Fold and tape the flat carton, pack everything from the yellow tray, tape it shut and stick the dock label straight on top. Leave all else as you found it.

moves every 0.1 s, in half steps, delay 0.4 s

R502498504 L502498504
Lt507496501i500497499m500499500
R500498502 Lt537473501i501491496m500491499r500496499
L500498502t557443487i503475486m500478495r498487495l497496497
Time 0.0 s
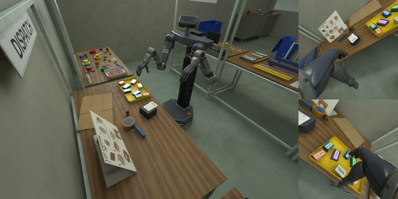C539 R484684578500600500417500444096t515488623i521606624m504606625r487607622l472604602e536691635 L581669525500600500583500556096t515512623i521394624m504394625r487393622l472396602e649679540

Lt549419466i505470479m500462483r496472485l494491493
Lt509414453i504473478m500465479r496470480l490484486
Lt486440464l491484485
Lt481469480m501491491r499490491l494490489
Lt490489492i501495494r499495495l497495494
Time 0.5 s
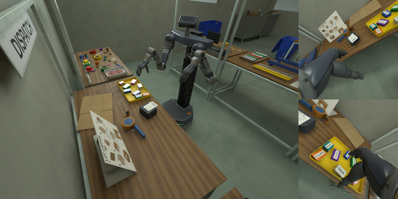C539 R484684578500600500417500444096t515488623i521606624m504606625r487607622l472604602e536691634 L581669525500600500583500556088t553487623i522384620m504383624r487388620l471395602e649679540

Lt492496499i501496496l498497496
Ll499497497
L502502504t497499501i501497496
L502510504504498500500i500497496l500497496
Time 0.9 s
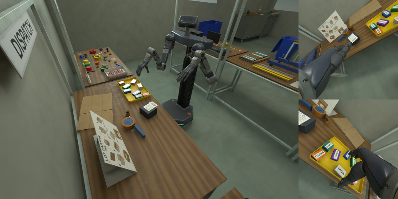C539 R484684578500600500417500444096t515488623i521606624m504606625r487607622l472604602e535691634 L581669525500600500583500556032t563401576i526361602m504348603r483358600l462380589e649679540

L502516504506496500500i500499499l500498498
L502522502508496501500l500500499e509512511
L504528504512496501500e515514515
L503536506514494501500i500499499l500499499e514520519
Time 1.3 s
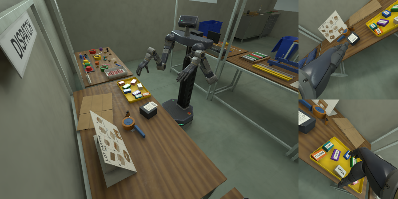C539 R484684578500600500417500444096t515488623i521606624m504606625r487607622l472604602e536691634 L581669525500600500583500556030t556397575i527357598m505347602r482355597l460378586e649679540

L503542508516492501500l499498498e514524523
L503546510518492501500e514526527
L503552514520492502500l500499499e515530531
L503558518522490504500e515534537
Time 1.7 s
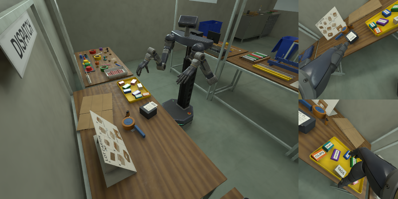C539 R484684578500600500417500444096t515488623i521606624m504606625r487607622l472604602e535691634 L581674526500600507581496559030t556396575i527356597m505347602r482355597l460378587e651682543

L500562522526490504500e515536541
L496564528528488504500e512536545
L491566533528488506500e510538551
L487566539529488508500e508540555
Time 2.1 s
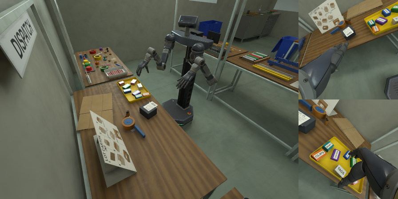C539 R484684578500600500417500444096t515488623i521606624m504606625r487607622l472604602e535691634 L582685528498598521577488562031t556396575i527355595m505347602r482355597l460376584e654688549

L482564547533486511500e503540558
L476560552535486513500e499540562
L467556557535486515500e493540564
L457550563535486517500e484540567
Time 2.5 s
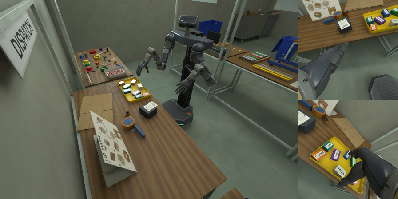C539 R484684578500600500417500444096t515488623i521606624m504606625r487607622l472604602e536691634 L580700534491591541573478565031t556396575i527355595m505347602r482355597l460376584e657697559

L448540568537486519500e476538568
L438526569536486521500e470536568
L430512568536486523500e463534565
L422500568536486525500e455530562
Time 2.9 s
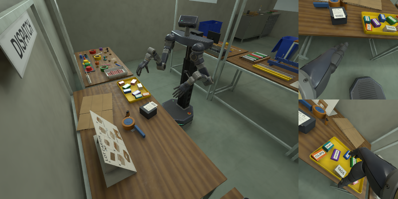C539 R484684578500600500417500444096t515488623i521606624m504606625r487607622l472604602e535691634 L574713546477575562568467565031t556396575i527355595m505347602r482355597l460376584e657706574

L419486562532488525500e449526560
L419472554528490524500e443522554
L424462544526490524500e442518547
L433456535520490522500e443514539
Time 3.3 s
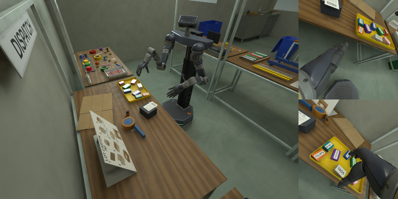C539 R484684578500600500417500444096t515488623i521606624m504606625r487607622l472604602e535691634 L559719561459550576568460562031t556396575i527355595m505347602r482355597l460376584e650714589

L444456521512492519500e445510530
L457460511505494514500e452506518
L466464503499494510500e457502511
L472466496497496508500
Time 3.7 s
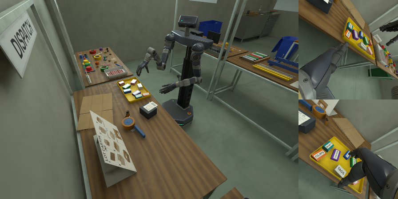C539 R484684578500600500417500444096t515488623i521606624m504606625r487607622l472604602e536691634 L540712573445522581570460558031t556396575i527355595m505347602r482355597l460376584e638719601

L479468488493496507500
R502500502 L481468488492496505500
L481466482490494505500e469500485
L484466477488494505500e476500478
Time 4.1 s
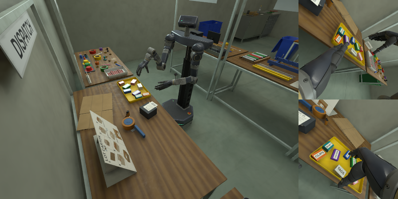C539 R484684578500600500417500444096t515488623i521606624m504606625r487607622l472604602e536691634 L529703575439511579572465560031t556396575i527355595m505347602r482355597l460376584e627720605

L486466471486492505500e474500472
L491466469484494503500e476498470
L495468467482494501500e481496464
L497470466480492500500e487496463
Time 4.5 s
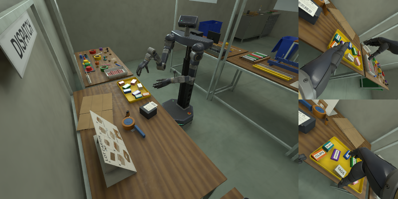C539 R484684578500600500417500444096t515488623i521606624m504606625r487607622l472604602e536691634 L524696572437512576571472564031t556396575i527355595m505347602r482355597l460376584e619721604

L499474464480492498500e491496459
L503476466478494496500e496494455
L505476468472494496500e500494452
L506474470468494497500e506492450
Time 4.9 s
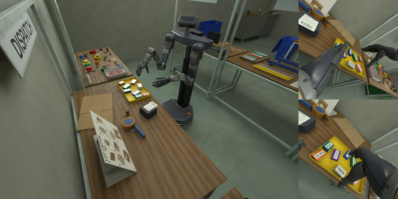C539 R484684578500600500417500444096t515488623i521606624m504606625r487607622l472604602e536691635 L522690565433519572569480570031t556396575i527355595m505347602r482355597l460376584e614720597

L506474476466498495500e512488447
L507476485462500495500e517486445
L509478493460502495500e520486447
L508484497458504493500e524482448
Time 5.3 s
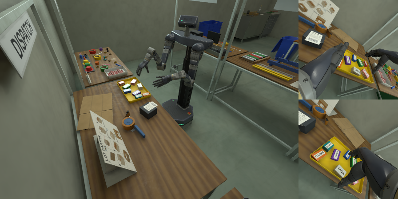C539 R484684578500600500417500444096t515488623i521606624m504606625r487607622l472604602e536691635 L522685556430534562564493576031t556396575i527355595m505347602r482355597l460376584e614719587

L510490501459504491500e530480450
L514498501461504489500e534478453
L516506501463506487500e536478457
L518514501467506485500e539476461
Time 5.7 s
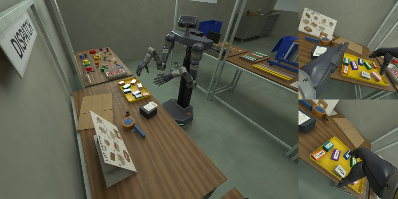C539 R484684578500600500417500444096t515488623i521606624m504606625r487607622l472604602e536691634 L524680551431553550564512576031t556396575i527355595m505347602r482355597l460376584e617716576

L520518502469506485500e543476465
L524524500469506485500e545476470
L526528500471506484500e544476474
L528530500475504482500e544474478
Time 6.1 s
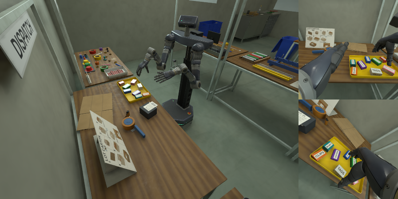C539 R484684578500600500417500444096t515488623i521606624m504606625r487607622l472604602e536691634 L527681549439572533569528567031t556396575i527355595m505347602r482355597l460376584e625712566

L530532500477504482500e544474482
L532536501479506482500e544476484
L532536501483506483500e541476487
L532534501485504483500e539476491
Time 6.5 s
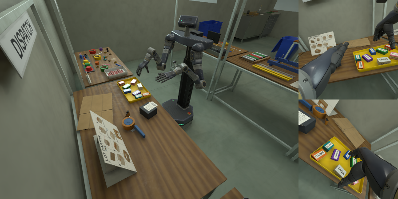C539 R484684578500600500417500444096t515488623i521606624m504606625r487607622l472604602e536691634 L532687548449585517575534557031t556396575i527355595m505347602r482355597l460376584e635706559

L532532503487504483500e535476493
L532532503489504485500e533478495
L530530504491504487500e530480496
L530526504493504487500e526482498
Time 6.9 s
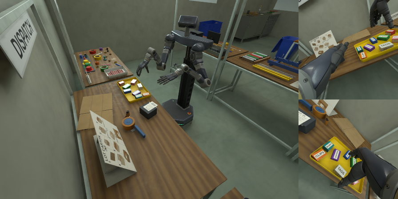C539 R484684578500600500417500444096t515488623i521606624m504606625r487607622l472604602e536691634 L539695547462592505582531549031t556396575i527355595m505347602r482355597l460376584e645701556

L528524502493502487500e522484498
L524522504495502490500e520484500
L522518504497502492500e518486499
L518514503497502492500e514490499
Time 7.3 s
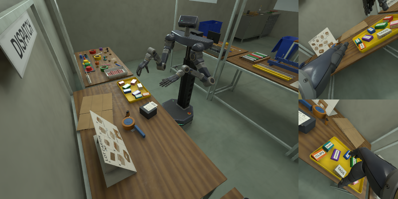C539 R484684578500600500417500444096t515488623i521606624m504606625r487607622l472604602e536691634 L546702547472596498586526544031t556396575i527355595m505347602r482355597l460376584e653697556

L514510505497502494500e508492501
L510508505e508494501
L508504503498500498500e504496498
hold
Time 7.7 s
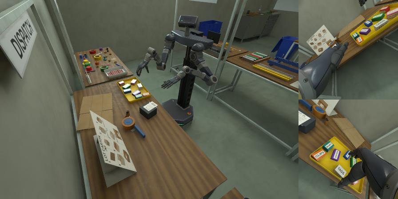C539 R484684578500600500417500444096t515488623i521606624m504606625r487607622l472604602e536691634 L553708547481598494589520541031t556396575i527355595m505347602r482355597l460376584e658693557

hold
hold
hold
hold
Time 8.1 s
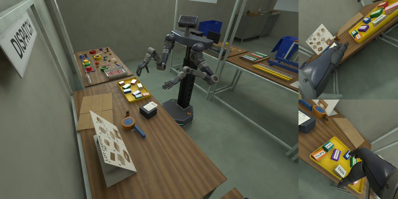C539 R484684578500600500417500444096t515488623i521606624m504606625r487607622l472604602e536691634 L555710548484598493590518540031t556396575i527355595m505347602r482355597l460376584e660692557

L502498504
L502498506
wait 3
R500498502
R498494498500496502500
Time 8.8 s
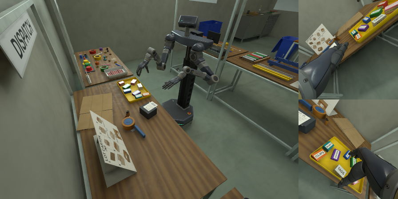C539 R484684578500600500417500444096t515488623i521606624m504606625r487607622l472604602e536691634 L555710548484598493590518540031t556396575i527355595m505347602r482355597l460376584e660692557

R497490492498490504500e486494503
R493486483498484506500e475492508
R488484477499478508500e467488509
R486480473499472510500e459484513
R482480470499468512500e452482518
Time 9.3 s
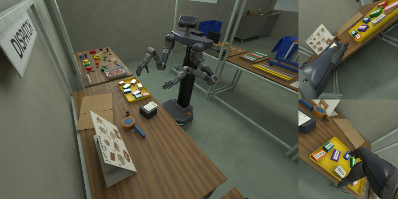C539 R484683577499600500419499442096t515488623i521606624m504606625r487607622l472604602e535690634 L555710548484598493590518540031t556396575i527355595m505347602r482355597l460376584e660692557

R480482472499464512500e448480524
R478486476501462512500e441476529
R473494482501462510500e437474537
R467502489503464508500e436470545
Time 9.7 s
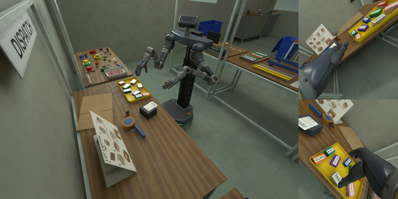C539 R481679571492600499431494428096t515488623i521606624m504606625r487607622l472604602e528688636 L555710548484598493590518540031t556396575i527355595m505347602r482355597l460376584e660692557

R460510499503466506500e435466553
R453520512504470504500e437466561
R446528528504474502500e440466567
R436532541504480498500e446464572
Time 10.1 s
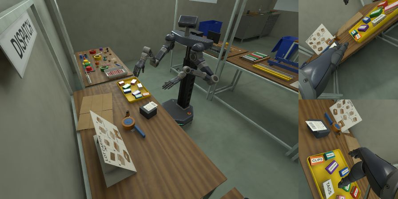C539 R475678566484599497455491411096t515488623i521606624m504606625r487607622l472604602e515683642 L555710548484598493590518540031t556396575i527355595m505347602r482355597l460376584e660692557

R427536554502486496500e452462574
R420536566500492494500e460462577
R417534577500498494500e468462578
R417530585498504494500e474464572
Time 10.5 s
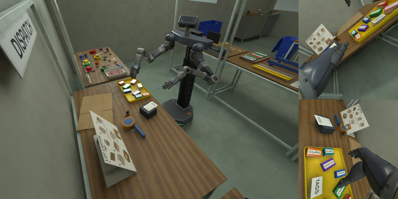C539 R464683569482598498476494403096t515488623i521606624m504606625r487607622l472604602e502675655 L555710548484598493590518540031t556396575i527355595m505347602r482355597l460376584e660692557

R420526590497508494500e480466569
R424522590496512496500e487470563
R431518587496512498500e491472555
R439512581496512500500e494474548
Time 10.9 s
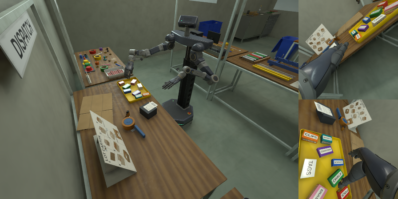C539 R446691583486599499480496402096t515488623i521606624m504606625r487607622l472604602e492666672 L555710548484598493590518540031t556396575i527355595m505347602r482355597l460376584e660692557

R450508570498512500500e499482536
R463504555498510500500e500486526
R477502538498506500500e501488518
R488500521500504500500
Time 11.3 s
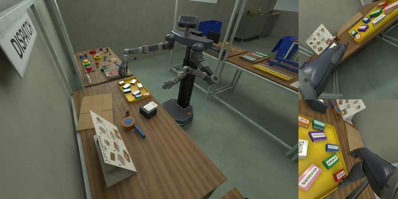C539 R429696602488599498471494404096t515488623i521606624m504606625r487607622l472604602e489659687 L555710548484598493590518540031t556396575i527355595m505347602r482355597l460376584e660692557

hold
hold
R504498500
hold
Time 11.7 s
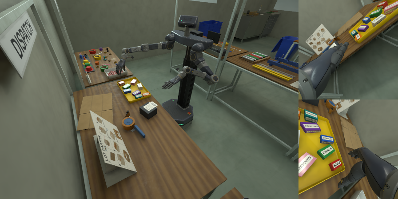C539 R421697613489599497465493406096t515488623i521606624m504606625r487607622l472604602e488656694 L555710548484598493590518540031t556396575i527355595m505347602r482355597l460376584e660692557

R502502502t500505501i500495501m500494500r500494500l500496502 L493500511
R502512502t500512501i500488501m500488500r500488500l500491505 L466506541502504498500
R502520502t500512501i500487501m500488500r500488500 L442512569504506498500
R502524502t500512500i500489500m500488500r500488500l501494503 L433514579504506498500
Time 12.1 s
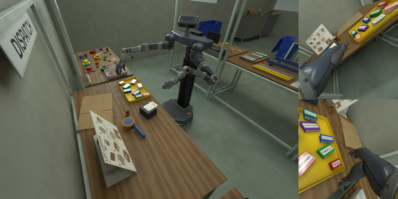C539 R421697613488599497465493407096t515488623i521606624m504606625r487607622l472604602e488656694 L555710548484598493590518540031t556396575i527355595m505347602r482355597l460376584e660692557

R502522502t500512500i500489500m500488500r500488500l501491503 L433512581504508498500e399524480
R502520502t500512500i500489500m500488500r500488500l501490502 L433512581504508500500e399518486
R504522500t500507500i500498500m500498500r500495500 L435512581502506500500e398516494
R504522500t500499500i500499500m500499500l500496500 L435512579502506498500e398512502
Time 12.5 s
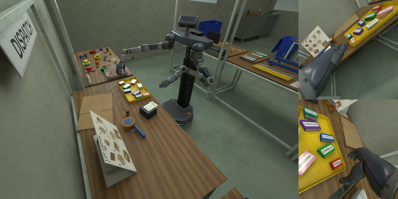C539 R421700613488599497465493407078t515500624i521593626m504594625r488594622l472596607e488657694 L546712558485599495591516538031t556396575i527355595m505347602r482355597l460376584e651696554

R502520500t500501500i500498500m500499500r500498500l499496500 L433512581504508498500e399506508
R502522500t501519498i500488499m500493499r500497500 L433512581504508500500e403500510
R504522500t500504500i500497500m500496500 L435512581504508500500e407496514
R504520502 L435512579504508500500e410492521
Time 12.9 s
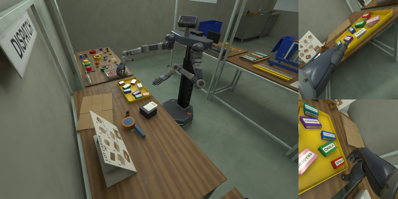C539 R421706613489599497465493407057t515512624i521583626m504584625r488583622l473585609e489660694 L531715576486599498593514534031t556396575i527355595m505347602r482355597l460376584e628700550

R504520502 L435512579504508500500e413488527
R504522500i500501500 L435512581504508500500e417484531
R504520500 L435512581504508500500e419482535
R502520500498500502500 L433512579504508500500e422480540
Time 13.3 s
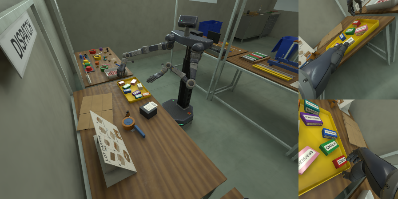C539 R421711614488599497465493407043t515520624i521577625m504579625r488580622l472582609e489662694 L515718593488599502595511529031t556396575i527355595m505347602r482355597l460376584e606700552

R502522500 L433512579504506500500e428476544
R504520500500500500500 L435512579504506500500e434474549
R506516500 L444510568504506502500e446478546
R504510498 L471504538504504502500
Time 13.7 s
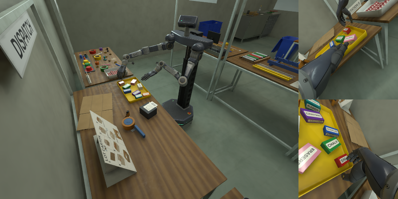C539 R421716614488599497465493407050t515515624i521579626m504580625r488580622l472582609e490665694 L500721611489599506597509523031t556396575i527355595m505347602r482355597l460376584e586697559

hold
R506496498 L502498496
hold
hold
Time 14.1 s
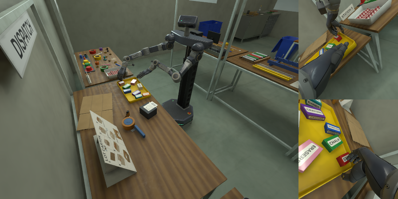C539 R421721614488599497465493407050t515515624i521579626m504580625r488580622l472582609e491668693 L486724627490599508598508519031t556396575i527355595m505347602r482355597l460376584e571692570

hold
hold
R504496498 L504500496
hold
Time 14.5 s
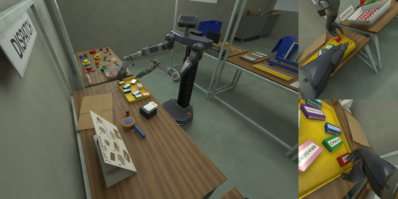C539 R421721614488599497465493407050t515515624i521579626m504580625r488580622l472582609e491668693 L486724627490599509598509519031t556396575i527355595m505347602r482355597l460376584e571691570

L504498496
hold
L502498500
R504496500
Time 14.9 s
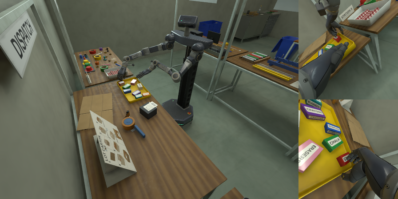C539 R421721614488599497465493407050t515515624i521579626m504580625r488580622l472582609e491668693 L486724627490599509598508519031t556396575i527355595m505347602r482355597l460376584e571691570

R504490500e498492498 L502492500e498492500
R504476500e498478498 L504478500e498478500
R504464500e500466496 L504464498e498466500
R504462500e500464494 L502462498e500462502
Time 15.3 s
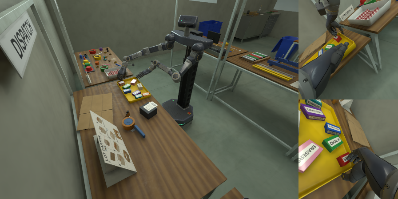C539 R421721614488599497465493407050t515515624i521579626m504580625r488580622l472582609e491668693 L486724626490599509598508519031t556396575i527355595m505347602r482355597l460376584e571692570

R504472500e500472494 L502472500e500470502
R504488498
hold
hold
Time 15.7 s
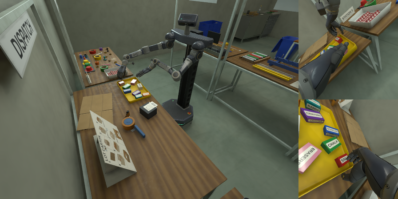C539 R421715614488599497465493407050t515515624i521579626m504580625r488580622l472582609e491663694 L486718626490599509598509519031t556396575i527355595m505347602r482355597l460376584e571687570

hold
hold
hold
B504503500
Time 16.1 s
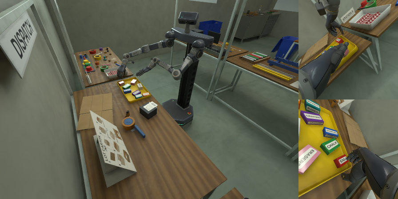C539 R421713614488599497465493407050t515515624i521579626m504580625r488580622l472582609e491660693 L486717626490599509598508519031t556396575i527355595m505347602r482355597l460376584e571684570

B510507500
B516511499
L501500492500500500500 B523515499
B529520499
B534524499
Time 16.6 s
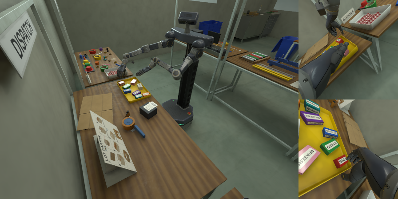C539 R421712613488599496465492407050t515515624i521579626m504580625r488580622l472582609e490660693 L486716626489599509598509519031t556396575i527355595m505347602r482355597l460376584e571684569

B538527498
B543530498
B547532498
B549534498
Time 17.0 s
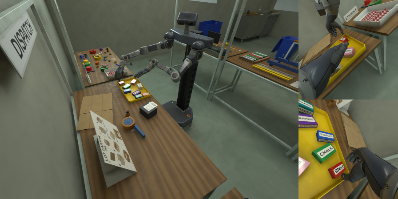C539 R416713601488599497465493407050t515515624i521579626m504580625r488580622l472582609e486660682 L481716613490599509598509519031t556396575i527355595m505347602r482355597l460376584e566684558

B551536498
B554537498
B555538498
B554538498
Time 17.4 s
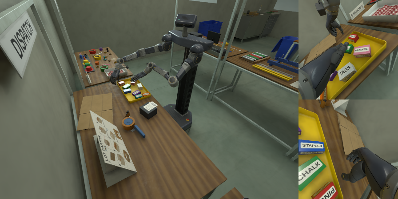C539 R407713580488599497464493407050t515515624i521579626m504580625r488580622l472582609e478660661 L472716591490599509598509518031t556396575i527355595m505347602r482355597l460376584e557684537

B553537498
B552536498
B550534498
B547532498
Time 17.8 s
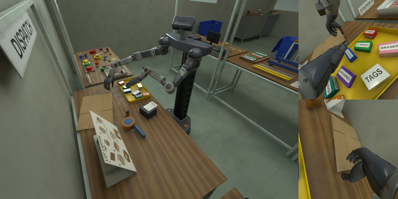C539 R396713553488599497463493407050t515515624i521579626m504580625r488580622l472582609e468660635 L461716565490599509598509518031t556396575i527355595m505347602r482355597l460376584e546684511

B543530498
B539527498
B534524498
B529520499
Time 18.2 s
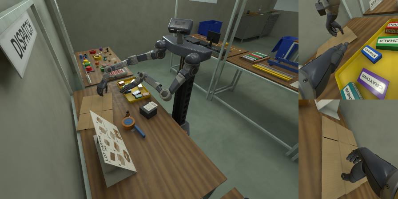C539 R385713529488599497463493407050t515515624i521579626m504580625r488580622l472582609e457660610 L450716540490599509598509517031t556396575i527355595m505347602r482355597l460376584e535684485

B523516499
B517512499
B511507499
B505503500
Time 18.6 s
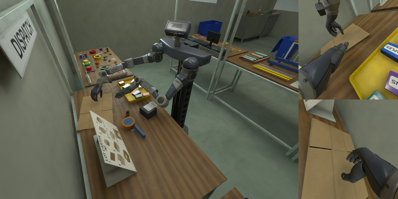C539 R378713513488599497462493408050t515515624i521579626m504580625r488580622l472582609e449660591 L443716523490599509598509516031t556396575i527355595m505347602r482355597l460376584e526684465

hold
hold
hold
hold
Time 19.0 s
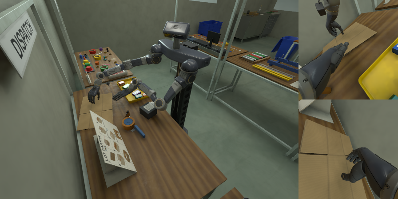C539 R374713504488599497462493408050t515515624i521579626m504580625r488580622l472582609e446660582 L439716514490599509598509516031t556396575i527355595m505347602r482355597l460376584e522684456

hold
R504508500 L502536500
R506520502 L502572504500498500500
R504540502 L498580504
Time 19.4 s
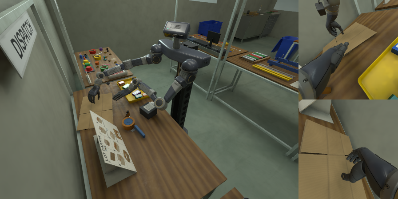C539 R374713504488599497462493408050t515515624i521579626m504580625r488580622l472582609e446660582 L439716515490599509598509516031t556396575i527355595m505347602r482355597l460376584e522684456

R502556500 L494570500e509514511
R504560498502500500500 L492558497e505508506
R504550498 L494546498
R504536500 L498530498
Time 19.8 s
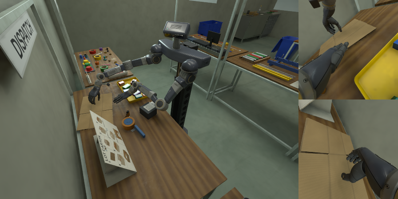C539 R374716504488599497462493408050t515515624i521579626m504580625r488580622l472582609e446661582 L439726515490599509598508517031t556396575i527355595m505347602r482355597l460376584e524687457

R504526502 L500516498
R504526502 L494508498
L488504497
L486502497
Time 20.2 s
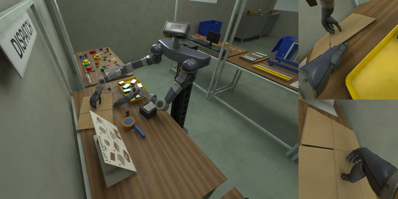C539 R374728504488599498462493408051t515513624i521579626m504580625r488580622l472582609e448666578 L437739515490599509598508517031t556396575i527355595m505347602r482355597l460376584e526690460

R502526504 L488500497m499501501
L490498497
L492498497m499501501
Rt502502501 L490498497m499499500
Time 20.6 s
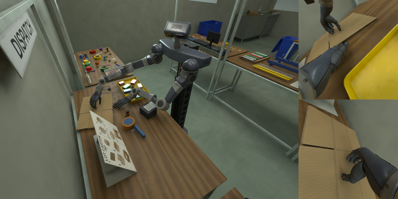C539 R374728504488599499462494408051t514513624i521579626m504580625r488580622l472582609e448666575 L436740514490599509598509517031t556396575i527355595m505346601r482355597l460376584e525690460

L490498497m499498499
L490496497m500497497
L488494497m500498498
Rt503502501 L486488495m500497496
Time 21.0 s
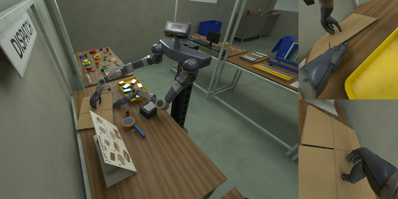C539 R374728504488599499462495408051t514514624i521579626m504580625r488580622l472582609e448666575 L434740514489599509598510517030t556396575i527355595m504349604r482355597l460376584e525689461

L484484495m501495495
L482476495m501493492
Rt504501501 L480470496m501492491
Rt505500501 L478464496m501491490
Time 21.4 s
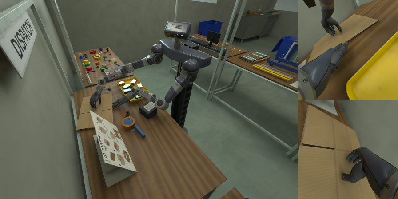C539 R374728504488599499462495408050t514514624i521579626m504580625r488580622l472582609e448666575 L433738514489599509598510517028t556396575i527355595m504353609r482355597l460376584e524688461

L476460496e480474494
Rt507498501 L472456496m503488488
Rt509496501 L468458493m504486485
Rt510495501 L466460495m504484482
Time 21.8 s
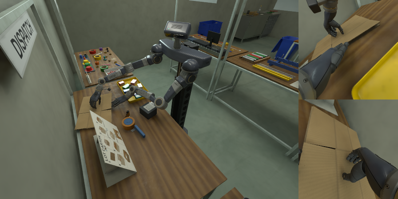C539 R374728504488599499462495408048t512517624i521579626m504580625r488580622l472582609e447666575 L431734513490599509598508518027t556396575i527355595m503355610r482356598l460376584e522686461

Rt512494501 L472468496m504485481
Rt513493501 L506494500m504487482
Rt513492501 L542520505500504500500m504488483
Rt514492501 L550536498498514502500m503491486
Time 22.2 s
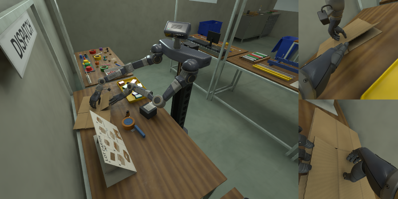C539 R373728504487599499462494408046t510519624i521580626m504580625r488580622l472582609e448666575 L426726512490599509598508518028t556396575i527355595m503353609r482353595l460376584e518682461

Rt514492501 L539544485494522502500m502493488e535522469
Rt515491501 L524552476492526499500m498501501
Rt515490501 L510550473494526500500m497504506
Rt516490501 L488534477496516500500m497504506
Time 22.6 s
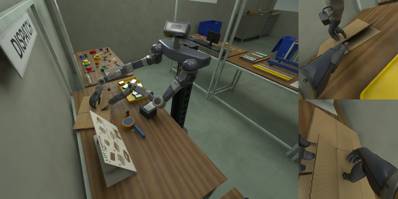C539 R373728504487599499462494408047t512518624i521579626m504580625r488580622l472582609e447666575 L428726513490599509598508517032t556396575i527355595m506344599r482355597l460376584e519683460

Rt516489501 L471518484
Rt517489500 L477514492
R514520505t510498501i500496500m500496500r500496500l500495500 L490518497
R515488507494502498500t504502501i500495500m500490500r500490500l500494500 L498514500
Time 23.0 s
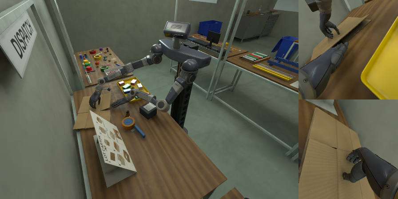C539 R373728504487599499463494407047t512518624i521579626m504580625r488580622l472582609e447666575 L434737507491599506600509497032t556396575i527355595m505344599r482355597l460376584e526687454

R513456515492504497500t501503501i500495500m500495500r500495500l501494500e500490544 Lm500502502r500501501
R513444539482512501500t497504500i500494500m500495500r500495500l501494500
R521458564472518500500t498505500i500495500m500497500r500497500l500496500 Lr500502502
R526474578466520499500t499505500i500496500 Lm500503504
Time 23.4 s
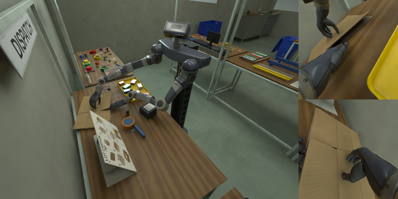C539 R373728504488599499463494407045t516517624i521577626m504577625r488578622l472579609e448666576 L429740506490599505599510496032t556396575i527355595m504344599r482354596l460376584e524686455

R525478582466522499500t500508498i500496499m500498499 Lm500505505
R525480582466522497500t500502500i500499500m500499500e570550576
R525482580466522497500e575550562 Lm501505505
R528486577466522499500e582554547 Lr500501502
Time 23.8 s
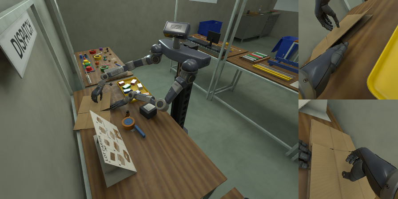C539 R377719514488598485454481414034t515521625i521570626m504570625r488571622l472572609e451668593 L429741506490599505599511496032t556396575i527355595m504344599r482355597l460376584e525686455

R530488571466522499500e586558531
R540496555466522499500e589562513 Lr500502502
R547504536466522499500e595564496 Lr500501500
R554512521466522497500e598566476 Lm500505506
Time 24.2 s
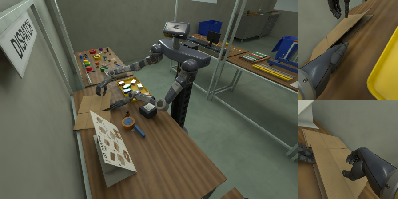C539 R381714532484591462440460431029t515525625i521569626m504569625r488570622l472572609e467680611 L429741506490599505599511496032t556396575i527355595m504345599r482355597l460376584e524686455

R559518511466522497500e604568456 Lr500501502
R562520507466522499500e608566433 Lr500502503
R556516505468520499500e600558408 Lm500506507
R534508501482512499500e558532431
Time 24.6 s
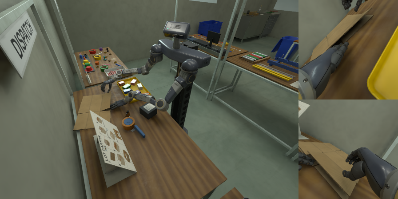C539 R390713542476578442429445456030t515524625i521569626m504569625r488570622l472572609e488694615 L429741506490599505599511496032t556396575i527355595m505345600r482355597l460376584e524686455

Re516508475 Lm500506507r500501501
R502502500500498500500 Lm500507507
R502502500 Lm500507508
R504500500500500500500
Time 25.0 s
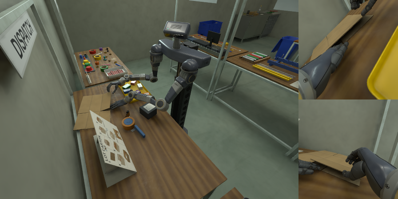C539 R401716544466562430423438482030t515524625i521569626m504569625r488570622l472572609e512708600 L429741506489599505599511496031t556396575i527355595m504345600r482355598l460376584e524686455

hold
hold
R495522492500504500500e500508480 L506498498
R489542485500510500500e501512458 L506490498
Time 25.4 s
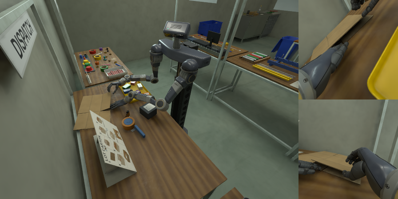C539 R402717544466562429423438483030t515524625i521569626m504569625r488570622l472572609e514709597 L429740506489599505599511496031t556396575i527355595m504346601r482355598l460376584e524686455

R485540485500510500500e495508467 L502490496m500507507r500500499
R479526490e482500497 L499490492500502496500r500499499
R473512492500502500500 L495494490500506498500
R466502495 L493498487500506498500m499502502
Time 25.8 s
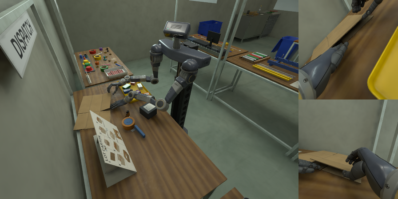C539 R401720543464562430423438485030t515524625i521569626m504569625r488570622l472572609e514710594 L429740506490599505599511496031t556396575i527355595m504347603r482356598l460376584e524686455

R466498495 L491500485500506498500m499502502
R468498495 L491502485500506500500m499501501
R480498494 L495506490m498500500
L500512496
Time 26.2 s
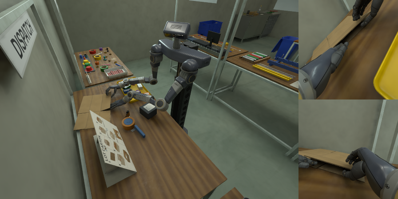C539 R395725540462562431422439488030t515524625i521569626m504569625r488570622l472572609e511711592 L428738504491599506599509493028t556396575i527355595m505352607r482355597l460376584e524684454

R504496500t500500499 L504514498m498499499
Rt500506500i500495500m500496500r500495500l500496500 L504514498m498499499
R504496498t500506500i500494500m500495500l500495500 L502512498m498500500
R504496498i500494500m500495500r500495500l500495500 Le492490501
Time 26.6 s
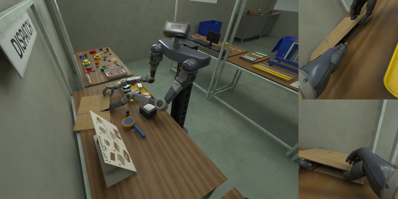C539 R389725539462562431422439488030t515524625i521569626m504569625r488570622l472572609e503709596 L426739502491599506599510489029t556396575i527355595m505350605r482355597l460376584e523683453

R506494498t500499500i500494500m500495500r500495500l500495500 Lr500500499
R508494499t500498500i500494500m500495500r500495500l500495500
R508494499i500494500m500495500r500494500l501495500 L504504500m498503504r500501500
R506494500i500494500m500495500r500494500l501495500
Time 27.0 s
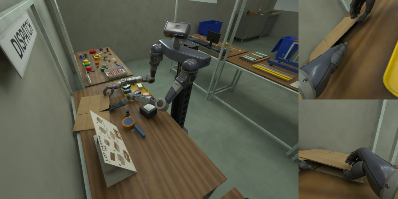C539 R389725539462562431422438488021t515528625i521564626m504565625r488565622l472568609e503709596 L426741502490599506599511489032t556396575i527355595m505345600r482355597l460376584e524684454

R506494500i500494500m500495500r500494500l500495500 Lm498504505r500500501
R506494498i500494500m500495500r500499499l500495500 Lr500500501
R506494498m500494499r500500499l500495500 Lm498505505
R506492498t501509498i500497498m500499499r500498499l500492500
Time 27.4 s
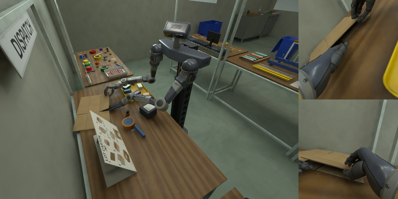C539 R390724539462562431422438488016t514527625i521557626m504559626r488559622l472562609e504709595 L426741502490599506599511489032t556396575i527355595m504345600r482355596l460376584e523683454

Rt502516496i499494497m500499498r500499500 L504504498500500494500m499504504
Rt502520495i499493497m500499499r500498499l501498499 Lm499505505
Rt503520494i499494498m500498499r500498499l501496499 Lm499505506
Rt503520494i500495498m500497499
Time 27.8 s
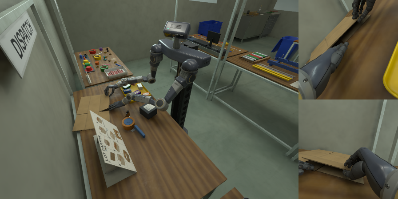C539 R391723539462562431422438488010t514526625i521551626m504552625r487557621l472556609e505709595 L426741502489599506599511489032t556396575i527355595m504345600r482355597l460376584e523683454

Rt503520493i500495497m500496498l501496499
Rl501495498 Lm499506507
R502502498 Lr500501501
R502504498500502498500 Lm500507507r501501502
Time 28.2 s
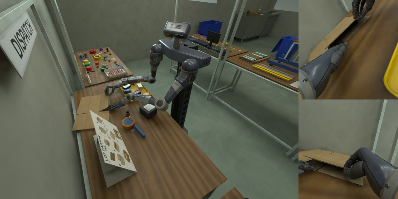C539 R391722539462562432423438487002t514532624i520546624m504553624r487556621l471555610e506709595 L426740502490599506599511489032t556396575i527355595m504345600r482354597l460376584e523683453

hold
Lm500507507
hold
Lm500507508
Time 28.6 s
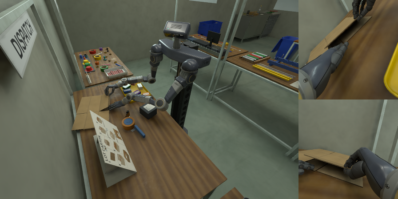C539 R391722539461562432423438487002t514533624i521546623m504553624r487556621l471554610e506709595 L426740502490599506599511489031t556396575i527355595m504345601r482355597l460376584e523683453

L506504500r500501501
L506498500
L506492500r500501501
L506488500r500500499
L502490498r499498497
L495494492
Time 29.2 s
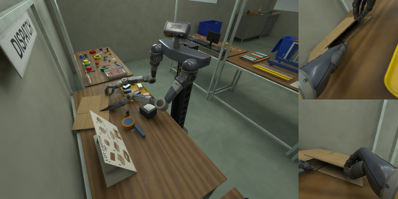C539 R391723539461562432423438487002t514533624i521546623m504553624r487556621l471554610e506709595 L426740502490599506599511489031t556396575i527355595m504346601r483355598l460376584e523683453

L491498485m499503503
L491498483500502500500r500497496
L493504487m498499499
L497510494m498498498
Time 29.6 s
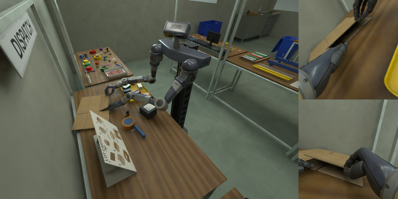C539 R391723539461562432423438487002t514532624i521546623m504553624r487556621l471554610e506709595 L426738502491599506599509489029t556396575i527355595m504351606r483358601l460376584e523682453

L500514498m498498498
L502518498
Rt501510497i500497499m500497499r500499500l501498499 L502516500m498500500
Rt500499500i500499500m500499500r500499500l500499500
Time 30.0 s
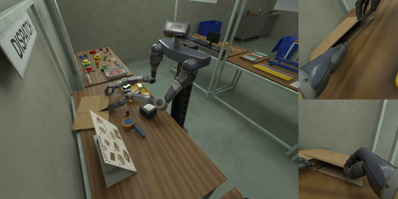C539 R391723539461562432423438487002t514532624i521546623m504553624r487556621l471554610e506709595 L424738499491599506599509488029t556396575i527355595m505351607r483358601l460376584e522681453

Rt500498500i500501500m500501500r500501500l500502500 Lr499498497
Rt500498500i500503500m500503500r500503500l500503500
Rt501499499i500505500m500505500r500505500l501501499 L504508498r499498496
R502500500t501498499i500511501m500508500r500506500l500507500 Lr499498496
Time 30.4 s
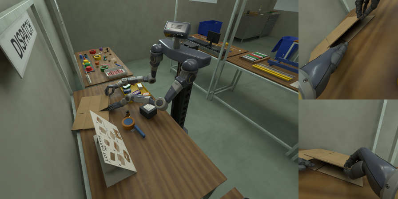C539 R392723539461562432423438487002t514532624i521546623m504553624r487556621l471554610e506709595 L423740499489599506599511488031t556396575i527355595m504347602r483356600l460376584e522682453

Rt501499500i500512502m500507501r500505500l500509500 Lr499498496
Ri500510502l500509499 Lr499498495
Ri500506501m500502501l500505499
Rl500501500 Lm499503503r499497494
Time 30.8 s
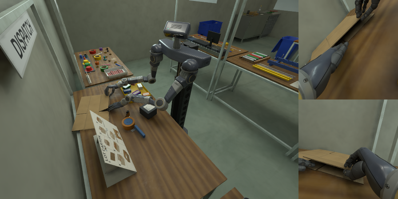C539 R391723539461562432422438488009t514528624i521549623m504556624r487559621l472557610e506709595 L423740499489599506599511488031t556396575i527355595m504346601r483356599l460376584e522682453

R498502498i500502500m500501500 Lr500500501
R495504494500500502500 Lm499504504r500501502
R493504491t500502500 Lr500503504
R491502491500502502500t500504500 Lm498505505l500501501
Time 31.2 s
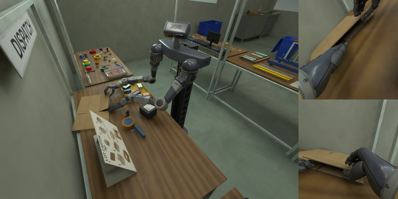C539 R392723539461562432422439488020t514526624i521561625m504562625r487564621l472566609e506709595 L423741499490599506599511488032t556396575i527355595m504345600r482355596l460376584e522682453

R491502491 Ll499500500
R491502491 Ll500501501
R495502494t501499500i500496500m500496500r500495500l500494500 Lm499504504
R502500496 Lr501501501
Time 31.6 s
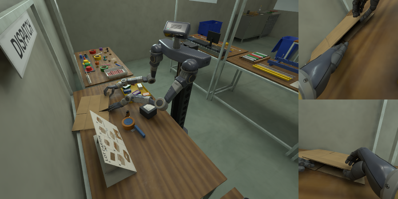C539 R390724538461562432422438488021t515527624i521563625m504563625r487564621l472566609e504709595 L423741498490599507599511488031t556396575i527355595m505345600r482355596l460376584e522682453

R506498498i500496500m500495500r500495500l500494500 Lm499503504r501501502l500501501
R508498499500500502500i500496500m500495500r501500500l500494500 Lm499505507l500501500
R510498499i500496500m500495500l500494500
R508498501i500496500m500495500l500499499 Lm499506507r500500501l500501501
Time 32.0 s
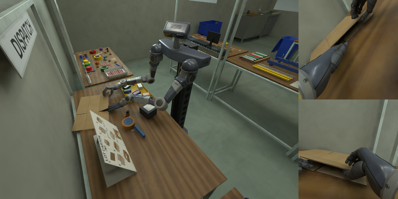C539 R388725536460562432423438489019t515529624i521562625m504562625r487563621l472565610e502709594 L423741498490599506599511488031t556396575i527355595m504346600r482355597l460376584e522682453

R508500501t500501500i500495500m500495500l501500499
R508500499i500495500m501500500e503500506 Lr501500500
Rt500506499i500499499m501498498r500499500 Lr500501500
R504498498t502514497i500497498m500495498r500498499 Lm499506506r500503503
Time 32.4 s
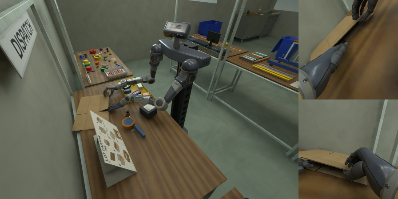C539 R389725536459561432423437489014t515527624i521557625m504556625r488561622l472558610e504709593 L423740498490599506599511488031t556396575i527355595m504346601r482355598l460377585e522682453

Rt502521494i500494496m500493497r500497499l500499500 Lr500499498
Rt503521493i499493496m500492496
Ri499494498m501489495l501497499 L506508500
Rt503516495m501488495r500497499l501496499 Lr500498497
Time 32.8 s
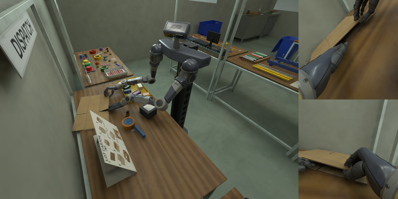C539 R390725536459561432423437489011t514527624i521552625m504555626r488561622l473558609e504709594 L423740498489599506599511488031t556396575i527355595m504346601r483356599l460377585e522682453

Lm500505506r500499497
Lr500499496
hold
Lr499499496
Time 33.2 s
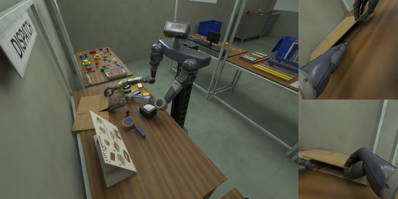C539 R390724536459561432424436489003t515534623i520548623m504557626r488560621l473558609e505709594 L423740498489599506599511488031t556396575i527355595m504347602r483356599l460378585e522682453

Lr499500500l500499500
Lr500499501
R502488498 Lr500500502
R500454496500498502500 L504506504500498494500l500500499
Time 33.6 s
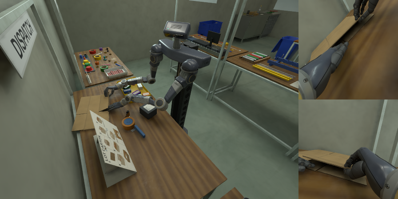C539 R390724536459561432424436489003t515533624i520547623m504556627r488559621l473558609e505709594 L423740498489599506599511488031t556396575i527355595m504346601r483356596l460377585e522682453

R498426496500496506500 L503506508500498496500r500501501l500500499
R498414496497496508500t503517494i500492497m500491496l499500500 L503508512
R500410496497498510500t504517494m500494497e481484533 L503512518500504494500m499505504
R502408494497498512500t506518494i500491497m500496499e483484533 L502518526500506494500
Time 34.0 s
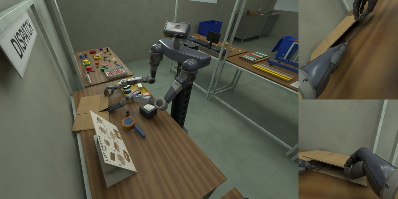C539 R390722536459561432424436489002t514534623i520547623m504554626r488558621l473557609e505709594 L423740498489599507599511489031t556396575i527355595m505346601r482354596l460376585e522682453

R505408492497498510500t507519494e479482532 L501522536500510494500m501505505l502503505
R502412496500500506500t504516494i499494498m500497499e473476540 L494514546500514496500m502502502l502503505
R502416494t504516494e467470539 L493510558502516498500l501502502
R503422490e465472529 L490512569502520502500m504505506l500501501
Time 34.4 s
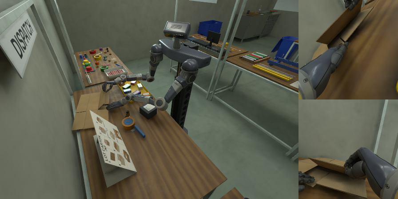C539 R389705535457557430429431488000t512536623i521545623m504549624r488557620l472556609e501707600 L422739501486599506598515489031t556396575i527355595m503347602r482355597l458373579e522683454

R503432488498500498500e469482513 L487512579502522504500m505505506
R503448488500500496500i499492496e472490502 L487512583502520502500
R501466484501500492500t504515494e474494494 L489510579502516500500m505505506l501502502
R501484488t504510497i499495498m500498499r500501500e485496493 L500508550m505506507l501502503
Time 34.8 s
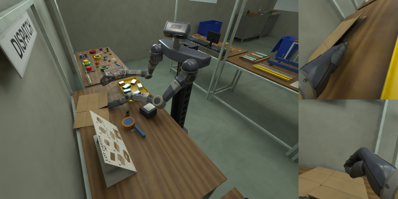C539 R389686534455555430432428488000t513541622i521547624m504548624r488557620l472556609e496702608 L419742511485598508597517480031t556396575i527355595m501346601r482355597l460377584e519682459

Rt503501500i500501500m500501500r500502501e496500496
R504498498t502498501i500502501 Ll501503503
Rm500501500 Ll501502502
Ll501502503
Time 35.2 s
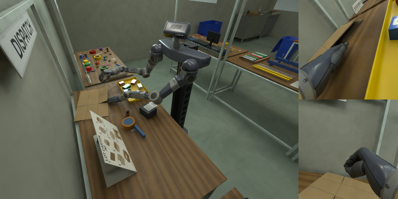C539 R389676531457557430429431487000t513541622i521547624m504548624r488557620l472556609e489699609 L415743527481598512593521469031t556396575i527355595m504346601r482355597l460376583e513680470

Rt502505498i500497498m500499499 L502498500500500500500l500503503
Rt502513495i500492497m501496499r500499500 Ll501503504
Rt503517493i499491496m501495498r500498499 Ll500501501
Ri499491496 Ll500501502
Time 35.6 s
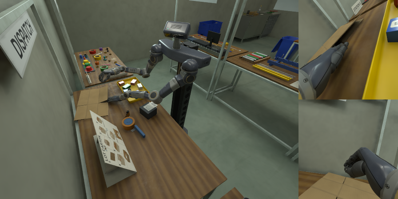C539 R390676531457557430429431487000t514538623i521550625m504549624r488559621l472556609e489699608 L415743528481597512593522469031t556396575i527355595m505346602r482355597l460376584e512679472

Lm501503503l499501501
Rt502511495i499493496m500497498 Lm501502502l500502502
Rt501503499i499498499m500499500r500501501e492482523 Ll499502501
R502498498t500495501i499501501m500501501r500502501e484458551 Lm500501501l499500499
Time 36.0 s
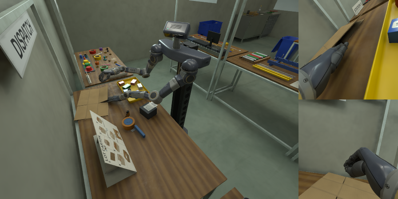C539 R389676531457557430429431488000t514542622i521548625m504548624r488557621l472556609e489699608 L414743527480597512592523470030t556396575i527355595m506349604r482355597l461377586e513679472

Re479444562 Ll499500499
Re477442556 Lm499500500l499500498
Rt501504499i500497499m500499499r500499500e480446547 Lm499500499l499500498
Rt502513496i499493497m500497498e483452535 Lm500499499l500500497
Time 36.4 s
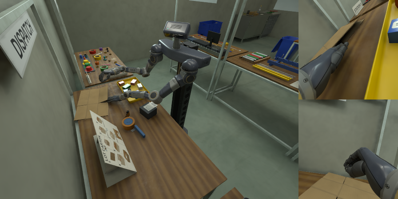C539 R390676531457557430429431488000t514542622i522550625m504549625r488558621l472556609e489697610 L414742527480597512592523469030t556396575i527355595m506349605r482355597l461379588e512679472

Rt503517493i499490495m500496497r500498499e484458527 Lm500499499
R502498500t502510496i499494497m500497498e486464521 Ll500500497
Rt501500500i499499499m500499500r499500500e489470517 Lm499500500l499498497
Rt500495501i499501500m500501500r500502501e489474513 Ll499500500
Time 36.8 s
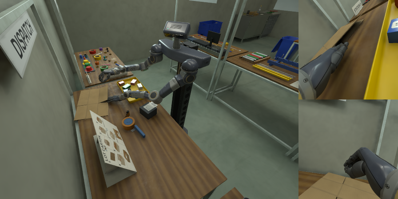C539 R390676531457557430429431487000t514539622i522549625m504549625r488558621l472556609e484685622 L414742528480597512592523469030t556396575i527355595m505349604r482355597l460378587e512679472

Re491476511 Ll500499500
Rr500501500e491478509 Ll500500501
Rt501500500i500499500e491480507 Ll501500501
Rt501494502i500502501m500501501e491480507 Ll501501502
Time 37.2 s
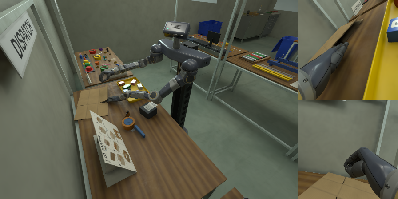C539 R389676531457557430429431487000t514541622i522550625m504549625r487557621l472556609e482678627 L415743528481597512592522469031t556396575i527355595m505346602r482355597l460377582e513679472

Rt501499502i500501501r500496500l500497500
Re492482505
Rt500503501r500496500e491476507 Ll500501502
Rt500505500i499499499r500496500e492478505
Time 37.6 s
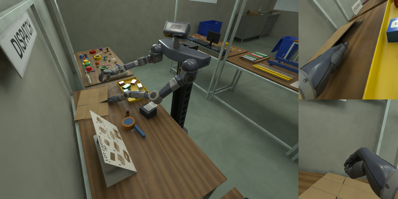C539 R389676531457557430429431487000t514538622i522550625m504549624r487559621l472556609e480673629 L415743528481597512593522469031t556396575i527355595m504346601r482355597l460376583e513679472

Rt500505500r500496500e492480505 Ll500502502
Rt500505500i500499500e490478505
Rt501508497i500495498m500498499 Ll501502502
Rt502516493i499490496m500496498e496490502 Ll501502503
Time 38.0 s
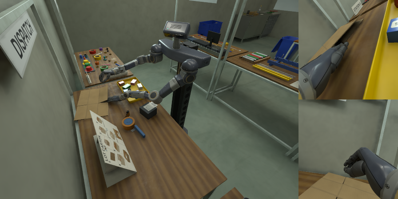C539 R389676531457557430429431487000t515537624i521551626m504550625r487554621l472553609e479668631 L415743528481597512593522469031t556396575i527355595m504347602r482355597l460376584e513679472

Rt502513495i499492497
Rt501503499i499497499m500499500
Rt501501500i500497499
Ri500497499
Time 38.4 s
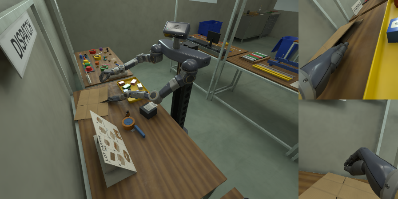C539 R389676531457557430429431487000t515542624i521551625m504550625r487551621l472553609e477664632 L415743528480597512592522469031t556396575i527355595m504347602r482355597l460377585e513680471

Rt501502499 Ll500501502
B500499500
B500498500
Ll501503503 B500497500
Rt501503499 Ll501503504 B499496500
Ll501502502 B499495500
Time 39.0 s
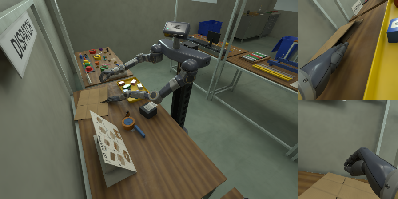C539 R389676531457557430429431487000t514541624i521551626m504549625r487551621l472553609e477663632 L415743528480597512592522469031t556396575i527355595m504347602r482355597l460377585e513679472

B499494500
Ll501503502 B499494500
Ll501501500 B499493500
B499492500
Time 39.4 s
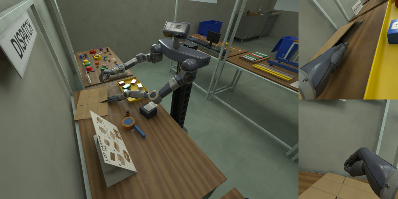C539 R389676532457557430429431487000t514541624i521551626m504549625r487551621l472553609e476663633 L414743529480597512593523470031t556396575i527355595m504347602r482355597l460377586e512679473

Ll502502502 B499492500
Ll501501502 B499492500
B499491500
Ll501501502 B499490500
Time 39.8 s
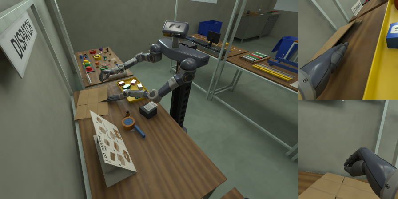C539 R388676535457557430429431487000t514541624i521551626m504549625r487551621l472553609e475664636 L413743531480597512593523470031t556396575i527355595m504347602r482355597l460378585e511679475

B499490500
Ll501501501 B498490500
B498489500
B499489500
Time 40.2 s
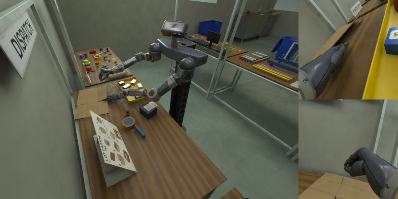C539 R386676538457557430429431487000t514541624i521551626m504549625r487551621l472553609e473663639 L411743535480597512593523470031t556396575i527355595m504347602r482355597l460377585e509679479

Ll501501502 B499490500
B499490500
B499490500
Lm501500500l501501501 B499490500
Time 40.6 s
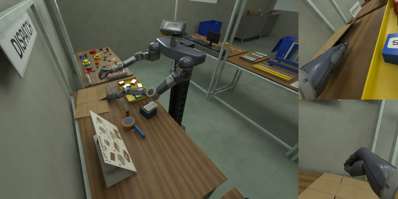C539 R384676543457557430429431487000t514541624i521551626m504549625r487551621l472553609e472663644 L409743539480597512593523470031t556396575i527355595m504347602r482355597l460377585e507679483

B498490500
B498491500
R504498500 Ll501502502 B499492500
Lm500500501 B499492500
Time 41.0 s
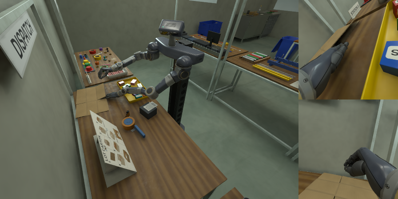C539 R382676547457557430429431487000t514541624i521551626m504549625r487551621l472553609e469663648 L407743543480597512593522470031t556396575i527355595m504347602r482355597l460377585e505679487

B499492500
B499493500
Ll501502503 B499494500
B499495500
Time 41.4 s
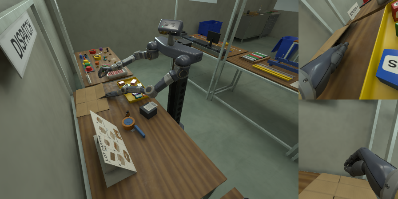C539 R380676551457557430429431488000t514541624i521551626m504549625r487551621l472553609e468663652 L405743547480597512593522470031t556396575i527355595m505346602r482355597l460377585e504679491

B500496500
B500497500
Ll501501501 B500497500
hold
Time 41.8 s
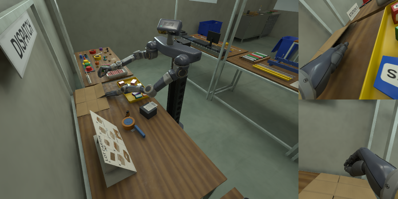C539 R379676553457557430429431487000t514541624i521551626m504549625r487551621l472553609e467663654 L404743550480597512593522470031t556396575i527355595m505346602r482355597l460377585e502679494

hold
hold
Lm500503503l501502502
Lm500501500
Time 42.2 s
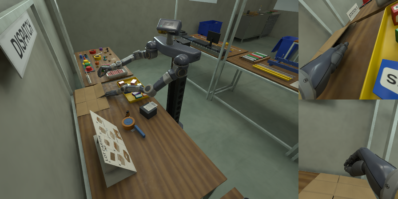C539 R379676554457557430429431487000t514541624i521551626m504549625r487551621l472553609e466663656 L403743551480597512593523470031t556396575i527355595m505346602r482355597l460377585e502679495

Lm500502501
Lm500499499
hold
Ll501502503
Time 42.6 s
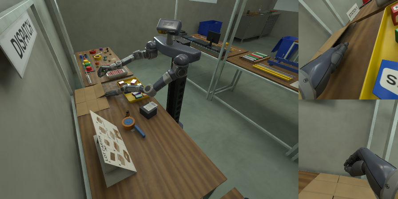C539 R378676554457557430429431487000t514541624i521551626m504549625r487551621l472553609e466663656 L403743551480597512593523469031t556396575i527355595m505347603r482355597l460377585e501679495

hold
hold
L504498498500500500500l501502502
L504498496l501501502 B500498500
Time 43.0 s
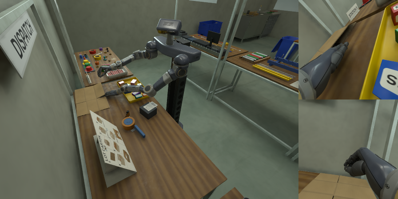C539 R378676554457557430429431487000t514541624i521551626m504549625r487551621l472553609e466663656 L403743551480597512593522469031t556396575i527355595m505346602r482355597l460377585e501679495

L507500493 B499496501
L509500489 B499493501
L511498487l500501501 B499491501
L511498483 B499489501
L512500481 B498487502
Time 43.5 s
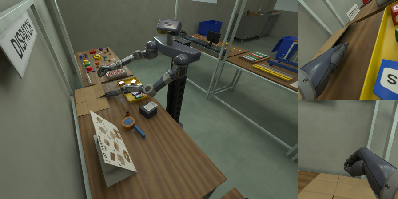C539 R378676555457557430429431487000t514541624i521551626m504549625r487551621l472553609e466663656 L403743551480597512592523469031t556396575i527355595m505346602r482355597l461377586e502680495

L514500479500502500500 B498486502
L516500477 B498486502
L516500475l499501500 B498486502
L516498475 B498485502
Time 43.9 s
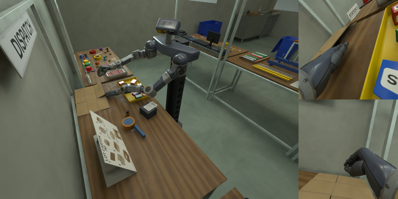C539 R376676558457557430429431487000t514541624i521551626m504549625r487551621l472553609e464664659 L403743551480597511593523470031t556396575i527355595m505346602r482355597l461377586e502681495

L514498477 B498486502
L512500481500502498500l500502502 B498487502
L512498481 B498488502
L511498483 B498489502
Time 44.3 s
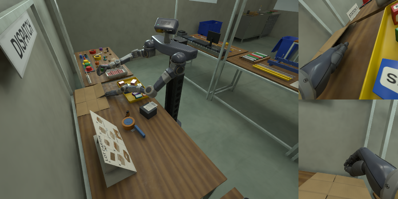C539 R374676562458557430429431487000t514541624i521551626m504549625r487551621l472553609e460663665 L403743551480597511592523469031t556396575i527355595m505346602r482355597l461377585e503683496

L511500487l501502502 B499492501
L509500489 B499494501
B499496500
hold
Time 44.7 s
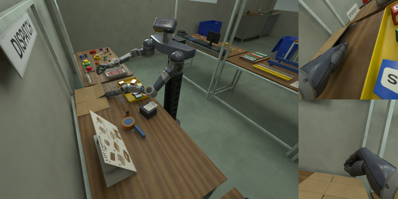C539 R371676567458557429429431486000t514541624i521551626m504549625r487551621l472553609e457663670 L403742551480597511592523469031t556396575i527355595m505346602r482355597l460378586e504684497

hold
L504500500
hold
hold
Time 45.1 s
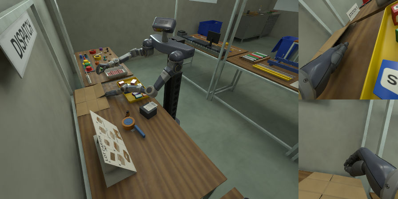C539 R370676569458557429429431486000t514541624i521551626m504549625r487551621l472553609e456663672 L403743551480597511593522469031t556396575i527355595m505346602r482355597l460378586e504684498

L502498500500500500500l500501502
Re502512496
Re505522492
Re507524493 Ll501500500
Re505522492
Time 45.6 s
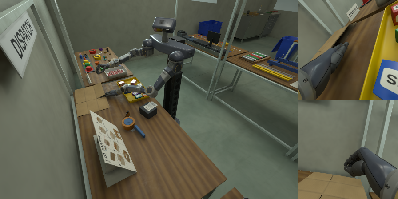C539 R371676569458557429429431486000t514541624i521551626m504549625r487551621l472553609e456663672 L403743551480597511593522469031t556396575i527355595m505346602r482355597l460378585e504684498

Re505522492
Re505520492
Re505518492
Re505518490
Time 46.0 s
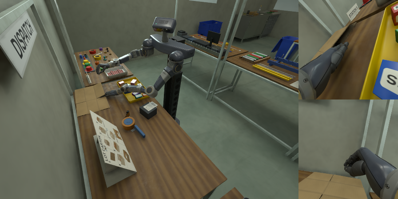C539 R371676569458557429429431486000t514541624i521551626m504549625r487551621l472553609e457667671 L403742551480597511593523470031t556396575i527355595m505346602r482355597l460378586e504684498

Re505518490 Ll500499500
Re505520490
Re505522490
Re505522488 Ll500501501
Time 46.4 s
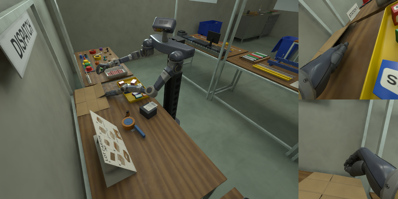C539 R371676569458557429429431486000t514541624i521551626m504549625r487551621l472553609e459671670 L403742551480597511593523470031t556396575i527355595m505346602r482355597l461378585e504684498

Re505524486 Ll500502502
Re507528483
Re510532479 Ll499499499
Re512538473 Ll499500500
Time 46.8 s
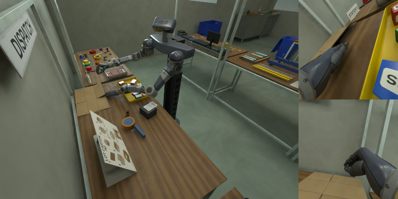C539 R371676569458557429429431486000t514541624i521551626m504549625r487551621l472553609e460676668 L403743551480597511593522470031t556396575i527355595m505346602r482355597l460376585e504684498

Re513546465 Ll499499499
Re516552455 Ll500499499
Re517556443
Re517556435
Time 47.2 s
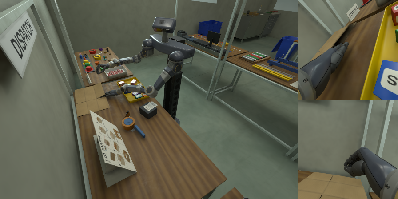C539 R371676569458557429429431486000t514541624i521551626m504549625r487551621l472553609e463682665 L403742551480597511593523469031t556396575i527355595m505346602r482355597l460377586e504684498

Re512538449
hold
hold
hold
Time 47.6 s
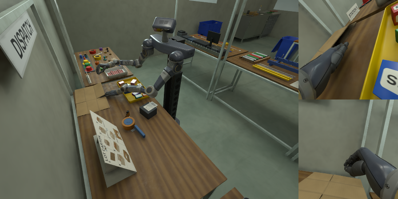C539 R371676569459557429429431486000t514541624i521551626m504549625r487551621l472553609e467694655 L403743551480597511593522469031t556396575i527355595m505346602r482355597l460376584e504684498

R501526532504498504500t501502499i499499499m500502500r500502501l500501501 L506490502
R499556562507496507500t501494501i500507501m500509501r500509501l499508501e536498529 L510484503
R498564576509496507500t501486501i501515501m500515501r500511500l500515501e541510509 L510482503500498500500
R501562566507494509500t500484501i500518501m500514500r500515500l500512500e535520489 L510482505500496500500
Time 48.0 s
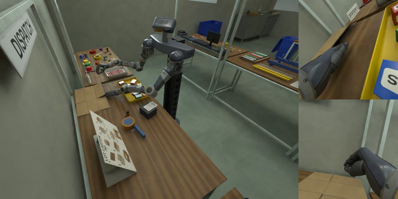C539 R371676569458557429429431486000t514541624i521551626m504549625r487551621l472553609e469699649 L403743551480597511593522470031t556396575i527355595m505346602r482355597l460376584e504684498

R503552542507496509500t500489500i500512499m500512500r500512500 L505486516500484496500
R505544518505498506500l500506499 L500490526501472492500
R505540510506498504500 L497490532501466492500
R507540511506496502500 L497490532500466494500
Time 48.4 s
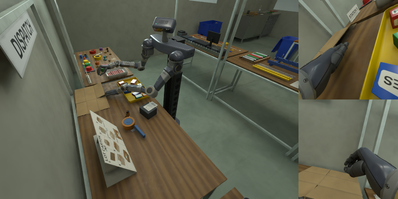C539 R370686580458559431432429482007t515535624i521557626m504558626r487558622l472561610e475699652 L404740552480597511593522470031t556396575i527355595m505346602r482355597l460376584e505684497

R507540509506496502500 L497490532498466494500
R507540509504498504500 L496492528499466492500
R505542506504498504500 L494492524500472494500
R504544502504498502500e503504488 L491494515500478496500
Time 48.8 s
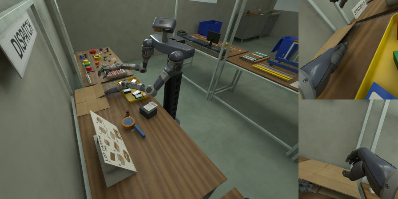C539 R370697587456559432436427477029t515525624i521569625m504569626r487570622l472571609e481704647 L404738556483598509598518488031t556396575i527355595m505346602r482355597l460376584e503686503

R500550498e499504490 L484498501500488498500
R496554498e495504486 L479502490500496500500
R496548498e493504487 L481506486
R496540496e491502491 L487508489
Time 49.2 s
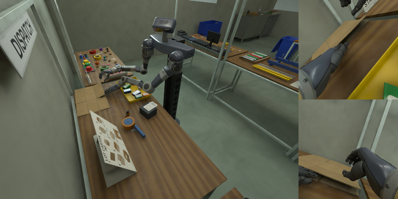C539 R371706589456560433439426473030t515524624i521569625m504569626r487570622l472572609e483706643 L403736563487599505599513512031t556396575i527355595m505346602r482355597l460376584e498684514

R494530496e489500493 L494512496
R496522498e488498495 L500512498
R498510498e492498499 L502508498
R500502498
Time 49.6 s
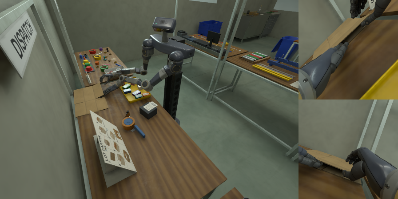C539 R370718589457561433439426472030t515524624i521569625m504569626r487570622l472572609e483707640 L398737562488599504598511518031t556396575i527355595m505346602r482355597l460376584e495681518

hold
hold
hold
hold
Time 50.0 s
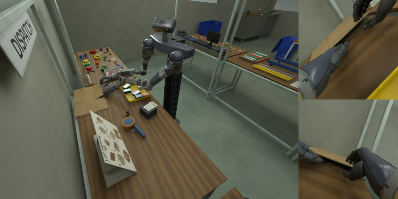C539 R368724588457561433439426472030t515524624i521569625m504569626r487570622l472572609e481707639 L397740561487599504598512517031t556396575i527355595m505346602r482355597l460376584e495681519

R504496500
R504494500
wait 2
R502498500
hold
R496500496
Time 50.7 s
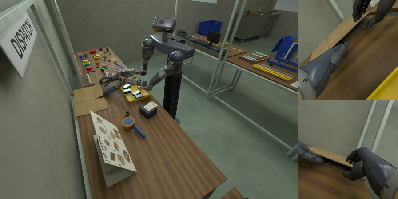C539 R368723588457561433439426472030t515524624i521569625m504569626r487570622l472572609e481707639 L397740561487599504598512517031t556396575i527355595m505346602r482355597l460376584e495681519

R483504489500502502500
R473506484
R471506484500502500500
R473504486
R477502488
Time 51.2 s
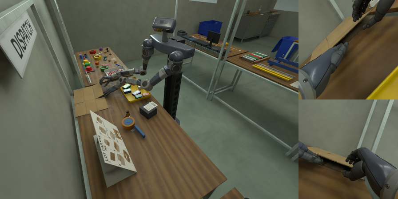C539 R367724587456561433439426473030t515524624i521569625m504569626r487570622l472572609e480707639 L397740561487599504598512517031t556396575i527355595m505346602r482355597l460376584e495681519

R479498490
R479498490
R479500490
R479500490
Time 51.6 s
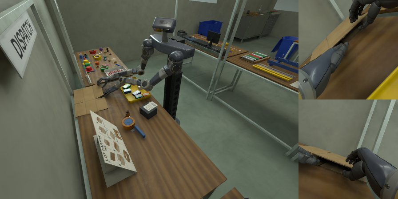C539 R360725584456560434439426473030t515524624i521569625m504569626r487570622l472572609e474705638 L397740561487599504598512517031t556396575i527355595m505346602r482355597l460376584e495681519

R485498493t500506500i500496500m500494500r500494500l500495500
R498498496
Rt500501500i500496500m500494500r500494500l500495500
R508498501t500498500i500495500m500494500r500494500l500495500
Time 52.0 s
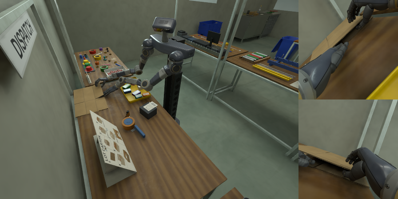C539 R355726582456561434439426473030t515524624i521569625m504569626r487570622l472572609e468703637 L397740561487599504598512517031t556396575i527355595m505346602r482355597l460376584e495681519

R508498503m500494500r500494500l500495500
R508498503i500495500m500494500r500494500l500495500
Ri500495500m500494499r500494500l500495500
R506498500i500495500m500494499r500494500l500495500
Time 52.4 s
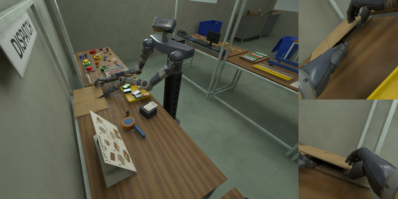C539 R354726581455560434439426473021t515528624i521565625m504563626r487564622l472567609e465703636 L397740561487599504598512517031t556396575i527355595m505346602r482355597l460376584e495681519

R508498501i500495500m500494500r500494499l500495500
R508498503i500495500r500499499l500495500e501498508
Ri500495500l500495500
Rt500507499i499498499m500498499r500499500l500494500
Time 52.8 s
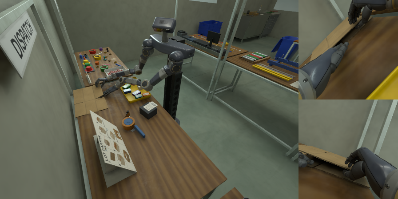C539 R354726582455560434439426473016t515526624i521559625m504555625r487556622l472560609e466703636 L397740561487599504598512517031t556396575i527355595m505346602r482355597l460376584e495681519

Rt501517496i499495497m501496497r501499500
Rt502525492i499491495m501493496r501497499
Rt502522492i499491496m501490495r501496498
R504498498t502519493i499491496m501487493r500495498l501498499
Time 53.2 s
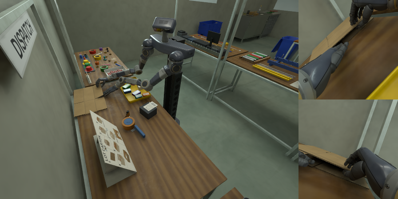C539 R355726582455560434439426473011t515526625i521553626m504551626r487554621l472554609e467703637 L397740561487599504598512517031t556396575i527355595m505346602r482355597l460376584e495681519

Rt502519493
hold
Rr501495498
Re499504486
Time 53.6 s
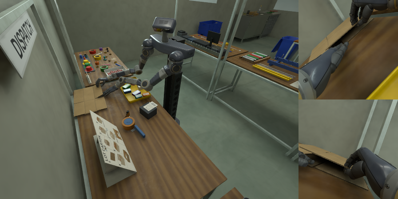C539 R355726582455560434439425473001t515535623i520549623m504552626r488553621l472550609e467703637 L397740561487599504598512517031t556396575i527355595m505346602r482355597l460376584e495681519

Re502508474
Re500508474
Re500506476
Re500506476
R502498500e500506476
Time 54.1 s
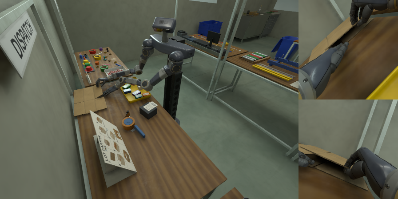C539 R355725582455560434439425473001t515534623i519548623m505552626r487552621l472549609e467704636 L397740561487599504598512517031t556396575i527355595m505346602r482355597l460376584e495681519

R504482498498498502500e500504480
R506462497493496507500
R506450495489494509500
R506446495489494507500i501493497m500490495l499500500 Lm500499499
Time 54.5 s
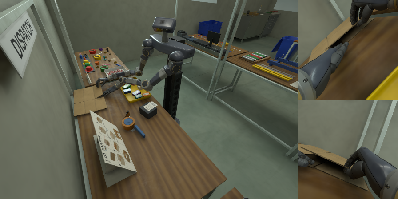C539 R355725582455560434439425473001t515534623i519548623m505552626r488552621l472549609e468705630 L397740561487599504598512517031t556396575i527355595m505346602r482355597l460376584e495681519

R505438490492494503500
R505432484494494498500 Lm500500499
R508430477494494496500i499494498m501492496 Lm500501501
R510428471496496498500 Lm500501500
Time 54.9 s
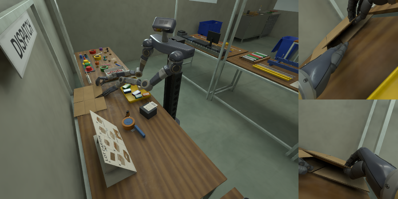C539 R356719581454555430444421475000t515534623i519548623m505549625r488551621l473549608e468706627 L397740561487599504598512517031t556396575i527355595m504346601r482355597l460376584e495681519

R513424463498498498500 Lm500503503
R516422455e491494511 Lr501500501
R520428447500500498500 Li500501501m501503503
R525434442500500498500
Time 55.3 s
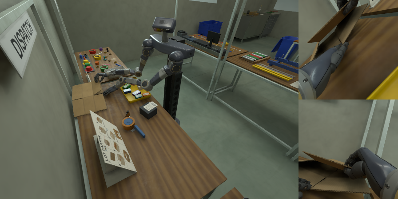C539 R357705578458551425445420477000t515534623i521547623m503549625r488550620l472549609e467706628 L397740561487599504598512518032t556396575i527355595m504344599r482355597l460376584e495681519

R530442434 Lm501503503r500499499
R532450428500500498500 Lm501501502
R534458425500500496500i499493497r500499500l501500500
R534466423500500494500 Li501501500m502501502
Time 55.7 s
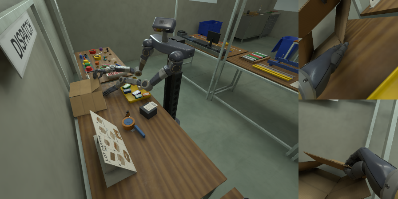C539 R360690568459552425444421476000t515534623i521547623m502549625r488549620l472549609e466705630 L397740561487599504598512518031t556396575i527355596m504345600r482354597l460376584e495681519

R537474419501500492500 Lm501503504
R535482417503500490500 Li501501500r500500499
R533488416505500484500 Li501502501
R531494414508500477500 Lm501502502
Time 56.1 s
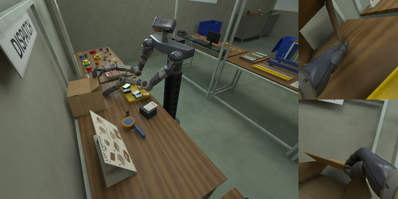C539 R366679553460553426443422475000t515534623i520547623m502549625r488550620l472549609e464704629 L397740561487599504598512518031t556396575i526356596m504346601r483354596l460376584e495681519

R527504416508500473500 Li501500501r500499498
R525514416510500471500 Li501499500r500499498
R525524418510500471500 Lm500501500
R525532422510502473500 Li502500500m500501500
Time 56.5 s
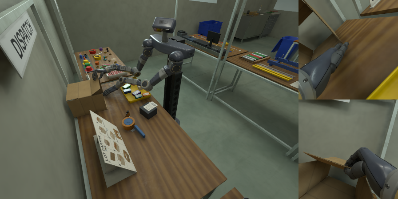C539 R373675535464558427437427473000t514533623i520547623m502549625r488550621l473549609e461703622 L397740561487599504598512518029t556396575i526358597m505348603r483355598l460376584e495682519

R524544426510502475500 Lm499500500
R523546438510500477500t505522492i500496497m503490494 Lm500502502r499498497
R507514487503500492500e492492495 Lm500502502r499498496
R490472543495500510500e500504528 Li502499499m500501501r499497496
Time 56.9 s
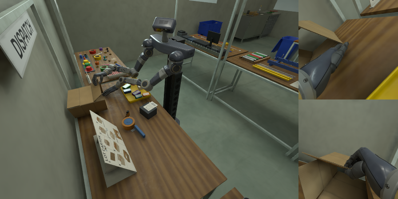C539 R379678516477570432425443467000t514532624i520546623m502550625r488550621l473550609e454699610 L397740561487599504598512518029t556396575i526358598m505348603r483357601l460376584e495681519

R484458575490500519500m499492496l499499500e511514543 Lm499501502r499497495
R483466581490500521500 Li501498498r499497495
R485482583490502523500 Li500498498m499500501r499497495
R487494579488502523500 Li500498498m500499499r500498497
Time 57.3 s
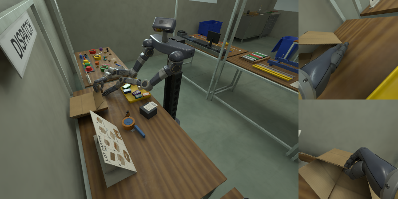C539 R383685505485575436419454465000t514533624i520546622m506549625r488551621l473550609e452697604 L397740561487599504598512518028t556396575i527359599m505349603r483358601l460376584e495681519

R494500552493500515500 Li500498498
Ri500496498r501496498l500498499 Li500498498m500499499
hold
R502500498
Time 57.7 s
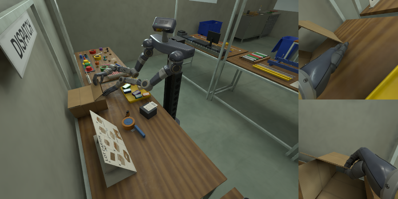C539 R379677522472566431428438469000t514533623i520546622m506549625r488552621l473550609e457701614 L397740561487599504598512517029t556396575i528357598m505348603r483357600l460376584e495681519

R502502504 L504498500i500499499r499497496
R493508532496502504500 L518490501m500500499r499497495
R487516557495502508500t505521493 L534484499i500499498
R490516547498500504500 L560486483m500500499r500497496e532528448
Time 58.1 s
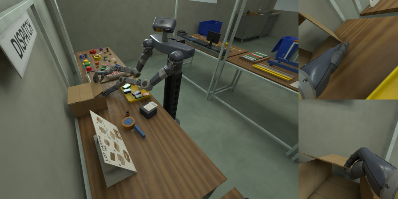C539 R377677529467562428433431471000t514533623i520546622m506549625r488551621l473550609e461703618 L397740561487599504598512518031t556396575i527355596m505346602r483358601l460376584e495681519

L578490458500502498500i501500500
R500510498500500496500 L573488420498506496500i500499499m500500501
L556482386497510494500e567524415
L545480371497512494500e567512415
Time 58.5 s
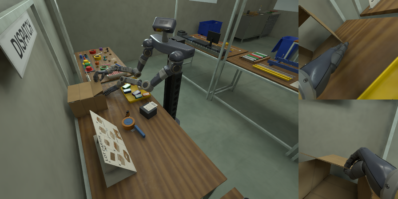C539 R376678533465559428435429473000t514533623i520546622m506550625r488552621l473551609e464705622 L400738561487599504598512518031t556396575i527354595m505347602r482357601l460376584e497683516

Rt506521492i500497499r500496498l501497499 L543480369497512494500e569506423
L545478369497512492500m500500499e568500431
L545478369497512492500e565492437
R506506500 L545476373497512494500m500500499e561486443
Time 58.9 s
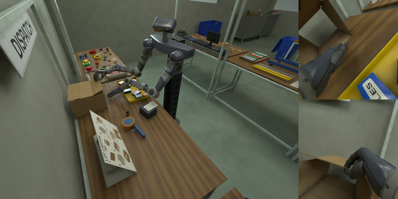C539 R375678538463558427438427473000t515533624i520546622m506550625r488552621l473551609e464705623 L416735545489599503599510514031t556396575i527355595m505346602r483357601l460376584e511691499

R512502503 L544472377498510494500e552482448
R537482511503500490500 L541456395499508492500e538472453
R564460523505502486500 L539438417499506490500e522464458
R583440537505502486500 L539424435497502488500e509458461
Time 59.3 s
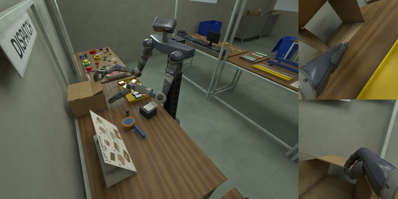C539 R375678538464558427438427473000t515533624i520547623m506550625r488553621l473551609e464705623 L425731520493600502600507505031t556396575i527355595m505347602r483357601l460376584e526692484

R593430542505502486500 L538420447499500490500e503458464
R595432540507502487500t505522493i500493498m499490496r500499500l499499500 L527434464498498494500e502466472
R589440537507502487500m499490495l499501501 L518452477500496498500
R585444535509500487500t504522492i499491496m500490495 L513464487500494500500
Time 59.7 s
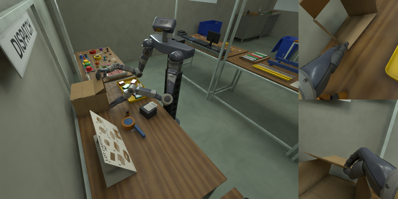C539 R380676539466560428435429472000t516533623i520547623m506549625r488551620l474549609e468706623 L434723495498600501600502498031t556396575i527355595m505347601r483357601l460376584e536686473

R584446533509500485500i499491496m501493497e442470517 L511468491500494502500
R570450528509500485500 L511468493500494502500
R549454520509500487500t502522492i500490496m499492496l500499500 L513466491500494504500
R496466498507500487500t502523491i499488495m500493496 L515460489500494504500
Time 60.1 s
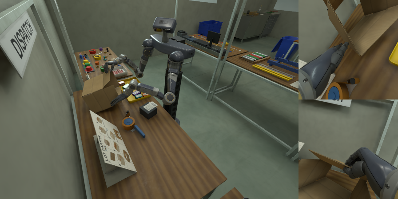C539 R402661549470567432427438470000t517534624i521548624m504548625r488549620l473548609e469707623 L442706484504600500600496499031t556396575i527355595m505347601r483357601l460376584e538679467

R442480473507500487500m501494497 L517452487500492504500
R417488463507500489500t500523491i497489495m502496498 L517448487500490506500
R413490463507500491500i495491496 L517444489500490506500
R413496465507500491500m502493496 L516440497500490506500e501474484
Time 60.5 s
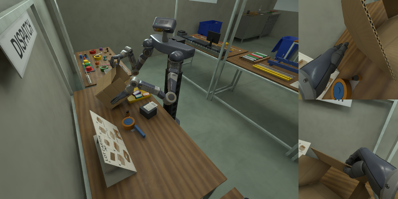C539 R416652555477574437422447467000t518535624i521549625m504547626r488549620l473549609e454699626 L444700482503600500600497503031t556396575i527355595m505347601r483357601l460376584e539678466

R414502467507502491500t500522492i497488495 L516436503499490508500
R415506465507502491500t500520492i499485493m501491495e465456481 L516434505497490508500
R413510465507500491500t500521492i500482492e468454479 L514434505500490506500
R413516465507500491500e472458474 L512434505500488506500
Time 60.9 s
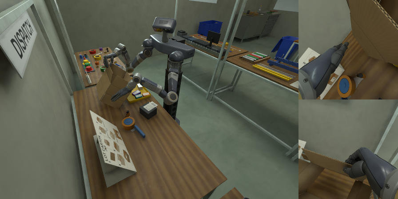C539 R401648548485580442416458464000t518536624i522549625m503548626r488549620l473548609e442688622 L447688479498600500599502511031t556396575i527355595m505347601r483357601l460376584e541675463

R415524465507502491500i499484493m501493496e476460470 L514436505500488506500
R420526467507502491500 L514438505500490506500
R426526470507502493500 L512442505500492506500
R438526475504502494500t500522491i500483492 L510454505500492506500
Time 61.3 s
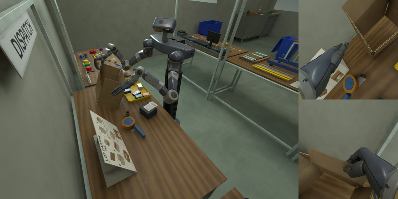C539 R385649541491584446413467463000t517537624i520550625m504547626r488549620l473548609e434678618 L450675479493600498598508517031t556396575i527355595m505347601r483357601l460376584e540668460

R451526480504502494500 L510468503500494504500
R457526484504500496500 L508474503500496502500
R459526485504500496500 L506474502500496502500
R459526483504502496500t499522492i498484493 L506474502500496502500
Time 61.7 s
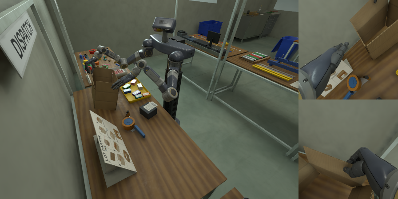C539 R364655533499587451410478461000t517536624i519549625m503548626r488549620l473548609e429669611 L452660480487599497596513526031t556396575i527355595m505347601r483357601l460376584e537661458

R461524485504502496500 L506476502500496502500
R477514492 L506484502500498502500
Rt498523491i496488495
hold
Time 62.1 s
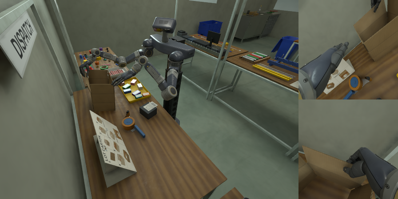C539 R354662528504589454410484461000t517536624i521549625m503548626r488549620l473548609e427662605 L453653480485599497594515530031t556396575i527355595m505347601r483357601l460376584e536657457

Rt498523491i498486494
Ri501482491
hold
hold
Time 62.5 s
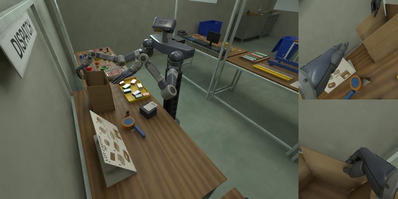C539 R348665526506590456409487461000t517535625i522548625m503547626r488549620l473549609e426658601 L454650481484599496593516532031t556396575i527355595m505347601r483357601l460376584e535655457

R502500502t498523491i499485493
hold
hold
Rt498522491i499483492l499499499
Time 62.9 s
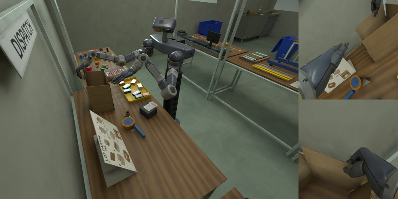C539 R348665526506590456409487461000t516535625i521548625m503547626r488549620l473549609e426658601 L454650481484599496593516532031t556396575i527355595m505347601r483357601l460376584e535655457

hold
Lt502501500i500503503m500500501r499496495
Rt497522491i497485493l501500500 Lt517516510i498510511m500505506r500497497
Lt522544528i497521519m500518515r501504504l502503504
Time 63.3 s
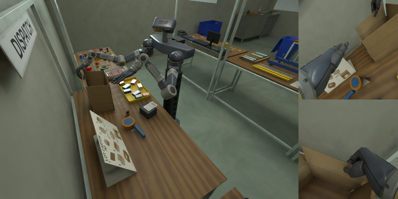C539 R348665526505590456409486461000t516536624i519549625m503548626r488549620l473549609e426658601 L454650481484599496593516532031t556396575i527355595m505347601r483357601l460376584e535656457

Lt502573543i496528521m499532518r503521516l505507508
R504498500500500502500 Lt461588541i496527517m499532515r504527518l508512513
Lt442574522m500524509r504528515l509513512
Lt457539506i499510504m500516504r502516507
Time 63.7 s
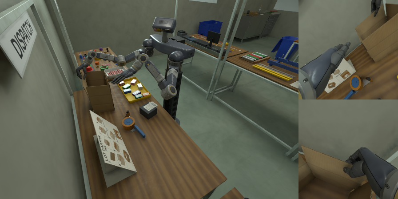C539 R348665526505590456409487461000t517535624i523549625m503547626r488549620l472548609e426658601 L454650481484599496593516532034t567405580i526361603m505350606r483356599l460376584e535656457

Lt481520497r501510504
Lt490508497l502504503
Ll501503503
Ll501503502
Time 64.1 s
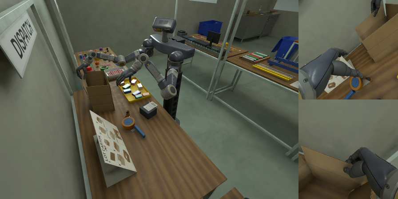C539 R348665526505590456409486461000t517535624i523549625m503547626r488549620l473548609e426658601 L454650481484599496593516532096t530500626i521391623m504387625r487387619l469389598e535656457

Lt499501500
Rt495522491i496484492l501500500
L498498504t500492501i500506501m500504500r500503500l501502501
L470496520500502498500t500483501i500517501m500512500r500512500l501508504e474482504
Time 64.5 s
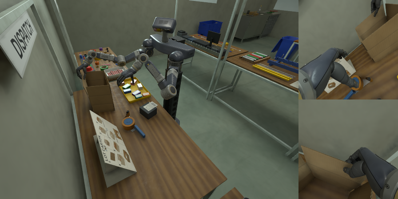C539 R348665526505590456409486461000t517535624i523549625m503547626r488549620l473548609e426658601 L454650481484599496593516532096t516511623i521395624m504393625r488393622l471395602e535656457

Ri497482491 L437494539502504498500m500512500e445470514
L419494552502504496500t500487500i500513500m500512500r500511500
L417494553504504496500t500487500i500513500m500512500r500511500l500506503
L419492552504504498500t500486500i500513500m500512500r500511500l500513503
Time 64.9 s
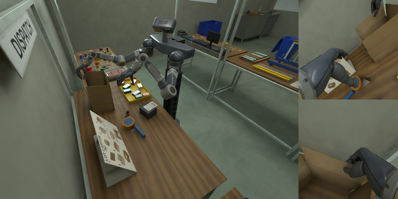C539 R348665526505590456409486461000t516535624i521549625m503547626r488549620l473549609e426658601 L453650481484599496593516532095t515507624i521399625m504396625r488396622l472397603e535655457

L422490550502504498500t500494500i500505500m500512500r500511500l500519503
Rt496521492l499500500 L424492550502504498500t500497500i500504500m500511500r500512500l500514501
L424494550502504500500t500498500m500505500r500505500l500504500e442474545
L436504547502504500500i500503500m500503500r500505500l500501500e452484542
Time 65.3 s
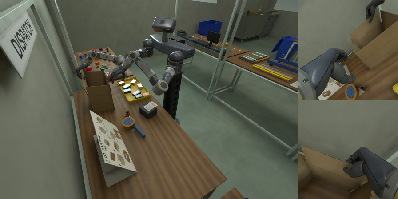C539 R348665526505590456409486461000t516535624i522549625m503547626r488549620l474549609e426658601 L435649492487599500595512529058t515489624i521419625m504413625r488412622l472406607e520649462

L452518544502502500500t500501500i500500501e463498537
L468532542t500496500i500503500m500502500e476508526
L481540537t500498500i500502500m500502500r500503500l500501500
L492542523t500495500i500505500m500505500r500505500l500503500
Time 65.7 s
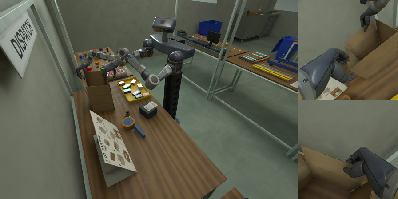C539 R348665526505590456409486461000t516535624i522549625m503547626r488549620l473549609e426658601 L417648503489599502596510526044t515483624i521425625m504424625r488423622l472422610e505643472

L499542508t500496500i500504500l500504500
L502540502t500496500l500504500
L502536500t500495499i500503499l500503500
L502522500t500499500i500501500
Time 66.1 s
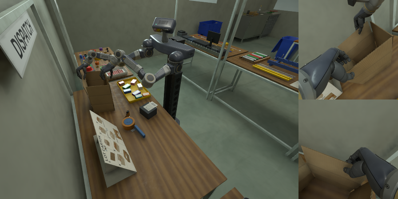C539 R348665526505590456409486461000t516535624i522549625m503547626r488549620l473549609e426658601 L410656511490599502596509526039t515480624i521427625m504426625r488427622l472423610e499643478

Lt500496500i500502500m500501500
L504500498t500501500i500499500
Lt500498500i500503500m500503500r500504500l500503500
Lt500497500i500504500m500505500r500506500l500505500
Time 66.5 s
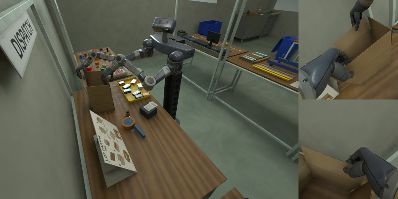C539 R348665526505590456409486461000t516535624i522549625m503547626r488549620l473549609e426658601 L409664512489599503596510526030t515475624i521432625m504430625r488430622l472428610e500649478

Lm500505500r500506500l500505500
Rt495521492i497481491l500499500 Lt500497500i500505500m500505500r500506500l500506500
Lt500497500i500504500m500505500r500506500l501506500
Lt499497500i500505500m500505500r500506500l501506500
Lt499497500i500505500m500505500r500506500l500506500
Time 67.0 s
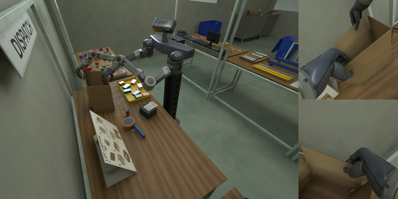C539 R348665526505590456409486461000t516535624i522549625m503547626r488549620l473549609e426658601 L409665512489599503596510526027t515474624i521433625m504432625r488432622l472430610e500650478

Lt500496500i500505500m500505500r500506500l500506500
Lt500496500i500505500m500505500r500506499l500506500
Lt500496500i500505500m500505500l500505500
Lt500496500i500501500m500505500
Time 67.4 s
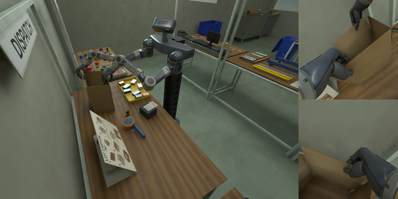C539 R348665526505590456409486461000t515534625i521548625m503547626r488549620l472548609e426658601 L409665512489599503596510526015t515469624i521440625m504440625r488441622l473438610e500650478

Lt500496501r500501500
Lt500496500
Lt500497499i500503499r500504500l500504500
Lt501490496i499508498m500504498
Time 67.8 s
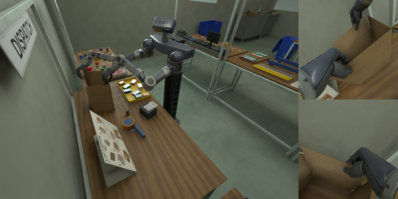C539 R348665526505590456409486461000t515534625i521548625m503547626r488549620l472548609e426658601 L409665512489599503596510526005t515465624i521445626m504446625r488448621l472445610e500650478

Lt502482493i499511496m501506497
Lt502480491i499511495m501507496r501503499
Lt502479491i499512495
Rt495522491m502495497 Lm500507497
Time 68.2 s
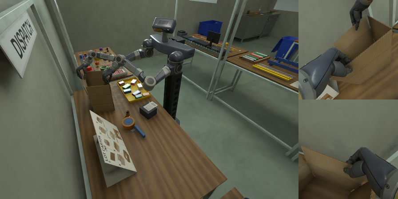C539 R348665526505590456409486461000t515534625i521548625m503547626r488549620l472548609e426658601 L409664512489599503596510526001t515462625i521445626m504448626r488450622l472448610e500650478

hold
Lt502480492
Ri498481490m500496498
hold
hold
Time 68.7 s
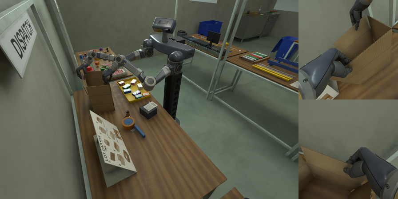C539 R348665526505590456409486461000t515534625i521548625m503547626r488549620l472548609e426658601 L409665512489599502596510526000t515461624i520447625m504449625r488451622l472451610e500650478

R504496500 L504496500
R504486500e498480500 L504486500e500484500
R504470500e498464500 L504472500e500470500
R504456502e500454498 L504458500e500460500
R506450500e498450494 L504448500e498454502
R504442500e498444494 L504440500e496448504
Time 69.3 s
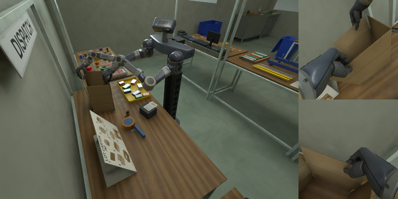C539 R348665526505590456409486461000t515535624i521548625m504547626r488549620l472548609e426658601 L409665512489599502596510526000t515461624i520447625m504449626r488451622l472451610e500650478

R504446500e498446494 L504446500e496450502
R504450500e498450494 L502452500e498454502
R504454500t496522491l502499499e498452496 L502454500e498456502
R504456498e498452496 L504454500e498458502
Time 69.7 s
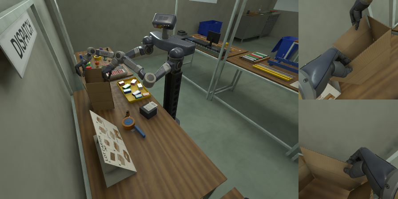C539 R348657526505590456409486461000t515534624i521548625m504547626r488549620l472549609e426649602 L409656512489599502596510526000t515461624i520447625m504450625r488452622l472451610e500641478

R504456500e500454496 L504454500e498458502
R504454500e500454494 L504456500e500456502
R504458500e500456496 L504460500e500458500
R504468500l500499500e500462498 L504468498e502464500
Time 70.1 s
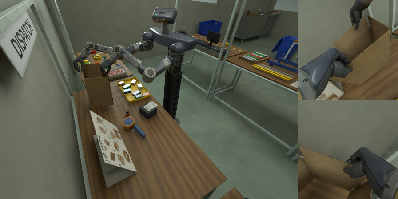C539 R348647526505590456409486461000t515534624i521548625m504547626r488549620l472549609e426639601 L409646512489599502596510526000t515461624i520447625m504450625r488452622l472451610e500631478

R504482500e500476498 L504482498e500480500
hold
L502498500t501480492i500511496
hold
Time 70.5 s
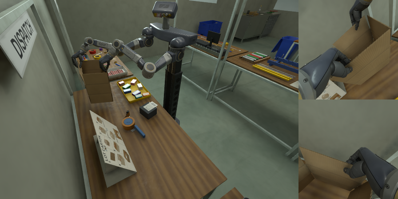C539 R348636526505590456409486461000t515534624i521548625m504547626r488549620l473549609e426629601 L409635512489599502596510526000t515461624i520447625m504450625r488452622l472451610e500621478

hold
hold
R533496509 L532496507
R561498517 L557498513500502498500
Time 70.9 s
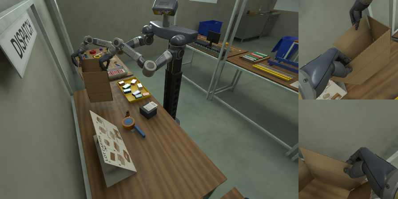C539 R348634526505590456409486461000t515534624i521548625m504547626r488549620l472549609e426627602 L409634512489599502596510526000t515461624i521447625m504450625r488452622l472451610e500619478

R571498518500502500500 L567498516
R571496518 L567498516500502498500
R569498518 L565500515e522508482
R567498518502500500500 L563500515500502498500e522506482
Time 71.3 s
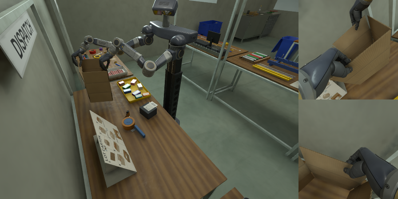C539 R350634527505590456409486461000t515534624i521548625m504547626r488549620l472549609e426629603 L411634512489599503596510526000t515461624i522447626m504450625r488452622l472451610e501619477

R567498518 L563500515500502498500e519508486
R567500518500500500500 L565500515500502498500e517510489
R567498518500502500500 L565498515500502498500e519508486
R569498518 L565498515500502498500
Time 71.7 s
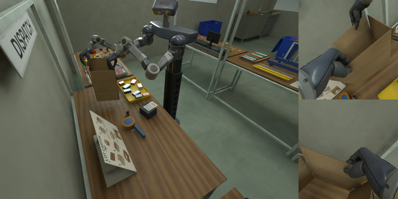C539 R365634531504590456408486462000t515535624i521548625m504547626r488549620l472549609e430640610 L425634516490599503597509524000t515462624i522447626m504450625r488452622l472451610e506622473

R569498518 L565500515500502498500
R563498515 L559500515500502498500
R537498509 L537498509500502498500
R514500503 L514498503
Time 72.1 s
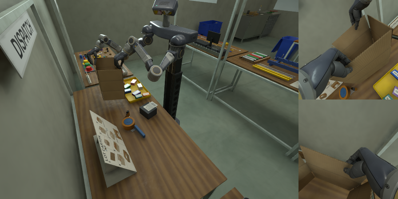C539 R379634535503590456408486464000t515535624i521548625m504547626r488549620l472548609e434647614 L439634519491600503597508523000t515462624i522447626m504450625r488452622l472451610e511624470

Rt497522492
hold
Li499510496r500503498
hold
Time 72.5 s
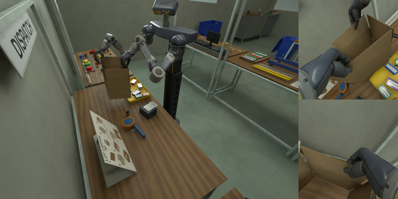C539 R391634539503590456408486464000t515535624i521548625m504547626r488549620l473548609e437652616 L451634522492600503597508521000t515462624i522448626m504450625r488452622l472451610e513626468

R506496500
R506494500 L504496502
hold
hold
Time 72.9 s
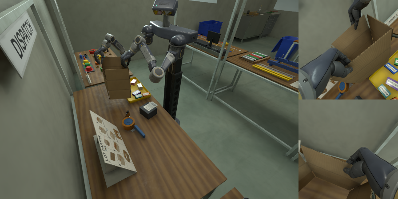C539 R391634539504590456408486464000t515535624i521548625m504547626r488549620l473548609e437652616 L450634522492600503597507521000t515462624i522448626m504450625r488452621l472451610e513626468

hold
B500501500
B500505500
L504498500 B500511501
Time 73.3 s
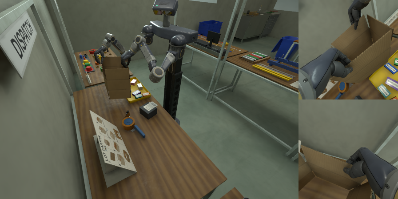C539 R391634539504590456408486464000t515535624i521548625m504547626r488549620l473548609e437652616 L451634523492600503597507521000t515462624i522448626m504450625r488452621l472451610e513626468

R506498497 B499517502
B499523502
Rm500497498 B499529502
B498534502
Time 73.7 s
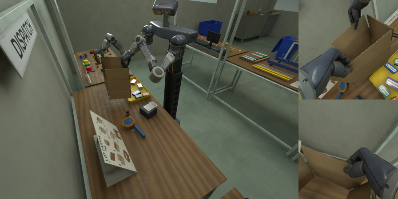C539 R392634538504590456408486464000t515535625i521548625m504547626r488549620l473548609e438652615 L451634522492600503597507521000t515462624i522448626m504450625r488452621l472451610e513626468

B498539503
B498543504
B498547504
B497551504
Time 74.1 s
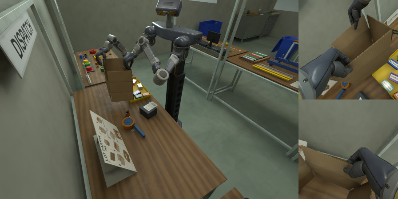C539 R399634528504590456408486463000t515535624i521548625m504548626r488549620l473548609e443652607 L458634512492600503597507522000t516462624i522448626m504450625r488452621l472451610e520626459

B497555504
B497559505
B497562505
B497565505
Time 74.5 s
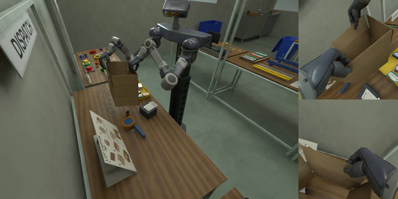C539 R411634510505590456408486462000t515535624i521548625m504548626r488549620l473548609e454652590 L471634495492600503597507523000t516462624i522448626m504450625r488452621l472451610e532626444

B497566505
B497568505
B497569506
B497570506
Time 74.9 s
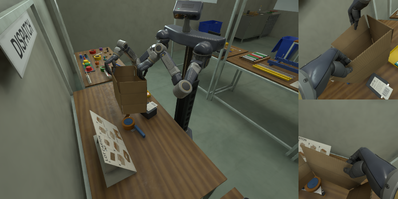C539 R429634487505590456409486461000t515535624i521548625m504548626r488549620l473548609e470652568 L488634473492600503597507524000t516462624i522448626m504450625r488452621l472451610e550626423

B496569506
B496569505
L504498502 B497569505
B497568505
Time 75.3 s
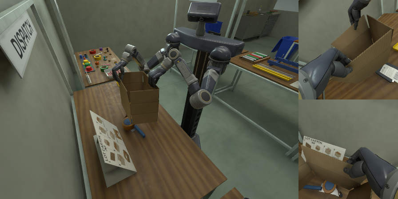C539 R448634460506590456410486459000t515535624i521548625m504548626r488549620l473548609e488652543 L508634447492600503596507526000t516462624i522448626m504450625r488452621l472451610e571626399

B497565506
B497563505
B497561505
B497558504
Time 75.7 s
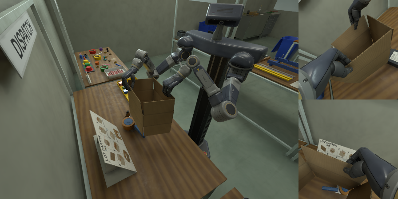C539 R469634433507590456410486458000t515535624i521548625m504548626r488549620l473548609e507652517 L529634421492600502596507528000t516462624i522448626m504450625r488452621l472451610e592626374

B497554504
B498550504
B498546504
B498541503
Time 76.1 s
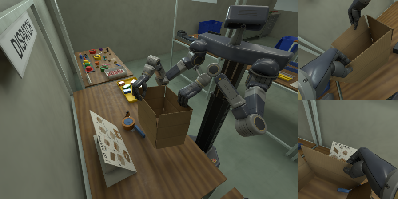C539 R488634409507590457411486456000t515535624i521548625m504548626r488549620l473548609e525652493 L548634398492600502595507529000t516462624i522448626m504450625r488452621l472451610e613626352

Lt500479491i498511495m500505497 B498536503
B499531503
B499526502
B499521501
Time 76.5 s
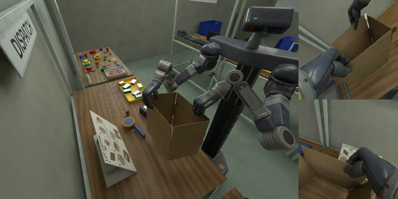C539 R503634391508590457412486455000t515535624i521548625m504548626r488549620l473548609e540652475 L564634381492600502595507530000t516462624i522448626m504450625r488452621l472451610e629626335

B499515501
B499509501
hold
hold
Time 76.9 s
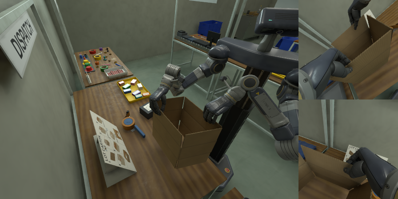C539 R513634380508590457412486455000t515535624i521548625m504548626r488549620l473548609e549652463 L573634370492600502595507531000t515462624i521447625m503450625r488452621l472451610e639626324

hold
hold
hold
hold
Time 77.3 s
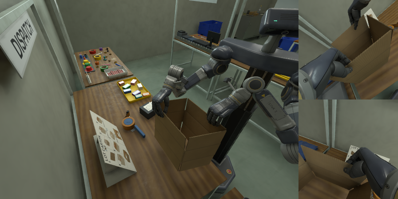C539 R515634377508590457412486454000t515535624i521548625m504548626r488549620l473548609e552652459 L576634368492600502595507531000t515462624i521447625m503450625r488452621l472451610e643626320

hold
hold
hold
R500534504 L500534504
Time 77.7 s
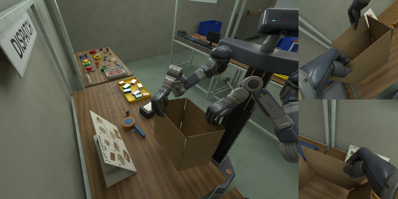C539 R514634378508590457412486454000t515535624i521548625m504548626r488549620l473548609e552652460 L575634368492600502595507531000t515462624i521447625m503450625r488452621l472451610e643626321

R497570508 L498570506
R497584508 L498582506
R497580508 L498580506e530546504
R497572508 L498572506e526538506
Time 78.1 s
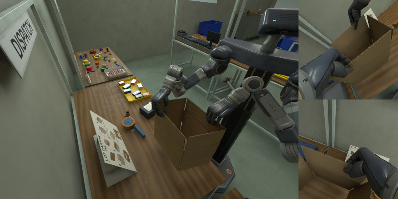C539 R515634378508590457412486454000t515535624i521548625m504548626r488549620l473548609e552652460 L575634368492600502595507531000t515462624i521447625m503450625r488452621l472451610e643626320

R500562506 L500562504e521532508
R500548504 L502546502
R502534502 L502534500
R504526500 L502528500
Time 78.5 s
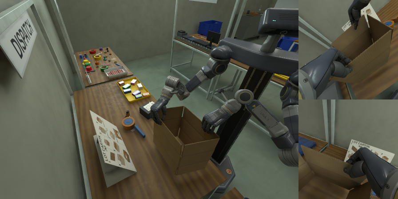C539 R513653379509590457412486454000t515535624i521548625m504548626r488549620l473548609e562662463 L574653369492600502595507531000t515462624i521447625m503450625r488452621l472451610e648636322

R504524500500502500500t498517494i498485493m501497499l501500500 L502524502t500484494i499508497m501504498r500501499
R502514500t499506499i500495498m500499500 L504514502t500495498i500503499m500501499r500501500
R502504500t500499500i500501500m500501500r500501500l500501500 L504508502t500501500i500499500m500499500r500499500l500499500
Rt499498500i499502500m500502500r500503500l499502500 Lt500502500i500498500m500498500r500498500l500497500
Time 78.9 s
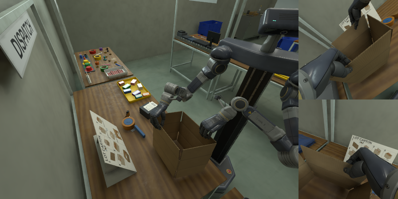C539 R513663380508590457412486454000t515535624i521548625m504548626r488549620l473548609e569668465 L574663370492600502595507531000t515461624i521447625m503450625r488452621l472451610e653643323

Rt499497500i500503500m500503500r500504500l499503500 Lt500503500i500497500m500497500r500496500l500496500
Rt499496500i500503500m500504500r500505500l499504500 Lt500504500i500496500m500496500r500495500l500495500
Rt500490499i500514499m500511498r500510500l499519501 Lt500512500i500488500m500486500r500487500l499483500
Rt500488499i500522498m500517499r500515501l500517500 Lt500515500i500486500m500486500r500483500l500485500
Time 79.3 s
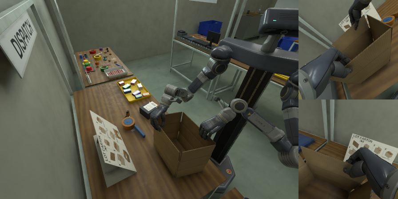C539 R513666380508590457412486455001t516533625i522550625m504549626r488550620l473549609e571669466 L574665370492600502595507531001t515463624i521446626m503449625r487451621l472450610e654645324

Rt500493499i499520498m500514499r500514501 Lt500509500m500487500
Rt500499500i499508500m500510500r500509501l501508499 Lt500502500r500491500l501492499
Ri500499501l500505500
Ri500497502
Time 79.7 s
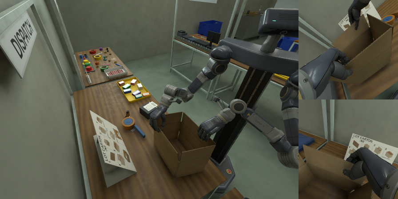C539 R513666380508590457412486455017t515526624i521559625m504557625r488559620l471562610e571669466 L573666370492600502595507531019t515472624i521438625m503439625r487441621l471438610e654645324

Lm501500500
hold
Ri500499500
R502498500
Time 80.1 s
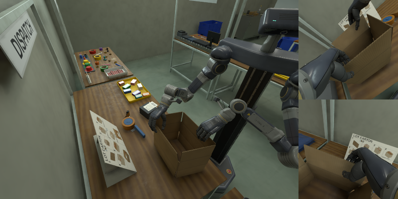C539 R513666380508590457412486455033t515523624i521572625m504570625r488570621l473572609e571669466 L574666370492600502595507531032t515477624i521430626m503430625r487429621l472428609e654645324

hold
R500500500
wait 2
R502494500t500496500i500504500m500504500r500505500l500504500 L502494500t500504500i500496500m500496500r500496500l500496500
R500470500 L502472500
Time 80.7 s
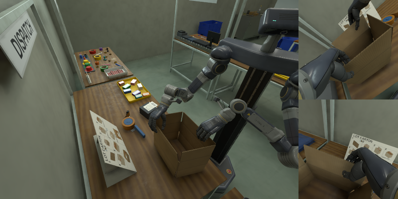C539 R513666380508590457412486455032t515523624i521570626m504570625r488570621l473573609e571669466 L574666370492600502595507531032t515477624i521430626m504430625r487429621l472427609e654645324

R498446498i500504500m500504500l500504500e462472497 L502446500t500504500
R498432498t500494500i500506499m500506500r500506500l500506500 L504432502t500507500i500494500m500494500r500494500l500495500
R500432500 L504432502l500495500e471456492
R502456500i500504500 L502458502
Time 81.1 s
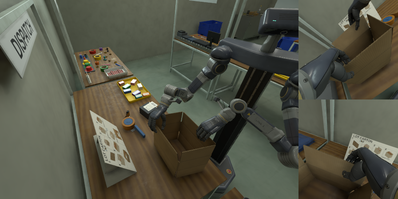C539 R512665380508590457412487455036t515521624i521572626m504572625r488573621l473575609e570669465 L574665370492600502595507531036t515478624i521428626m504428625r487427621l472425609e654645324

L502486500
hold
hold
hold
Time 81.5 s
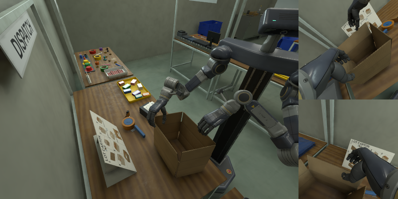C539 R511651379508590457412486455048t515515624i521579625m504579625r488579621l473581609e562662464 L574651370492600502595507531049t515485624i521422626m504421625r487421621l472419609e648637322

R502498502
R500498502 L502500500
L502502500
hold
R502500502
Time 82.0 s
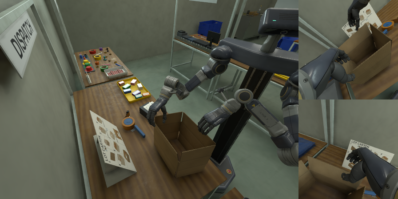C539 R512651379508590457412486455050t515515624i521580625m504579625r488580621l473582609e561661464 L574651370492600502595507531050t515486624i521421626m504421625r487420621l472419609e647636322

L502498500
hold
R503498510498492506500 L505498490500510502500
R504498528495478512500 L508500473503528508500
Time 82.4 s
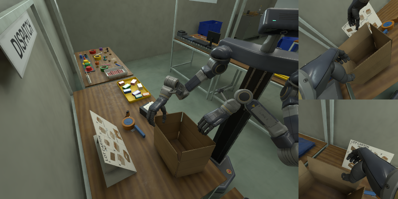C539 R511651379508590457412486455050t515515624i521580625m504579625r488580621l473582609e561661464 L573651370492600502595507531050t515486624i521421626m504421625r487420621l472419609e648636322

R503498542495468516500 L513500461505538514500
R502498544495466518500 L516498457505540516500
R504498545495466518500 L514500457505542514500
R502500544493466517500 L512500457507542515500
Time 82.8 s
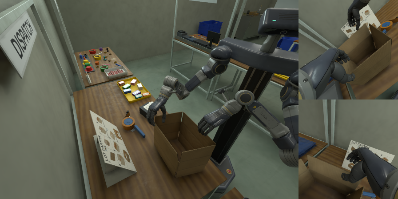C539 R511651381508589456414483451050t515515624i521580625m504579625r488580621l473582609e562662465 L574651368491600503596508525050t515486624i521421626m504421625r487420621l472419609e649637321

R498500546493466517500 L510500457507540517500
R500500546495466518500 L510500457505540516500
R500500546495466518500 L509500459503542514500
R502500546495466516500 L509500459505542514500
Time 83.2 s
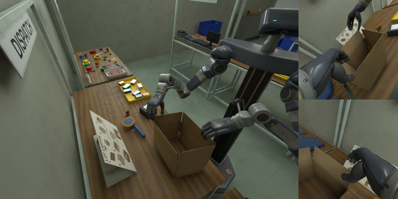C539 R511651391508588454433470432050t515515624i521580625m504579625r488580621l473582609e566665472 L576651359482598511598519495050t515486624i521421626m504421625r487420621l472419609e669644319

R502500544495466516500 L512502457505542514500
R500500544495466518500 L512504457505542514500e492498497
R501508542495468518500 L509514463505540514500e484498499
R501520540495470516500 L509532465505536514500e480504504
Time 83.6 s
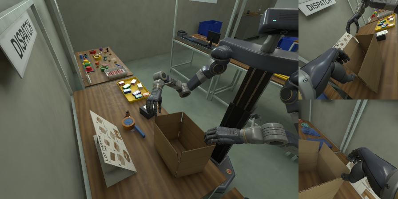C539 R511651399508587452454460421050t515515624i521580625m504579625r488580621l473582609e568666477 L577651350476595520591529470050t515486624i521421626m504421625r487420621l472419609e679649322

R503536536495472514500 L509558467503534512500e479510508
R501552532497474512500 L507582468501530512500e477512510
R502562530497478512500 L506596472503528510500e471512512
R502566528497478512500 L506604472503526508500e463506509
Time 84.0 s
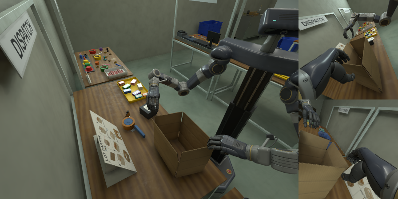C539 R510652410510586450484451414050t515515624i521580625m504579625r488580621l473582609e566664480 L579653340474590534571542443050t515486624i521421626m504421625r487420621l472419609e678650322

R502566528497478510500 L506604474501526510500e453498506
R502562526497480510500 L506602474501526510500e442486503
R502550522497484510500 L506582478502520506500
R503526512 L505542488500510504500
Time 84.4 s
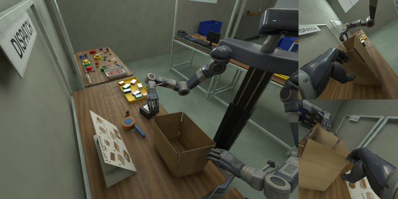C539 R510665417511585449505448415050t515515624i521580625m504579625r488580621l473582609e568665481 L581672334475587543553549431050t515486624i521421626m504421625r487420621l472419609e673653324

hold
hold
hold
hold
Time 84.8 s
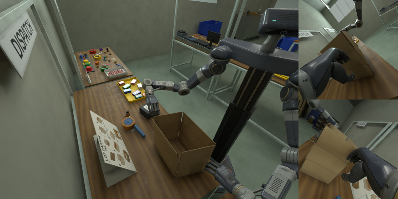C539 R510677422513584448520447418050t515515624i521580625m504579625r488580621l473582609e568665482 L581692329477584549537554424050t515486624i521421626m504421625r487420621l472419609e662651325

R500498500
R500500498
hold
hold
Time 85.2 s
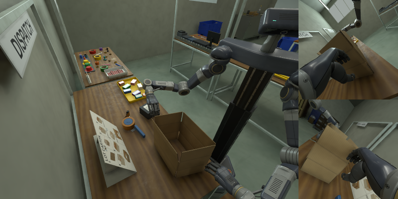C539 R511677422512585448520447418050t515515624i521580625m504579625r488580621l473582609e568665482 L582692329477585548537553424050t515486624i521421626m504421625r487420621l472419609e661651325

R502498500
hold
hold
R502490500e496488504 L502492502e496490500
R502478500e496474504 L502478502e496476500
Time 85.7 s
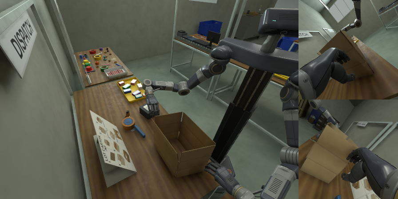C539 R510677422513585448520447418050t515515624i521580625m504579625r488580621l473582609e568665482 L582692329477585548537553424050t515486624i521421626m504421625r487420621l472419609e661651325

R504468502e496466500 L504468502e496466500
R504470502e498470498 L504470502e496470500
R504484500e496482498 L504484500e494482500
hold
hold
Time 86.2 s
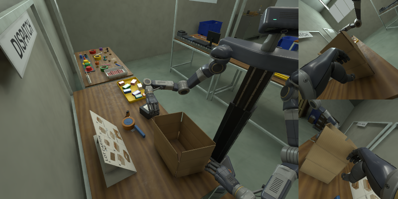C539 R510676422513585448520447418050t515515624i521580625m504579625r488580621l473582609e567662482 L581691329477585548537553424050t515486624i521421626m504421625r487420621l472419609e661649325

hold
hold
R506542502 L504498502
R508584499500498500500 L505500506
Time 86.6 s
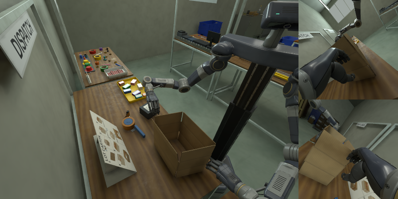C539 R510671422513585448520447418050t515515624i521580625m504579625r488580621l473582609e568658482 L582686329477585548537553424050t515486624i521421626m504421625r487420621l472419609e661644325

R511586483 L500514520
R511570467 L497530536
R509550461500498502500 L497532542500496500500
R509530463500492502500 L497526542500492500500
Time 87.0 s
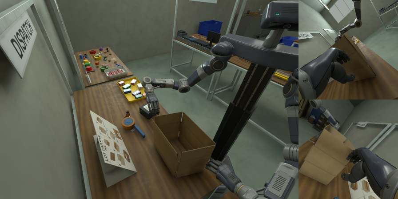C539 R510675422512585448520447418050t515515624i521580625m504579625r488580621l473582609e569659482 L582686329477585548537553424050t515486624i521421626m504421625r487420621l472419609e661645325

R505512468502488502500 L501514536498488500500
R502502474502486500500 L504504530500484500500
R502498478500484500500 L504500526500482500500
R501492482500484500500t500496500i500503500m501505501r500504500l500504500 L502494522500484500500t500503500i500496500m499495500r500497500l500496500
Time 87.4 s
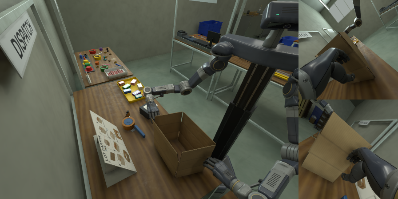C539 R512691416514585448521447418050t515515624i521580625m504579625r488580621l473582609e570661478 L581691335476585548538553424050t515486624i521421626m504421625r487420621l472419609e663649329

R505470506t500492500i500508500m501511500r500508500l500506500 L500468498t500508500i500492500m499489500r500492500l501494501
R511444533i500507500m501513500 L494444471498500500500m499488500e491472469
R530430547502500502500m500506500e527514538 L479430458496504500500m500494500e466450453
R548426546504500502500m499500500l500502500 L463426461498506498500m501500500l500498499
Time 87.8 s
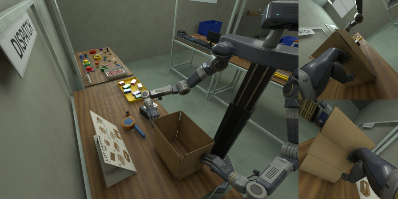C539 R513693410519585451530447421049t515515624i521580625m504578625r488580621l473582609e564658474 L580693342472585544546552429050t515486624i521421626m504422625r487420621l472419609e671656334

R553434535504502500500 L454430472498506498500
R551446516504502500500m500498500 L455444488496504498500m500502500
R541468485504500500500 L464468517496502498500
R534488457504500500500 L474490542494500498500
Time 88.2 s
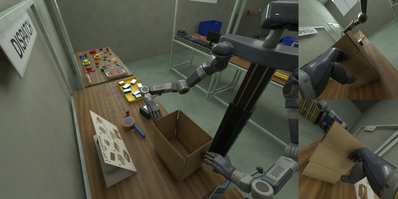C539 R515683415520586452534448421066t515507624i521587625m504590625r488587621l473588609e566658478 L578683337471586542548551429067t515493624i521413626m503410625r487412621l473412610e670652330

R531502444510500503500 L478504552490500495500
R531510446515500507500 L477512554487500493500e486496503
R528524450521498510500 L478526552479500488500i500497500
R524536454527498510500i501504500 L480538547473500484500i501495500
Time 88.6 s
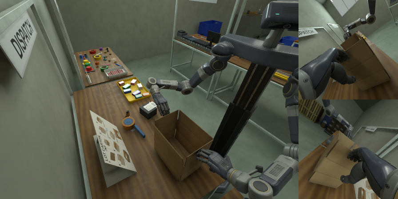C539 R526672418518587455533451419066t515507624i521587625m504588625r488588621l473590609e573663481 L568671335474587542547549426066t515494624i521413626m504413625r487412621l473414610e659643325

R519548465531500513500i501504500 L485548537471500482500i501495500
R512556477533500513500i501504500 L490556525469500481500i501495500
R505560492531500513500i501503500 L499564510471502484500
R497562508525500512500i500502500e498500504 L508570495475502484500
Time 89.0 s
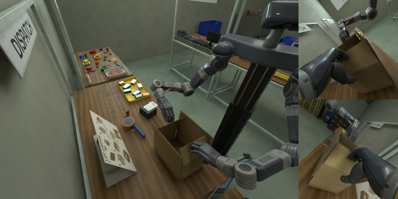C539 R531674407514592465535462415064t515507624i520585625m504587625r488588621l473590609e575664477 L563674345480592532550538422065t515494624i521416625m504413625r487412621l473414610e657643326

R488560523519500508500i500499500 L514564477481500488500i500501500
R483552535514500505500 L519552465487500493500m501503501e502498496
R481538541 L525538460492500495500i499502500
R483526541m499498501 L525526460i499503500m501504500
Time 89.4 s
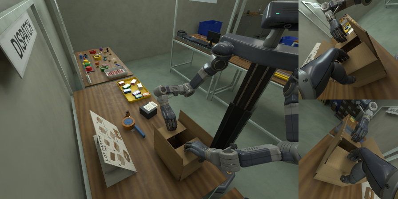C539 R534685403505599487538486409067t515507624i521589625m505588625r488588621l473590609e574664475 L560684350492599513553515416068t515494624i521411625m503411625r487412621l473414610e651641327

R490514527i499499500 L516516473
Rm500497500 L509506487i500503500m501505500r501501501
Ri500499500m500496500r500497501 Li500503500r501502501l499499500
hold
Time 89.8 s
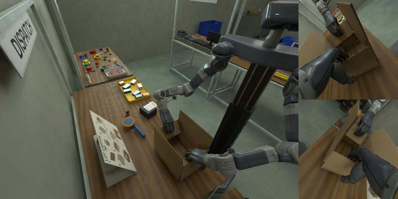C539 R530695409501600496539496408067t515506624i521588625m504589625r488589621l473590609e575665477 L564695344498600504553504415069t515494624i521410625m504410626r487411621l473414610e652641326

Rm500496500r500496501l500497501 Ll498499499
R498502506 L504500494r500501500l498499500
R505484490m501496499l500497501 L497484510m499504499l498499500
R512462477r500497500l500497501 L490462523
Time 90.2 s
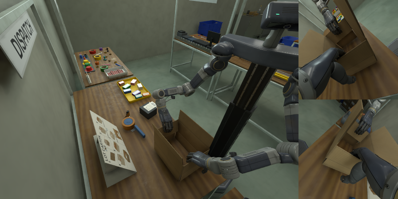C539 R529697411501600496539496408067t515506624i521588625m504589626r487590621l472592608e576665478 L565697341498600503552504415068t515494624i521412625m505412626r488411622l474411609e652641326

R512442477l500499500 L490442523l500501500
R509430487500502500500m500497500r500498499l500501500 L497430516i500502501
R506422497r500501499 L501422508i500500501m500502500e494464481
R504414500m500501500r500502500 L502414502i500499500m500499500r500499500
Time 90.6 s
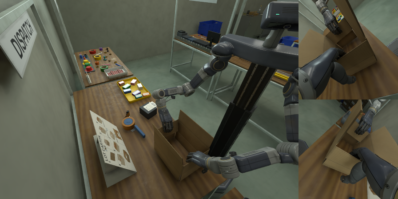C539 R530695410501600497539496408066t515506624i521588625m504588626r487588622l473589609e575665477 L564695342498600503553503415067t515494624i521413625m505413626r488412622l472409609e652641326

R502408500m500503500 L502408500m500497500
R502406498t500505500i500495500m500496500r500495500l500496500 L502406502t500495500i500501499m500504500r500504500l500506500
R500408496500502500500t500506500i500494500m500495500r500495500e448454502 L505408506t500494500i500504499
R497418490500506498500i500495500r500495500l500496500e447446510 L511418515500498502500i500505500l500506500e499464486
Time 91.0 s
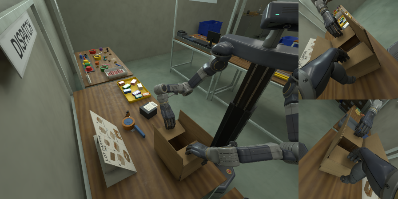C539 R532681407501600497538497408064t515506624i521588625m504584625r487586621l473590609e570662476 L563681346498600503553503415064t515494624i521414626m504416625r488413622l472410609e651636323

R488450471502516496500t500504500m500499500r500496500l500496500e458456497 L523448534500492506500t500499500i500501500m500500501r499505500e519488486
R478480450502526494500t501515499i500492500m500496500 L537480557499488508500t501490499i500505500m500502500
R475494438503530492500t500504500i500498500m500499500 L547496568499486508500t500497500i500503500
R473498436504532494500t501513498i500492499m500495499 L546498570499486510500t501491499i500506500m500504499
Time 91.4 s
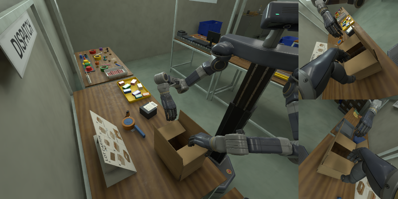C539 R531660406501600497538497407058t515510624i521583625m504582625r487584622l473586609e560654476 L563660346498600503553503415059t515490624i521415625m504418625r488415622l472416609e649628320

R471500435504534494500t499494500i500502500m500501500 L546500572499486510500t500502500i500500501m500501500e536524501
R471500437502534494500 L546500574499486510500i500499500m500499500e532520501
R469498437502532494500m500502501 L546500576499488510500
R469500437504532494500 L546500576499488510500t500502501
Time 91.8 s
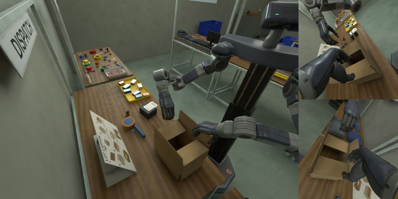C539 R527653396505600498521497402043t516520624i521577625m504579625r487580622l473582609e553647472 L569653357493600501560505420048t515483624i521420625m504420625r487420622l472418609e657629318

R471500437504534494500 L546500574499486510500
R475500442502532496500 L545500568499486510500
R485498465500520498500 L529498542500492506500
R497498490500506500500
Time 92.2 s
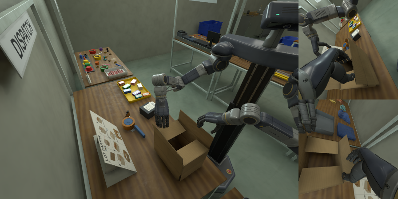C539 R520653382510599500496500400048t515516624i521579625m504580625r487580622l473582609e550642463 L578654373485599499567509427049t515485624i521421625m504421625r487420622l472418609e664634318

hold
R502500502
hold
hold
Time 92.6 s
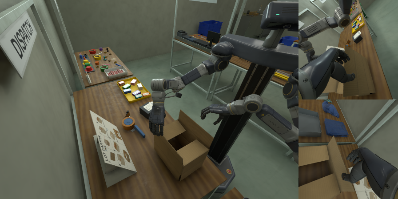C539 R515653370515599500475504403049t515515624i521579625m504580625r487580622l473582609e548637454 L586653387478598496573514433051t515486625i521421625m504420625r487420622l472418609e665639320

R504500502
hold
R504498502
R504498502
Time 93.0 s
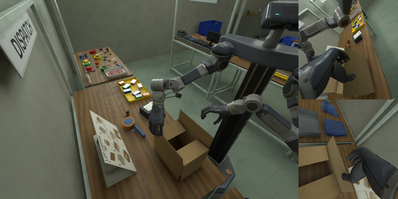C539 R515653370514599500475504403049t515515624i521579625m504580625r487580622l473582609e548637454 L586653387479598496573513433050t515486625i521421625m504420625r487420622l472418609e665639320

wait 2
R505512490500492500500 L499514514500492500500
R505528482500484500500 L494530524500484500500e487514513
R509548489500488500500 L493552517500488500500e505526516
R512560503 L492566501e525532516
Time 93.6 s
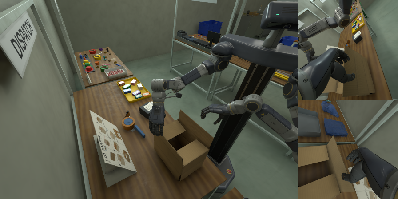C539 R515653370514599500475503403049t515515624i521579625m504580625r487580622l473582609e548638454 L586653387479598496573513433050t515486625i521421625m504420625r487420622l472418609e665639320

R523544514504500500500 L485548491
R536516521508500499500 L473520482500500502500
R546498526512500499500 L466502479
R550494526514500497500 L460496475
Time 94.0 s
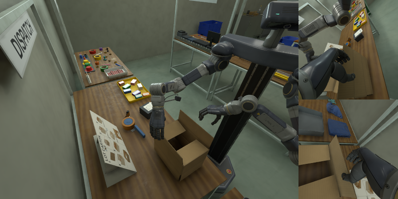C539 R516660367514599501482504402049t515515624i521579625m504580625r487580622l473582609e549639453 L584660390479598495578513438050t515486625i521421625m504420625r487420622l472418609e664642323

R546500524516498495500 L456502472496500498500
R539508519516498495500i501496500 L452510472495498494500l496497500
R537514517516498495500 L452514472493498491500l494496500
R539520517516498495500i502492500 L452520472491500491500e456472498
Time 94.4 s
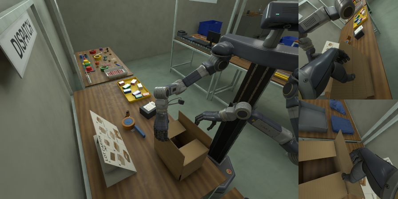C539 R521665371515599505482508402050t515515624i521581625m504579625r487580622l473582609e552644456 L580667387479598495578514439050t515486625i521421625m504420625r487420622l474418609e665644324

R537532517514498497500i502490500 L458530474491500489500l495497500
R533542517i502489500 L466538479491498489500r499497500l499499500
R525548516504498498500i502488500 L475542484491498489500r499496500l501501500
R517544511504498498500 L487538491493498491500r498495500
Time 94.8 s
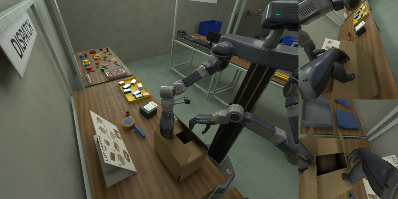C539 R530666376517597518482520404053t515515624i519585625m504579625r487580622l473582609e552645457 L569669381483598492578508438051t515486625i521421625m504420625r488421622l475419609e658640323

R502504502i501493500 L504504498498498500500m500500501r499498500l501501500
R486460495i501498499 L518464503505498506500
R482436497i500504500 L524440500507500507500m500500501r501501500
R485428507i499505500 L523430492504500504500e512474479
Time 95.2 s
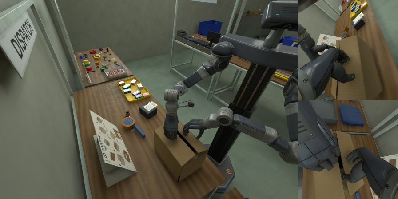C539 R536674380517596523482526405050t515514624i521579626m504579625r487580622l473582609e556650459 L562676376491598485578498438050t515486625i521421625m504421624r488421621l471417609e650637325

R489424517i499505500 L521424486r500501501e504464478
R488428521i499503500 L517428483e499464482
R493454515 L511456491e499478490
Le500492496
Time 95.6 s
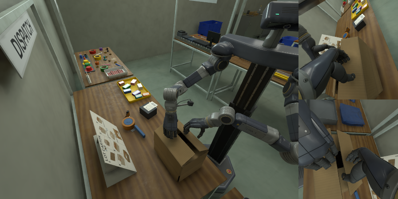C539 R535668380518595524483527405047t515514624i522574625m504580625r487580622l473582609e553646457 L564671376488598487578501438051t515486625i521420625m504420625r487419621l472418609e652637323

L502498500
hold
hold
hold
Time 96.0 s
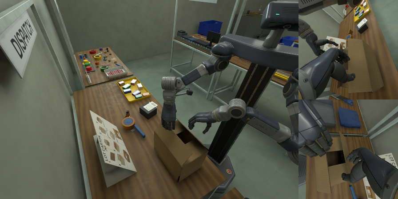C539 R532655383518595524483527405050t515514624i521579625m504579625r487580622l473582609e549640456 L567657373487598488579502438051t515486625i521420625m504420625r487420622l472418609e653630319

R474498526499512508500 L523504460504482504500
R446498550499524516500 L545510417507464507500
R437498555497526518500e498502546 L554514404509458507500e605538493
R437496553497526518500 L554514404507456507500e600534502
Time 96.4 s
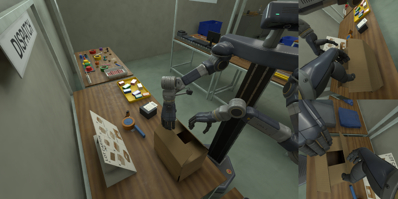C539 R532655383518595524483527405050t515514624i521580625m504579625r487580622l473582609e549640456 L567657373488598488579502438051t515486625i521420625m504420625r487420622l472418609e653630319

R435496555499528518500 L550512404507456507500e595534514
R433500557499526518500 L548514406507458507500e589532521
R433500555499526518500 L550514406508458505500
R435502555499526518500 L550514406508458505500
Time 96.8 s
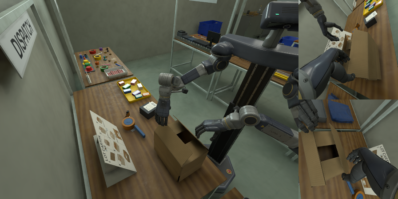C539 R522655391513597521468524408050t515514624i521580625m504579625r487580622l473582609e549641463 L574659359486598489590508457051t515486625i521420625m504420625r487420622l472418609e669636318

R442512551499524518500 L547512412505462506500
R448528546499522516500 L543510421506466504500
R457552537499518514500 L535508435504470502500e532510521
R463574531499516510500 L529508446504474502500e525506516
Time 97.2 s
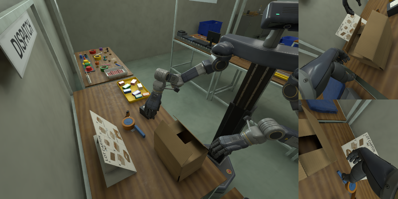C539 R506654403504598518447517417050t515514624i521580625m504579625r487580622l473582609e550642471 L585662337485598491598515490051t515486625i521420625m504420625r487420622l472418609e690644323

R470590526499514508500 L524506456504480502500
R474600524499510508500 L521506462502482502500
R476602522499510510500e540538507 L521504462502482504500
R476602522499510508500 L521504462502484504500
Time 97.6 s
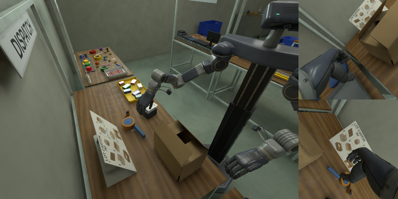C539 R494659412496599516433509426050t515514624i521580625m504579625r487580622l473582609e554646477 L594664321483598491597518514051t515486625i521420625m504420625r487420622l472418609e701649330

R476602522499510508500 L521504464504484502500
R476596522499510508500 L521504466504484502500
R487558513 L512502479502490500500
R498518504 L504500494
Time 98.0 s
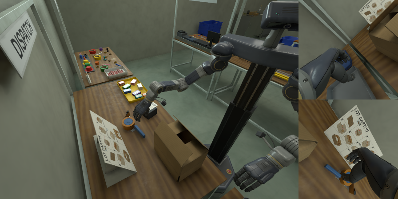C539 R486683417491598517425504434050t515514624i521580625m504579625r487580622l473582609e563655479 L599666310482598491593520532051t515486625i521420625m504420625r487420622l472418609e705651334

L502498502498500500500
hold
hold
R502498502
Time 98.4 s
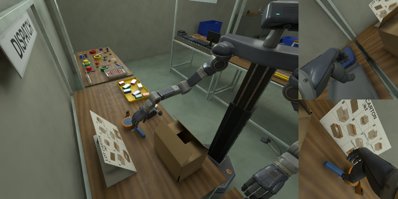C539 R481701421488598517421501439050t515514624i521580625m504579625r487580622l473582609e568660478 L603667303481598491589521542051t515486625i521420625m504420625r487420622l472418609e706652336

L502500500
R500498502
hold
hold
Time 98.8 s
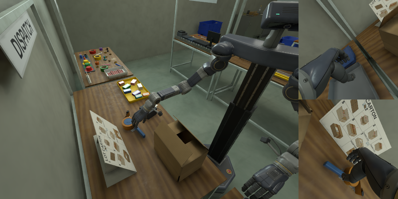C539 R481702421487598517421500438050t515514624i521580625m504579625r487580622l473582609e568660478 L603667303482598491588521542051t515486625i521420625m504420625r487420622l472418609e706652336

hold
R498540506
R495584512500502502500t500502501i500497500m500497500r500498500l500498500
R497594514t501506500m500498500
R497580510t500502500m500498500e498502494
R500562506498500500500t501507499i500497499m500498499e495498494
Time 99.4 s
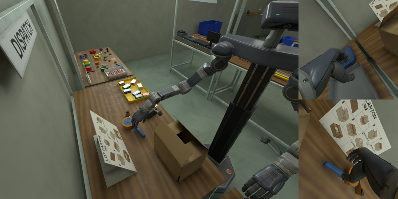C539 R481703421487598517421500438050t515514624i521580625m504579625r487580622l473582609e568660478 L603667303482598491588521542051t515486625i521420625m504420625r487420622l472418609e706652336

R500544504t500499500i500499500m500499500
R502522502i500501500
hold
R502498500t500498500
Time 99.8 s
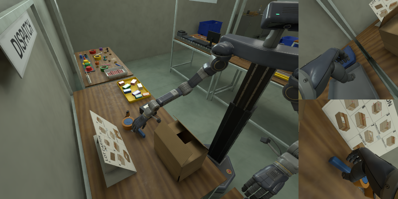C539 R480722424487598517421500439044t515518624i521577625m504577625r487578622l473580609e570662476 L603667303482598491588521542051t515486625i521420625m504420625r487420622l472418609e706652336

Rt500504500i500496500m500496500r500496500l499497500
Rt500512500i500489500m500488500r500488500l500489500
R502498502i500489500m500488500r500488500l500489500
Rt500510500i500489500m500493500r500489500l500489500
Rt500503500i500496500m500495500l500495500
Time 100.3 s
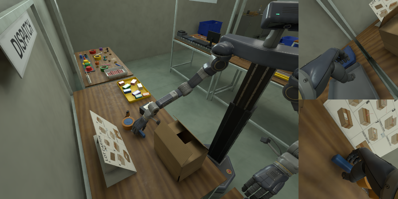C539 R479727424487598516421500439044t515518624i521577625m504576625r487578622l473580609e570662475 L603667303482598491588521542051t515486625i521420625m504420625r487420622l472418609e706652336

Rt500499500i500501500m500499500r500495500l500494500
Rt501512496i500495498m500496498r500498499
Rt503526490i500488496m500494497r500496499
Rt503531487i499485495m500492496r501494498
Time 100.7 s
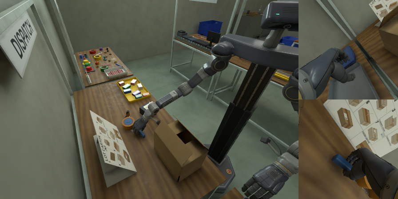C539 R479727424487598516421500439021t515529624i521565625m504565626r487565622l473568609e570662475 L603667303482598491588521542051t515486625i521420625m504420625r487420622l472418609e706652336

Rt503528488m500491496r501494498l500499500
Rt503528488i499484494m500490496l500498500
Rt502527490i500485495
Rt502525490m500491497
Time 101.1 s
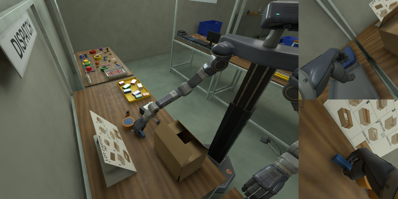C539 R479727424487598516421500439017t515531624i521563625m504563625r487563622l473562609e570662475 L603667303482598491588521542051t515486625i521420625m504420625r487420622l472418609e706652336

Rt501523491i500486496r500495498
Rt501521492i500488496m501492497r500496499
Rt500518494i500489497m501493498
Rt500516495i499491497m500494498
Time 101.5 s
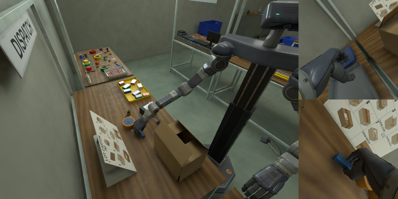C539 R479727424487598516421500439016t516532623i521563625m504563625r488562622l473561609e570662475 L603667303482598491588521542051t515486625i521420625m504420625r487420622l472418609e706652336

Rt500515495
Rt499514496i499492498m500495498
R500492502502500500500t499513496i500493498
R495462508506500504500t499515496i500492498
R491428515509500509500
R486416525511500509500t500516495
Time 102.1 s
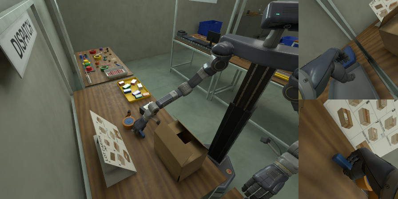C539 R479727424487598516421500439017t516531624i521563625m504562625r487562622l473560609e570662475 L603667303482598491588521542051t515486625i521420625m504420625r487420622l472418609e706652336

R481414531511500509500t500515495
R477418534511500509500t500514496
R475422538509500509500i500493498e478478520
R470428542509500507500m500492496
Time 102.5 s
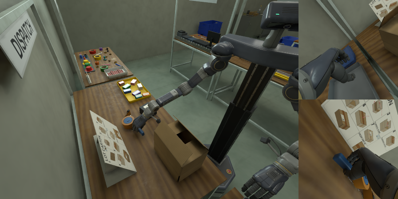C539 R478719426484597520421500439017t515530624i521563625m504563626r487563622l473560609e570662476 L603667303482598491588521542051t515486625i521420625m504420625r487420622l472418609e706652336

R468432546509500507500t502516495i500491497m500490496
R466436549509502509500t504526490i499486495m501486494r500498500
R464438553507502509500t505528488i499485494m501486493
R461442555507500507500t505530488i499484494m501484493r500498499l500498500
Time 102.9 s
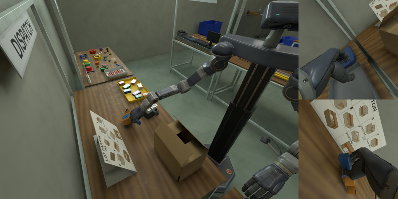C539 R473701433478594528421500439018t514531624i521563625m504565627r487560621l473560609e567659480 L603667303482598491588521542051t515486625i521420625m504420625r487420622l472418609e706652336

R459448559507500507500r500498499
R459454561505500506500i499483494
R457456563504500504500t504528488i499484494
R455458564504500504500t503527489i499486495m499486493e471458516
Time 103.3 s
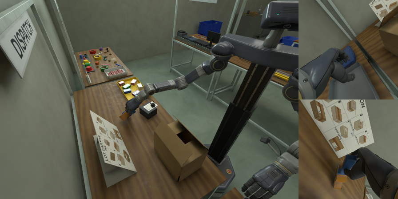C539 R464687444474590534420500439017t514532623i521562625m505565627r488557621l473560609e562653484 L603667303482598491588521542051t515486625i521420625m504420625r487420622l472418609e706652336

R455460564t503525491m499487494e471454516
R459458561t502523491i499487495r500500501
R464450553t501523492i500488496
R479432534t500522492m501489495 L504500502
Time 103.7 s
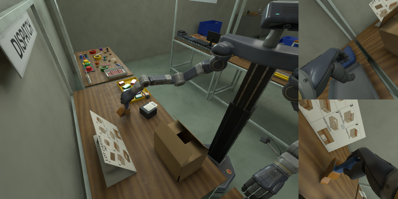C539 R454678457471588537421500439017t515531624i521562625m505564627r488555620l473558609e557646488 L603667303482598491588521542051t515486625i521420625m504420625r487420622l472418609e706652336

R495412512t500521492r500499500 Lt500504500i500496501m500496500r500496499l500496500
R513400489500496500500t500521493 L503498506t500513500i500488501m500488500r500487499l500488499
R526394472498492500500t500520493i499489496 L503496510t500521500i500480500m500480500r500482499l500483496
R533392465498492500500t500521492i499488496 L503496514t500518499i500483499m500483499r500486500l500487495
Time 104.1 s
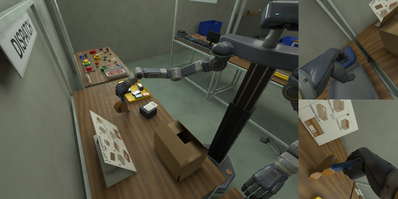C539 R443669471470588538421500439017t516531624i521562625m504563626r488555621l473558609e551636490 L603667303482598491588521542051t515486625i521420625m504420625r487420622l472418609e706652336

R537392463498492498500e484456505 L503496516502502500500m500490499r500490500
R537392461498492498500e482450501 L501496516
R537392461496492498500t500523492m500488495e480446494 L501496516t500501500r500497500
R536392459496492498500t500524492i499487496e481444488 L503496516
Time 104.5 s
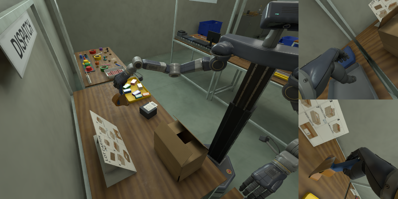C539 R444649470469588537423499437017t516531624i521562625m505563626r488554621l473558609e548629492 L603667304482598491588520542076t515498625i521408626m504408626r487408621l472406607e706652336

R537392461498490498500e479438484 L503496516
R537392461496490498500e483438483 L501496516
R538396459496492500500t499522492i499488496e484436479 L501494518500502500500
R544410453496490498500t499520493m500489495 L502494520
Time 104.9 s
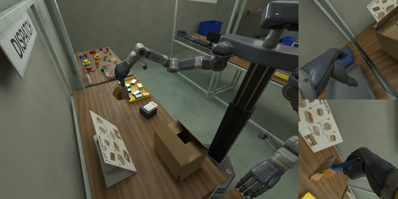C539 R452626461469589533427499432017t516531624i521562625m505563626r488554621l473558609e545619492 L602666308482598492589520541095t515508624i521398625m504398625r487398622l472399604e705653337

R551428446496488498500t499518494i500489497 L502494522e497494494
R560452435494484498500t499517494i500490497r500501500 L500494528502502500500e495496494
R569472423492482495500 L499494532
R573488416492482495500t498516495i499491497 L497492536502502498500
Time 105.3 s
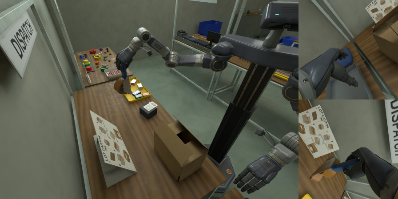C539 R459603452468590528432499427017t516531624i521562625m505564626r488554621l473558609e541606489 L602665312482598492589520541095t515508624i521398625m504398625r487398622l472399604e705654337

R575494414492480495500t498517495 L497492538
R577496414492480495500t499518494i500490497r500499500e492508469 L499492538
R577496414492480495500e493508465 L499492538502502500500
R577496414492480495500e493508461 L499492538
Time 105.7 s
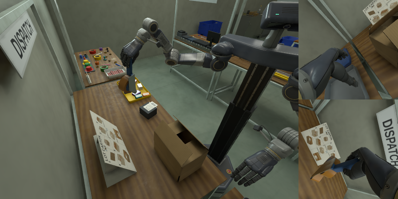C539 R472592438468592520441497420017t516531624i521562625m504563626r488555621l473558609e540601484 L601664318482598493590520540095t515508624i521398625m504398625r487398622l472399604e704654337

R577496414492480495500e494508455 L499492538502502500500
R575496414492480495500e494504451 L499492536
R575496414493480493500e496502452 L499492538500502498500
R575496414493480493500e498506450 L497490538500502498500
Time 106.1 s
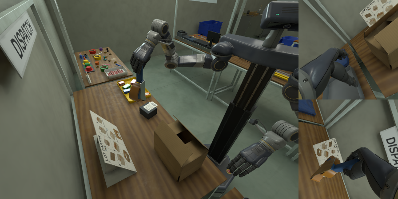C539 R488592418469594511453495412017t515530624i521562625m504563626r488555621l473558609e538604478 L600662326483598494590518539095t515508624i521398625m504398625r487398622l472399604e701654336

R575496414492480495500e500508448 L497490538502502500500
R575496414492480495500e502508446 L499492538502502500500
R575496414492480495500e505506442 L499492538
R575496416492480495500e507504442 L499492538500502500500
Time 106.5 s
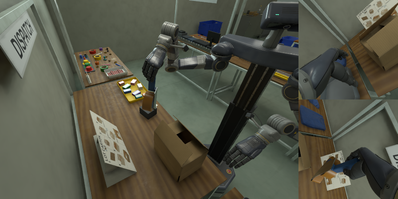C539 R505592398472596501467491406017t515530624i521562625m504563626r488554621l473558609e537606468 L599661335483598495591517538095t515508624i521398625m504398625r487398622l472399604e698655335

R575496416492480495500e509500445 L497492540502504500500
R575496414490480495500 L497492538
R573496414490480495500 L497490538500502498500
R573496416490480495500 L497490540
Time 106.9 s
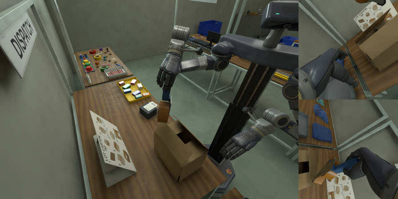C539 R521593379476597492482487403017t515530624i521562625m504563626r488554621l473558609e538606455 L597659343484599496591517537095t515508624i521398625m504398625r487398622l472399604e693655334

R573496416492480495500 L497492540502502500500
R575496416492480495500e525498442 L499492538502502500500
R575496418490480495500e527496444 L499492540
R573496418490480495500e531498444 L497490540500502500500
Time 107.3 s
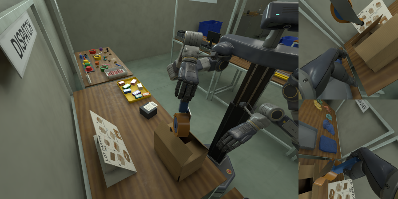C539 R538593359482597483497482402017t515530624i521562625m504563626r488554621l473558609e541606442 L596657351484599497592516536095t515508624i521398625m504398625r487398622l472399604e687655332

R573496416490480495500e537498441 L497490540502502498500
R573496416490480495500e541496441 L497492540502502498500
R573496416490480495500e545494443 L497492540
R573496418490480495500e549490444 L497492540500502500500
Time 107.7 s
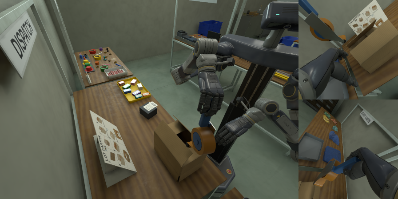C539 R552593341488597477509478403017t515530624i521562625m504563626r488554621l473558609e547605428 L595656358484599498592515535095t515508624i521398625m504398625r487398622l472399604e679655331

R569496423490482495500e548490452 L497492538
R542496455494490498500 L498494524
R513496489
Rt501517494r500501500 L500498506
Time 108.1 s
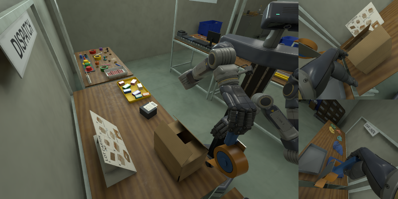C539 R569593322496595470523472407017t515530624i521562625m504563626r488554621l473558609e556604415 L594654367485599500593514534095t515508624i521398625m504398625r487398622l472399604e670653331

hold
R499494508496500498500
Rt502520494i499489496r500499500 L502500502
Rt502522493m501489495 B500497502
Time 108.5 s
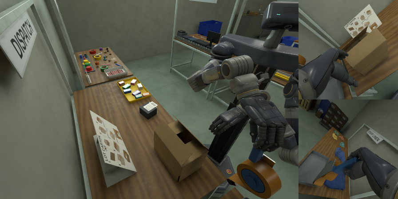C539 R581593307502594466532468411017t514530624i522562625m504563626r488554621l473558609e563601408 L594653372485599500593514533095t515508624i521398625m504398625r487398622l472399604e664652331

Ri499488496 B500487506
B500474512
Rr500501500 B499462519
B499452524
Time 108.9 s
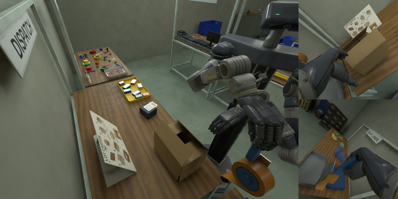C539 R581593308503594465532466411017t514530624i521562625m504563626r488555621l473558609e563602408 L593653372485599500593514533095t515508624i521398625m504398625r487398622l472399604e664652331

B500444526
Rt503521494i499489496r500499500 B500441528
B500442529
L504500496502500500500 B500445528
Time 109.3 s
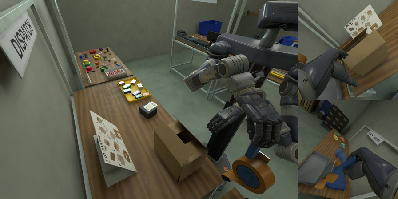C539 R580593312504594466535467412017t514530624i521562625m505563626r488554621l473558609e557602413 L590653377485599500592514537095t515508624i521398625m504398625r487398622l472399604e660652339

Rt502519494i499490496r500501500 B500451524
Rt502518494 B500460519
Rt501517494 B500471514
B500484508
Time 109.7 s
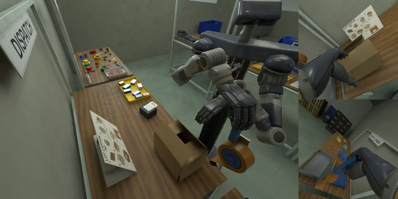C539 R572593327507594466542466416017t515530624i521562625m505563626r488554621l473558609e543602423 L577653392486599498589514544095t515508624i521398625m504398625r487398622l472399604e653652359

Rt502520494i500489496r500499500
Rt502523493i500488496
Rt502524492m500489495
Rt502523492
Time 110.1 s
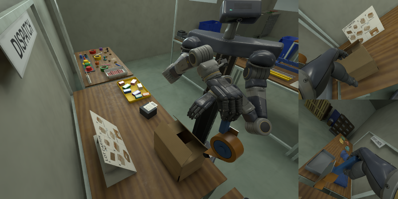C539 R567593336509594466547466419017t515530624i521562625m505563626r488555621l473558609e533602430 L568653401486599498586513550095t515508624i521398625m504398625r487398622l472399604e646653373

Rt502522492r500501500
Rt502521493
hold
Rt501520494i499488496r500499500
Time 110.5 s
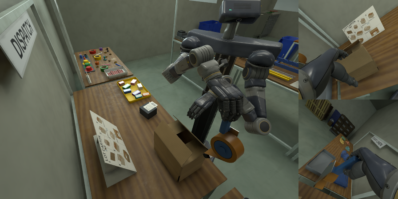C539 R569593335509594467548467419017t515530624i521562625m505563626r488554621l473558609e532602430 L569653400485599498585514550095t515508624i521398625m504398625r487398622l472399604e646653374

Rt501519494i499489496
hold
R502500504m500490495r500501500 L485502493
R500508506 L446508473
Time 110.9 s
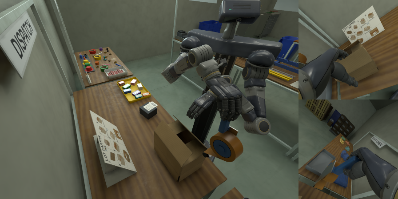C539 R568593336509594466547466419017t516530624i521562625m505563626r488555621l473558609e532602430 L568653401486599498586514550095t515508624i521398625m504398625r487398622l472399604e646653374

R498514504 L417512459
R496516502 L410514452e469480485
R498516502 L410514450e467478485
R502518504 L416514453e465478491
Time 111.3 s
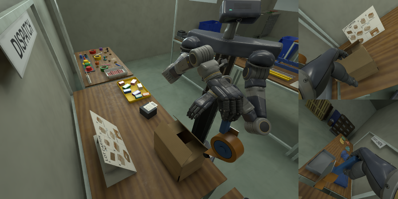C539 R569593335509594467548466419017t515530624i521562625m505563626r488554621l473558609e532602430 L567653400485599498585514550095t515508624i521398625m504398625r487398622l472399604e645652374

R503530506 L433518462500500500500
R502552506500500500500 L463524481502500494500
R502570504502500502500 L486530497505500490500t500493500i500509500m500509500r500508500l500509505
R502574504504500502500 L496532500507498491500t500488500i500512500m500512500r500512500
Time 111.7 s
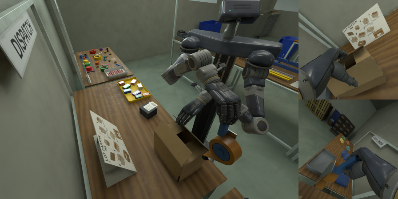C539 R568598335509594467548466419017t515530624i521562625m505563626r488555621l473558609e531605431 L548657389486599498586513550095t515508624i521398625m504398625r487398622l472399604e638648371

R502564504 L500530502505500492500t500491500i500507500m500501500r500507500l500505502
R502544504502500500500 L500526502502500496500t500497502i500498501m500498501
R500530504 L500524504502500496500i500497501
R500526504502500502500 L502524502t500493500i500507500m500507500r500505500l500504502
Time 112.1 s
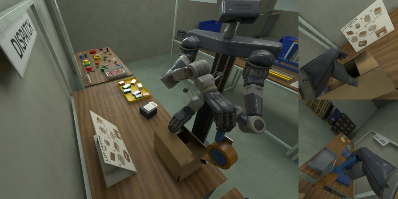C539 R568609335509594468548468418017t515530624i521562625m505563626r488555621l473558609e530613432 L539662383491600500586508550091t515506625i521401625m504400625r487400622l472401605e633646371

R500526504e498508504 L502524504500500498500i500509500r500501500l501506502
R500526504e496510506 L500524502r500501500
R500524506500500500500 L500524502500500498500r500501500
R497524510 L502528502t501496500m500502500r500501500l500501500e506504502
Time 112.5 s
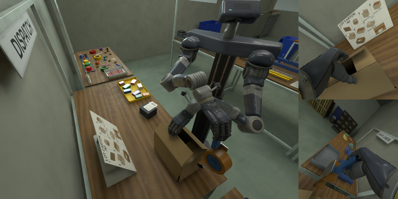C539 R568621335508595470548470418017t515530624i521562625m505563626r488555621l473558609e531620434 L539668383495600504586502551082t515501626i521405626m504404626r487407622l472406607e633648372

R495524512500500500500 L502532504t500496500i500501500m500503500l500502500
R493522515 L502534504t500496499i500502499m500503500r500501500
R493520517 L502536504t500495499i500504499m500504500l499502500
R493518517 L502538504t500493500i500506500m500505501
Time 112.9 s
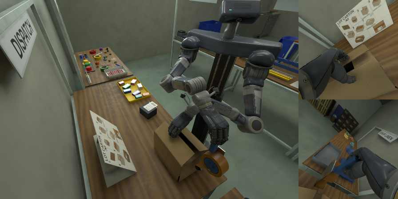C539 R568628335507596471548472417017t515530624i521562625m505563626r488555621l473558609e530623435 L539673383496600504586501550067t515494625i521413626m504410625r487409622l473412609e634649373

R491516517506498502500 L502534504t500494500r500501500
R486506519517500509500 Lt500499500i500501500m500501501r500502500l500499500
R484498521525500514500 Lt500503500i500496500m501499501r500503500l500498500
R484494521527500516500t501521493r500499500 Lt500505500i500495500
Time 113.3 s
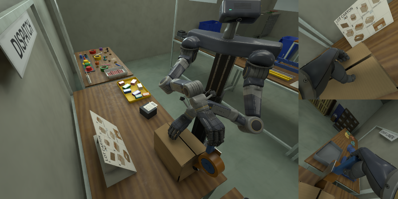C539 R567634338506596471548472417017t515530624i521562625m505563626r488555621l473558609e529628438 L538678383496600504586501550058t515488624i521416625m504415624r487411622l473415609e636651374

R489494515529500516500t500523492 L504512504t500505500m500498501l500498500
R495494508529500516500 Lt500506500m500497501
R498494500529500516500 Lt500507500
R500494498529500516500 Lt500507500m500496501
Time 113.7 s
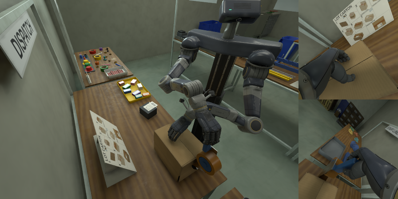C539 R564636341502598480550482415017t516530625i521561625m505562625r488555621l473558609e528625437 L538681383496600504586501550054t515487624i521419625m503416625r487412622l472415609e636652375

R498490502523500514500i500488496r500501500 Lt500508500m500495501
R493482509t500525491i500484495m500488496 Lt500508500
R487476515504500504500t500528489i499480493m500485495r500499500 Lt499509500m500494501
R485474517502500502500t501530487i499478492m500484494r500498499 Lt499509500
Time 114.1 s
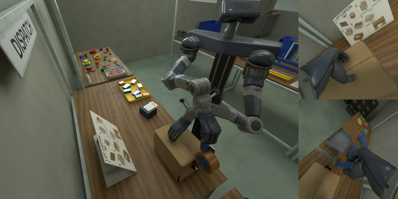C539 R562636343488599503551509414017t516530625i521562625m505562624r488554621l473558609e533614431 L538681383496600504586501550057t515488624i521415626m504417625r487414622l472412609e636652375

R485474517 Lm500493502
R487474515504502502500r500501500
R487476517502502500500t500529488r500500501
R484480525498500498500 Lm499494502
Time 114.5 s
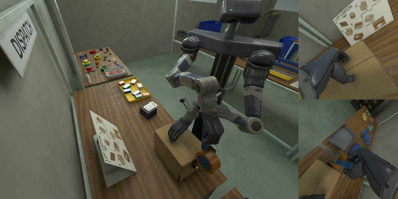C539 R562633343484598510550517415018t517531624i521565625m505565625r488555621l473558609e536608428 L539681383496600504586501550059t515490624i521415626m504417625r487414622l472412609e636652375

R477488534494500496500t500528489i499479493e464514523 Lt500503500m499496501
R470496548489500493500t499527489m500485494r500503501e449534540 Lt500495500i500502500m499500500
R467502556485500491500t499526490i499480493e445552554 Lt501489500i500505500m499502500
R469502558483500489500e453556556 Lt501484500i500507500m499504500
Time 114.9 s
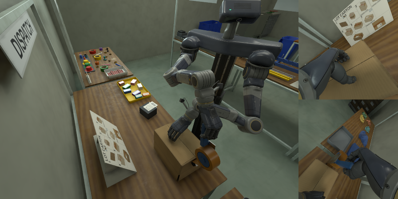C539 R559627345486599507550513415018t517532624i521565625m505565625r487554620l473558609e534607430 L538681383496600504587501550065t515494624i521415626m505415625r487414622l472412609e636652376

R471504558483500489500t499525490r500500499 Lt501486500i500504500m500504500
R471506558483500489500m500486494r500498499 Lt501490500i500500499m500503500
R471510556483500489500 Lt500495500i500497500
R473510554483500489500 Lt500498500m500501500
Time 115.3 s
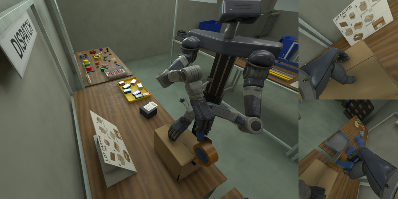C539 R555626353493600494551498414018t517532624i522565625m505564625r488556622l473558609e522617439 L538681383496600504587501550064t515494624i521417626m505414625r487414622l472412609e636653375

R476508552485500491500 Lt500499500i500497501
R478506546491500493500 Lt499500500i500498500m500500501
R483506539494500496500 Lt500501500
R485506537496498498500 Li500499500
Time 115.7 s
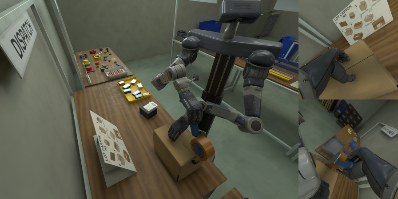C539 R549628363503597476549478416018t517531624i522565625m504564625r488555621l473558609e516632453 L539681384497600504586501550055t516488625i521420625m504415625r487414622l472412609e636652375

R485506537500498498500t499527490i498481493 Li500499500
R485504537 Lt499501500
R490504529e489498517 L510504503500502500500
R493504513506500502500 L528488506500506502500
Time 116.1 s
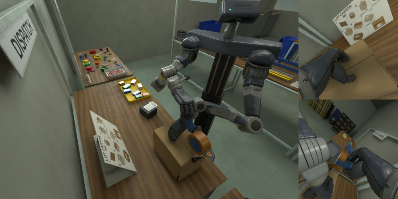C539 R545629372510593465547464419018t516531624i522564625m504564625r488554621l473558609e516643465 L538681383497600504586501550058t516489624i521417626m504416625r487414622l472412609e636652375

L549480510496512506500t500501500m500499500
Rt500528489i500480493m501486495 L571486510491522511500t500502500i500499500e587522511
L583498511491528515500e614526525
L587502511491530517500e623524540
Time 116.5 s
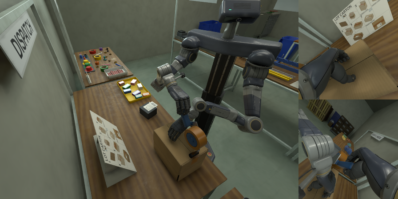C539 R542629378512592462547461421018t515531624i520564625m504564625r488554621l473558609e516647471 L539681384497600504586501550058t515489624i521416626m504416625r487414622l472412609e637653375

L579506511491528515500
L562514507493522511500
L542524503496516506500
L520534502
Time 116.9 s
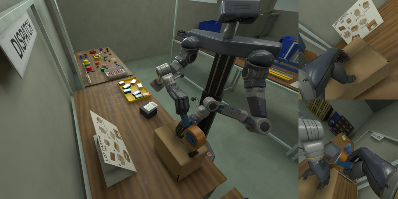C539 R541629379512592462547461421018t515531624i521564625m504564625r488554621l473558609e516647471 L553679386489599499593510536061t515491624i521415626m504415625r487414622l472412609e655657379

L506532500
L502522500
hold
Lm500501502
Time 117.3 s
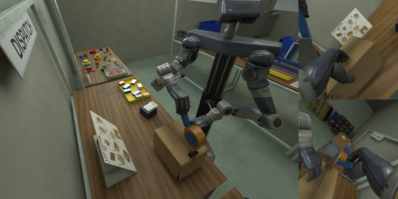C539 R541629379512592462547461421018t515531624i521564625m505564625r488554621l473558609e516647471 L566681388479598496596521518062t515491624i521415626m504415625r487414622l472412609e677659388

hold
R495506510
R486506529506500502500 Lm500502502
R478504544 Li500502500
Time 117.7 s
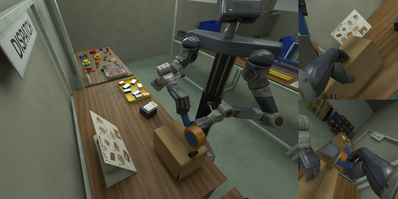C539 R542629379511592462547462421018t515531624i521564625m505564625r488554621l473558609e516647471 L566683388477597496596524517063t515491624i521414625m504414624r487414622l472412609e679659389

R474504548506502502500
R472506548
R474506548 Li501502500m500503503
R474504548
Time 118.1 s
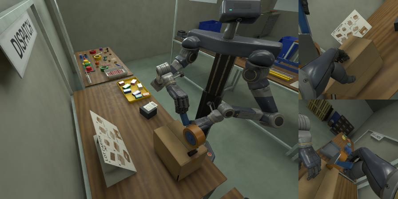C539 R540629382511592462547461420018t515531624i521564625m505564625r488554621l473558609e516648473 L566683387476597495595524517063t515492624i521414625m504413624r487414622l472412609e679659390

R474504548
R474504548 L502520500
R474504548 Li499499500m501503502
R474504548
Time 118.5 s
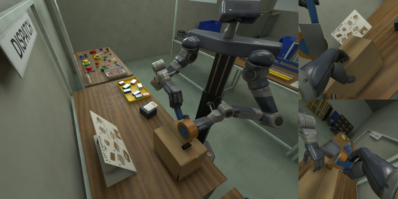C539 R534629392511592462546461420018t515531624i521564625m505564625r488554621l473558609e516651480 L566683387476597495595524517063t515492624i521414625m504414625r487414622l472412609e679659390

R474504548e496498530
R474504548e496496530
R474504548e498498526
R474504548e498498524 L502520500503500492500
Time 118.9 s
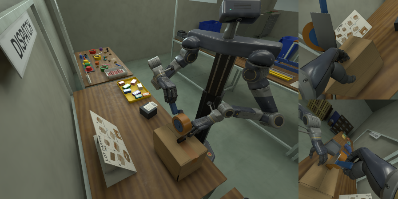C539 R529629402511592462546461420018t515531624i521564625m505564625r488554621l473558609e517653486 L566683388476597495595525517062t515492624i521416625m504414625r487414622l472412609e679659390

R474504548e496498524
R474504548
R474504548
R474504548e496494528
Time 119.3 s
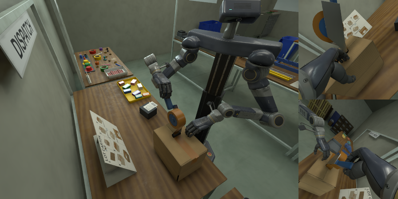C539 R523629413511592462546461420018t515531624i521564625m505564625r488554621l473558609e517654493 L566683387476597495595525517062t515492624i521415625m504414625r487414622l472412609e679658390

R474504548e493488540
R477504540498500498500e503496538
R484504529483500489500e528522524
R490504519471500484500
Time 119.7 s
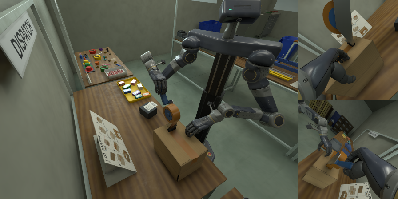C539 R517629423511592462546461420018t515531624i521564625m505564625r488554621l473558609e518655498 L566683387476597495595525517062t515492624i521415625m504414625r487414622l472412609e679659390

R493502515465500481500t500527490m500488496
R493502515464500479500t502525491i498484494m500488495
R493502515462500479500t504522492i498485494
R490504519467500481500t506520494i499487495r500501500
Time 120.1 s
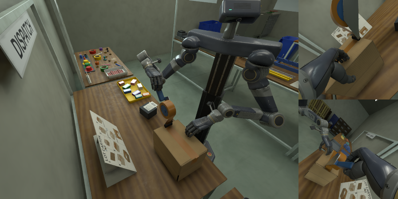C539 R512630431515588456544454423017t515531624i522563625m505563625r488554621l473558609e521657505 L566683387476597495595525517062t515492624i521415625m504414625r487414622l472412609e679659390

R486508527477500488500t506518494
R483510535487500493500i500488496m500488495 Lm501503501
R479510540492500495500t505518495m500489495r500499500
R483514537t505519494i499487495
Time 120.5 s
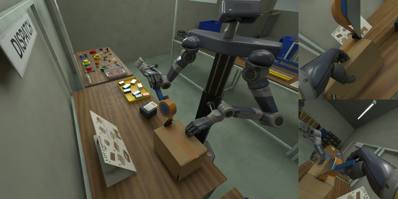C539 R511630434528569433535428440016t511532624i520562625m505564626r488554621l473558609e534666504 L566683387476597495595525517062t515492624i521415625m504415625r487414622l472412609e679659390

R490524523496500498500t504520494
R499524508489500493500t506524493i500489496r500501500 L504520502
R506516497479500488500t507525492i500489496
R506506495471500484500
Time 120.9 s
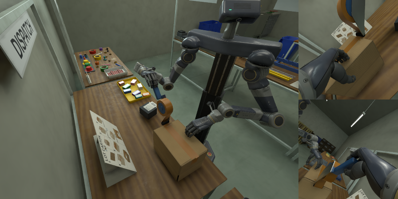C539 R507632441532559426529419449017t513531624i521562625m505563626r488555621l473558609e538668505 L566683387476597495595525517062t515492624i521415625m504414625r487414622l472412609e679659390

R502502498469500483500t507524492r500499500 Lm501503502
R500502502467500483500t506525492
R500502504465500481500i499488496
R500506504471500484500t507527492
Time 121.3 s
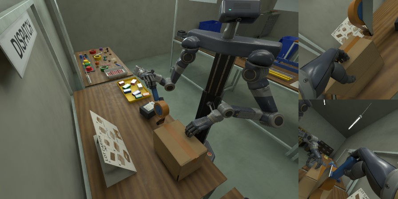C539 R506636443535552422526414455019t512528624i521561625m505563626r488555621l473558609e543670504 L566683387476597495595525517062t515492624i521415625m504415625r487414622l472412609e679659390

R498514504481498488500t510530490i499488496m500489495r500501500 Lm500503503
R498520504487498493500t513532489m500488494
R500522504488498495500
R500522502488498495500t514532489r500499500
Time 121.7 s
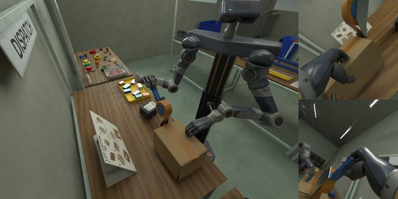C539 R507636443539528412514404476021t511526624i521561624m505563626r488554621l473558609e550673501 L566683387476597495595525517062t515492624i521415625m504414625r487414622l472412609e679659390

R498522502489498493500 Lm501502502
R498522502489498493500t515533489i500488496 Lm502502502
R500522502489498493500
R500522502489498493500t515533489r500501500
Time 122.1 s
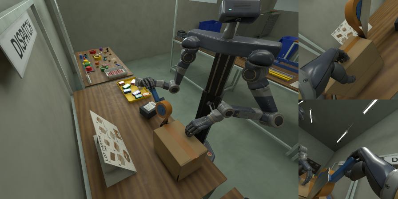C539 R505640445540520411510402483021t509526624i520561624m505564627r488555621l473558609e551673500 L566683388476597495595525517062t515492624i521415625m503415626r487414622l472412609e679659390

R500522502489498493500 Lm501502501
R498522502489498493500 Lm501502501
R498522502489498493500t516533489m499487493e500500506
R500522502487498493500
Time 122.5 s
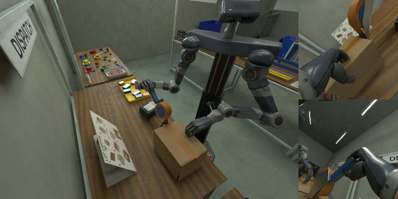C539 R504645446541517410509401486021t510526624i521560624m505564627r488554621l473558609e552673500 L566683387476597495595525517062t515492624i521415625m504415626r487414622l472412609e679659390

R500522504487498493500
R498512504494498498500t515533488r500499500 L504512500
R497490510510498505500 L504494500
R495472516521498512500 L504478498t500495500i500505500m500506501r500505500l500505500
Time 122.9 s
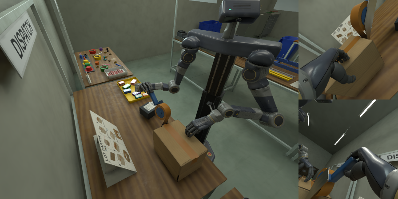C539 R503650447541512410506401489021t511526624i521561624m505563627r488555621l473558609e551673501 L566683387476597495595525517062t515492624i521415625m504414625r487414622l472412609e679659390

R495466518525500514500t506535487i499486495m501492496r500501500 L506466495m500506499
R493458513521500512500t499534487 L522468476500502502500i500505500r500505500l500505500
R488446499513500507500t497532488m501497498 L547482442500504506500t500497500i500501500m500502499l500502500
R487438485509500507500t497530490i500487496r500499500 L567494413499504510500t501491499i500504499m500503499
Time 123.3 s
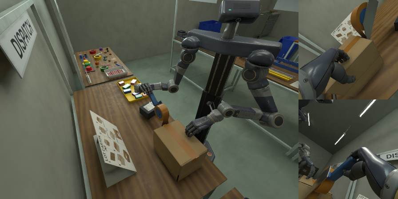C539 R501653449541516410508401486020t519526625i521561624m504560625r488554621l473558609e550673502 L566683387478597495596523517062t515492624i521415625m504415626r487414622l472412609e679659389

R488436477508500505500t497529490m500496498 L572498404499504512500t500499500i500501500m499500500
R486436477508500505500 L572500402499504512500m500499500
R484436481510500505500t499528491i499488496r500501500 L572500402499504512500e557448513
R481438482510500505500t501527491 L570500403499504512500e534482525
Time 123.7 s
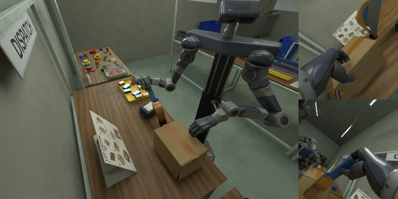C539 R498645451539536415518407469018t523527625i520561624m504558624r488555621l473558609e543670505 L571677381477597496596524516052t515487624i521420625m504421625r487420622l473418609e684653386

R483438483507500507500i500489497 L570498407499506512500e514510529
R486438481507500507500t502526492 L570498407499506512500e498520520
R486436479510502505500t501526492r500499500 L570498405499506512500
R487448483508502503500e457462507 L556498424497506510500
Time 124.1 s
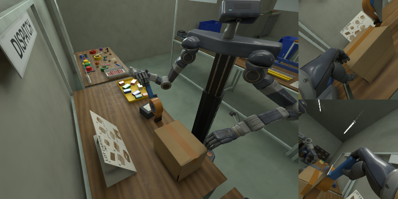C539 R494631446537546419523411460020t518527625i520562625m504561625r488554621l473558609e533666506 L587677359468595496594532513049t515485624i521421625m504421625r487420622l473418609e701639388

R495474494502500502500e477478506 L527500466
Re496496502 L506500495
R502498506t501525492i499490497r500501500
hold
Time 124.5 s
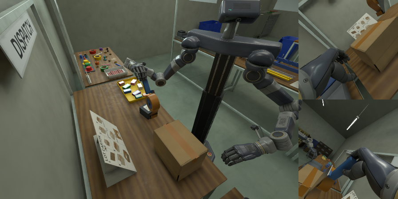C539 R490618442534555424527417452020t517526625i521561625m504561625r487555621l473558609e522657506 L602676337459591496591541509050t515485624i521421625m504421625r487420622l473418609e702642392

Ri499491497
L502500502
R504498500r500499500
R504498502t501526492 L502500502
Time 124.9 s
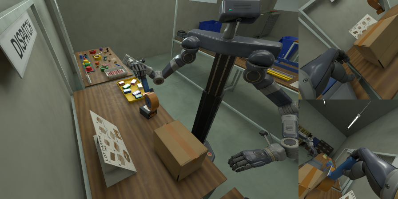C539 R489615440533557425529418451020t516526625i521561625m504561625r488554621l473558609e519654507 L606676332458590496590543507050t515485624i521421625m504421625r487420622l473418609e701643392

hold
hold
R483502515508516499500r500501500 L499488510502494498500
R462506525516532497500 L499476516502486494500
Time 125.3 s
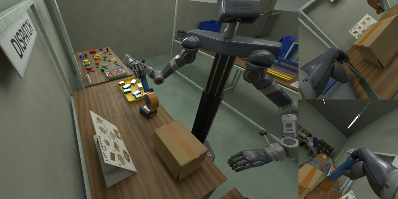C539 R489615440533557425528418451020t516526625i520561625m504561625r487555621l473558609e519655507 L606676333458591496590542507050t515485624i521421625m504421625r487420622l473418609e701643392

R455506530518538495500 L499472518502484494500
R456504528518538495500 L499472518502484494500
R456506526518538495500 L499472516502484494500e521464494
R456506524518538497500 L497472516500484494500
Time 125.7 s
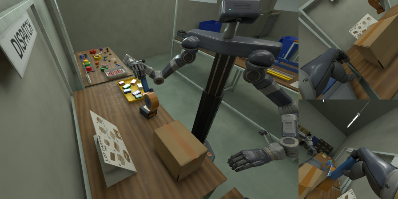C539 R489616441532558425528418449020t515527625i520561625m504562625r488554621l473558609e519655508 L605676333458591496590542508050t515485624i521421625m504421625r487420622l473418609e702642392

R456506522520536498500 L497472516500486494500
R456506524520536496500 L499472516502486494500
R456506524518538497500 L499472516502484494500
R456506524518538497500 L499472516502484494500
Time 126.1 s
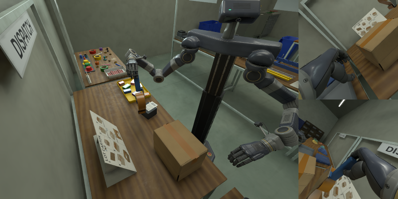C539 R478618446513569429509428432020t514527625i520561625m504562625r487555621l473558609e520654514 L605670336463593493590538520050t515485624i521421625m504421625r487420622l473418609e707636393

R456506524520536498500 L499472516502484494500
R454506524520538498500e490480519 L499472516502484494500e503464486
R454506522518538497500 L499474516502484494500e501470486
R456506522518536497500 L499474514502484494500e499478486
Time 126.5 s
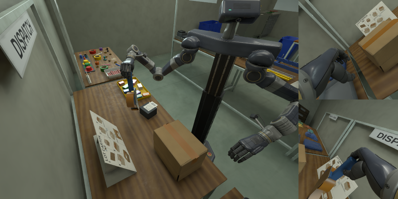C539 R465621452493581442483441421020t514527625i520561625m504562625r487555621l473558609e519652518 L604664340469595490589532533050t515485624i521421625m504421625r487420622l473418609e710627391

R456506522520536498500 L499472514502484494500e493482483
R454506520520538498500 L499472516502484494500e492482481
R454506520520538498500 L499474516502484494500
R458504521520534498500 L499476514502486496500
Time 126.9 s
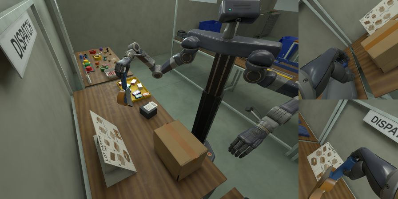C539 R453624458481589459458455421020t514527625i520561625m504562625r487555621l473558609e517648521 L603658343475596488586527544050t515485624i521421625m504421625r487420622l473418609e711620388

R475500512512520501500 L501484508502492498500
R496496506504508502500 L502494504
Rt502523492m501493497r500499500 L504498502500500500500
hold
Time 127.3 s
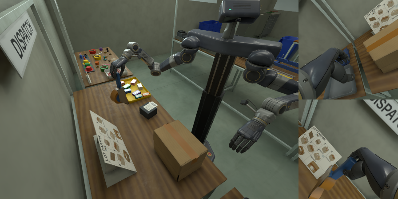C539 R444626462475594478438467429019t515528625i520562625m504562625r487555621l473558609e513642522 L603653345481597487582523553050t515485624i521421625m504421625r487420622l473418609e710616385

R504496500
hold
R502500500t500524492i500489496m500491497r500501500 L502502502
R504510502502498502500e498512500 L502512502e498514496
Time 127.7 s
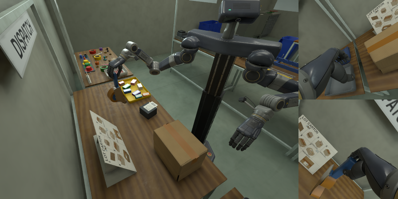C539 R438627465473596489429472435019t515528625i520562625m504562625r487555621l473558609e512640522 L602650347483598487579521558050t515485624i521421625m504421625r487420622l473418609e709615383

R504524502e498526500 L502528502e498528496
R504534500500500500500e498536500 L502540500e498540498
R504544500e502544498 L502548500e498548500
R504546500e502546498 L504548500e498548500
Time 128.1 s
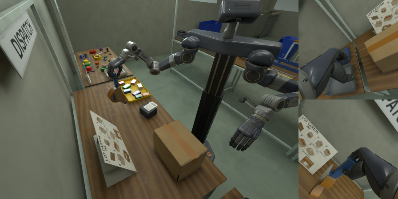C539 R438627465473596489429472435019t516529625i520562625m504562625r487554621l473558609e512640522 L602650347483598487579521558050t515485624i521421625m504421625r487420622l473418609e709615383

R504540502e500542500 L504544500e500544500
R504534502e498538500 L504540502e498540498
R504534502t500522492r500499500e498538500 L504540502e498540498
R504534502e498538500 L504538500e498538498
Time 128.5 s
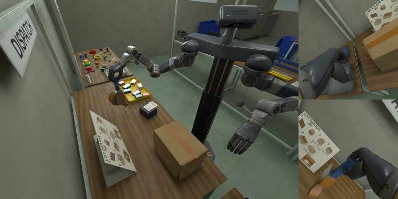C539 R438636465473596489430473434018t515529625i520562625m504563626r487555621l473558609e512649522 L602659347483598488579521558050t515485624i521421625m504421625r487420622l473418609e709623383

R504536500e498540498 L502538500e498540498
R504534500e498538498 L502538500e498540498
R504532500t500524492m501491496r500501500e498536500 L504536502e498538498
R502526502e494532500 L504530502e498534496
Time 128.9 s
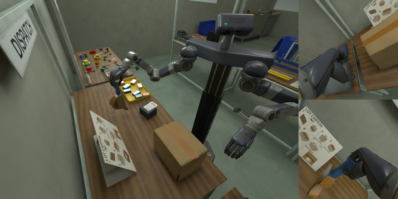C539 R438646465473596489430473434018t515529625i520562625m504563626r487555621l473558609e513658522 L602669347483598487579521558050t515485624i521421625m504421625r487420622l473418609e709633384

R502514502e492522499 L504518502e498522494
hold
R504496500r500499500 L502500500
hold
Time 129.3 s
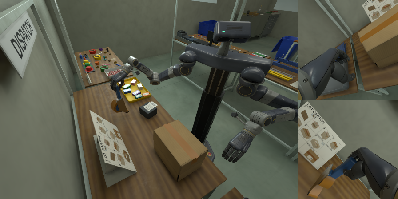C539 R439655465473596489430473434018t515529624i520562625m504563626r487554621l473558609e513667522 L602677347483598487579521558050t515485624i521421625m504421625r487420622l473418609e709642383

hold
hold
R508528497501502508500
R513556491503502516500
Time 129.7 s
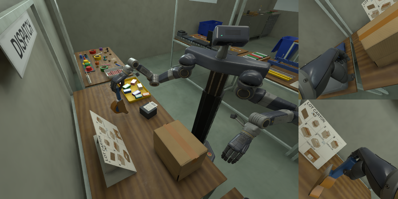C539 R438657465473596489430473434018t514529624i520562625m505563626r487555621l473558609e512670522 L602680347483598487579521558050t515485624i521421625m504421625r487420622l473418609e709644383

R522556482506502521500t501525491r500501500
R533542471512502523500
R546528456520500524500
R555520446526500524500i500488496m500489495r500499500
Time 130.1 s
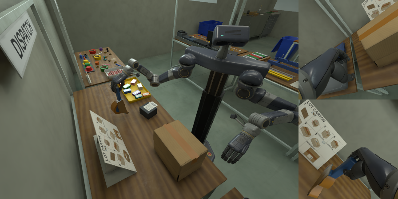C539 R439660464471595490430471435019t514529624i520562625m505563626r487554621l473558609e513673522 L602680347483598487579521558050t515485624i521421625m504421625r487420622l473418609e709644383

R555518442528502524500t505525491i500487496m500487494e516522477
R553522444526502524500e514518477
R551524446526500524500
R550526448524498524500t505525491r500501500
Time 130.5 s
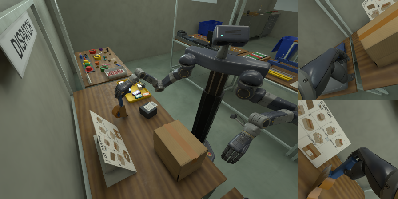C539 R445670458455589499435466432019t512530624i520563625m505565626r487555621l473558609e523684519 L603680347483598487579521558050t515485624i521421625m504421625r487420622l473418609e709644383

R550532448517496513500
R550538448510492503500
R548546452506488495500 L502498502
R546552454503488488500t507525492i499488496r500499500e511510487
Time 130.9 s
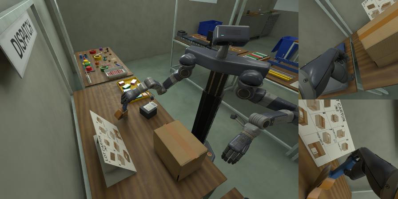C539 R456674446439578517440470426019t513530624i521562625m505565626r487554621l473558609e526689513 L602680347483598488579521558050t515485624i521421625m504421625r487420622l473418609e709644383

R541560459503490486500e511508489
R539566461503490484500
R535570467503490484500t511524492r500501500
R531574470503492484500
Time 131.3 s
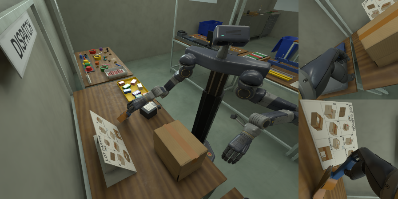C539 R467683434435573520446475419018t511530624i521562625m505565626r487555621l473558609e531693508 L603680347483598488579521558050t515485624i521421625m504421625r487420622l473418609e709644383

R524578476501494484500
R520578480501494484500t512525491m500489496r500499500
R515574485501494486500e514508501
R513566489501494488500m500491497
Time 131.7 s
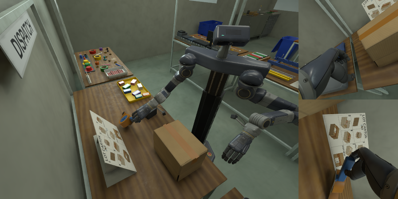C539 R476697425442579520450485415019t509529624i521562625m505564625r487554621l473558609e534696505 L603680347483598488579521558050t515485624i521421625m504421625r487420622l473418609e709644383

R508552495501498490500t506524492i499485495r500501500
R506538498502500494500
R502534500502500496500t501523492m500493497
R502532500502498496500t500517495i500488496m500495498r500499500
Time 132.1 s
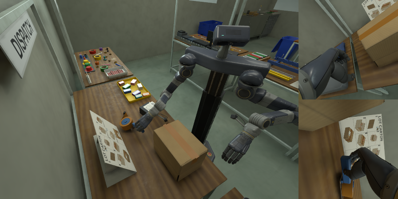C539 R481715420451584521452494412018t515530624i521564626m504562625r487554621l473558609e537698504 L603680347483598488579521558050t515485624i521421625m504421625r487420622l473418609e709644383

R502518500t499506499i500496499m500499500
Rt500499500i500501500m500502501r500499499l500501500
Rt500498500i500502500m500503501r500502499l500503500
R500504504t500497499i500503500m500504500r500503500l500504500
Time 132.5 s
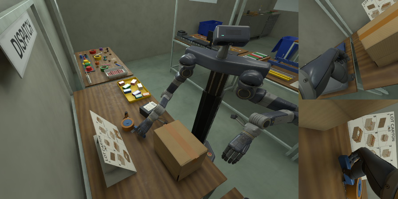C539 R483725419455586523453499412016t520531624i520564626m504560624r487555621l473558609e539699503 L603680347483598488579521558050t515485624i521421625m504421625r487420622l473418609e709644383

Rt500497500i500504500m500505500r500504500l500505500
Rt498490500i500510500m500512500r500518501l499516500
Rt497491500i501508499r500517501
Rt497494500i501505500l500511500
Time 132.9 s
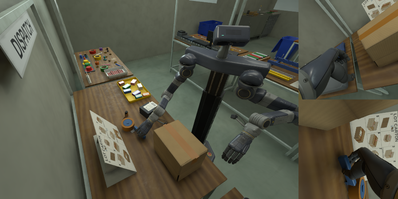C539 R483727419455586523454500411021t519528625i520566626m504561625r487555620l473560609e539699503 L603680347483598488579521558050t515485624i521421625m504421625r487420622l473418609e709644383

Rm500503500r500505500
Rt498500500
hold
hold
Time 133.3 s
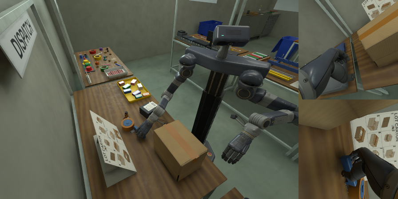C539 R483728419455586523454500411038t518520624i520574626m504573625r487571621l472574610e540699503 L603680347483598488579521558050t515485624i521421625m504421625r487420622l473418609e709644383

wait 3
R500496502t500496500i500503500m500504500r500504501l500504500
R500482502
R500468502
R500460502
R502462502
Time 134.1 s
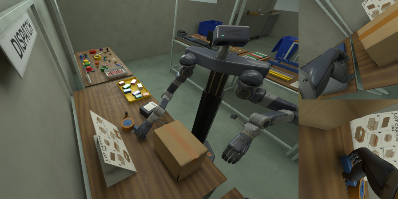C539 R483728419455586523454500411042t515518624i521576626m504576625r487576621l473578610e540699503 L603680347483598488579521558050t515485624i521421625m504421625r487420622l473418609e709644383

R502476502
hold
hold
hold
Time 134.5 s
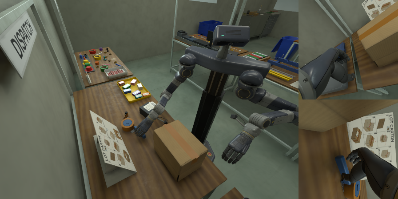C539 R483721419455586523454500411049t515515624i521579626m504579625r487579622l473582610e537698502 L603680347483598488579521558050t515485624i521421625m504421625r487420622l473418609e709644383

hold
hold
R498500502
hold
R500498504
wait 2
R496478496487502485500e480488500 L482496499509498507500
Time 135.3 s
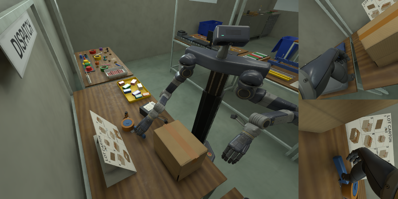C539 R483719419455586523454500411049t515515624i521579626m504579625r487579622l473582610e536697502 L603680347483598488579521558050t515485624i521421625m504421625r487420622l473418609e709644383

R493458491476504470500e464480499 L464494495519496516500
R489452489473504466500 L456494492523494518500
R489452487473504466500 L458494493523494518500
R491452489473504466500 L460492495523496518500
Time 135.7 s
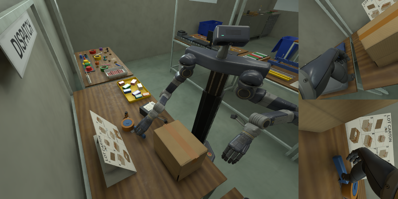C539 R483719419455586523454500411049t515515624i521579626m504579625r487579622l473582610e536697502 L603680347483598488579521558050t515485624i521421625m504421625r487420622l473418609e709644383

R493452491473502466500 L460492495523496518500
R491452491473502466500 L460494495520494520500
R491454489473504466500 L458494495520494520500
R491454489473504466500 L458494495523494518500e471518484
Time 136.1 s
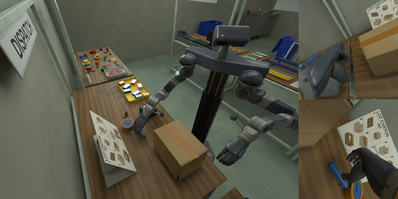C539 R481710415479598507450495413049t515515624i521579626m504579625r487579622l473582610e529693501 L593679345471596502574521564050t515485624i521421625m504421625r487420622l473418609e704649378

R491456489473504466500 L458494495523496518500
R491456489473504466500 L460494493521496518500
R493456489473504466500 L460496493521494518500
R493458489473504466500 L460496495523494518500
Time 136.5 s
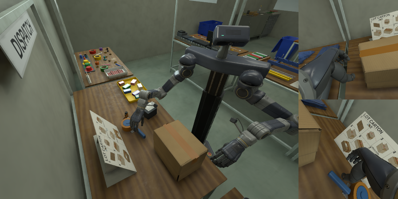C539 R480700412505599487447492416049t515515624i521579626m504579625r487579622l473582610e524690500 L584677344457589516568520570050t515485624i521421625m504421625r487420622l473418609e698654375

R493458489473504466500e489490493 L458496497523494518500
R491458489473504466500 L458494495520494520500
R491460491473504466500 L460496495520496520500
R495460490473502466500 L460496495523496518500e468520493
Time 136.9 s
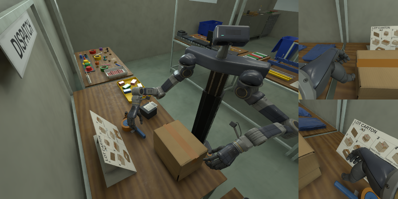C539 R479689408530589467442490419049t515515624i521579626m504579625r487579622l473582610e521687498 L574676342445578529563517576050t515485624i521421625m504421625r487420622l473418609e692659372

R495462490475502468500 L462496495521494516500
R497476494486502481500 L478496498511496511500
R502492498495502494500 L494498502
L502498502500500500500
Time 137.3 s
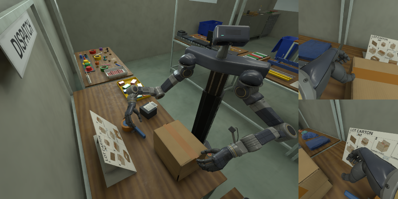C539 R478680405551569449437490423049t515515624i521579626m504579625r487579622l473582610e519686496 L564675341433563539558512580050t515485624i521421625m504421625r487420622l473418609e685666371

hold
B500501499
R500500502 B499506495
B496516487
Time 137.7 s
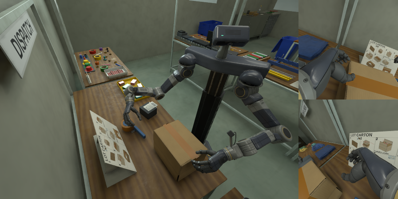C539 R478674402560554441434491425049t515515624i521579626m504579625r487579622l473582610e519686494 L558674340427554543556509583050t515485624i521421625m504421625r487420622l473418609e681668370

B493528478
B492539470
B490548463
B489555458
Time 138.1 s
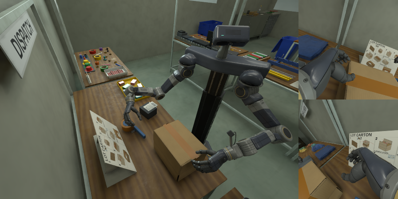C539 R478674403560553440434491426049t515515624i521579626m504579625r487579622l473582610e520686494 L558674341428554544556508582050t515485624i521421625m504421625r487420622l473418609e681668369

B488559454
B488561452
B489561451
B489560453
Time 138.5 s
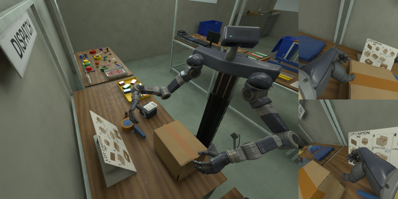C539 R485674408555553436428491431049t515515624i521579626m504579625r487579622l473582610e537686495 L560674340431554549562509578050t515485624i521421625m504421625r487420622l473418609e686668357

B489555457
B490548462
B492540468
B493531476
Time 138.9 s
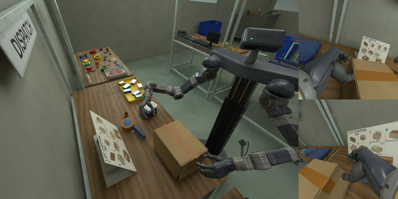C539 R502674415544554428418491443049t515515624i521579626m504579625r487579622l473582610e564686494 L565674336440554559574509567050t515485624i521421625m504421625r487420622l473418609e691668335

B496520485
B498508493
hold
hold
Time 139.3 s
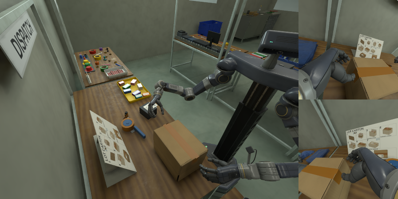C539 R515674418535554423412491454049t515515624i521579626m504579625r487579622l473582610e586686490 L568674332448554566581509558050t515485624i521421625m504421625r487420622l473418609e693668316

hold
hold
hold
hold
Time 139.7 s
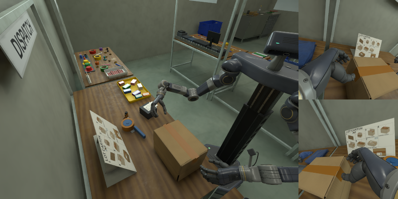C539 R518674419533554422410491456049t515515624i521579626m504579625r487579622l473582610e591686488 L569674331450554568583508555050t515485624i521421625m504421625r487420622l473418609e693668312

hold
hold
R504532496486498505500 L500532506503504514500
R509564491471494510500 L497564510506506531500
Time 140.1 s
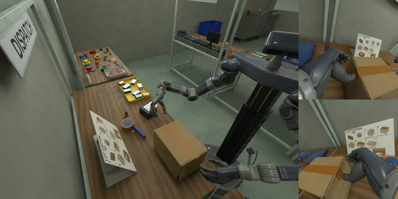C539 R518674420533554422411491456049t515515624i521579626m504579625r487579622l473582610e591686489 L568674332450554567583508555050t515485624i521421625m504421625r487420622l473418609e693668312

R511578487467492511500 L497576510507506535500
R511576487469494513500 L495576512507506533500
R511572483473496512500 L492572519504506530500
R514566477479496510500 L490566525500504524500
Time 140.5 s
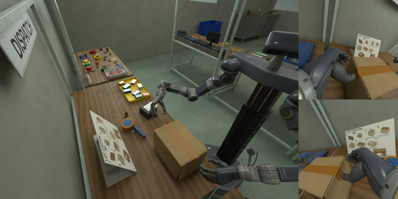C539 R518676419533551420411488456049t515515624i521579626m504579625r487579622l473582610e593688487 L568677332448551569583512554050t515485624i521421625m504421625r487420622l473418609e693672315

R518554473487498511500 L488554529497502516500
R521540470495500508500 L487540531495500510500e484514525
R518520471500500504500 L488522529
R516502477500500500500 L490502523
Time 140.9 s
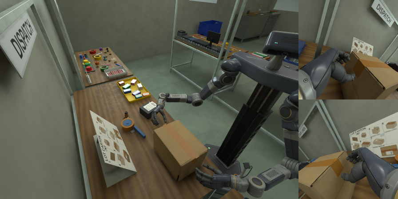C539 R520693416533534412415470457049t515515624i521579626m504579625r487579622l473582610e601695481 L566692335441533573580530551050t515485624i521421625m504421625r487420622l473418609e690694336

R511482489505500490500 L495482514505500490500
R511470493512498481500 L499468512510502481500
R512464495514498477500 L501462510514502475500t505498500
R514464495514500473500t502499500e493494517 L505462510516500473500t506498500
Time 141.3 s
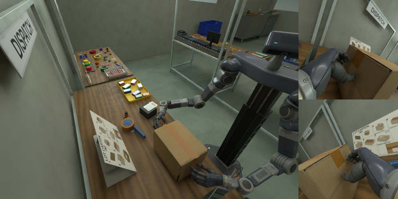C539 R524702409532530410417463458049t515515624i521579626m504579625r487579622l473582610e604697477 L563702341439530573578537550050t515485624i521421625m504421625r487420622l473418609e687698344

R516468495516500471500t503499500i501499499 L507466511516500473500t507497500i501500500
R518472497516498471500 L509472513516500471500t508497501i501500500e504442430
R520480498517498469500 L509480513517500469500t508497501e500436432
R520486498519498467500t504499501i501499500 L511486513519500467500t509497501
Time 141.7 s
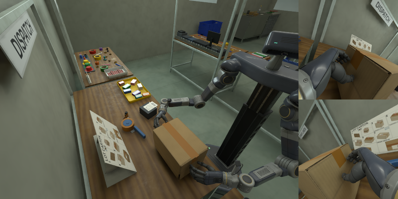C539 R524698409534532411414473457049t513515624i520580626m504579625r487579622l473582610e604697478 L562698342442532575581527551052t511487624i520421625m504421625r487420622l473418609e688694337

R522490500519500465500 L511490515519502465500
R524494498519500465500t504498501i501498501 L511494515519500465500t509498500
R524498498519500465500 L513498515519500465500
R526502498519500465500 L513504515519500465500t509498500e482452470
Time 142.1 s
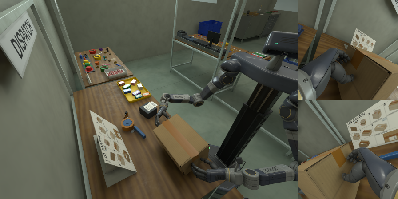C539 R527691410542534416410501456050t514515624i521580625m504579625r487579622l473582610e602695482 L565691342450535580585500553051t512487624i521421625m504421625r487420622l473418609e690682322

R526508498519500465500i501498500 L513508515519500465500
R526512498519500465500t504498500 L513512515519500463500
R526516498519500465500t504497500 L513516517517500463500
R524518498517498465500i501498500 L513520515517500465500
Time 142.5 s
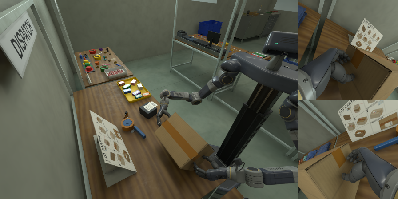C539 R530690411550534420414529459050t514515624i521580625m504579625r487579622l473582610e598693484 L568690344460534585582471550050t514485624i521421625m504421625r487420622l473418609e689671314

R524522498517498465500i501497500 L511524517517500465500t507499501
R524526498517500465500e482486503 L511526515515500465500t507499501e468478493
R522528496517500467500 L509528515515500467500e466480495
R520530496517498469500 L509532515515500467500
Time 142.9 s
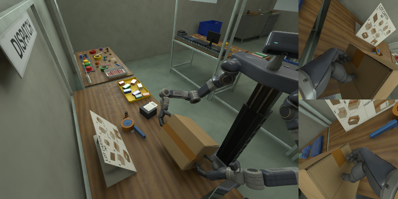C539 R534693413557531424425556466050t515515624i521580625m504579625r487579622l473582610e595690485 L571692345470530590571444543050t515485624i521421625m504421625r487420622l473418609e685664310

R518536495516498471500t502498501 L507540515513500469500
R518544495514500473500 L505546514510498471500
R515548493514500475500 L503548514510498471500
R513544493512498477500 L503544514510500475500t506497500
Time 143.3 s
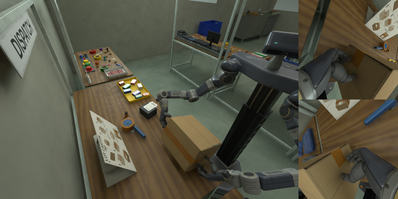C539 R537698414564525427442577474050t516514624i521579625m504579625r487579622l473582610e591687486 L574698346477524594555423533051t516486625i521421625m504421625r487420622l473418609e680661309

R511526493507498487500i500498500 L501528514505500484500
hold
hold
hold
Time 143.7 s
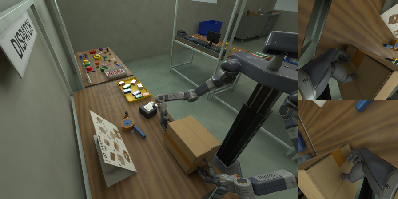C539 R539708415568519430459590484050t515514625i521579625m504579625r487579622l473582610e589685484 L575707346482518597537410524051t516486625i521421625m504421625r487420622l473418609e673662310

Rt501500500
Ri501500500
R506498497498500504500 L502500506494500503500
R501498508493500513500t501501499 L506498497489500513500
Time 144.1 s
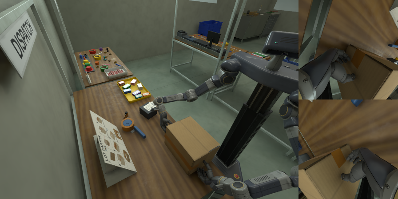C539 R540711415570517430464592486051t516513625i521578625m504579625r487579622l473582610e587684483 L576711346483515597532407520050t515486625i521421625m504421625r487420622l473418609e671663312

R499498514488500527500i501501500 L509498493484498525500t505498500e535506495
R499496512483500539500t499501499i500501500 L509498493479498536500t499500500e548514498
R502496506478500546500t498500500i499501500 L508498497476500544500t495501500e556526507
R502498504476500548500 L506498498474500548500t495502500e555536515
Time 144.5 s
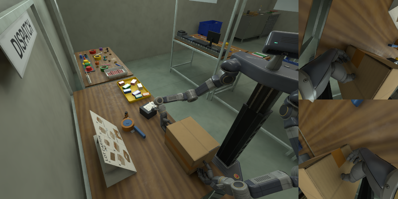C539 R540711415569517430462591485051t517513625i521578625m504579625r487579622l473582610e588684483 L576711346483517597535409522049t518485625i521421625m504421625r487420622l473418609e671663312

R502498504476500546500 L504496498474498548500
R502498504476500546500 L504496498476498548500t498501500
R502498504474500548500 L504498498476500546500
R504498502474500548500 L504498500476500546500e536554549
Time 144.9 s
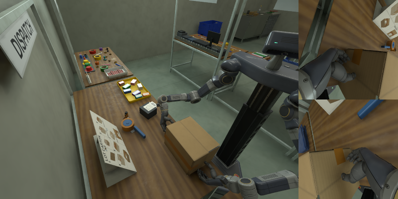C539 R539711417564526428440576474050t516514624i521579625m504579625r487579622l473582610e596691486 L577711345478525594555424533048t519484625i521421625m504421625r487420622l473418609e682667312

R504498500476500548500 L504500504476500548500
R504500500476500548500 L502500504476500548500
R506500500476500546500 L502500504476500548500
R506500500476500546500 L502500504476500548500e503556581
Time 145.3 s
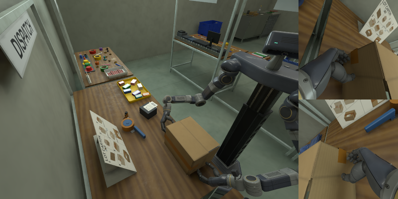C539 R539711417552533421416539461050t515514624i521579625m504579625r487579622l473582610e608698485 L577711344465534587579461547050t515485625i521421625m504421625r487420622l473418609e693678319

R504500500476500548500 L503500506476500546500
R504500498476500546500 L503500506476500546500
R509500493481500537500 L499500510481500539500
R511500485488500523500 L495502518488502521500
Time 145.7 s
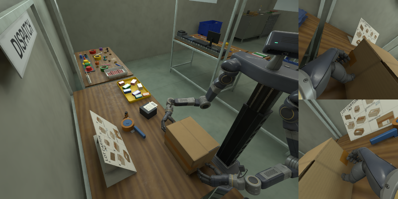C539 R539711417539534415409499458050t515514624i521579625m504579625r487579622l473582610e618702481 L576711344452534581586501551050t515485625i521421625m504421625r487420622l473418609e699692336

R509494485498500506500 L495496518496502504500
R507484491507500489500t500501500 L497484510505500488500
R507478493512500477500 L499478510512500479500e513482461
R506476495512498473500t504502500 L499476510514502475500t502501500e515474445
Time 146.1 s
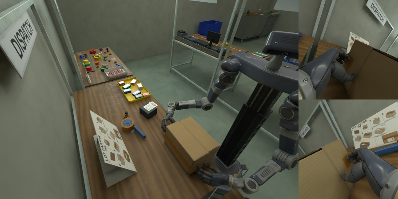C539 R539711415529531409415465461050t515514624i521579625m504579625r487579622l473582610e622704478 L576711346442530576581535548050t515485625i521421625m504421625r487420622l473418609e696701351

R504478494514498471500t505502501e487496515 L499478510514502473500t503501500
R505482492517500469500t506502501e485494517 L499480510515502469500
R504486494515500467500 L499484510515502469500t503501500
R504490494515500467500t507502500 L499490510517502467500
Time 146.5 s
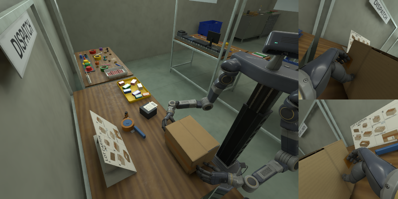C539 R540708414532532411412475460051t511513624i521579625m504579625r487579622l473582610e623704478 L575708346445532577583524550050t513485625i521421625m504421625r487420622l473418609e697699348

R504494494517500467500 L499492510517500465500t504501500
R505494492519500465500t507502500 L499494510517500465500t503502500
R504498494519500463500t507501501 L499498510519502465500t503502500
R504502494519500463500 L499502512519502465500t503502500
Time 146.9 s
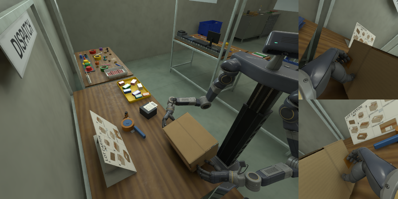C539 R540704415540534415409501458051t512514624i521579625m504579625r487579622l473582610e619702481 L575704346453534581586499551050t514485624i521420625m504421625r487420622l473418609e699691334

R504506494519500463500t507501501 L499504512517500465500e467452457
R505508492519502463500 L499508512517500463500
R505512492519502465500t507501500 L499510510517500463500t503502501
R505514492519500465500 L499512510517500465500
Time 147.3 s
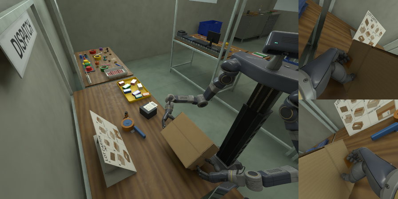C539 R540704415549534420413529459050t514514624i521579625m504579625r487579622l473582610e613700484 L575704346462534586582470548050t515485624i521420625m504421625r487420622l473418609e696681322

R507516493519500465500 L499516512517500467500i500501500
R507518493519502465500 L499518512517500467500t503503501
R506522495519502467500 L499518512517500467500e455476490
R506522495519502469500 L499520512517500467500i501501500
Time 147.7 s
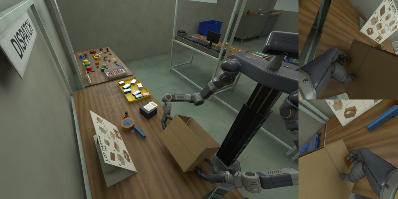C539 R540706415558530424425556465049t515515625i521579625m504579625r487579622l473582610e604696485 L575706346470531590571444543050t515485624i521420625m504421625r487420622l473418609e689672314

R505526492519502469500 L499524512515500469500
R505530492518500471500t506499500 L499528512514500471500
R507532493516500473500 L499530512512502473500t504503500
R506532495516502475500e473480490 L499530512512502473500
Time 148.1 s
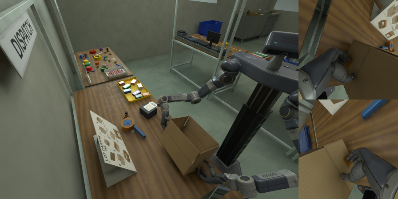C539 R540710415565524428442577473049t515515624i521579625m504579625r487579622l473582610e597692485 L575710346477525594555423534050t515485625i521421625m504421625r487420622l473418609e682667312

R502522502513502485500 L504520504508500481500
R495504518506500498500 L513502489500500496500t502502500
R490478527501498512500t503501500 L518478475489502509500t501501500i500500501
R490450527498494528500t497501500 L516450473478508520500t498499500i500499500e528468476
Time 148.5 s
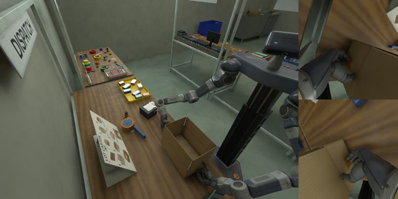C539 R540716415570517430460590482050t515514624i521579625m504579625r487579622l473582610e590687483 L575716346482518597537410524050t516486625i521421625m504421625r487420622l473418609e673666312

R492432519495488538500t495500500 L512430481472512526500t497498500
R495424516495486542500t495500500 L509424485469514530500
R493422515495486542500 L507422487471516530500
R493426513493484542500 L507426489471516530500e525464484
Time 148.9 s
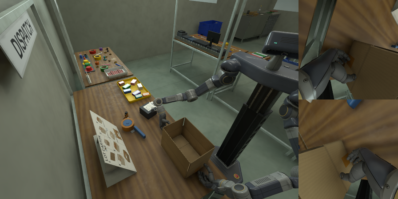C539 R538715418570521432458589484050t521514624i521579625m504579625r487579622l473582610e588685484 L577715343484521596537411526052t518488625i521421626m504421625r487420622l473418609e673665312

R493434509493482540500t500505500i500495500m500495500r500494500l500497500 L507434491471518530500t500495500i499505500m500505500r500505500l500505500
R496446504493478536500t500505500e487482513 L508446497476522528500
R496462500491472533500t500505500i500495500m500495500r500494499l500497500 L508460503480526526500t500495500i500505500m500505500r500505500l500505500
R496474496491470531500t500504500i500496500m500496500l500497500 L507472507480530524500t499496500i500504500m500504500r500504500l500503500
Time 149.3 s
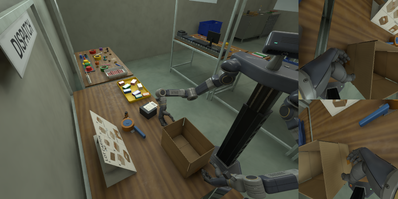C539 R536699422567540438434571474050t515514624i521579625m504579625r487579622l473582610e589684488 L579699339488540591559429539051t515486625i522421625m504421625r487420622l473418609e680657307

R497482492492468529500t500508499i500496500m500498500r500499500l500496500 L509480511480534524500t500496499i500502500m500501500
R495482492492468529500t500502500i500499500m500499500l500499500 L509482513482534525500t501485497i500507499m500503499
R497482490492468529500t500508499i500496500m500497500l500498500 L509482513482534523500t500496499i500502500m500501500l500501500e492502501
R499482490492466529500t500498500i500501500m500499500 L509480513482534523500t500491498i500506499m500504499e492498499
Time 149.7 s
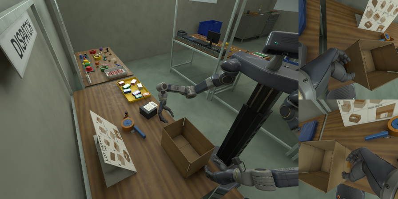C539 R534689423565555447424548457040t515519624i521574625m504574625r487573622l473579610e587681491 L581689338494554584579451538040t516481625i521426625m504426625r487425622l473424609e685653305

R499482492494466528500i500501500 L509480513482534525500t499507502i500497501m500499501e494498500
R498482494494468530500m500501500 L509480513482534525500
R499484492492468529500 L511480511482534525500
R499484492492468529500 L511480511482534525500t500503500i500499500
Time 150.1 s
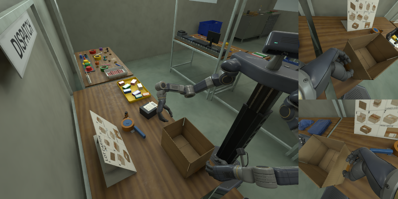C539 R533686421563566460429528435030t515526624i521570625m504571625r487573622l473576610e583678489 L583685340504566575594471520027t516472623i521431625m504429625r487428622l473425609e684653306

R499482492492468529500 L511480513480534522500
R501482492492466529500 L511480515480534522500
R500482494494466530500 L511482513482534525500
R500484494494468530500 L511482513482532525500e494498500
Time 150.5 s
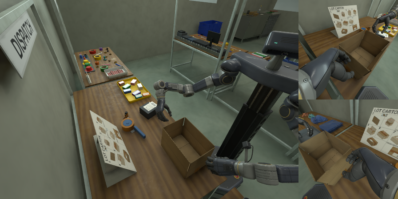C539 R532683419556578471444509418035t515522624i521572625m504572625r487572622l473575610e580675488 L585681342508577563600491497035t515478625i521428626m504428625r487428622l473426609e684654306

R498484494492468529500 L513482513482532523500e496492498
R498482494492468529500 L513480513482534523500
R500482494494468530500 L511482513482534525500
R500484494494466530500 L513482513482534525500
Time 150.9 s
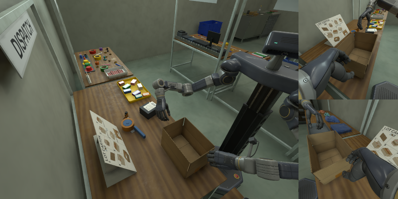C539 R531680418545587478464495407035t515522624i521572625m504572625r487572622l473575610e577671486 L586678344508586550597505475035t515478624i521428626m504428625r487428622l473426609e682654306

R500484494492466529500 L513482511482534523500
R500484494492468529500e488482495 L513484513480534522500
R505488486494472526500e491484493 L506486521482530523500
R512492473494476522500e493492487 L499490532486524519500
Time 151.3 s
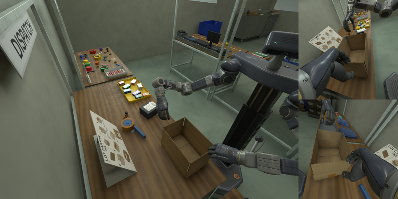C539 R530677417529594482490484402035t515522624i521572625m504572625r487572622l473575610e575668484 L588675346503594535585516450036t515478624i521428626m504428625r487428622l473426609e682653306

R524498454495482516500 L488496549491518513500e472494502
R533504437497490510500 L474502566493512507500e453494506
R540508423500494504500 L463508581e441494511
R545512413500498502500 L458512591e435494515
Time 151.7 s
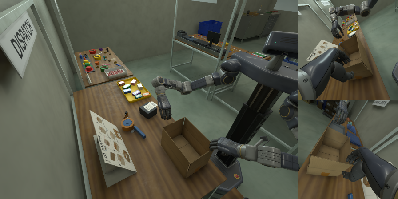C539 R529674414513597482518480404035t515522624i521572625m504572625r487572622l473575610e573665482 L590671349493597521566520428036t515478624i521428626m504428625r487428622l473426609e680653306

R550514410 L456514593e428490520
R550512410 L454514595e426492526
R540508431 L466508573e444496523
R521504468 L487504535
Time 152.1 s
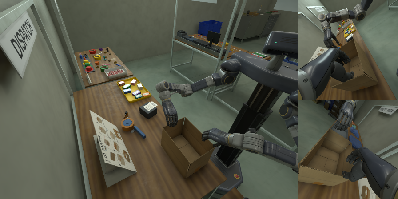C539 R537675398506598481530480407035t515522624i521572625m504572625r487572622l473575610e573666477 L583672365489598517557520420036t515478624i521428626m504428625r487428622l473426609e671652307

hold
hold
hold
hold
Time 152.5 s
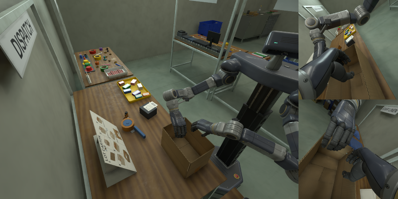C539 R546677381506598481530480407035t515522624i521572625m504572625r487572622l473575610e573668468 L574675382489598517557520420036t515478624i521428626m504428625r487428622l473426609e656650312

hold
L500496500
hold
L502498500
hold
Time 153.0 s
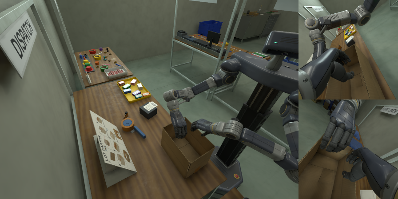C539 R546677381506598480530479407035t515522624i521572625m504572625r487572622l473575610e574669468 L574675382488598517557520421036t515478624i521428626m504428625r487428622l473426609e656650312

hold
R498530500 L502530500
R494558498 L502560500
R491562493 L506562502e514534505
R485548491500498500500 L512550505e514526503
R477522486 L525526512e516516499
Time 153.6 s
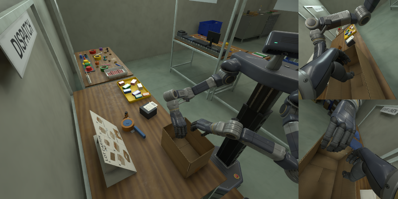C539 R546677381506598480529479407035t515522624i521572625m504572625r487572622l473575610e574669468 L574675382488598517557520421036t515478624i521428626m504428625r487428622l473426609e656650312

R467496483 L535506517e516506495
R461490481l499500499 L537500519e517502493
R462492479 L539502519
R460494479l496500500 L538504521500500500500
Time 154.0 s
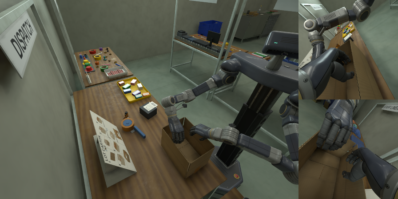C539 R543690380507598480530479407035t515522624i521572625m504572625r487572622l473575610e576672467 L575687382488598517557520421036t515478624i521428626m504428625r487428622l473426609e659657313

R463494483 L533502519t503501501
R500478502l494501501 L508480505
R534456521 L479452490t504501501
R542436526l500501500 L471428488t504501500i501501500e466456497
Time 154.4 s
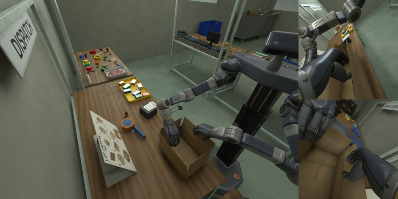C539 R535689375507598481531479407035t515522624i521572625m504572625r487572622l477573608e573666460 L581688386488598517557521421035t513478624i520428626m504428625r487428622l473426609e663658312

R534426521l501500500 L479418492t501500500e468450495
R521450512 L488446495
L496482498t498500500
hold
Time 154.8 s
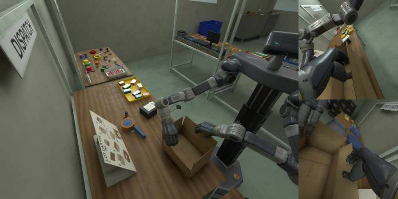C539 R534685375506598480531479407035t515522624i521572625m504572625r488572622l471574609e572663460 L582684386488598517558521421036t515479625i521428626m504428625r487428622l473426609e662657311

hold
hold
hold
R504496502 L504498502
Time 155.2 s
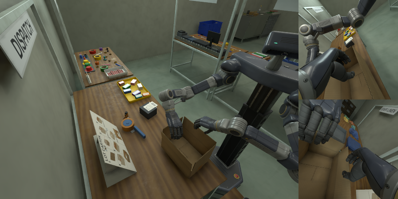C539 R539674378506598480530479407035t515522624i521572625m504572625r487572622l473574609e571663462 L579673385488598517557520421036t516479625i521429626m504428625r487428622l473426609e658650311

R504496500
hold
L502500502
hold
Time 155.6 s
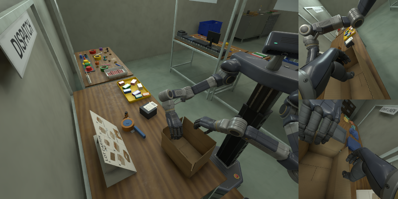C539 R539675377506598480530479407035t515522624i521572625m504572625r487572622l473574609e571663462 L579673385488598517557521421036t515479625i521429626m504428625r487428622l473426609e658650311

hold
R506500523502518496500t500491500i500509500m500509500r500509500l500509500 L514498481500490500500t500507500i500492500m500493500r500493500l500493500
R509500543505538492500t500483500i500517500m500518500r500517500l500514500e512530549 L525498460500478500500
R510498551505544490500l500513500 L530498454500474500500r500494500l500494500
R510496551505542490500 L530498454500474500500
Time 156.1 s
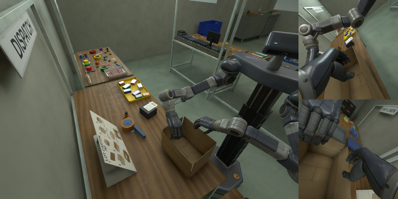C539 R539674377506598480530479407035t515522624i521572625m504572625r487572622l473574609e571662462 L579673385488598517557521421036t515479625i521429626m504428625r487428622l473426609e658650311

R508498551507542491500m500502500 L526500452500474500500e557498485
R508500549507544489500l500502499 L524500454500476500500e555494486
R508500549505544488500 L526498454498476500500
R508498549505542490500 L526498454498474500500
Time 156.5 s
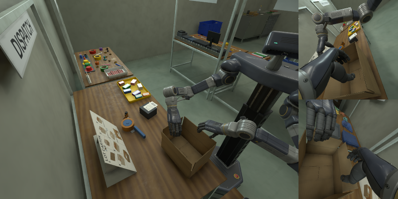C539 R540674386507598482503481402066t515507624i521588625m504588625r487588622l472589609e573668471 L584673377486598515569521431049t515485625i521421626m504421625r487421622l473418609e667650308

R508498551507542491500l500499500 L528498454500474500500
R508500551507542491500 L528498454500476500500
R508500549507542491500l500498501 L526498454500476500500e550498500
R508498549507542489500 L526498454500474500500e548492502
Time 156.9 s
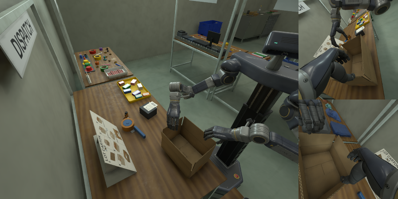C539 R541674397509598483469487406069t515505624i521589625m504589625r487589622l472591608e578674480 L589673366483598511581521446050t515485625i521421626m504421625r487420622l473418609e680650305

R508498549507542489500 L526498454498474500500
R508500551507542491500l500502499 L526498454498474500500
R508500551507544491500l500502499e508502519 L526498454500476500500
R508500549505544490500 L526498456500476500500
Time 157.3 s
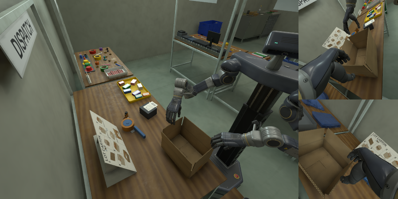C539 R543674408511598485440494420069t515505624i521589625m504589625r487589622l472590609e582678485 L595672355481598508590521463050t515485625i521421626m504421625r487420622l473418609e692650305

R508508549505542490500l500501500 L526500456500474498500
R506522551507542491500 L526500454500474498500
R506540551507542491500l500499500 L526498454500476500500e537496511
R508556551507542491500l500499500 L526498454498476500500
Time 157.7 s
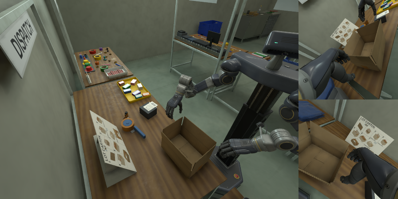C539 R544674419513598485417503445069t515505624i521589625m504589625r487589622l473591608e584679489 L600672344479598504596521481050t515485625i521421626m504421625r487420622l473418609e703650306

R508570551507542491500 L526498454498474500500
R508580551507542489500l500499501e558542507 L526498456500474500500
R508584549507542491500e562540503 L526498456500474500500
R506578547507538493500l500500501 L524498458498476500500
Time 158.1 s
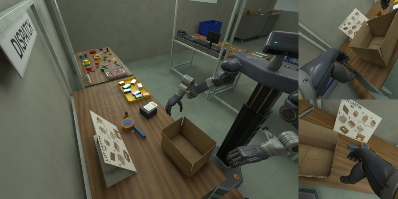C539 R545681430515598484404511475069t515505624i521589625m504589625r487589622l473591609e589683492 L606672334479598500598521500050t515485625i521421626m504421625r487420622l473418609e712651309

R506546529502524494500l500501500 L514498473498486500500
R503514510 L505500492500496500500
L502500500
hold
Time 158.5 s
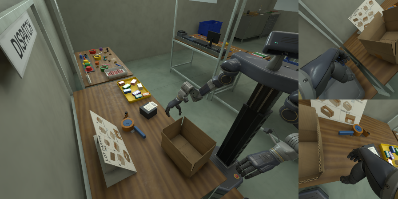C539 R547699441518597484402519508069t515505624i521589625m504589625r487589622l473590609e602692493 L611672323480598496596521520050t515485625i521421626m504421625r487420622l473418609e719651312

hold
hold
R500498500
hold
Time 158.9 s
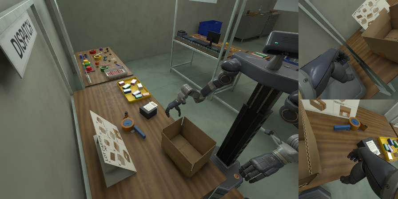C539 R547703443518597483403521515069t515505624i521589625m504589625r487589622l473591609e607695492 L612672321480598495595521524050t515485625i521421626m504421625r487420622l473418609e721652313

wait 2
B500499500
B501494499
B503488498
R500502506500500500500 B504481497
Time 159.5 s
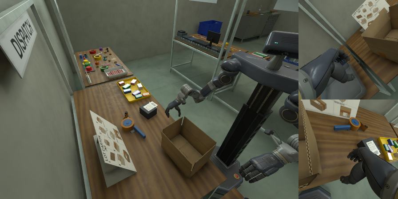C539 R547703443518597483403521515069t515505624i521589625m504589625r487589622l473591609e607695492 L613672321480598495595521523050t515485625i521421626m504421625r487420622l473418609e721651313

B505475496
R498502506 B506469496
B508464495
B509459494
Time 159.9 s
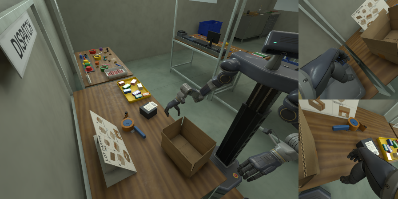C539 R545702446518597483403521515069t515505624i521589625m504589625r487589622l473591609e605695494 L610672323480598495595521523050t515485625i521421626m504421625r487420622l473418609e719651315

B510454493
B510449492
B511445491
B512441491
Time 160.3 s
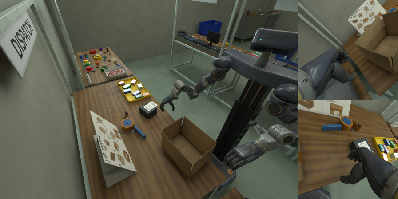C539 R535703460518597483404521517069t515505624i521589625m504589625r487589622l473591609e598695506 L599672337480598495595521521050t515485625i521421626m504421625r487420622l473418609e709651325

B513438491
B513436490
B513434490
B514432490
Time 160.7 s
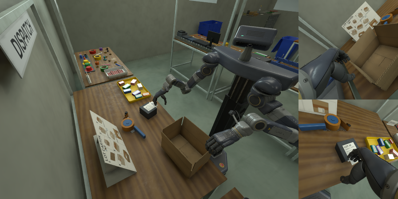C539 R521703482517597483404521519069t515505624i521589625m504589625r487589622l473591609e585695526 L581672357480598496596521519050t515485625i521421626m504421625r487420622l473418609e692651342

B514430489
B514430489
B514431489
L502498502 B514431490
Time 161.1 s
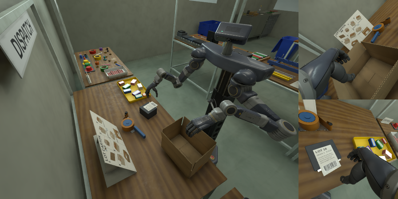C539 R504703510517597482405521522069t515505624i521589625m504589625r487589622l473591609e570695551 L560672383480598497596521516050t515485625i521421626m504421625r487420622l473418609e671651365

B514432490
B513434490
B513437490
B512440491
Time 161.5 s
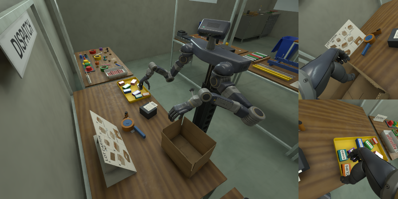C539 R486703541516597481406521525069t515505624i521589625m504589625r487589622l473591609e554695579 L538672412480598497597521513050t515485625i521421626m504421625r487420622l473418609e648651390

B512444491
B511447492
B510451493
B509456493
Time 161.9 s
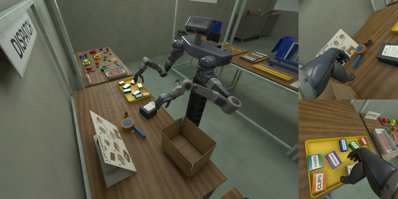C539 R471703570516597481406521528069t515505624i521589625m504589625r487589622l473591609e539695607 L519672440480598498597521510050t515485625i521421626m504421625r487420622l473418609e628651414

B508461494
B507467495
B505473496
B504479496
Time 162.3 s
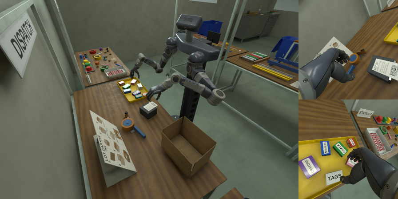C539 R459703594515597480407521531069t515505624i521589625m504589625r487589622l473591609e528695629 L505672462480598498598521508050t515485625i521421626m504421625r487420622l473418609e612651435

B503484497
B502490499
hold
hold
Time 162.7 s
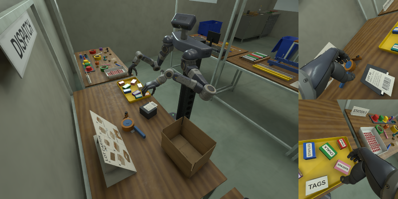C539 R453703608515597480408521532069t515505624i521589625m504589625r487589622l473591609e522695644 L496672476480598498598521506050t515485625i521421626m504421625r487420622l473418609e602651448

hold
hold
hold
hold
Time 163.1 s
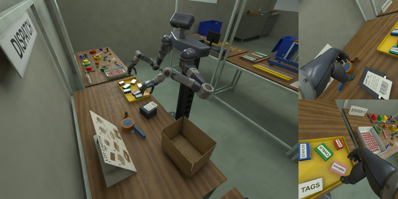C539 R451703612515597480408521532069t515505624i521589625m504589625r487589622l473591609e520695649 L494672480480598498598521506050t515485625i521421626m504421625r487420622l473418609e599651452

R502534494
R505566486
R505574488
R502568496
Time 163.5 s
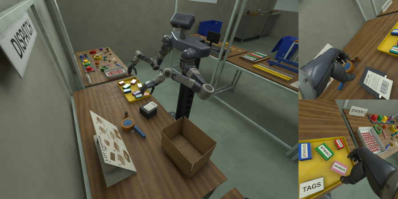C539 R451703611515597480408521532069t515505624i521589625m504589625r487589622l473591609e520695648 L494672479479598499598521506050t515485625i521421626m504421625r487420622l473418609e599651452

R502558500
R502546502e529510486
R502538502
R502532502
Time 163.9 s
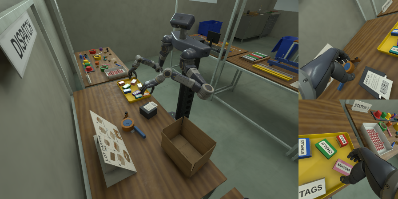C539 R452714609515597480408521532069t515505624i521589625m504589625r487589622l473591609e528700644 L494672479479598499598521506050t515485625i521421626m504421625r487420622l473418609e599651452

R502520500
hold
hold
Rt500506500i500495500m500496500r500496500l500495501
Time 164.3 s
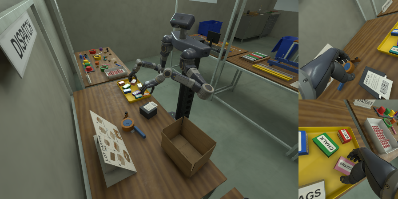C539 R452727609515597480408521532069t515505624i521589625m504589625r487589622l473591609e535702640 L494672479479598499598521506050t515485625i521421626m504421625r487420622l473418609e599651452

Rt500514500i500487500m500488500r500488500l500487501
Rm500488500r500488500l500488500
Rt500501500i500497500m500496500r500494500l500496499
Rt500502500i500501500m500502500r500498500l500500499
Rt500508500i500499500
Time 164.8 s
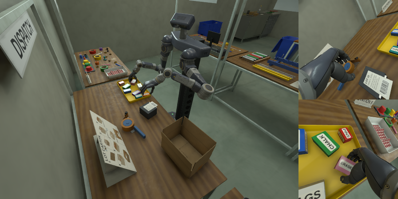C539 R452728609515597480408521532067t515506624i521588625m504588625r487588622l473589609e536703639 L494672479479598499598521506050t515485625i521421626m504421625r487420622l473418609e599651452

R502498502t500511499i500496499m500500499r500498499
R502494502i500496500
R500488502t500511499i500493500m500496500l500497501
R500476502i500492500m500496500
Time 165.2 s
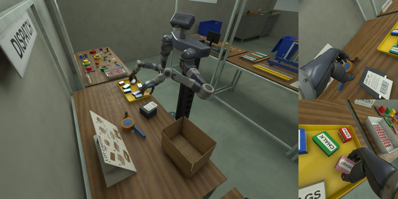C539 R452728609515597480408521532051t515513624i521579625m504580625r487578622l473579609e536703639 L494672479479598499598521506050t515485625i521421626m504421625r487420622l473418609e599651452

R502462502i500492499m500496500l500497500
R502448502
R502444500t500511498
R502464502
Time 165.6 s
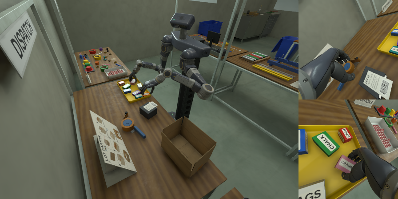C539 R452727609515597480408521532047t516517624i521579626m504580625r487579621l473578609e536703639 L494672479479598499598521506050t515485625i521421626m504421625r487420622l473418609e599651452

hold
hold
R502498500
R502492502
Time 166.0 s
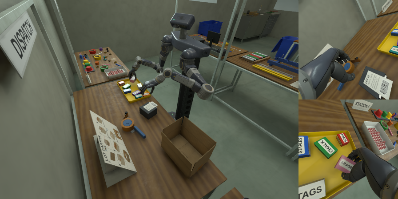C539 R452717609515597480408521532047t515517625i521578625m504579625r487578621l473576609e530701643 L494672479479598499598521506050t515485625i521421626m504421625r487420622l473418609e599651452

R502460502e470484522
R502432502
R502448502
R502482500
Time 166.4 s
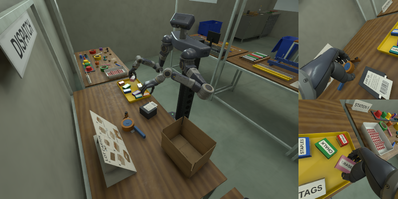C539 R452716609515597480408521532047t515517624i521578625m504579625r487578621l473576609e529700643 L494672479479598499598521506050t515485625i521421626m504421625r487420622l473418609e599651452

hold
hold
hold
hold
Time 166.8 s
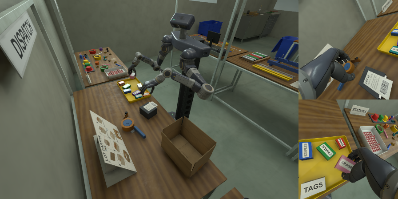C539 R452706609515597480408521532047t515517624i521578625m504579625r487578621l473576609e522696647 L494672479479598499598521506050t515485625i521421626m504421625r487420622l473418609e599651452

hold
R500500502
hold
R502498502
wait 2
Re497494514
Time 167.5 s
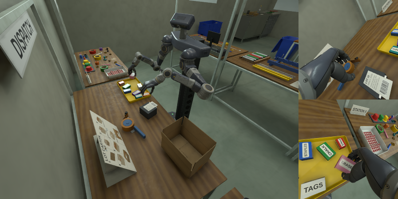C539 R452706609515597480408521532047t515517624i521578625m504579625r487578621l473576609e521696647 L494672479479598499598521506050t515485625i521421626m504421625r487420622l473418609e599651452

R502498500e491480537
Re485468555
Re483460559
Re483456559
Re481450559
Re479442558
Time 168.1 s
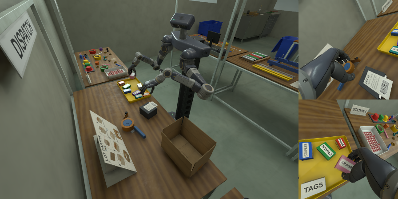C539 R452706609515597480408521532047t515517624i521578625m504579625r487578621l473576609e521694651 L494672479479598499598521506050t515485625i521421626m504421625r487420622l473418609e599651452

Re477436554
Re478432550
Re476428544
Re477424540
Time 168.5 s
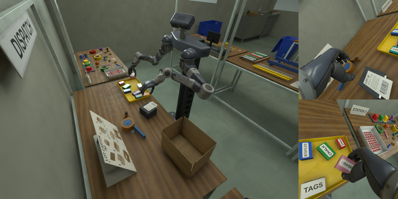C539 R452706609515597480408521532047t515517624i521578625m504579625r487578621l473576609e517685664 L494672479479598499598521506050t515485625i521421626m504421625r487420622l473418609e599651452

Re477428532
hold
R502498500
Re498494502
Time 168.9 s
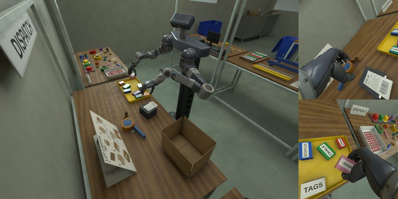C539 R452706609515597480408521532047t515517624i521578625m504579625r487578621l473576609e512670675 L494672479479598499598521506050t515485625i521421626m504421625r487420622l473418609e599651452

hold
hold
R523482460500486498500 L503500490
R547466418500472494500 L502500478
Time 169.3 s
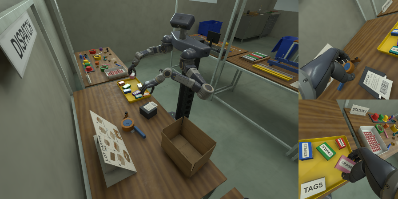C539 R452706609515597480408521532047t515517624i521578625m504579625r487578621l473576609e509661679 L494672479479598499598521506050t515485625i521421626m504421625r487420622l473418609e599651452

R556460402502466494500e433480456 L502498472500502500500
R556460402502466494500t499511498r501499501e430476450 L502500472
R556460404503468492500e429480438 L504500474
R556460406501468492500e432480428 L504498476500502502500
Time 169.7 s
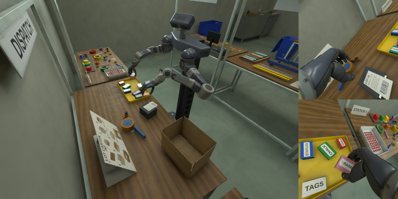C539 R454705606516597481407522528047t515517624i521578625m504579625r487578621l473576609e507659678 L494672478479598498598521506050t515485625i521421626m504421625r487420622l473418609e600652452

R556462408500466494500e436476420 L502498476
R556462408500466494500m500496499r500497500e443480413 L502498476500502500500
R554460406501468492500e448478405 L502498476
R554462404501468492500e454474398 L502500474
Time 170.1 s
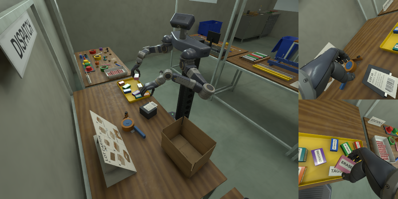C539 R466696584525596488404526505047t515517624i521578625m504579625r488578622l473576609e492655666 L494672472480598499598520505050t515485625i521421626m504421625r487420622l473418609e602652453

R556462406502468494500e463472393 L502500476
R556462406500468494500e473470393 L502498476500502500500
R556462406500468494500e483472392 L502498478
R556460406500468494500e491470395 L502498478
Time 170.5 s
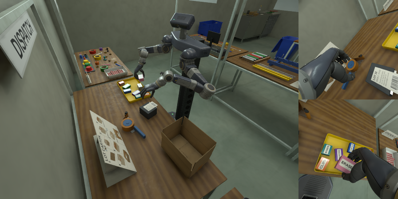C539 R479688564532595497407531480047t515517624i521578625m504579625r488578622l473576609e479650647 L494672466479598499598521503050t515485625i521421626m504421625r487420622l473418609e604652453

R556460408500468494500e501470396 L502498476500502500500
R556462408500468494500t501511499r500497499e511472397 L502498478
R556462406500468494500e521472395 L502498478
R556462408501468492500e528474400 L502498478
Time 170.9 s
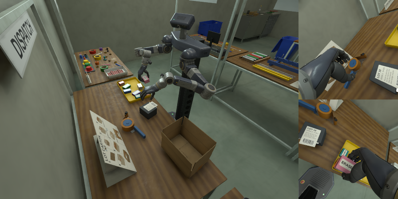C539 R492679543536593507416536459047t515517624i521578625m504579625r488578622l473576609e473644622 L494672461479598500598521502050t515485625i521421626m504421625r487420622l473418609e604652454

R556462408501468492500e536468403 L502498478500502502500
R551464414500470494500 L502498480
R532476448498482498500 L503498488
R511490487498494500500
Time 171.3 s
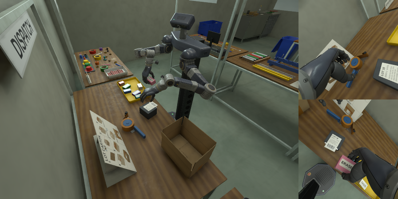C539 R503672524538591517429540442047t515516624i521578625m504578625r488577622l473576609e475637599 L495672455480598500598520501050t515485625i521421626m504421625r487420622l473418609e604652454

L500498506498500500500
hold
R500500504 L502498504
hold
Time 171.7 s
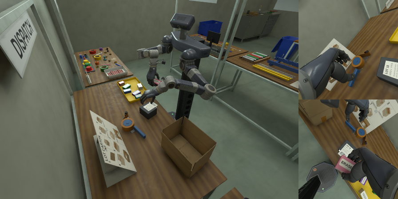C539 R515664504537589527447544428047t516516624i521578625m504578625r488577622l473576609e483631581 L495672450479598500598521501050t515485625i521421626m504421625r487420622l473418609e604653454

hold
L504498502
hold
hold
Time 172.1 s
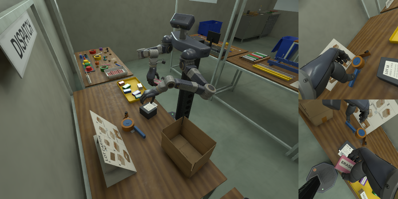C539 R514664505537589527447544427047t516516624i521578625m504578625r488577622l473576609e483631581 L494672450479598500598521500050t515485625i521421626m504421625r487420622l473418609e604653454

hold
hold
B500501500
L502498502 B498505499
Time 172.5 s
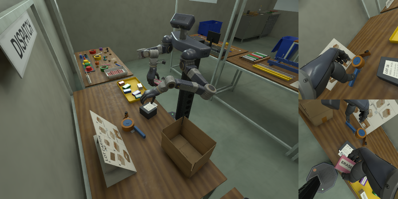C539 R514664504537589527447544427047t516516624i521578625m504578625r488577622l473576609e483631581 L495672450479598500598521500050t515485625i521421626m504421625r487420622l473418609e604653454

B496510497
B495515496
B493519495
B491524493
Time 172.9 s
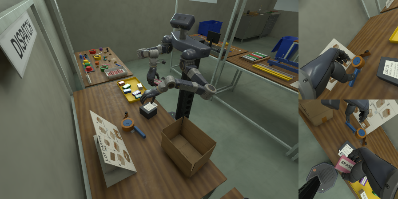C539 R514664504537589527447544427047t516516624i521578625m504578625r488577622l473576609e483631581 L495672450479598500598521500050t515485625i521421626m504421625r487420622l473418609e604653454

B490528492
L502498502 B489533491
B487537490
B486540489
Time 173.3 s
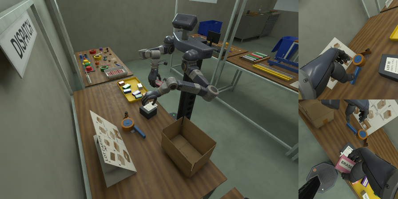C539 R518664499537589526446544428047t516516624i521578625m504578625r488577622l473576609e487631576 L498672445479598500598521499050t515485625i521421626m504421625r487420622l473418609e607653448

B485544488
Rt499512498m501497499r500499500 B484548487
B482551486
B481553485
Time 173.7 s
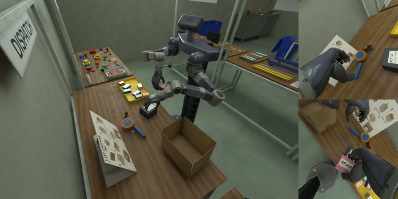C539 R525664488538589525444544430047t516516624i521578625m504578625r488577622l473576609e496631567 L504672434479598501598521496050t515485625i521421626m504421625r487420622l473418609e612653435

B481555484
B480557484
B479559484
B479561483
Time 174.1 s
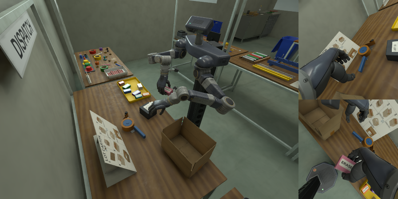C539 R535664472539589524441544432047t515517624i521578625m505579625r487578622l473576609e509631552 L511672419479598501597521492050t515485625i521421626m504421625r487420622l473418609e620653416

B479562483
B479562483
B479562483
B479562483
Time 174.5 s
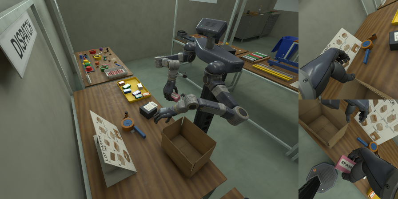C539 R546664452540589521438544435047t515517624i521578625m505579625r487578622l473576609e524631534 L520672401479598502597521487050t515485625i521421626m504421625r487420622l473418609e628653393

B479561483
B479559483
B480558484
B481557485
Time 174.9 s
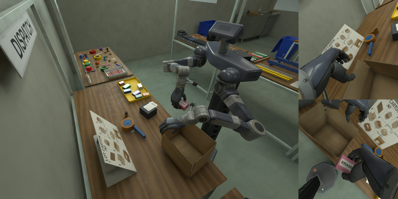C539 R557664430541589519434544439047t515517624i521578625m505579625r487578622l473576609e539631513 L527672380479598504596521482050t515485625i521421626m504421625r487420622l473418609e635653367

B481555485
B482552485
Rt501511498 B483548486
B484545488
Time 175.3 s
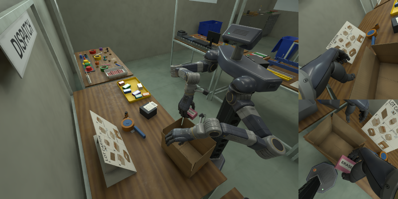C539 R566664409542589517431544442047t515517624i521578625m505579625r487578622l473576609e552631493 L534672360479598505595521477050t515485625i521421626m504421625r487420622l473418609e640653341

B485542489
B487539489
B488534490
B489530492
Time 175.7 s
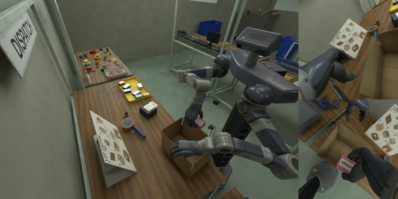C539 R573664390543589515429544445047t515517624i521578625m505579625r487578622l473576609e563631474 L539672343480598506594521473050t515485625i521421626m504421625r487420622l473418609e644653319

B491526493
B493521494
B494516495
B495512497
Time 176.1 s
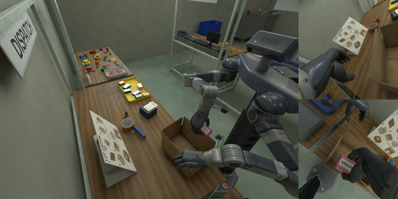C539 R577664376543589514427544448047t516517624i521578625m505579625r487578622l473576609e570631460 L541672330480598506593521470050t515485625i521421626m504421625r487420622l473418609e646653302

B497507498
hold
hold
hold
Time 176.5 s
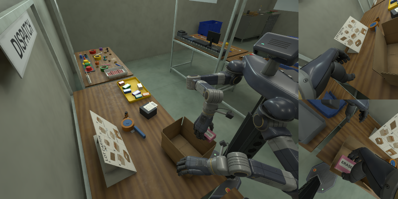C539 R579664369544589513426544449047t516517624i521578625m505579625r487578622l473576609e574631452 L543672324480598507592521468050t515485625i521421626m504421625r487420622l473418609e647653292

hold
hold
R502542498
R500584498500502500500
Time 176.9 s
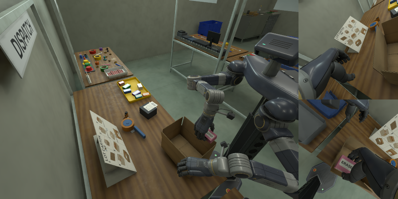C539 R580664368544589513426544449047t516517624i521578625m505579625r487578622l473576609e575631451 L543672323480598507592521468050t515485625i521421626m504421625r487420622l473418609e648653291

R500602502e501552510
R502604502e505554512
R502606502e507554509
R504606502e509552507
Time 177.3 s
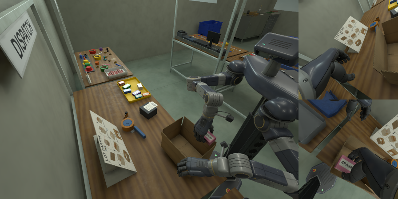C539 R580671368544589513426544449047t516517624i521578625m505579625r487578622l473576609e575633451 L543672323480598507592521468050t515485625i521421626m504421625r487420622l473418609e648653291

R504606502e512552505
R502602502e514550503
R502594502e514544501
R502580502e514538501
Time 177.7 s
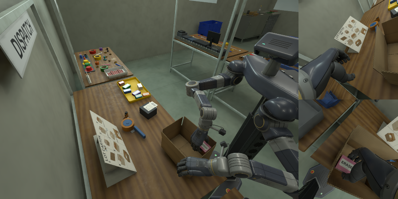C539 R579695368544589513426544450047t516517624i521578625m505579625r487578622l473576609e576645453 L543672323480598507592521468050t515485625i521421626m504421625r487420622l473418609e648653291

R502560502e512530497
R502542502t500508499i500495499m499498499e508518497
R502520502t500503500i500498500m500499500r500499500
R502504502t500499500i500501500m500501500r500501500l500501500
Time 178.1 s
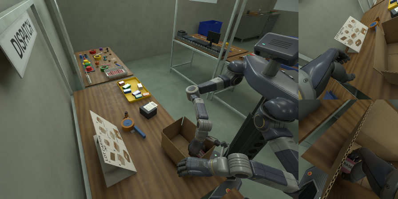C539 R579717368544589513426544450047t516517624i521578625m505579625r487578622l473576609e579656454 L543672323480598507592521468050t515485625i521421626m504421625r487420622l473418609e648653291

Rt500498500i500502500m501502500r500502500l500503500
Rt500497500i500503500m500503500r500504500l500504500
Rt500496500i500504500m500505500r500505500l500505500
Rt500493500i500505500r500506500l500509500
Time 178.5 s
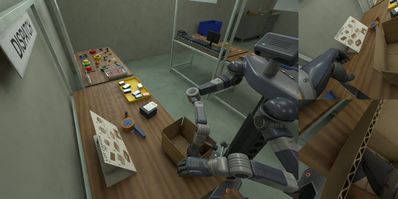C539 R579725368544589513426544450048t516516624i521579625m504579625r487578622l473576609e581661454 L543672323480598507592521468050t515485625i521421626m504421625r487420622l473418609e648653291

Rt500494500i500503500
hold
Rt500499500l500501500
Rt500501500
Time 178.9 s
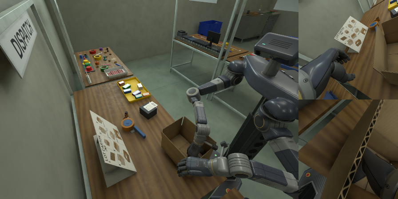C539 R579725368544589513426544450056t516512624i521583625m505583625r487583622l473581609e581661454 L543672323480598507592521468050t515485625i521421626m504421625r487420622l473418609e648653291

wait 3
R502494502
R502468502
R502436502
R502402502e482452499
R502380502
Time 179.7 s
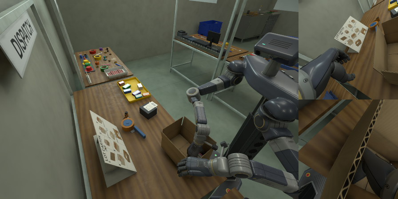C539 R579725368544589513426544450062t515508624i521585625m505585625r487586622l473588609e581661454 L543672323480598507592521468050t515485625i521421626m504421625r487420622l473418609e648653291

R502370500
R504370500e487434489
R504370502
R502380502
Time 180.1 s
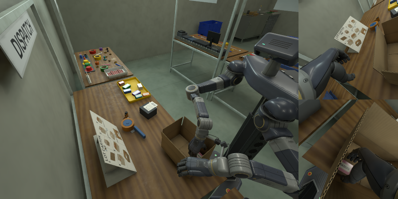C539 R579708368544589512425544450062t515508624i521585625m505585625r487586622l473588609e578655454 L543672323480598507592521468050t515485625i521421626m504421625r487420622l473418609e648653291

R502426502
R504476502
hold
hold
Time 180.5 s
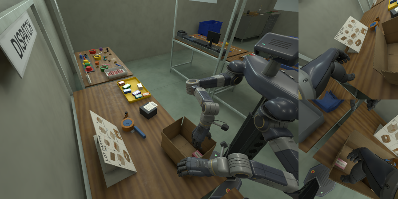C539 R579680368544589512425544450062t515508624i521585625m505585625r487586622l473588609e575641453 L543672323480598507592521468050t515485625i521421626m504421625r487420622l473418609e648653291

hold
hold
R494500550500500504500t500492500i500508500m499509501r500508500l499507498 L504500502
R486498597499502508500t500484500i500517500m499517501r500516500l499514495e489504589 L504502502
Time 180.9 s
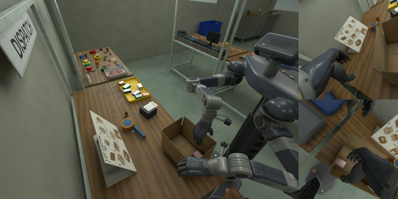C539 R579674368544589513426544450062t515508624i521585625m505585625r487586622l473588609e575637451 L543672323480598507592521468050t515485625i521421626m504421625r487420622l473418609e648653291

R484498617499502508500t500482499i500518499m500519500r500518499l499515494e493504606 L502502506
R486498615499502508500r500512499e503512605 L502502506
R487498611499502508500i500504499e513516605
R487498609499500508500e522512604 L504502498
R487500609502500506500e529516605 L504504498
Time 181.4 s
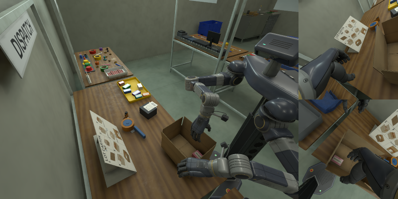C539 R577674378541590512424542450079t515500625i521594626m504594626r487594622l472595607e574638462 L543673323480598507592521468050t515485625i521421626m504421625r487420622l473418609e648653291

R487498611502502506500e538516599 L504504500
R485498611499502508500e548514598
R485500611499500508500e558516597 L502502502
R487498611501500508500 L502502502
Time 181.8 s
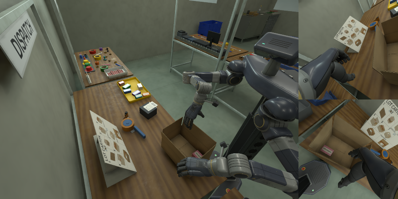C539 R573674403535593511421536451096t515488623i521605624m504606625r487606621l472604603e576640486 L543674323480598507592521468050t515485625i521421626m504421625r487420622l473418609e648654291

R487498611501502508500 L504504500
R485498611499502508500
R485498611499502508500e583518567 L502502500
R485500611499502508500e584514557 L502502502
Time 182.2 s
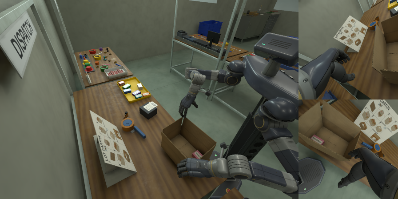C539 R569674427530595510418531451096t515488623i521605624m504606625r487606621l472604603e587644508 L543674323480598507592521468050t515485625i521421626m504421625r487420622l473418609e649655291

R487500611501500508500 L502502502
R487498611501500508500 L504502500
R485498609499502508500 L504504500
R485500609499502508500e569514520 L502504500
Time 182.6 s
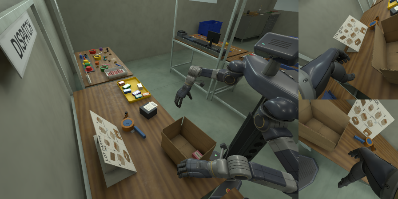C539 R565673452524597509416525452096t515488623i521605624m504606625r487606621l472604603e604649525 L544675323480598507592521468050t515485625i521421626m504421625r487420622l473418609e649655291

R485500609501502508500e563508517 L502502500
R487500609501502508500e551508510 L502502498
R487500609499500508500e540508505 L502504498
R485506607499500508500e536510503 L502504500
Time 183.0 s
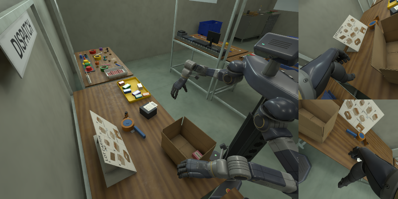C539 R561674476518598508414520453096t515488623i521605624m504606625r487606621l472604603e622654534 L544676323480598507592521468050t515485625i521421626m504421625r487420622l473418609e649656292

R485518603501502508500e530512500 L504504500
R488534597501502508500e524518496
R488548593502502506500e521522494 L502502500
R489558589500502506500e515524491 L502502500
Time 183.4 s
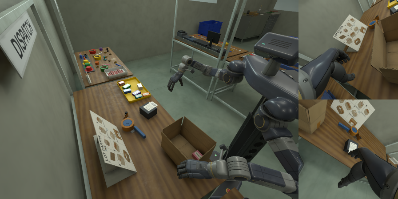C539 R557674501513599507412514454096t515488623i521605624m504606625r487606621l472604603e634656537 L544677323480598507592521468050t515485625i521421626m504421625r487420622l473418609e649656292

R489564585499500508500e511524491 L502502500
R489568585501500508500 L502502500
R489568585502502506500 L502502500
R489566585502502506500 L504502498
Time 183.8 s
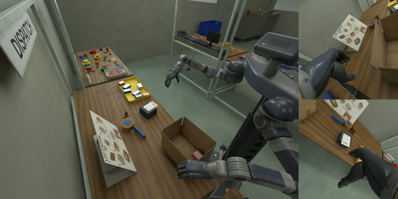C539 R553679520508599507411510455096t515488623i521605624m504606625r487606621l472604603e640660536 L544678323480598507592521468050t515485625i521421626m504421625r487420622l473418609e650657292

R489566585501500508500 L504504498
R489568583499500508500
R491562580500502506500 L502502500
R496536548502502504500
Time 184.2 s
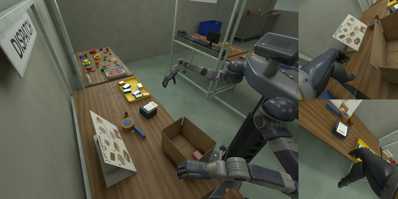C539 R550696542503600506410505456096t515488623i521605624m504606625r487606621l472604603e641665534 L544679323480598507592521468050t515485625i521421626m504421625r487420622l473418609e650657292

R499510516
R502498500
hold
hold
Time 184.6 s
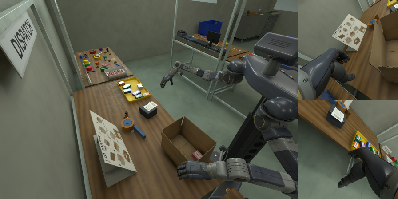C539 R546711561498600505410500457096t515488623i521605624m504606625r487606621l472604603e634666532 L544680323480598507592521468050t515485625i521421626m504421625r487420622l473418609e650658292

hold
L500500500
L498500500
hold
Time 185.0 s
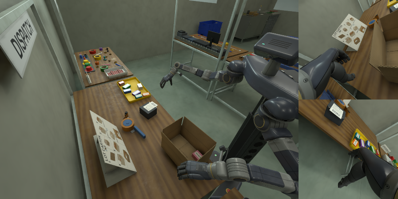C539 R546713563497600506410500457096t515488623i521605624m504606625r487606621l472604603e633666532 L544680323480598507592521468050t515485625i521421626m504421625r487420622l473418609e650658293

hold
hold
B502497503
B508490511
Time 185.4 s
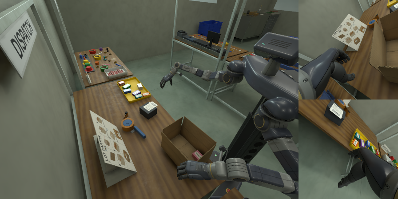C539 R546713563497600506410500457096t515488623i521605624m504606625r487606621l472604603e634666532 L544680323480598507592521468050t515485625i521421626m504421625r487420622l473418609e650658292

B516479523
R496504506 B524469534
B531461542
B536456547
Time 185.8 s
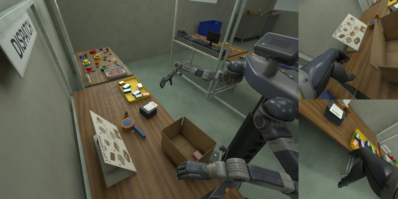C539 R546712563497600506410500457096t515488623i521605624m504606625r487606621l472604603e633666533 L544680323480598507592521468050t515485625i521421626m504421625r487420622l473418609e650658293

B538454551
B537454552
B535457549
B531462543
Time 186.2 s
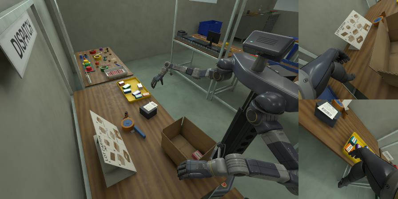C539 R517712563496600506415500447096t515488623i521605624m504606625r487606621l472604603e611666541 L543680324479598504595521479050t515485625i521421626m504421625r487420622l473418609e652658304

B525469535
B518478525
B509488513
hold
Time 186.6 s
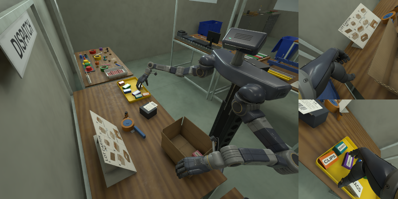C539 R479713559496600505425500434096t515488623i521605624m504606625r487606621l472604603e576666552 L542680327479598501598521494050t515485625i521421626m504421625r487420622l473418609e653658324

hold
R506494497
hold
hold
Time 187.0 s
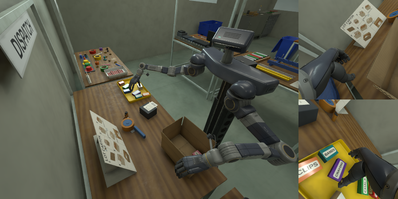C539 R463713555496600505429500429096t515488623i521605624m504606625r487606621l472604603e557666555 L541680328479598499598521501050t515485625i521421626m504421625r487420622l473418609e652658334

hold
hold
hold
hold
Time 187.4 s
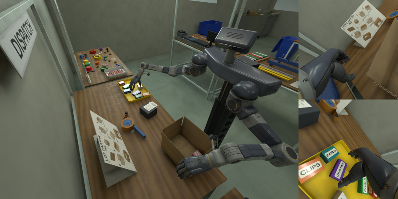C539 R465712554495600505429500430096t515488623i521605624m504606625r487606621l472604603e558666555 L543680327479598500598521500050t515485625i521421626m504421625r487420622l473418609e652658334

hold
R500532500
R500562500
R502562500
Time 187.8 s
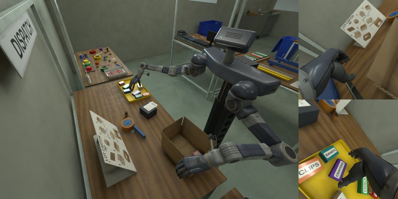C539 R465712555495600505429500430096t515488623i521605624m504606625r487606621l472604603e557666555 L542680327479598500598521500050t515485625i521421626m504421625r487420622l473418609e652658334

R502550500
R502540500
R502534500
R502518500
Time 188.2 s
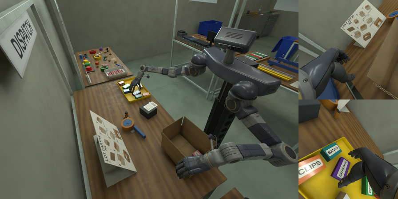C539 R465721555495600505429500430096t515488623i521605624m504606625r487606621l472604603e557668553 L542680327479598500598521500050t515485625i521421626m504421625r487420622l473418609e652658334

R502504500
hold
Rt500507501i500492501m500491500r500491500l500494503
Rt500511501i500488501m500488500r500488500l501491505
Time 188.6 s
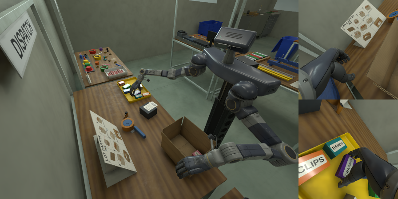C539 R465730555495600505429500430096t515488623i521605624m504606625r487606621l472604603e556671550 L542680327479598500598521500050t515485625i521421626m504421625r487420622l473418609e652658334

R502498500500498500500t500513501i500488500m500488500r500488500l500491504
Rt500505501i500499500m499500500r500495500l500497501
Rt500508501i500499501m500501500r500499500
Rt500513501i500496501m500500501r500499500
R502496500m500498500r500498500
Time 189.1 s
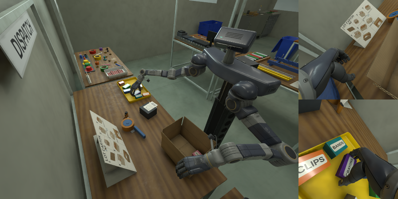C539 R465730555495600505429500430087t516495624i521597626m504598625r487598622l472597606e556671550 L542680327479598500598521500050t515485625i521421626m504421625r487420622l473418609e652658334

R502492500i500493501m500497500r500497501l500498501
R502482500
R502468500m500497500
R502454498t499511501r501498500
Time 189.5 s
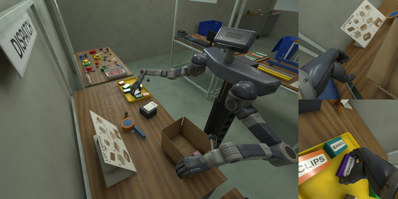C539 R465730555495600505430500429082t516499625i521596626m504597625r487595621l472594607e555671550 L542680327479598500598521500050t515485625i521421626m504421625r487420622l473418609e652658334

R502442500e509480517
R502452500
R502476500
hold
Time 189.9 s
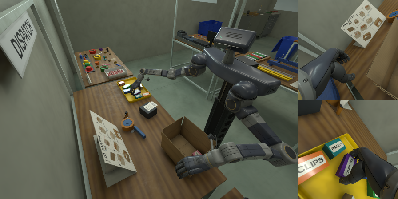C539 R465728555495600505430500429081t516499625i521595626m504596625r487595622l472593608e556670551 L542680327479598500598521500050t515485625i521421626m504421625r487420622l473418609e652658334

hold
R524474452502490500500
R546448405502478498500
R555438390504474496500e531510511
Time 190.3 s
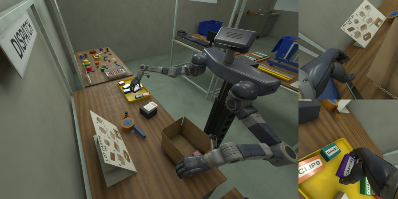C539 R465717555495600505430500429081t516499625i521595626m504596625r488595622l472592608e557667553 L542680327479598500598521500050t515485625i521421626m504421625r487420622l473418609e652658334

R553440388504474496500e519502510
R553442388502474496500e508500503
R551444388502474496500e498498500
R551446390502474496500e488494499
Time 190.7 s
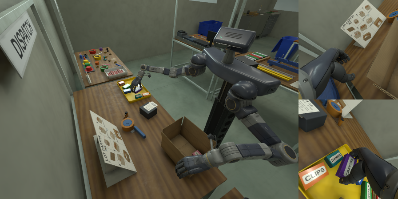C539 R469712545495600505436501423081t515499625i521595626m504596625r488595622l472592608e561670554 L542680327479598500598521500050t515485625i521421626m504421625r487420622l473418609e652658334

R553446388502474496500e478490496
R556446386504474498500t501511501r500497500e469484491
R556450386504474498500e461482489
R554454386502474498500e449478482
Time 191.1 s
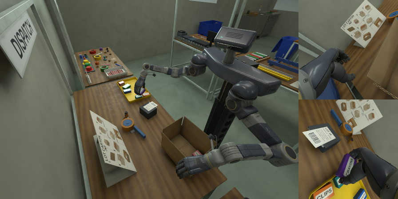C539 R481699520496600508452505413081t515499625i521595626m504596625r488595622l472592608e564670555 L542680327479598500598521500050t515485625i521421626m504421625r487420622l473418609e652658334

R554456386504472498500e440476475
R554458386504472498500e433472464
R556462386504474498500e430470454
R556466386504474498500e426464444
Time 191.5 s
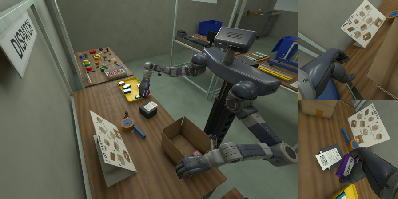C539 R493688495495599511470509405081t516499625i521595626m504596625r488595622l472592608e558667554 L542680327479598500598521500050t515485625i521421626m504421625r487420622l473418609e652658334

R556470384504472498500e425464432
R556474382502472500500e430468420
R556478382502472500500e435466408
R558482382504472500500e442468399
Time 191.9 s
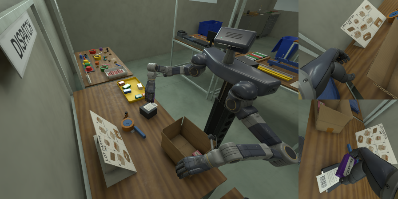C539 R505679470494599514491513401081t516499625i521595626m504596625r488595622l472592608e543661546 L542680327479598500598521500050t515485625i521421626m504421625r487420622l473418609e652658334

R558486382504472500500e451466388
R558490382504472502500e464468383
R558494382504472502500e476472378
R560498383502472502500e488472377
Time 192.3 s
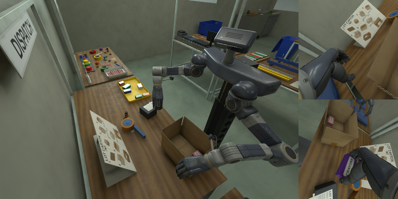C539 R516674447491598515510516402081t516499625i521595626m504596625r488595622l472592608e528653528 L542680327479598500598521500050t515485625i521421626m504421625r487420622l473418609e652658334

R560498383502472502500
R556502386504472502500
R551512396502476502500
R536544431500484502500e522508434
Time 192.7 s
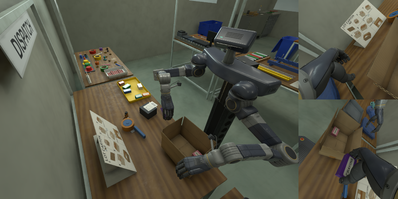C539 R530671417487598517533521408081t516499625i521595626m504596625r488595622l472592608e519645502 L542680327479598500598521500050t515485625i521421626m504421625r487420622l473418609e652658334

R519580467500490502500e514532477
R505606492e510552501
R500616502t499512501
R500618504
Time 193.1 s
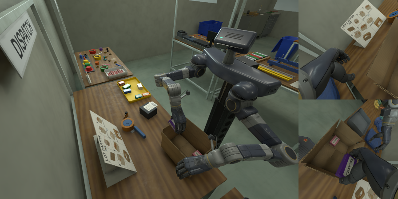C539 R542673391482597517551524417081t516499625i521595626m504596625r488595622l472592608e522641474 L542680327479598500598521501050t515485625i521421626m504421625r487420622l473418609e652658334

R502616502
R502608502e517550509
R502596504e516540505
R502574504e514532503
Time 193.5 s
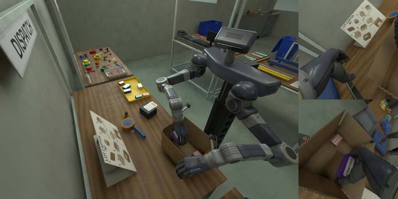C539 R544691386480597517554525420081t516499625i521595626m504596625r488595621l472592608e525650472 L542680327479598500598521500050t515485625i521421626m504421625r487420622l473418609e652658334

R502550502t499509501i500495501m500498500r500498500e510520501
R502522502t500503500i500498500m500499500r500499500e506510498
R502504502t500499500i500501500m500501500r500501500l500501500
Rt500498500i500502500m500502500r500502500l500502499
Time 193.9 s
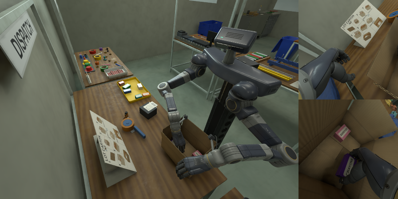C539 R544719386480597517554525420081t516499625i521595626m504596625r487595621l472592608e529662474 L542680327479598500598521500050t515485625i521421626m504421625r487420622l473418609e652658334

Rt500497500i500504500m500504500r500504500l500503499
Rt500496500i500504500m500505500r500505500l500504498
Rt500495500i500504500m500505500r500506500l499510495
Rl500508496
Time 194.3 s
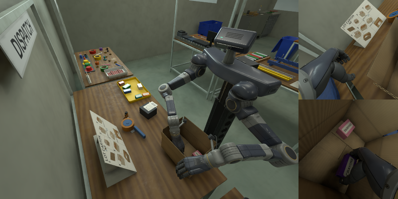C539 R544726386480597516554525420083t516498624i521596626m504596625r487596621l472593608e531665474 L542680327479598500598521500050t515485625i521421626m504421625r487420622l473418609e652658334

Rt499498500l499507497
hold
hold
hold
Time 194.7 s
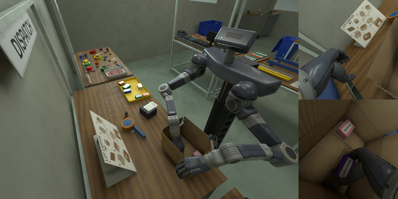C539 R544726386480597516554525420093t516493624i521602625m504601625r487601622l473596607e531665474 L542680327479598500598521500050t515485625i521421626m504421625r487420622l473418609e652658334

Ri500501500
hold
R502494502
R502468502
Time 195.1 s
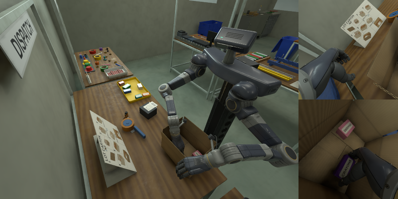C539 R544726386480597516554525420096t515491624i521602625m504603625r487603622l472602603e531665474 L542680327479598500598521500050t515485625i521421626m504421625r487420622l473418609e652658334

R502434502
R502400504e480456496
R502378504e479442492
R502370502e481434486
R502368502e485432483
R502368502e492436479
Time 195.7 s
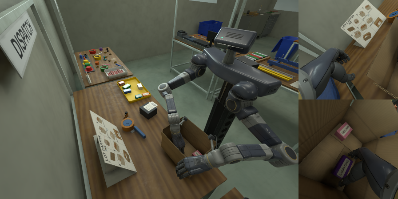C539 R544718386480597516554524419096t515491624i521602626m504603625r487603622l472602603e529662474 L542680327479598500598521500050t515485625i521421626m504421625r487420622l473418609e652658334

R502378502e496438480
R502424502e499460486
Re500486494
hold
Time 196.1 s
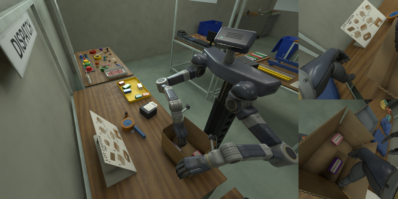C539 R544690386480597516554524419096t515491624i521602626m504603625r487603622l472602603e525649472 L542680327479598500598521500050t515485625i521421626m504421625r487420622l473418609e652658334

hold
hold
hold
R504500504
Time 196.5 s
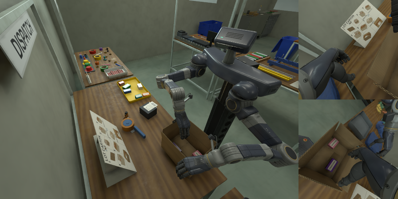C539 R545673386480597516554524419096t515491624i521602626m504603625r487603622l472602603e524640469 L542680327479598500598521500050t515485625i521421626m504421625r487420622l473418609e652658334

hold
hold
hold
R472502544498514498500t500510501i500494500m500492500r500491500l500496502 L504496504
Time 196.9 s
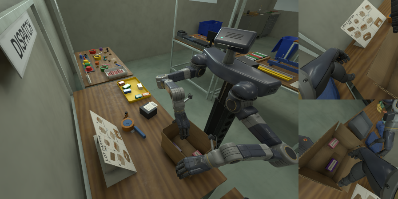C539 R544674386480597516554525419096t515491624i521602626m504603625r487603622l472602603e524640469 L542680327479598500598521500050t515485625i521421626m504421625r487420622l473418609e652658334

R443506586498528498500t500512501i500491500m500488500r500488500l500493504 L505494506
R433508603496534500500t500505500i500491499r500495500e477518610 L505492508
R435508603498534500500t500502499i500498499r500496500 L505492508
R436506599498532500500m500499500l500497501 L508492505
R438506595498532500500t500507501i500498501m500498500 L508494503
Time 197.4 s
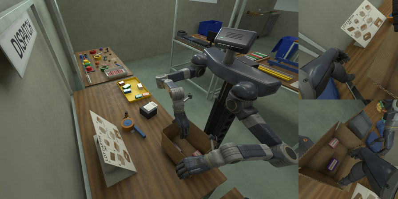C539 R542674389481597517551524417092t515494624i521600626m504601625r487601622l472602604e523641473 L542680327479598500598521500050t515485625i521421626m504421625r487420622l473418609e652658334

R444508598498534500500t500502500i500498500m500500499e514520601 L508494505
R451508604498536500500m500501500e522516600 L507492507
R461508609498538500500m500501500e532520601 L507492507
R471510612498540502500t500499500e540520596 L507492507
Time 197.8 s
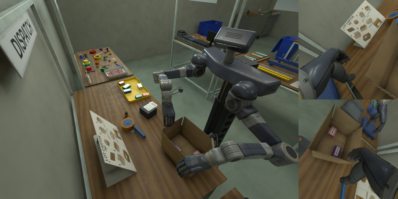C539 R527676412487597518528521406076t515501624i521593625m504591625r487592622l472593608e519646498 L543678328479598500598521500050t515485625i521421626m504421625r487420622l473418609e653658334

R477510614500540504500 L507492507
R479510615500540502500 L507492507
R479510615498542502500 L507492507
R479510615498542504500e574522576 L508492505
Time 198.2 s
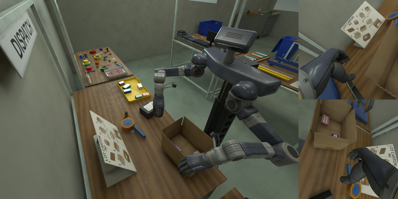C539 R516678434492598519501519402072t515503624i521591625m504591625r487592622l473590609e524651521 L545677328479598500598521501050t515485625i521421626m504421625r487420622l473418609e654657334

R479510615500540504500e577516569 L508492505
R479510615498540502500e579518559 L507492507
R479508615498542502500 L508492505
R479508615498542502500 L508492505
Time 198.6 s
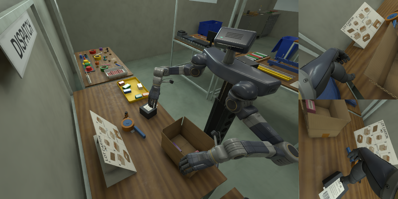C539 R510680459496598519470517406073t515503625i521591625m504591625r487592622l473590609e538657542 L546676330479598500598521500050t515485625i521421626m504421625r487420622l473418609e655657335

R477510614500542504500 L508492505
R479510615500542504500e568512524 L508494505
R479510613498540502500e561508519 L508494505
R479510615498540502500e553508512 L507492507
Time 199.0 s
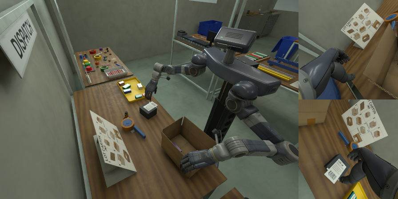C539 R505683485500598518441515420073t515503625i521591625m504591625r487592622l473590609e556662556 L547674331479598500598521500050t515485625i521421626m504421625r487420622l473418609e656656335

R479510615500542504500e547508510 L507492507
R479510615500542504500e538506507 L508492505
R479510613498540504500e530504504 L508492503
R479508613498542504500 L508492503
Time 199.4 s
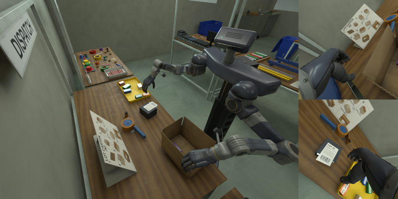C539 R499685510504599515419512443073t515503625i521591625m504591625r487592622l473590609e571666561 L549673331479598500598521500050t515485625i521421626m504421625r487420622l473418609e657656335

R480510615498542502500 L508494505
R480510615498540502500 L508494505
R481508613500542504500e502492504 L508492505
R483508613500542504500e500488506 L508492505
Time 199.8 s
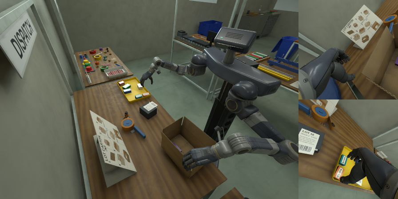C539 R494688535506599512405509471073t515503625i521591625m504591625r487592622l473590609e580667563 L550671332479598500598521500050t515485625i521421626m504421625r487420622l473418609e658655335

R491510614500542504500e500488506 L510492505
R499510614502542504500e498490506 L510494505
R507508615504544504500e498490506 L510494505
R511508613504544504500e496490504 L508492505500498500500
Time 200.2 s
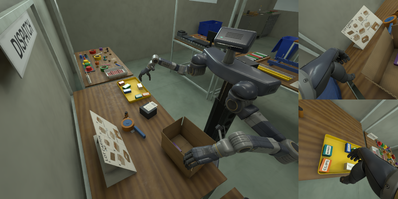C539 R489690561508599507400507503073t515503625i521591625m504591625r487592622l473590609e582667563 L551670333479598500598521500050t515485625i521421626m504421625r487420622l473418609e659655336

R515508612504544504500e494486505 L508492503
R517510612504544502500e488482505 L510492503
R517510614504544502500e477478506 L510492505
R515508614504544504500e469474506 L508492505
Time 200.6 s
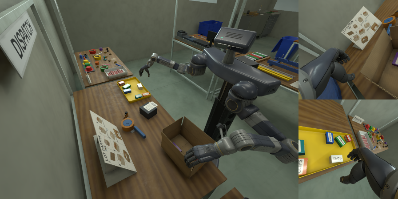C539 R488693586507600505407505536073t515503625i521591625m504591625r487592622l473590609e582665565 L553669334479598500598521500050t515485625i521421626m504421625r487420622l473418609e660654336

R515510614504544504500e462470503 L508494505
R513508605504540504500 L508494503
R509502563504524502500
R505498518 L504498500
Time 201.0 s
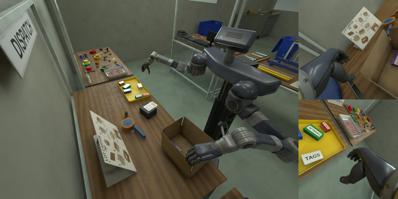C539 R491695612507600504424503565073t515503625i521591625m504591625r487592622l473590609e579660566 L554667335479598499598521501050t515485625i521421626m504421625r487420622l473418609e661653337

R502496500502502500500
hold
hold
R500498498
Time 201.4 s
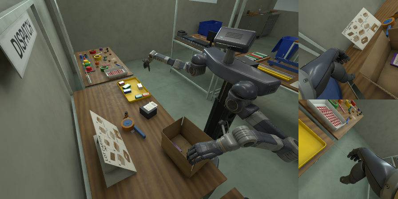C539 R493697633506600503445501583073t515503625i521591625m504591625r487592622l473590609e570654566 L555666336479598499598521501050t515485625i521421626m504421625r487420622l473418609e662653337

hold
R500498496
R500496496
hold
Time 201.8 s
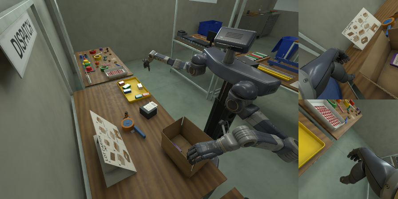C539 R493697633506600504446500584073t515503625i521591625m504591625r487592622l473590609e570654566 L555666336479598499598521501050t515485625i521421626m504421625r487420622l473418609e662653337

hold
hold
B500499504
B500496516
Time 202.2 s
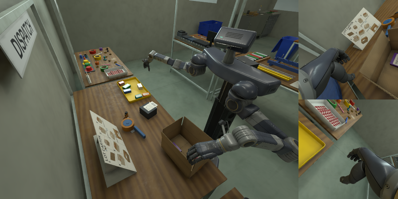C539 R493697633506600504446500584073t515503625i521591625m504591625r487592622l473590609e570654566 L555666336479598499598521501050t515485625i521421626m504421625r487420622l473418609e662653337

B500492533
B501488549
B501485559
B501483564
B501484564
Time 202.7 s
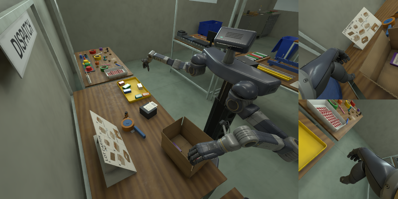C539 R489697630506600504444500583073t515503625i521591625m504591625r487592622l473590609e568654566 L557666335479598499598521503050t515485625i521421626m504421625r487420622l473418609e664653338

B501486558
L504500498 B501488548
B501492533
B500496516
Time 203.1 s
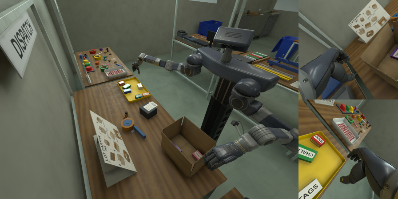C539 R458697610505600505430500572073t515503625i521591625m504591625r487592622l473590609e547654559 L576666331480598495596521520050t515485625i521421626m504421625r487420622l473418609e681653352

hold
hold
hold
hold
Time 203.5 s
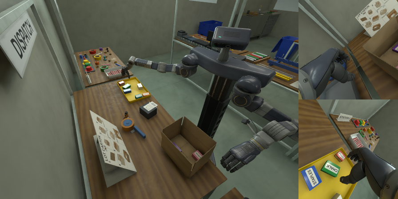C539 R435697587505600506420500561073t515503625i521591625m504591625r487592622l473590609e530654551 L593666330480598492592521534050t515485625i521421626m504421625r487420622l473418609e694653366

hold
R502502500 L502502500
R504510500e500512500 L504512500e500514500
R504526500e500528500 L504528500e500530500
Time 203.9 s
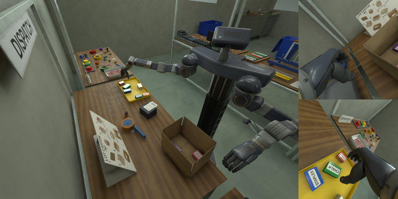C539 R434697587504600506420500560073t515503625i521591625m504591625r487592622l473590609e529654551 L594666330480598492591521535050t515485625i521421626m504421625r487420622l473418609e694653367

R502540500e500540500 L502542500e500540500
R502546500e498544498 L502548500e500546502
R502544500e500542498 L502544500e500544502
R502536500e500538500 L504536500e500538500
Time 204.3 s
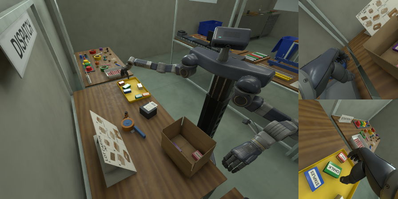C539 R434698587504600506420500560073t515503625i521591625m504591625r487592622l473590609e529655551 L594667330480598492591521535050t515485625i521421626m504421625r487420622l473418609e694654367

R504522500e500532502 L504522500e500528496
Le502510496
L502500500
hold
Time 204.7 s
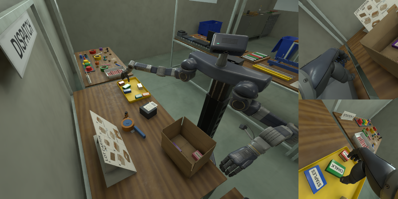C539 R434708587504600506420500560073t515503625i521591625m504591625r487592622l473590609e529664550 L594677330480598492591521535050t515485625i521421626m504421625r487420622l473418609e694664367

hold
hold
R498532498
R497560494
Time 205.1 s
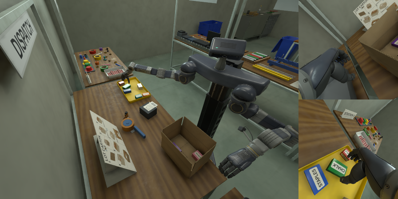C539 R434711587504600506420500560073t515503625i521591625m504591625r487592622l473590609e529669551 L594680330480598492591521535050t515485625i521421626m504421625r487420622l473418609e694667367

R498564494
R498550498
R502542500
R502534498
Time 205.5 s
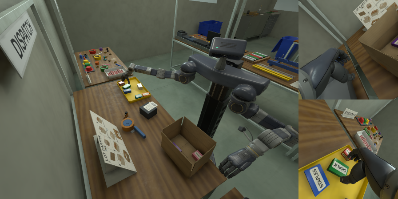C539 R434716586504600505420500560073t515503625i521591625m504591625r487592622l473590609e529669550 L594680330480598492591521535050t515485625i521421626m504421625r487420622l473418609e694667367

R502520500
hold
hold
Rt500504500i500495500m500496500r500496500l500497500
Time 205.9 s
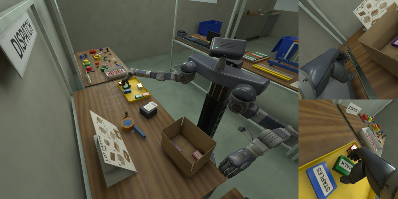C539 R433727586504600506420500560073t515503625i521591625m504591625r487592622l473590609e528674547 L594680330480598492591521535050t515485625i521421626m504421625r487420622l473418609e694667367

Rt500511500i500487500m500488500r500488500l500489500
Rt500511500i500487500m500488500r500488500
Rt500511500i500494500m500490500r500490500
Rt500498500i499500500
Rt500502500i500498500m500501500r500499500l499498500
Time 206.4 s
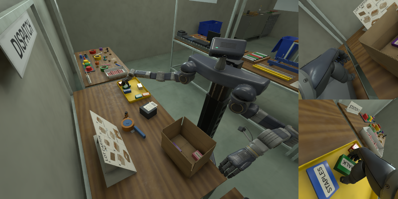C539 R433729586504600506420500560071t515504625i521589625m504590625r487591622l473588609e528675546 L594680330480598492591521535050t515485625i521421626m504421625r487420622l473418609e694667367

Rt500507500i500496500m500500499
Rt500513499i500494500r500499500
Rm500498500
R502494500t500512498i500493499m500496500l500497500
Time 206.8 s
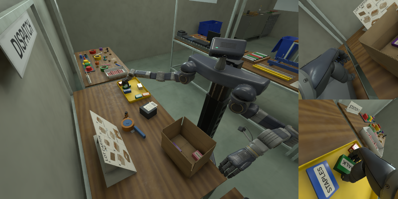C539 R433729586504600506420500560053t515511625i521580625m504579625r487578622l473579609e528675546 L594680330480598492591521535050t515485625i521421626m504421625r487420622l473418609e694667367

R502488500i500492499m500495500
R502474500l501499500
R502460500l501499500
R504446500e505478514
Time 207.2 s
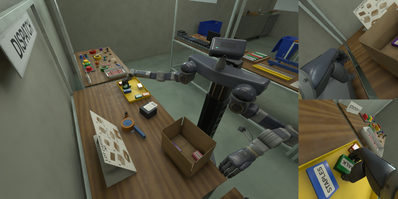C539 R433729586504600506420500560051t516513625i521579626m504580625r487579622l472577609e528675546 L594680330480598492591521535050t515485625i521421626m504421625r487420622l473418609e694667367

R502442498
R502462498
R502486500
hold
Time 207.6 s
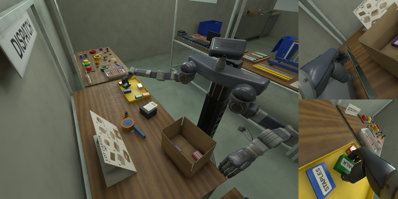C539 R433723586504600506420500560051t516513624i521578625m504578626r487578622l473575609e528674547 L594680330480598492591521535050t515485625i521421626m504421625r487420622l473418609e694667367

R502498500
R507494493500496500500
R520480455500484500500
R535466415498472498500
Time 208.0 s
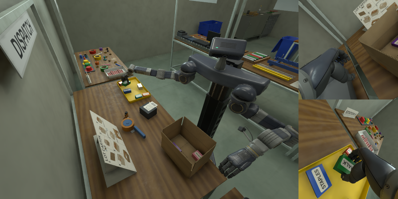C539 R433716586504600506420500560051t516513624i521578625m504578626r487578622l473575609e529670549 L594680330480598492591521535050t515485625i521421626m504421625r487420622l473418609e694667367

R545456393498466498500e550526522
R548454386498462496500t499512499l499500500e545518518
R550456384496462496500e533514511
R550456384496462496500e523510508 L502500500
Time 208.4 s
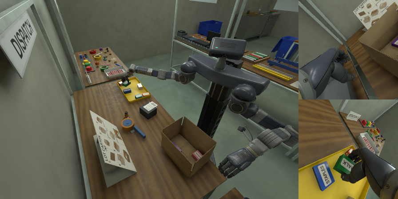C539 R436714579504600506415500553051t516513624i521578625m504578626r487578622l473575609e532672551 L594680330481598492591521535050t515485625i521421626m504421625r487420622l473418609e694667367

R550456384498460496500e516506505
R552456384498460496500e508500503
R554456386498460494500e500496502
R554458386498460494500e490494499
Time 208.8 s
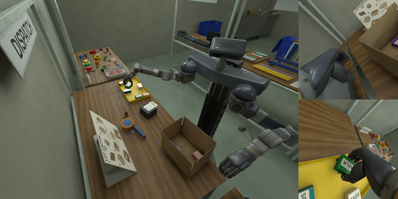C539 R445705557504600506405502531051t515512624i521578625m504578626r487578622l472575609e542677555 L594680330480598492591521535050t515485625i521421626m504421625r487420622l473418609e694667367

R552458384498460496500e482490497
R554460384498460496500e476486494
R556462386498460496500e469484491
R558462386500460496500e459480487
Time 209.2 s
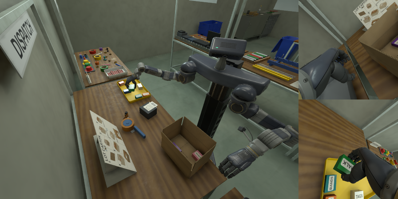C539 R458695529505600508400505498051t515512624i521578625m504578626r487578622l472575609e544678555 L594680330480598492591521535050t515485625i521421626m504421625r487420622l473418609e694667367

R558464384500460496500e451478480
R560466385500460496500e446476473
R562468385500460496500e441472467
R562470387500460496500e435470459
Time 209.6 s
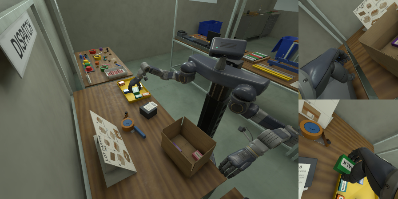C539 R469687504505599510406508468051t515512624i521578625m504578626r487578622l472575609e539676554 L594680330480598492591521535050t515485625i521421626m504421625r487420622l473418609e694667367

R561472389500460496500e432468446
R563474389502460496500e431468438
R565478389502458496500e434466428
R567480389502458496500e436466419
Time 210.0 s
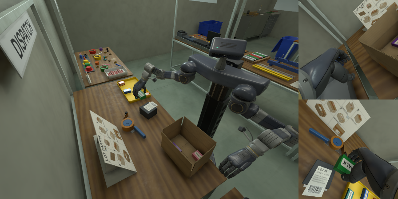C539 R483680479504599513420511441051t515512624i521578625m504578626r487578622l472575609e528670549 L594680329480598492591521535050t515485625i521421626m504421625r487420622l473418609e694667367

R567482389502460498500e441468409
R569486389502460498500e448468399
R569488391502460498500e458470396
R571490391500458498500e469476393
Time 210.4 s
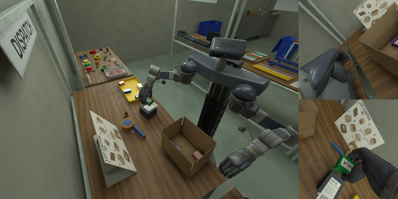C539 R497675454502599516443514419051t515512624i521578625m504578626r487578622l472575609e513663535 L594680329480598492591521535050t515485625i521421626m504421625r487420622l473418609e694667367

R573494392502458498500e479474384
R573494394502460500500e490476383
R573496394502460500500e499480386
R575498396502458500500e512484383
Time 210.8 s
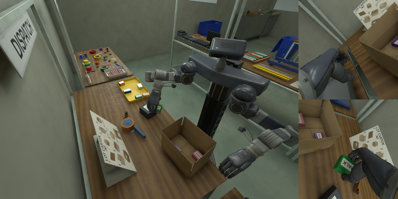C539 R512672429498598519471517406051t515512624i521578625m504578626r487578622l472575609e502655513 L594680329480598492591521535050t515485625i521421626m504421625r487420622l473418609e695667367

R577498396502458500500e521484385
R577498396502458500500e534482384
R577500398502458500500e543486387
R578498400500460500500e555486392 Le498498498
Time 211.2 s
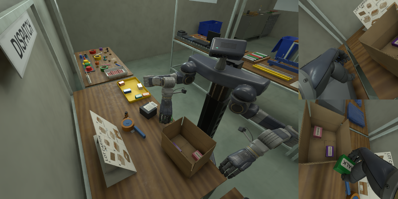C539 R529671405492598520502520402051t515512624i521578625m504578626r487578622l472575609e500649487 L594680329480598492591521535050t515485625i521421626m504421625r487420622l473418609e695667367

R576504406502460502500e562490403
R570512411502462502500e567496413
R547542440500474500500e545514443
R522580472498488500500
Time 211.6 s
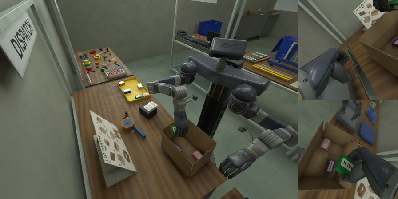C539 R546671381486597519533523408051t515512624i521578625m504578626r487578622l472575609e507645460 L594680329480598492591521535050t515485625i521421626m504421625r487420622l473418609e695667367

R504604494
R498614504
R498616504e499562512
R502614502e501554514
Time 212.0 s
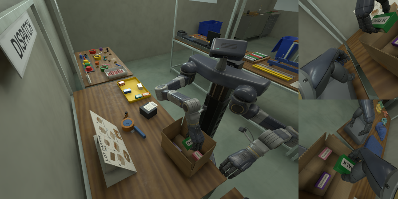C539 R559678364481597517553525419051t515512624i521578625m504578626r487578622l472575609e521645442 L595680329480598492591521535050t515485625i521421626m504421625r487420622l473418609e695667367

R502606502e505550510
R500598504e507548511
R498576504
R500552504t500510499i499494499r501498499l500499500
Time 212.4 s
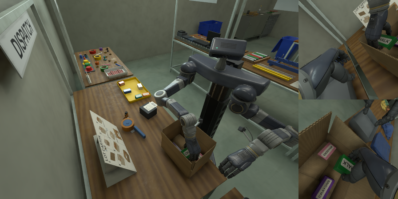C539 R559704364481597516554524419051t515512624i521578625m504578626r487578622l472575609e521659444 L594680329480598492591521535050t515485625i521421626m504421625r487420622l473418609e695667367

R500526502t500504500i500498500m500499500r500499500
R502508502t500499500i500501500m500501500r500501500l500501500
Rt500498500i500502500m500502500r500502500l500503500
Rt500497500i500503500m500503500r500504500l500504500
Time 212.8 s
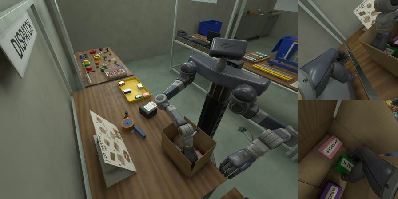C539 R559724364481597516554524419051t515512624i521578625m504578626r487578622l472575609e522669446 L594680329480598492591521535050t515485625i521421626m504421625r487420622l473418609e695667367

Rt500496500i500504500m500504500r500505500l500505500
Rt500494500i500508500m500508500r500508500l500513500
Rt500497500i500506500
Rl501506499
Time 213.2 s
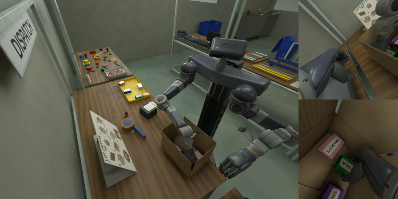C539 R559726364481597516554524419054t515511624i521580625m504580626r487579622l472576609e523671446 L594680329480598492591521535050t515485625i521421626m504421625r487420622l473418609e695667367

hold
hold
hold
hold
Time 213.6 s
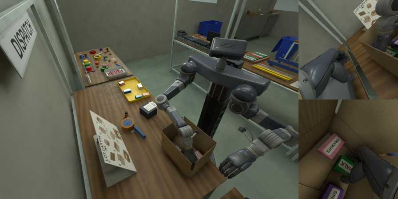C539 R559726364481597516554524419067t515505624i521587626m504588626r487588622l472590609e522671446 L594680329480598492591521535050t515485625i521421626m504421625r487420622l473418609e695667367

hold
R500496504
R500472504
R500440502
R500406502e491452489
R502380502e491436485
R502368504e497434482
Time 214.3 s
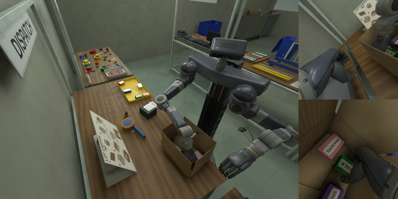C539 R559726364481597516554524419067t515505624i521587626m504588626r487588622l473587610e522671447 L594680329480598492591521535050t515485625i521421626m504421625r487420622l473418609e695667367

R502366504t500502500i500498500m500498500r500498500l499502499e501430482
R495374510500504500500t500505500m500499499
R486388521500510498500t500502500i500499500m500498500
R460426551500524496500l499500500
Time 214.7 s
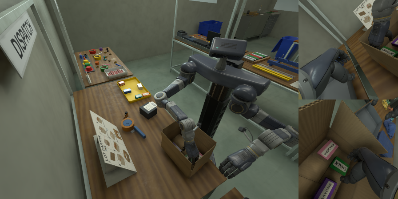C539 R559710364481597516554524419067t515505624i521587626m504588626r487588622l473587610e520661445 L594680329480598492591521535050t515485625i521421626m504421625r487420622l473418609e695667367

R431468581500542494500l499500500e442496575
R418492600499552492500l500500499e434506599
R415498607499556492500l501500500
R417500610499556492500l500502499
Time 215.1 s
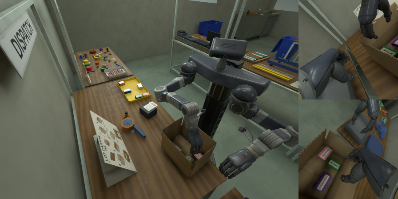C539 R558679366482597516551523417063t515509624i521586625m504587625r488587622l473585610e519648443 L594680329480598492591521535050t515485625i521421626m504421625r487420622l473418609e695667367

R419498608499556492500e464522619
R421500608497556492500l499502499e476520624
R421500612497556494500l499503499e488520625
R420502614496556496500l499505499
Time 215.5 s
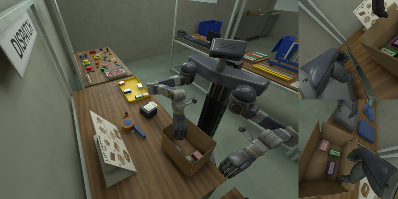C539 R541675386494598520519520404063t515508624i521586625m504586626r488586622l474582611e505649464 L594680330480598492591521535050t515485625i521421626m504421625r487420622l473418609e695667367

R422502614494554496500
R424502614494554496500e526530621
R424504614494556496500l499504499e537526613
R428508614494556498500l499504499e545530606
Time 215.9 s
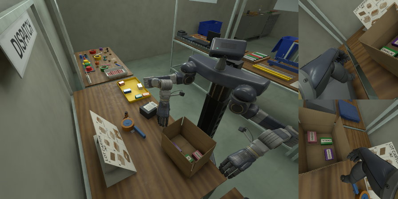C539 R523675409508598516477518404063t515508624i521586625m504586626r488586622l474581611e499654492 L594680329480598492591521535050t515485625i521421626m504421625r487420622l473418609e695667367

R430512617494554498500e554534597
R432514617492554497500l499502499e563536587
R432516617492554499500e568536578
R436520617494554502500e571534568
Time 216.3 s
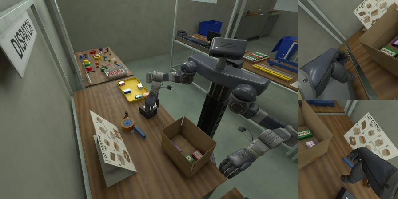C539 R506676434517598505440514422063t515508624i521586625m504586626r488586622l473587610e505661519 L594680329480598492591521535050t515485625i521421626m504421625r487420622l473418609e695667367

R438522617494554502500
R440524617494554503500l500502499
R442526614494554503500e561530533
R464518575498536502500
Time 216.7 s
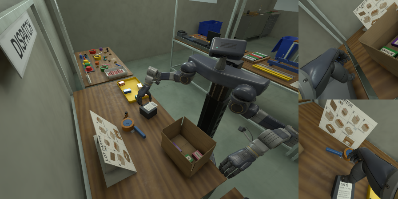C539 R492678456518598493415512448063t515508624i521586625m504586626r488586622l472588609e519669540 L594680329480598492591521535050t515485625i521421626m504421625r487420622l473418609e695667367

R488506529l499504499
hold
hold
Rl499502499
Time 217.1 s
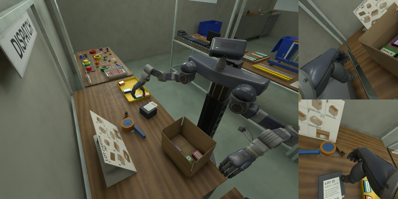C539 R476685484510597480401509492063t515508624i521586625m504586626r487586622l473586610e534677550 L594680330480598492591521535050t515485625i521421626m504421625r487420622l473418609e694667367

hold
hold
R502498502
Rl500502499
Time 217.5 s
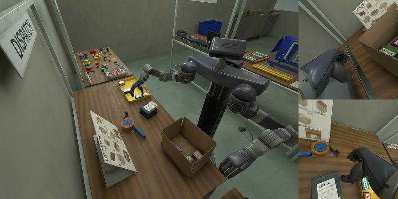C539 R474685488509597479400509498063t515508624i521586625m504586626r487586622l473589609e535678551 L594680329480598492591521535050t515485625i521421626m504421625r487420622l473418609e694667367

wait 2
R478514552496524502500l499504499
R455528603494546505500
R448534620494554505500e547526510
R448536620494554505500l499502499e538518507
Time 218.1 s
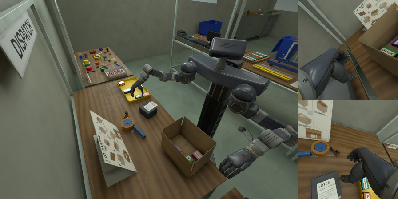C539 R474685488509597480400509497063t515508624i521586625m504586626r487586622l473586610e535677551 L594680329480598492591521535050t515485625i521421626m504421625r487420622l473418609e694667367

R448538618495552508500e527528494
R450538616497552508500e509550469
R452540614497554508500e499548462
R452542614497554508500l499502499
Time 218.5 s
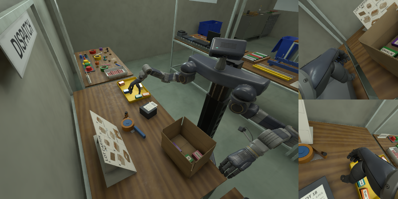C539 R465690505500597475403507525063t515508624i521586625m504586626r487586622l473589609e543682552 L594680330480598492591521535050t515485625i521421626m504421625r487420622l473418609e694667367

R454540617499552508500
R456540619501552508500
R456542617501554508500e478492496
R459538607501550508500e474484498
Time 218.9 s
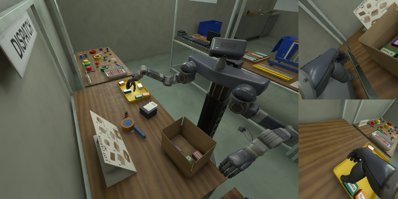C539 R453699530485595474420504560063t515508624i521586625m504586626r487586622l473587610e546691548 L594680329480598492591521535050t515485625i521421626m504421625r487420622l473418609e694667367

R474522566502530506500
R492506521
hold
hold
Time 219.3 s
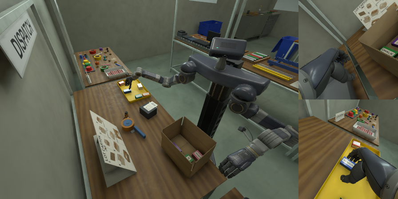C539 R443707553473594480446502584063t515508624i521586625m504586626r487586622l473586610e543691546 L594680330480598492591521535050t515485625i521421626m504421625r487420622l473418609e694667367

hold
hold
hold
R498498500
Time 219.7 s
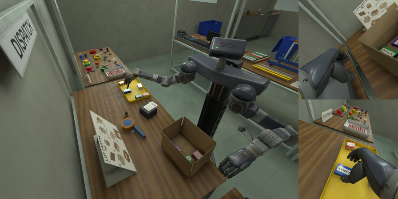C539 R438712565467593486462500593063t515508624i521586625m504586626r487586622l473585610e541689546 L594680330480598492591521535050t515485625i521421626m504421625r487420622l473418609e694667367

R500498500
hold
hold
hold
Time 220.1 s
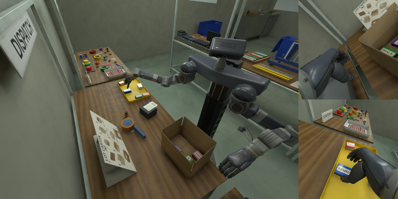C539 R438712565467593486462500592063t515508624i521586625m504586626r487586622l473585610e541689546 L594680330480598492591521535050t515485625i521421626m504421625r487420622l473418609e694667367

R502530500
R502560500500502500500
R502564500
R502550500
R502540500e508510497
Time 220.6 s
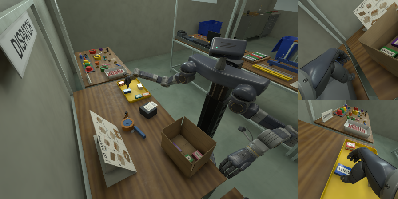C539 R438712565467593487462500592063t515508624i521586625m504586626r487586622l473585610e540689546 L594680330480598492591521535050t515485625i521421626m504421625r487420622l473418609e694667367

R502534500
R502518502
R502504500
hold
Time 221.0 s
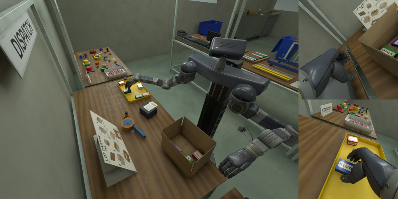C539 R438726565467593487463500593063t515508624i521586625m504586626r487586622l473585610e542694542 L594680330480598492591521535050t515485625i521421626m504421625r487420622l473418609e694667367

Rt500504500i500496500m500496500r500496500l500501499
Rt500512500i500488500m500488500r500488500l500493499
Rt500512500m500488500r500488500
Rt500511500i500490500m500493500r500489500
Rt500502499i500499499m500500499r500495500l499496499
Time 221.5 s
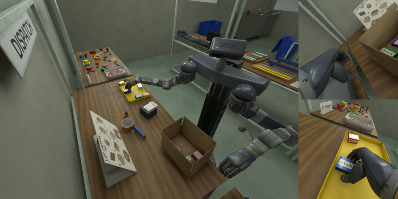C539 R438729565467593487463500593063t515508624i521586625m504586626r488586622l473585610e543695542 L594680330480598492591521535050t515485625i521421626m504421625r487420622l473418609e694667367

Rt500506499i500498499m500500499r500499500
Rt500510498i500497499m500499499r500499500
R502496500
R502490502t500511498i500494499m500496499l500497500
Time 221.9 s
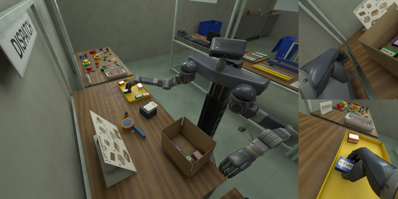C539 R438729565467593487463500593042t515518625i521575626m504575626r488575622l473578609e543695542 L594680330480598492591521535050t515485625i521421626m504421625r487420622l473418609e694667367

R500474502i500493499
R502458502l500497500
R502444500r500498499l500499500
R502442500
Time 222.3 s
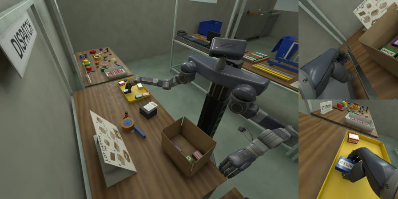C539 R438729565467594487463500593041t515519624i521575625m504576625r488575622l472575609e543695542 L594680329480598492591521535050t515485625i521421626m504421625r487420622l473418609e694667367

R502462500
hold
hold
hold
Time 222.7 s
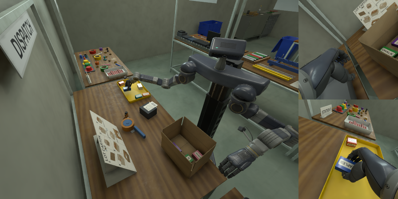C539 R438719565467593487463500593040t515519624i521575625m504575625r487574622l472573609e542693543 L594680330480598492591521535050t515485625i521421626m504421625r487420622l473418609e694667367

hold
R504496500
hold
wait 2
R524476456498476500500e525508508
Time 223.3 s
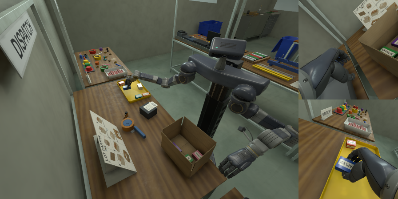C539 R438717565467593487463500593041t515519624i521575625m504575625r487574621l472573609e541692544 L594680330480598492591521535050t515485625i521421626m504421625r487420622l473418609e694667367

R548454410496452498500
R557446392496444498500e534536483
R557446390496444498500e512546457
R557450392496444498500e503536462
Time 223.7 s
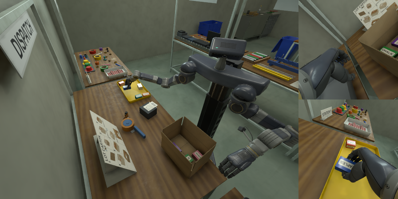C539 R439716564467593486461500592040t515519624i521575625m504575625r487574621l472573609e541692544 L594680330480598492591521535050t515485625i521421626m504421625r487420622l473418609e694667367

R557450392496444496500e503514484
R559450394498442496500e500498502
R561450395498442496500e493492507
R563452393496442496500e485488507
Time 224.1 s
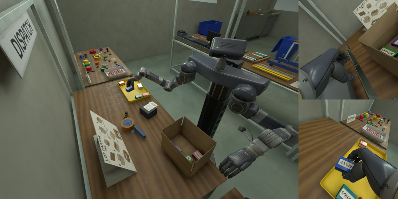C539 R450706543476593473431503572040t515519624i521575625m504575625r487574621l472573609e548699541 L594680330480598492591521535050t515485625i521421626m504421625r487420622l473418609e694667367

R561452393496442496500e477482506
R563456393498440494500e475474514
R565458391500440494500t499511499l501499500e467470511
R569458393500442496500e460472503
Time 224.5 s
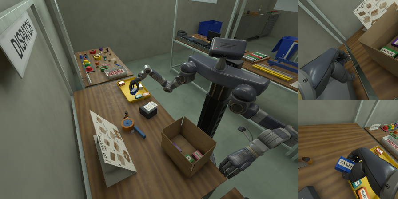C539 R465695516494593465405506532040t515519624i521575625m504575625r487574621l472573609e548700539 L594680330480598492591521535050t515485625i521421626m504421625r487420622l473418609e694667367

R571460391498440496500e457460511
R571464391498440494500e454442522
R573466394500440494500e447434516
R575468394500440496500e442428503
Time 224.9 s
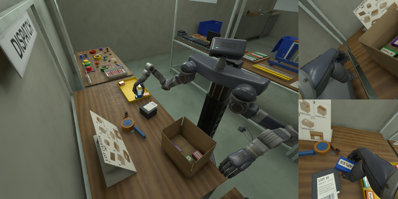C539 R480685492513593467401509488041t515519624i521574625m504575625r487574621l473573609e542695541 L594680329480598492591521535050t515485625i521421626m504421625r487420622l473418609e694667367

R577472394500442496500e435434483
R579476394502442496500e426450454
R579478394502440496500e420460427
R581482394502440496500e423464413
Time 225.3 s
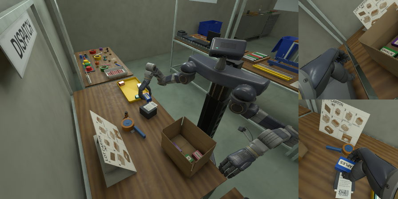C539 R496678469529593477417513446041t515519625i521574625m504575625r487574621l473573609e532684544 L594680330480598492591521535050t515485625i521421626m504421625r487420622l473418609e694667367

R583486396502442496500e430466398
R585488399502442498500e441470391
R586492401502442498500e452468378
R588494403504444498500e465472367
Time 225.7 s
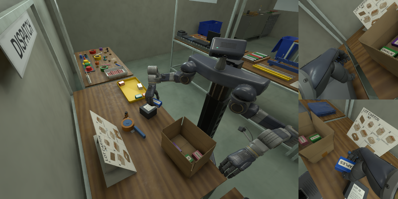C539 R514673447538592495449516415041t515519625i521574625m504575625r487574621l473573609e516672535 L594680329480598492591521535050t515485625i521421626m504421625r487420622l473418609e694667367

R590496403502444500500e479470360
R592498405502442500500e496470357
R592498407504442500500t499511498i500495500l499500500e512470354
R590502411502446500500e530474356
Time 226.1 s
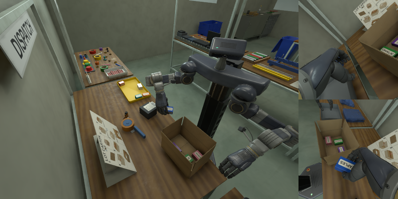C539 R533672425537592516492520402041t515519625i521574625m504575625r487574621l473573609e503664510 L594680329480598492591521535050t515485625i521421626m504421625r487420622l473418609e695667367

R585514421502450500500e540484375
R559546447500466500500e534510423
R528580474500482500500e520538474
R508604497498494500500e512564505
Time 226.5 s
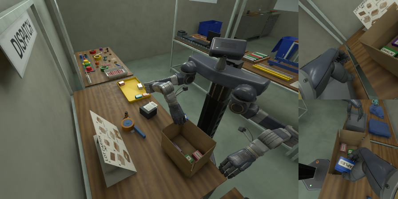C539 R553671404526591533534523409041t515519625i521575625m504575625r487574621l472573609e502657477 L594680329480598492591521535050t515485625i521421626m504421625r487420622l473418609e695667367

R500614504e510576519
R498618504e512572523
R500616502e514562523
R502606502e516552519
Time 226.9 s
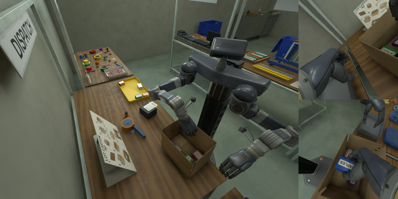C539 R563685394517590540554525420041t515519625i521575626m504575625r487574621l472573609e509659459 L594680329480598492591521535050t515485625i521421626m504421625r487420622l473418609e695667367

R502594502t500511498l501499500e517544515
R500572504e513534511
R500550504t500508499i500496500m500497500r500499500e509522507
R500524502t500503500i500499500m500499500
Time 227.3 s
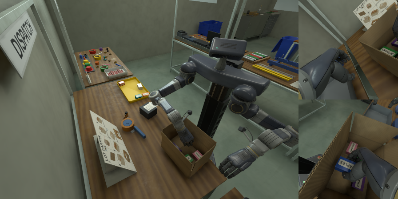C539 R563711394518590539554524419041t515519625i521575626m504575625r487574621l472573609e512674464 L594680329480598492591521535050t515485625i521421626m504421625r487420622l473418609e695667367

R500504502t500499500i500501500m500501500r500501500l499501500
Rt500498500i500502500m500502500r500502500l499503500
Rt500497500i500503500m500504500r500504500l499504500
Rt500496500i500504500m500504500r500505500l500505500
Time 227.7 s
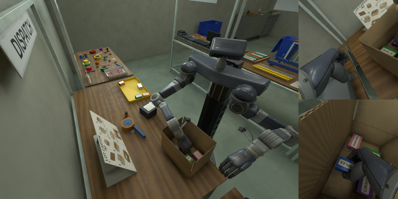C539 R563726394518590539554524419041t515519625i521575626m503575625r487574621l472573609e515682467 L594680329480598492591521535050t515485625i521421626m504421625r487420622l473418609e695667367

Rt500493500i500506500m500505500r500507500l501509500
Rt500495500r500505500
hold
Rl500502500
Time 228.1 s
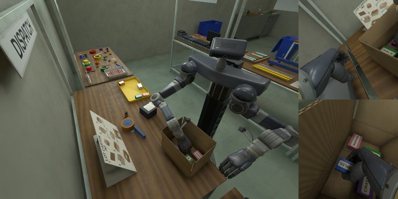C539 R563726394517591539554524419047t515516625i521578626m503578625r487577621l471576609e515683467 L594680329480598492591521535050t515485625i521421626m504421625r487420622l473418609e695667367

Rm501501500l500501500
hold
Rt500501500
hold
R500494502
R500468502
R502434502
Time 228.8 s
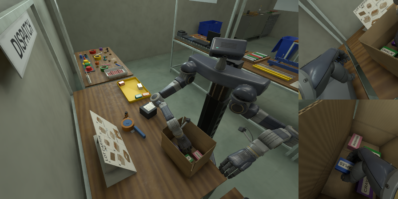C539 R563726394517591539554524419057t515510625i521583626m504583625r487583621l472586609e515683467 L594680329480598492591521535050t515485625i521421626m504421625r487420622l473418609e695667367

R502400502
R500380504e480440478
R502370504e482430472
R502368502e488430471
R502368502e495428467
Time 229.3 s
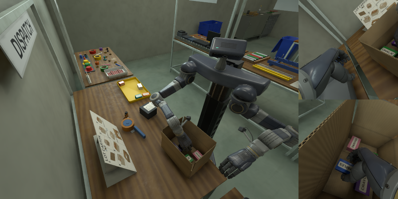C539 R563718394517591538554524419057t515511625i521583626m504583625r487583621l472586609e514680466 L594680329480598492591521535050t515485625i521421626m504421625r487420622l473418609e695667367

R500378504e498432472
R502426504e502454480
R502476504
hold
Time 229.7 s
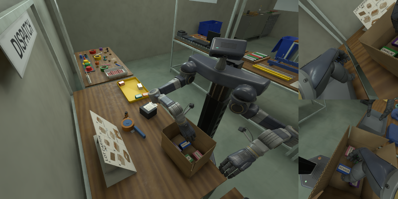C539 R563694394517591538554524419057t515511625i521583626m504583625r487583621l472586609e510666461 L594680329480598492591521535050t515485625i521421626m504421625r487420622l473418609e695667367

hold
hold
R500500502
R498500504
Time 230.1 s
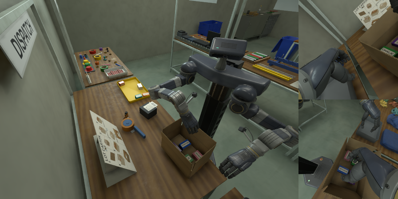C539 R564673394517591538554524419057t515511625i521583626m504583625r487583621l472586609e510656457 L594680329480598492591521535050t515485625i521421626m504421625r487420622l473418609e695667367

hold
R500500504
hold
hold
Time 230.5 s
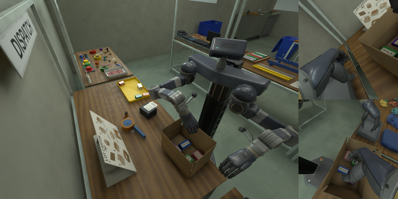C539 R563674394517591539554524419057t515511625i521583626m504583625r487583621l472586609e510656457 L594680329480598492591521535050t515485625i521421626m504421625r487420622l473418609e695667367

R478500544498502502500t500491500i500509500m500509500r500509500l500508498 L506498498
R455500587494502505500t500482500i500517500m500518500r500515500l500515495 L510498495
R445498606492502505500r500514500e466524600 L510496495
R447496604494504505500i500508499r500510500e474520600 L510496495500502500500
R447498602494504505500e479506611 L513498493
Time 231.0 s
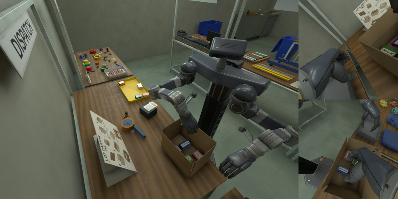C539 R563674394517591539554524419057t515511625i521583626m504583625r487583621l472586609e510656458 L594680329480598492591521535050t515485625i521421626m504421625r487420622l473418609e695667367

R450498598494502503500e486500619 L513500491
R450498600496502504500e496494624 L513500493e498510502
R448498600494502505500e507490629 L513498493e494516502
R447500602494502505500e521484632 L513498493e492518499
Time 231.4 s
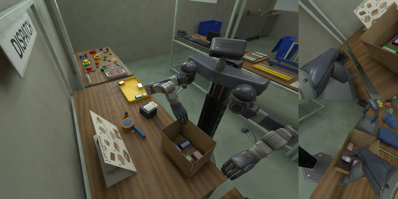C539 R550674417514594532550521416092t515493625i521600626m504600625r487600622l472600604e503661478 L597680327480598493592521534050t515485625i521421626m504421625r487420622l473418609e695668368

R448500600496504506500e533482631 L511498493500502500500e492518499
R448498600496504504500e546484622 L511500493e490518499
R448498600494502503500e560478619 L513498491e492516499
R450500600494502505500e571472614 L513500491e492516499
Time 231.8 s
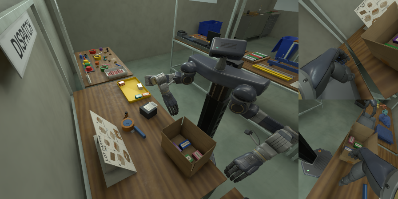C539 R538674438512596527548518414092t515493625i521600625m504601625r487602622l472600604e501661506 L600680325480598493592521534050t515485625i521421626m504421625r487420622l473418609e695670369

R450498600494504505500e576474599 L513498493e490516499
R448498598494504505500e578480581 L513498493498502500500e490514499
R448500598494504505500e577478569 L513500491e490514499
R448500598496502506500e568488552 L513500491e488514497
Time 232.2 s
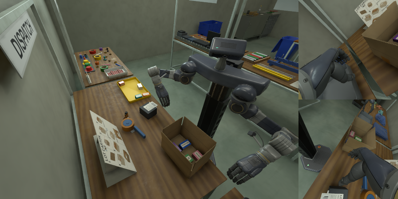C539 R526674460509597521545515412092t515493625i521600625m504601625r487602622l472600604e512657535 L602680323480598493592521533050t515485625i521421626m504421625r487420622l473418609e693674369

R448498600496502506500e553506535 L513500491e490512497
R448498598494504505500e544516524 L511498491500502500500e490512497
R450500598494504505500e537508519 L513498493e488512497
R450504598496502506500e537486519 L513498493e490512499
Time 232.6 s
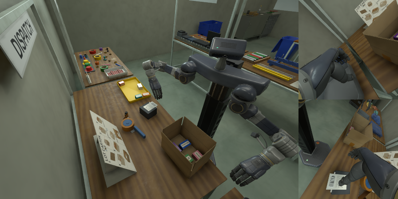C539 R514674482506599516542512410092t515493625i521600625m504601625r487602622l472600604e529652555 L605680321480598493592521532050t515485625i521421626m504421625r487420622l473418609e691678369

R450510596496502506500e529484514 L513500491e490510497
R452522590496502506500e519496510 L513500491e490510497
R455536587494502505500e517492507 L513500493e490510497
R457550583496502506500e512498505 L511498493500502500500e488510497
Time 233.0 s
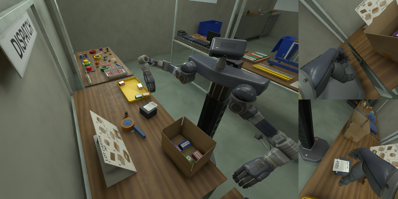C539 R502674503503599510539508408093t515493625i521600625m504601625r487602622l472600604e540654561 L607680319480598493593521531050t515485625i521421626m504421625r487420622l473418609e689681369

R459560581496502506500e502514500 L511498493e486510495
R459566579496502504500e492522495 L511500493e488510497
R460566577496502504500e485520491 L511500493e490508497
R460564575496502506500e477516488 L511498493e490508497
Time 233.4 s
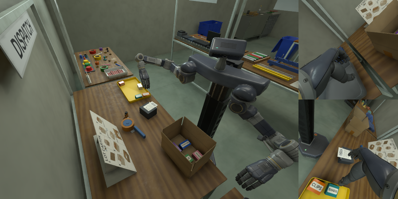C539 R491680523499600505537505407093t515493625i521600625m504601625r487602622l472600604e546651564 L609680317480598493593521531050t515485625i521421626m504421625r487420622l473418609e687683368

R460566577496502506500e467512483 L511498493e490508497
R460564575496502506500 L511500493
R462560569498502504500 L510500495
R474538542500502504500 L508500497
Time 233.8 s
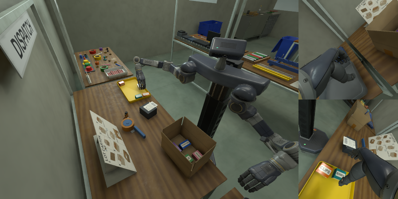C539 R481695540497600501535502406093t515493625i521600625m504601625r487602622l472600604e544655563 L611680315480598493593521531050t515485625i521421626m504421625r487420622l473418609e684685368

R491512513 L506500498500502500500
hold
hold
hold
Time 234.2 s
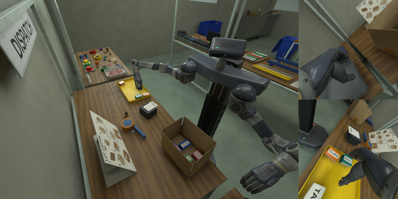C539 R472709556494600497533499406093t515493625i521600625m504601625r487602622l472600604e535657558 L613680313480598493593521531050t515485625i521421626m504421625r487420622l473418609e683686367

hold
hold
R500496498
R502496496
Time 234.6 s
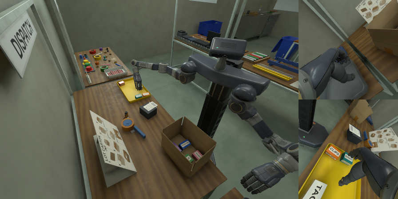C539 R472709556493600498533500405093t515493625i521600625m504601625r487602622l472600604e533657557 L614680313480598494593521530050t515485625i521421626m504421625r487420622l473418609e683686367

hold
hold
hold
B498498500
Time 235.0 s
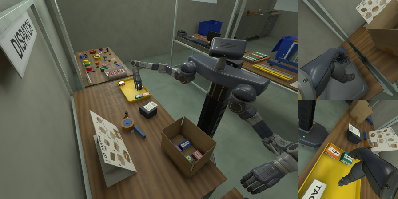C539 R472709556493600498533500406093t515493625i521600625m504601625r487602622l472600604e533657557 L613680313480598494593521530050t515485625i521421626m504421625r487420622l473418609e683686367

B492490500
B482478500
R503502510498500500500 B473468500
B468462500
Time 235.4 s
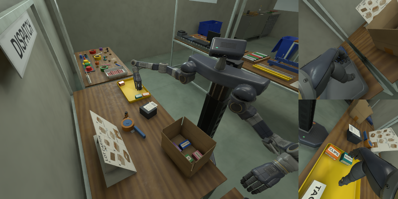C539 R472709556493600498533500406093t515493625i521600625m504601625r487602622l472600604e533657557 L613680313480598494593521530050t515485625i521421626m504421625r487420622l473418609e683686367

B468462500
B474468500
B483479500
hold
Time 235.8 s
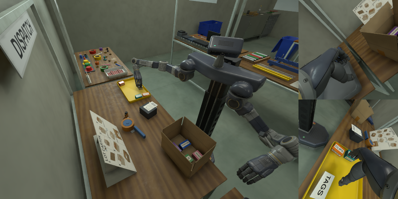C539 R473709569493600498533500406093t515493625i521600625m504601625r487602622l472600604e534657568 L614680327480598494593521530050t515485625i521421626m504421625r487420622l473418609e684686379

hold
R501496490
hold
hold
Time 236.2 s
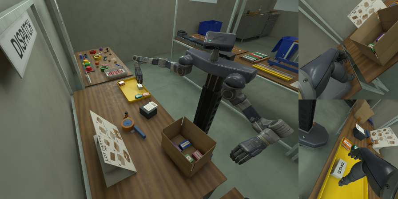C539 R473709587493600497533499406093t515493625i521600625m504601625r487602622l472600604e535657586 L615679345480598493593521530050t515485625i521421626m504421625r487420622l473418609e684686397

hold
L502496504
hold
hold
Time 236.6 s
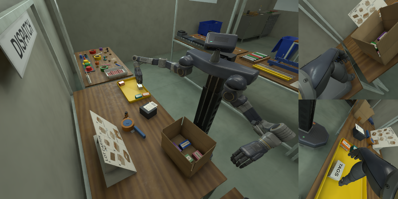C539 R473709584493600498533500406093t515493625i521600625m504601625r487602622l472600604e534657586 L615681341480598494593521530050t515485625i521421626m504421625r487420622l473418609e684686396

hold
L527498518
L549498536e502530530
R504498500 L559498543e499534534
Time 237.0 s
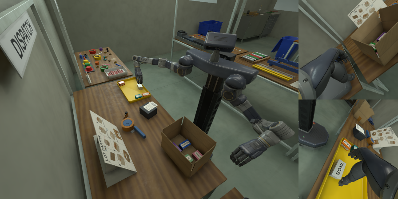C539 R473709585493600498533500406093t515493625i521600625m504601625r487602622l472600604e534657586 L614680343480598493593521530050t515485625i521421626m504421625r487420622l473418609e684686396

L555500539e509520533
L534500521
L511500507
hold
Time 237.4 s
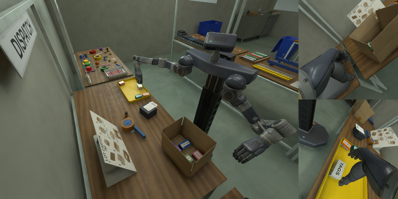C539 R473709585493600498533500406093t515493625i521600625m504601625r487602622l472600604e534657586 L621680348480598493593521530050t515485625i521421626m504421625r487420622l473418609e685689400

hold
hold
hold
R506498502 L504500498
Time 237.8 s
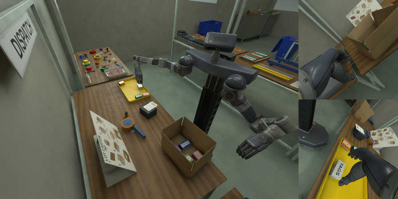C539 R473709585493600498533500406093t515493625i521600625m504601625r487602622l472600604e535658586 L627680352480598493593521530050t515485625i521421626m504421625r487420622l473418609e686692405

hold
hold
hold
hold
hold
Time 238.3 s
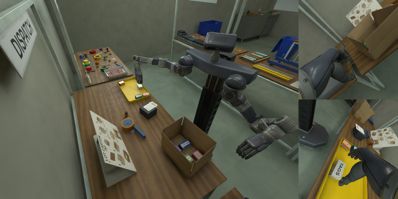C539 R473709585493600498533500406093t515493625i521600625m504601625r487602622l472600604e535658586 L627680352480598494593521530050t515485625i521421626m504421625r487420622l473418609e686692405

hold
R514496455500494500500 L488496505500498500500
R524492408500490500500 L473492508
R529490390500490500500e537524515 L467492509
R527488388500490500500 L467492509500498500500
R527490390498488500500 L467492507
R527492392498488500500e504518496 L467490509
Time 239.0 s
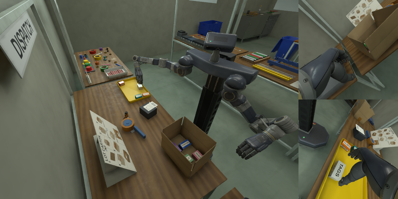C539 R474709581493600498535500406093t515493625i521600625m504601625r487602622l472600604e537659587 L626680352480598493593521530050t515485625i521421626m504421625r487420622l473418609e686692404

R527490392498490500500e495512494 L467490509
R527490390498490500500e487514489 L467492509500498502500
R527490390498488500500e477512484 L469492509
R527490392498488500500e470510479 L469490509500498500500
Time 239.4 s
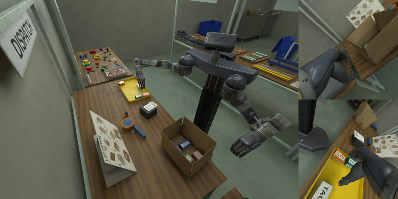C539 R480707557494600498543501410093t515493625i521600625m504601625r487602622l472600604e543665589 L618678354481598493593521531050t515485625i521421626m504421625r487420622l473418609e684691401

R527490394498490500500e466506477 L467490509
R527492394498490500500 L467490511
R527490392500488500500 L469490511500498500500
R527490392500488500500e447498460 L469492509
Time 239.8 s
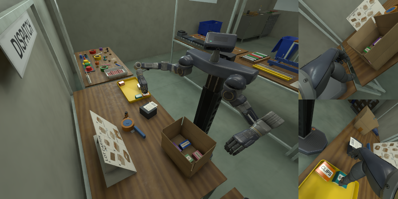C539 R486705532494600497550501413093t515493625i521600625m504601625r487602622l472600604e540667587 L610676355480598493592521532050t515485625i521421626m504421625r487420622l473418609e682690398

R527490394498490500500e447494456 L467492509
R526492402498490500500e450496452 L469492509500498502500
R517494441 L483494507
R505498482 L496496504
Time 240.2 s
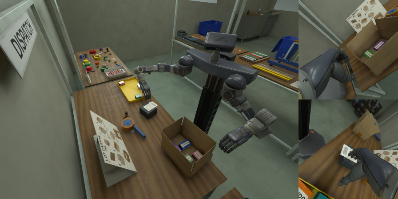C539 R491703511494600496556500417093t515493625i521600625m504601625r487602622l472600604e531668580 L603674357481598493592521533050t515485625i521421626m504421625r487420622l473418609e680687393

hold
hold
hold
hold
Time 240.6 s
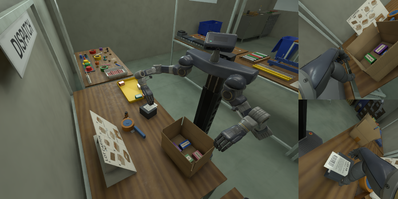C539 R497701488495600496563500422093t515493625i521600625m504601625r487602622l472600604e521667571 L596673359481598493591521535050t515485625i521421626m504421625r487420622l473418609e677686390

hold
R500500502 L500500500
hold
hold
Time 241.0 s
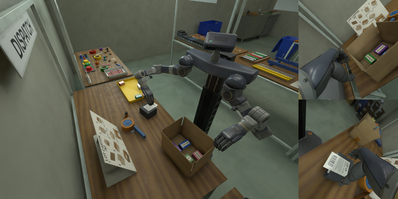C539 R497701488495600496563500422093t515493625i521600625m504601625r487602622l472600604e521667571 L596672359480598493591521535050t515485625i521421626m504421625r487420622l473418609e677685390

hold
B500497497
B500488490
B500475481
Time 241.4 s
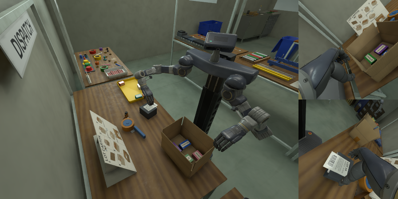C539 R497701488495600496563500422093t515493625i521600625m504601625r487602622l472600604e521667571 L596672359480598493591521535050t515485625i521421626m504421625r487420622l473418609e677685390

B500462471
B499452462
R495502510 B498445456
B498441453
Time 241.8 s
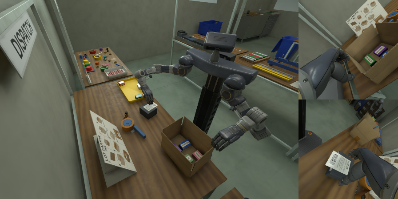C539 R495701492494600496561501421093t515493625i521600625m504601625r487602622l472600604e520667574 L592673361480598494592521533050t515485625i521421626m504421625r487420622l473418609e674685391

B499440452
L506500498 B499441453
B498445456
B498452462
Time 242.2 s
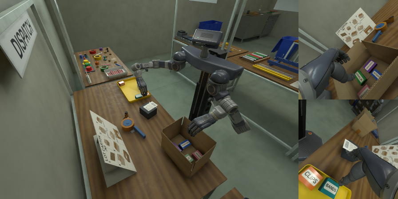C539 R482702528494600496551500414093t515493625i521600625m504601625r487602622l472600604e518668601 L562672385480598495596521521050t515485625i521421626m504421625r487420622l473418609e651685402

B499462469
B500473478
B500486488
hold
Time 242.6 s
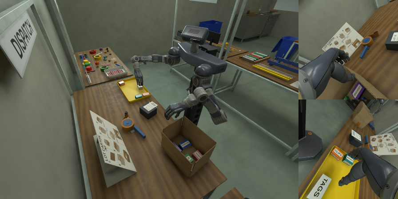C539 R475702564494600497540500408093t515493625i521600625m504601625r487602622l472600604e520667637 L536672413479598498597521509050t515485625i521421626m504421625r487420622l473418609e623686421

hold
hold
hold
hold
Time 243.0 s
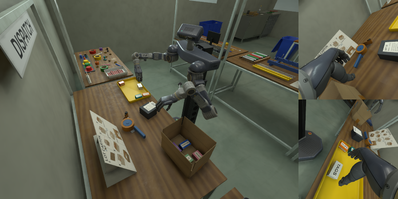C539 R473702585494600497533499406093t515493625i521600625m504601625r487602622l472600604e523667654 L522672430479598499598521502050t515485625i521421626m504421625r487420622l473418609e610686431

hold
hold
hold
hold
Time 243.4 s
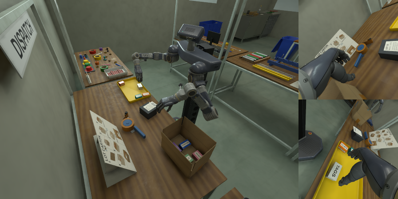C539 R473701584494600498533500406093t515493625i521600625m504601625r487602622l472600604e523667654 L523673428479598500598521502050t515485625i521421626m504421625r487420622l473418609e610686431

hold
R504534504
R503566506
R502574504e516534495
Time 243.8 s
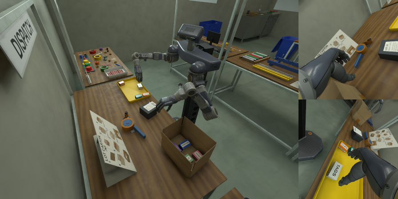C539 R473701584494600498533500406093t515493625i521600625m504601625r487602622l472600604e523667654 L523673429479598500598521502050t515485625i521421626m504421625r487420622l473418609e610686431

R502568502e512526495
R502556502
R502544502
R502536500
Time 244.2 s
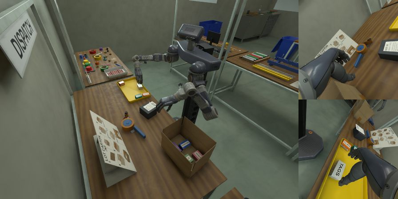C539 R473711585494600498533500406093t515493625i521600625m504601625r487602622l472600604e525672653 L523673429479598500598521502050t515485625i521421626m504421625r487420622l473418609e610686431

R502530500
R502518500
hold
hold
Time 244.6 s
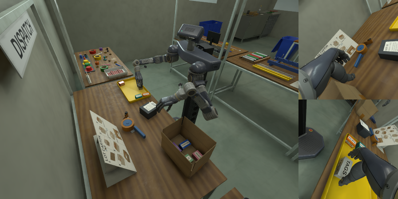C539 R473723585494600498533500406093t515493625i521600625m504601625r487602622l472600604e527677652 L523673429479598500598521502050t515485625i521421626m504421625r487420622l473418609e610686431

Rt500503500i500496500m500496500r500496500
Rt500511500i500488500m500488500r500489500l500494503
Rt500511500i500488500m500488500r500489500
Rt500509500i500496500m500495500r500490500l500493503
Rt500497500m500495500r500495500l500494502
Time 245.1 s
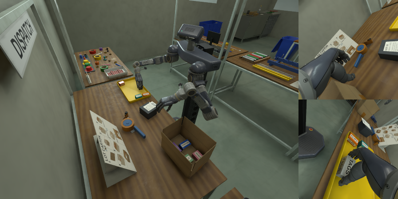C539 R473726585494600498533500406093t515493625i521600625m504601625r487602622l472600604e528680651 L523673429479598500598521502050t515485625i521421626m504421625r487420622l473418609e610686431

Rt500502500i500498500m500499500r500495500l500492502
Rt500508500i500495500m500498500r501500500
Rt500514500i500493500r501500500
Rt500511500m500497499r500498500
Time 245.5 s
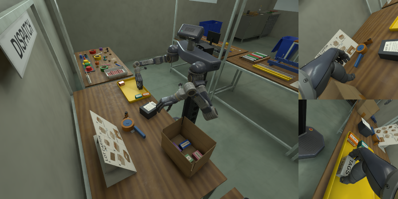C539 R473726585494600498533500406072t515502625i521590625m504590625r487590622l472594607e528680651 L523673429479598500598521502050t515485625i521421626m504421625r487420622l473418609e610686431

R502494500t500511500i500493500m500495499l500498500
R502488500m500495500
R502476502
R502464502e493480507
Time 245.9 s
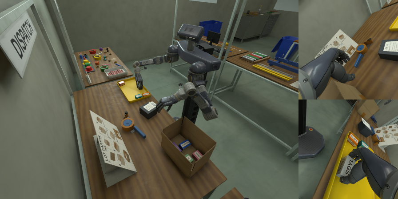C539 R473726585494600498533500406071t515503625i521589625m504589625r488589622l472587609e528680651 L523673429479598500598521502050t515485625i521421626m504421625r487420622l473418609e610686431

R502450500e491472509
R502444500
R502462500
hold
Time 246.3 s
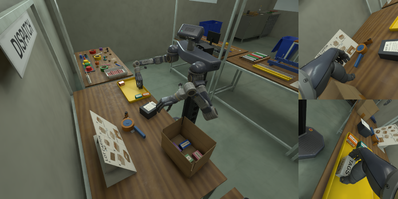C539 R473724585494600498533500406070t516503624i521588625m504588625r487588622l472584609e528679651 L523673429479598500598521502050t515485625i521421626m504421625r487420622l473418609e610686431

hold
hold
R503460492 L500498502
R506422478500498500500e474462502 L500498506
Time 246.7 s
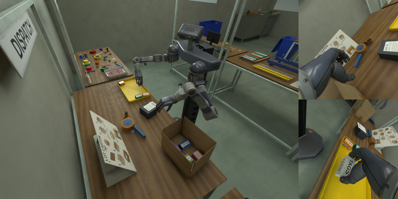C539 R473714585494600498533500406070t516503624i521588625m504588625r487588622l472584609e526674653 L523673429479598500598521502050t515485625i521421626m504421625r487420622l473418609e610686431

R512424447500496500500e458460493 L495500512
R517444417500494500500e448474478 L491500517500498500500
R518454401500492500500e437476465 L486498521
R518454399500492500500e433474456 L484498523
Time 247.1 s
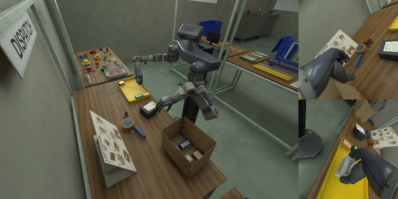C539 R473710584494600498533500406070t516503624i521588625m504588625r487588622l472584609e525672653 L523672429479598500598521502050t515485625i521421626m504421625r487420622l473418609e610685431

R520454399500492500500e432470448 L486500523500498500500
R520454399500492500500e433464442 L488500523
R520456399498492500500e437466437 L488498523
R520456399498492502500e440466427 L486498523500498500500
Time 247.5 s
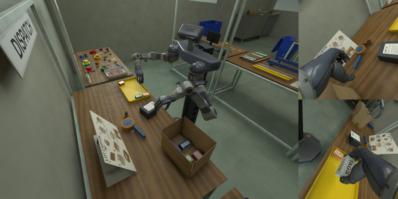C539 R477695565494600498538500408070t516503624i521588625m504588625r487588622l472584609e514665648 L520672433479598499598521503050t515485625i521421626m504421625r487420622l473418609e608685430

R520454399498492502500e444466419 L486498523
R520454399498492500500e451464416 L488498521
R520456399500492500500e457464410 L488498523500498502500
R520456399500492500500e464462405 L486498523
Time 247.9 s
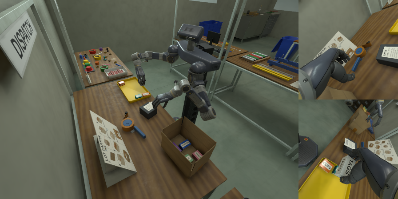C539 R481685542494600497544500410070t516503624i521588625m504588625r487588622l472584609e499657635 L516672438479598499598521504050t515485625i521421626m504421625r487420622l473418609e605684429

R520454399498490500500e474462404 L486498523
R518454401498490500500e482466400 L486498523500498500500
R518456401500492502500e491468395 L486498525
R520460409500494502500e500466404 L488500523
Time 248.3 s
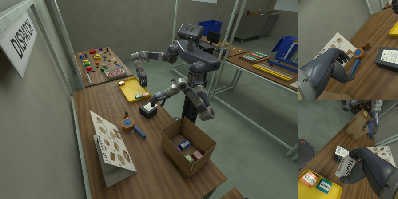C539 R485677522494600497549501413070t516503624i521588625m504588625r487588622l472584609e488649616 L513672442479598499598521505050t515485625i521421626m504421625r487420622l473418609e602683428

R513474445498496500500 L493498515
R505490484
hold
R501498508498500502500t499512500
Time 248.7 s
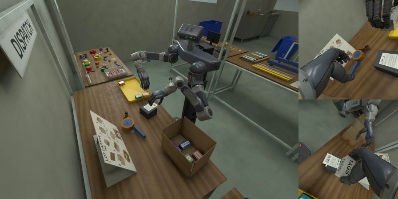C539 R489667499494600497555501416070t516503624i521588625m504588625r487588622l472584609e484640593 L510672447479598499598521507050t515485625i521421626m504421625r487420622l473418609e598681426

hold
hold
hold
B499503500
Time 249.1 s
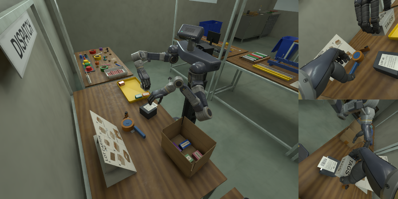C539 R491664492495600496556500417070t516503624i521588625m504588625r487588622l472584609e484638585 L508672448479598499598521507050t515485625i521421626m504421625r487420622l473418609e596681426

B498509500
B497516500
B496523500
R504500494 B495530500
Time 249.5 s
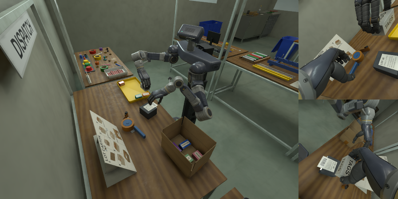C539 R491664492494600496556500417070t515503624i521588625m504588625r487588622l472584609e484638586 L509672448479598499598521507050t515485625i521421626m504421625r487420622l473418609e596681426

B494535500
B493540500
B492545499
B491550499
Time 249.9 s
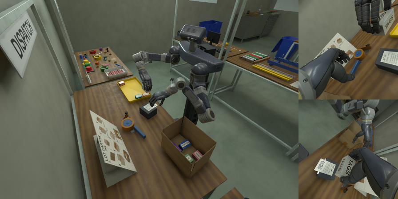C539 R495664485494600496556500417070t515503624i521588625m504588625r487588622l472584609e488638580 L512672442479598498598521506050t515485625i521421626m504421625r487420622l473418609e599681420

B490553500
B489557500
B489560500
B489562499
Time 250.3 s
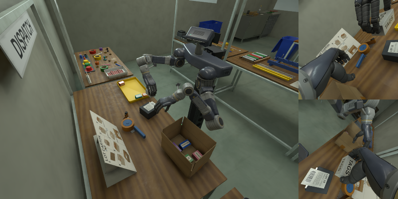C539 R503664468494600496556500417070t515503624i521588625m504588625r487588622l472584609e496638564 L521672425479598499598521506050t515485625i521421626m504421625r487420622l473418609e607681404

L502500500 B488563500
B488564500
B488565500
B488564499
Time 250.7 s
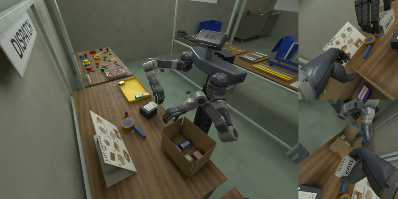C539 R516664445494600496556500417070t515503624i521588625m504588625r487588622l472584609e508638542 L534672401479598499598521506050t515485625i521421626m504421625r487420622l473418609e619681381

B488563499
B489561500
B490558500
B490555500
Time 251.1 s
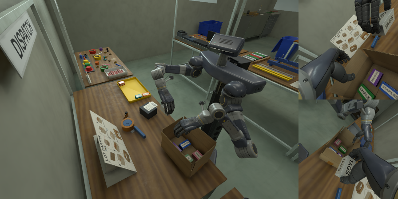C539 R530664419494600496556500417070t515503624i521588625m504588625r487588622l472584609e522638516 L548672375479598499598521506050t515485625i521421626m504421625r487420622l473418609e633681356

B490552499
B491548499
B492542500
B493537500
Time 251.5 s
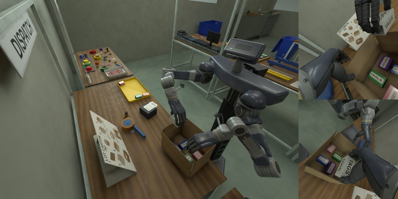C539 R543664395494600496556500417070t515503624i521588625m504588625r487588622l472584609e535638492 L560672351479598499598521506050t515485625i521421626m504421625r487420622l473418609e646681331

B495532500
B496526500
B496519500
B497513500
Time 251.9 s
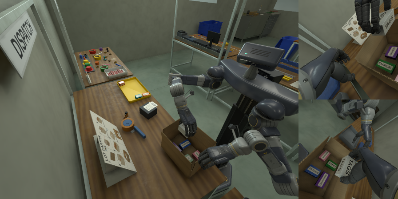C539 R553664376494600496556500417070t515503624i521588625m504588625r487588622l472584609e546638473 L570673333479598499598521506050t515485625i521421626m504421625r487420622l473418609e656681312

B499506500
hold
hold
hold
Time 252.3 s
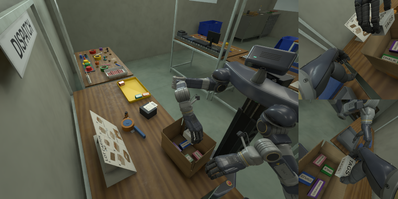C539 R557664367494600496556500417070t515503624i521588625m504588625r487588622l472584609e551638462 L575673323479598499598521506050t515485625i521421626m504421625r487420622l473418609e662681301

hold
hold
hold
hold
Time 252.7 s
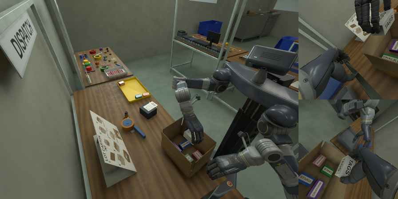C539 R557664367494600496556500417070t515503624i521588625m504588625r487588622l472584609e552638461 L575672323479598499598521506050t515485625i521421626m504421625r487420622l473418609e662681300

hold
R504546498
R506592495e496552504
R504612496e497556508
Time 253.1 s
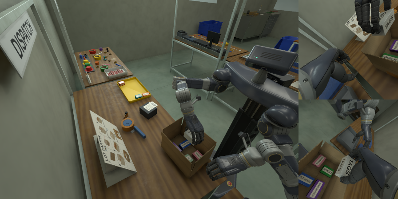C539 R558664366494600496556500417070t515503624i521588625m504588625r487588622l472584609e552638461 L576672323479598499598521506050t515485625i521421626m504421625r487420622l473418609e663681300

R500614500e501560512
R502614504e503564508
R502612504e507564509
R502606502e509560507
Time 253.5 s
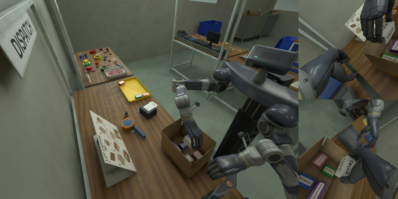C539 R558677365494600496556500417070t515503624i521588625m504588625r487588622l472584609e552644461 L575672323479598499598521506050t515485625i521421626m504421625r487420622l473418609e663681300

R502592502e510550501
R502572502e508536501
R502548502t500509500i499495500m500497499
R502522502t500503500i500498500m500499500r500499500
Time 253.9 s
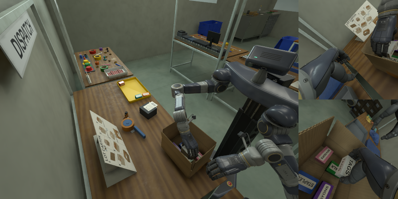C539 R558700365494600496556500417070t515503624i521588625m504588625r487588622l472584609e552657463 L575672323479598499598521506050t515485625i521421626m504421625r487420622l473418609e663681300

Rt500499500i500501500m500501500r500501500l500501500
Rt500498500i500502500m500502500r500503500l500502500
Rt500497500i500504500m500504500r500504500l500503500
Rt500497500i500505500m500505500r500505500l500505500
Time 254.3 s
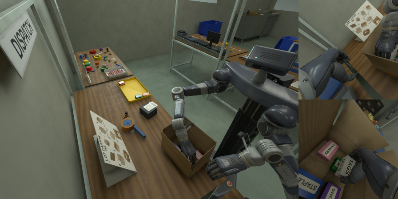C539 R559717365494600496556500417070t515503624i521588625m504588625r487588622l472584609e554666464 L575672323479598499598521506050t515485625i521421626m504421625r487420622l473418609e663681300

Rt500495500i500508500m500508500r500508500l500511496
Rt500497500
Ri500503500l500506498
Rm500501500l500503499
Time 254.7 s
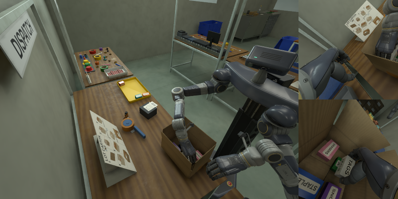C539 R559718365494600496556500417075t515500624i521590625m504590625r487590622l472587609e554666464 L575672323479598499598521506050t515485625i521421626m504421625r487420622l473418609e663681300

hold
hold
hold
hold
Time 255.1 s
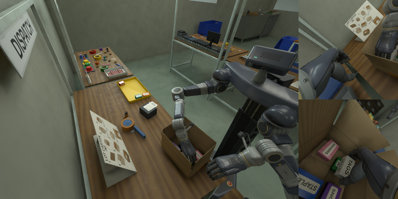C539 R559717365494600496556500417087t515496624i521598625m504598625r487598622l472598606e554666464 L575672323479598499598521506050t515485625i521421626m504421625r487420622l473418609e663681300

R500496502
R500474502
R502446504
R504418504e490456499
R502400502e490446497
R502390502e493444493
R502388502e495444492
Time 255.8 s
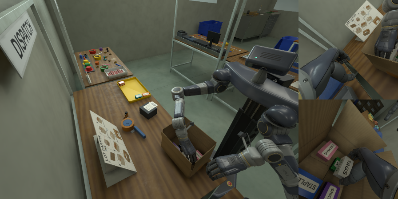C539 R558713365494600496556500417087t515496624i521598625m504598625r487598622l472599605e554665464 L575672323479598499598521506050t515485625i521421626m504421625r487420622l473418609e663681300

R502386502e495438486
R502394502e499444486
R502434502e501468490
hold
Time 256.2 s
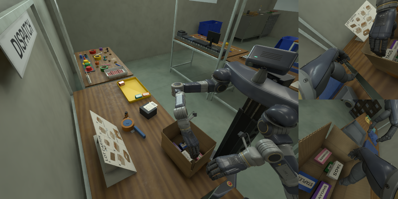C539 R558691365494600496556500417087t515496624i521598625m504598625r487598622l472599605e552654463 L575672323479598499598521506050t515485625i521421626m504421625r487420622l473418609e663681300

hold
hold
hold
hold
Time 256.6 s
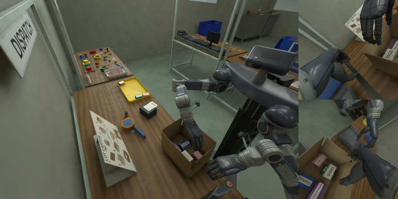C539 R559673365494600496556500417087t515496624i521598625m504598625r487598622l472599605e552643461 L575672323479598499598521506050t515485625i521421626m504421625r487420622l473418609e663681300

R484498547500516496500t500503500i500499500r500496500l500496502 L502500494
R466498594501532490500t500507501i500497501m500498500e502510596 L503502484
R459498613501536488500t500504500i500497500m500497500r500498500l500498501e511508613 L501502484500502500500
R461500611503536488500t500503500m500499500r500499500l500499500e518510604 L501504486
R463500605503536488500t500507500i500497500m500498500e526510596 L501504482
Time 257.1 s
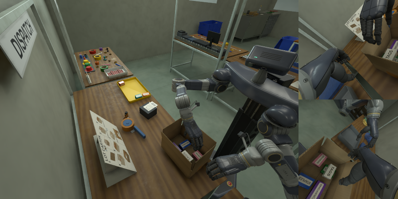C539 R558674365494600496556500417087t515496624i521598625m504598625r487598622l472599605e552643461 L575672323479598499598521506050t515485625i521421626m504421625r487420622l473418609e663681300

R461500603503536488500t500501500i500501500m500499500e532508593 L502506478
R461498605503536488500t500498500i500499500m500498500e537510585 L502506478500502500500
R461498605503536488500m500498500e543510582 L501504482
R461500607501536488500e544506572 L501502484
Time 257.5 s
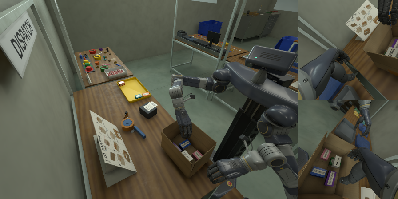C539 R550674387501600498532497405079t515501624i521594626m504596625r487595622l472595607e554645484 L575673319479598499598521505050t515485625i521421626m504421625r487420622l473418609e665683301

R461500607503536488500e547506566 L503504482
R461500607503536488500t500499500e547504558 L504504480498502500500
R459498605503536490500e548502552 L502504480
R461500605503536488500e546500546 L501506482500502500500
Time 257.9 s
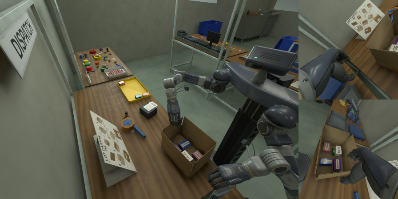C539 R541673410510599498504497400077t515501624i521593626m504594625r487594622l472595607e562648504 L575675314479598500598521504050t515485625i521421626m504421625r487420622l473418609e666684302

R461500605503534488500e543496540 L502504480
R461500605503534488500e536494531 L502504480
R461500605503536488500e530492525 L502502480
R461504603503536490500e528496520 L501504482500502500500
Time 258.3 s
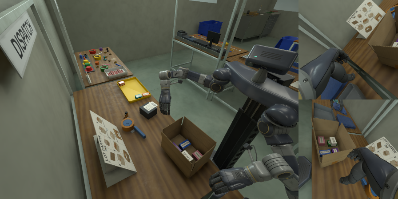C539 R532673434518598495476499403078t515500624i521593626m504593625r487594622l472595607e573649518 L576676310479598499598521503050t515485625i521421626m504421625r487420622l473418609e668684303

R464510601503534490500e523496516 L503504482
R466524600503532490500e517502511 L503504482
R466538596503532490500e515506509 L503504482
R467552588503530490500 L501504482500502500500
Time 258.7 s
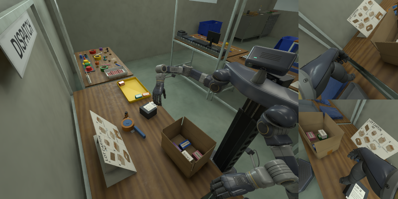C539 R524674454524597491454504411078t515500624i521593626m504593625r487594622l472595607e582648526 L576677306479598499598521503050t515485625i521421626m504421625r487420622l473418609e668685302

R469560586503530492500 L501504484
R471564586503530492500 L501504484
R471564586503530492500e492518495 L503502484
R469566584503528492500e487510491 L503502484
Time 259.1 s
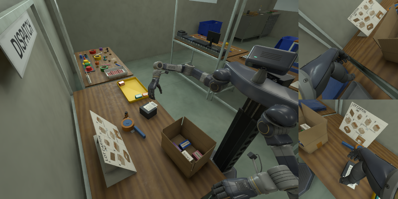C539 R514679479530594485431510429078t515500624i521593626m504593625r487594622l472595607e586648529 L576678301479598500598521502050t515485625i521421626m504421625r487420622l473418609e669685303

R473560578503526492500 L503504484
R484536547502516496500 L503502490500502500500
R497510514 L502500496
hold
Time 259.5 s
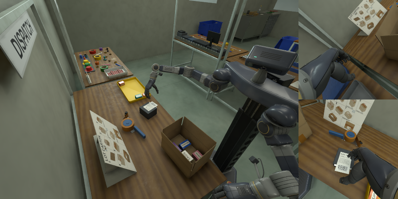C539 R507693498532592479417517447078t515500624i521593626m504593625r487594622l472595607e587653529 L576679298479598500598521501050t515485625i521421626m504421625r487420622l473418609e669686303

R504496498500500500500
hold
hold
hold
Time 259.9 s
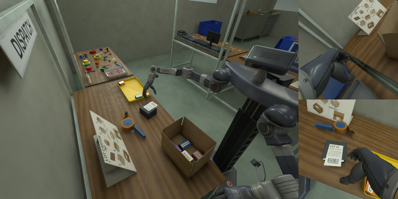C539 R502702509533591476412521458078t515500624i521593626m504593625r487594622l472595607e584655528 L576680296479598500598521500050t515485625i521421626m504421625r487420622l473418609e669686303

hold
R502496498
hold
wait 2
B502497500
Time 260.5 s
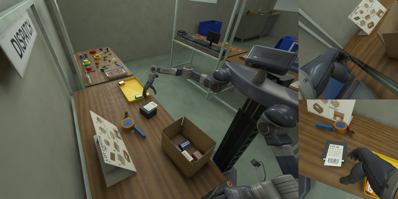C539 R503702509533591476412521458078t515500624i521593626m504593625r487594622l472595607e584655528 L576680296479598500598521500050t515485625i521421626m504421625r487420622l473418609e669686303

B507488500
B515475500
B521463501
B526455501
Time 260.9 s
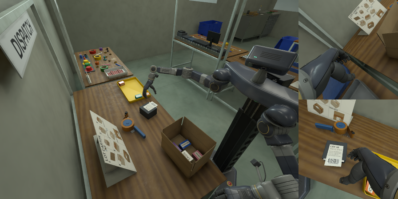C539 R503702508533591476412521458078t515500624i521593626m504593625r487594622l472595607e584655528 L576680296479598500598521500050t515485625i521421626m504421625r487420622l473418609e669686303

B529452500
B529452500
B525456501
B521464501
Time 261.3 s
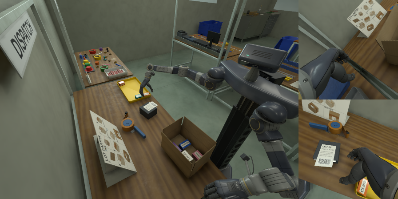C539 R495701515533591476412521458078t515500624i521593626m504593625r487594622l472595607e575655535 L568680302479598501598521500050t515485625i521421626m504421625r487420622l473418609e661686311

B515475500
B507488500
hold
R509492493
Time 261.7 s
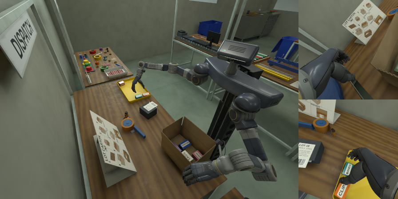C539 R473702534534591476412521457078t515500624i521593626m504593625r487594622l472595607e557655551 L547680321480598500598520500050t515485625i521421626m504421625r487420622l473418609e643686327

hold
hold
hold
hold
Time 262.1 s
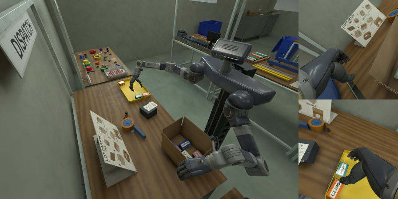C539 R470702537533591476412521458078t515500624i521593626m504593625r487594622l472595607e552655557 L544680325479598500598521500050t515485625i521421626m504421625r487420622l473418609e637686333

hold
hold
hold
R502504498
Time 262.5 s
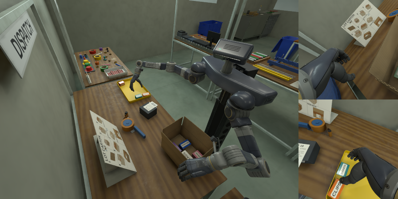C539 R470702537533591476412521458078t515500624i521593626m504593625r487594622l472595607e551655556 L544680324479598500598521500050t515485625i521421626m504421625r487420622l473418609e637686332

R502534500
R502564500
R502572498
R502568498
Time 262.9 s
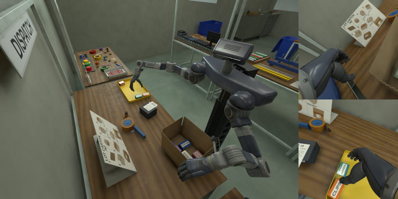C539 R470701537533591476412521458078t515500624i521593626m504593625r487594622l472595607e551655557 L544680324479598500598521500050t515485625i521421626m504421625r487420622l473418609e637686332

R502556500e497520492
R502544500
R502536500
R502530500
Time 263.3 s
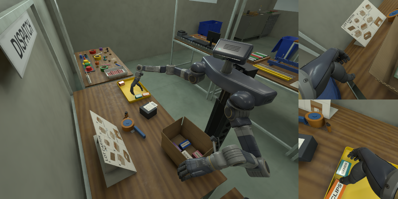C539 R470715537533591476412521458078t515500624i521593626m504593625r487594622l472595607e552661555 L544680324479598500598521500050t515485625i521421626m504421625r487420622l473418609e637686332

R502516500
R502504500
hold
Rt500504500i500497500m500496500r500496500l501489502
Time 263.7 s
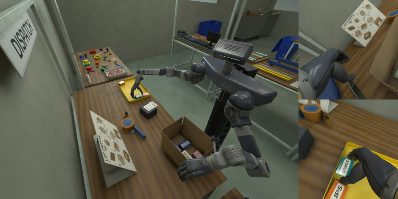C539 R470725537533591476412521458078t515500624i521593626m504593625r487594622l472595607e551666554 L544680324479598500598521500050t515485625i521421626m504421625r487420622l473418609e637686332

Rt500512500i500489500m500488500r500489500
Ri500489500r500489500
Rt500503500i500499500m500499500r500495500l500500501
Rt500506500i500501500m500501500r500499500
Rt500511500i500498500m500499500
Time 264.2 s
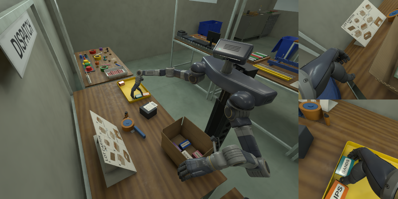C539 R470726537533591476412521458076t515501624i521592626m504592625r487593622l472592608e551667553 L544680324479598500598521500050t515485625i521421626m504421625r487420622l473418609e637686332

Rt500510500
R502494500t500510500i500493500m500494500r500497500l500497500
R502488498m500493499
R502476500
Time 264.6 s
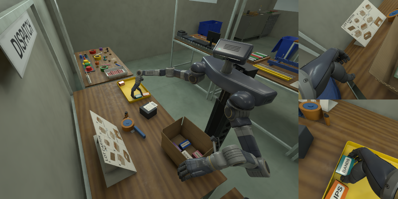C539 R470727537533591476412521458064t515508624i521587626m504588625r487584622l473586609e551667553 L544680324479598500598521500050t515485625i521421626m504421625r487420622l473418609e637686332

R502462500t501510499
R502448500
R502442500
R502462498
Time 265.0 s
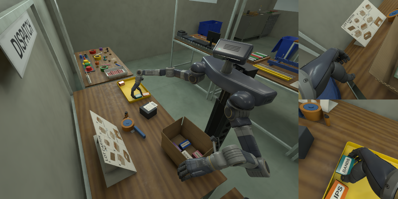C539 R470725537533591476412521458062t515509625i521586626m504587626r487582622l473583610e551666553 L544680324479598500598521500050t515485625i521421626m504421625r487420622l473418609e637686332

R502488498
R502498500
hold
R507494493500498500500
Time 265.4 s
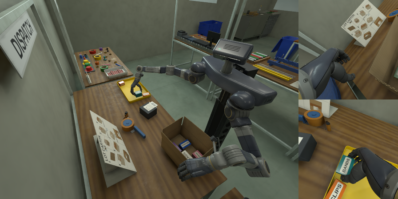C539 R470714537533591476412521458062t516509624i521585626m504586625r487581622l473583609e552662555 L544680324479598500598521500050t515485625i521421626m504421625r487420622l473418609e637686332

R530470456500486500500e517488513
R555446416500472500500e528478522
R567438399500466500500t499511500
R567436397500464500500
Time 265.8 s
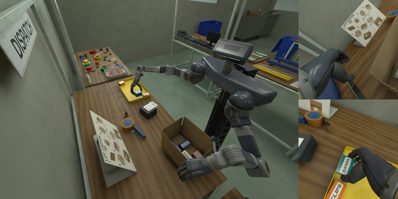C539 R470714537533591476412521457062t516509624i521585626m504586625r487581622l473583609e552662555 L544680324479598500598521500050t515485625i521421626m504421625r487420622l473418609e637686332

R567436397500464500500e500478504
R567440395500464500500e492476499
R569442395498464500500e486480495
R569444393498464498500e475478488
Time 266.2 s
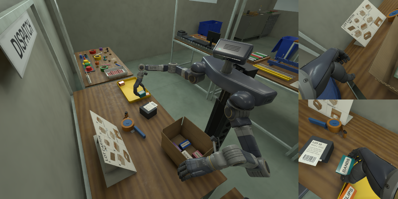C539 R482703519537591484423521440062t515509624i521585626m504587625r487581622l473583609e556658559 L544680324479598500598521500050t515485625i521421626m504421625r487420622l473418609e637686332

R569446393500464498500e465478481
R571450393500462500500e456478472
R571454393498462500500e449478464
R571458391498464498500e443474457
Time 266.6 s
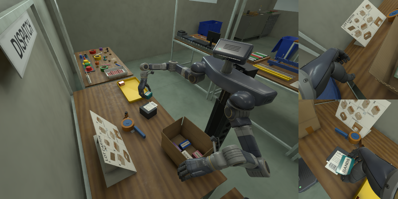C539 R495692500540592493439521423062t515509625i521585626m504587625r487581622l473583609e556654559 L544680324479598500598521500050t515485625i521421626m504421625r487420622l473418609e637686332

R573462390498464498500e436478445
R573468390498462500500e434478430
R573474390498462500500e432480418
R575480388500462500500e433482406
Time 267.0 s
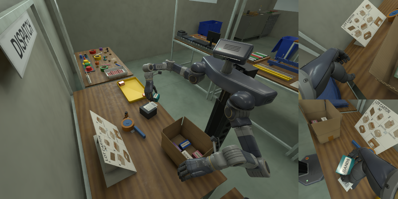C539 R512680473540591507467521408062t515509625i521585626m504587625r487581622l473583609e547649554 L544680324479598500598521500050t515485625i521421626m504421625r487420622l473418609e637686332

R575484388500460500500e438478395
R575490388498462500500e447484385
R575494388498462500500e456490372
R577496390498460500500e467494359
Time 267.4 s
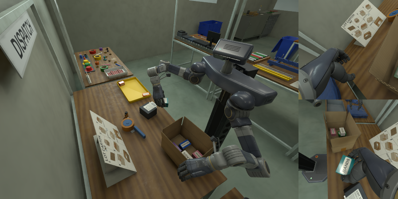C539 R529673449537591518496521402062t515509625i521585626m504587625r487581622l473583609e533643539 L544680324479598500598521500050t515485625i521421626m504421625r487420622l473418609e637686332

R577498390498460500500e482494352
R577504390500462500500e498496353
R570514401498466500500e511502370
R559532421498472500500e519510393
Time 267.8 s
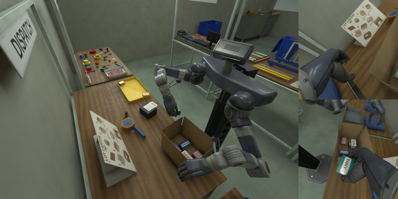C539 R545671424529591529525521406062t515509625i521585626m504587625r487581622l473583609e521639512 L544680324479598500598521500050t515485625i521421626m504421625r487420622l473418609e637686332

R534566457498484500500e511536443
R511600487e501554486
R502616502498500500500e500560502
R500618506t501511499e502564506 Le498502498
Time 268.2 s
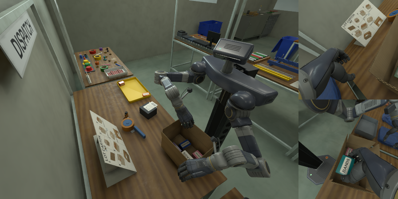C539 R561674401521591536551521416062t515509625i521585626m504587625r487581622l473583609e520638481 L544680324479598500598521500050t515485625i521421626m504421625r487420622l473418609e637685333

R502610504e504560502
R502600502e506554500
R500574502e506538498
R502550504t500508500i500495500m500496500e504524500
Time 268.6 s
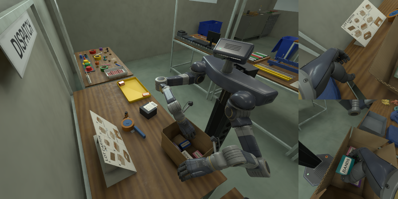C539 R564696397519591537555521419062t515509625i521585626m504587625r487581622l473583609e522648474 L544680324479598500598521500050t515485625i521421626m504421625r487420622l473418609e637685333

R500524504t500503500i500498500m500499500
Rt500499500i500501500m500501500r500501500l500501500
Rt500498500i500502500m500502500r500503500l500503500
R502498502t500497500i500503500m500503500r500504500l501501501
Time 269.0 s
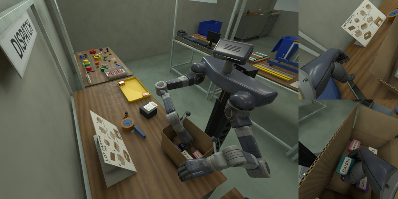C539 R564716397519591537555521419062t515509624i521585626m504587625r487581622l473583609e523659474 L544680324479598500598521500050t515485625i521421626m504421625r487420622l473418609e637686332

Rt500496500i500504500m500504500r500505500l500504500
Rt500494500i500506500m500504500r500510500l500506499
Rl499508497
Ri500501500
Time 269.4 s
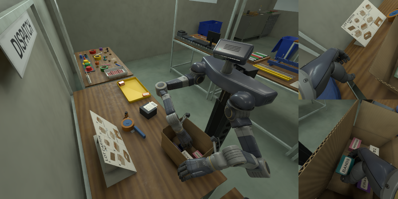C539 R563718397519591536554521419066t515507624i521587626m504589626r487583622l473585610e523661474 L544680324479598500598521500050t515485625i521421626m504421625r487420622l473418609e637686332

hold
hold
hold
hold
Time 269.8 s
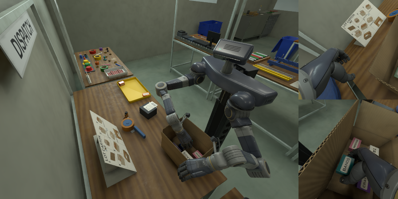C539 R563718397519591536554521419077t515501624i521593626m504593626r487593622l473591609e523661474 L544680324479598500598521500050t515485625i521421626m504421625r487420622l473418609e637686332

hold
R502494502
R502472502
R502446502
R502420502e494458498
R502400502e494446496
R502390502e496442496
R502386502e499446492
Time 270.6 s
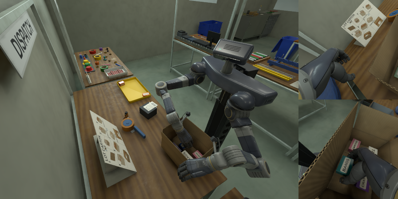C539 R563714397519591536554521419077t515501624i521592626m504593626r487593622l473591609e523660474 L544680324479598500598521500050t515485625i521421626m504421625r487420622l473418609e637686332

R500386502e503446492
R502396502e505448490
R504436504e505470492
R502478502e502492496
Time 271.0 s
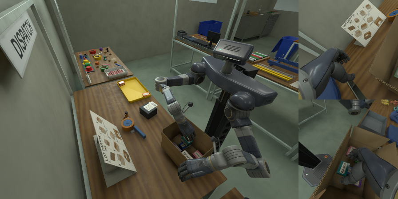C539 R564692397519591536554521419077t515501624i521592626m504593626r487593622l473591609e522649474 L544680324479598500598521500050t515485625i521421626m504421625r487420622l473418609e637686332

R500498502e502498494
hold
hold
hold
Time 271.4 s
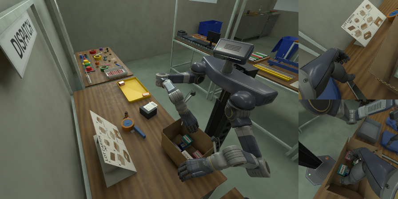C539 R564674397519591536554521419077t515501624i521592626m504593626r487593622l473591609e522638473 L544680324479598500598521500050t515485625i521421626m504421625r487420622l473418609e637686333

hold
R502500504
R502502506
hold
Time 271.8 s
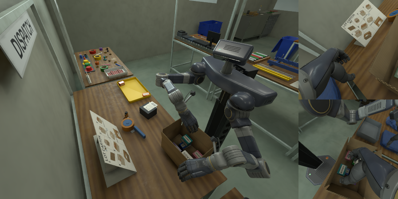C539 R563674397519591536554521419077t515501624i521592626m504593626r487593622l473591609e523638473 L544680324479598500598521500050t515485625i521421626m504421625r487420622l473418609e637686332

hold
hold
R479500538496516506500t500507500i500495500m500494500r500494500l500495501 L502484504
R454502572493534511500t500502500i500501500m500500499r500495500l500498501 L502470504
R445504588491542513500t500506501i500498500m500499500r500495500e485492631 L499466508
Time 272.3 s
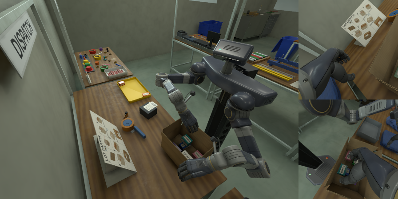C539 R563674398519591536554521419077t515501624i521592626m504593626r487593622l473591609e523638473 L544680324479598500598521500050t515485625i521421626m504421625r487420622l473418609e637686332

R447504586489542513500t500503500i500498500m500497500l499502499e499490630 L499466508
R447504582491540513500t500504500i500491500m500495500r500495500l499499499e512492625 L502468502
R449504580493540513500i500497500m500495500e522498618 L502468500
R449504578491540513500t500503500i500497500m500495500l499501499e534496617 L502468500
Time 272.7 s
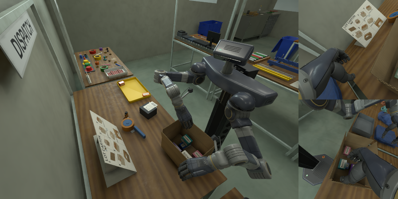C539 R557675407519593530539520410071t515504624i521591626m504591625r487589622l473586610e520638485 L544676324479598500598521500050t515485625i521421626m504421625r487420622l473418609e636684331

R447504580491540513500t500502500i500500499m500499500l499502498 L500468504
R447504584491540513500t500506500i500497500m500499500 L500466506
R447504584491540513500t499500500i500500499m500499500e560512597 L502466504
R447504582493540513500t500504500i500497500m500497500e567508592 L502466502
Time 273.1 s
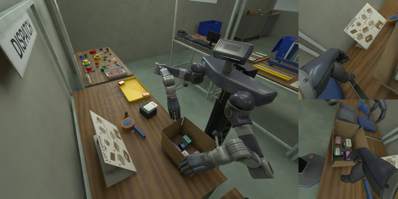C539 R544676424517597516507515401062t515508625i521585626m504586625r487584622l473583611e522637514 L544669324479598500598521500050t515485625i521421626m504421625r487420622l473418609e635679328

R449504580493540511500t500499500i500499500m500499500e571508582 L500468502
R449504578491538513500e576514575 L502468502
R449506578491538513500 L502468504
R449506580491540513500 L500468504
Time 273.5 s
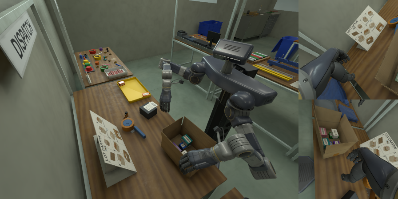C539 R533677439511599506479508403056t515512625i521583625m504584625r487583622l472585609e533638539 L544663325479598500598521500050t515485625i521421626m504421625r487420622l473418609e633674326

R449504580493540513500e574522546 L500468502
R449504578493540513500e573516540 L502468502
R449506578491540513500e570520530 L502468502
R451506578491540513500e564524523 L502468502e490488495
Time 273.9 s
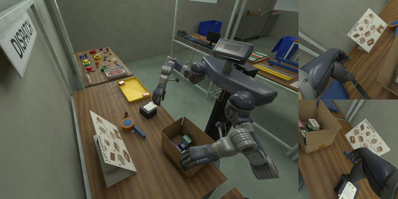C539 R519678458501600495447496416056t515512625i521582625m504583625r487583622l472585609e550642556 L543655325479598500598521500050t515485625i521421626m504421625r487420622l473418609e631668324

R454504572493538511500e551522516 L502470502e494474496
R472502544495524508500e527514508 L502482502e502478496
R493502515 L502494500
hold
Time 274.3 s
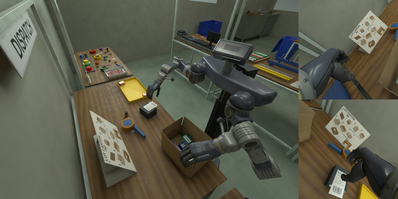C539 R507680476488599490424485437056t515511625i521582625m504583625r487583622l472585609e567647565 L543648325479598500598521500050t515485625i521421626m504421625r487420622l473418609e629663322

hold
hold
hold
R502498500
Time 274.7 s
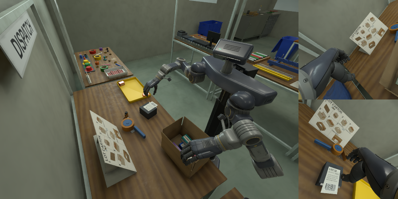C539 R501680484482598489416479449056t515511625i521582625m504583625r487583622l472585609e574650568 L543645326479598500598521500050t515485625i521421626m504421625r487420622l473418609e628659321

R502496498 L504498504
hold
hold
hold
B501498499
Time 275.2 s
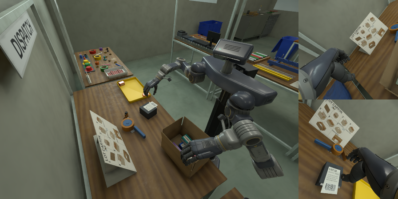C539 R501680483482598489417479449056t515511625i521582625m504583625r487583622l472585609e574650568 L543645326479598500598521500050t515485625i521421626m504421625r487420622l473418609e628659321

B502493498
B505486495
B508479492
B510472489
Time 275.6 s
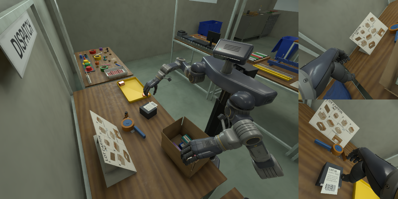C539 R501680483482598489417479449056t515511625i521582625m504583625r487583622l472585609e574650568 L543645326479598500598521500050t515485625i521421626m504421625r487420622l473418609e628659321

B512466487
B514460485
B516454483
B518449481
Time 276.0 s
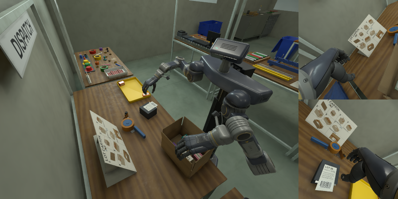C539 R498680491482598490416479450056t515511625i521582625m504583625r487583622l472585609e572650573 L537645333479598501598521498050t515485625i521421626m504421625r487420622l473418609e623659326

B519445480
B520441478
B521438477
B522436476
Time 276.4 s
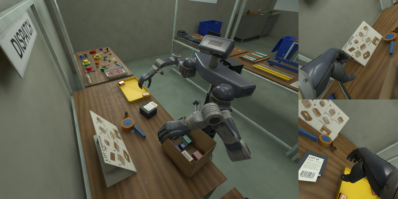C539 R488680514482598491413479455056t515511625i521582625m504583625r487583622l472585609e566650590 L519645354479598502598521494050t515485625i521421626m504421625r487420622l473418609e606659341

B522435476
R502500502 B523434476
B523435476
B522436476
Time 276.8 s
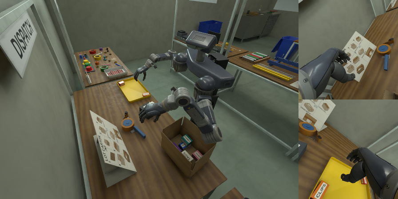C539 R476680546481598492410479461056t515511625i521582625m504583625r487583622l472585609e560650617 L495645385480598503597521487050t515485625i521421626m504421625r487420622l473418609e582659365

B521438477
B520440478
B519443479
B518448480
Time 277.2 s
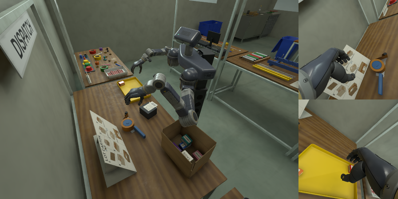C539 R465680583481598493408479468056t515511625i521582625m504583625r487583622l472585609e554650646 L473645421480598504596521479050t515485625i521421626m504421625r487420622l473418609e558659394

B517453482
B515458484
B513464487
B511470489
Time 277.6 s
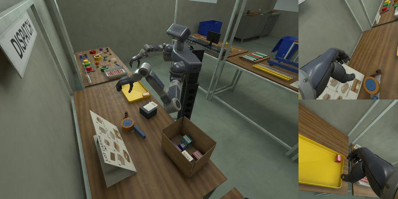C539 R458680617480598494406479474056t515511625i521582625m504583625r487583622l472585609e552650674 L455645454480598506594521473050t515485625i521421626m504421625r487420622l473418609e538659422

B508477491
B506484494
B503491497
hold
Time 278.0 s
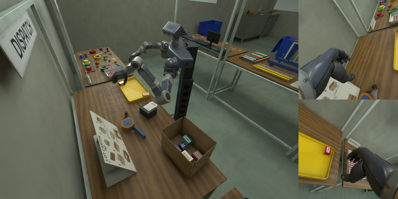C539 R454680640480598495405479478056t515511625i521582625m504583625r487583622l472585609e551650694 L443645478481598506593520469050t515485625i521421626m504421625r487420622l473418609e524659443

hold
hold
hold
hold
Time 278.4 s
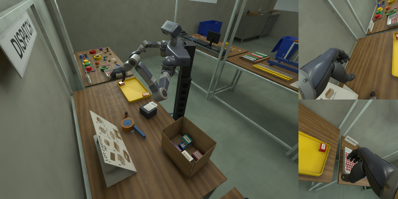C539 R454680648480598496404479480056t515511625i521582625m504583625r487583622l472585609e550650702 L440645486481598507592520467050t515485625i521421626m504421625r487420622l473418609e519659452

hold
hold
hold
R482516472500518496500 L502518500
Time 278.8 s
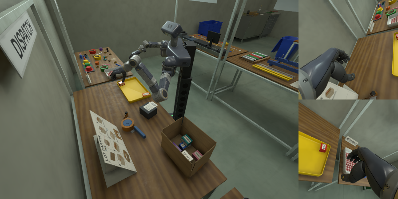C539 R454680647480598496404479480056t515511625i521582625m504583625r487583622l472585609e550650702 L440645485481598507592521467050t515485625i521421626m504421625r487420622l473418609e519659452

R458534448501536492500 L502538502
R447538437501542492500 L500546500
R447536439501542492500 L500546500
R451536440498542494500 L502544502
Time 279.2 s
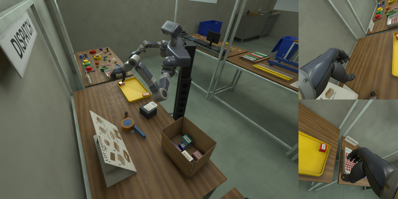C539 R453680647480598496404480482056t515511625i521582625m504583625r487583622l472585609e550650702 L440645485481598507592521467050t515485625i521421626m504421625r487420622l473418609e519659452

R455536440498542494500 L504542502
R455536440501542492500e372504419 L504542502e518530505
R453536440501542492500e385506410 L504542502
R451536438499542492500e400514401 L502544502
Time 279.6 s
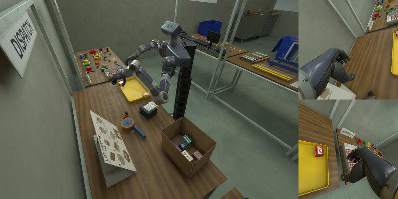C539 R442689633487599502402487512056t515511625i521582625m504583625r487583622l472585609e520646698 L440656486481598507592520467050t515485625i521421626m504421625r487420622l473418609e521667453

R451538438499540492500e414520397 L502544502
R453538440501540492500e430520398 L502542502
R453536442501540492500e441522391 L504542504
R451536442498540494500e451518388 L504542504
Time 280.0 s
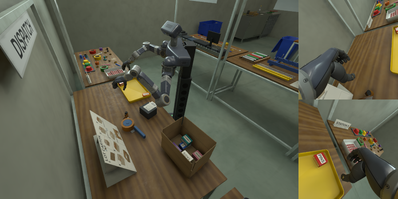C539 R431698620494600505410492544056t515511625i521582625m504583625r487583622l472585609e493648681 L440665486481598507592521467050t515485625i521421626m504421625r487420622l473418609e525674455

R454536446498538494500 L504540502
R474520470500524496500 L502524502
R495504494
R502498504
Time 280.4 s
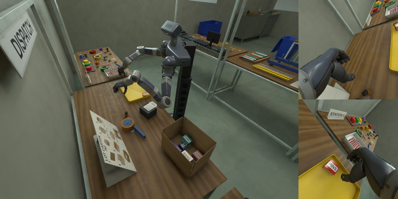C539 R420706606502600505428498569056t515511625i521582625m504583625r487583622l472585609e477652658 L440676486481598507592521467050t515485625i521421626m504421625r487420622l473418609e528681458

hold
hold
hold
hold
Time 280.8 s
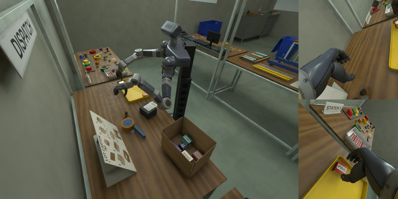C539 R416710600506600505439500579056t515511625i521582625m504583625r487583622l472585609e472655643 L440680486481598507592521467050t515485625i521421626m504421625r487420622l473418609e530686460

R500498502 L502498500
L502498502
hold
L502498502
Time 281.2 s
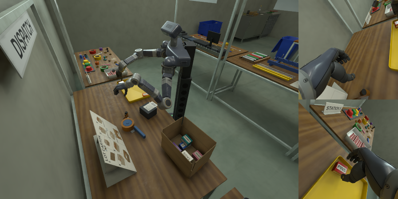C539 R415710600506600505439500579056t515511625i521582625m504583625r487583622l472585609e472655643 L440680486481598507592521467050t515485625i521421626m504421625r487420622l473418609e530686460

hold
R512498527500504500500 L504498498
R530496569500508500500 L511500493
R542494600500510500500e529502587 L515500489
R545494608498512500500e538496593 L515498489
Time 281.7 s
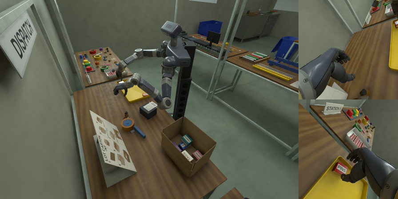C539 R415710600505600505439500579056t515511625i521582625m504583625r487583622l472585609e472655643 L440680486481598507592521467050t515485625i521421626m504421625r487420622l473418609e530686460

R545494608498512500500 L515498487
R544494604500512500500 L515500487500502500500
R542492602502512498500e554500575 L513502485
R542494604500512498500e558494571 L513502485
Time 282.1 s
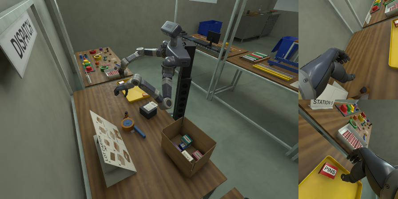C539 R421709616505600504444500583056t515511625i521582625m504583625r487583622l472585609e476655655 L442680484481598507592521467050t515485625i521421626m504421625r487420622l473418609e531686460

R543494606500512500500e565490570 L515500487
R544494604500512500500 L515500487
R544492604500512500500 L513500487
R544492604500512500500e572494548 L513500487
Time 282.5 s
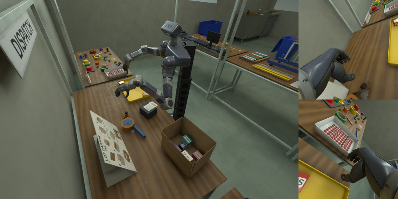C539 R430708639506600503452500588056t515511625i521582625m504583625r487583622l472585609e487655674 L444681481481598507592521466050t515485625i521421626m504421625r487420622l473418609e534687460

R542494604502512500500e575486544 L513500485500502500500
R542494604502512500500 L515502485
R544494604500512498500 L515502485
R544492604500512500500e574490526 L513500487
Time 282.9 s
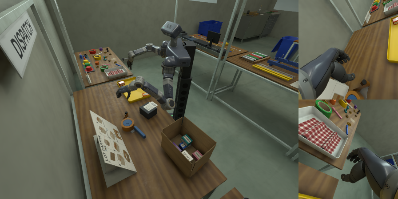C539 R439707663506600502460500592056t515511625i521582625m504583625r487583622l472585609e502655689 L447681478481598507592521466050t515485625i521421626m504421625r487420622l473418609e536688460

R542494602500510500500 L513500487
R544494602500510500500 L513502485
R544492604500512500500e563492511 L513502485
R542492604502512500500e552492506 L513500485
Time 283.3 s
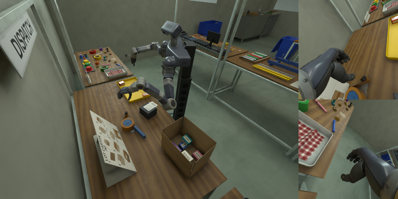C539 R448705686507600502469500595056t515511625i521582625m504583625r487583622l472585609e520653698 L450681474481598508592521466050t515485625i521421626m504421625r487420622l473418609e539689461

R542494604502512500500e548494504 L513500485500502500500
R544494602500512500500e542496501 L513502485
R544492602500512500500e536494501 L513502485
R544494604502512502500e528496500 L515500485
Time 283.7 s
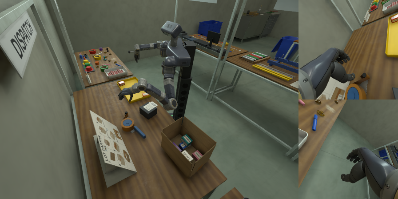C539 R457704709507600501477500597056t515511625i521582625m504583625r487583622l472585609e535651702 L452682471481598508592521466050t515485625i521421626m504421625r487420622l473418609e541689461

R544494602502512500500e520498500 L515500485
R542490602502512500500e512498499 L513500485
R544492604500512500500e502498500 L513502485
R544494602500512500500e496500500 L513502485
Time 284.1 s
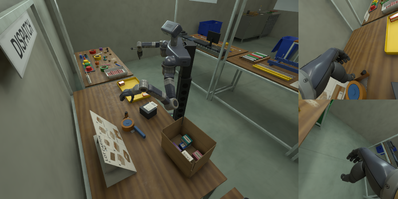C539 R466703733507600501486500599056t515511625i521582625m504583625r487583622l472585609e545650702 L455683468481598508591521465050t515485625i521421626m504421625r487420622l473418609e543690461

R542492602502512500500e486496501 L513500483
R542494602502512500500e476496500 L513502483500502500500
R534494577502510500500 L511502489
R515496533
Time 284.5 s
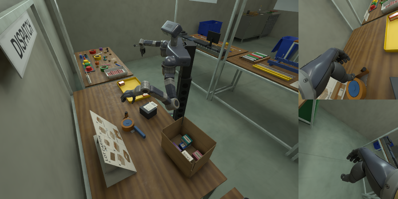C539 R476702756508600500495501600056t515511625i521582625m504583625r487583622l472585609e548649702 L458683465481598508591521465050t515485625i521421626m504421625r487420622l473418609e545690462

hold
hold
hold
hold
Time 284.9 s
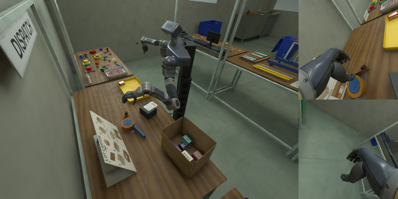C539 R483700774507600499503501600056t515511625i521582625m504583625r487583622l472585609e544649702 L460683462481598508591521464050t515485625i521421626m504421625r487420622l473418609e546690462

hold
hold
R500498498
hold
hold
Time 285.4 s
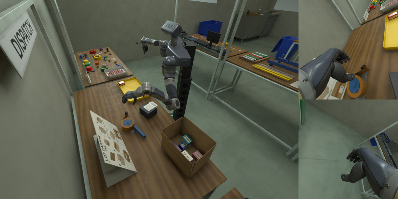C539 R483701775507600500503500600056t515511625i521582625m504583625r487583622l472585609e543649702 L460683462481598508591521464050t515485625i521421626m504421625r487420622l473418609e546690462

hold
R502494498 L502494498
R502482498e502482500 L502482498e502480498
R502464498e500464500 L502466498e502464500
R502452500e500454500 L504454498e500454500
R502450498e500454500 L504450498e498454498
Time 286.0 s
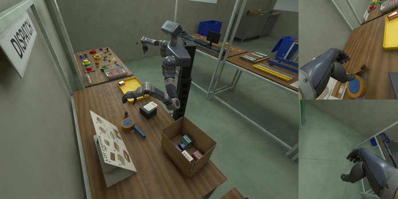C539 R483701775507600500503500600056t515511625i521582625m504583625r487583622l472585609e543649702 L460683462481598508591521464050t515485625i521421626m504421625r487420622l473418609e546690462

R502452498e500456500 L502452498e498454496
R502460500e500462500 L500462500e500462500
R502476500e500472500 L500478500e502474504
hold
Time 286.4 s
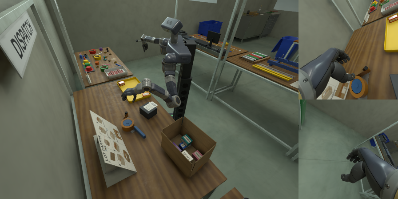C539 R483692775507600500503500600056t515511625i521582625m504583625r487583622l472585609e543642703 L460674462481598508591521464050t515485625i521421626m504421625r487420622l473418609e547683461

hold
R502498498
hold
hold
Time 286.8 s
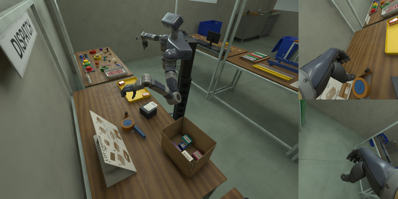C539 R483685775507600500503500600056t515511625i521582625m504583625r487583622l472585609e543634702 L460668462481598508591521464050t515485625i521421626m504421625r487420622l473418609e547675461

B500502502
B498509510
B496519521
B494529532
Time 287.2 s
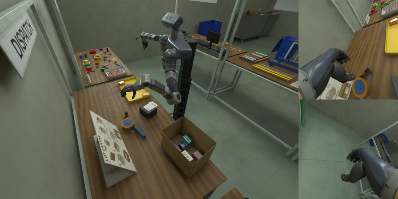C539 R483685775507600500503500600056t515511625i521582625m504583625r487583622l472585609e543634702 L460668462481598508591521464050t515485625i521421626m504421625r487420622l473418609e547675461

B492538542
L505502488 B489546552
B487553560
B486558565
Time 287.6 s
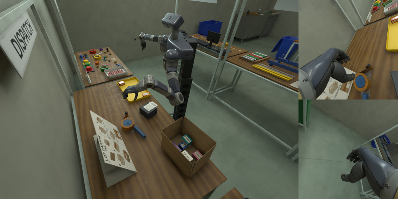C539 R475687767507600500498501600056t515511625i521582625m504583625r487583622l472585609e540633698 L466667454481598506592520468050t515485625i521421626m504421625r487420622l473418609e551675457

B485561569
B483563572
B483563573
B484562571
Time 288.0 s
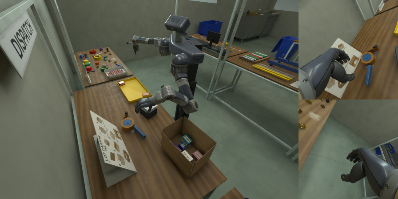C539 R449685726507600501482500598056t515511625i521582625m504583625r487583622l472585609e526633673 L493668416480598504597521484050t515485625i521421626m504421625r487420622l473418609e574674437

B485559567
B486554562
B488548555
B491541546
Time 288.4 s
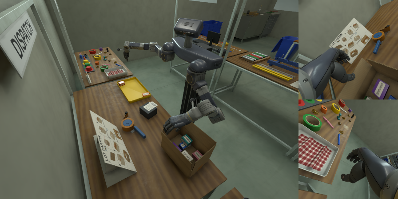C539 R426685669507600503460500592056t515511625i521582625m504583625r487583622l472585609e513633635 L538668376479598499598521506050t515485625i521421626m504421625r487420622l473418609e612674415

B493533537
B495523526
B497513515
hold
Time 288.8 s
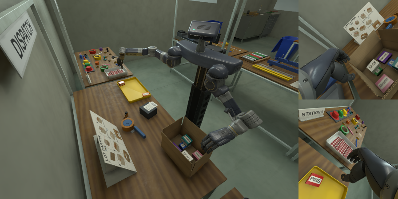C539 R417685623506600505446499584056t515511625i521582625m504583625r487583622l472585609e508633599 L577668353479598496595521522050t515485625i521421626m504421625r487420622l473418609e648675403

hold
hold
L502500500
hold
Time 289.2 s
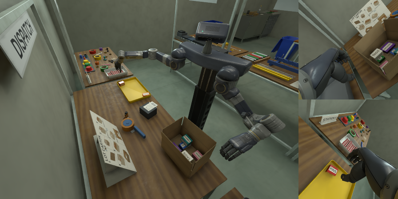C539 R416685599506600505439499579056t515511625i521582625m504583625r487583622l472585609e508634583 L598668344480598494593521530050t515485625i521421626m504421625r487420622l473418609e664674399

hold
hold
hold
hold
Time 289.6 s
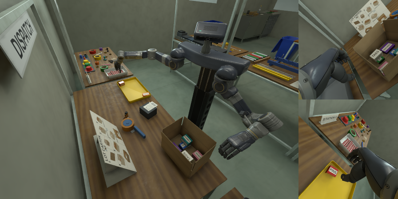C539 R415686601506600505439500579056t515511625i521582625m504583625r487583622l472585609e508634583 L596667345480598494593521530050t515485625i521421626m504421625r487420622l473418609e664674399

R502542502
R502582502
R502598502
R502596502e493544487
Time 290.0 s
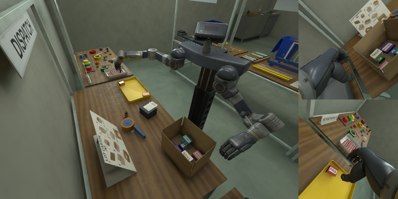C539 R416685600506600505439500579056t515511625i521582625m504583625r487583622l472585609e508633583 L597668345480598494593521530050t515485625i521421626m504421625r487420622l473418609e664674399

R502590502e493538485
R502584502e492540481
R502572500e492534481
R502560500
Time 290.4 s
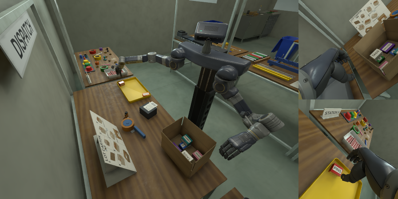C539 R416703601506600505439500579056t515511625i521582625m504583625r487583622l472585609e508641582 L597668345480598494593521530050t515485625i521421626m504421625r487420622l473418609e664674399

R502548500
R502538500
R502522500
hold
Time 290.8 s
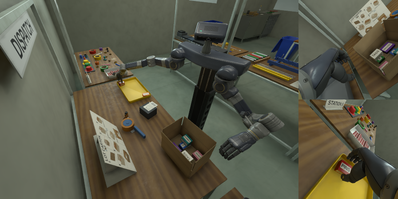C539 R415721601506600505439500579056t515511625i521582625m504583625r487583622l472585609e506650578 L597668345480598494593521530050t515485625i521421626m504421625r487420622l473418609e664675399

Rt500508500i500492500m500492500r500492500l500490500
Rt500501500i500499500m500500501r500494500l500494500
Rt500506499i500497500m500499500r500494500l500495500
Rt500510498i500495499m500498499r500495500l500497500
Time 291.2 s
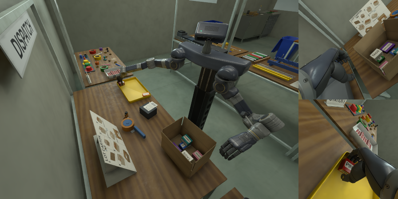C539 R415726601505600506439499579056t515511625i521582625m504583625r487583622l472585609e505654575 L597668344480598494593521530050t515485625i521421626m504421625r487420622l473418609e664674399

Rt501512498i500493499
R504496500t500510499i500494500m500496500r501498499l500497500
R504494500i500494500m500497500r501497499l500497500
R502492500t500509499i500493499m500497500
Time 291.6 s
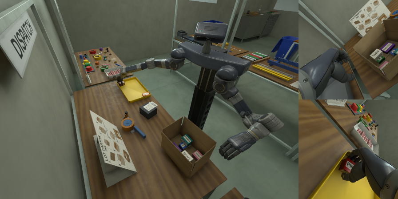C539 R415728601506600505439499579047t515517624i521578625m504579625r487577622l472578609e505654575 L597668345480598494593521530050t515485625i521421626m504421625r487420622l473418609e664675399

R502482500t500510499i500492499m500496500r500498500l500497500
R502468500t500511498
R502452500
R502442500m500498499
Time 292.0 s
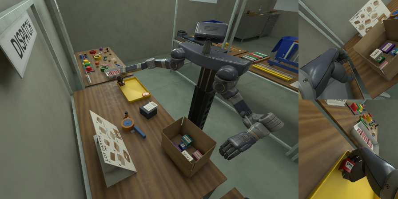C539 R416727601506600505439500579041t516520624i521576626m504576625r488575622l472574609e505654575 L597668345480598494593521530050t515485625i521421626m504421625r487420622l473418609e664675399

R502452500
R502476500
R502494500
hold
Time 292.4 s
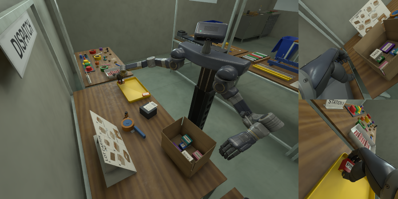C539 R415720601506600505439500579040t516520624i521575625m504575625r488575622l472572609e506651578 L597668345480598494593521530050t515485625i521421626m504421625r487420622l473418609e664675399

hold
R510482447500492500500e511486513
R519466393500484500500e518480522
R524462376500480500500e515480517
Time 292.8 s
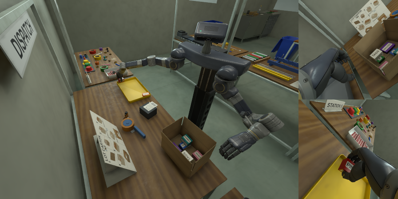C539 R416715601506600505439500579040t516520624i521575625m504575625r488575622l472572609e507649579 L597668345480598494593521530050t515485625i521421626m504421625r487420622l473418609e664675399

R524464376498480500500e502486506
R524462376498482500500e494482500
R526462376500482500500
R530464378500480498500
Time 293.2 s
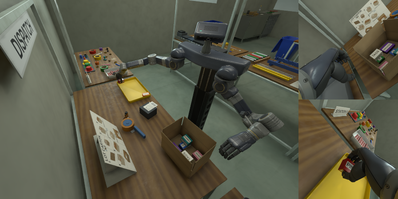C539 R417712589505600505434500575040t516520624i521575625m504575625r488575622l472572609e509646582 L597668345480598494593521530050t515485625i521421626m504421625r487420622l473418609e664674399

R532464378498478498500e479486484
R534464378498480500500e474480480
R538464379500480500500e468486471
R540464381500480498500e467490467
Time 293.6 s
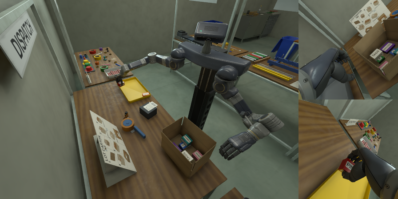C539 R423703559504600506423499563040t516520624i521575625m504575625r488575622l472572609e509643582 L597668345480598494593521530050t515485625i521421626m504421625r487420622l473418609e664675399

R542466383498480498500e463488461
R546466383498478500500e462488455
R548466386500478500500e462484453
R550468386500480500500e459482442
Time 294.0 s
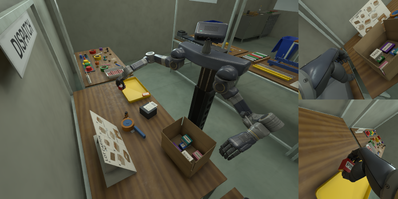C539 R431695532503600507414499550040t516520624i521575625m504575625r488575622l472572609e503640578 L597668345480598494593521530050t515485625i521421626m504421625r487420622l473418609e664674399

R553468388500480500500e459484434
R557470388500478498500e462490429
R557472390498478498500e466492427
R561472391498478500500e469490417
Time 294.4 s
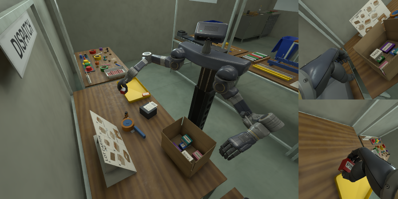C539 R441688506502600507407500536040t516520624i521575625m504575625r488575622l472572609e495637568 L597668345480598494593521530050t515485625i521421626m504421625r487420622l473418609e664674399

R565474393500478500500e471484413
R569476395500478500500e477484408
R571476397500478500500t499511498m501497499l501500500e484490404
R573478398498478500500e492480403
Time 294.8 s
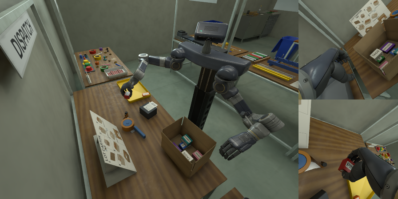C539 R454682481502600507402500520040t516520624i521575625m504575625r488575622l472572609e487634553 L597668345480598494593521530050t515485625i521421626m504421625r487420622l473418609e664674399

R576482400498478500500e500462404
R580484402500478500500e508466398
R582486404500478498500e514486401
R584486407498478498500e522492401
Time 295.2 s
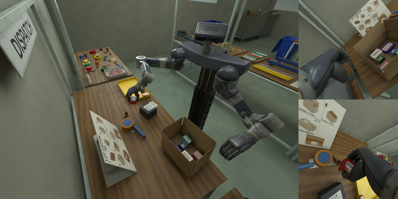C539 R470676457500600508400500503040t515520624i521575625m504575625r488575622l472572609e482631532 L597668344480598494593521530050t515485625i521421626m504421625r487420622l473418609e665674399

R586488409498478500500e530496400
R589492413500478500500e536500405
R593494415500478500500e544500407
R595496418498478500500e549498414
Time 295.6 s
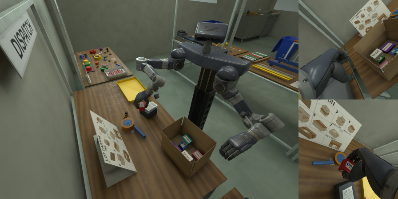C539 R488673435499600507401500486040t515520624i521575625m505575625r488575622l473572609e484625510 L597668344480598494593521530050t515485625i521421626m504421625r487420622l473418609e665675399

R597494418498478500500e559496415
R599496422498478500500e565498419
R601498424498478500500e568500427
R602498428498478500500e574502432
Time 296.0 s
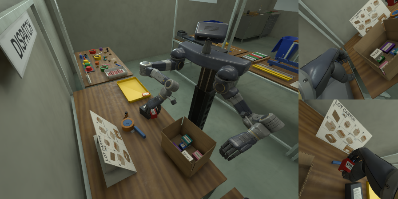C539 R508672415498600507405500469040t515520624i521575625m505575625r488575622l473572609e493624489 L597668344480598494593521530050t515485625i521421626m504421625r487420622l473418609e664674400

R600502432498480500500e580504436
R579526448500484500500e564516455
R553556466500490500500t501511498l500499500e544530472
R525586486498494500500
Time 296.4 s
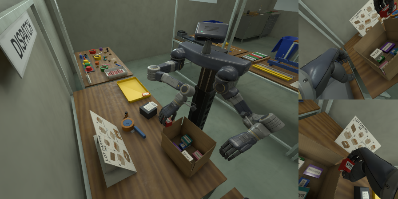C539 R531671396497600507411500454040t515520624i521575625m505575625r488575622l473572609e507623471 L597668344480598494593521530050t515485625i521421626m504421625r487420622l473418609e665675399

R504606498
R498616504
R500614504
R502604504
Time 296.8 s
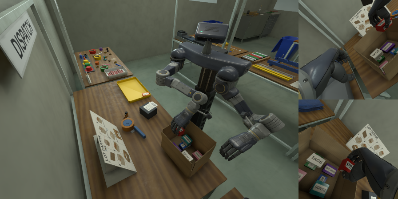C539 R547680386496600507417500445040t516520624i521575625m505575625r488575622l473572609e522627460 L598668344480598494593521530050t515485625i521421626m504421625r487420622l473418609e665675399

R502592504
R500570504e516532499
R500546504t500509498i500495499r500499500
R500520504t500503500i500498500m500499500
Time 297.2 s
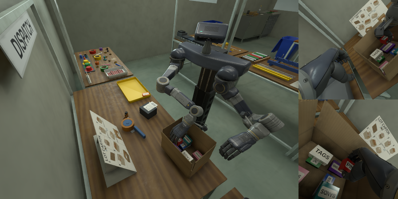C539 R546706386496600506417500444040t516520624i521575625m505575625r488575622l473572609e523641460 L597668344480598494593521530050t515485625i521421626m504421625r487420622l473418609e665675399

R500506504t500499500i500501500m500501500r500501500l500501500
Rt500498500i500502500m500502500r500502500l500503500
Rt500497500i500504500m500504500r500504500l500504500
Rt500496500i500504500m500505500r500505500l500505500
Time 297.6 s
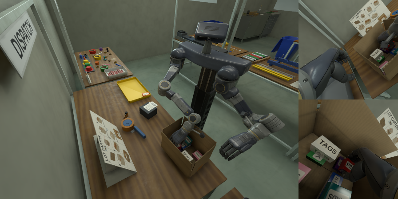C539 R547719386496600506417500444040t516520624i521575625m505575625r488575622l473572609e526649460 L597668344480598494593521530050t515485625i521421626m504421625r487420622l473418609e664674400

Rt500494500i500505500m500505500r500507500l500509500
hold
Rt499497500
Rl500503500
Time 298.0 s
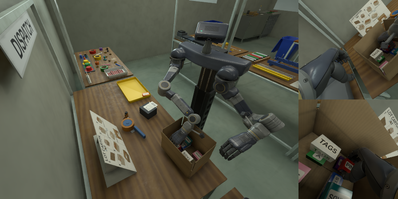C539 R546720386496600506417500444047t516516624i522578626m505578625r488577622l473575609e526649461 L597668344480598494593521530050t515485625i521421626m504421625r487420622l473418609e664674400

hold
hold
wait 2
R502494502
R502466502
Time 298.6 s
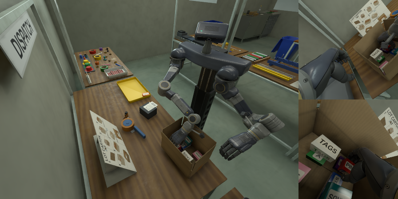C539 R546720386496600506417500444056t515511624i522582626m504582625r487583622l472585609e526649461 L597668344480598494593521530050t515485625i521421626m504421625r487420622l473418609e664674400

R500434502
R500402504e484450497
R500380504e489436493
R500368504e490434497
R498372506t500498500i499503500m500503500r500502500l500502500e492438499
R482396523498494498500e466450519
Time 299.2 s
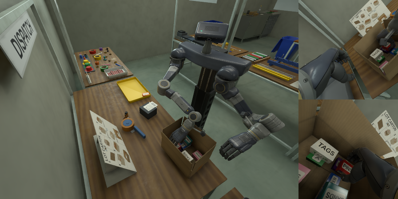C539 R547713386496600506417500444056t515511624i522582626m504582625r487583622l472585609e525646460 L597668344480598494593521530050t515485625i521421626m504421625r487420622l473418609e664674400

R462424543496488498500
R436458571496480496500
R420488594495474494500e385502609
R415498605493472491500e391510629
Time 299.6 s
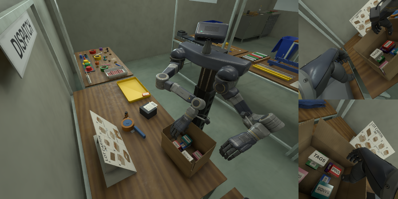C539 R546685386496600505417500444057t515510624i521583626m504583625r487584622l472586609e521632460 L597668344480598494593521530050t515485625i521421626m504421625r487420622l473418609e665675399

R421500610493470491500e405516649
R429502613495470492500e427522661
R432504615495470494500e448532672
R434506615495472492500e471538680
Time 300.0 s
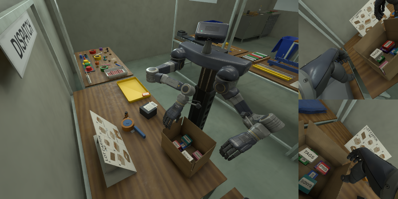C539 R533675400499600501426500433061t515509624i521585626m504585625r487585622l472587609e501628476 L597668344480598494593521530050t515485625i521421626m504421625r487420622l473418609e664675400

R438512617497472492500e497542682
R442516620497472492500e523544683
R448520622497472492500e548546673
R454526625497472492500e570548654
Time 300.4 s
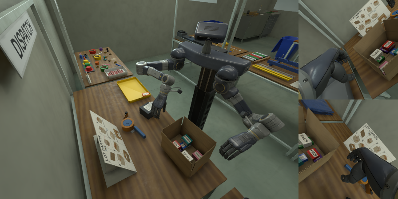C539 R517676423505600496444500417061t515509624i521585626m504585625r487585622l472587609e484633512 L597668344480598494593521530050t515485625i521421626m504421625r487420622l473418609e664675400

R458530623499474492500e581546631
R462532623499474492500e589544608
R466536624499474490500e591542588
R472540624501474492500e585536565
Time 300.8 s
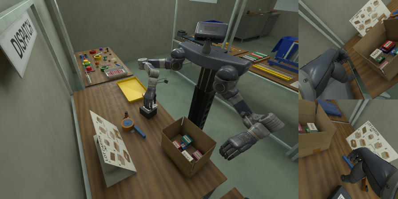C539 R504679449512599495463500407061t515509624i521585626m504585625r487585622l472587609e488643552 L597668345480598494593521530050t515485625i521421626m504421625r487420622l473418609e664675400

R476540624501474492500e576528548
R480542625501474492500e567520538
R484544625501474492500e554510529
R486546625503474492500
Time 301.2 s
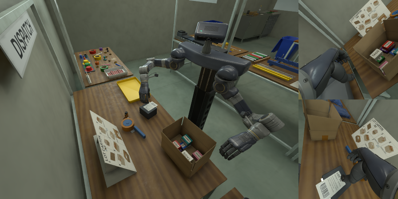C539 R495686476521598496482500402061t515509624i521585626m504585625r487585622l472587609e507653578 L597668345480598494593521530050t515485625i521421626m504421625r487420622l473418609e664675399

R488542615503476492500
R494526572
R500510526504494498500
hold
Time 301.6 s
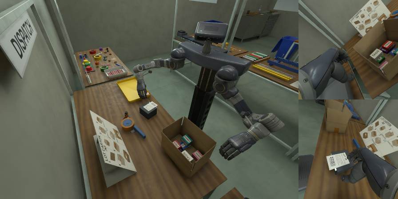C539 R491694500526597499498499400061t515509624i521585626m504585625r487585622l472587609e523659587 L597668345480598494593521530050t515485625i521421626m504421625r487420622l473418609e664675399

hold
R500498502
hold
R500510530500494498500
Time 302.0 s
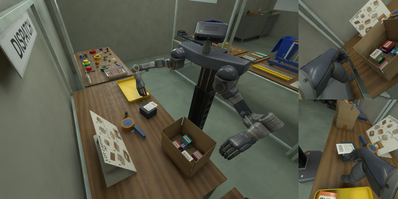C539 R489701519530595502511499401061t515509624i521585626m504585625r487585622l472587609e528660589 L597668345480598494593521530050t515485625i521421626m504421625r487420622l473418609e664675399

R499530580500486496500e515494509
R499542614500480494500e517490511
R500544624503478492500e509492507
R502534595502482494500e502492504
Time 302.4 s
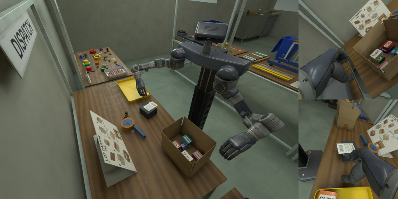C539 R489701519530595504512500401061t515509624i521585626m504585625r487585622l472587609e528659589 L597668345480598494593521530050t515485625i521421626m504421625r487420622l473418609e664674399

R502516544
hold
hold
hold
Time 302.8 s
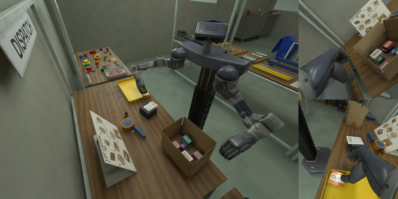C539 R489709541534594509525500403061t515509624i521585626m504585625r487585622l472587609e531658591 L597668345480598494593521530050t515485625i521421626m504421625r487420622l473418609e664674399

R486520501500502500500t500497500i500502500m500502501r500503500
R470540502500506500500
R468544501500506500500t500498500
R474540502500504500500
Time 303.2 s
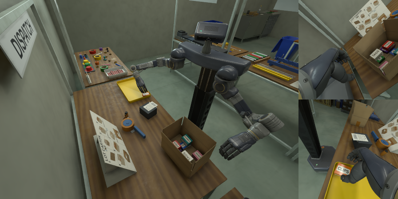C539 R489712547534593510529500404061t515509624i521585626m504585625r487585622l472587609e531658591 L597668345480598494593521530050t515485625i521421626m504421625r487420622l473418609e664675399

R486532501
R498524502
R502516502
R502512500e498498500
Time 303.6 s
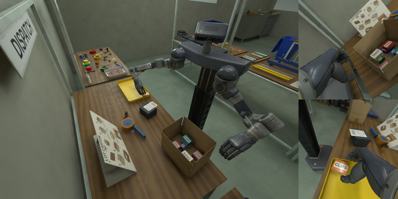C539 R483718547535593509526500403065t515506624i521587626m504587626r487588622l472587609e527660588 L597668345480598494593521530050t515485625i521421626m504421625r487420622l473418609e664675399

R498510502
R496508504m499502500
R492508505m499503500
R487510507
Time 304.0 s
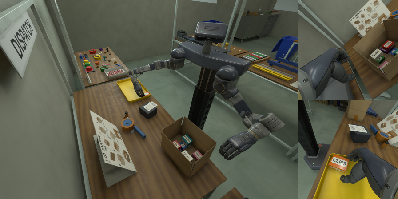C539 R481724547535593509525500403065t515506624i521587626m504587626r487588622l472587609e525663586 L597668345480598494593521530050t515485625i521421626m504421625r487420622l473418609e664675399

R483508511502502500500
R483504517m499502500
R484500523m500500499
R486494523m500499500
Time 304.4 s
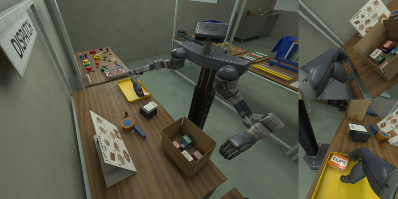C539 R480726548535593508525499403066t515506624i521588625m505587625r487588622l472587609e523662586 L597668345480598494593521530050t515485625i521421626m504421625r487420622l473418609e664675399

R499476510
R513456493
R527442484e526480524
R533438485e530476527
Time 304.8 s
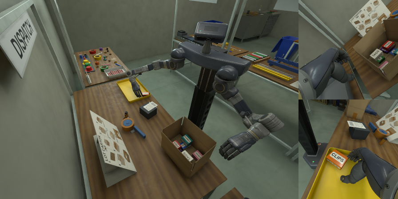C539 R476727551535593509524500403066t515506624i521588625m504588625r487588622l472587609e520662584 L597668345480598494593521530050t515485625i521421626m504421625r487420622l473418609e664675399

R525460492
hold
hold
hold
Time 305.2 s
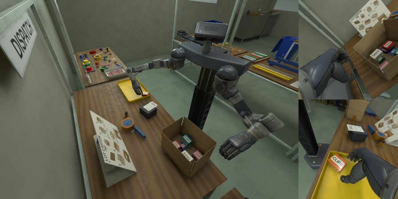C539 R478719550535593509524500403066t515506624i521587626m504587625r487588622l472587609e523659587 L597668345480598494593521530050t515485625i521421626m504421625r487420622l473418609e664675399

hold
hold
hold
hold
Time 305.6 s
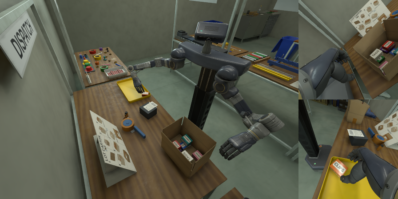C539 R481714549535593509524500403066t515506624i521587626m504587625r487588622l472587609e525657589 L597668345480598494593521530050t515485625i521421626m504421625r487420622l473418609e664675399

hold
R488496545500518500500t500502500i500498500m500498500r500497500 L476506524500498500500
R476494590500538500500t500505500m500499500 L452512546500496500500
R473494608500546502500t500502500m500498500r500498500e521486516 L443510558500496500500
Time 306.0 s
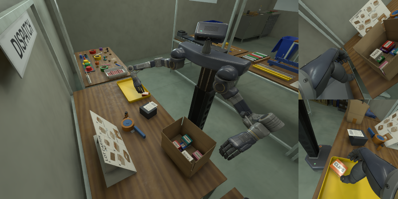C539 R481714549535593509524500403066t515506624i521587626m504587625r487588622l472587609e525657589 L597668345480598494593521530050t515485625i521421626m504421625r487420622l473418609e664674399

R471494604500546502500t500504500i500498500e509484511 L441510557498496500500
R472492602500544500500t500499500i500499500e500484504 L441512553500496500500
R476492594500540500500e490486501 L448514548500496502500
R487496557502526500500 L469508530
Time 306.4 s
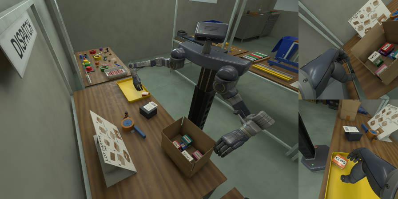C539 R477713561536593502505500400062t515509624i521586625m504586625r487586622l472587609e528657590 L590670351480598494592521532050t515485625i521421626m504421625r487420622l473418609e663677400

R497498518
hold
hold
hold
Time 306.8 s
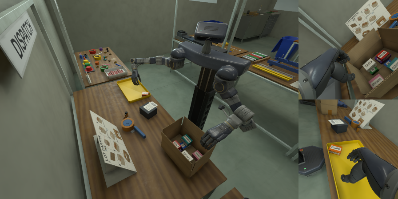C539 R471712582535593490473499404061t515509624i521585625m504585626r487586622l472587609e528653592 L578672362480598492591521535050t515485625i521421626m504421625r487420622l473418609e658682402

hold
hold
L504500500
hold
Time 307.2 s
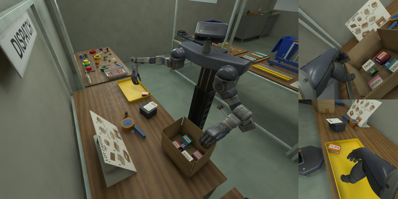C539 R471712583535593490472500404061t515509624i521585625m504585626r487586622l472587609e528653592 L577672362480598492591521535050t515485625i521421626m504421625r487420622l473418609e658682402

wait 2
B498503504
B491513514
B482526526
B474536536
B471541541
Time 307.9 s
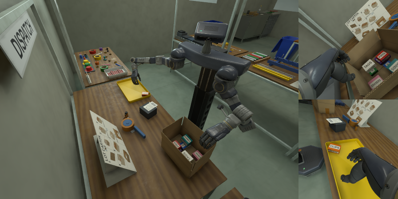C539 R471712583535593490472500404061t515509624i521585625m504585626r487586622l472587609e528653592 L578672362480598492591521535050t515485625i521421626m504421625r487420622l473418609e658682402

B472539540
B478531533
L485498507500500498500 B486519521
hold
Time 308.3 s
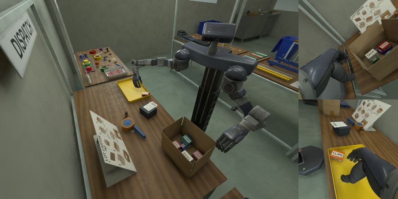C539 R478712566536593493481500402061t515509624i521585625m504585626r487586622l472587609e534653583 L604672356481598490588521543050t515485625i521421626m504421625r487420622l473418609e677682403

hold
hold
hold
hold
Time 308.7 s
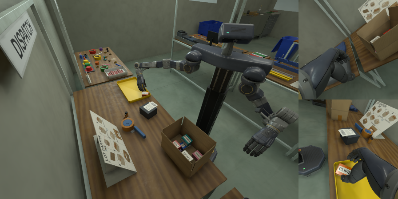C539 R488711551535594497490500401061t515509624i521585625m504585626r487586622l472587609e541653570 L632672352481598489584522550050t515485625i521421626m504421625r487420622l473418609e702682405

hold
hold
hold
hold
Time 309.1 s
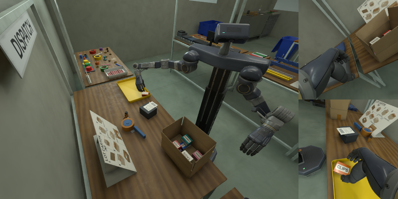C539 R485712552536593496489500401061t515509624i521585625m504585626r487586622l472587609e541653570 L628672353482598489584521550050t515485625i521421626m504421625r487420622l473418609e702682405

hold
R502530498
R504558498
R504560498
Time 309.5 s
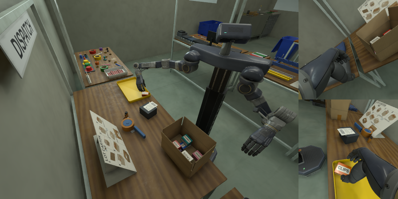C539 R486712551536593496489500401061t515509624i521585625m504585626r487586622l472587609e541653570 L629672352482598489584521550050t515485625i521421626m504421625r487420622l473418609e702682405

R502550500
R500542500
R502532500
R502518500
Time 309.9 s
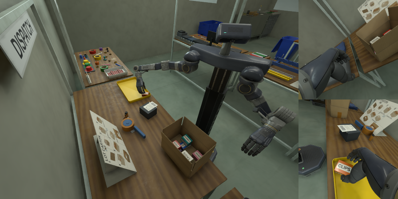C539 R487720551536593496489500401061t515509624i521585625m504585626r487586622l472587609e540656568 L629672352482598489584521550050t515485625i521421626m504421625r487420622l473418609e702682405

hold
hold
Rt500504500i500496500m500496500r500496500l500495500
Rt500512500i500489500m500488500r500488500l500489500
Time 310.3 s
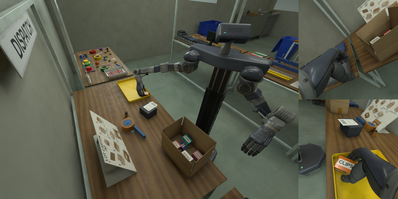C539 R486729551536593496489500401061t515509624i521585625m504585626r487586622l472587609e538660565 L629672353482598489584521550050t515485625i521421626m504421625r487420622l473418609e702682405

Rt500505500i500498500m500499500r500494500l500495500
Rt501507499i500498499m500500499r500496500l500498500
Rt501509499i500498499m500501499
Rr500498500
Rt500510499i500493500m500495500l500496500
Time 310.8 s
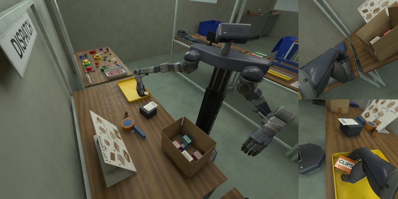C539 R486729551536593496489500401052t515513625i521580626m504580626r488581622l472581609e538660564 L629672352482598489584521550050t515485625i521421626m504421625r487420622l473418609e702682405

R502496500i500492500l500495500
R502488500r500497499
R502474500t500510498
R504462500t500511498e509480517
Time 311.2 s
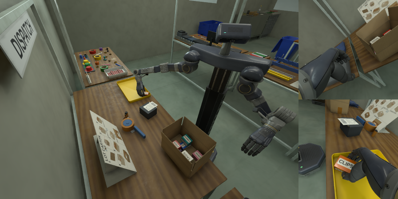C539 R486729551536593496489500401047t516518624i521579625m504580625r488578622l472580609e538660564 L629672353482598489584521550050t515485625i521421626m504421625r487420622l473418609e702682405

R504448502
R502444500
R502462500
hold
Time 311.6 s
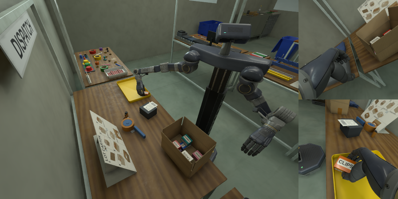C539 R486726551536593497489500401045t516517624i521578626m504578625r488577621l472575609e538660565 L629672353482598489584521550050t515485625i521421626m504421625r487420622l473418609e702682405

hold
hold
R504474448498496500500
R509450394498492500500e513496511
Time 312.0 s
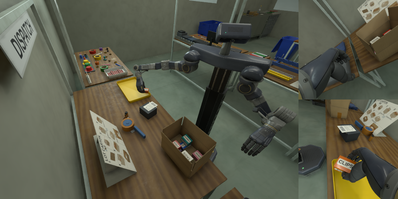C539 R486717551536593497489500401045t516517624i521578626m504578625r488577621l472575609e541655569 L629672353482598489584521550050t515485625i521421626m504421625r487420622l473418609e702682406

R510442376500490502500e503492506
R512442377500490500500e490492497
R512442377500490500500e481490490
R514444379500490500500e471490484
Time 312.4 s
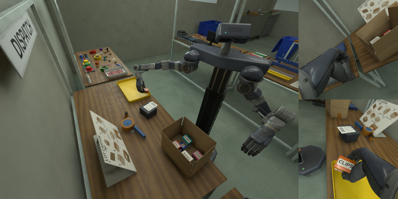C539 R486715547536593496490500400045t515517624i521578626m504578625r488577621l472575609e541655569 L629672353482598489584521550050t515485625i521421626m504421625r487420622l473418609e702682405

R518444381498490500500e466492477
R522446381498490500500e460488473
R524446380498490500500e455482466
R526446380498490500500e449480458
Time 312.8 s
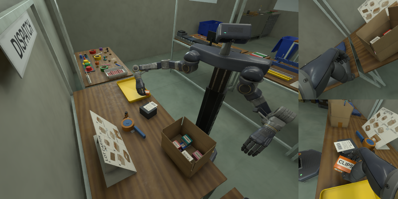C539 R489702519536593500499500400045t515517624i521578626m504578625r488577621l472575609e540653569 L629672352482598489584521550050t515485625i521421626m504421625r487420622l473418609e702682405

R530450380500490500500e448478452
R532454380500490500500e446478443
R536456381498490500500e447482433
R542460381498488500500e450478428
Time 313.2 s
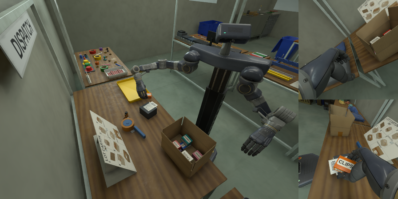C539 R493692496536593502506500400045t515517624i521578626m504578625r488577621l472575609e531650563 L629672353482598489584521550050t515485625i521421626m504421625r487420622l473418609e702682405

R546464381498488500500e452478420
R550468382500488500500t499511498m501497499r500499500e457478412
R556474382500488500500e464484405
R560480385498488500500e470486397
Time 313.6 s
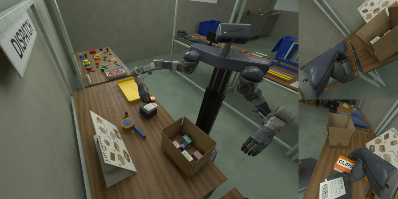C539 R500680465536593506515500401045t515517624i521578626m504578625r488577621l472575609e519645550 L629672352482598489584521550050t515485625i521421626m504421625r487420622l473418609e702682405

R566486387498488502500e478484396
R571492389498486502500e487486391
R575496392498486500500e497492391
R581496396498486500500e505490388
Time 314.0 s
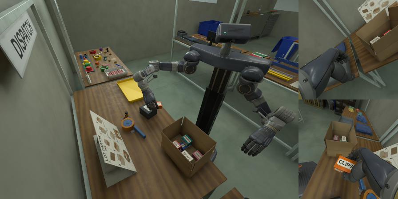C539 R512673439535593509525501403045t515517624i521578626m504578625r488578621l472575609e509640530 L629672352482598489584521550050t515485625i521421626m504421625r487420622l473418609e702682405

R586498401500486500500e515490391
R590498405500488500500e525494392
R596498410498488500500e533492394
R601498414498486500500e543494395
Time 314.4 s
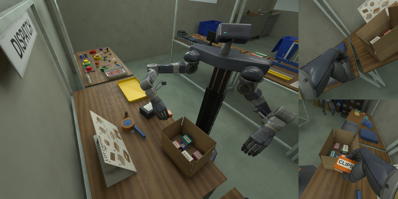C539 R527671413534593513535500406045t515517624i521578626m504578625r488578621l472575609e507637506 L630672352482598489584521550050t515485625i521421626m504421625r487420622l473418609e702682406

R605498420498486502500e550492400
R604500428498486500500e558494406
R593518441498488500500e556506424
R574538456498492500500
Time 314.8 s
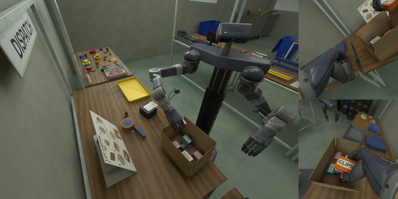C539 R548671391532593516545500411045t515517624i521578626m504578625r488578621l472575609e512635482 L630672352482598489584521550050t515485625i521421626m504421625r487420622l473418609e702682406

R540574477500496500500t501511499
R510604495
R498618504e512560501
R500616504498500500500e514552503
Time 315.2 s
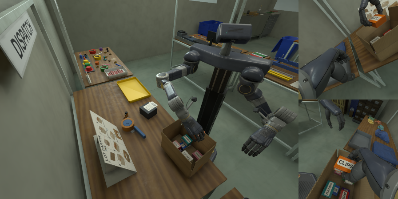C539 R568672377530593519553500415045t515517624i521578626m504578625r488578621l472575609e525634462 L630672352482598489584521550050t515485625i521421626m504421625r487420622l473418609e702682406

R500608504
R500598504
R502574504
R500548504t501508499i500495499m499497500r500499500
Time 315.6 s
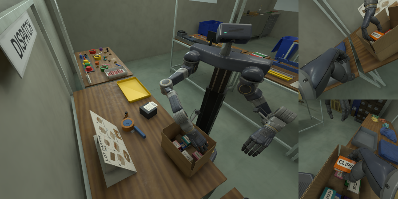C539 R575694372530593521556501417045t515517624i521578626m504578625r488578621l472575609e530645458 L630672352482598489584521550050t515485625i521421626m504421625r487420622l473418609e702682406

R498522504t500503500i500498500m500499500
Rt500499500i500501500m500501500r500501500l500501500
R500498502t500498500i500502500m501502500r500503500l500503500
Rt500497500i500504500m500504500r500504500l500504500
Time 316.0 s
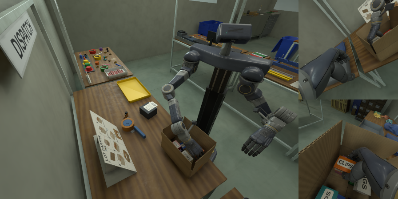C539 R576716372530593520556500417045t515517624i521578626m504578625r488578621l472575609e535656458 L630672352482598489584521550050t515485625i521421626m504421625r487420622l473418609e702682406

Rt500496500i500504500m500505500r500505500l500505500
Rt500493500i500505500m500505500r500505500l501507500
Rr500504500
Rt500497500
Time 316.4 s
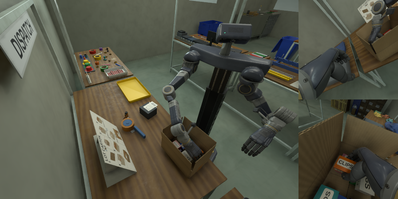C539 R575719372530593520556500417049t515515625i521579626m504579625r488579621l472576609e536658457 L630672352482598489584521550050t515485625i521421626m504421625r487420622l473418609e702682406

Rl500502500
Rl500502500
Rl500503500
hold
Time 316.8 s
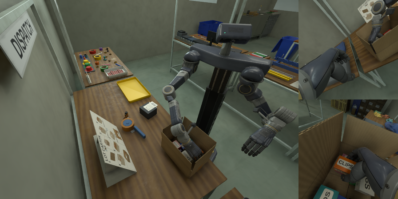C539 R575719372530593520556500417060t515509625i521584626m504585625r488585621l473584609e536658457 L630672352482598489584521550050t515485625i521421626m504421625r487420622l473418609e702682406

hold
R500494504
R500470504
R500442502l499500500e484468501
R502416502e480454500
R502396504e480450498
R502386504e482444499
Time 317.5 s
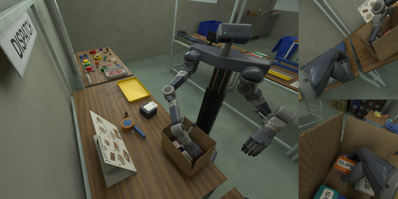C539 R575718372530593520556500417062t515508625i521585626m504585625r488586621l473588609e536658458 L630672352482598489584521550050t515485625i521421626m504421625r487420622l473418609e702682406

R500384504e486440497
R500384504e492442495
R502392504e499444492
R500432504e503468492
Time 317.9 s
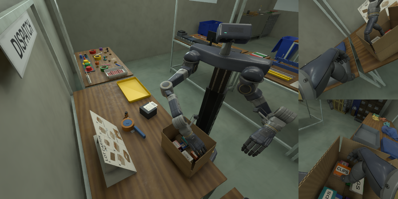C539 R576698372529593520556500417062t515508625i521585626m504585625r488586621l472588609e531649458 L630672352482598489584521550050t515485625i521421626m504421625r487420622l473418609e702682406

R500478504e502492498
R500500502
hold
R498498506498500500500t500496500i500505500m500505500r500505500l500504499 L496498502500504500500
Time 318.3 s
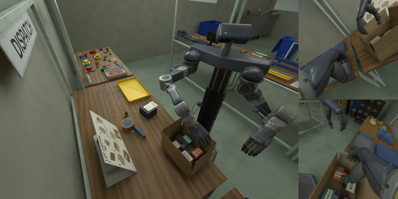C539 R575674372529594520556500417062t515508625i521585626m504585625r488586621l472588609e528636458 L630672352482598489584521550050t515485625i521421626m504421625r487420622l473418609e702682405

R480496520492502501500t500487500i500513500m500513500r500513500l500510496 L476502496500518504500
R459494535486504505500t500480498i500517499m500520500r500520500l500515494 L455504490499534508500
R451494540484506505500 L445506487499542508500
R451492540482506505500i500508499e457508565 L443508487499544508500
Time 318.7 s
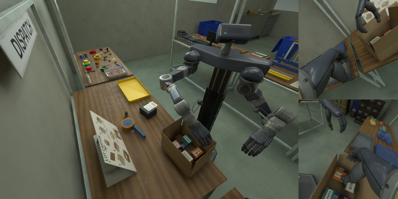C539 R575674372530593520556500417062t515508625i521585626m504585625r488586621l472588609e528634457 L630672352482598489584521550050t515485625i521421626m504421625r487420622l473418609e702682405

R453492540482506505500l500503499e460504567 L443508487501542510500
R455494540484506505500 L445506485501542510500
R453494540484504505500 L447506486499542510500
R453492540482504505500 L445506485499542510500
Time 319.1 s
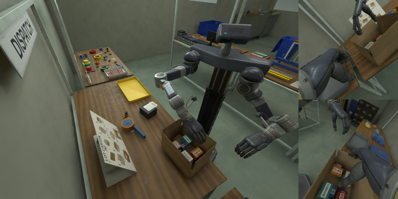C539 R567673378527596509553492415096t515489623i521603625m504605625r487606622l472603603e520636467 L620674349475597495593525526050t515485625i521421626m504421625r487420622l473418609e699681400

R453494540482506505500 L443508487499542510500
R451494540484506505500e485516565 L443508487499542508500
R451492540484504505500e489516561 L445508485499542508500
R455494540482504505500e493520564 L445506485499542508500
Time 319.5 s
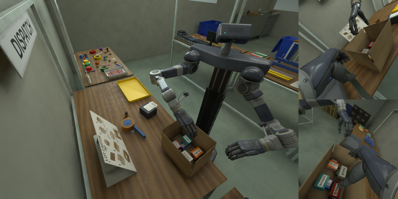C539 R556671385524597494550483415096t515488623i521606624m504606625r487607622l472603603e512638482 L607676346468595505595532495050t515485625i521421626m504421625r487420622l473418609e691677390

R455494540481506506500 L445506485499542508500
R457496539486506505500 L447506486499540508500
R474496524492502501500 L468504493500524506500
L490500499
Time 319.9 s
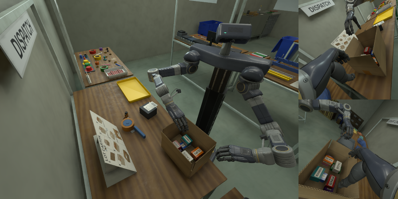C539 R545670393520596480547472416096t515488623i521606624m504606625r487607622l472603603e508642497 L594678342466592517586538465050t515485625i521421626m504421625r487420622l473418609e678670379

R502498502500500502500
hold
L504500502
hold
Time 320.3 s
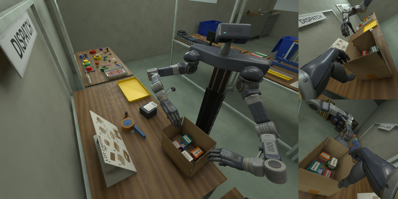C539 R537669399517594470545466418096t515488623i521606624m504606625r487607622l472603603e508647509 L585679340466591525573542446050t515485625i521421626m504421625r487420622l473418609e662660371

hold
hold
hold
hold
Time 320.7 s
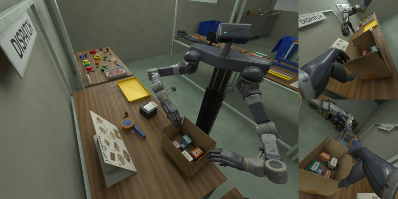C539 R537669399516594470546466418096t515488623i521606624m504606625r487607622l472603603e508647509 L585679340466591525573542447050t515485625i521421626m504421625r487420622l473418609e662660371

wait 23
R504534498 L500534506
R506568495e510538497 L497568508e497522510
R509570489e511538491 L493570513
R514554481e509530483 L488552521
R522530472e505512468 L481528533
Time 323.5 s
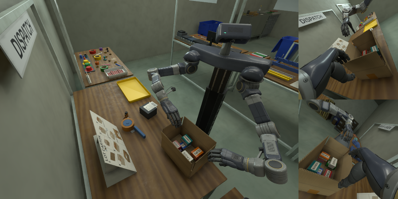C539 R537669399516594470546466418096t515488623i521606624m504606625r487607622l472603603e508647509 L585679340466591525573542447050t515485625i521421626m504421625r487420622l473418609e662660371

R529510462e501496458 L476508542
R529508460502500500500e502492452 L476506546
R527514462504500502500t501504502e504492452 L474516544
R525516468506500504500e506492454 L479528538i501495500
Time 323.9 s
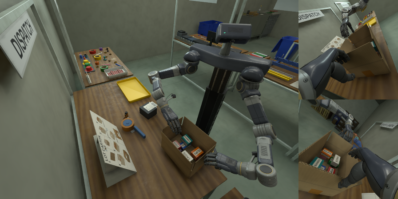C539 R539683395516594470546466418096t515488623i521606624m504606625r487607622l472603603e510655507 L583693342466591525573542447050t515485625i521421626m504421625r487420622l473418609e662666374

R520518474508500505500t501508503e505488458 L484538529
R516522477510500505500t501510503e505486458 L493548517i501495501
R516524477511500507500t501511504 L500554506i501496501
R518532475515502509500 L504548496
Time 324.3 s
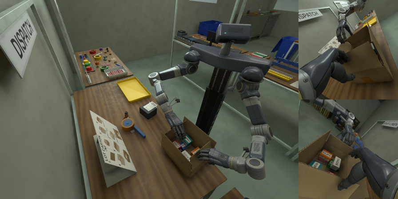C539 R544686387515595473546469417096t515482621i521606624m504606625r487607622l472603603e511653498 L578695351466591524574542447048t515485625i520425625m504421625r487420622l473418609e663672377

R518540473517502509500t500511503 L507536491i500504500
R518546475517500509500 L507522491i500505500
R516548479515500509500t500511503
R511548485513500507500e520494457 Li499504499m499505499
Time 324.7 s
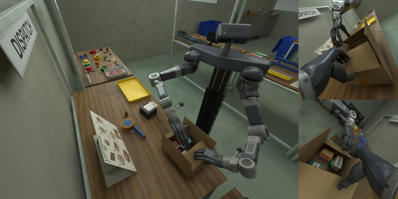C539 R548691382511598481547478415096t515484622i521606624m504606625r487607622l472603603e512649489 L575704354465590525573543447053t515486625i521415626m504421625r487420622l473418609e662676380

R509542491512500505500e519500463 L504498498m499506499
R504524494506500504500 L506462497i499504499m499506499
R502512500502500502500 L510418497i500501500m500502500
Rt500504501 L525404514494496498500i500499501m500499501e535482489
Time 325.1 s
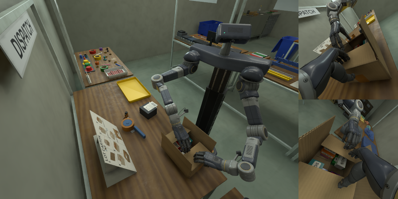C539 R551700378503600494548494413096t515488623i521606624m504606625r487607622l472603603e516647477 L576708353465590525573543447054t515486625i522418626m505417626r487420622l473418609e661677380

Rt500503500m499502500 L539412533488494495500
L551420542487494493500i500499500m500499500
Rm499502500 L552428548487494493500
Rt500501500 L551448562488492495500
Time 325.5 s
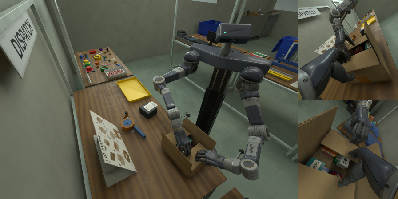C539 R552706376500600500548500412096t515491624i521606624m505605625r487607622l472603603e518646473 L577700352466591525573542447049t515486625i521422625m504422625r487420622l473418609e662675379

Rm499502500 L550470576490494495500e550520530
L549486586491496493500e547524538
Rm499503500 L549496590491496493500e540530545
L547502590490494495500e536534551
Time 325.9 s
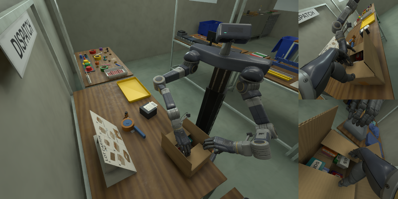C539 R552706376499600500548500412096t515491623i521606624m504605625r487607622l472603603e519646473 L587682360469594513578533447050t515486625i521421625m504421625r487420622l473418609e675674381

Rm500502500 L541508584490496495500
L525532556494498498500
L506556525
Rt501501500 L488556499
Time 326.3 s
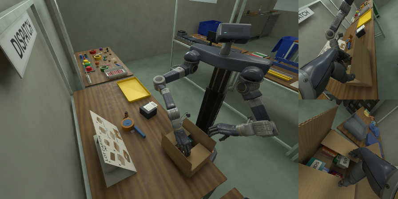C539 R552706376500600500548500412096t515491623i521606624m504606625r487607622l472603603e519646473 L599678378473596504582525448050t515486625i521420625m504421625r487420622l473418609e685680390

L473542484
L460518475
Rm500501500 L452498470
L450494468498500500500e478470446
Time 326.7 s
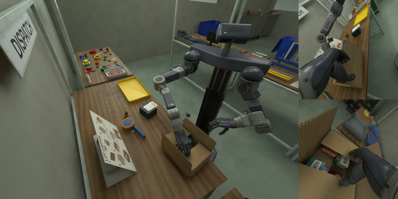C539 R552706376499600500548500412096t515491623i521606624m503607625r487607622l472603603e519646473 L604685390475597499584521450050t515486625i521420625m504421625r487420622l473418609e689689403

L450500468l497498500
Rm501500500 L452508470l495496500
Rm501499500 L452516474l494494499
Rt502501500 L458524476l493494499
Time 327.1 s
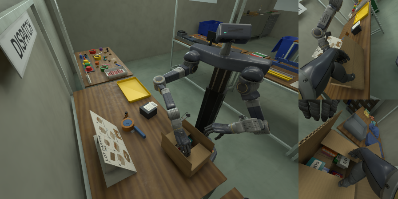C539 R552706376499600500548500412096t515491623i521606624m504607625r487607622l472603603e519646473 L598691386475597499584521449050t515486625i521420625m504421625r487420622l474419609e684689399

Rt503501500m501498500 L465530481l494495499
Rm502497501 L469534481r499496501l499499500
R502496504t502509503i500492501m501493501r500496500l500496502 L473534484r498495501l502501501
R500458504t500511502i500484501m500486501r500488500l500490505 L485524489l503502501
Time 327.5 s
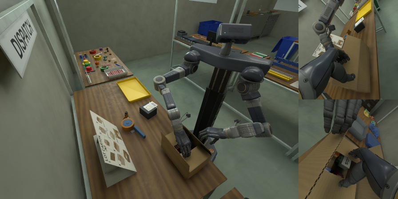C539 R552706376499600500548500412096t514491623i521606624m503609625r487607622l472603603e519646472 L588692379475597499584521449050t515486625i521420625m504421625r488421621l476422609e679685391

R498420504500502498500r500488500l500490505e490456503 Lr498494501
R492418503500514496500t499503500i500496500m500488500r500489500l500495502
R486438503502526494500t500502500i500498500m500495500r500495500l500497501 L500502502
R478456500505536492500m500495500r500496500l500499500
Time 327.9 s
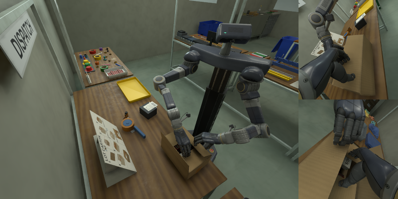C539 R552705376499600500548500412096t515493623i521603625m504607625r488606622l472602604e519646472 L580699374475597499583521449050t515486625i521420625m504421625r489423621l471416609e675685390

R474466500505542492500t501514500i500491500 Lm500500501
R474470500503544492500t500500499i500499500r500499500
R474470500503544490500t500508499i500495500m500496499e495466510
R474470500503544490500t499494500i500504500m500500499l501498501e500460502 Lr500499500
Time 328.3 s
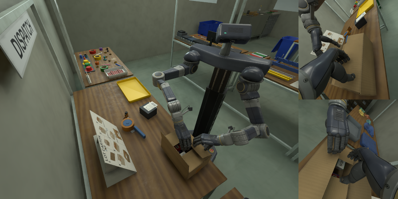C539 R550690376502600500539500408074t515502625i521591625m504592625r488591622l472592608e516637474 L579700373474597499583521449050t515486625i521420625m504421625r487420622l473418609e674685390

R474472500503544492500m500501500 Lm500499500e500498494
R472480500505544490500t500495500l500500501 Lm500498500
R468486499505544490500l499501500 Lr500501500
R466494501503544492500 Lm499498501r500502500
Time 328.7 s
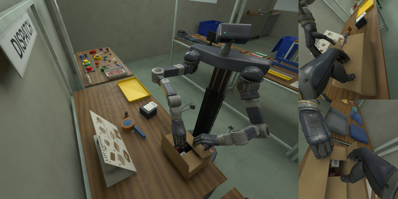C539 R545683375509600502507501400064t515508624i521586625m504588625r488590622l472591608e515630476 L579700373474597499583521449050t515486625i521420625m504422625r487418622l473418609e674685390

R462498501503544492500t500502500i500498500m500498500r500498500l500499500
R464504499503542490500t500505500i500497500l500499500 Lm499498501
R472514500503538492500t500501500i500498500 Lr500502500
R488540505502524496500t500506500i500497500m500498500e503508492 Lm500497501
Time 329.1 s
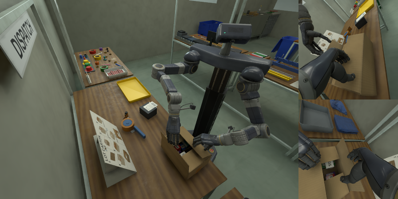C539 R538678375516599500473505404069t515505625i521589625m504589625r488590622l473590609e515623476 L579700373474597499583521449050t515486625i521420625m504421625r487418622l473418609e675685390

R505560510t500502500m500497500r500497500l500497500e500518494 Lr501502500
R527548518498502500500t500506500i500497500m500498500
R542522530498502502500t500499500i500499500m500498500
R551504536496500504500 Lm499497501r500499500
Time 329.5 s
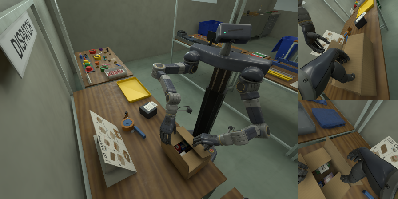C539 R531679374522597496445509417065t515508625i521587625m504588625r488588622l472589609e516622475 L579700373474597499583521449050t515486625i521420625m504422625r487420622l473418609e675685390

R555500539496498504500t499500500i500499500m500497500r500497500l500498500
R555510535496498504500t500507499i500493500m500499500r500495500l500496500e497490508 Lm499496501
R550522530494500503500t501519498i500486500m500495499e500496500
R548530526494498503500t502526495i500481499m500492499 L500506500
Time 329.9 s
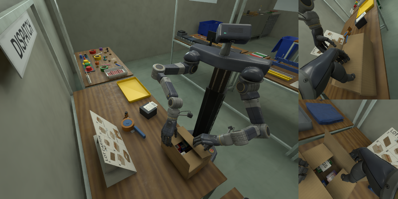C539 R536689378522597495441509420059t515512625i521586625m504585625r488585622l472586609e515624476 L579700373474597499583521449050t515486625i521420625m504421625r488421622l473418609e675685390

R542536524496498504500t501514498i500485500m500494499 L498512498
R536540521496498504500t499487502i501494500m500496501r500499500 L496518498
R531542517496496504500i501496500m501498501 L496522498
R523542512496496502500i501496500m501496501 L494526498t499501500m500502500
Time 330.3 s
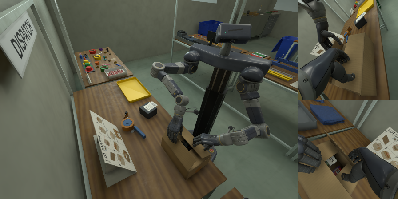C539 R545691384518598490440503420054t515518624i520589625m504586625r488581622l472583609e514621478 L579700373475597499583521449050t515486625i521420625m504421625r488420622l473418609e675685390

R515534507498498500500e502524494 L496526500m501503499
R504502500i500501500m501493500e502494496 L504502502t498501500
R493464493e500472504 L511470507t498501500
R486438499m501493499e497456516 L520442504502500502500
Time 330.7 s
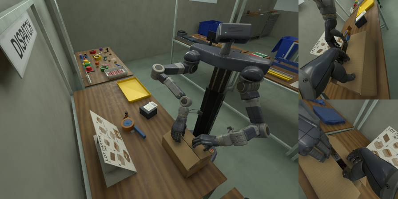C539 R551697388515598485440497420043t515524624i521581625m503583625r488580622l472582609e514626477 L578701373475597498584521449051t516485625i521420625m503418626r488420622l473418609e674685390

R485428511500500500500e496452524 L524422500
R485414517e496452530 L527414494
R482416521m500501500e495452536 L525418492
R489450513m499503500 L514448495
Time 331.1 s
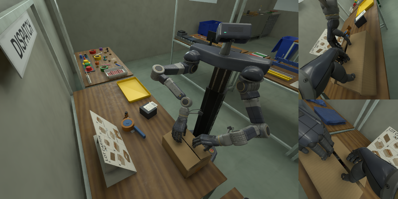C539 R552698388514598484441495420051t515513625i521579625m504580626r488580622l472582609e514625478 L579700373476597498584520449051t515486624i521420625m504420625r488420622l473418609e674684389

R498484506m499504500 Lt501500500
hold
hold
hold
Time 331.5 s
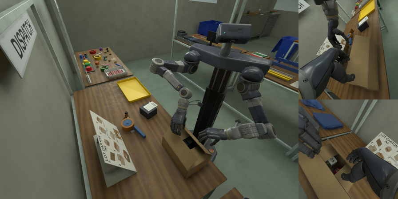C539 R548680391514598483441495420048t515514625i521579625m505576625r488580622l472582609e513614484 L584682371475597498584521449051t514486624i521420625m504420625r488420622l473418609e676677383

hold
L500498504
R500500504
hold
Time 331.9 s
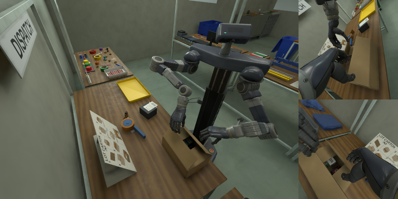C539 R548679391514598484441495420050t515514625i521579625m504579625r488580622l472582609e513613485 L584680371475597499584521450051t515486624i521420625m504420625r488420622l473418609e676676382

hold
hold
R464506517507504507500 L514498499502482500500
R429516534513506513500e494490528 L529498494504466500500
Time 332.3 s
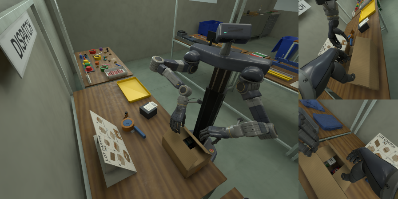C539 R548679391514598484441495420050t515514625i521579625m504580625r488580622l472582609e513613485 L584680371475597499584521449051t515486624i521420625m504420625r488420622l473418609e676676382

R416518541515508513500e496486528 L533498493506460500500
R418518539517510513500e496490522 L531498491506458500500
R417518537517510515500e497494518 L531498491504460500500
R419520537515508515500e496496520 L531500491504460500500
R417520537515508515500e499494514 L531500489506460498500
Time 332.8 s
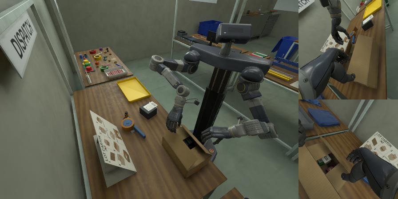C539 R540681395509599488439496421050t515514625i521579625m504580625r488580622l472582609e512612489 L587680370475597497590522461051t515486624i521420625m504420625r488420622l473418609e679678385

R419518537517508515500e499496510 L531498491506460498500
R419518537517508515500e497502508 L531498491504460500500
R419520537515510513500e498504506 L531498491504460500500
R418520539515510513500e498506504 L531498491506460498500
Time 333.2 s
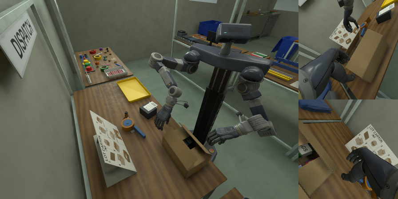C539 R521685403497600500434499425050t515514625i521579625m504580625r488580622l472582609e511610494 L594680367476597493597523492051t515486624i521420625m504420625r488420622l473418609e685683393

R419520537515508515500e498506500 L531498491506460498500
R419520537517508515500e498508496 L531498491504460500500
R425518534515508513500e498512494 L529498490504462500500
R454510520509504509500 L516500495502478500500
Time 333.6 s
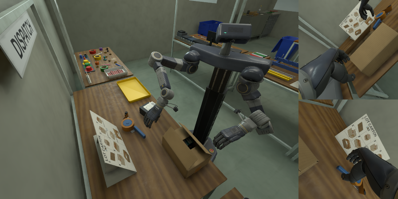C539 R502690411487598513429500429050t515514625i521579625m504580625r488580622l472582609e511610496 L601680365479597491595523523051t515486624i521420625m504420625r488420622l473418609e688687399

R485502507 L506498498500492500500
R502498502500500502500
R504498502 L502500502
hold
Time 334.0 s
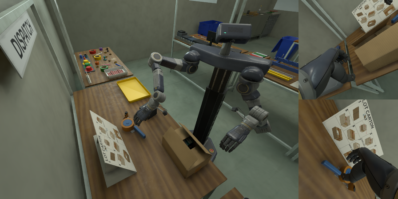C539 R483694420478594526425501434050t515514625i521579625m504580625r488580622l472582609e510612496 L608680362482598489583521552051t515486624i521420625m504420625r488420622l473418609e689690404

hold
Re489536511
Re482566523
R500500502e484582525
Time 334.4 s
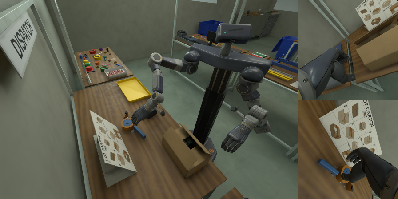C539 R481694420476593527425500434050t515514625i521579625m504580625r488580622l472582609e510612496 L608680362482598488581521555051t515486624i521420625m504420625r488420622l473418609e689690404

Re490586519 Le498500498
Re497588518
Re501586510 Le502494494
Re508584505
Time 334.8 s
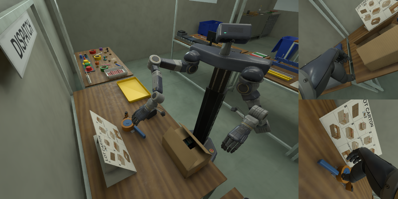C539 R481694420476593527425500434050t515514625i521579625m504580625r488580622l472582609e508619499 L608680362482598488581521555051t515486624i521420625m504420625r488420622l473418609e689690404

Re514586499
Re521584494
Re525580490
Re529576484
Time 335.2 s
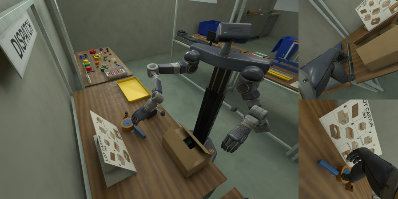C539 R481694420477593527424500434050t515514625i521579625m504580625r488580622l472582609e507638503 L608680362483598488581521555051t515486624i521420625m504420625r488420622l473418609e689690404

Re534572481
Re538566477
Re532550479
hold
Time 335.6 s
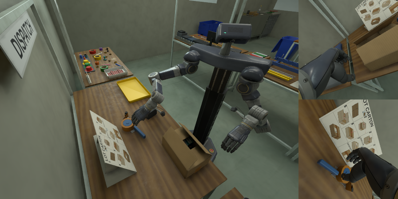C539 R481694420477593527424500434050t515514625i521579625m504580625r488580622l472582609e511656502 L608680362482598488581521555051t515486624i521420625m504420625r488420622l473418609e689690404

hold
hold
R500538504
R500578506
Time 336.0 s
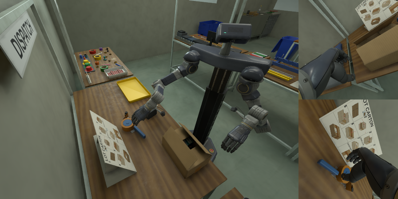C539 R481694420477593527424500434050t515514625i521579625m504580625r488580622l472582609e519671498 L608680362482598488581521555051t515486624i521420625m504420625r488420622l473418609e689690404

R497594510
R495590510t500503500i500497500m500497500r500498500l500497500
R495580510t500507499m500499500
R497570508t500502500i500498500m500498500r500498500e515518509
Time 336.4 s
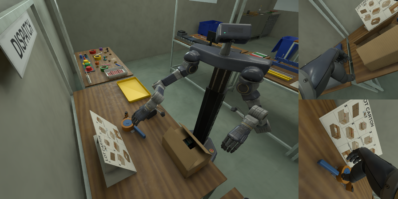C539 R481698420476593527425500434050t515514625i521579625m504580625r488580622l472582609e520673499 L608680362482598488581521555051t515486624i521420625m504420625r488420622l473418609e689690404

R500554506t500507499i500496500m500498500
R500538504t500498500i500500501m500499500
R502520502i500501500
R502506500
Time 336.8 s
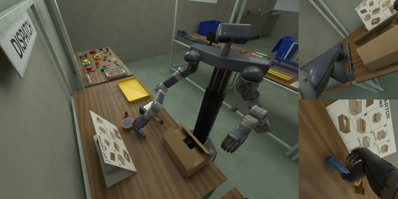C539 R480718422476593528425500434046t515517624i521577625m504578625r488578622l472580609e526681502 L608680362482598488581521555051t515486624i521420625m504420625r488420622l473418609e689690404

hold
Rt500504500i500495500m500496500r500496500l500495500
Rt500512500i500488500m500489500r500488500l500487500
Ri500488500m500488500r500488500l500487500
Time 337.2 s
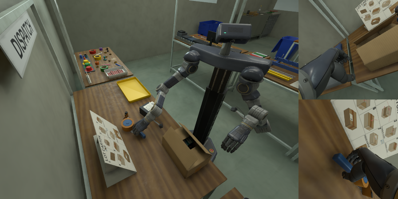C539 R480727423476593527425500434043t515518624i521576626m504577625r488578622l472579609e528683503 L608680362482598488581521555051t515486624i521420625m504420625r488420622l473418609e689690404

Rt500510500i500494500m500490500r500489500l500494500
Rt500503500i500495500m500495500l500496500
Rt500503500m501500500
Rt501506498i500496499m500499499l500495500
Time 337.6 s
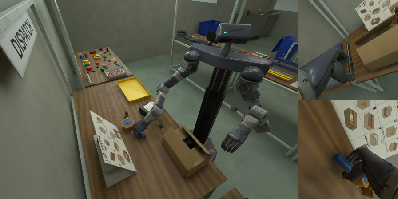C539 R480727422476593527425500434035t515522624i521571626m504572625r488573622l472574609e528683503 L608680362482598488581521555051t515486624i521420625m504420625r488420622l473418609e689690404

Rt502520493i499491497m500495498r500497499
Rt503530488i499486494m500492497r500495498
R500498502t503526490i499487495
Ri500486495m500492497l500498500
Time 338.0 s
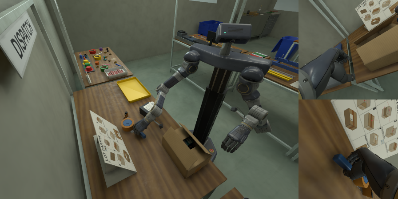C539 R480727422476593527425500434020t515529625i521564626m504564625r488563622l472566609e528683503 L608680362482598488581521555051t515486624i521420625m504420625r488420622l473418609e689690404

Rt502524491
Rt502522492i500487496m500493498r501496499
Rt501521492i499488496
Rt501519493m501494498r500497499
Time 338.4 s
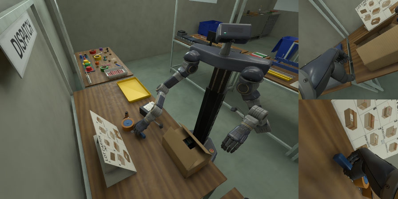C539 R480727422476593527425500434016t515531624i521563625m504563625r487563622l472562609e528683503 L608680362482598488581521555051t515486624i521420625m504420625r488420622l473418609e689690404

Rt501518494i499490497
Rt500516495m500495498
hold
Rt500515495i500491497
R500492504
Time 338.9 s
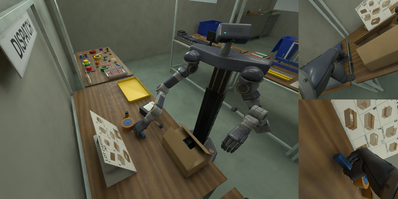C539 R480727422476593527425500434017t516531624i521563625m504563625r488563622l472560609e528683503 L608680362482598488581521555051t515486624i521420625m504420625r488420622l473418609e689690404

R495462510502500502500
R489430515504500504500t500516495
R482416523504500504500t500518494i499490497m501494498
R480418528504500504500t500519494r501495498e473470510
R475422532506500504500
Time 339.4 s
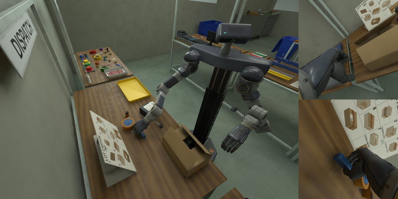C539 R480727423476593527425500434017t516531624i521563625m504563625r487562622l472560609e528683503 L608680362482598488581521555051t515486624i521420625m504420625r488420622l473418609e689690404

R473424536506502504500t501518494m500492496r501496499
R471428540504502504500t502517495m500491496r500498499
R466432543504500504500t503520493i499488496m500489495r500498499
R462436547504500504500t506529488i499484494m500486493r500498499
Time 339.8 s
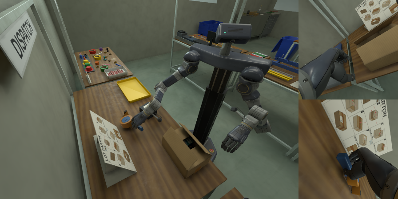C539 R476710427474592530425500434017t514531624i521563625m504564626r487563622l472560609e523678505 L608680362482598488581521555051t515486624i521420625m504420625r488420622l473418609e689690404

R462440549504500504500i499483494m500485493e482470527 L502498502
R460444553504500504500t506530487l500499500e484470529
R457448555504500504500e486472527
R455452557504502504500t505529488e490476527
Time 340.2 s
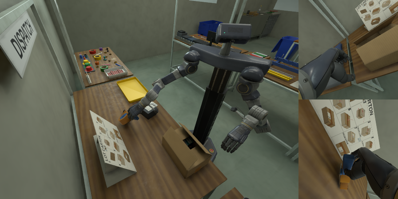C539 R468695435472590533424500434017t512532623i521562625m504566627r488560620l472560609e519672509 L608680362482598488581521555051t515486624i521420625m504420625r488420622l473418609e689690404

R453456558t505527489i499484494e492478527
R453460560502500502500t504526490i499485495e494478530
R453462560t503524491m501487494r500500501e494478528
R453462560502500502500t501524491i500486495m501489495e494478526
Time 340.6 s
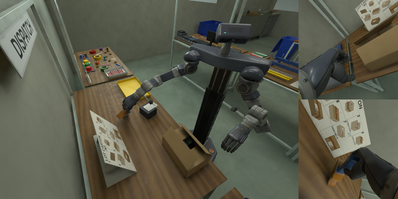C539 R459683447469588535425500434017t514532623i521563625m504565626r488558620l472559609e515666515 L608680362482598488581521555051t515486624i521420625m504420625r488420622l473418609e689690404

R455458557t500522491e494476522
R469444540t499522492r500499500e489466511
R486430521500498502500t499521492i500487496 L502500502500502500500t500504500i500496500m500496500r500495500l500496500
R515430491498494502500t499522492r500499500 L497500510t500513500i500487500m500487500r500487500l500491499
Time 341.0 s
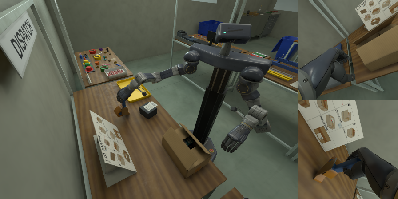C539 R447675460469588536424500435016t517532624i520563625m504563626r488558620l472559609e514662522 L608680362482598488581521555051t515486624i521420625m504420625r488420622l473418609e689690404

R541442463496488498500 L490498519502502500500t500520500i500480500m500480500r500483500l500486496
R561454441494482496500 L484498529502504498500t500517500i500487501m500483500r500486500l500488496
R572464428492478495500e492488473 L479498534500506498500i500492500r500490500l500491496
R577466424490478495500e492488471 L477496534500506500500i500497500l499495498
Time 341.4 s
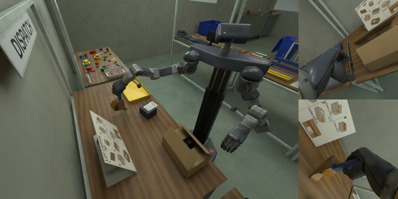C539 R439663469468588536425500434017t517531624i521563625m504563626r488558621l472559609e512655525 L608680362483598488581521554053t515487624i521420625m504420625r488419622l473417610e689690404

R578468424490478495500e493490463 L477496536502506500500
R578468424491478493500t499521493r500499500e493490457 L477498538502506500500
R578468424491478493500e493486457 L477498536502504500500
R576468426491476493500 L477496536502504500500
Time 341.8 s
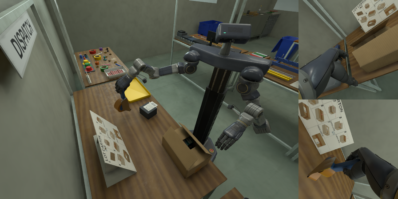C539 R451654457467590528434499425017t516531624i521563625m504563626r488557621l472559609e510651521 L604680368483598490583520552093t515507624i521401626m504399625r488401622l473401605e687689402

R576468426490476495500 L477496536502506500500
R577468424490478495500i499489496m500490495r500499500 L477498536502506498500
R577468424491478493500t499520493 L477498538500506498500
R576466426491478493500e502480448 L477496536500506500500
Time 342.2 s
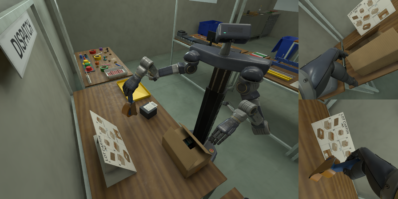C539 R468647439467593516447496415017t516531624i521562625m504563626r488556621l472559609e508649512 L598679375483598492585519549095t515508624i521398626m504399625r488398622l472399604e684689399

R576468426490478495500t499521493r500499500e504480450 L479496536502506500500
R574468426490476495500t499522492i500488496 L479496538502506500500
R574468426491476493500 L477496538502506500500
R574468426491478493500 L475498536502506500500
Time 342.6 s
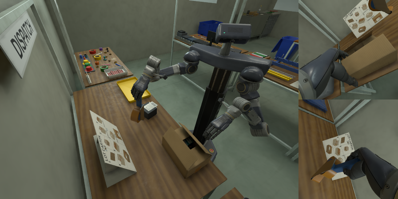C539 R485641422470595504463492407017t516531624i521562625m504563625r488556621l472559609e509646501 L592679383484598493587517545095t515508624i521398626m504399625r488398622l472399604e679688395

R574468426490478495500 L477498536502506500500e473488484
R576468426490476495500 L477496536
R576468426489476493500 L477496538500504500500
R574470428489478493500e527482446 L477498538502506498500
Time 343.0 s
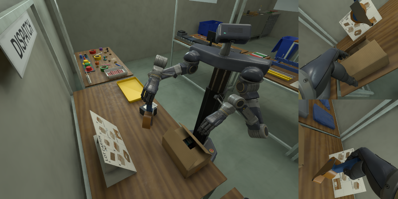C539 R501635405475597493480488403017t515531624i521562625m504564625r488555621l472559609e510642488 L586678391484599495589517541095t515508624i521398626m504399625r488398622l472399604e673686391

R574468428488478495500e528480450 L475496538502506498500
R572468426490478495500e535478447 L475496538502506500500
R574468426491478493500e538478447 L477496536500506500500
R574468426489478493500 L477496538500506500500
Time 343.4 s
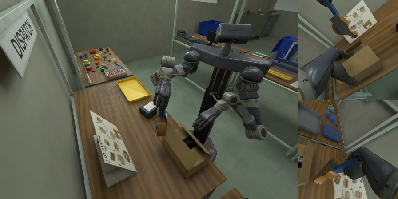C539 R518629387482597483497482402017t514531624i521562625m504564625r488555621l472559609e516638475 L581678399484599497591516538095t515508624i521398626m504399625r488398622l472399604e666684387

R574468428488476495500 L475496538502506500500
R572468428488476495500t502522492i499488496m501488495 L475498538502506500500
R568472433491480493500 L479498536502504500500
R543480461492488495500 L488498523
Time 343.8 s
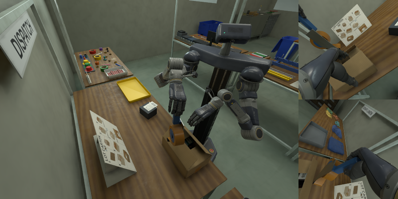C539 R535623370491596474512475404017t514531624i521562625m504564625r488555621l472559609e523633463 L575677407485599499593515534095t515508624i521398626m504399625r488398622l472399604e657681384

R515490491 L497498510500502500500
L500498504
hold
hold
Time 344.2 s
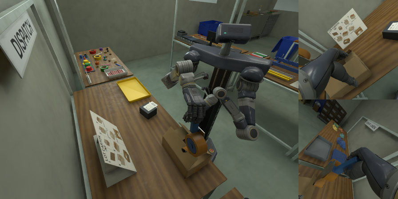C539 R550617354499595468526469409017t514531624i521562625m504564625r488555621l472559609e536626451 L570677414485599500594514531095t515508624i521398626m504399625r488398622l472399604e648679384

hold
B500501505
B498502519
B496503537
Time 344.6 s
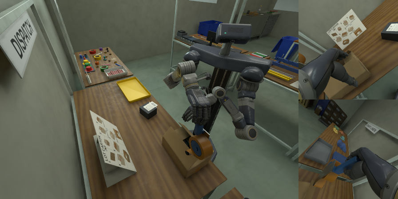C539 R553616351501594466529467410017t514531624i521563626m504564626r488555621l472559609e537626450 L569677415485599501594514530095t515508624i521398626m504399625r488398622l472399604e647679384

R508496503498500500500 B496504547
B496505546
B497504534
Rt503521493 B498502516
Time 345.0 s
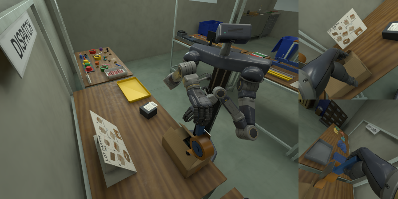C539 R556616349502594466531467411017t514531624i521563626m504564626r488555621l472559609e538626448 L570677414485599501594514532095t515508624i521398626m504399625r488398622l472399604e650679384

R491496507498500498500
hold
hold
hold
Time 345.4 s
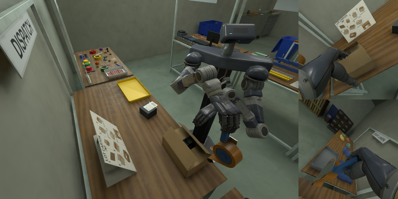C539 R580616340507594466542466416017t514531624i521563625m504564626r488555621l472559609e547626436 L585677406485599499589514544095t515508624i521398626m504399625r488398622l472399604e667679387

hold
hold
hold
hold
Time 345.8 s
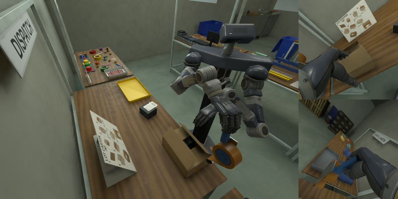C539 R578616340508594466542466416017t515531624i521563626m504564625r488555621l472559609e547627436 L584677406485599499589514544095t515508624i521398626m504399625r488398622l472399604e667679387

hold
R500504506 L459504485
R500512504 L421512463
R498518504 L405514456
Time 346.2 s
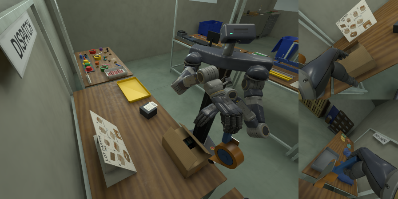C539 R580616340507594466542466416017t515531624i521563626m504564625r488555621l472559609e548627436 L585677406485599499588514545095t515508624i521398626m504399625r488398622l472399604e667679387

R496518504 L405512456e453476490
R498516504498498500500 L407512458e453474490
R500520504 L417514463500498500500e454476496
R502542506500500500500 L446520477502498496500e466484501
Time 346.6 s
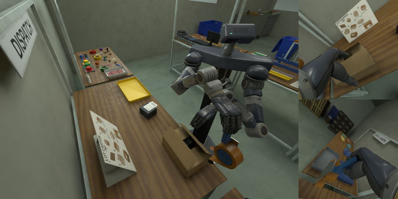C539 R580618340507594466542466416017t515531624i521563625m504564626r488555621l472559609e547628436 L576678402486599499589513544095t515508624i521398626m504398625r488398622l472399604e663678386

R502564506502500500500 L475528490503500492500t500496500i500501500m500504500r500503500l500503502
R500576504504500500500 L490532497505500490500t500489500i500509500m500512500r500511500l501510504
R500572502504500502500 L498532502505500490500t500489500i500510500r500511500
R502554502 L500528502502500494500t500497499i500509499m500505500r500504500l500505502
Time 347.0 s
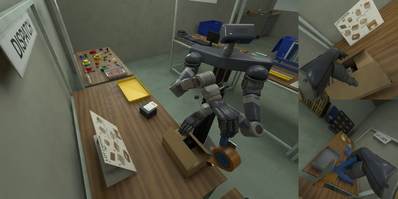C539 R579623340508594466543466416017t515531624i521563626m504564625r488555621l472559609e546632436 L556682392487599499588512545095t515508624i521398626m504398625r488398622l472399604e652672384

R502534504502500500500 L502524502500500496500i500502499m500499500r500503500
R502526504 L502522504t500494500m500502500r500505500l500503501
R502526504500500500500 L500524504502500498500t500490501i500499501
R500526504502500502500 L500524502t500490501i500502501m500505500r500504500l500504501
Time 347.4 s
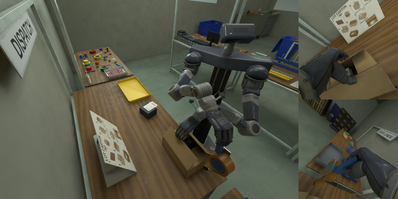C539 R579639340506595469543469415017t515531624i521563626m504564625r488555621l472559609e544643438 L553689390494600503589504545076t515498625i521407626m504408625r488408622l473407608e649672385

R500526504 L500524502500500498500i500504500m500505500r500501500l500503500
R500526506 L502526502500500496500m500505500l500502500
R497524510500500500500e491514509 L502530502t500497500i500502500m500502500r500501500
R495522514 L502532504t500495499i500504500m500504500l500502500
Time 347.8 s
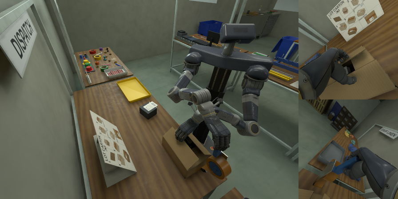C539 R579647340506595470543470415017t515531624i521563626m504564625r488555621l472559609e544648440 L553694390496600504589502545071t515494624i521409625m504409625r488412622l473410609e649674386

R493520515 L502534504t500494499i500505500m500504501
R493520517 L502534502t501493499i500506500m500504501e510510505
R493518517502500500500 L502532502t501493500i500505500m500504501r500501500e510508503
R490510519512500505500 L502524502t500497500i500502500m500501501l500499500
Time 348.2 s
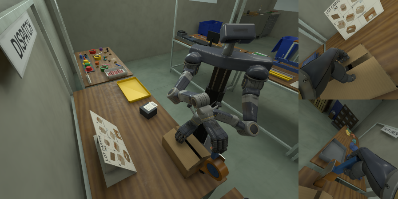C539 R578654341505596471544472415017t515531624i521563626m504564625r488555621l472559609e543651441 L553698390497600504589500545059t515488625i521413625m504414624r488414622l473413609e650675388

R488502523523500512500 Lt500504501i500498500m500498501r499500500l500498500
R488496523529500514500 Lt500508500i500495500m500496501
R490494519529500514500 Lt500509500m500495501r500499500l500499500
R493494511529500514500t500522492i499491497 Lt500510500m500494501l500499500
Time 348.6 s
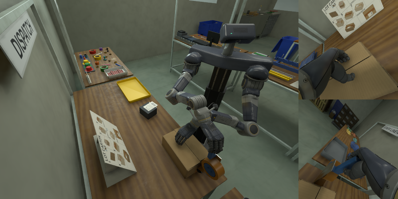C539 R577659344504596472544473414017t515531624i521563626m504564625r488555621l472559609e541656444 L553704390497600504589501545050t515483624i521419626m504419624r488415622l473416609e651677389

R498494502529500514500 Lt500509500m499493501
R502494498529500514500 Lt500509500m499492501
R502494500529500514500
R495486508t499523491i500485495m501489495 Lt500506500m500492502
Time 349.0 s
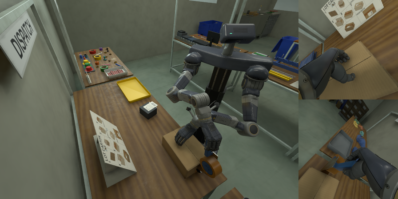C539 R574660349495599491545494411017t516529625i521561625m504561624r488555621l472559609e543647440 L553704390497600504589500545054t515486624i521416626m504419624r487415622l473413609e652678389

R491476513t498525490i500481494m501487494
R487474517504500502500t498528489i500478493m501485494r500499500 Lt499504500m500493502
R487474515502500500500t498530487i499476492m500485493 Lt499503500
R487474515t498531487 Lm499493501
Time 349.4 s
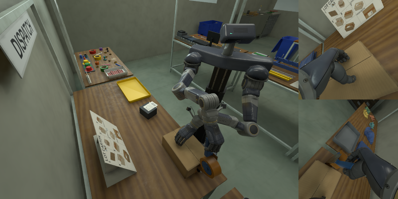C539 R574659349485598511545516412019t517531624i520566626m504564625r488555621l472559609e551635434 L553704390497600504589500545062t515492624i521415626m504417624r488414622l473413609e652678389

R487476515504500502500t498530487r500501500 Lt499502500
R486480521500500500500t497529487m502485493 Lt500501500m500496501
R481484533494500498500t496528488i502477493 Lt500494500i500503500m500500501
R474492544488500495500e447532534 Lt500489500i500505500m500502500
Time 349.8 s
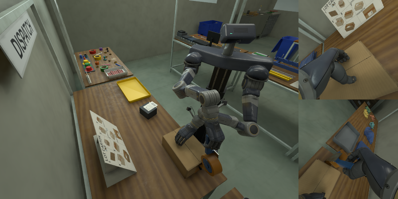C539 R572654350486599509545515412018t518532624i520566626m504564625r488554621l472559609e550633434 L553704390497600504589500545064t515494624i521415626m504416625r488414622l473413609e652678389

R471500554485500493500t495527488i501477492r500499499 Lt500487500i500506500m500503500
R471504560483500491500t495526489i500479493m500486494 Lt500489500i500503500
R471504560483500491500 Lt500493500i500499500m500502501
R471506558483500491500i499479493 Lt500497500i500497500m500501501
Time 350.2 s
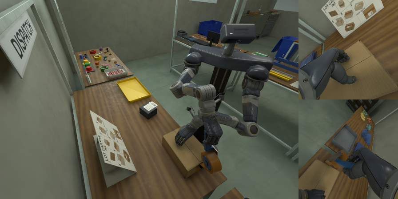C539 R570649353488599504546509411018t518532624i519567626m504564625r488555621l472559609e545636437 L553704390497600504589500545064t515494624i521416626m504415625r488414622l473413609e651678389

R473508558483500491500t495526490 Lt500499500i500497500
R475510558483500491500 Lt500501500i500497500
R475510556485500493500 Lm500500501
R480510549488500495500 Lt500502500
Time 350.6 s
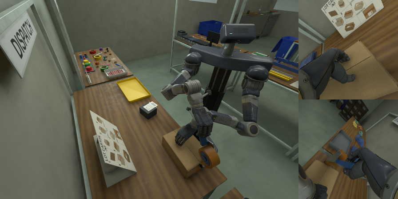C539 R565650363497599486546489412018t517532624i522566626m504564625r488554620l472559609e532650449 L553704390498600504589500545055t515488625i521420626m504416625r488414622l473413609e652678389

R485508541492500495500 Lm500499500
R487508539498500498500 Li500499500
R485506539500500500500e492514529
R485506537e490508527 Lt500502500
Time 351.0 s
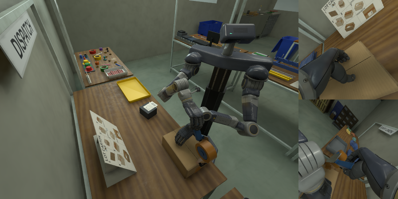C539 R560652374506595469544470415018t515532624i521566626m504564625r488554620l472559609e528666462 L553704390497600504589501545057t515488625i521417626m504416625r488414622l473413609e652678389

R489506531t498525490i499482494 L506506504
R494504520 L519492508500504502500t501503500
L539478509498510506500
L562480505495518512500t500503500i500499500
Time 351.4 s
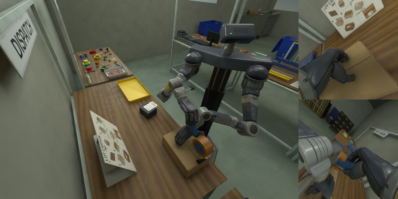C539 R557652382509592462543462418018t514531624i521565626m504564625r488554620l472559609e528673471 L553704390498600504589500545057t515488624i521416626m504416625r488414622l473413609e651678389

Rt499527489i500481493 L580496507493526515500
L588502507491530515500e610540533
L584504505491530515500e607532541
Rt500528488 L570512504493526513500
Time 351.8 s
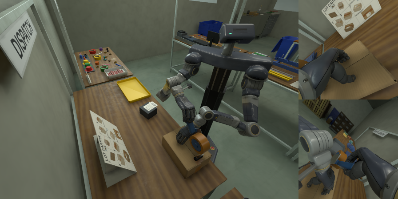C539 R555653386510592462542462418018t514531624i520565626m504564625r488554620l472559609e527674474 L555703391497600504590501543060t515490624i521416626m504415625r488414622l473413609e656679389

L552520504495520510500
Rt500530488i499480493 L526530504498510504500
Rm501485494 L508536503
Rt500531487 L502524500
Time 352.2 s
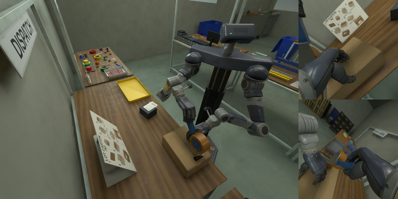C539 R555652386509592462543462418018t514531624i521564625m504564625r488554620l472559609e527674474 L574702392484599498596516522062t515492624i521415626m504415625r488414622l473413609e679688396

L502520500500500496500
Rt501530488m500486494 Lm500501502
Lm501501502
R498506502504500500500 Li500501500
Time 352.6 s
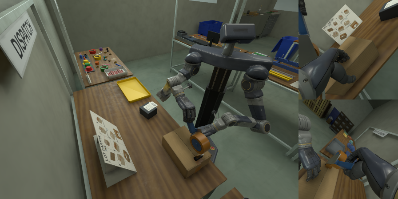C539 R555652386509592462543462418018t514531624i521564625m504564624r488554620l472559609e527674474 L581707393478597497597523512062t515492624i521415625m504415624r488414622l473413609e688692406

R486506519 Li500501500
R475506536 Lm500500502
R472506546 Lm500500503
R472504548506502502500
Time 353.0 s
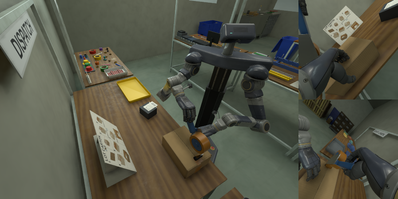C539 R555652386509592462543462418018t514531624i521564625m505564624r488554620l472559609e527674474 L581707393476597497596524512063t515492624i521414625m504414624r488414622l473413609e689693407

R474504548 Li500501500m500500503
R476506546
R478506548
R478504548
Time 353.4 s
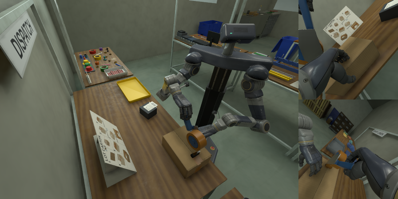C539 R551653393510592461542461418018t514531624i521564625m505564624r488554620l472559609e527677479 L581707393476597496596524512063t515492624i521414625m504415624r488414622l473413609e689693407

R478504548
R478504548t502530488m500486495
R478506548
R478504550e495502532 Lm500499503
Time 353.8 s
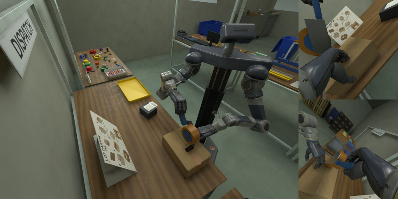C539 R546653403509592461542461418018t514531624i521564625m505564624r488554620l472559609e527679485 L581707393476597496596525512062t515492624i521415625m504415625r488414622l473413609e689693407

R478504550e495500532
R478504548e496500528
R478504548
R476506548
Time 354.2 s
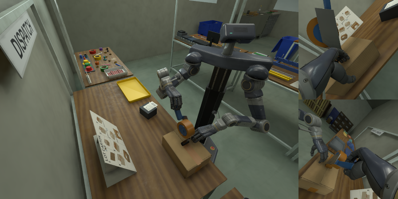C539 R541653413509592461542461418018t514531624i521564626m505564624r488554620l472559609e527681491 L581707393476597496596525512062t515492624i521415625m504415625r488414622l473413609e689693407

R476504548
R478504548e495494538
R478504548t503530488e492490550 Lm500498502
R478504546502500500500e496492554
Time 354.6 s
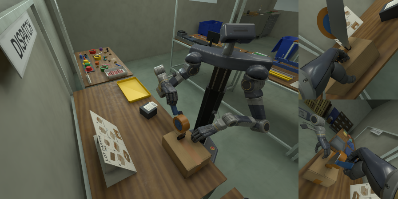C539 R536653424509592462542462418018t514531624i521564626m505564624r488554620l472559609e528683498 L581707393476597496596525512062t515492624i521415625m504415625r488414622l473413609e689693407

R483506535489500493500e520514546
R490506521473500486500e548540526
R495504516465500481500
R495502516463500481500t503528489i499483494m500488495
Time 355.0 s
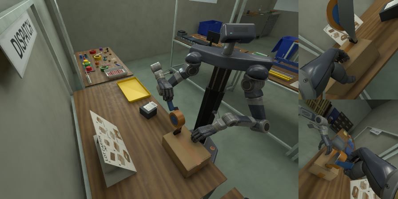C539 R531653435509592461542462418018t514531624i521564626m505564624r488554620l472559609e528683506 L581707393476597496596525512062t515492624i521415625m504415625r488414622l473413609e689693407

R493502515461500481500t503525490
R493502517463500481500t504523492i499484494 Lm500497502
R490506525471500486500t504521493i498485494
R487508533483500493500t504520494r500501501
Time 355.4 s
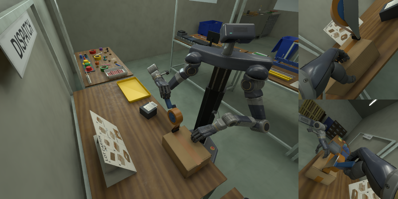C539 R529654440518582445537443427017t514532624i521563626m505564625r488554620l472559609e537691512 L581707393476597496596525512062t515492624i521415625m504415625r488414622l473413609e689693407

R483510541490500495500t504519494i499485495
R483514541i500486495m501488494
R490520529494500498500t505523492i500488496m501490495
R497526512492500495500i499490496
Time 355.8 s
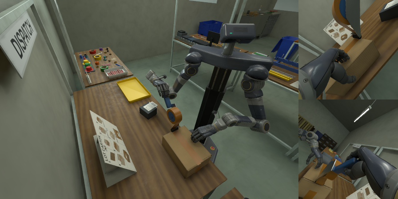C539 R527654443527562427528422444016t513532623i521563626m504564626r488554620l472559609e551699511 L581707393476597496596525512062t515492624i521415625m504415625r488414622l473413609e689693407

R502520498483500491500t505523493 Lm500497503
R504510494473500488500
R502504496469500485500t505525491i500488496
R498502500467500483500t505526491m500489495r500499500
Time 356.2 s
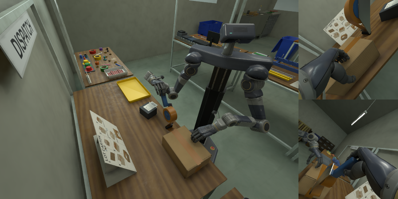C539 R524657451528558424526419448018t513529624i521561625m505563625r488555621l472559609e554700512 L581707393476597496596524512062t515492624i521415625m504415625r488414622l473413609e689693407

R498502502465498483500
R498504502467498483500t507527490i499487496 Lm500496502
R498512504475500488500t510530490i499488497m499488494r500501500
R498518504485500493500t512531489i500489497
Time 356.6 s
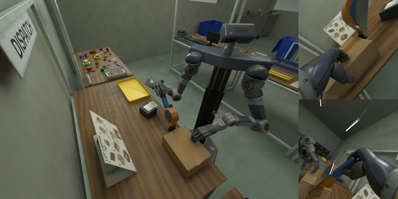C539 R525660450532543415519410462018t514529624i520562625m505563625r488555621l472559609e562703509 L581707393476597496596525512062t515492624i521415625m504415625r488414622l473413609e689693407

R498522502488498495500t514533489m499487493
R498522502488498495500t515533489r500499500
R498522504489498493500t515532489i499490497
R498522504489498493500t516532489i499491497m500488493
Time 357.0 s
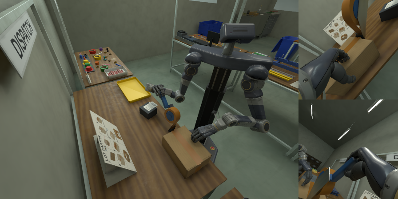C539 R524661451535522409510402480021t508526624i520560624m505564626r488554621l472559609e569705507 L581707393476597496596524512062t515492624i521415625m504415625r488414622l473413609e689693407

R498522502488498495500r500501500
R498524502488498495500
R498524502489498493500
R500522504489498493500t515534488i499489497r500499500
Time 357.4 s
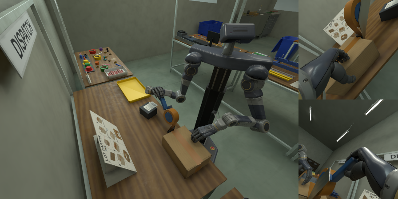C539 R522666453536518408508402484021t509526624i521560624m504564626r488554621l472559609e571705506 L581707393476597496596524512062t515492624i521415625m504415625r488414622l473413609e689693407

R500522502488498495500
R498522502488498495500t515535487i499488497m501487493
R498522502489496493500t515535487r500501500 Lm500496503
R498520504 L500518500
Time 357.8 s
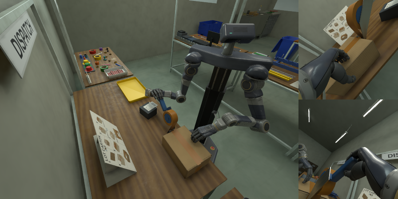C539 R521671455536514408506401488021t511526624i521561624m504563626r488555621l472559609e572705506 L581707393476597496596524512062t515492624i521415625m504415625r488414622l473413609e689693407

R497500508504498502500 L500502500
R495478514519498510500t515534487r500499500e477496516 L500484498t500496500i500504500m500502501r500504500l500505500
R493468517525498512500 L502470494t500495500i500505500m500505499r500505500
R490462519523498510500t504531489i499488496m500493496 L511464485500502498500t500495500i500505500m500506498
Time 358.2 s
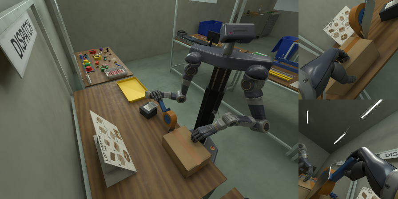C539 R520676456536510407504401491021t512526624i521561625m504563626r488554621l472559609e572705506 L581707393476597496596524512062t515492624i521415625m504415625r488414622l473413609e689693407

R489450507517498507500t499530490m500496498r500501500 L536476453500502504500t500497500i500502500r500503500
R487442491511500507500t497529490i499489496 L557490418499504510500t501488499i500506500m500504499
R486438481508500505500t497528490i500490497m500497498 L566498401499504512500t500497500i500502500m500502500
R486436479508500505500t498527491i500491497m500496498 L569500397499504512500t500502500i500499500e546484506
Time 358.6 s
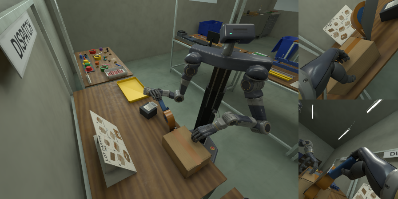C539 R518674459535526410511403477018t524526625i521561625m504558623r488554621l472559609e567705508 L581703392479598497597521512057t515489624i521418625m504416627r488417622l473417609e688691403

R484436479510500505500r500499500 L567500397499506512500e534480499
R482436480510502505500 L567498399499506510500
R481436482508502505500t501527491 L566498401499504510500
R483438483508500505500t501528490i500490497r500501500 L564500401499504512500
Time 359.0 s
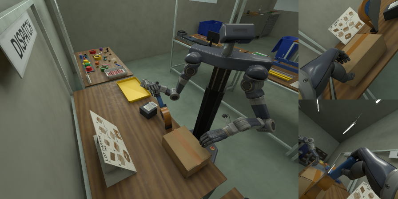C539 R514663458534539415518408465019t521527625i520562625m504559623r488555621l472559609e557701511 L591700377473596497596527509044t516480624i521424625m504421625r488420622l473418609e696689404

R485438483510500505500 L564500401499506512500
R485442483510500505500t500529490i500489497m501493497e443456511 L560498407499506510500e497470464
R491462491t501530489m501492496r500499500e465470509 L539498443500502506500e500478474
R498486500498502500500t501530489e490492501 L513498485498500502500
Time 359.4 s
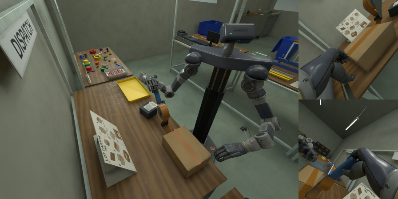C539 R510650453531549419522413456019t519527625i520562625m504560624r488554621l472559609e544695513 L605700354465594498593535506050t515486624i521421625m504421626r488420622l473418609e702685403

Rt501528490e500502496
Rr500501500 L502500504
Ri499490497
R502498502498500500500
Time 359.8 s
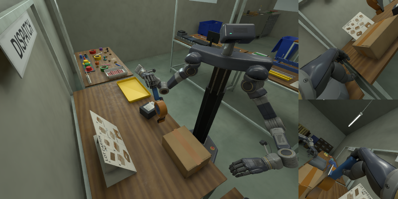C539 R507639449530557423526418449019t517527625i521562625m504561624r488555621l472559609e532686515 L617700335458591499591542503050t515486624i521421625m504421626r488420622l473418609e701680397

hold
Rr500499500 L502500500
L502500500
hold
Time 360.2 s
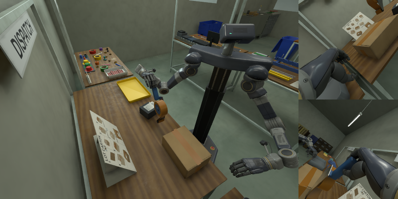C539 R507639449529556423525418449019t516527625i521562625m504562624r488555621l472559609e533686515 L617700335458591498591542502050t515486624i521421625m504421626r488420622l473418609e702680398

hold
R537488465502500502500
R574478430506500502500
R589474415508500503500
R587474417508500505500t502530489r500501500
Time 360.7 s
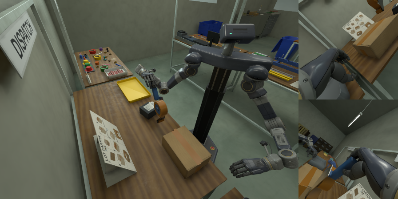C539 R507639449529557423526418449019t516527625i521562625m504562624r488554621l472559609e533686515 L617700335458591498591542503050t515486624i521421625m504421626r488420622l473418609e701680397

R585474419508500505500e482486472
R583474421506500502500e476478470 L500498506t500504500i500496500m500496500r500496500l500496500
R579478418506500502500 L495496518500498498500t500513500i500487500m500488500r500487500l499489499
R573480414506502502500r500499500 L489492535502494496500t500517500i500483500m500483500r500483500l499486497
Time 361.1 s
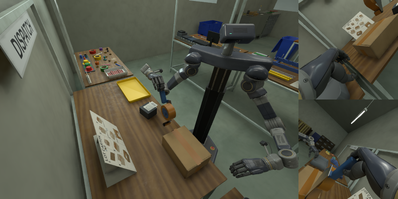C539 R521636434527563427528422444020t515527625i521562625m504562625r488554621l472559609e533687511 L617700335458591498591542503050t515486624i521421625m504421626r488420622l473418609e701680397

R566484405506502504500 L477488562504490494500i500488500
R558490400506500504500 L465484585505486490500
R555492398504500502500 L460480599505484488500e513516531
R553492396504502502500 L457478605505484490500e510512525
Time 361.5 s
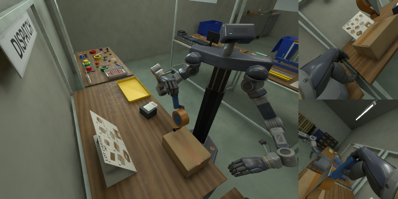C539 R539631416525569432531428438020t515527625i521562625m504562625r488555621l472559609e527683504 L616700337459591498591541504067t515494625i521412626m504412626r488412622l472409608e702681398

R551494394506502502500 L457478607505484490500
R551494394506502504500e497444417 L457480607505482488500
R551494394506502504500 L457480607505482488500
R551494394506502502500 L457478607505484488500
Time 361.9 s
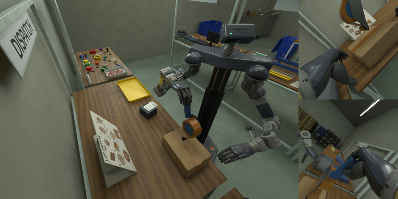C539 R553630394523574437534433434019t515528625i521562625m504563625r488554621l472559609e522674489 L609696356466594497593534515086t515504624i521403626m504403626r488403622l472403606e704685405

R551492394506502502500 L457478605505484488500
R551492396504500504500 L457480605505482488500
R551492396504500504500 L457480605505482488500
R546492401506502504500e550440426 L460480597505482490500
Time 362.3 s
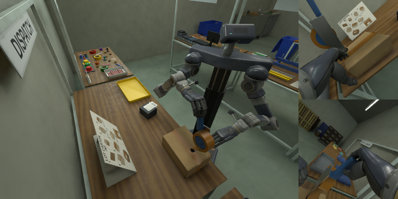C539 R564630370520579442535439429019t515528625i521562625m504563625r488554621l472559609e521662470 L599692379475597497592525529086t515504624i521403626m504403626r488403622l472403606e702687407

R529494442 L475488560
R507494485 L492496523
L499498508502500500500
Rt502527490r500501500
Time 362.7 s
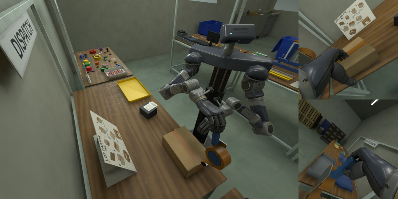C539 R576629347518583447538444426019t515528625i521562625m504563625r488554621l472559609e530650451 L589688402484599498590516541086t515504624i521403626m504403626r488403622l472403606e686687397

L500500502
hold
hold
R500496502
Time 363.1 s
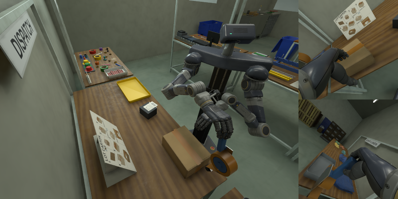C539 R579629342517583447538445425019t515528624i520562625m504563625r488554621l472559609e534645446 L587687407485599498588514544086t515504624i521403626m504403626r488403622l472403606e676686394

hold
hold
R502506504 L469504489500500498500t500495500i500504500m500504500r500503500l500503501
R502518502 L438510475500500494500r500504500l500504502e454474472
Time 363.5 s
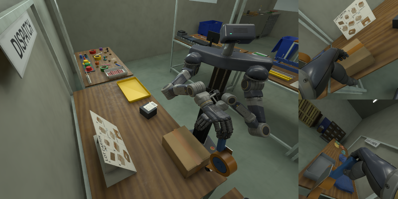C539 R578629341517583447537445425019t515528624i520562625m504563625r488555621l472559609e534645446 L587687406485599499589514544086t515504624i521403626m504403626r488403622l472403606e677686394

R500524502 L424512470502500494500t500496500i500504500m500504500e448470472
R500524502500498500500 L424512468502498496500t500492501i500504501r500503500e449474480
R502522504 L428512470502498496500t500499500i500501500e449476484
R506522504 L430510472e447476488
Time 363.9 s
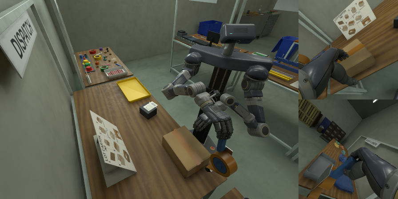C539 R579630341517583447537445425019t515528624i520562625m504563625r488555621l472559609e534646446 L585687405486599499589513544084t515502624i521404626m504404626r488403622l472404606e675686393

R506520504 L428510472500500498500e447474488
R504522502 L432514472500500496500t500497500i500502500m500504500r500503500l500504501
R500532504500500500500 L449524480502500494500t500495500i500504500m500505500r500504500
R499542508502500500500 L471534488502500494500m500505500r500504500l500505501
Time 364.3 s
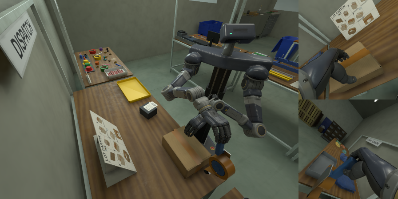C539 R579637341517584448538446425019t515528624i520562625m504563625r488555621l472559609e535649447 L566691397491600501589508545073t515496625i521409626m504407626r488408622l472407608e663679388

R499546510502500502500 L488540495502500496500t500496500i500504500m500505500r500504500l500505500
R499542512502500502500 L500540502502500496500t500496500i500504500m500505500r500504500
R497528516502500502500 L502530504t500496500i500504500m500504500r500504500l500502500
R494516520502500500500i500491497m500491496r500499500 L502520502i500501500m500501500
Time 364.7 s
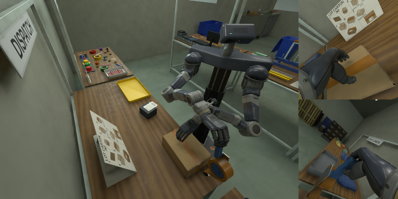C539 R579644341517584448538446425019t515528624i520562625m504563625r488555621l472559609e535653448 L553696391495600503589503545068t515494624i521412626m504412626r488411622l472411609e652674386

R492510519502500500500 L502516502t500488499i500506500m500504499
R492508519504500502500 L502514502t500499500i500502500m500501500
R495502516513498507500 Lt500503500i500500499m500499501l500499500
R493498511523498512500t502528489i500490497r500501500 L502512502t500505500i500496499m500498500r500499500l500498500
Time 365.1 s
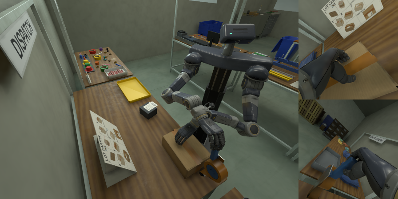C539 R578653343515585450539449424019t515528624i520562625m504563625r488555621l472559609e535659451 L553704391498600505589500545058t515489624i521416626m504417626r488416622l472415609e651676388

R493494509527500514500 Li500496500m500497500r500498500
R493494511529502514500 Lt500505500l500499500
R493494511529500514500t502527490i499488497m500490496r500499500e506438472 Lt500506500m500495501l500499500
R493494511529500514500 Lt500507500
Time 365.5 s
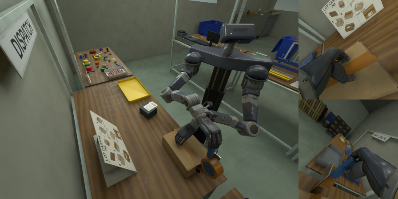C539 R577655347513589455541454421019t515529624i521562625m504563625r488554621l472559609e533659452 L553704391497600504589501545053t515486624i521418625m504418625r488416622l472415609e652677388

R493494509529500514500 Lm500494502
R498494506531500515500t501524491m501490496r500501500 Lt500508501
R498494500531500517500t501522491i500488496m501491496 Lt500508501m500493502
R498494498529500516500t500521493i500490497m501492497 Lt499508501
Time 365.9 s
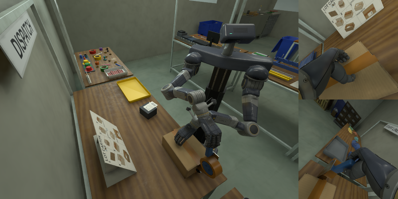C539 R574655349501598478545480413016t515531624i521563626m504563625r488555621l472559609e534647447 L552704390497600504589501545057t515487624i521414625m504418624r488415622l472412609e652677388

R498496498529500516500t500520493 Lt499508500m500493501
R498496500529500514500r500499500 Lm500493501
R498496504519500510500t500522492i499488497 Li500501500m500496501
Rt501527489i499483494m500487495 Lt500496500i500504500m499500500
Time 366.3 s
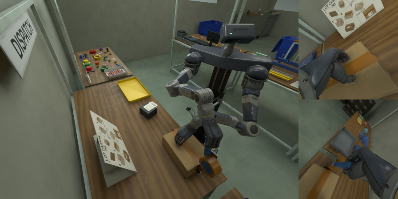C539 R573654350492600498546502411017t515531624i521563626m504562624r488555621l472559609e540635440 L552704390497600504589501545059t515490625i521414625m504417625r488415622l472412609e652677388

R495500508506502504500t502532486i499479493m500485494 Lt500488499i500507500m500503500
Rt502533485i499478492m501484494 Lt501483499i500508500m500504500
R495500508t502535484i499477492 Lt501484499
Lt501492499i500499500m500502500
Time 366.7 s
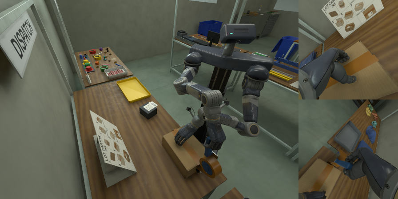C539 R573654350483598514546520413020t516531624i521566626m504566625r488554621l472559609e551626434 L553704390497600504589501545064t515493625i521415625m505415625r488415622l472412609e652677388

R493500507510500505500 Lt500498500i500496500
R493498507513500507500t502533485 Lt500502500i500495500m499500500
R495498508515502507500 Lt500503501i500496500
R493498509515502507500 Lt500504500
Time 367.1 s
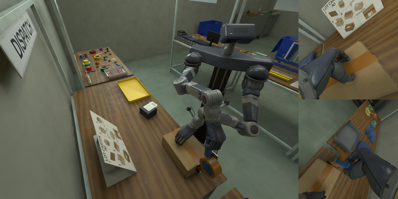C539 R573654349483598513545519413019t516532624i521566626m504566625r488554621l472559609e551626434 L553704390497600504589501545050t515484624i521423625m505416625r488415622l472412609e652677388

R493500511513500507500t501532486 L504512504500498498500i500498500m500499501
Lt500505500
Rt500533485
hold
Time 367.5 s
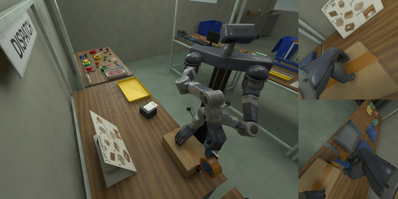C539 R573653349482597516545523413020t516532624i521567626m504566625r488554621l472559609e554624433 L552704390497600504589501545053t515484624i521418625m504416624r488415622l472412609e652677388

Lt500505501i500499500
R491498517
R488492519510502505500
R486490521508502505500
R484492521508500505500
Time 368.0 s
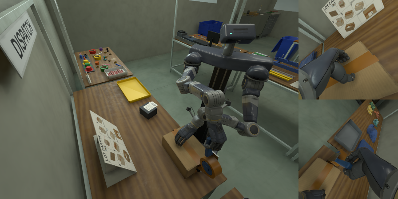C539 R573653349482597516545523414020t516532624i521567626m504566625r488554621l472559609e555623433 L552704390497600504589501546054t515485624i521416625m504417624r488415622l472412609e652677388

R484492519
R487492517510500505500
R489492517508500505500 Lt500506500
R487492517
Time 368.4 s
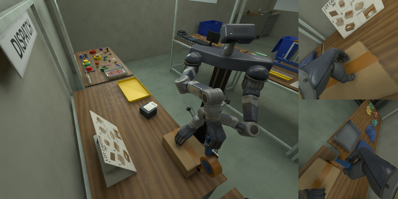C539 R572651350483597515545521413020t516532624i521567626m504566625r488554621l472559609e552624434 L553704390497600504589501546054t516485624i521416625m504416625r488415622l472412609e652677388

R489496515
R493500513
hold
Rt499533484i499475491m501483493
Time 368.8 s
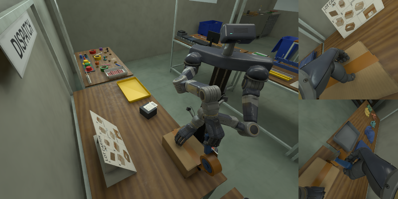C539 R570648351484598513545519413020t516532624i521567626m504566625r488554621l472559609e549624435 L552704390497600504589501546054t516485624i521416625m504416625r488415622l472412609e652677388

R493502513509500507500
R491498513507496507500
R487494515507492507500t499535484i499474491m500482493
R487494517507492507500t499535483i499473490
R486494519505494506500i498474491
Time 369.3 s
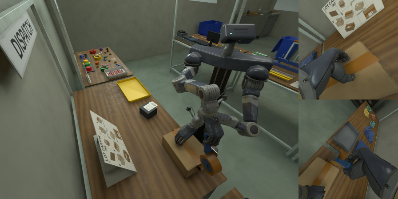C539 R570648351484598513545519413020t517532624i521567626m504566625r488554621l472559609e549624435 L552704390497600504589501546054t516485624i521416625m504417625r488415622l472412609e652677388

R484496521505496506500t499535484i497476492
R484496523506498504500t499534484
R486496523506498504500
R486498521506500504500t498533485e494486503
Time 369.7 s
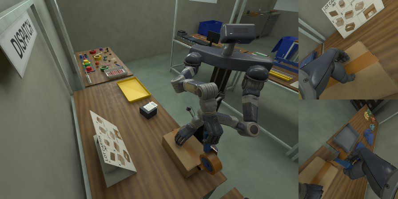C539 R569646352484598509549516415020t516532624i523567626m504566625r488554621l472559609e547624436 L552704390497600504589501546054t516485624i521416625m504417625r488415622l472412609e652677388

Re502484500
R491500511
hold
hold
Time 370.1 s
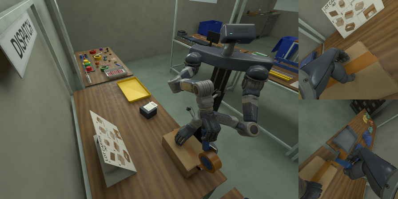C539 R567645354484599504552512415020t516532624i522567626m503566625r488554621l472559609e542626439 L552704390497600504589501546055t516486624i521416625m504417625r488415622l472412609e652677388

R498506504513500509500t498532486
R500512496515502509500
R502516494517502509500
R502516496517502509500i498475491
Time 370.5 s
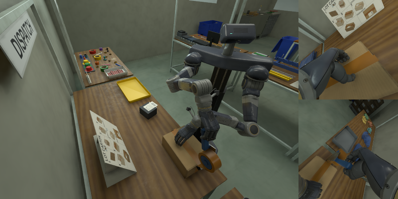C539 R566644355485599503552511415020t516532624i522567626m503566625r488554621l472559609e540626440 L552704390497600504589501546056t516486624i521416625m504416625r488415622l472412609e652677388

R502518500517502509500
R498520502515500509500
R498520504513500509500
R498520504t498533485i497474491m501481492
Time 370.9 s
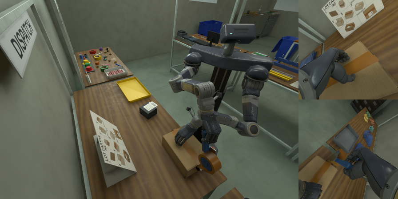C539 R568646352483598507551515415020t516532624i522567626m503566625r488554621l472559609e544625438 L552704390497600504589501546056t516487624i521416625m504416625r488415622l472412609e652677388

R495514508500502500500
R495508512487504493500
R495502512481504488500
R497496508479504486500t501532486i501477492 L504512500
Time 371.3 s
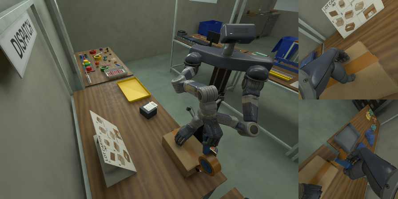C539 R569650350482598510551518416020t516532624i522567626m503566625r488554621l472559609e548624436 L552704390497600504589501546056t516487624i521416625m504416625r488415622l472412609e652677388

R502490500485504489500t501530487i501479492m502484493 L516506481i500499500m500498501r500499500
R504486496493504493500t502527489i501481493m502485493r500501500 L528500458t500505500i500498500m500497501l500499500e527494488
R507484493496504498500t503524491i500484494m502485493 L533494444t499504500m499497501r500498500
R509484493496502498500t504522492i500486495 L533488443t499503500m499497500
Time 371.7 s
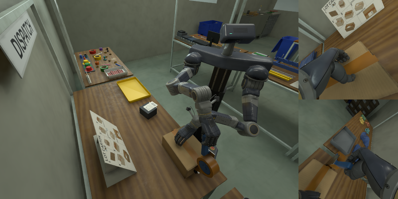C539 R568651351490599497550503413017t512532623i519565626m503564625r488554621l472559609e540632440 L552704390497600504589501546056t515487624i521416625m504417625r488415622l472412609e652677388

R506482497496502498500t504521493m501486494r500499500 L531484446l500499500
R504480500494502498500t504520493i499487496m500486494 L530482452t500499500m500500499r500502500l500502500
R502474502494502498500t504520493 L544482478498500504500t500493500i500503500m500502500
R498466506496502498500t505520494i499488496r500501500 L562482507495500508500t500498500i500502500m500503500
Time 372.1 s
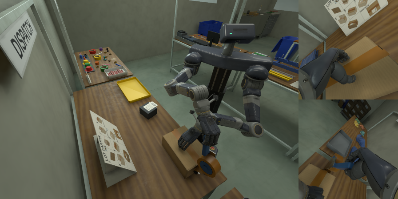C539 R569649349495599491547495412017t510532623i521563626m505565626r488555621l472559609e538635442 L558704381498600505589500546063t515492624i521414625m504414625r488413622l472411609e656676387

R497456510 L576482528495500508500t500494500i500504500e571530520
R497452512496500500500e498472502 L583480539495500510500t500502500i500501500e574532530
R497452512e498474504 L583480545495500510500i500499500e575538544
R495452514496500498500e500476502 L583484545495500510500t500498500i500504500m500504500r500504500l500505500e570540556
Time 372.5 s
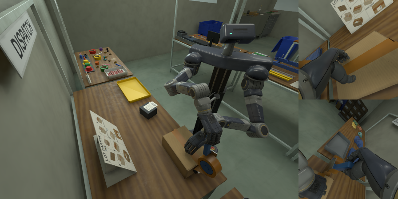C539 R570645348497599488546491411017t511532623i520563626m505565626r488554621l472559609e538634441 L566700373495600504589502546060t515489624i521415625m504414625r488414622l472413609e664677385

R493454515t504519494i500488496m500489495r500499500e498478502 L581486539495502510500t500494500i500503500m500501500r500505500e569538564
R484458523t504518494 L578486529495504510500t501481498i500509499m500504500e566532572
R468464550500500502500 L568494500493510509500t500497500i500502500m500501500e563520567
R452474576502500502500r500501500 L559504467491514509500t500504500m500502500e558508553
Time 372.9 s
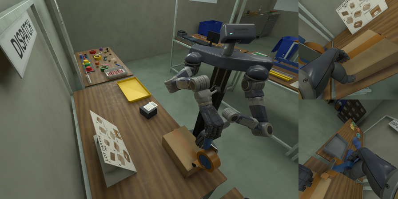C539 R569635350497599486545489412017t512532624i520563626m505564625r488555621l472559609e538628442 L584696381487599499588511546059t515490624i521416625m504416625r488415622l472414609e680685393

R438482589506500500500 L552510450491518507500i500497500m500501500e553498538
R434484593508500503500 L549510444491518509500e544490528
R436486595506500502500 L545510436493518509500
R436490595506500502500t502520493r500499500 L542512429493518509500
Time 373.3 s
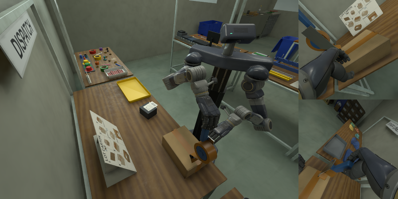C539 R564627357497599486545489412017t514531624i520563626m505563625r488554621l472559609e534624445 L600694383479598495589521540043t516479624i521423625m504419625r488419622l472418609e695692410

R436496593508500503500 L533510420495518510500
R434502593508498503500e463512563 L525510416497518510500
R432506593508498503500e465514565 L519510413497518510500
R432506593508500505500e468504574 L515510411497518510500
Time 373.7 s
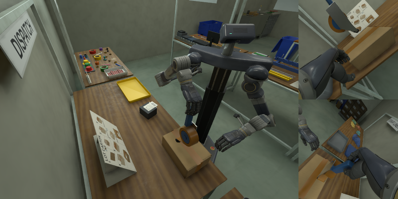C539 R549625378495599490545494411017t514531624i520563626m505563625r488555621l472559609e523627457 L610696369471595493592530526050t515485624i521420625m504420625r488420622l472418609e706691417

R434506593508500505500e469488588 L516510409497518510500
R439506587508500503500e474480590 L517508417499516510500
R464502553506500500500e487484555 L512502451500510506500
R490498519e497492516 L505500486
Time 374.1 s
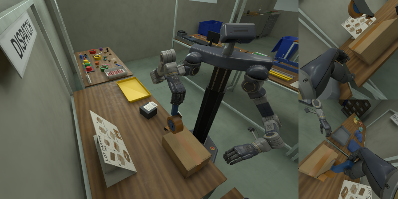C539 R534625397492600496546500411016t514531624i520563626m504563625r488554621l472559609e514630471 L615699350463593495592537513051t515486624i521420625m504420625r488420622l472418609e707685410

Re500500496 Le498500498
L502502502
hold
hold
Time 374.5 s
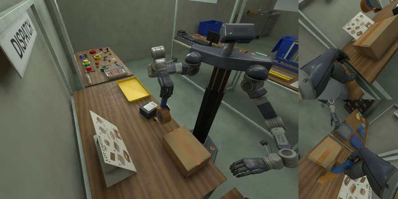C539 R522627412490600500546505411016t514532624i520563626m504563625r488554621l472559609e508628488 L618700335458591499590542503051t515486624i521420625m504420625r488420622l472418609e703680398

hold
L502498504
L502498504
hold
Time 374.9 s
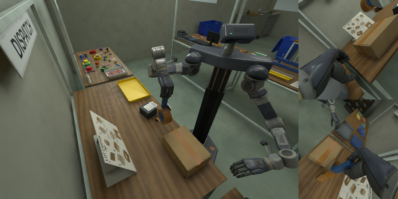C539 R523627412490600501546505411016t515531624i520563626m504563625r488554621l472559609e508628488 L618700335458591499591542504051t515486624i521420625m504420625r488420622l472418609e703680398

hold
R461510529498518502500 L507488515500490496500
R421522556496536502500 L514478525500480494500
R404526570494542502500e494530578 L515472531502478494500
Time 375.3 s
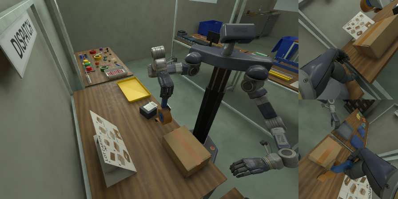C539 R523627412490600501546505411016t515531624i520563626m504563625r488554621l472559609e508628488 L618700336458591499591542504051t515486624i521420625m504420625r488420622l472418609e703680398

R404526568494542502500e500528578 L513472533502478494500
R407526563496542502500e504528569 L516476529503478492500
R409526559496542504500t502519494r500501500e507526559 L518478526502478494500
R409528559496542504500e510526555 L518480526502478494500
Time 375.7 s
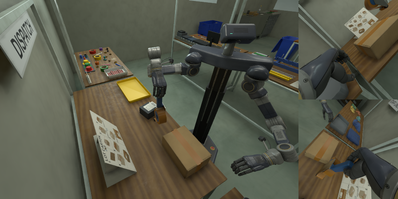C539 R512631419490599500529503404016t515531624i520563626m504563625r488554621l472559609e507631495 L620697338461592495591539513051t515486624i521420625m504420625r488420622l472418609e705681401

R411526561496542502500e512524551 L518476528503476492500
R409524563494542502500e512522543 L516474529503476492500
R409526563494542503500e513520539 L516476527502478494500
R409526561496542504500 L516478527504478494500
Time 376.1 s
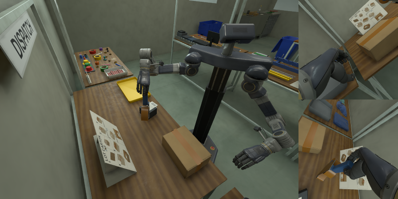C539 R490638432489599500497500400017t515531624i520563626m504563625r488555621l472559609e508638511 L623692345467594491589535529051t515486624i521420625m504420625r488420622l472418609e711682408

R409524561496542504500 L518478528505478492500
R411524559496542504500 L518476526503478492500
R411524559496542504500e507506515 L518476526502478494500e512486497
R409524561494542503500e505502512 L518476526502478494500
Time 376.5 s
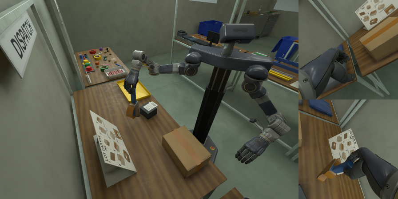C539 R468645446488599500465496406017t515531624i520563626m504562625r488555621l472559609e510643522 L626687351474596487584529545051t515486624i521420625m504420625r488420622l472418609e714682412

R415522557494538503500e502502504 L516478525502478494500
R451512534498522502500 L511486517502486496500
R487498509500508502500
R504492496
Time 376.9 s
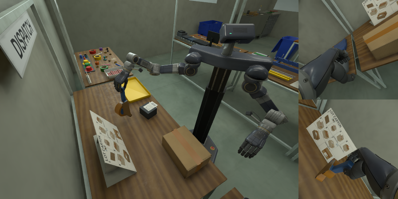C539 R447651459487599501437493423017t515531624i520563626m504562625r488555621l472559609e512646526 L630682356481597486576524560051t515486624i521420625m504420625r488420622l472418609e717680412

hold
hold
hold
R504494500
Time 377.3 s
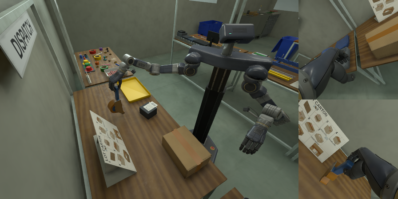C539 R437654465487599501426491433017t515531624i520563626m504562625r488555621l472559609e512646526 L631679359485598485571521567051t515486624i521420625m504420625r488420622l472418609e718678411

R506492498 L504500500
hold
hold
hold
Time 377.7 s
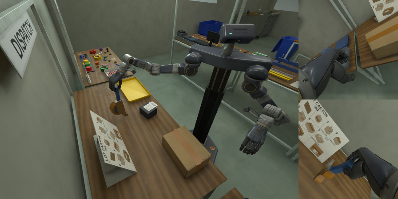C539 R438654465486599501426491433017t515531624i521563626m504562625r488555621l472559609e512646526 L632680359485598485572521567051t515486624i521420625m504420625r488420622l472418609e718678411

hold
R508524497504500504500
R513552489509500509500
R522554478513500513500
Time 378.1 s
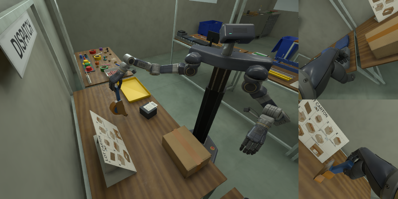C539 R438654464486599501427491433017t515531624i521563626m504562625r488555621l472559609e512646526 L632680359485598486572521567051t515486624i521420625m504420625r488420622l472418609e718678411

R531540468517500515500
R544524455520502520500e501510492
R557516446526502522500e495500484 L504500500
R557518442526500522500e490500471
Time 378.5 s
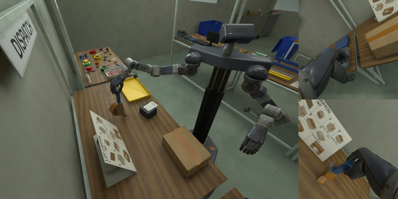C539 R439662463482598506427491432017t515531624i521563626m504562625r488555621l472559609e513650527 L632680359485598485572521567051t515486624i521420625m504420625r488420622l472418609e718678411

R555518440526500524500t503520493r500499500e489500465
R553524444526500524500e487498459
R553528446524500522500
R552532448515498513500t505520493i500487495
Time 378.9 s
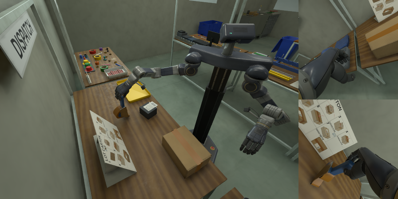C539 R449667453468592523428492431017t514531624i521563626m504563625r488555621l472559609e514653525 L632680359485598485572521567051t515486624i521420625m504420625r488420622l472418609e718678411

R550536450t505521493m500488494r500501500
R548540452495498494500
R546546456489496485500t506522492i499486495e506524472
R541554459485496483500t507524491m500487495r500499500e510528481
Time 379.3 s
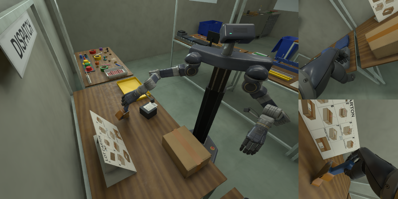C539 R460673441453579539429493430017t513532624i521563626m505564625r488554621l472559609e512653516 L632680359485598486572521567051t515486624i521420625m504420625r488420622l472418609e718678411

R539558463485498483500t508524491e513534485
R537560467485498483500i499486495e515538487
R533564467483496483500e519538492
R530568472485498483500e520540496
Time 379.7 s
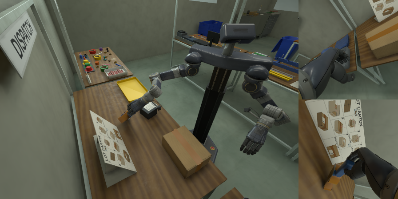C539 R470683430457584535431495428017t512531624i522562625m504564625r488555621l472559609e512658508 L632680359485598486572521567051t515486624i521420625m504420625r488420622l472418609e718678411

R526570476485498483500t508523492m500488495r500501500e522540498
R522576482485498483500e526540504
R517576487485500483500e528538506
R513568493487500487500t506522492i499487495e524534506
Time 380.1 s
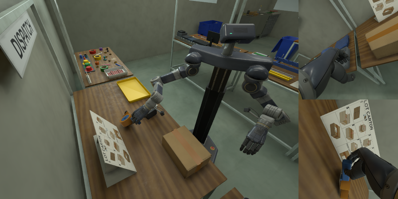C539 R478697421469592525432497427017t512532624i522563626m504564625r488554621l472559609e515666505 L632680359485598486572521567051t515486624i521420625m504420625r488420622l472418609e718678411

R508556495491500489500t502522492m501491496r500503502
R506544497t500521493i499488496m501493497r500505503
R504538498t499521493r499507504
R504534500498500498500t497514495i499491497m500496498r499509505
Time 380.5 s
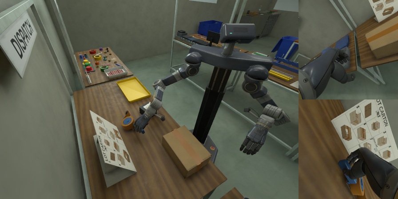C539 R483714417481597516432499427017t518530624i522563626m504562624r488553619l472559609e521674505 L632680359485598486572521567051t515486624i521420625m504420625r488420622l472418609e718678411

R502530502t497510497i499493498m500497499r499506503
R502526504t499504499i500498499m500499499r500502502
Rt501500500i501501500m500501500r500501501l500501500
R498516506t501499500i501503500m500503500r500503501l500503500
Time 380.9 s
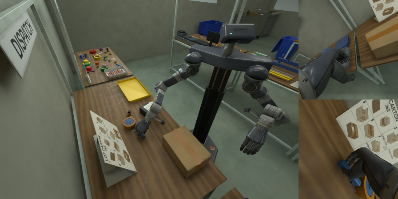C539 R485724415483598514432499426016t519530625i521563626m504560624r488551617l472559609e524679506 L632680359485598486572521567051t515486624i521420625m504420625r488420622l472418609e718678411

Rt500498499i500504500m500504500r500505502l500504500
Rt500497499i500505500m500505500r500507503l500505500
Rt498490499i500510500m500512501r500519506l500513501
Rt496490500r499523507l501513500
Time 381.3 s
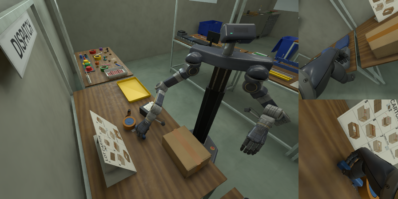C539 R485726415483598514433499426020t519528625i521564626m504561624r489550616l472559609e525680505 L632680359484598486572521567051t515486624i521420625m504420625r488420622l472418609e718678411

Rt496494500m500507501r499533508l500511500
Rt497499501m500503501r498533508
Ri499500500r498529507
Rt500501500r499513502l500501500
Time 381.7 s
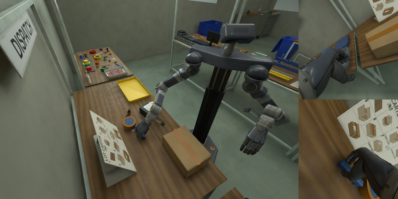C539 R485726415483598514432499426031t519523624i522570626m504568624r489551613l472567609e525680505 L632680359484598486572521567051t515486624i521420625m504420625r488420622l472418609e717678411

Rr500494500
Rr500490500 L504498504500500500500
Rr500491500
L502498502
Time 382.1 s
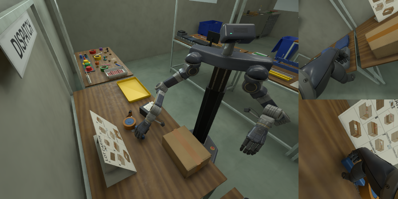C539 R485728415484598514432500427043t515517625i521575626m504575625r487587622l472577609e525681505 L632680358485598486572521567051t515486624i521420625m504420625r488420622l472418609e717678411

R500496500t500496500i500504500m500504500r500502499l500504500
R500482500
R502466502
R502460504e486482499
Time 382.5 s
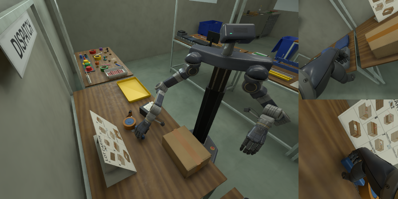C539 R485728416484598514432500426042t515518624i521575625m504575625r487577622l472578609e525681506 L632680359485598486572521567051t515486624i521420625m504420625r488420622l472418609e717678411

R502462502e484480499
R500476502e490488497 L502500502
hold
hold
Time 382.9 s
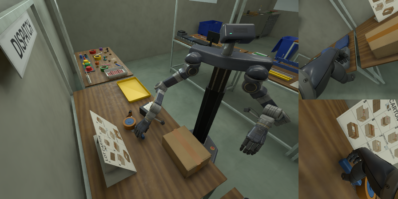C539 R485723416484598514432500426049t515515624i521579625m504579625r487579621l472581609e525680506 L632680359485598486572521567051t515486624i521420625m504420625r488420622l472418609e718678411

hold
hold
hold
hold
R500502504
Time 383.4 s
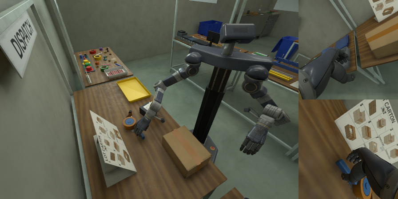C539 R485719416485598514432500426050t515514624i521579625m504579625r487580621l472582609e523677506 L632680359485598486572521567051t515486624i521420625m504420625r488420622l472418609e718678411

hold
R500500502
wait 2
Re508510495
Re523528488
R502498502e534540483
Re538542479
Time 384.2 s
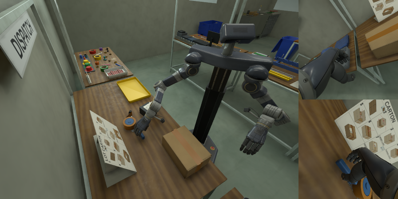C539 R485719416485598514432500426050t515514624i521579625m504579625r487580621l472582609e523677506 L632680359485598486572521567051t515486624i521420625m504420625r488420622l472418609e718678411

Re538538477
Re538534475
Re536530475
Re526518482
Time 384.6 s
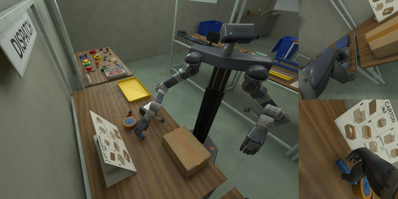C539 R485719416485598514432500427050t515514624i521579625m504579625r487580621l472582609e527682504 L632680359485598486572521567051t515486624i521420625m504420625r488420622l472418609e718678411

hold
hold
hold
R497492532484492505500t500506500i500495500m500495500r500495500l500496500
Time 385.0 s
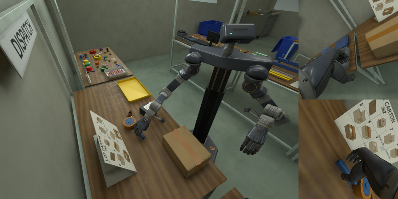C539 R485719416485598514432500426050t515514624i521579625m504579625r487580621l472582609e536690499 L632680359485598486572521567051t515486624i521420625m504420625r488420622l472418609e718678411

R495482560467484511500
R496478572461482515500i500495500m500495500r500495500l500496500
R494478572461482515500t500501500i500499500m500499500r500496500l500495500
R492480570463482515500t500508499i500495499m500497499
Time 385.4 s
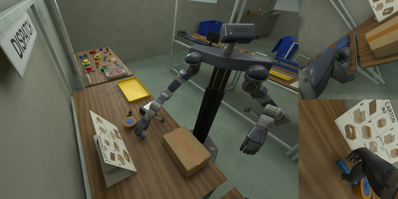C539 R485719416485598514432500426050t515514624i521579625m504579625r487580621l472582609e537691498 L632680359485598486572521567051t515486624i521420625m504420625r488420622l472418609e718678411

R492480568463482515500t500502500i500498500m500498500l500498500
R490480567463482515500t500507499i500495499m500497499
R490480567463480515500t501515496i500491498m500495499e549510490
R490482569463480515500t500498500i500501500m500500501e530508482
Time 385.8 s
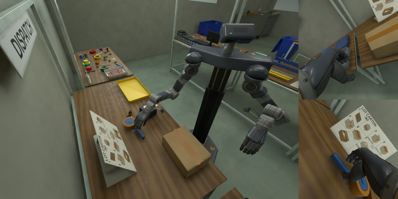C539 R483715429475596484444473422039t515520624i521574626m504574625r487574621l472576609e557701512 L632680359485598486572521567051t515486624i521420625m504420625r488420622l472418609e718678411

R490482567463480515500m500501501e509504485
R490482567461480515500e492500497
R491482565461480515500 L500498502
R490482567461482515500
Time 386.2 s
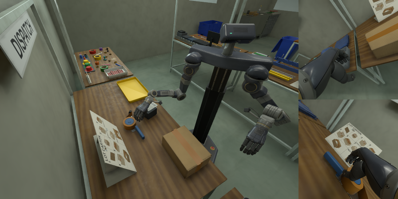C539 R481711441470586458456448426029t516526624i521569625m504571625r487572621l472574609e573705513 L632680358485598486572521567051t515486624i521420625m504420625r488420622l472418609e717678411

R491482561465484515500
R495488538479490508500 L502498502
R499494512492496501500
hold
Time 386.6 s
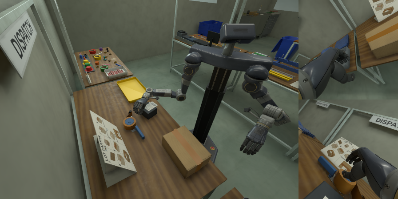C539 R479706455470565431474424440033t515523624i521571625m504571625r487572621l472574609e572705512 L632680359485598486572521567051t515486624i521420625m504420625r488420622l472418609e717678411

hold
hold
hold
B500503497
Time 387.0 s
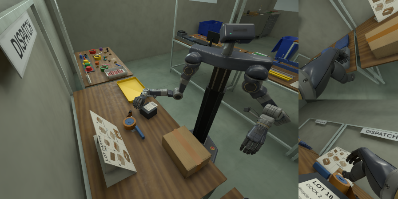C539 R477703465473547416485411456034t515522624i521571625m504571625r487572621l472574609e567703515 L632680359485598486572521567051t515486624i521420625m504420625r488420622l472418609e717678411

B500510487
B501521472
B502532458
B503541446
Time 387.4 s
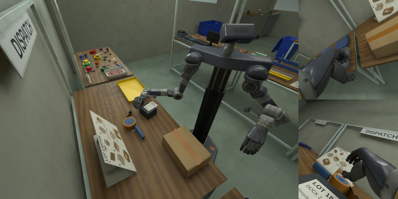C539 R477703464473547416485412456034t515522624i521571625m504571625r487572621l472574609e567703515 L632680359485598486572521567051t515486624i521420625m504420625r488420622l472418609e717678411

B504547438
B504551432
B504552429
B505552430
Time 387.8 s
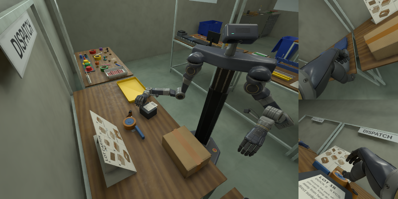C539 R481703473466547418481412457034t515522624i521571625m504571625r487572621l472574609e576703516 L627679355484598487577521561051t515486624i521420625m504420625r488420622l472418609e718678400

B505549434
B504544441
B502536451
B501528463
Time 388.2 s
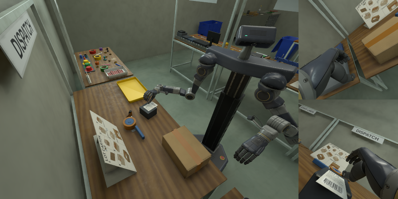C539 R499703490450547427473412462034t515522624i521571625m504571625r487572621l472574609e599703514 L618680345481598491588521544051t515486624i521420625m504420625r488420622l472418609e714678371

R499502508500500500500 B501517476
B501507490
hold
hold
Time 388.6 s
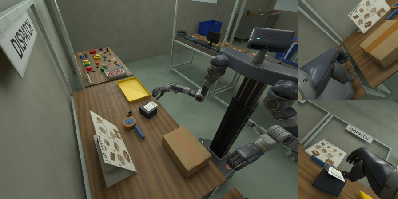C539 R516702502438547438467412467034t515522624i521571625m504571625r487572621l472574609e619703507 L607680337480598495594521527051t515486624i521420625m504420625r488420622l472418609e706678345

hold
hold
hold
hold
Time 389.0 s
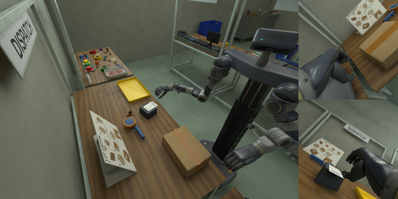C539 R520703505435547440465412469034t515522624i521571625m504571625r487572621l472574609e624703505 L603680337480598495595521523051t515486624i521420625m504420625r488420622l472418609e703678340

hold
hold
R500532496
R497560488500498500500
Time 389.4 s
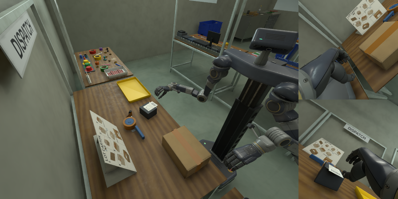C539 R520703505435547440465412469034t515522624i521571625m504571625r487572621l472574609e624703505 L604680337480598495595521523051t515486624i521420625m504420625r488420622l472418609e704678340

R482556476
R468540471t500502501i500498501m500498500r500498500l500498500
R468524471t500503500i500499500
R474512474t500502500i500498500
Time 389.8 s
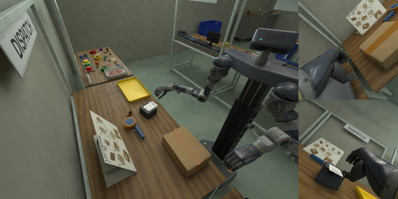C539 R520706505435547440465412469034t515522624i521571625m504571625r487572621l472574609e624703505 L603680337480598495595521523051t515486624i521420625m504420625r488420622l472418609e704678340

R478504478
R481502482t500503500i500496500m500496500r500497500l500496500
R489500489t499504500i500495500m500495500r500496500l500495500
Ri500495500m500495500r500496500l501494500
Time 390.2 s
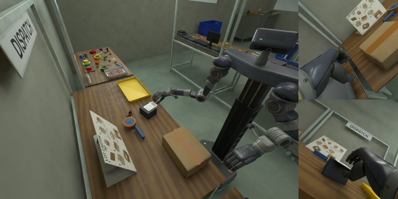C539 R514716499436547440465412468031t515524624i521570626m504570625r487571621l472573609e620703506 L603680337480598495595521523051t515486624i521420625m504420625r488420622l472418609e704678340

Rt500504500i500495500m500495500r500496500l501494500
Ri500495500m500495500r500496500l500494500
Rt500503500i500495500m500495500r500496500l500494500
Rt500503500i500495500m500494500r500496500l500494500
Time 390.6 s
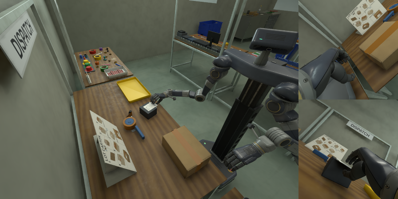C539 R510716494436547440465412468024t515527624i521567625m504566625r487568621l472569609e618702506 L603680337480598495595521523051t515486624i521420625m504420625r488420622l472418609e704678340

Rt500504500i500495500m500494500r500496500l500494500
Rt500504500i500495500m500494500r500496500l500494500
Rt500504500i500494500m500500499r500496500l500495500
Rt500504500i500499500r500496500
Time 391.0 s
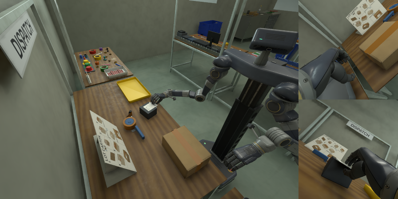C539 R510716494435547440465412468014t515531624i521560625m504560626r487563621l472561610e618702506 L603680337480598495595521523051t515486624i521420625m504420625r488420622l472418609e704678340

Rt500504500i500500499r500496500
Rt500504500r500495500
Rt500504500r500496500
Rt500505500r501500500
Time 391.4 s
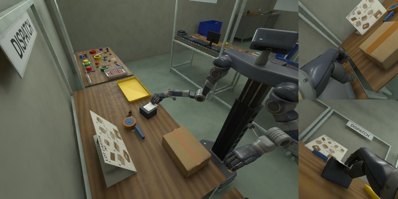C539 R510716494435547440466412468006t515535624i521556626m504556626r487558621l472554610e618702506 L604680337480598495595521523051t515486624i521420625m504420625r488420622l472418609e704678340

Rt500505499i500496499m500499500r501498499
Rt501509496i500493498m500497499r501497499
Rt501513494i500491496m500496498
Rt501511495i499491497m500496498
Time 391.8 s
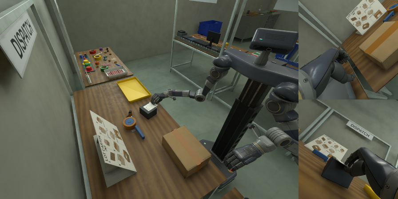C539 R510716494435547440465412468003t515539625i521557626m504557625r487554622l472553610e618702506 L603680337480598495595521523051t515486624i521420625m504420625r488420622l472418609e704678340

Rt501511496i499491497m500496498r500496498
hold
hold
R502500502r501497499
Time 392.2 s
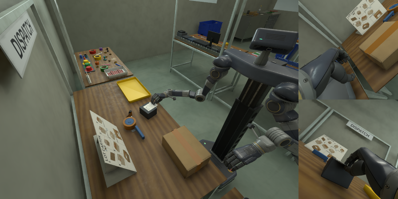C539 R510716494435547440466412468000t515542623i521556625m504556625r488554622l472553610e618702506 L603680337480598495595521523051t515486624i521420625m504420625r488420622l472418609e704678340

R500488500
R500472500
R500462498
R500458498
R498450500e503498508
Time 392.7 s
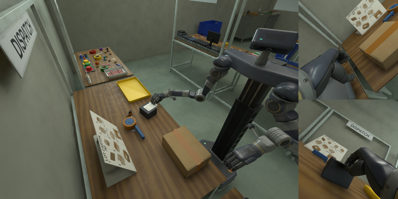C539 R510716494435547440466412468000t515542623i521555625m504556624r487554622l472553610e618702506 L603680337480598495595521523051t515486624i521420625m504420625r488420622l472418609e704678340

R496444498
R496440496
R496440496
R502432500
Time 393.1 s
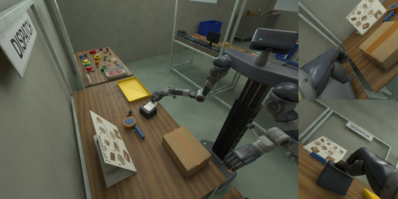C539 R510709494436547440465412468000t515543623i521554625m504555624r488551621l472553610e619703505 L603680337480598495595521523051t515486624i521420625m504420625r488420622l472418609e704678340

R508424505 Lt500496500i500504500m500504500r500504500l500505500
R518426497500496502500 L500500504500504500500t500488500i500512500m500512500r500512500l500513500
R526438480500488502500e501496514 L497500508500510498500t500488500r500512500l500513500
R536464449500478500500e505500506 L491500511498520496500t500489500i500511500m500512500r500512500l500507500
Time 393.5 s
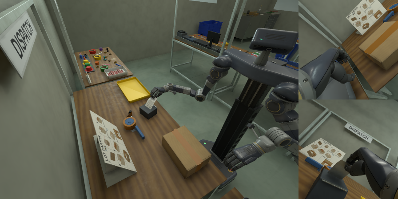C539 R508696493436547440465412468000t515543623i521554625m504555624r488551621l472553610e619702507 L603680337480598495595521523051t515486624i521420625m504420625r488420622l472418609e704678340

R547488420502470500500e507504491 L485500517498528494500t500499500i500501500m500501500r500505500l500503500
R552500404502466500500e507506485 L482502521498532494500t500495499i500503500m500501500r500504500l500503500
R554502400502464500500 L482504521498532494500t500499500i500501500
R554502402502462500500 L484502521498532494500t500496499i500503500m500503500
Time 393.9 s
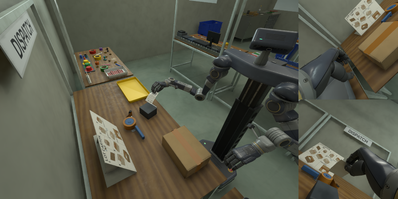C539 R512681491438547437467412467000t515543623i521554625m504555624r488551621l472553610e618702509 L603680338480598496596520519032t515476624i521430625m504430625r488430622l472430609e703678339

R554502402502464500500 L484500523498534494500t500499500i500502500
R554504402500464500500t501508497i500492497 L482502523498534494500t500498500m500501500
R552504402500464500500e490498499 L482502523498532494500t500493498i500504499m500501499
R552502402502464500500 L482502523498532494500t500501500i500501500m500501500
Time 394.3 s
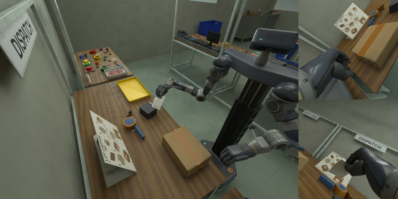C539 R523680471455548425476412458000t515543623i521554625m504555624r488551621l472553610e620703506 L599681342485599499599515496022t515471624i521435625m504433625r488436622l472434609e699673334

R552502402502464500500 L482502523498534494500t500496499i500503499m500502499
R554502400502464498500 L482502523500534494500t500503501i500499500m500499500e461478483
R552502400502464498500 L482502523498532494500t500496500i500502500m500501500
R552502400502464500500 L482502523498532494500t501491498i500504499m500502500
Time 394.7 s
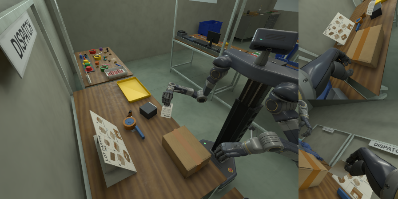C539 R536681448478549416489413452000t515543623i521554625m504555624r488551621l472553610e619703504 L595681346490599501595510471017t515468623i521437625m504436625r488436622l472434609e692669330

R552502402500464500500e444482499 L482500523498532494500t501490497i500505499
R552502400500464500500 L482502523498532494500t499506502i500496501m500499501
R552502400502466500500 L482502525498532494500t499510503
R552502400502466500500 L482502525498534494500i500495501
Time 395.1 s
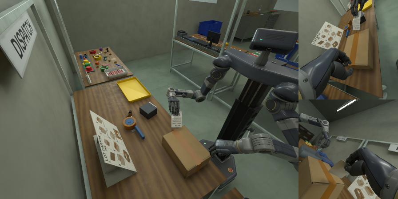C539 R549681426502551414502414449000t515543623i522554625m504555624r488551621l472553610e613702504 L591682351495600502585505447015t515467623i521439625m504436625r488436622l472434609e683665326

R550502406502468500500e429470458 L484502521498532494500
R531500442500480500500 L491500513500518496500
hold
R504498504
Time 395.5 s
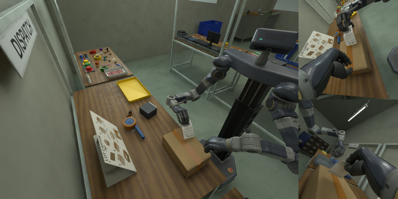C539 R562682403526552419516415450000t515543623i522554625m504555624r488551621l472553610e599698501 L586683356501600502569501428014t515466624i521438625m504437625r488436622l472434609e672661324

hold
Ri499491496
hold
R498500502 L500502500
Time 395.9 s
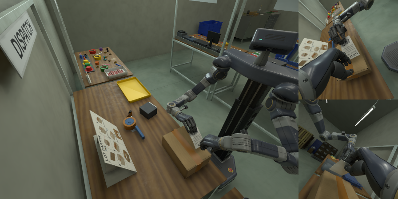C539 R569683390539553425524415453000t516543623i522554625m504555624r488551621l472553610e590693495 L584683358504600501557498418018t515469625i521437625m504436625r488436622l472434609e665659325

R498498504 L500502502
R500498504 L500500502
hold
hold
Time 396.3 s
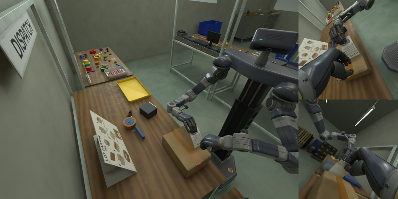C539 R569683390538553424524415453000t515543623i522553625m504555624r488551621l472553610e590694495 L584683359504600501558499418018t515469625i521437625m504436625r488436622l472434609e665659325

R500526504 L497518512
R497552508 L492536521
R497552512 L488538529e491514507
R497540516 L487532531
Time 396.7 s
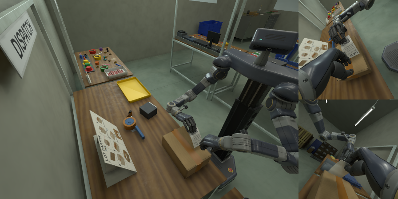C539 R569683390538553424524415453000t515543623i522553625m504555624r488551621l472553610e590694495 L584683358504600501558499418018t515469625i521437625m504436625r488436622l472434609e665659325

R495532518 L487526531498500502500
R493528517 L487524533
R495526516 L487522531
R497522512 L488520529
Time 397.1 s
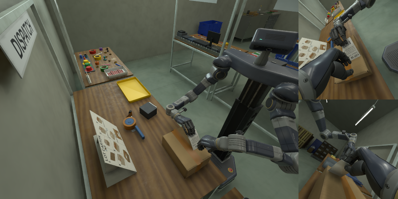C539 R568691391538553424524415453000t515543623i522553625m504555624r488551621l472553610e592695495 L582689362504600501558499418018t515469625i521437625m504436625r488436622l472434609e664661326

R497518508e494494503 L490520527
R499514508 L490520525
R499514508 L490520525
R500514506 L492518523
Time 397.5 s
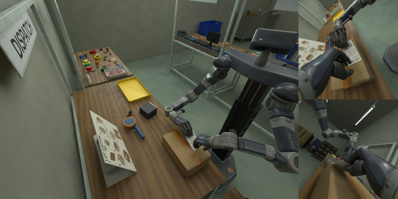C539 R566697395538553424524415453000t515543623i522553625m504555624r488551621l472553610e594696495 L579695368504600500558498418018t515469625i521437625m504436625r488436622l472434609e661664328

L495510516
hold
hold
hold
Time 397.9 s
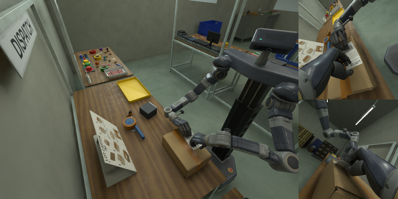C539 R565702396538553424524415453000t515543623i522553625m504555624r488551621l472553610e594696496 L575700374504600500558498418018t515469625i521437625m504436625r488436622l472434609e658666330

hold
hold
R504500500 L504496500
hold
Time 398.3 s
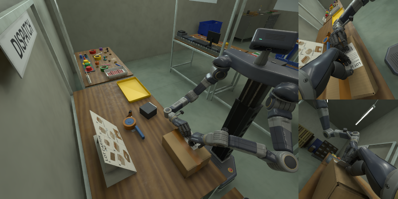C539 R565703397538553424524415453000t515543623i522553625m504555624r488551621l472553610e594696495 L574701376504600500558498418018t515469625i521437625m504436625r488436622l472434609e657667331

hold
hold
R510490495500506500500
R517482489500512500500
R510494499500510500500
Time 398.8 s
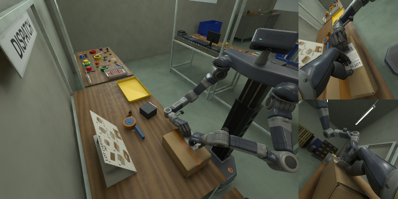C539 R565703397538553424524415453000t515543623i522553625m504555624r488552621l472553610e594696495 L575701376504600500558498418018t515469625i521437625m504436625r488436622l472434609e657667331

R501510510
R497510508
R498504504 L500500502
hold
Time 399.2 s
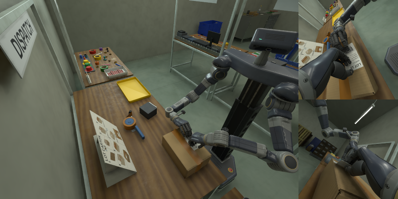C539 R567701395535553423522415452000t515543623i522553625m504555624r488551621l472553610e597698496 L575701376504600500558498418018t515469625i521437625m504436625r488436622l472434609e657667331

hold
L502506506
L499514510
L495516512
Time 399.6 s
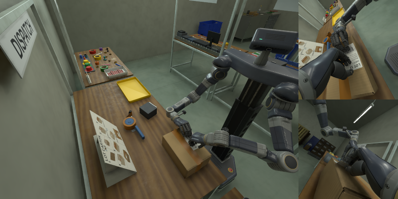C539 R566703396533553422521415452000t515543623i522553625m504555624r488551621l472553610e599698496 L575701376504600500558498418018t515469625i521437625m504436625r488436622l472434609e657667331

Rt501506498i499494497m500498499 L495516512
Rt500502499i500498499m500499500
Rt500499500i500501500m500501500r500501500l500501500
Rt500498500i500502500m500503500r500503500l500503500 Li500499501
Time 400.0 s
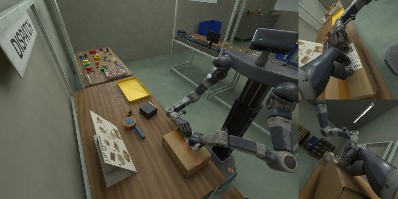C539 R566703396533553422521415452000t515543623i522553625m504555624r488551621l472553610e599698496 L574703377504600500558498418018t515469625i521437625m504436625r488436622l472434609e657668331

Rt500497500i500503500m500504500r500504500l500504500
Rt500495500i500504500m500505500r500505500l500505500 Lm500497501
Rm500502500 Li500498501
Rt500497500 Lt500499499
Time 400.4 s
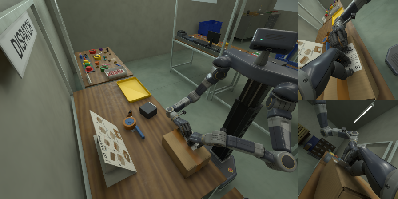C539 R566703397533553422521415452000t515542623i522554625m504555624r488552621l472553610e599698496 L574704378503600500558498418018t515470625i521438625m504438625r488436622l472434609e656669332

Rt500498500 Li500497501
R500496504 Lm500498501
R497496508
R495496518 Li500496500
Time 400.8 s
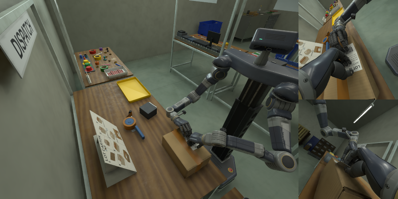C539 R566703396533553422521415452006t515537623i522558625m504560624r488557621l472558610e599698496 L573704378503600501558499418018t515471625i521438625m504437625r488436622l472434609e656669332

R488494527 L502506502
R483494533 Lt500500501i500498500
R481494539
R476494546t500501500 L502510498i500501500m500501501e500496498
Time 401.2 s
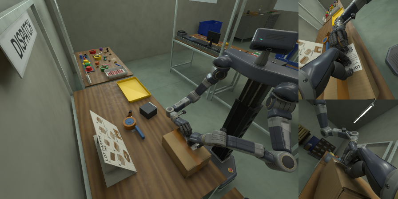C539 R566703397534553422521415452008t515536623i522559625m504560624r488557621l472559610e599698496 L574704378503600501558499418018t515470624i521438625m504437625r488436622l472434609e656669332

R470492550 L504512498i500502500
R468494548t500502499 L504516496i500503500m500502501
R470500542 Li500504500
R484512527t500499500i500501500r500503500l500506500e489494511 L502518496i500506500m500501500
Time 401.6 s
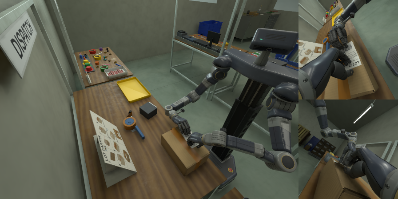C539 R564702402534553422521415452009t515535624i522559625m504560624r488557621l472559610e599698498 L573704379503600501557499418021t515470625i521434626m504435625r488436622l472434609e656669332

R495518510t500497501i500502501m500501501r500504501 L504516496i500505500
R500512500t499496501l500504500 L504512496i500505499
Rt499493502m500501501 L502510500
Rt499491502 L497508512m500500499
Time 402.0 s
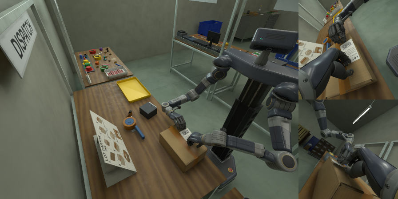C539 R558702411533553422521415452007t516537623i522559625m504560624r488558621l472559610e597697500 L573704379502600502558500418020t515470625i521433626m504437626r488436622l472434609e656668332

Rt498490503 L492508521
Rt498488503 L487506531t500499499i499502499m500498500
Rt498487503 L485506537t501495498i500498500
Rt498486503 L485506539t501494499
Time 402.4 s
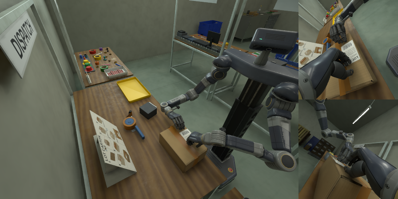C539 R557704413533553422521415452006t516540622i522561626m504561625r488561622l472564610e597696501 L573704380503600502558500418018t515470625i521436626m504437626r488436622l472434609e655668332

Rt497485503 L485504537t501494499i500497501e475494510
Rt497484503 L485504535i500496501
R502504498t497483503 L485502535i500496501m500498501
R498486504t497483503 L490480521t501493499m500499501
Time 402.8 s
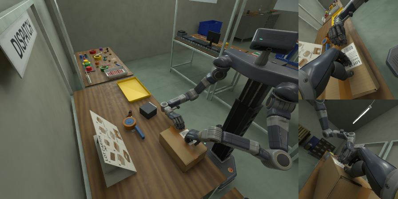C539 R557703413533553422521415452007t516539623i522561626m504561625r488561622l472564610e596696501 L570704385504600500558498418019t514473625i521440624m504438624r488436622l472434609e650668334

R497464514t497482503 L502454502t501498499
R502450524t497486501 L521440486t500501500i500500501
R513444533t500501500 L542438475t500503501i500501500m500501500e524476474
R521442540t502510499 L557438467e537478469
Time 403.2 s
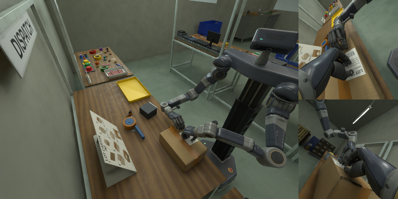C539 R557703413534553422521415452008t516537623i522561626m504561625r488561622l472564610e596696501 L567704393504600500557498418017t515469624i521438625m504437625r488436622l472434609e645666336

R523444542t502511499 L561438461e543482469
R521446542 L562440459e544482474
R521446542t501503499 L562440459e544480476
R520446544i499501500 L561440461e544480478
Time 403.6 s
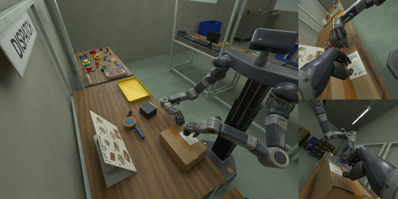C539 R557694418533553422521415451025t513521626i522561626m504561625r488561622l472564610e598696504 L570693390503600500558498418018t515468624i521436626m504436626r488436622l472434609e647662333

R521450540 L557444465e540480481
R514468525m500501500 L536466477
L513490493
hold
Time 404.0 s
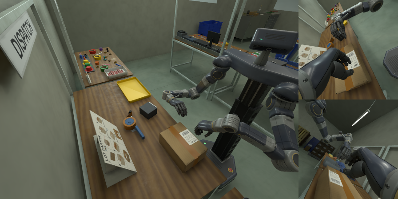C539 R561681427533553422521415451014t515532625i522561626m504561625r488561622l472564610e602697508 L584679381503600500558499418018t515470625i521436626m504437626r488436622l472434609e658658326

hold
hold
hold
hold
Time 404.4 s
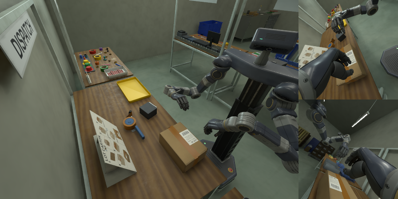C539 R564674433533553422521415451014t515532624i521562626m504561625r488561622l472564610e604697509 L592672376503600500558498418018t515470625i521436626m504437626r488437622l472434609e664656324

R504498500
hold
hold
hold
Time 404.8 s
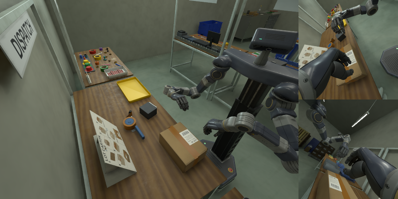C539 R563675433533553422521415452015t515532624i521562626m504562625r488561622l472564610e604697509 L591672376504600500558498418018t515470625i521436626m504437626r488437622l472434609e664656324

R508494521t500496500i500504500m500504500r499505500l500504500 L472524524500498500500
R515488539t500488500i500512500m500512500r499513500l501510500e513502515 L442550547500496500500
R514486545t500480500i500520500m500517500r500520500l501516500 L433560559500496500500
R514488545t500482500i500518500m500518500l500516500 L431560561500494500500
R516488544r500511500 L433560559e441512533
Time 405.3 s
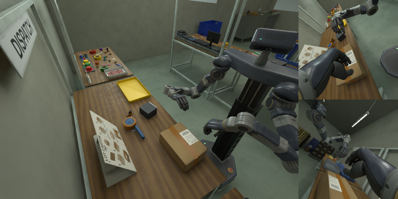C539 R564674432533553422521415452015t515532624i521562626m504562625r488561622l472564610e604697509 L591672376504600500558498418018t515470625i521436626m504437626r488437622l472434609e664656324

R517486542l500506499 L435560555500496502500e445510534
R513488533t500498500l500503499 L446562546500494502500
R510492523 L461560535
R507496513l500501500 L478554520
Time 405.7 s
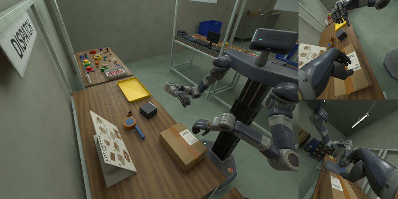C539 R566672442533553422521415452050t515514625i521580626m504579625r488580622l473580610e607698512 L577684388505600501560498420018t515470625i521436626m504437626r488437622l472434609e651660329

L495546510
L502534502
L502522500
L504514496
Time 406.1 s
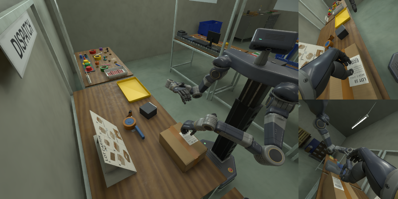C539 R569670449533553422521415452060t515509625i521584626m504584625r487585622l473586609e610698513 L565698397505600501563498422018t515470625i521436626m504437626r488437622l472434609e641663336

Lm500498500
Lt499500500
hold
hold
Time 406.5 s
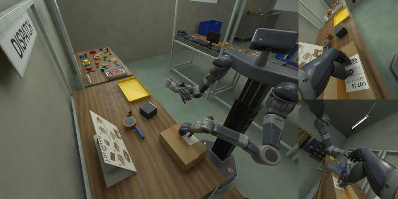C539 R569669450533553422521415452060t515509625i521584626m504584625r487585622l473587609e610698513 L563704399503600501563499422017t515470625i521437625m504438625r488437622l472434609e642667338

Lm499499501
R500498498 Lt499501500
hold
hold
Lm500499501
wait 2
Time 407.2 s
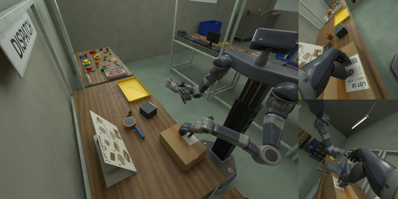C539 R569669450533553422521415452060t515509625i521584626m504584625r487585622l473587609e610698513 L563704399503600501563499422018t515469624i521437625m504437625r488437622l472434609e642667338

L502488496t499504500i500495500m500495501r500496500l500496500e497486494
L506462497t499506500i500493500m501493501r500495500
L520440498t500513500i500487500m501487500r500489500l500488500
R504498500 L541434495t500518500i500482500m500483499r500483500l500482500
L567434489i500486500r500485499
L587436487i500493500e549484464
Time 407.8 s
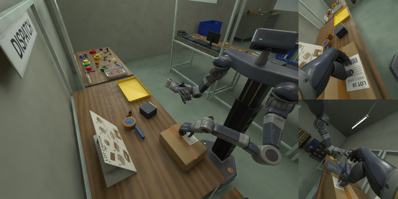C539 R569670449533553422521415452060t515509625i521584626m504584625r487585622l473587609e610698513 L563702398504600501563498422023t515472624i521434625m504434626r488434622l473432609e641666338

L593438486m500498500e553482464
L594438484t501501500e551484470
L593438486e550484472
L587442487e548484476
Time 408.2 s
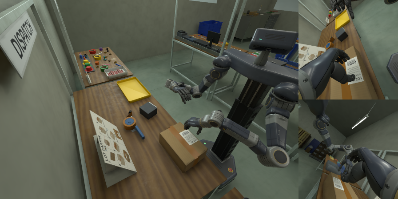C539 R569669449533553422521415452060t515509625i521584626m504584625r487585622l473587609e610698513 L574688397503600501563498422058t514489624i521416625m504417625r488417622l473414609e645662333

L555464492e529490486
hold
hold
hold
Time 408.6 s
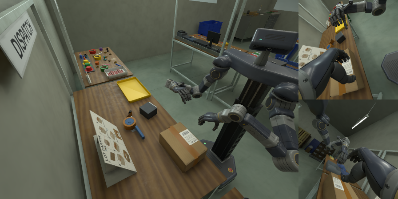C539 R569670449534553422521415452060t515509625i521584626m504584625r487585622l473587609e610698513 L594675394503600501563499422061t515491624i521416625m504416625r488416621l473413609e657658326

hold
hold
hold
hold
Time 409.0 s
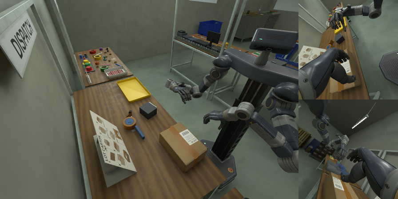C539 R569670449533553422521415452060t515509625i521584626m504584625r487585622l473587609e610698513 L599672393504600501563498422061t515491624i521416625m504416625r488416621l473413609e661657325

hold
hold
hold
hold
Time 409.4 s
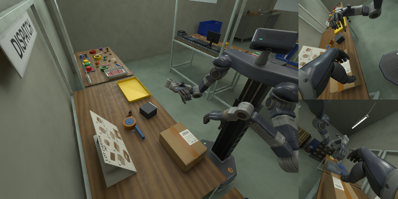C539 R569669449533553422521415452060t515509625i521584626m504584625r487585622l473587609e610698513 L599672393504600501563498422061t515491624i521416625m504416625r488416621l473413609e661657325

hold
hold
hold
hold
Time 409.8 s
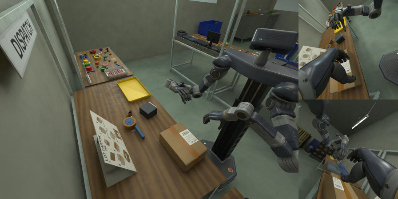C539 R569669449533553422521415452060t515509625i521584626m504584625r487585622l473587609e610698513 L599672393504600501563498422061t515491624i521416625m504416625r488416621l473413609e661657325

hold
hold
hold
hold
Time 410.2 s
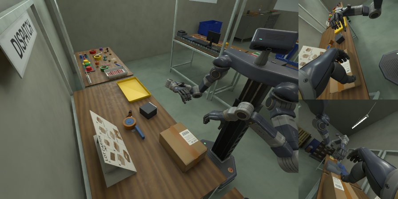C539 R569669449533553422521415452060t515509625i521584626m504584625r487585622l473587609e610698513 L599672393504600501563498422061t515491624i521416625m504416625r488416621l473413609e661657325

done
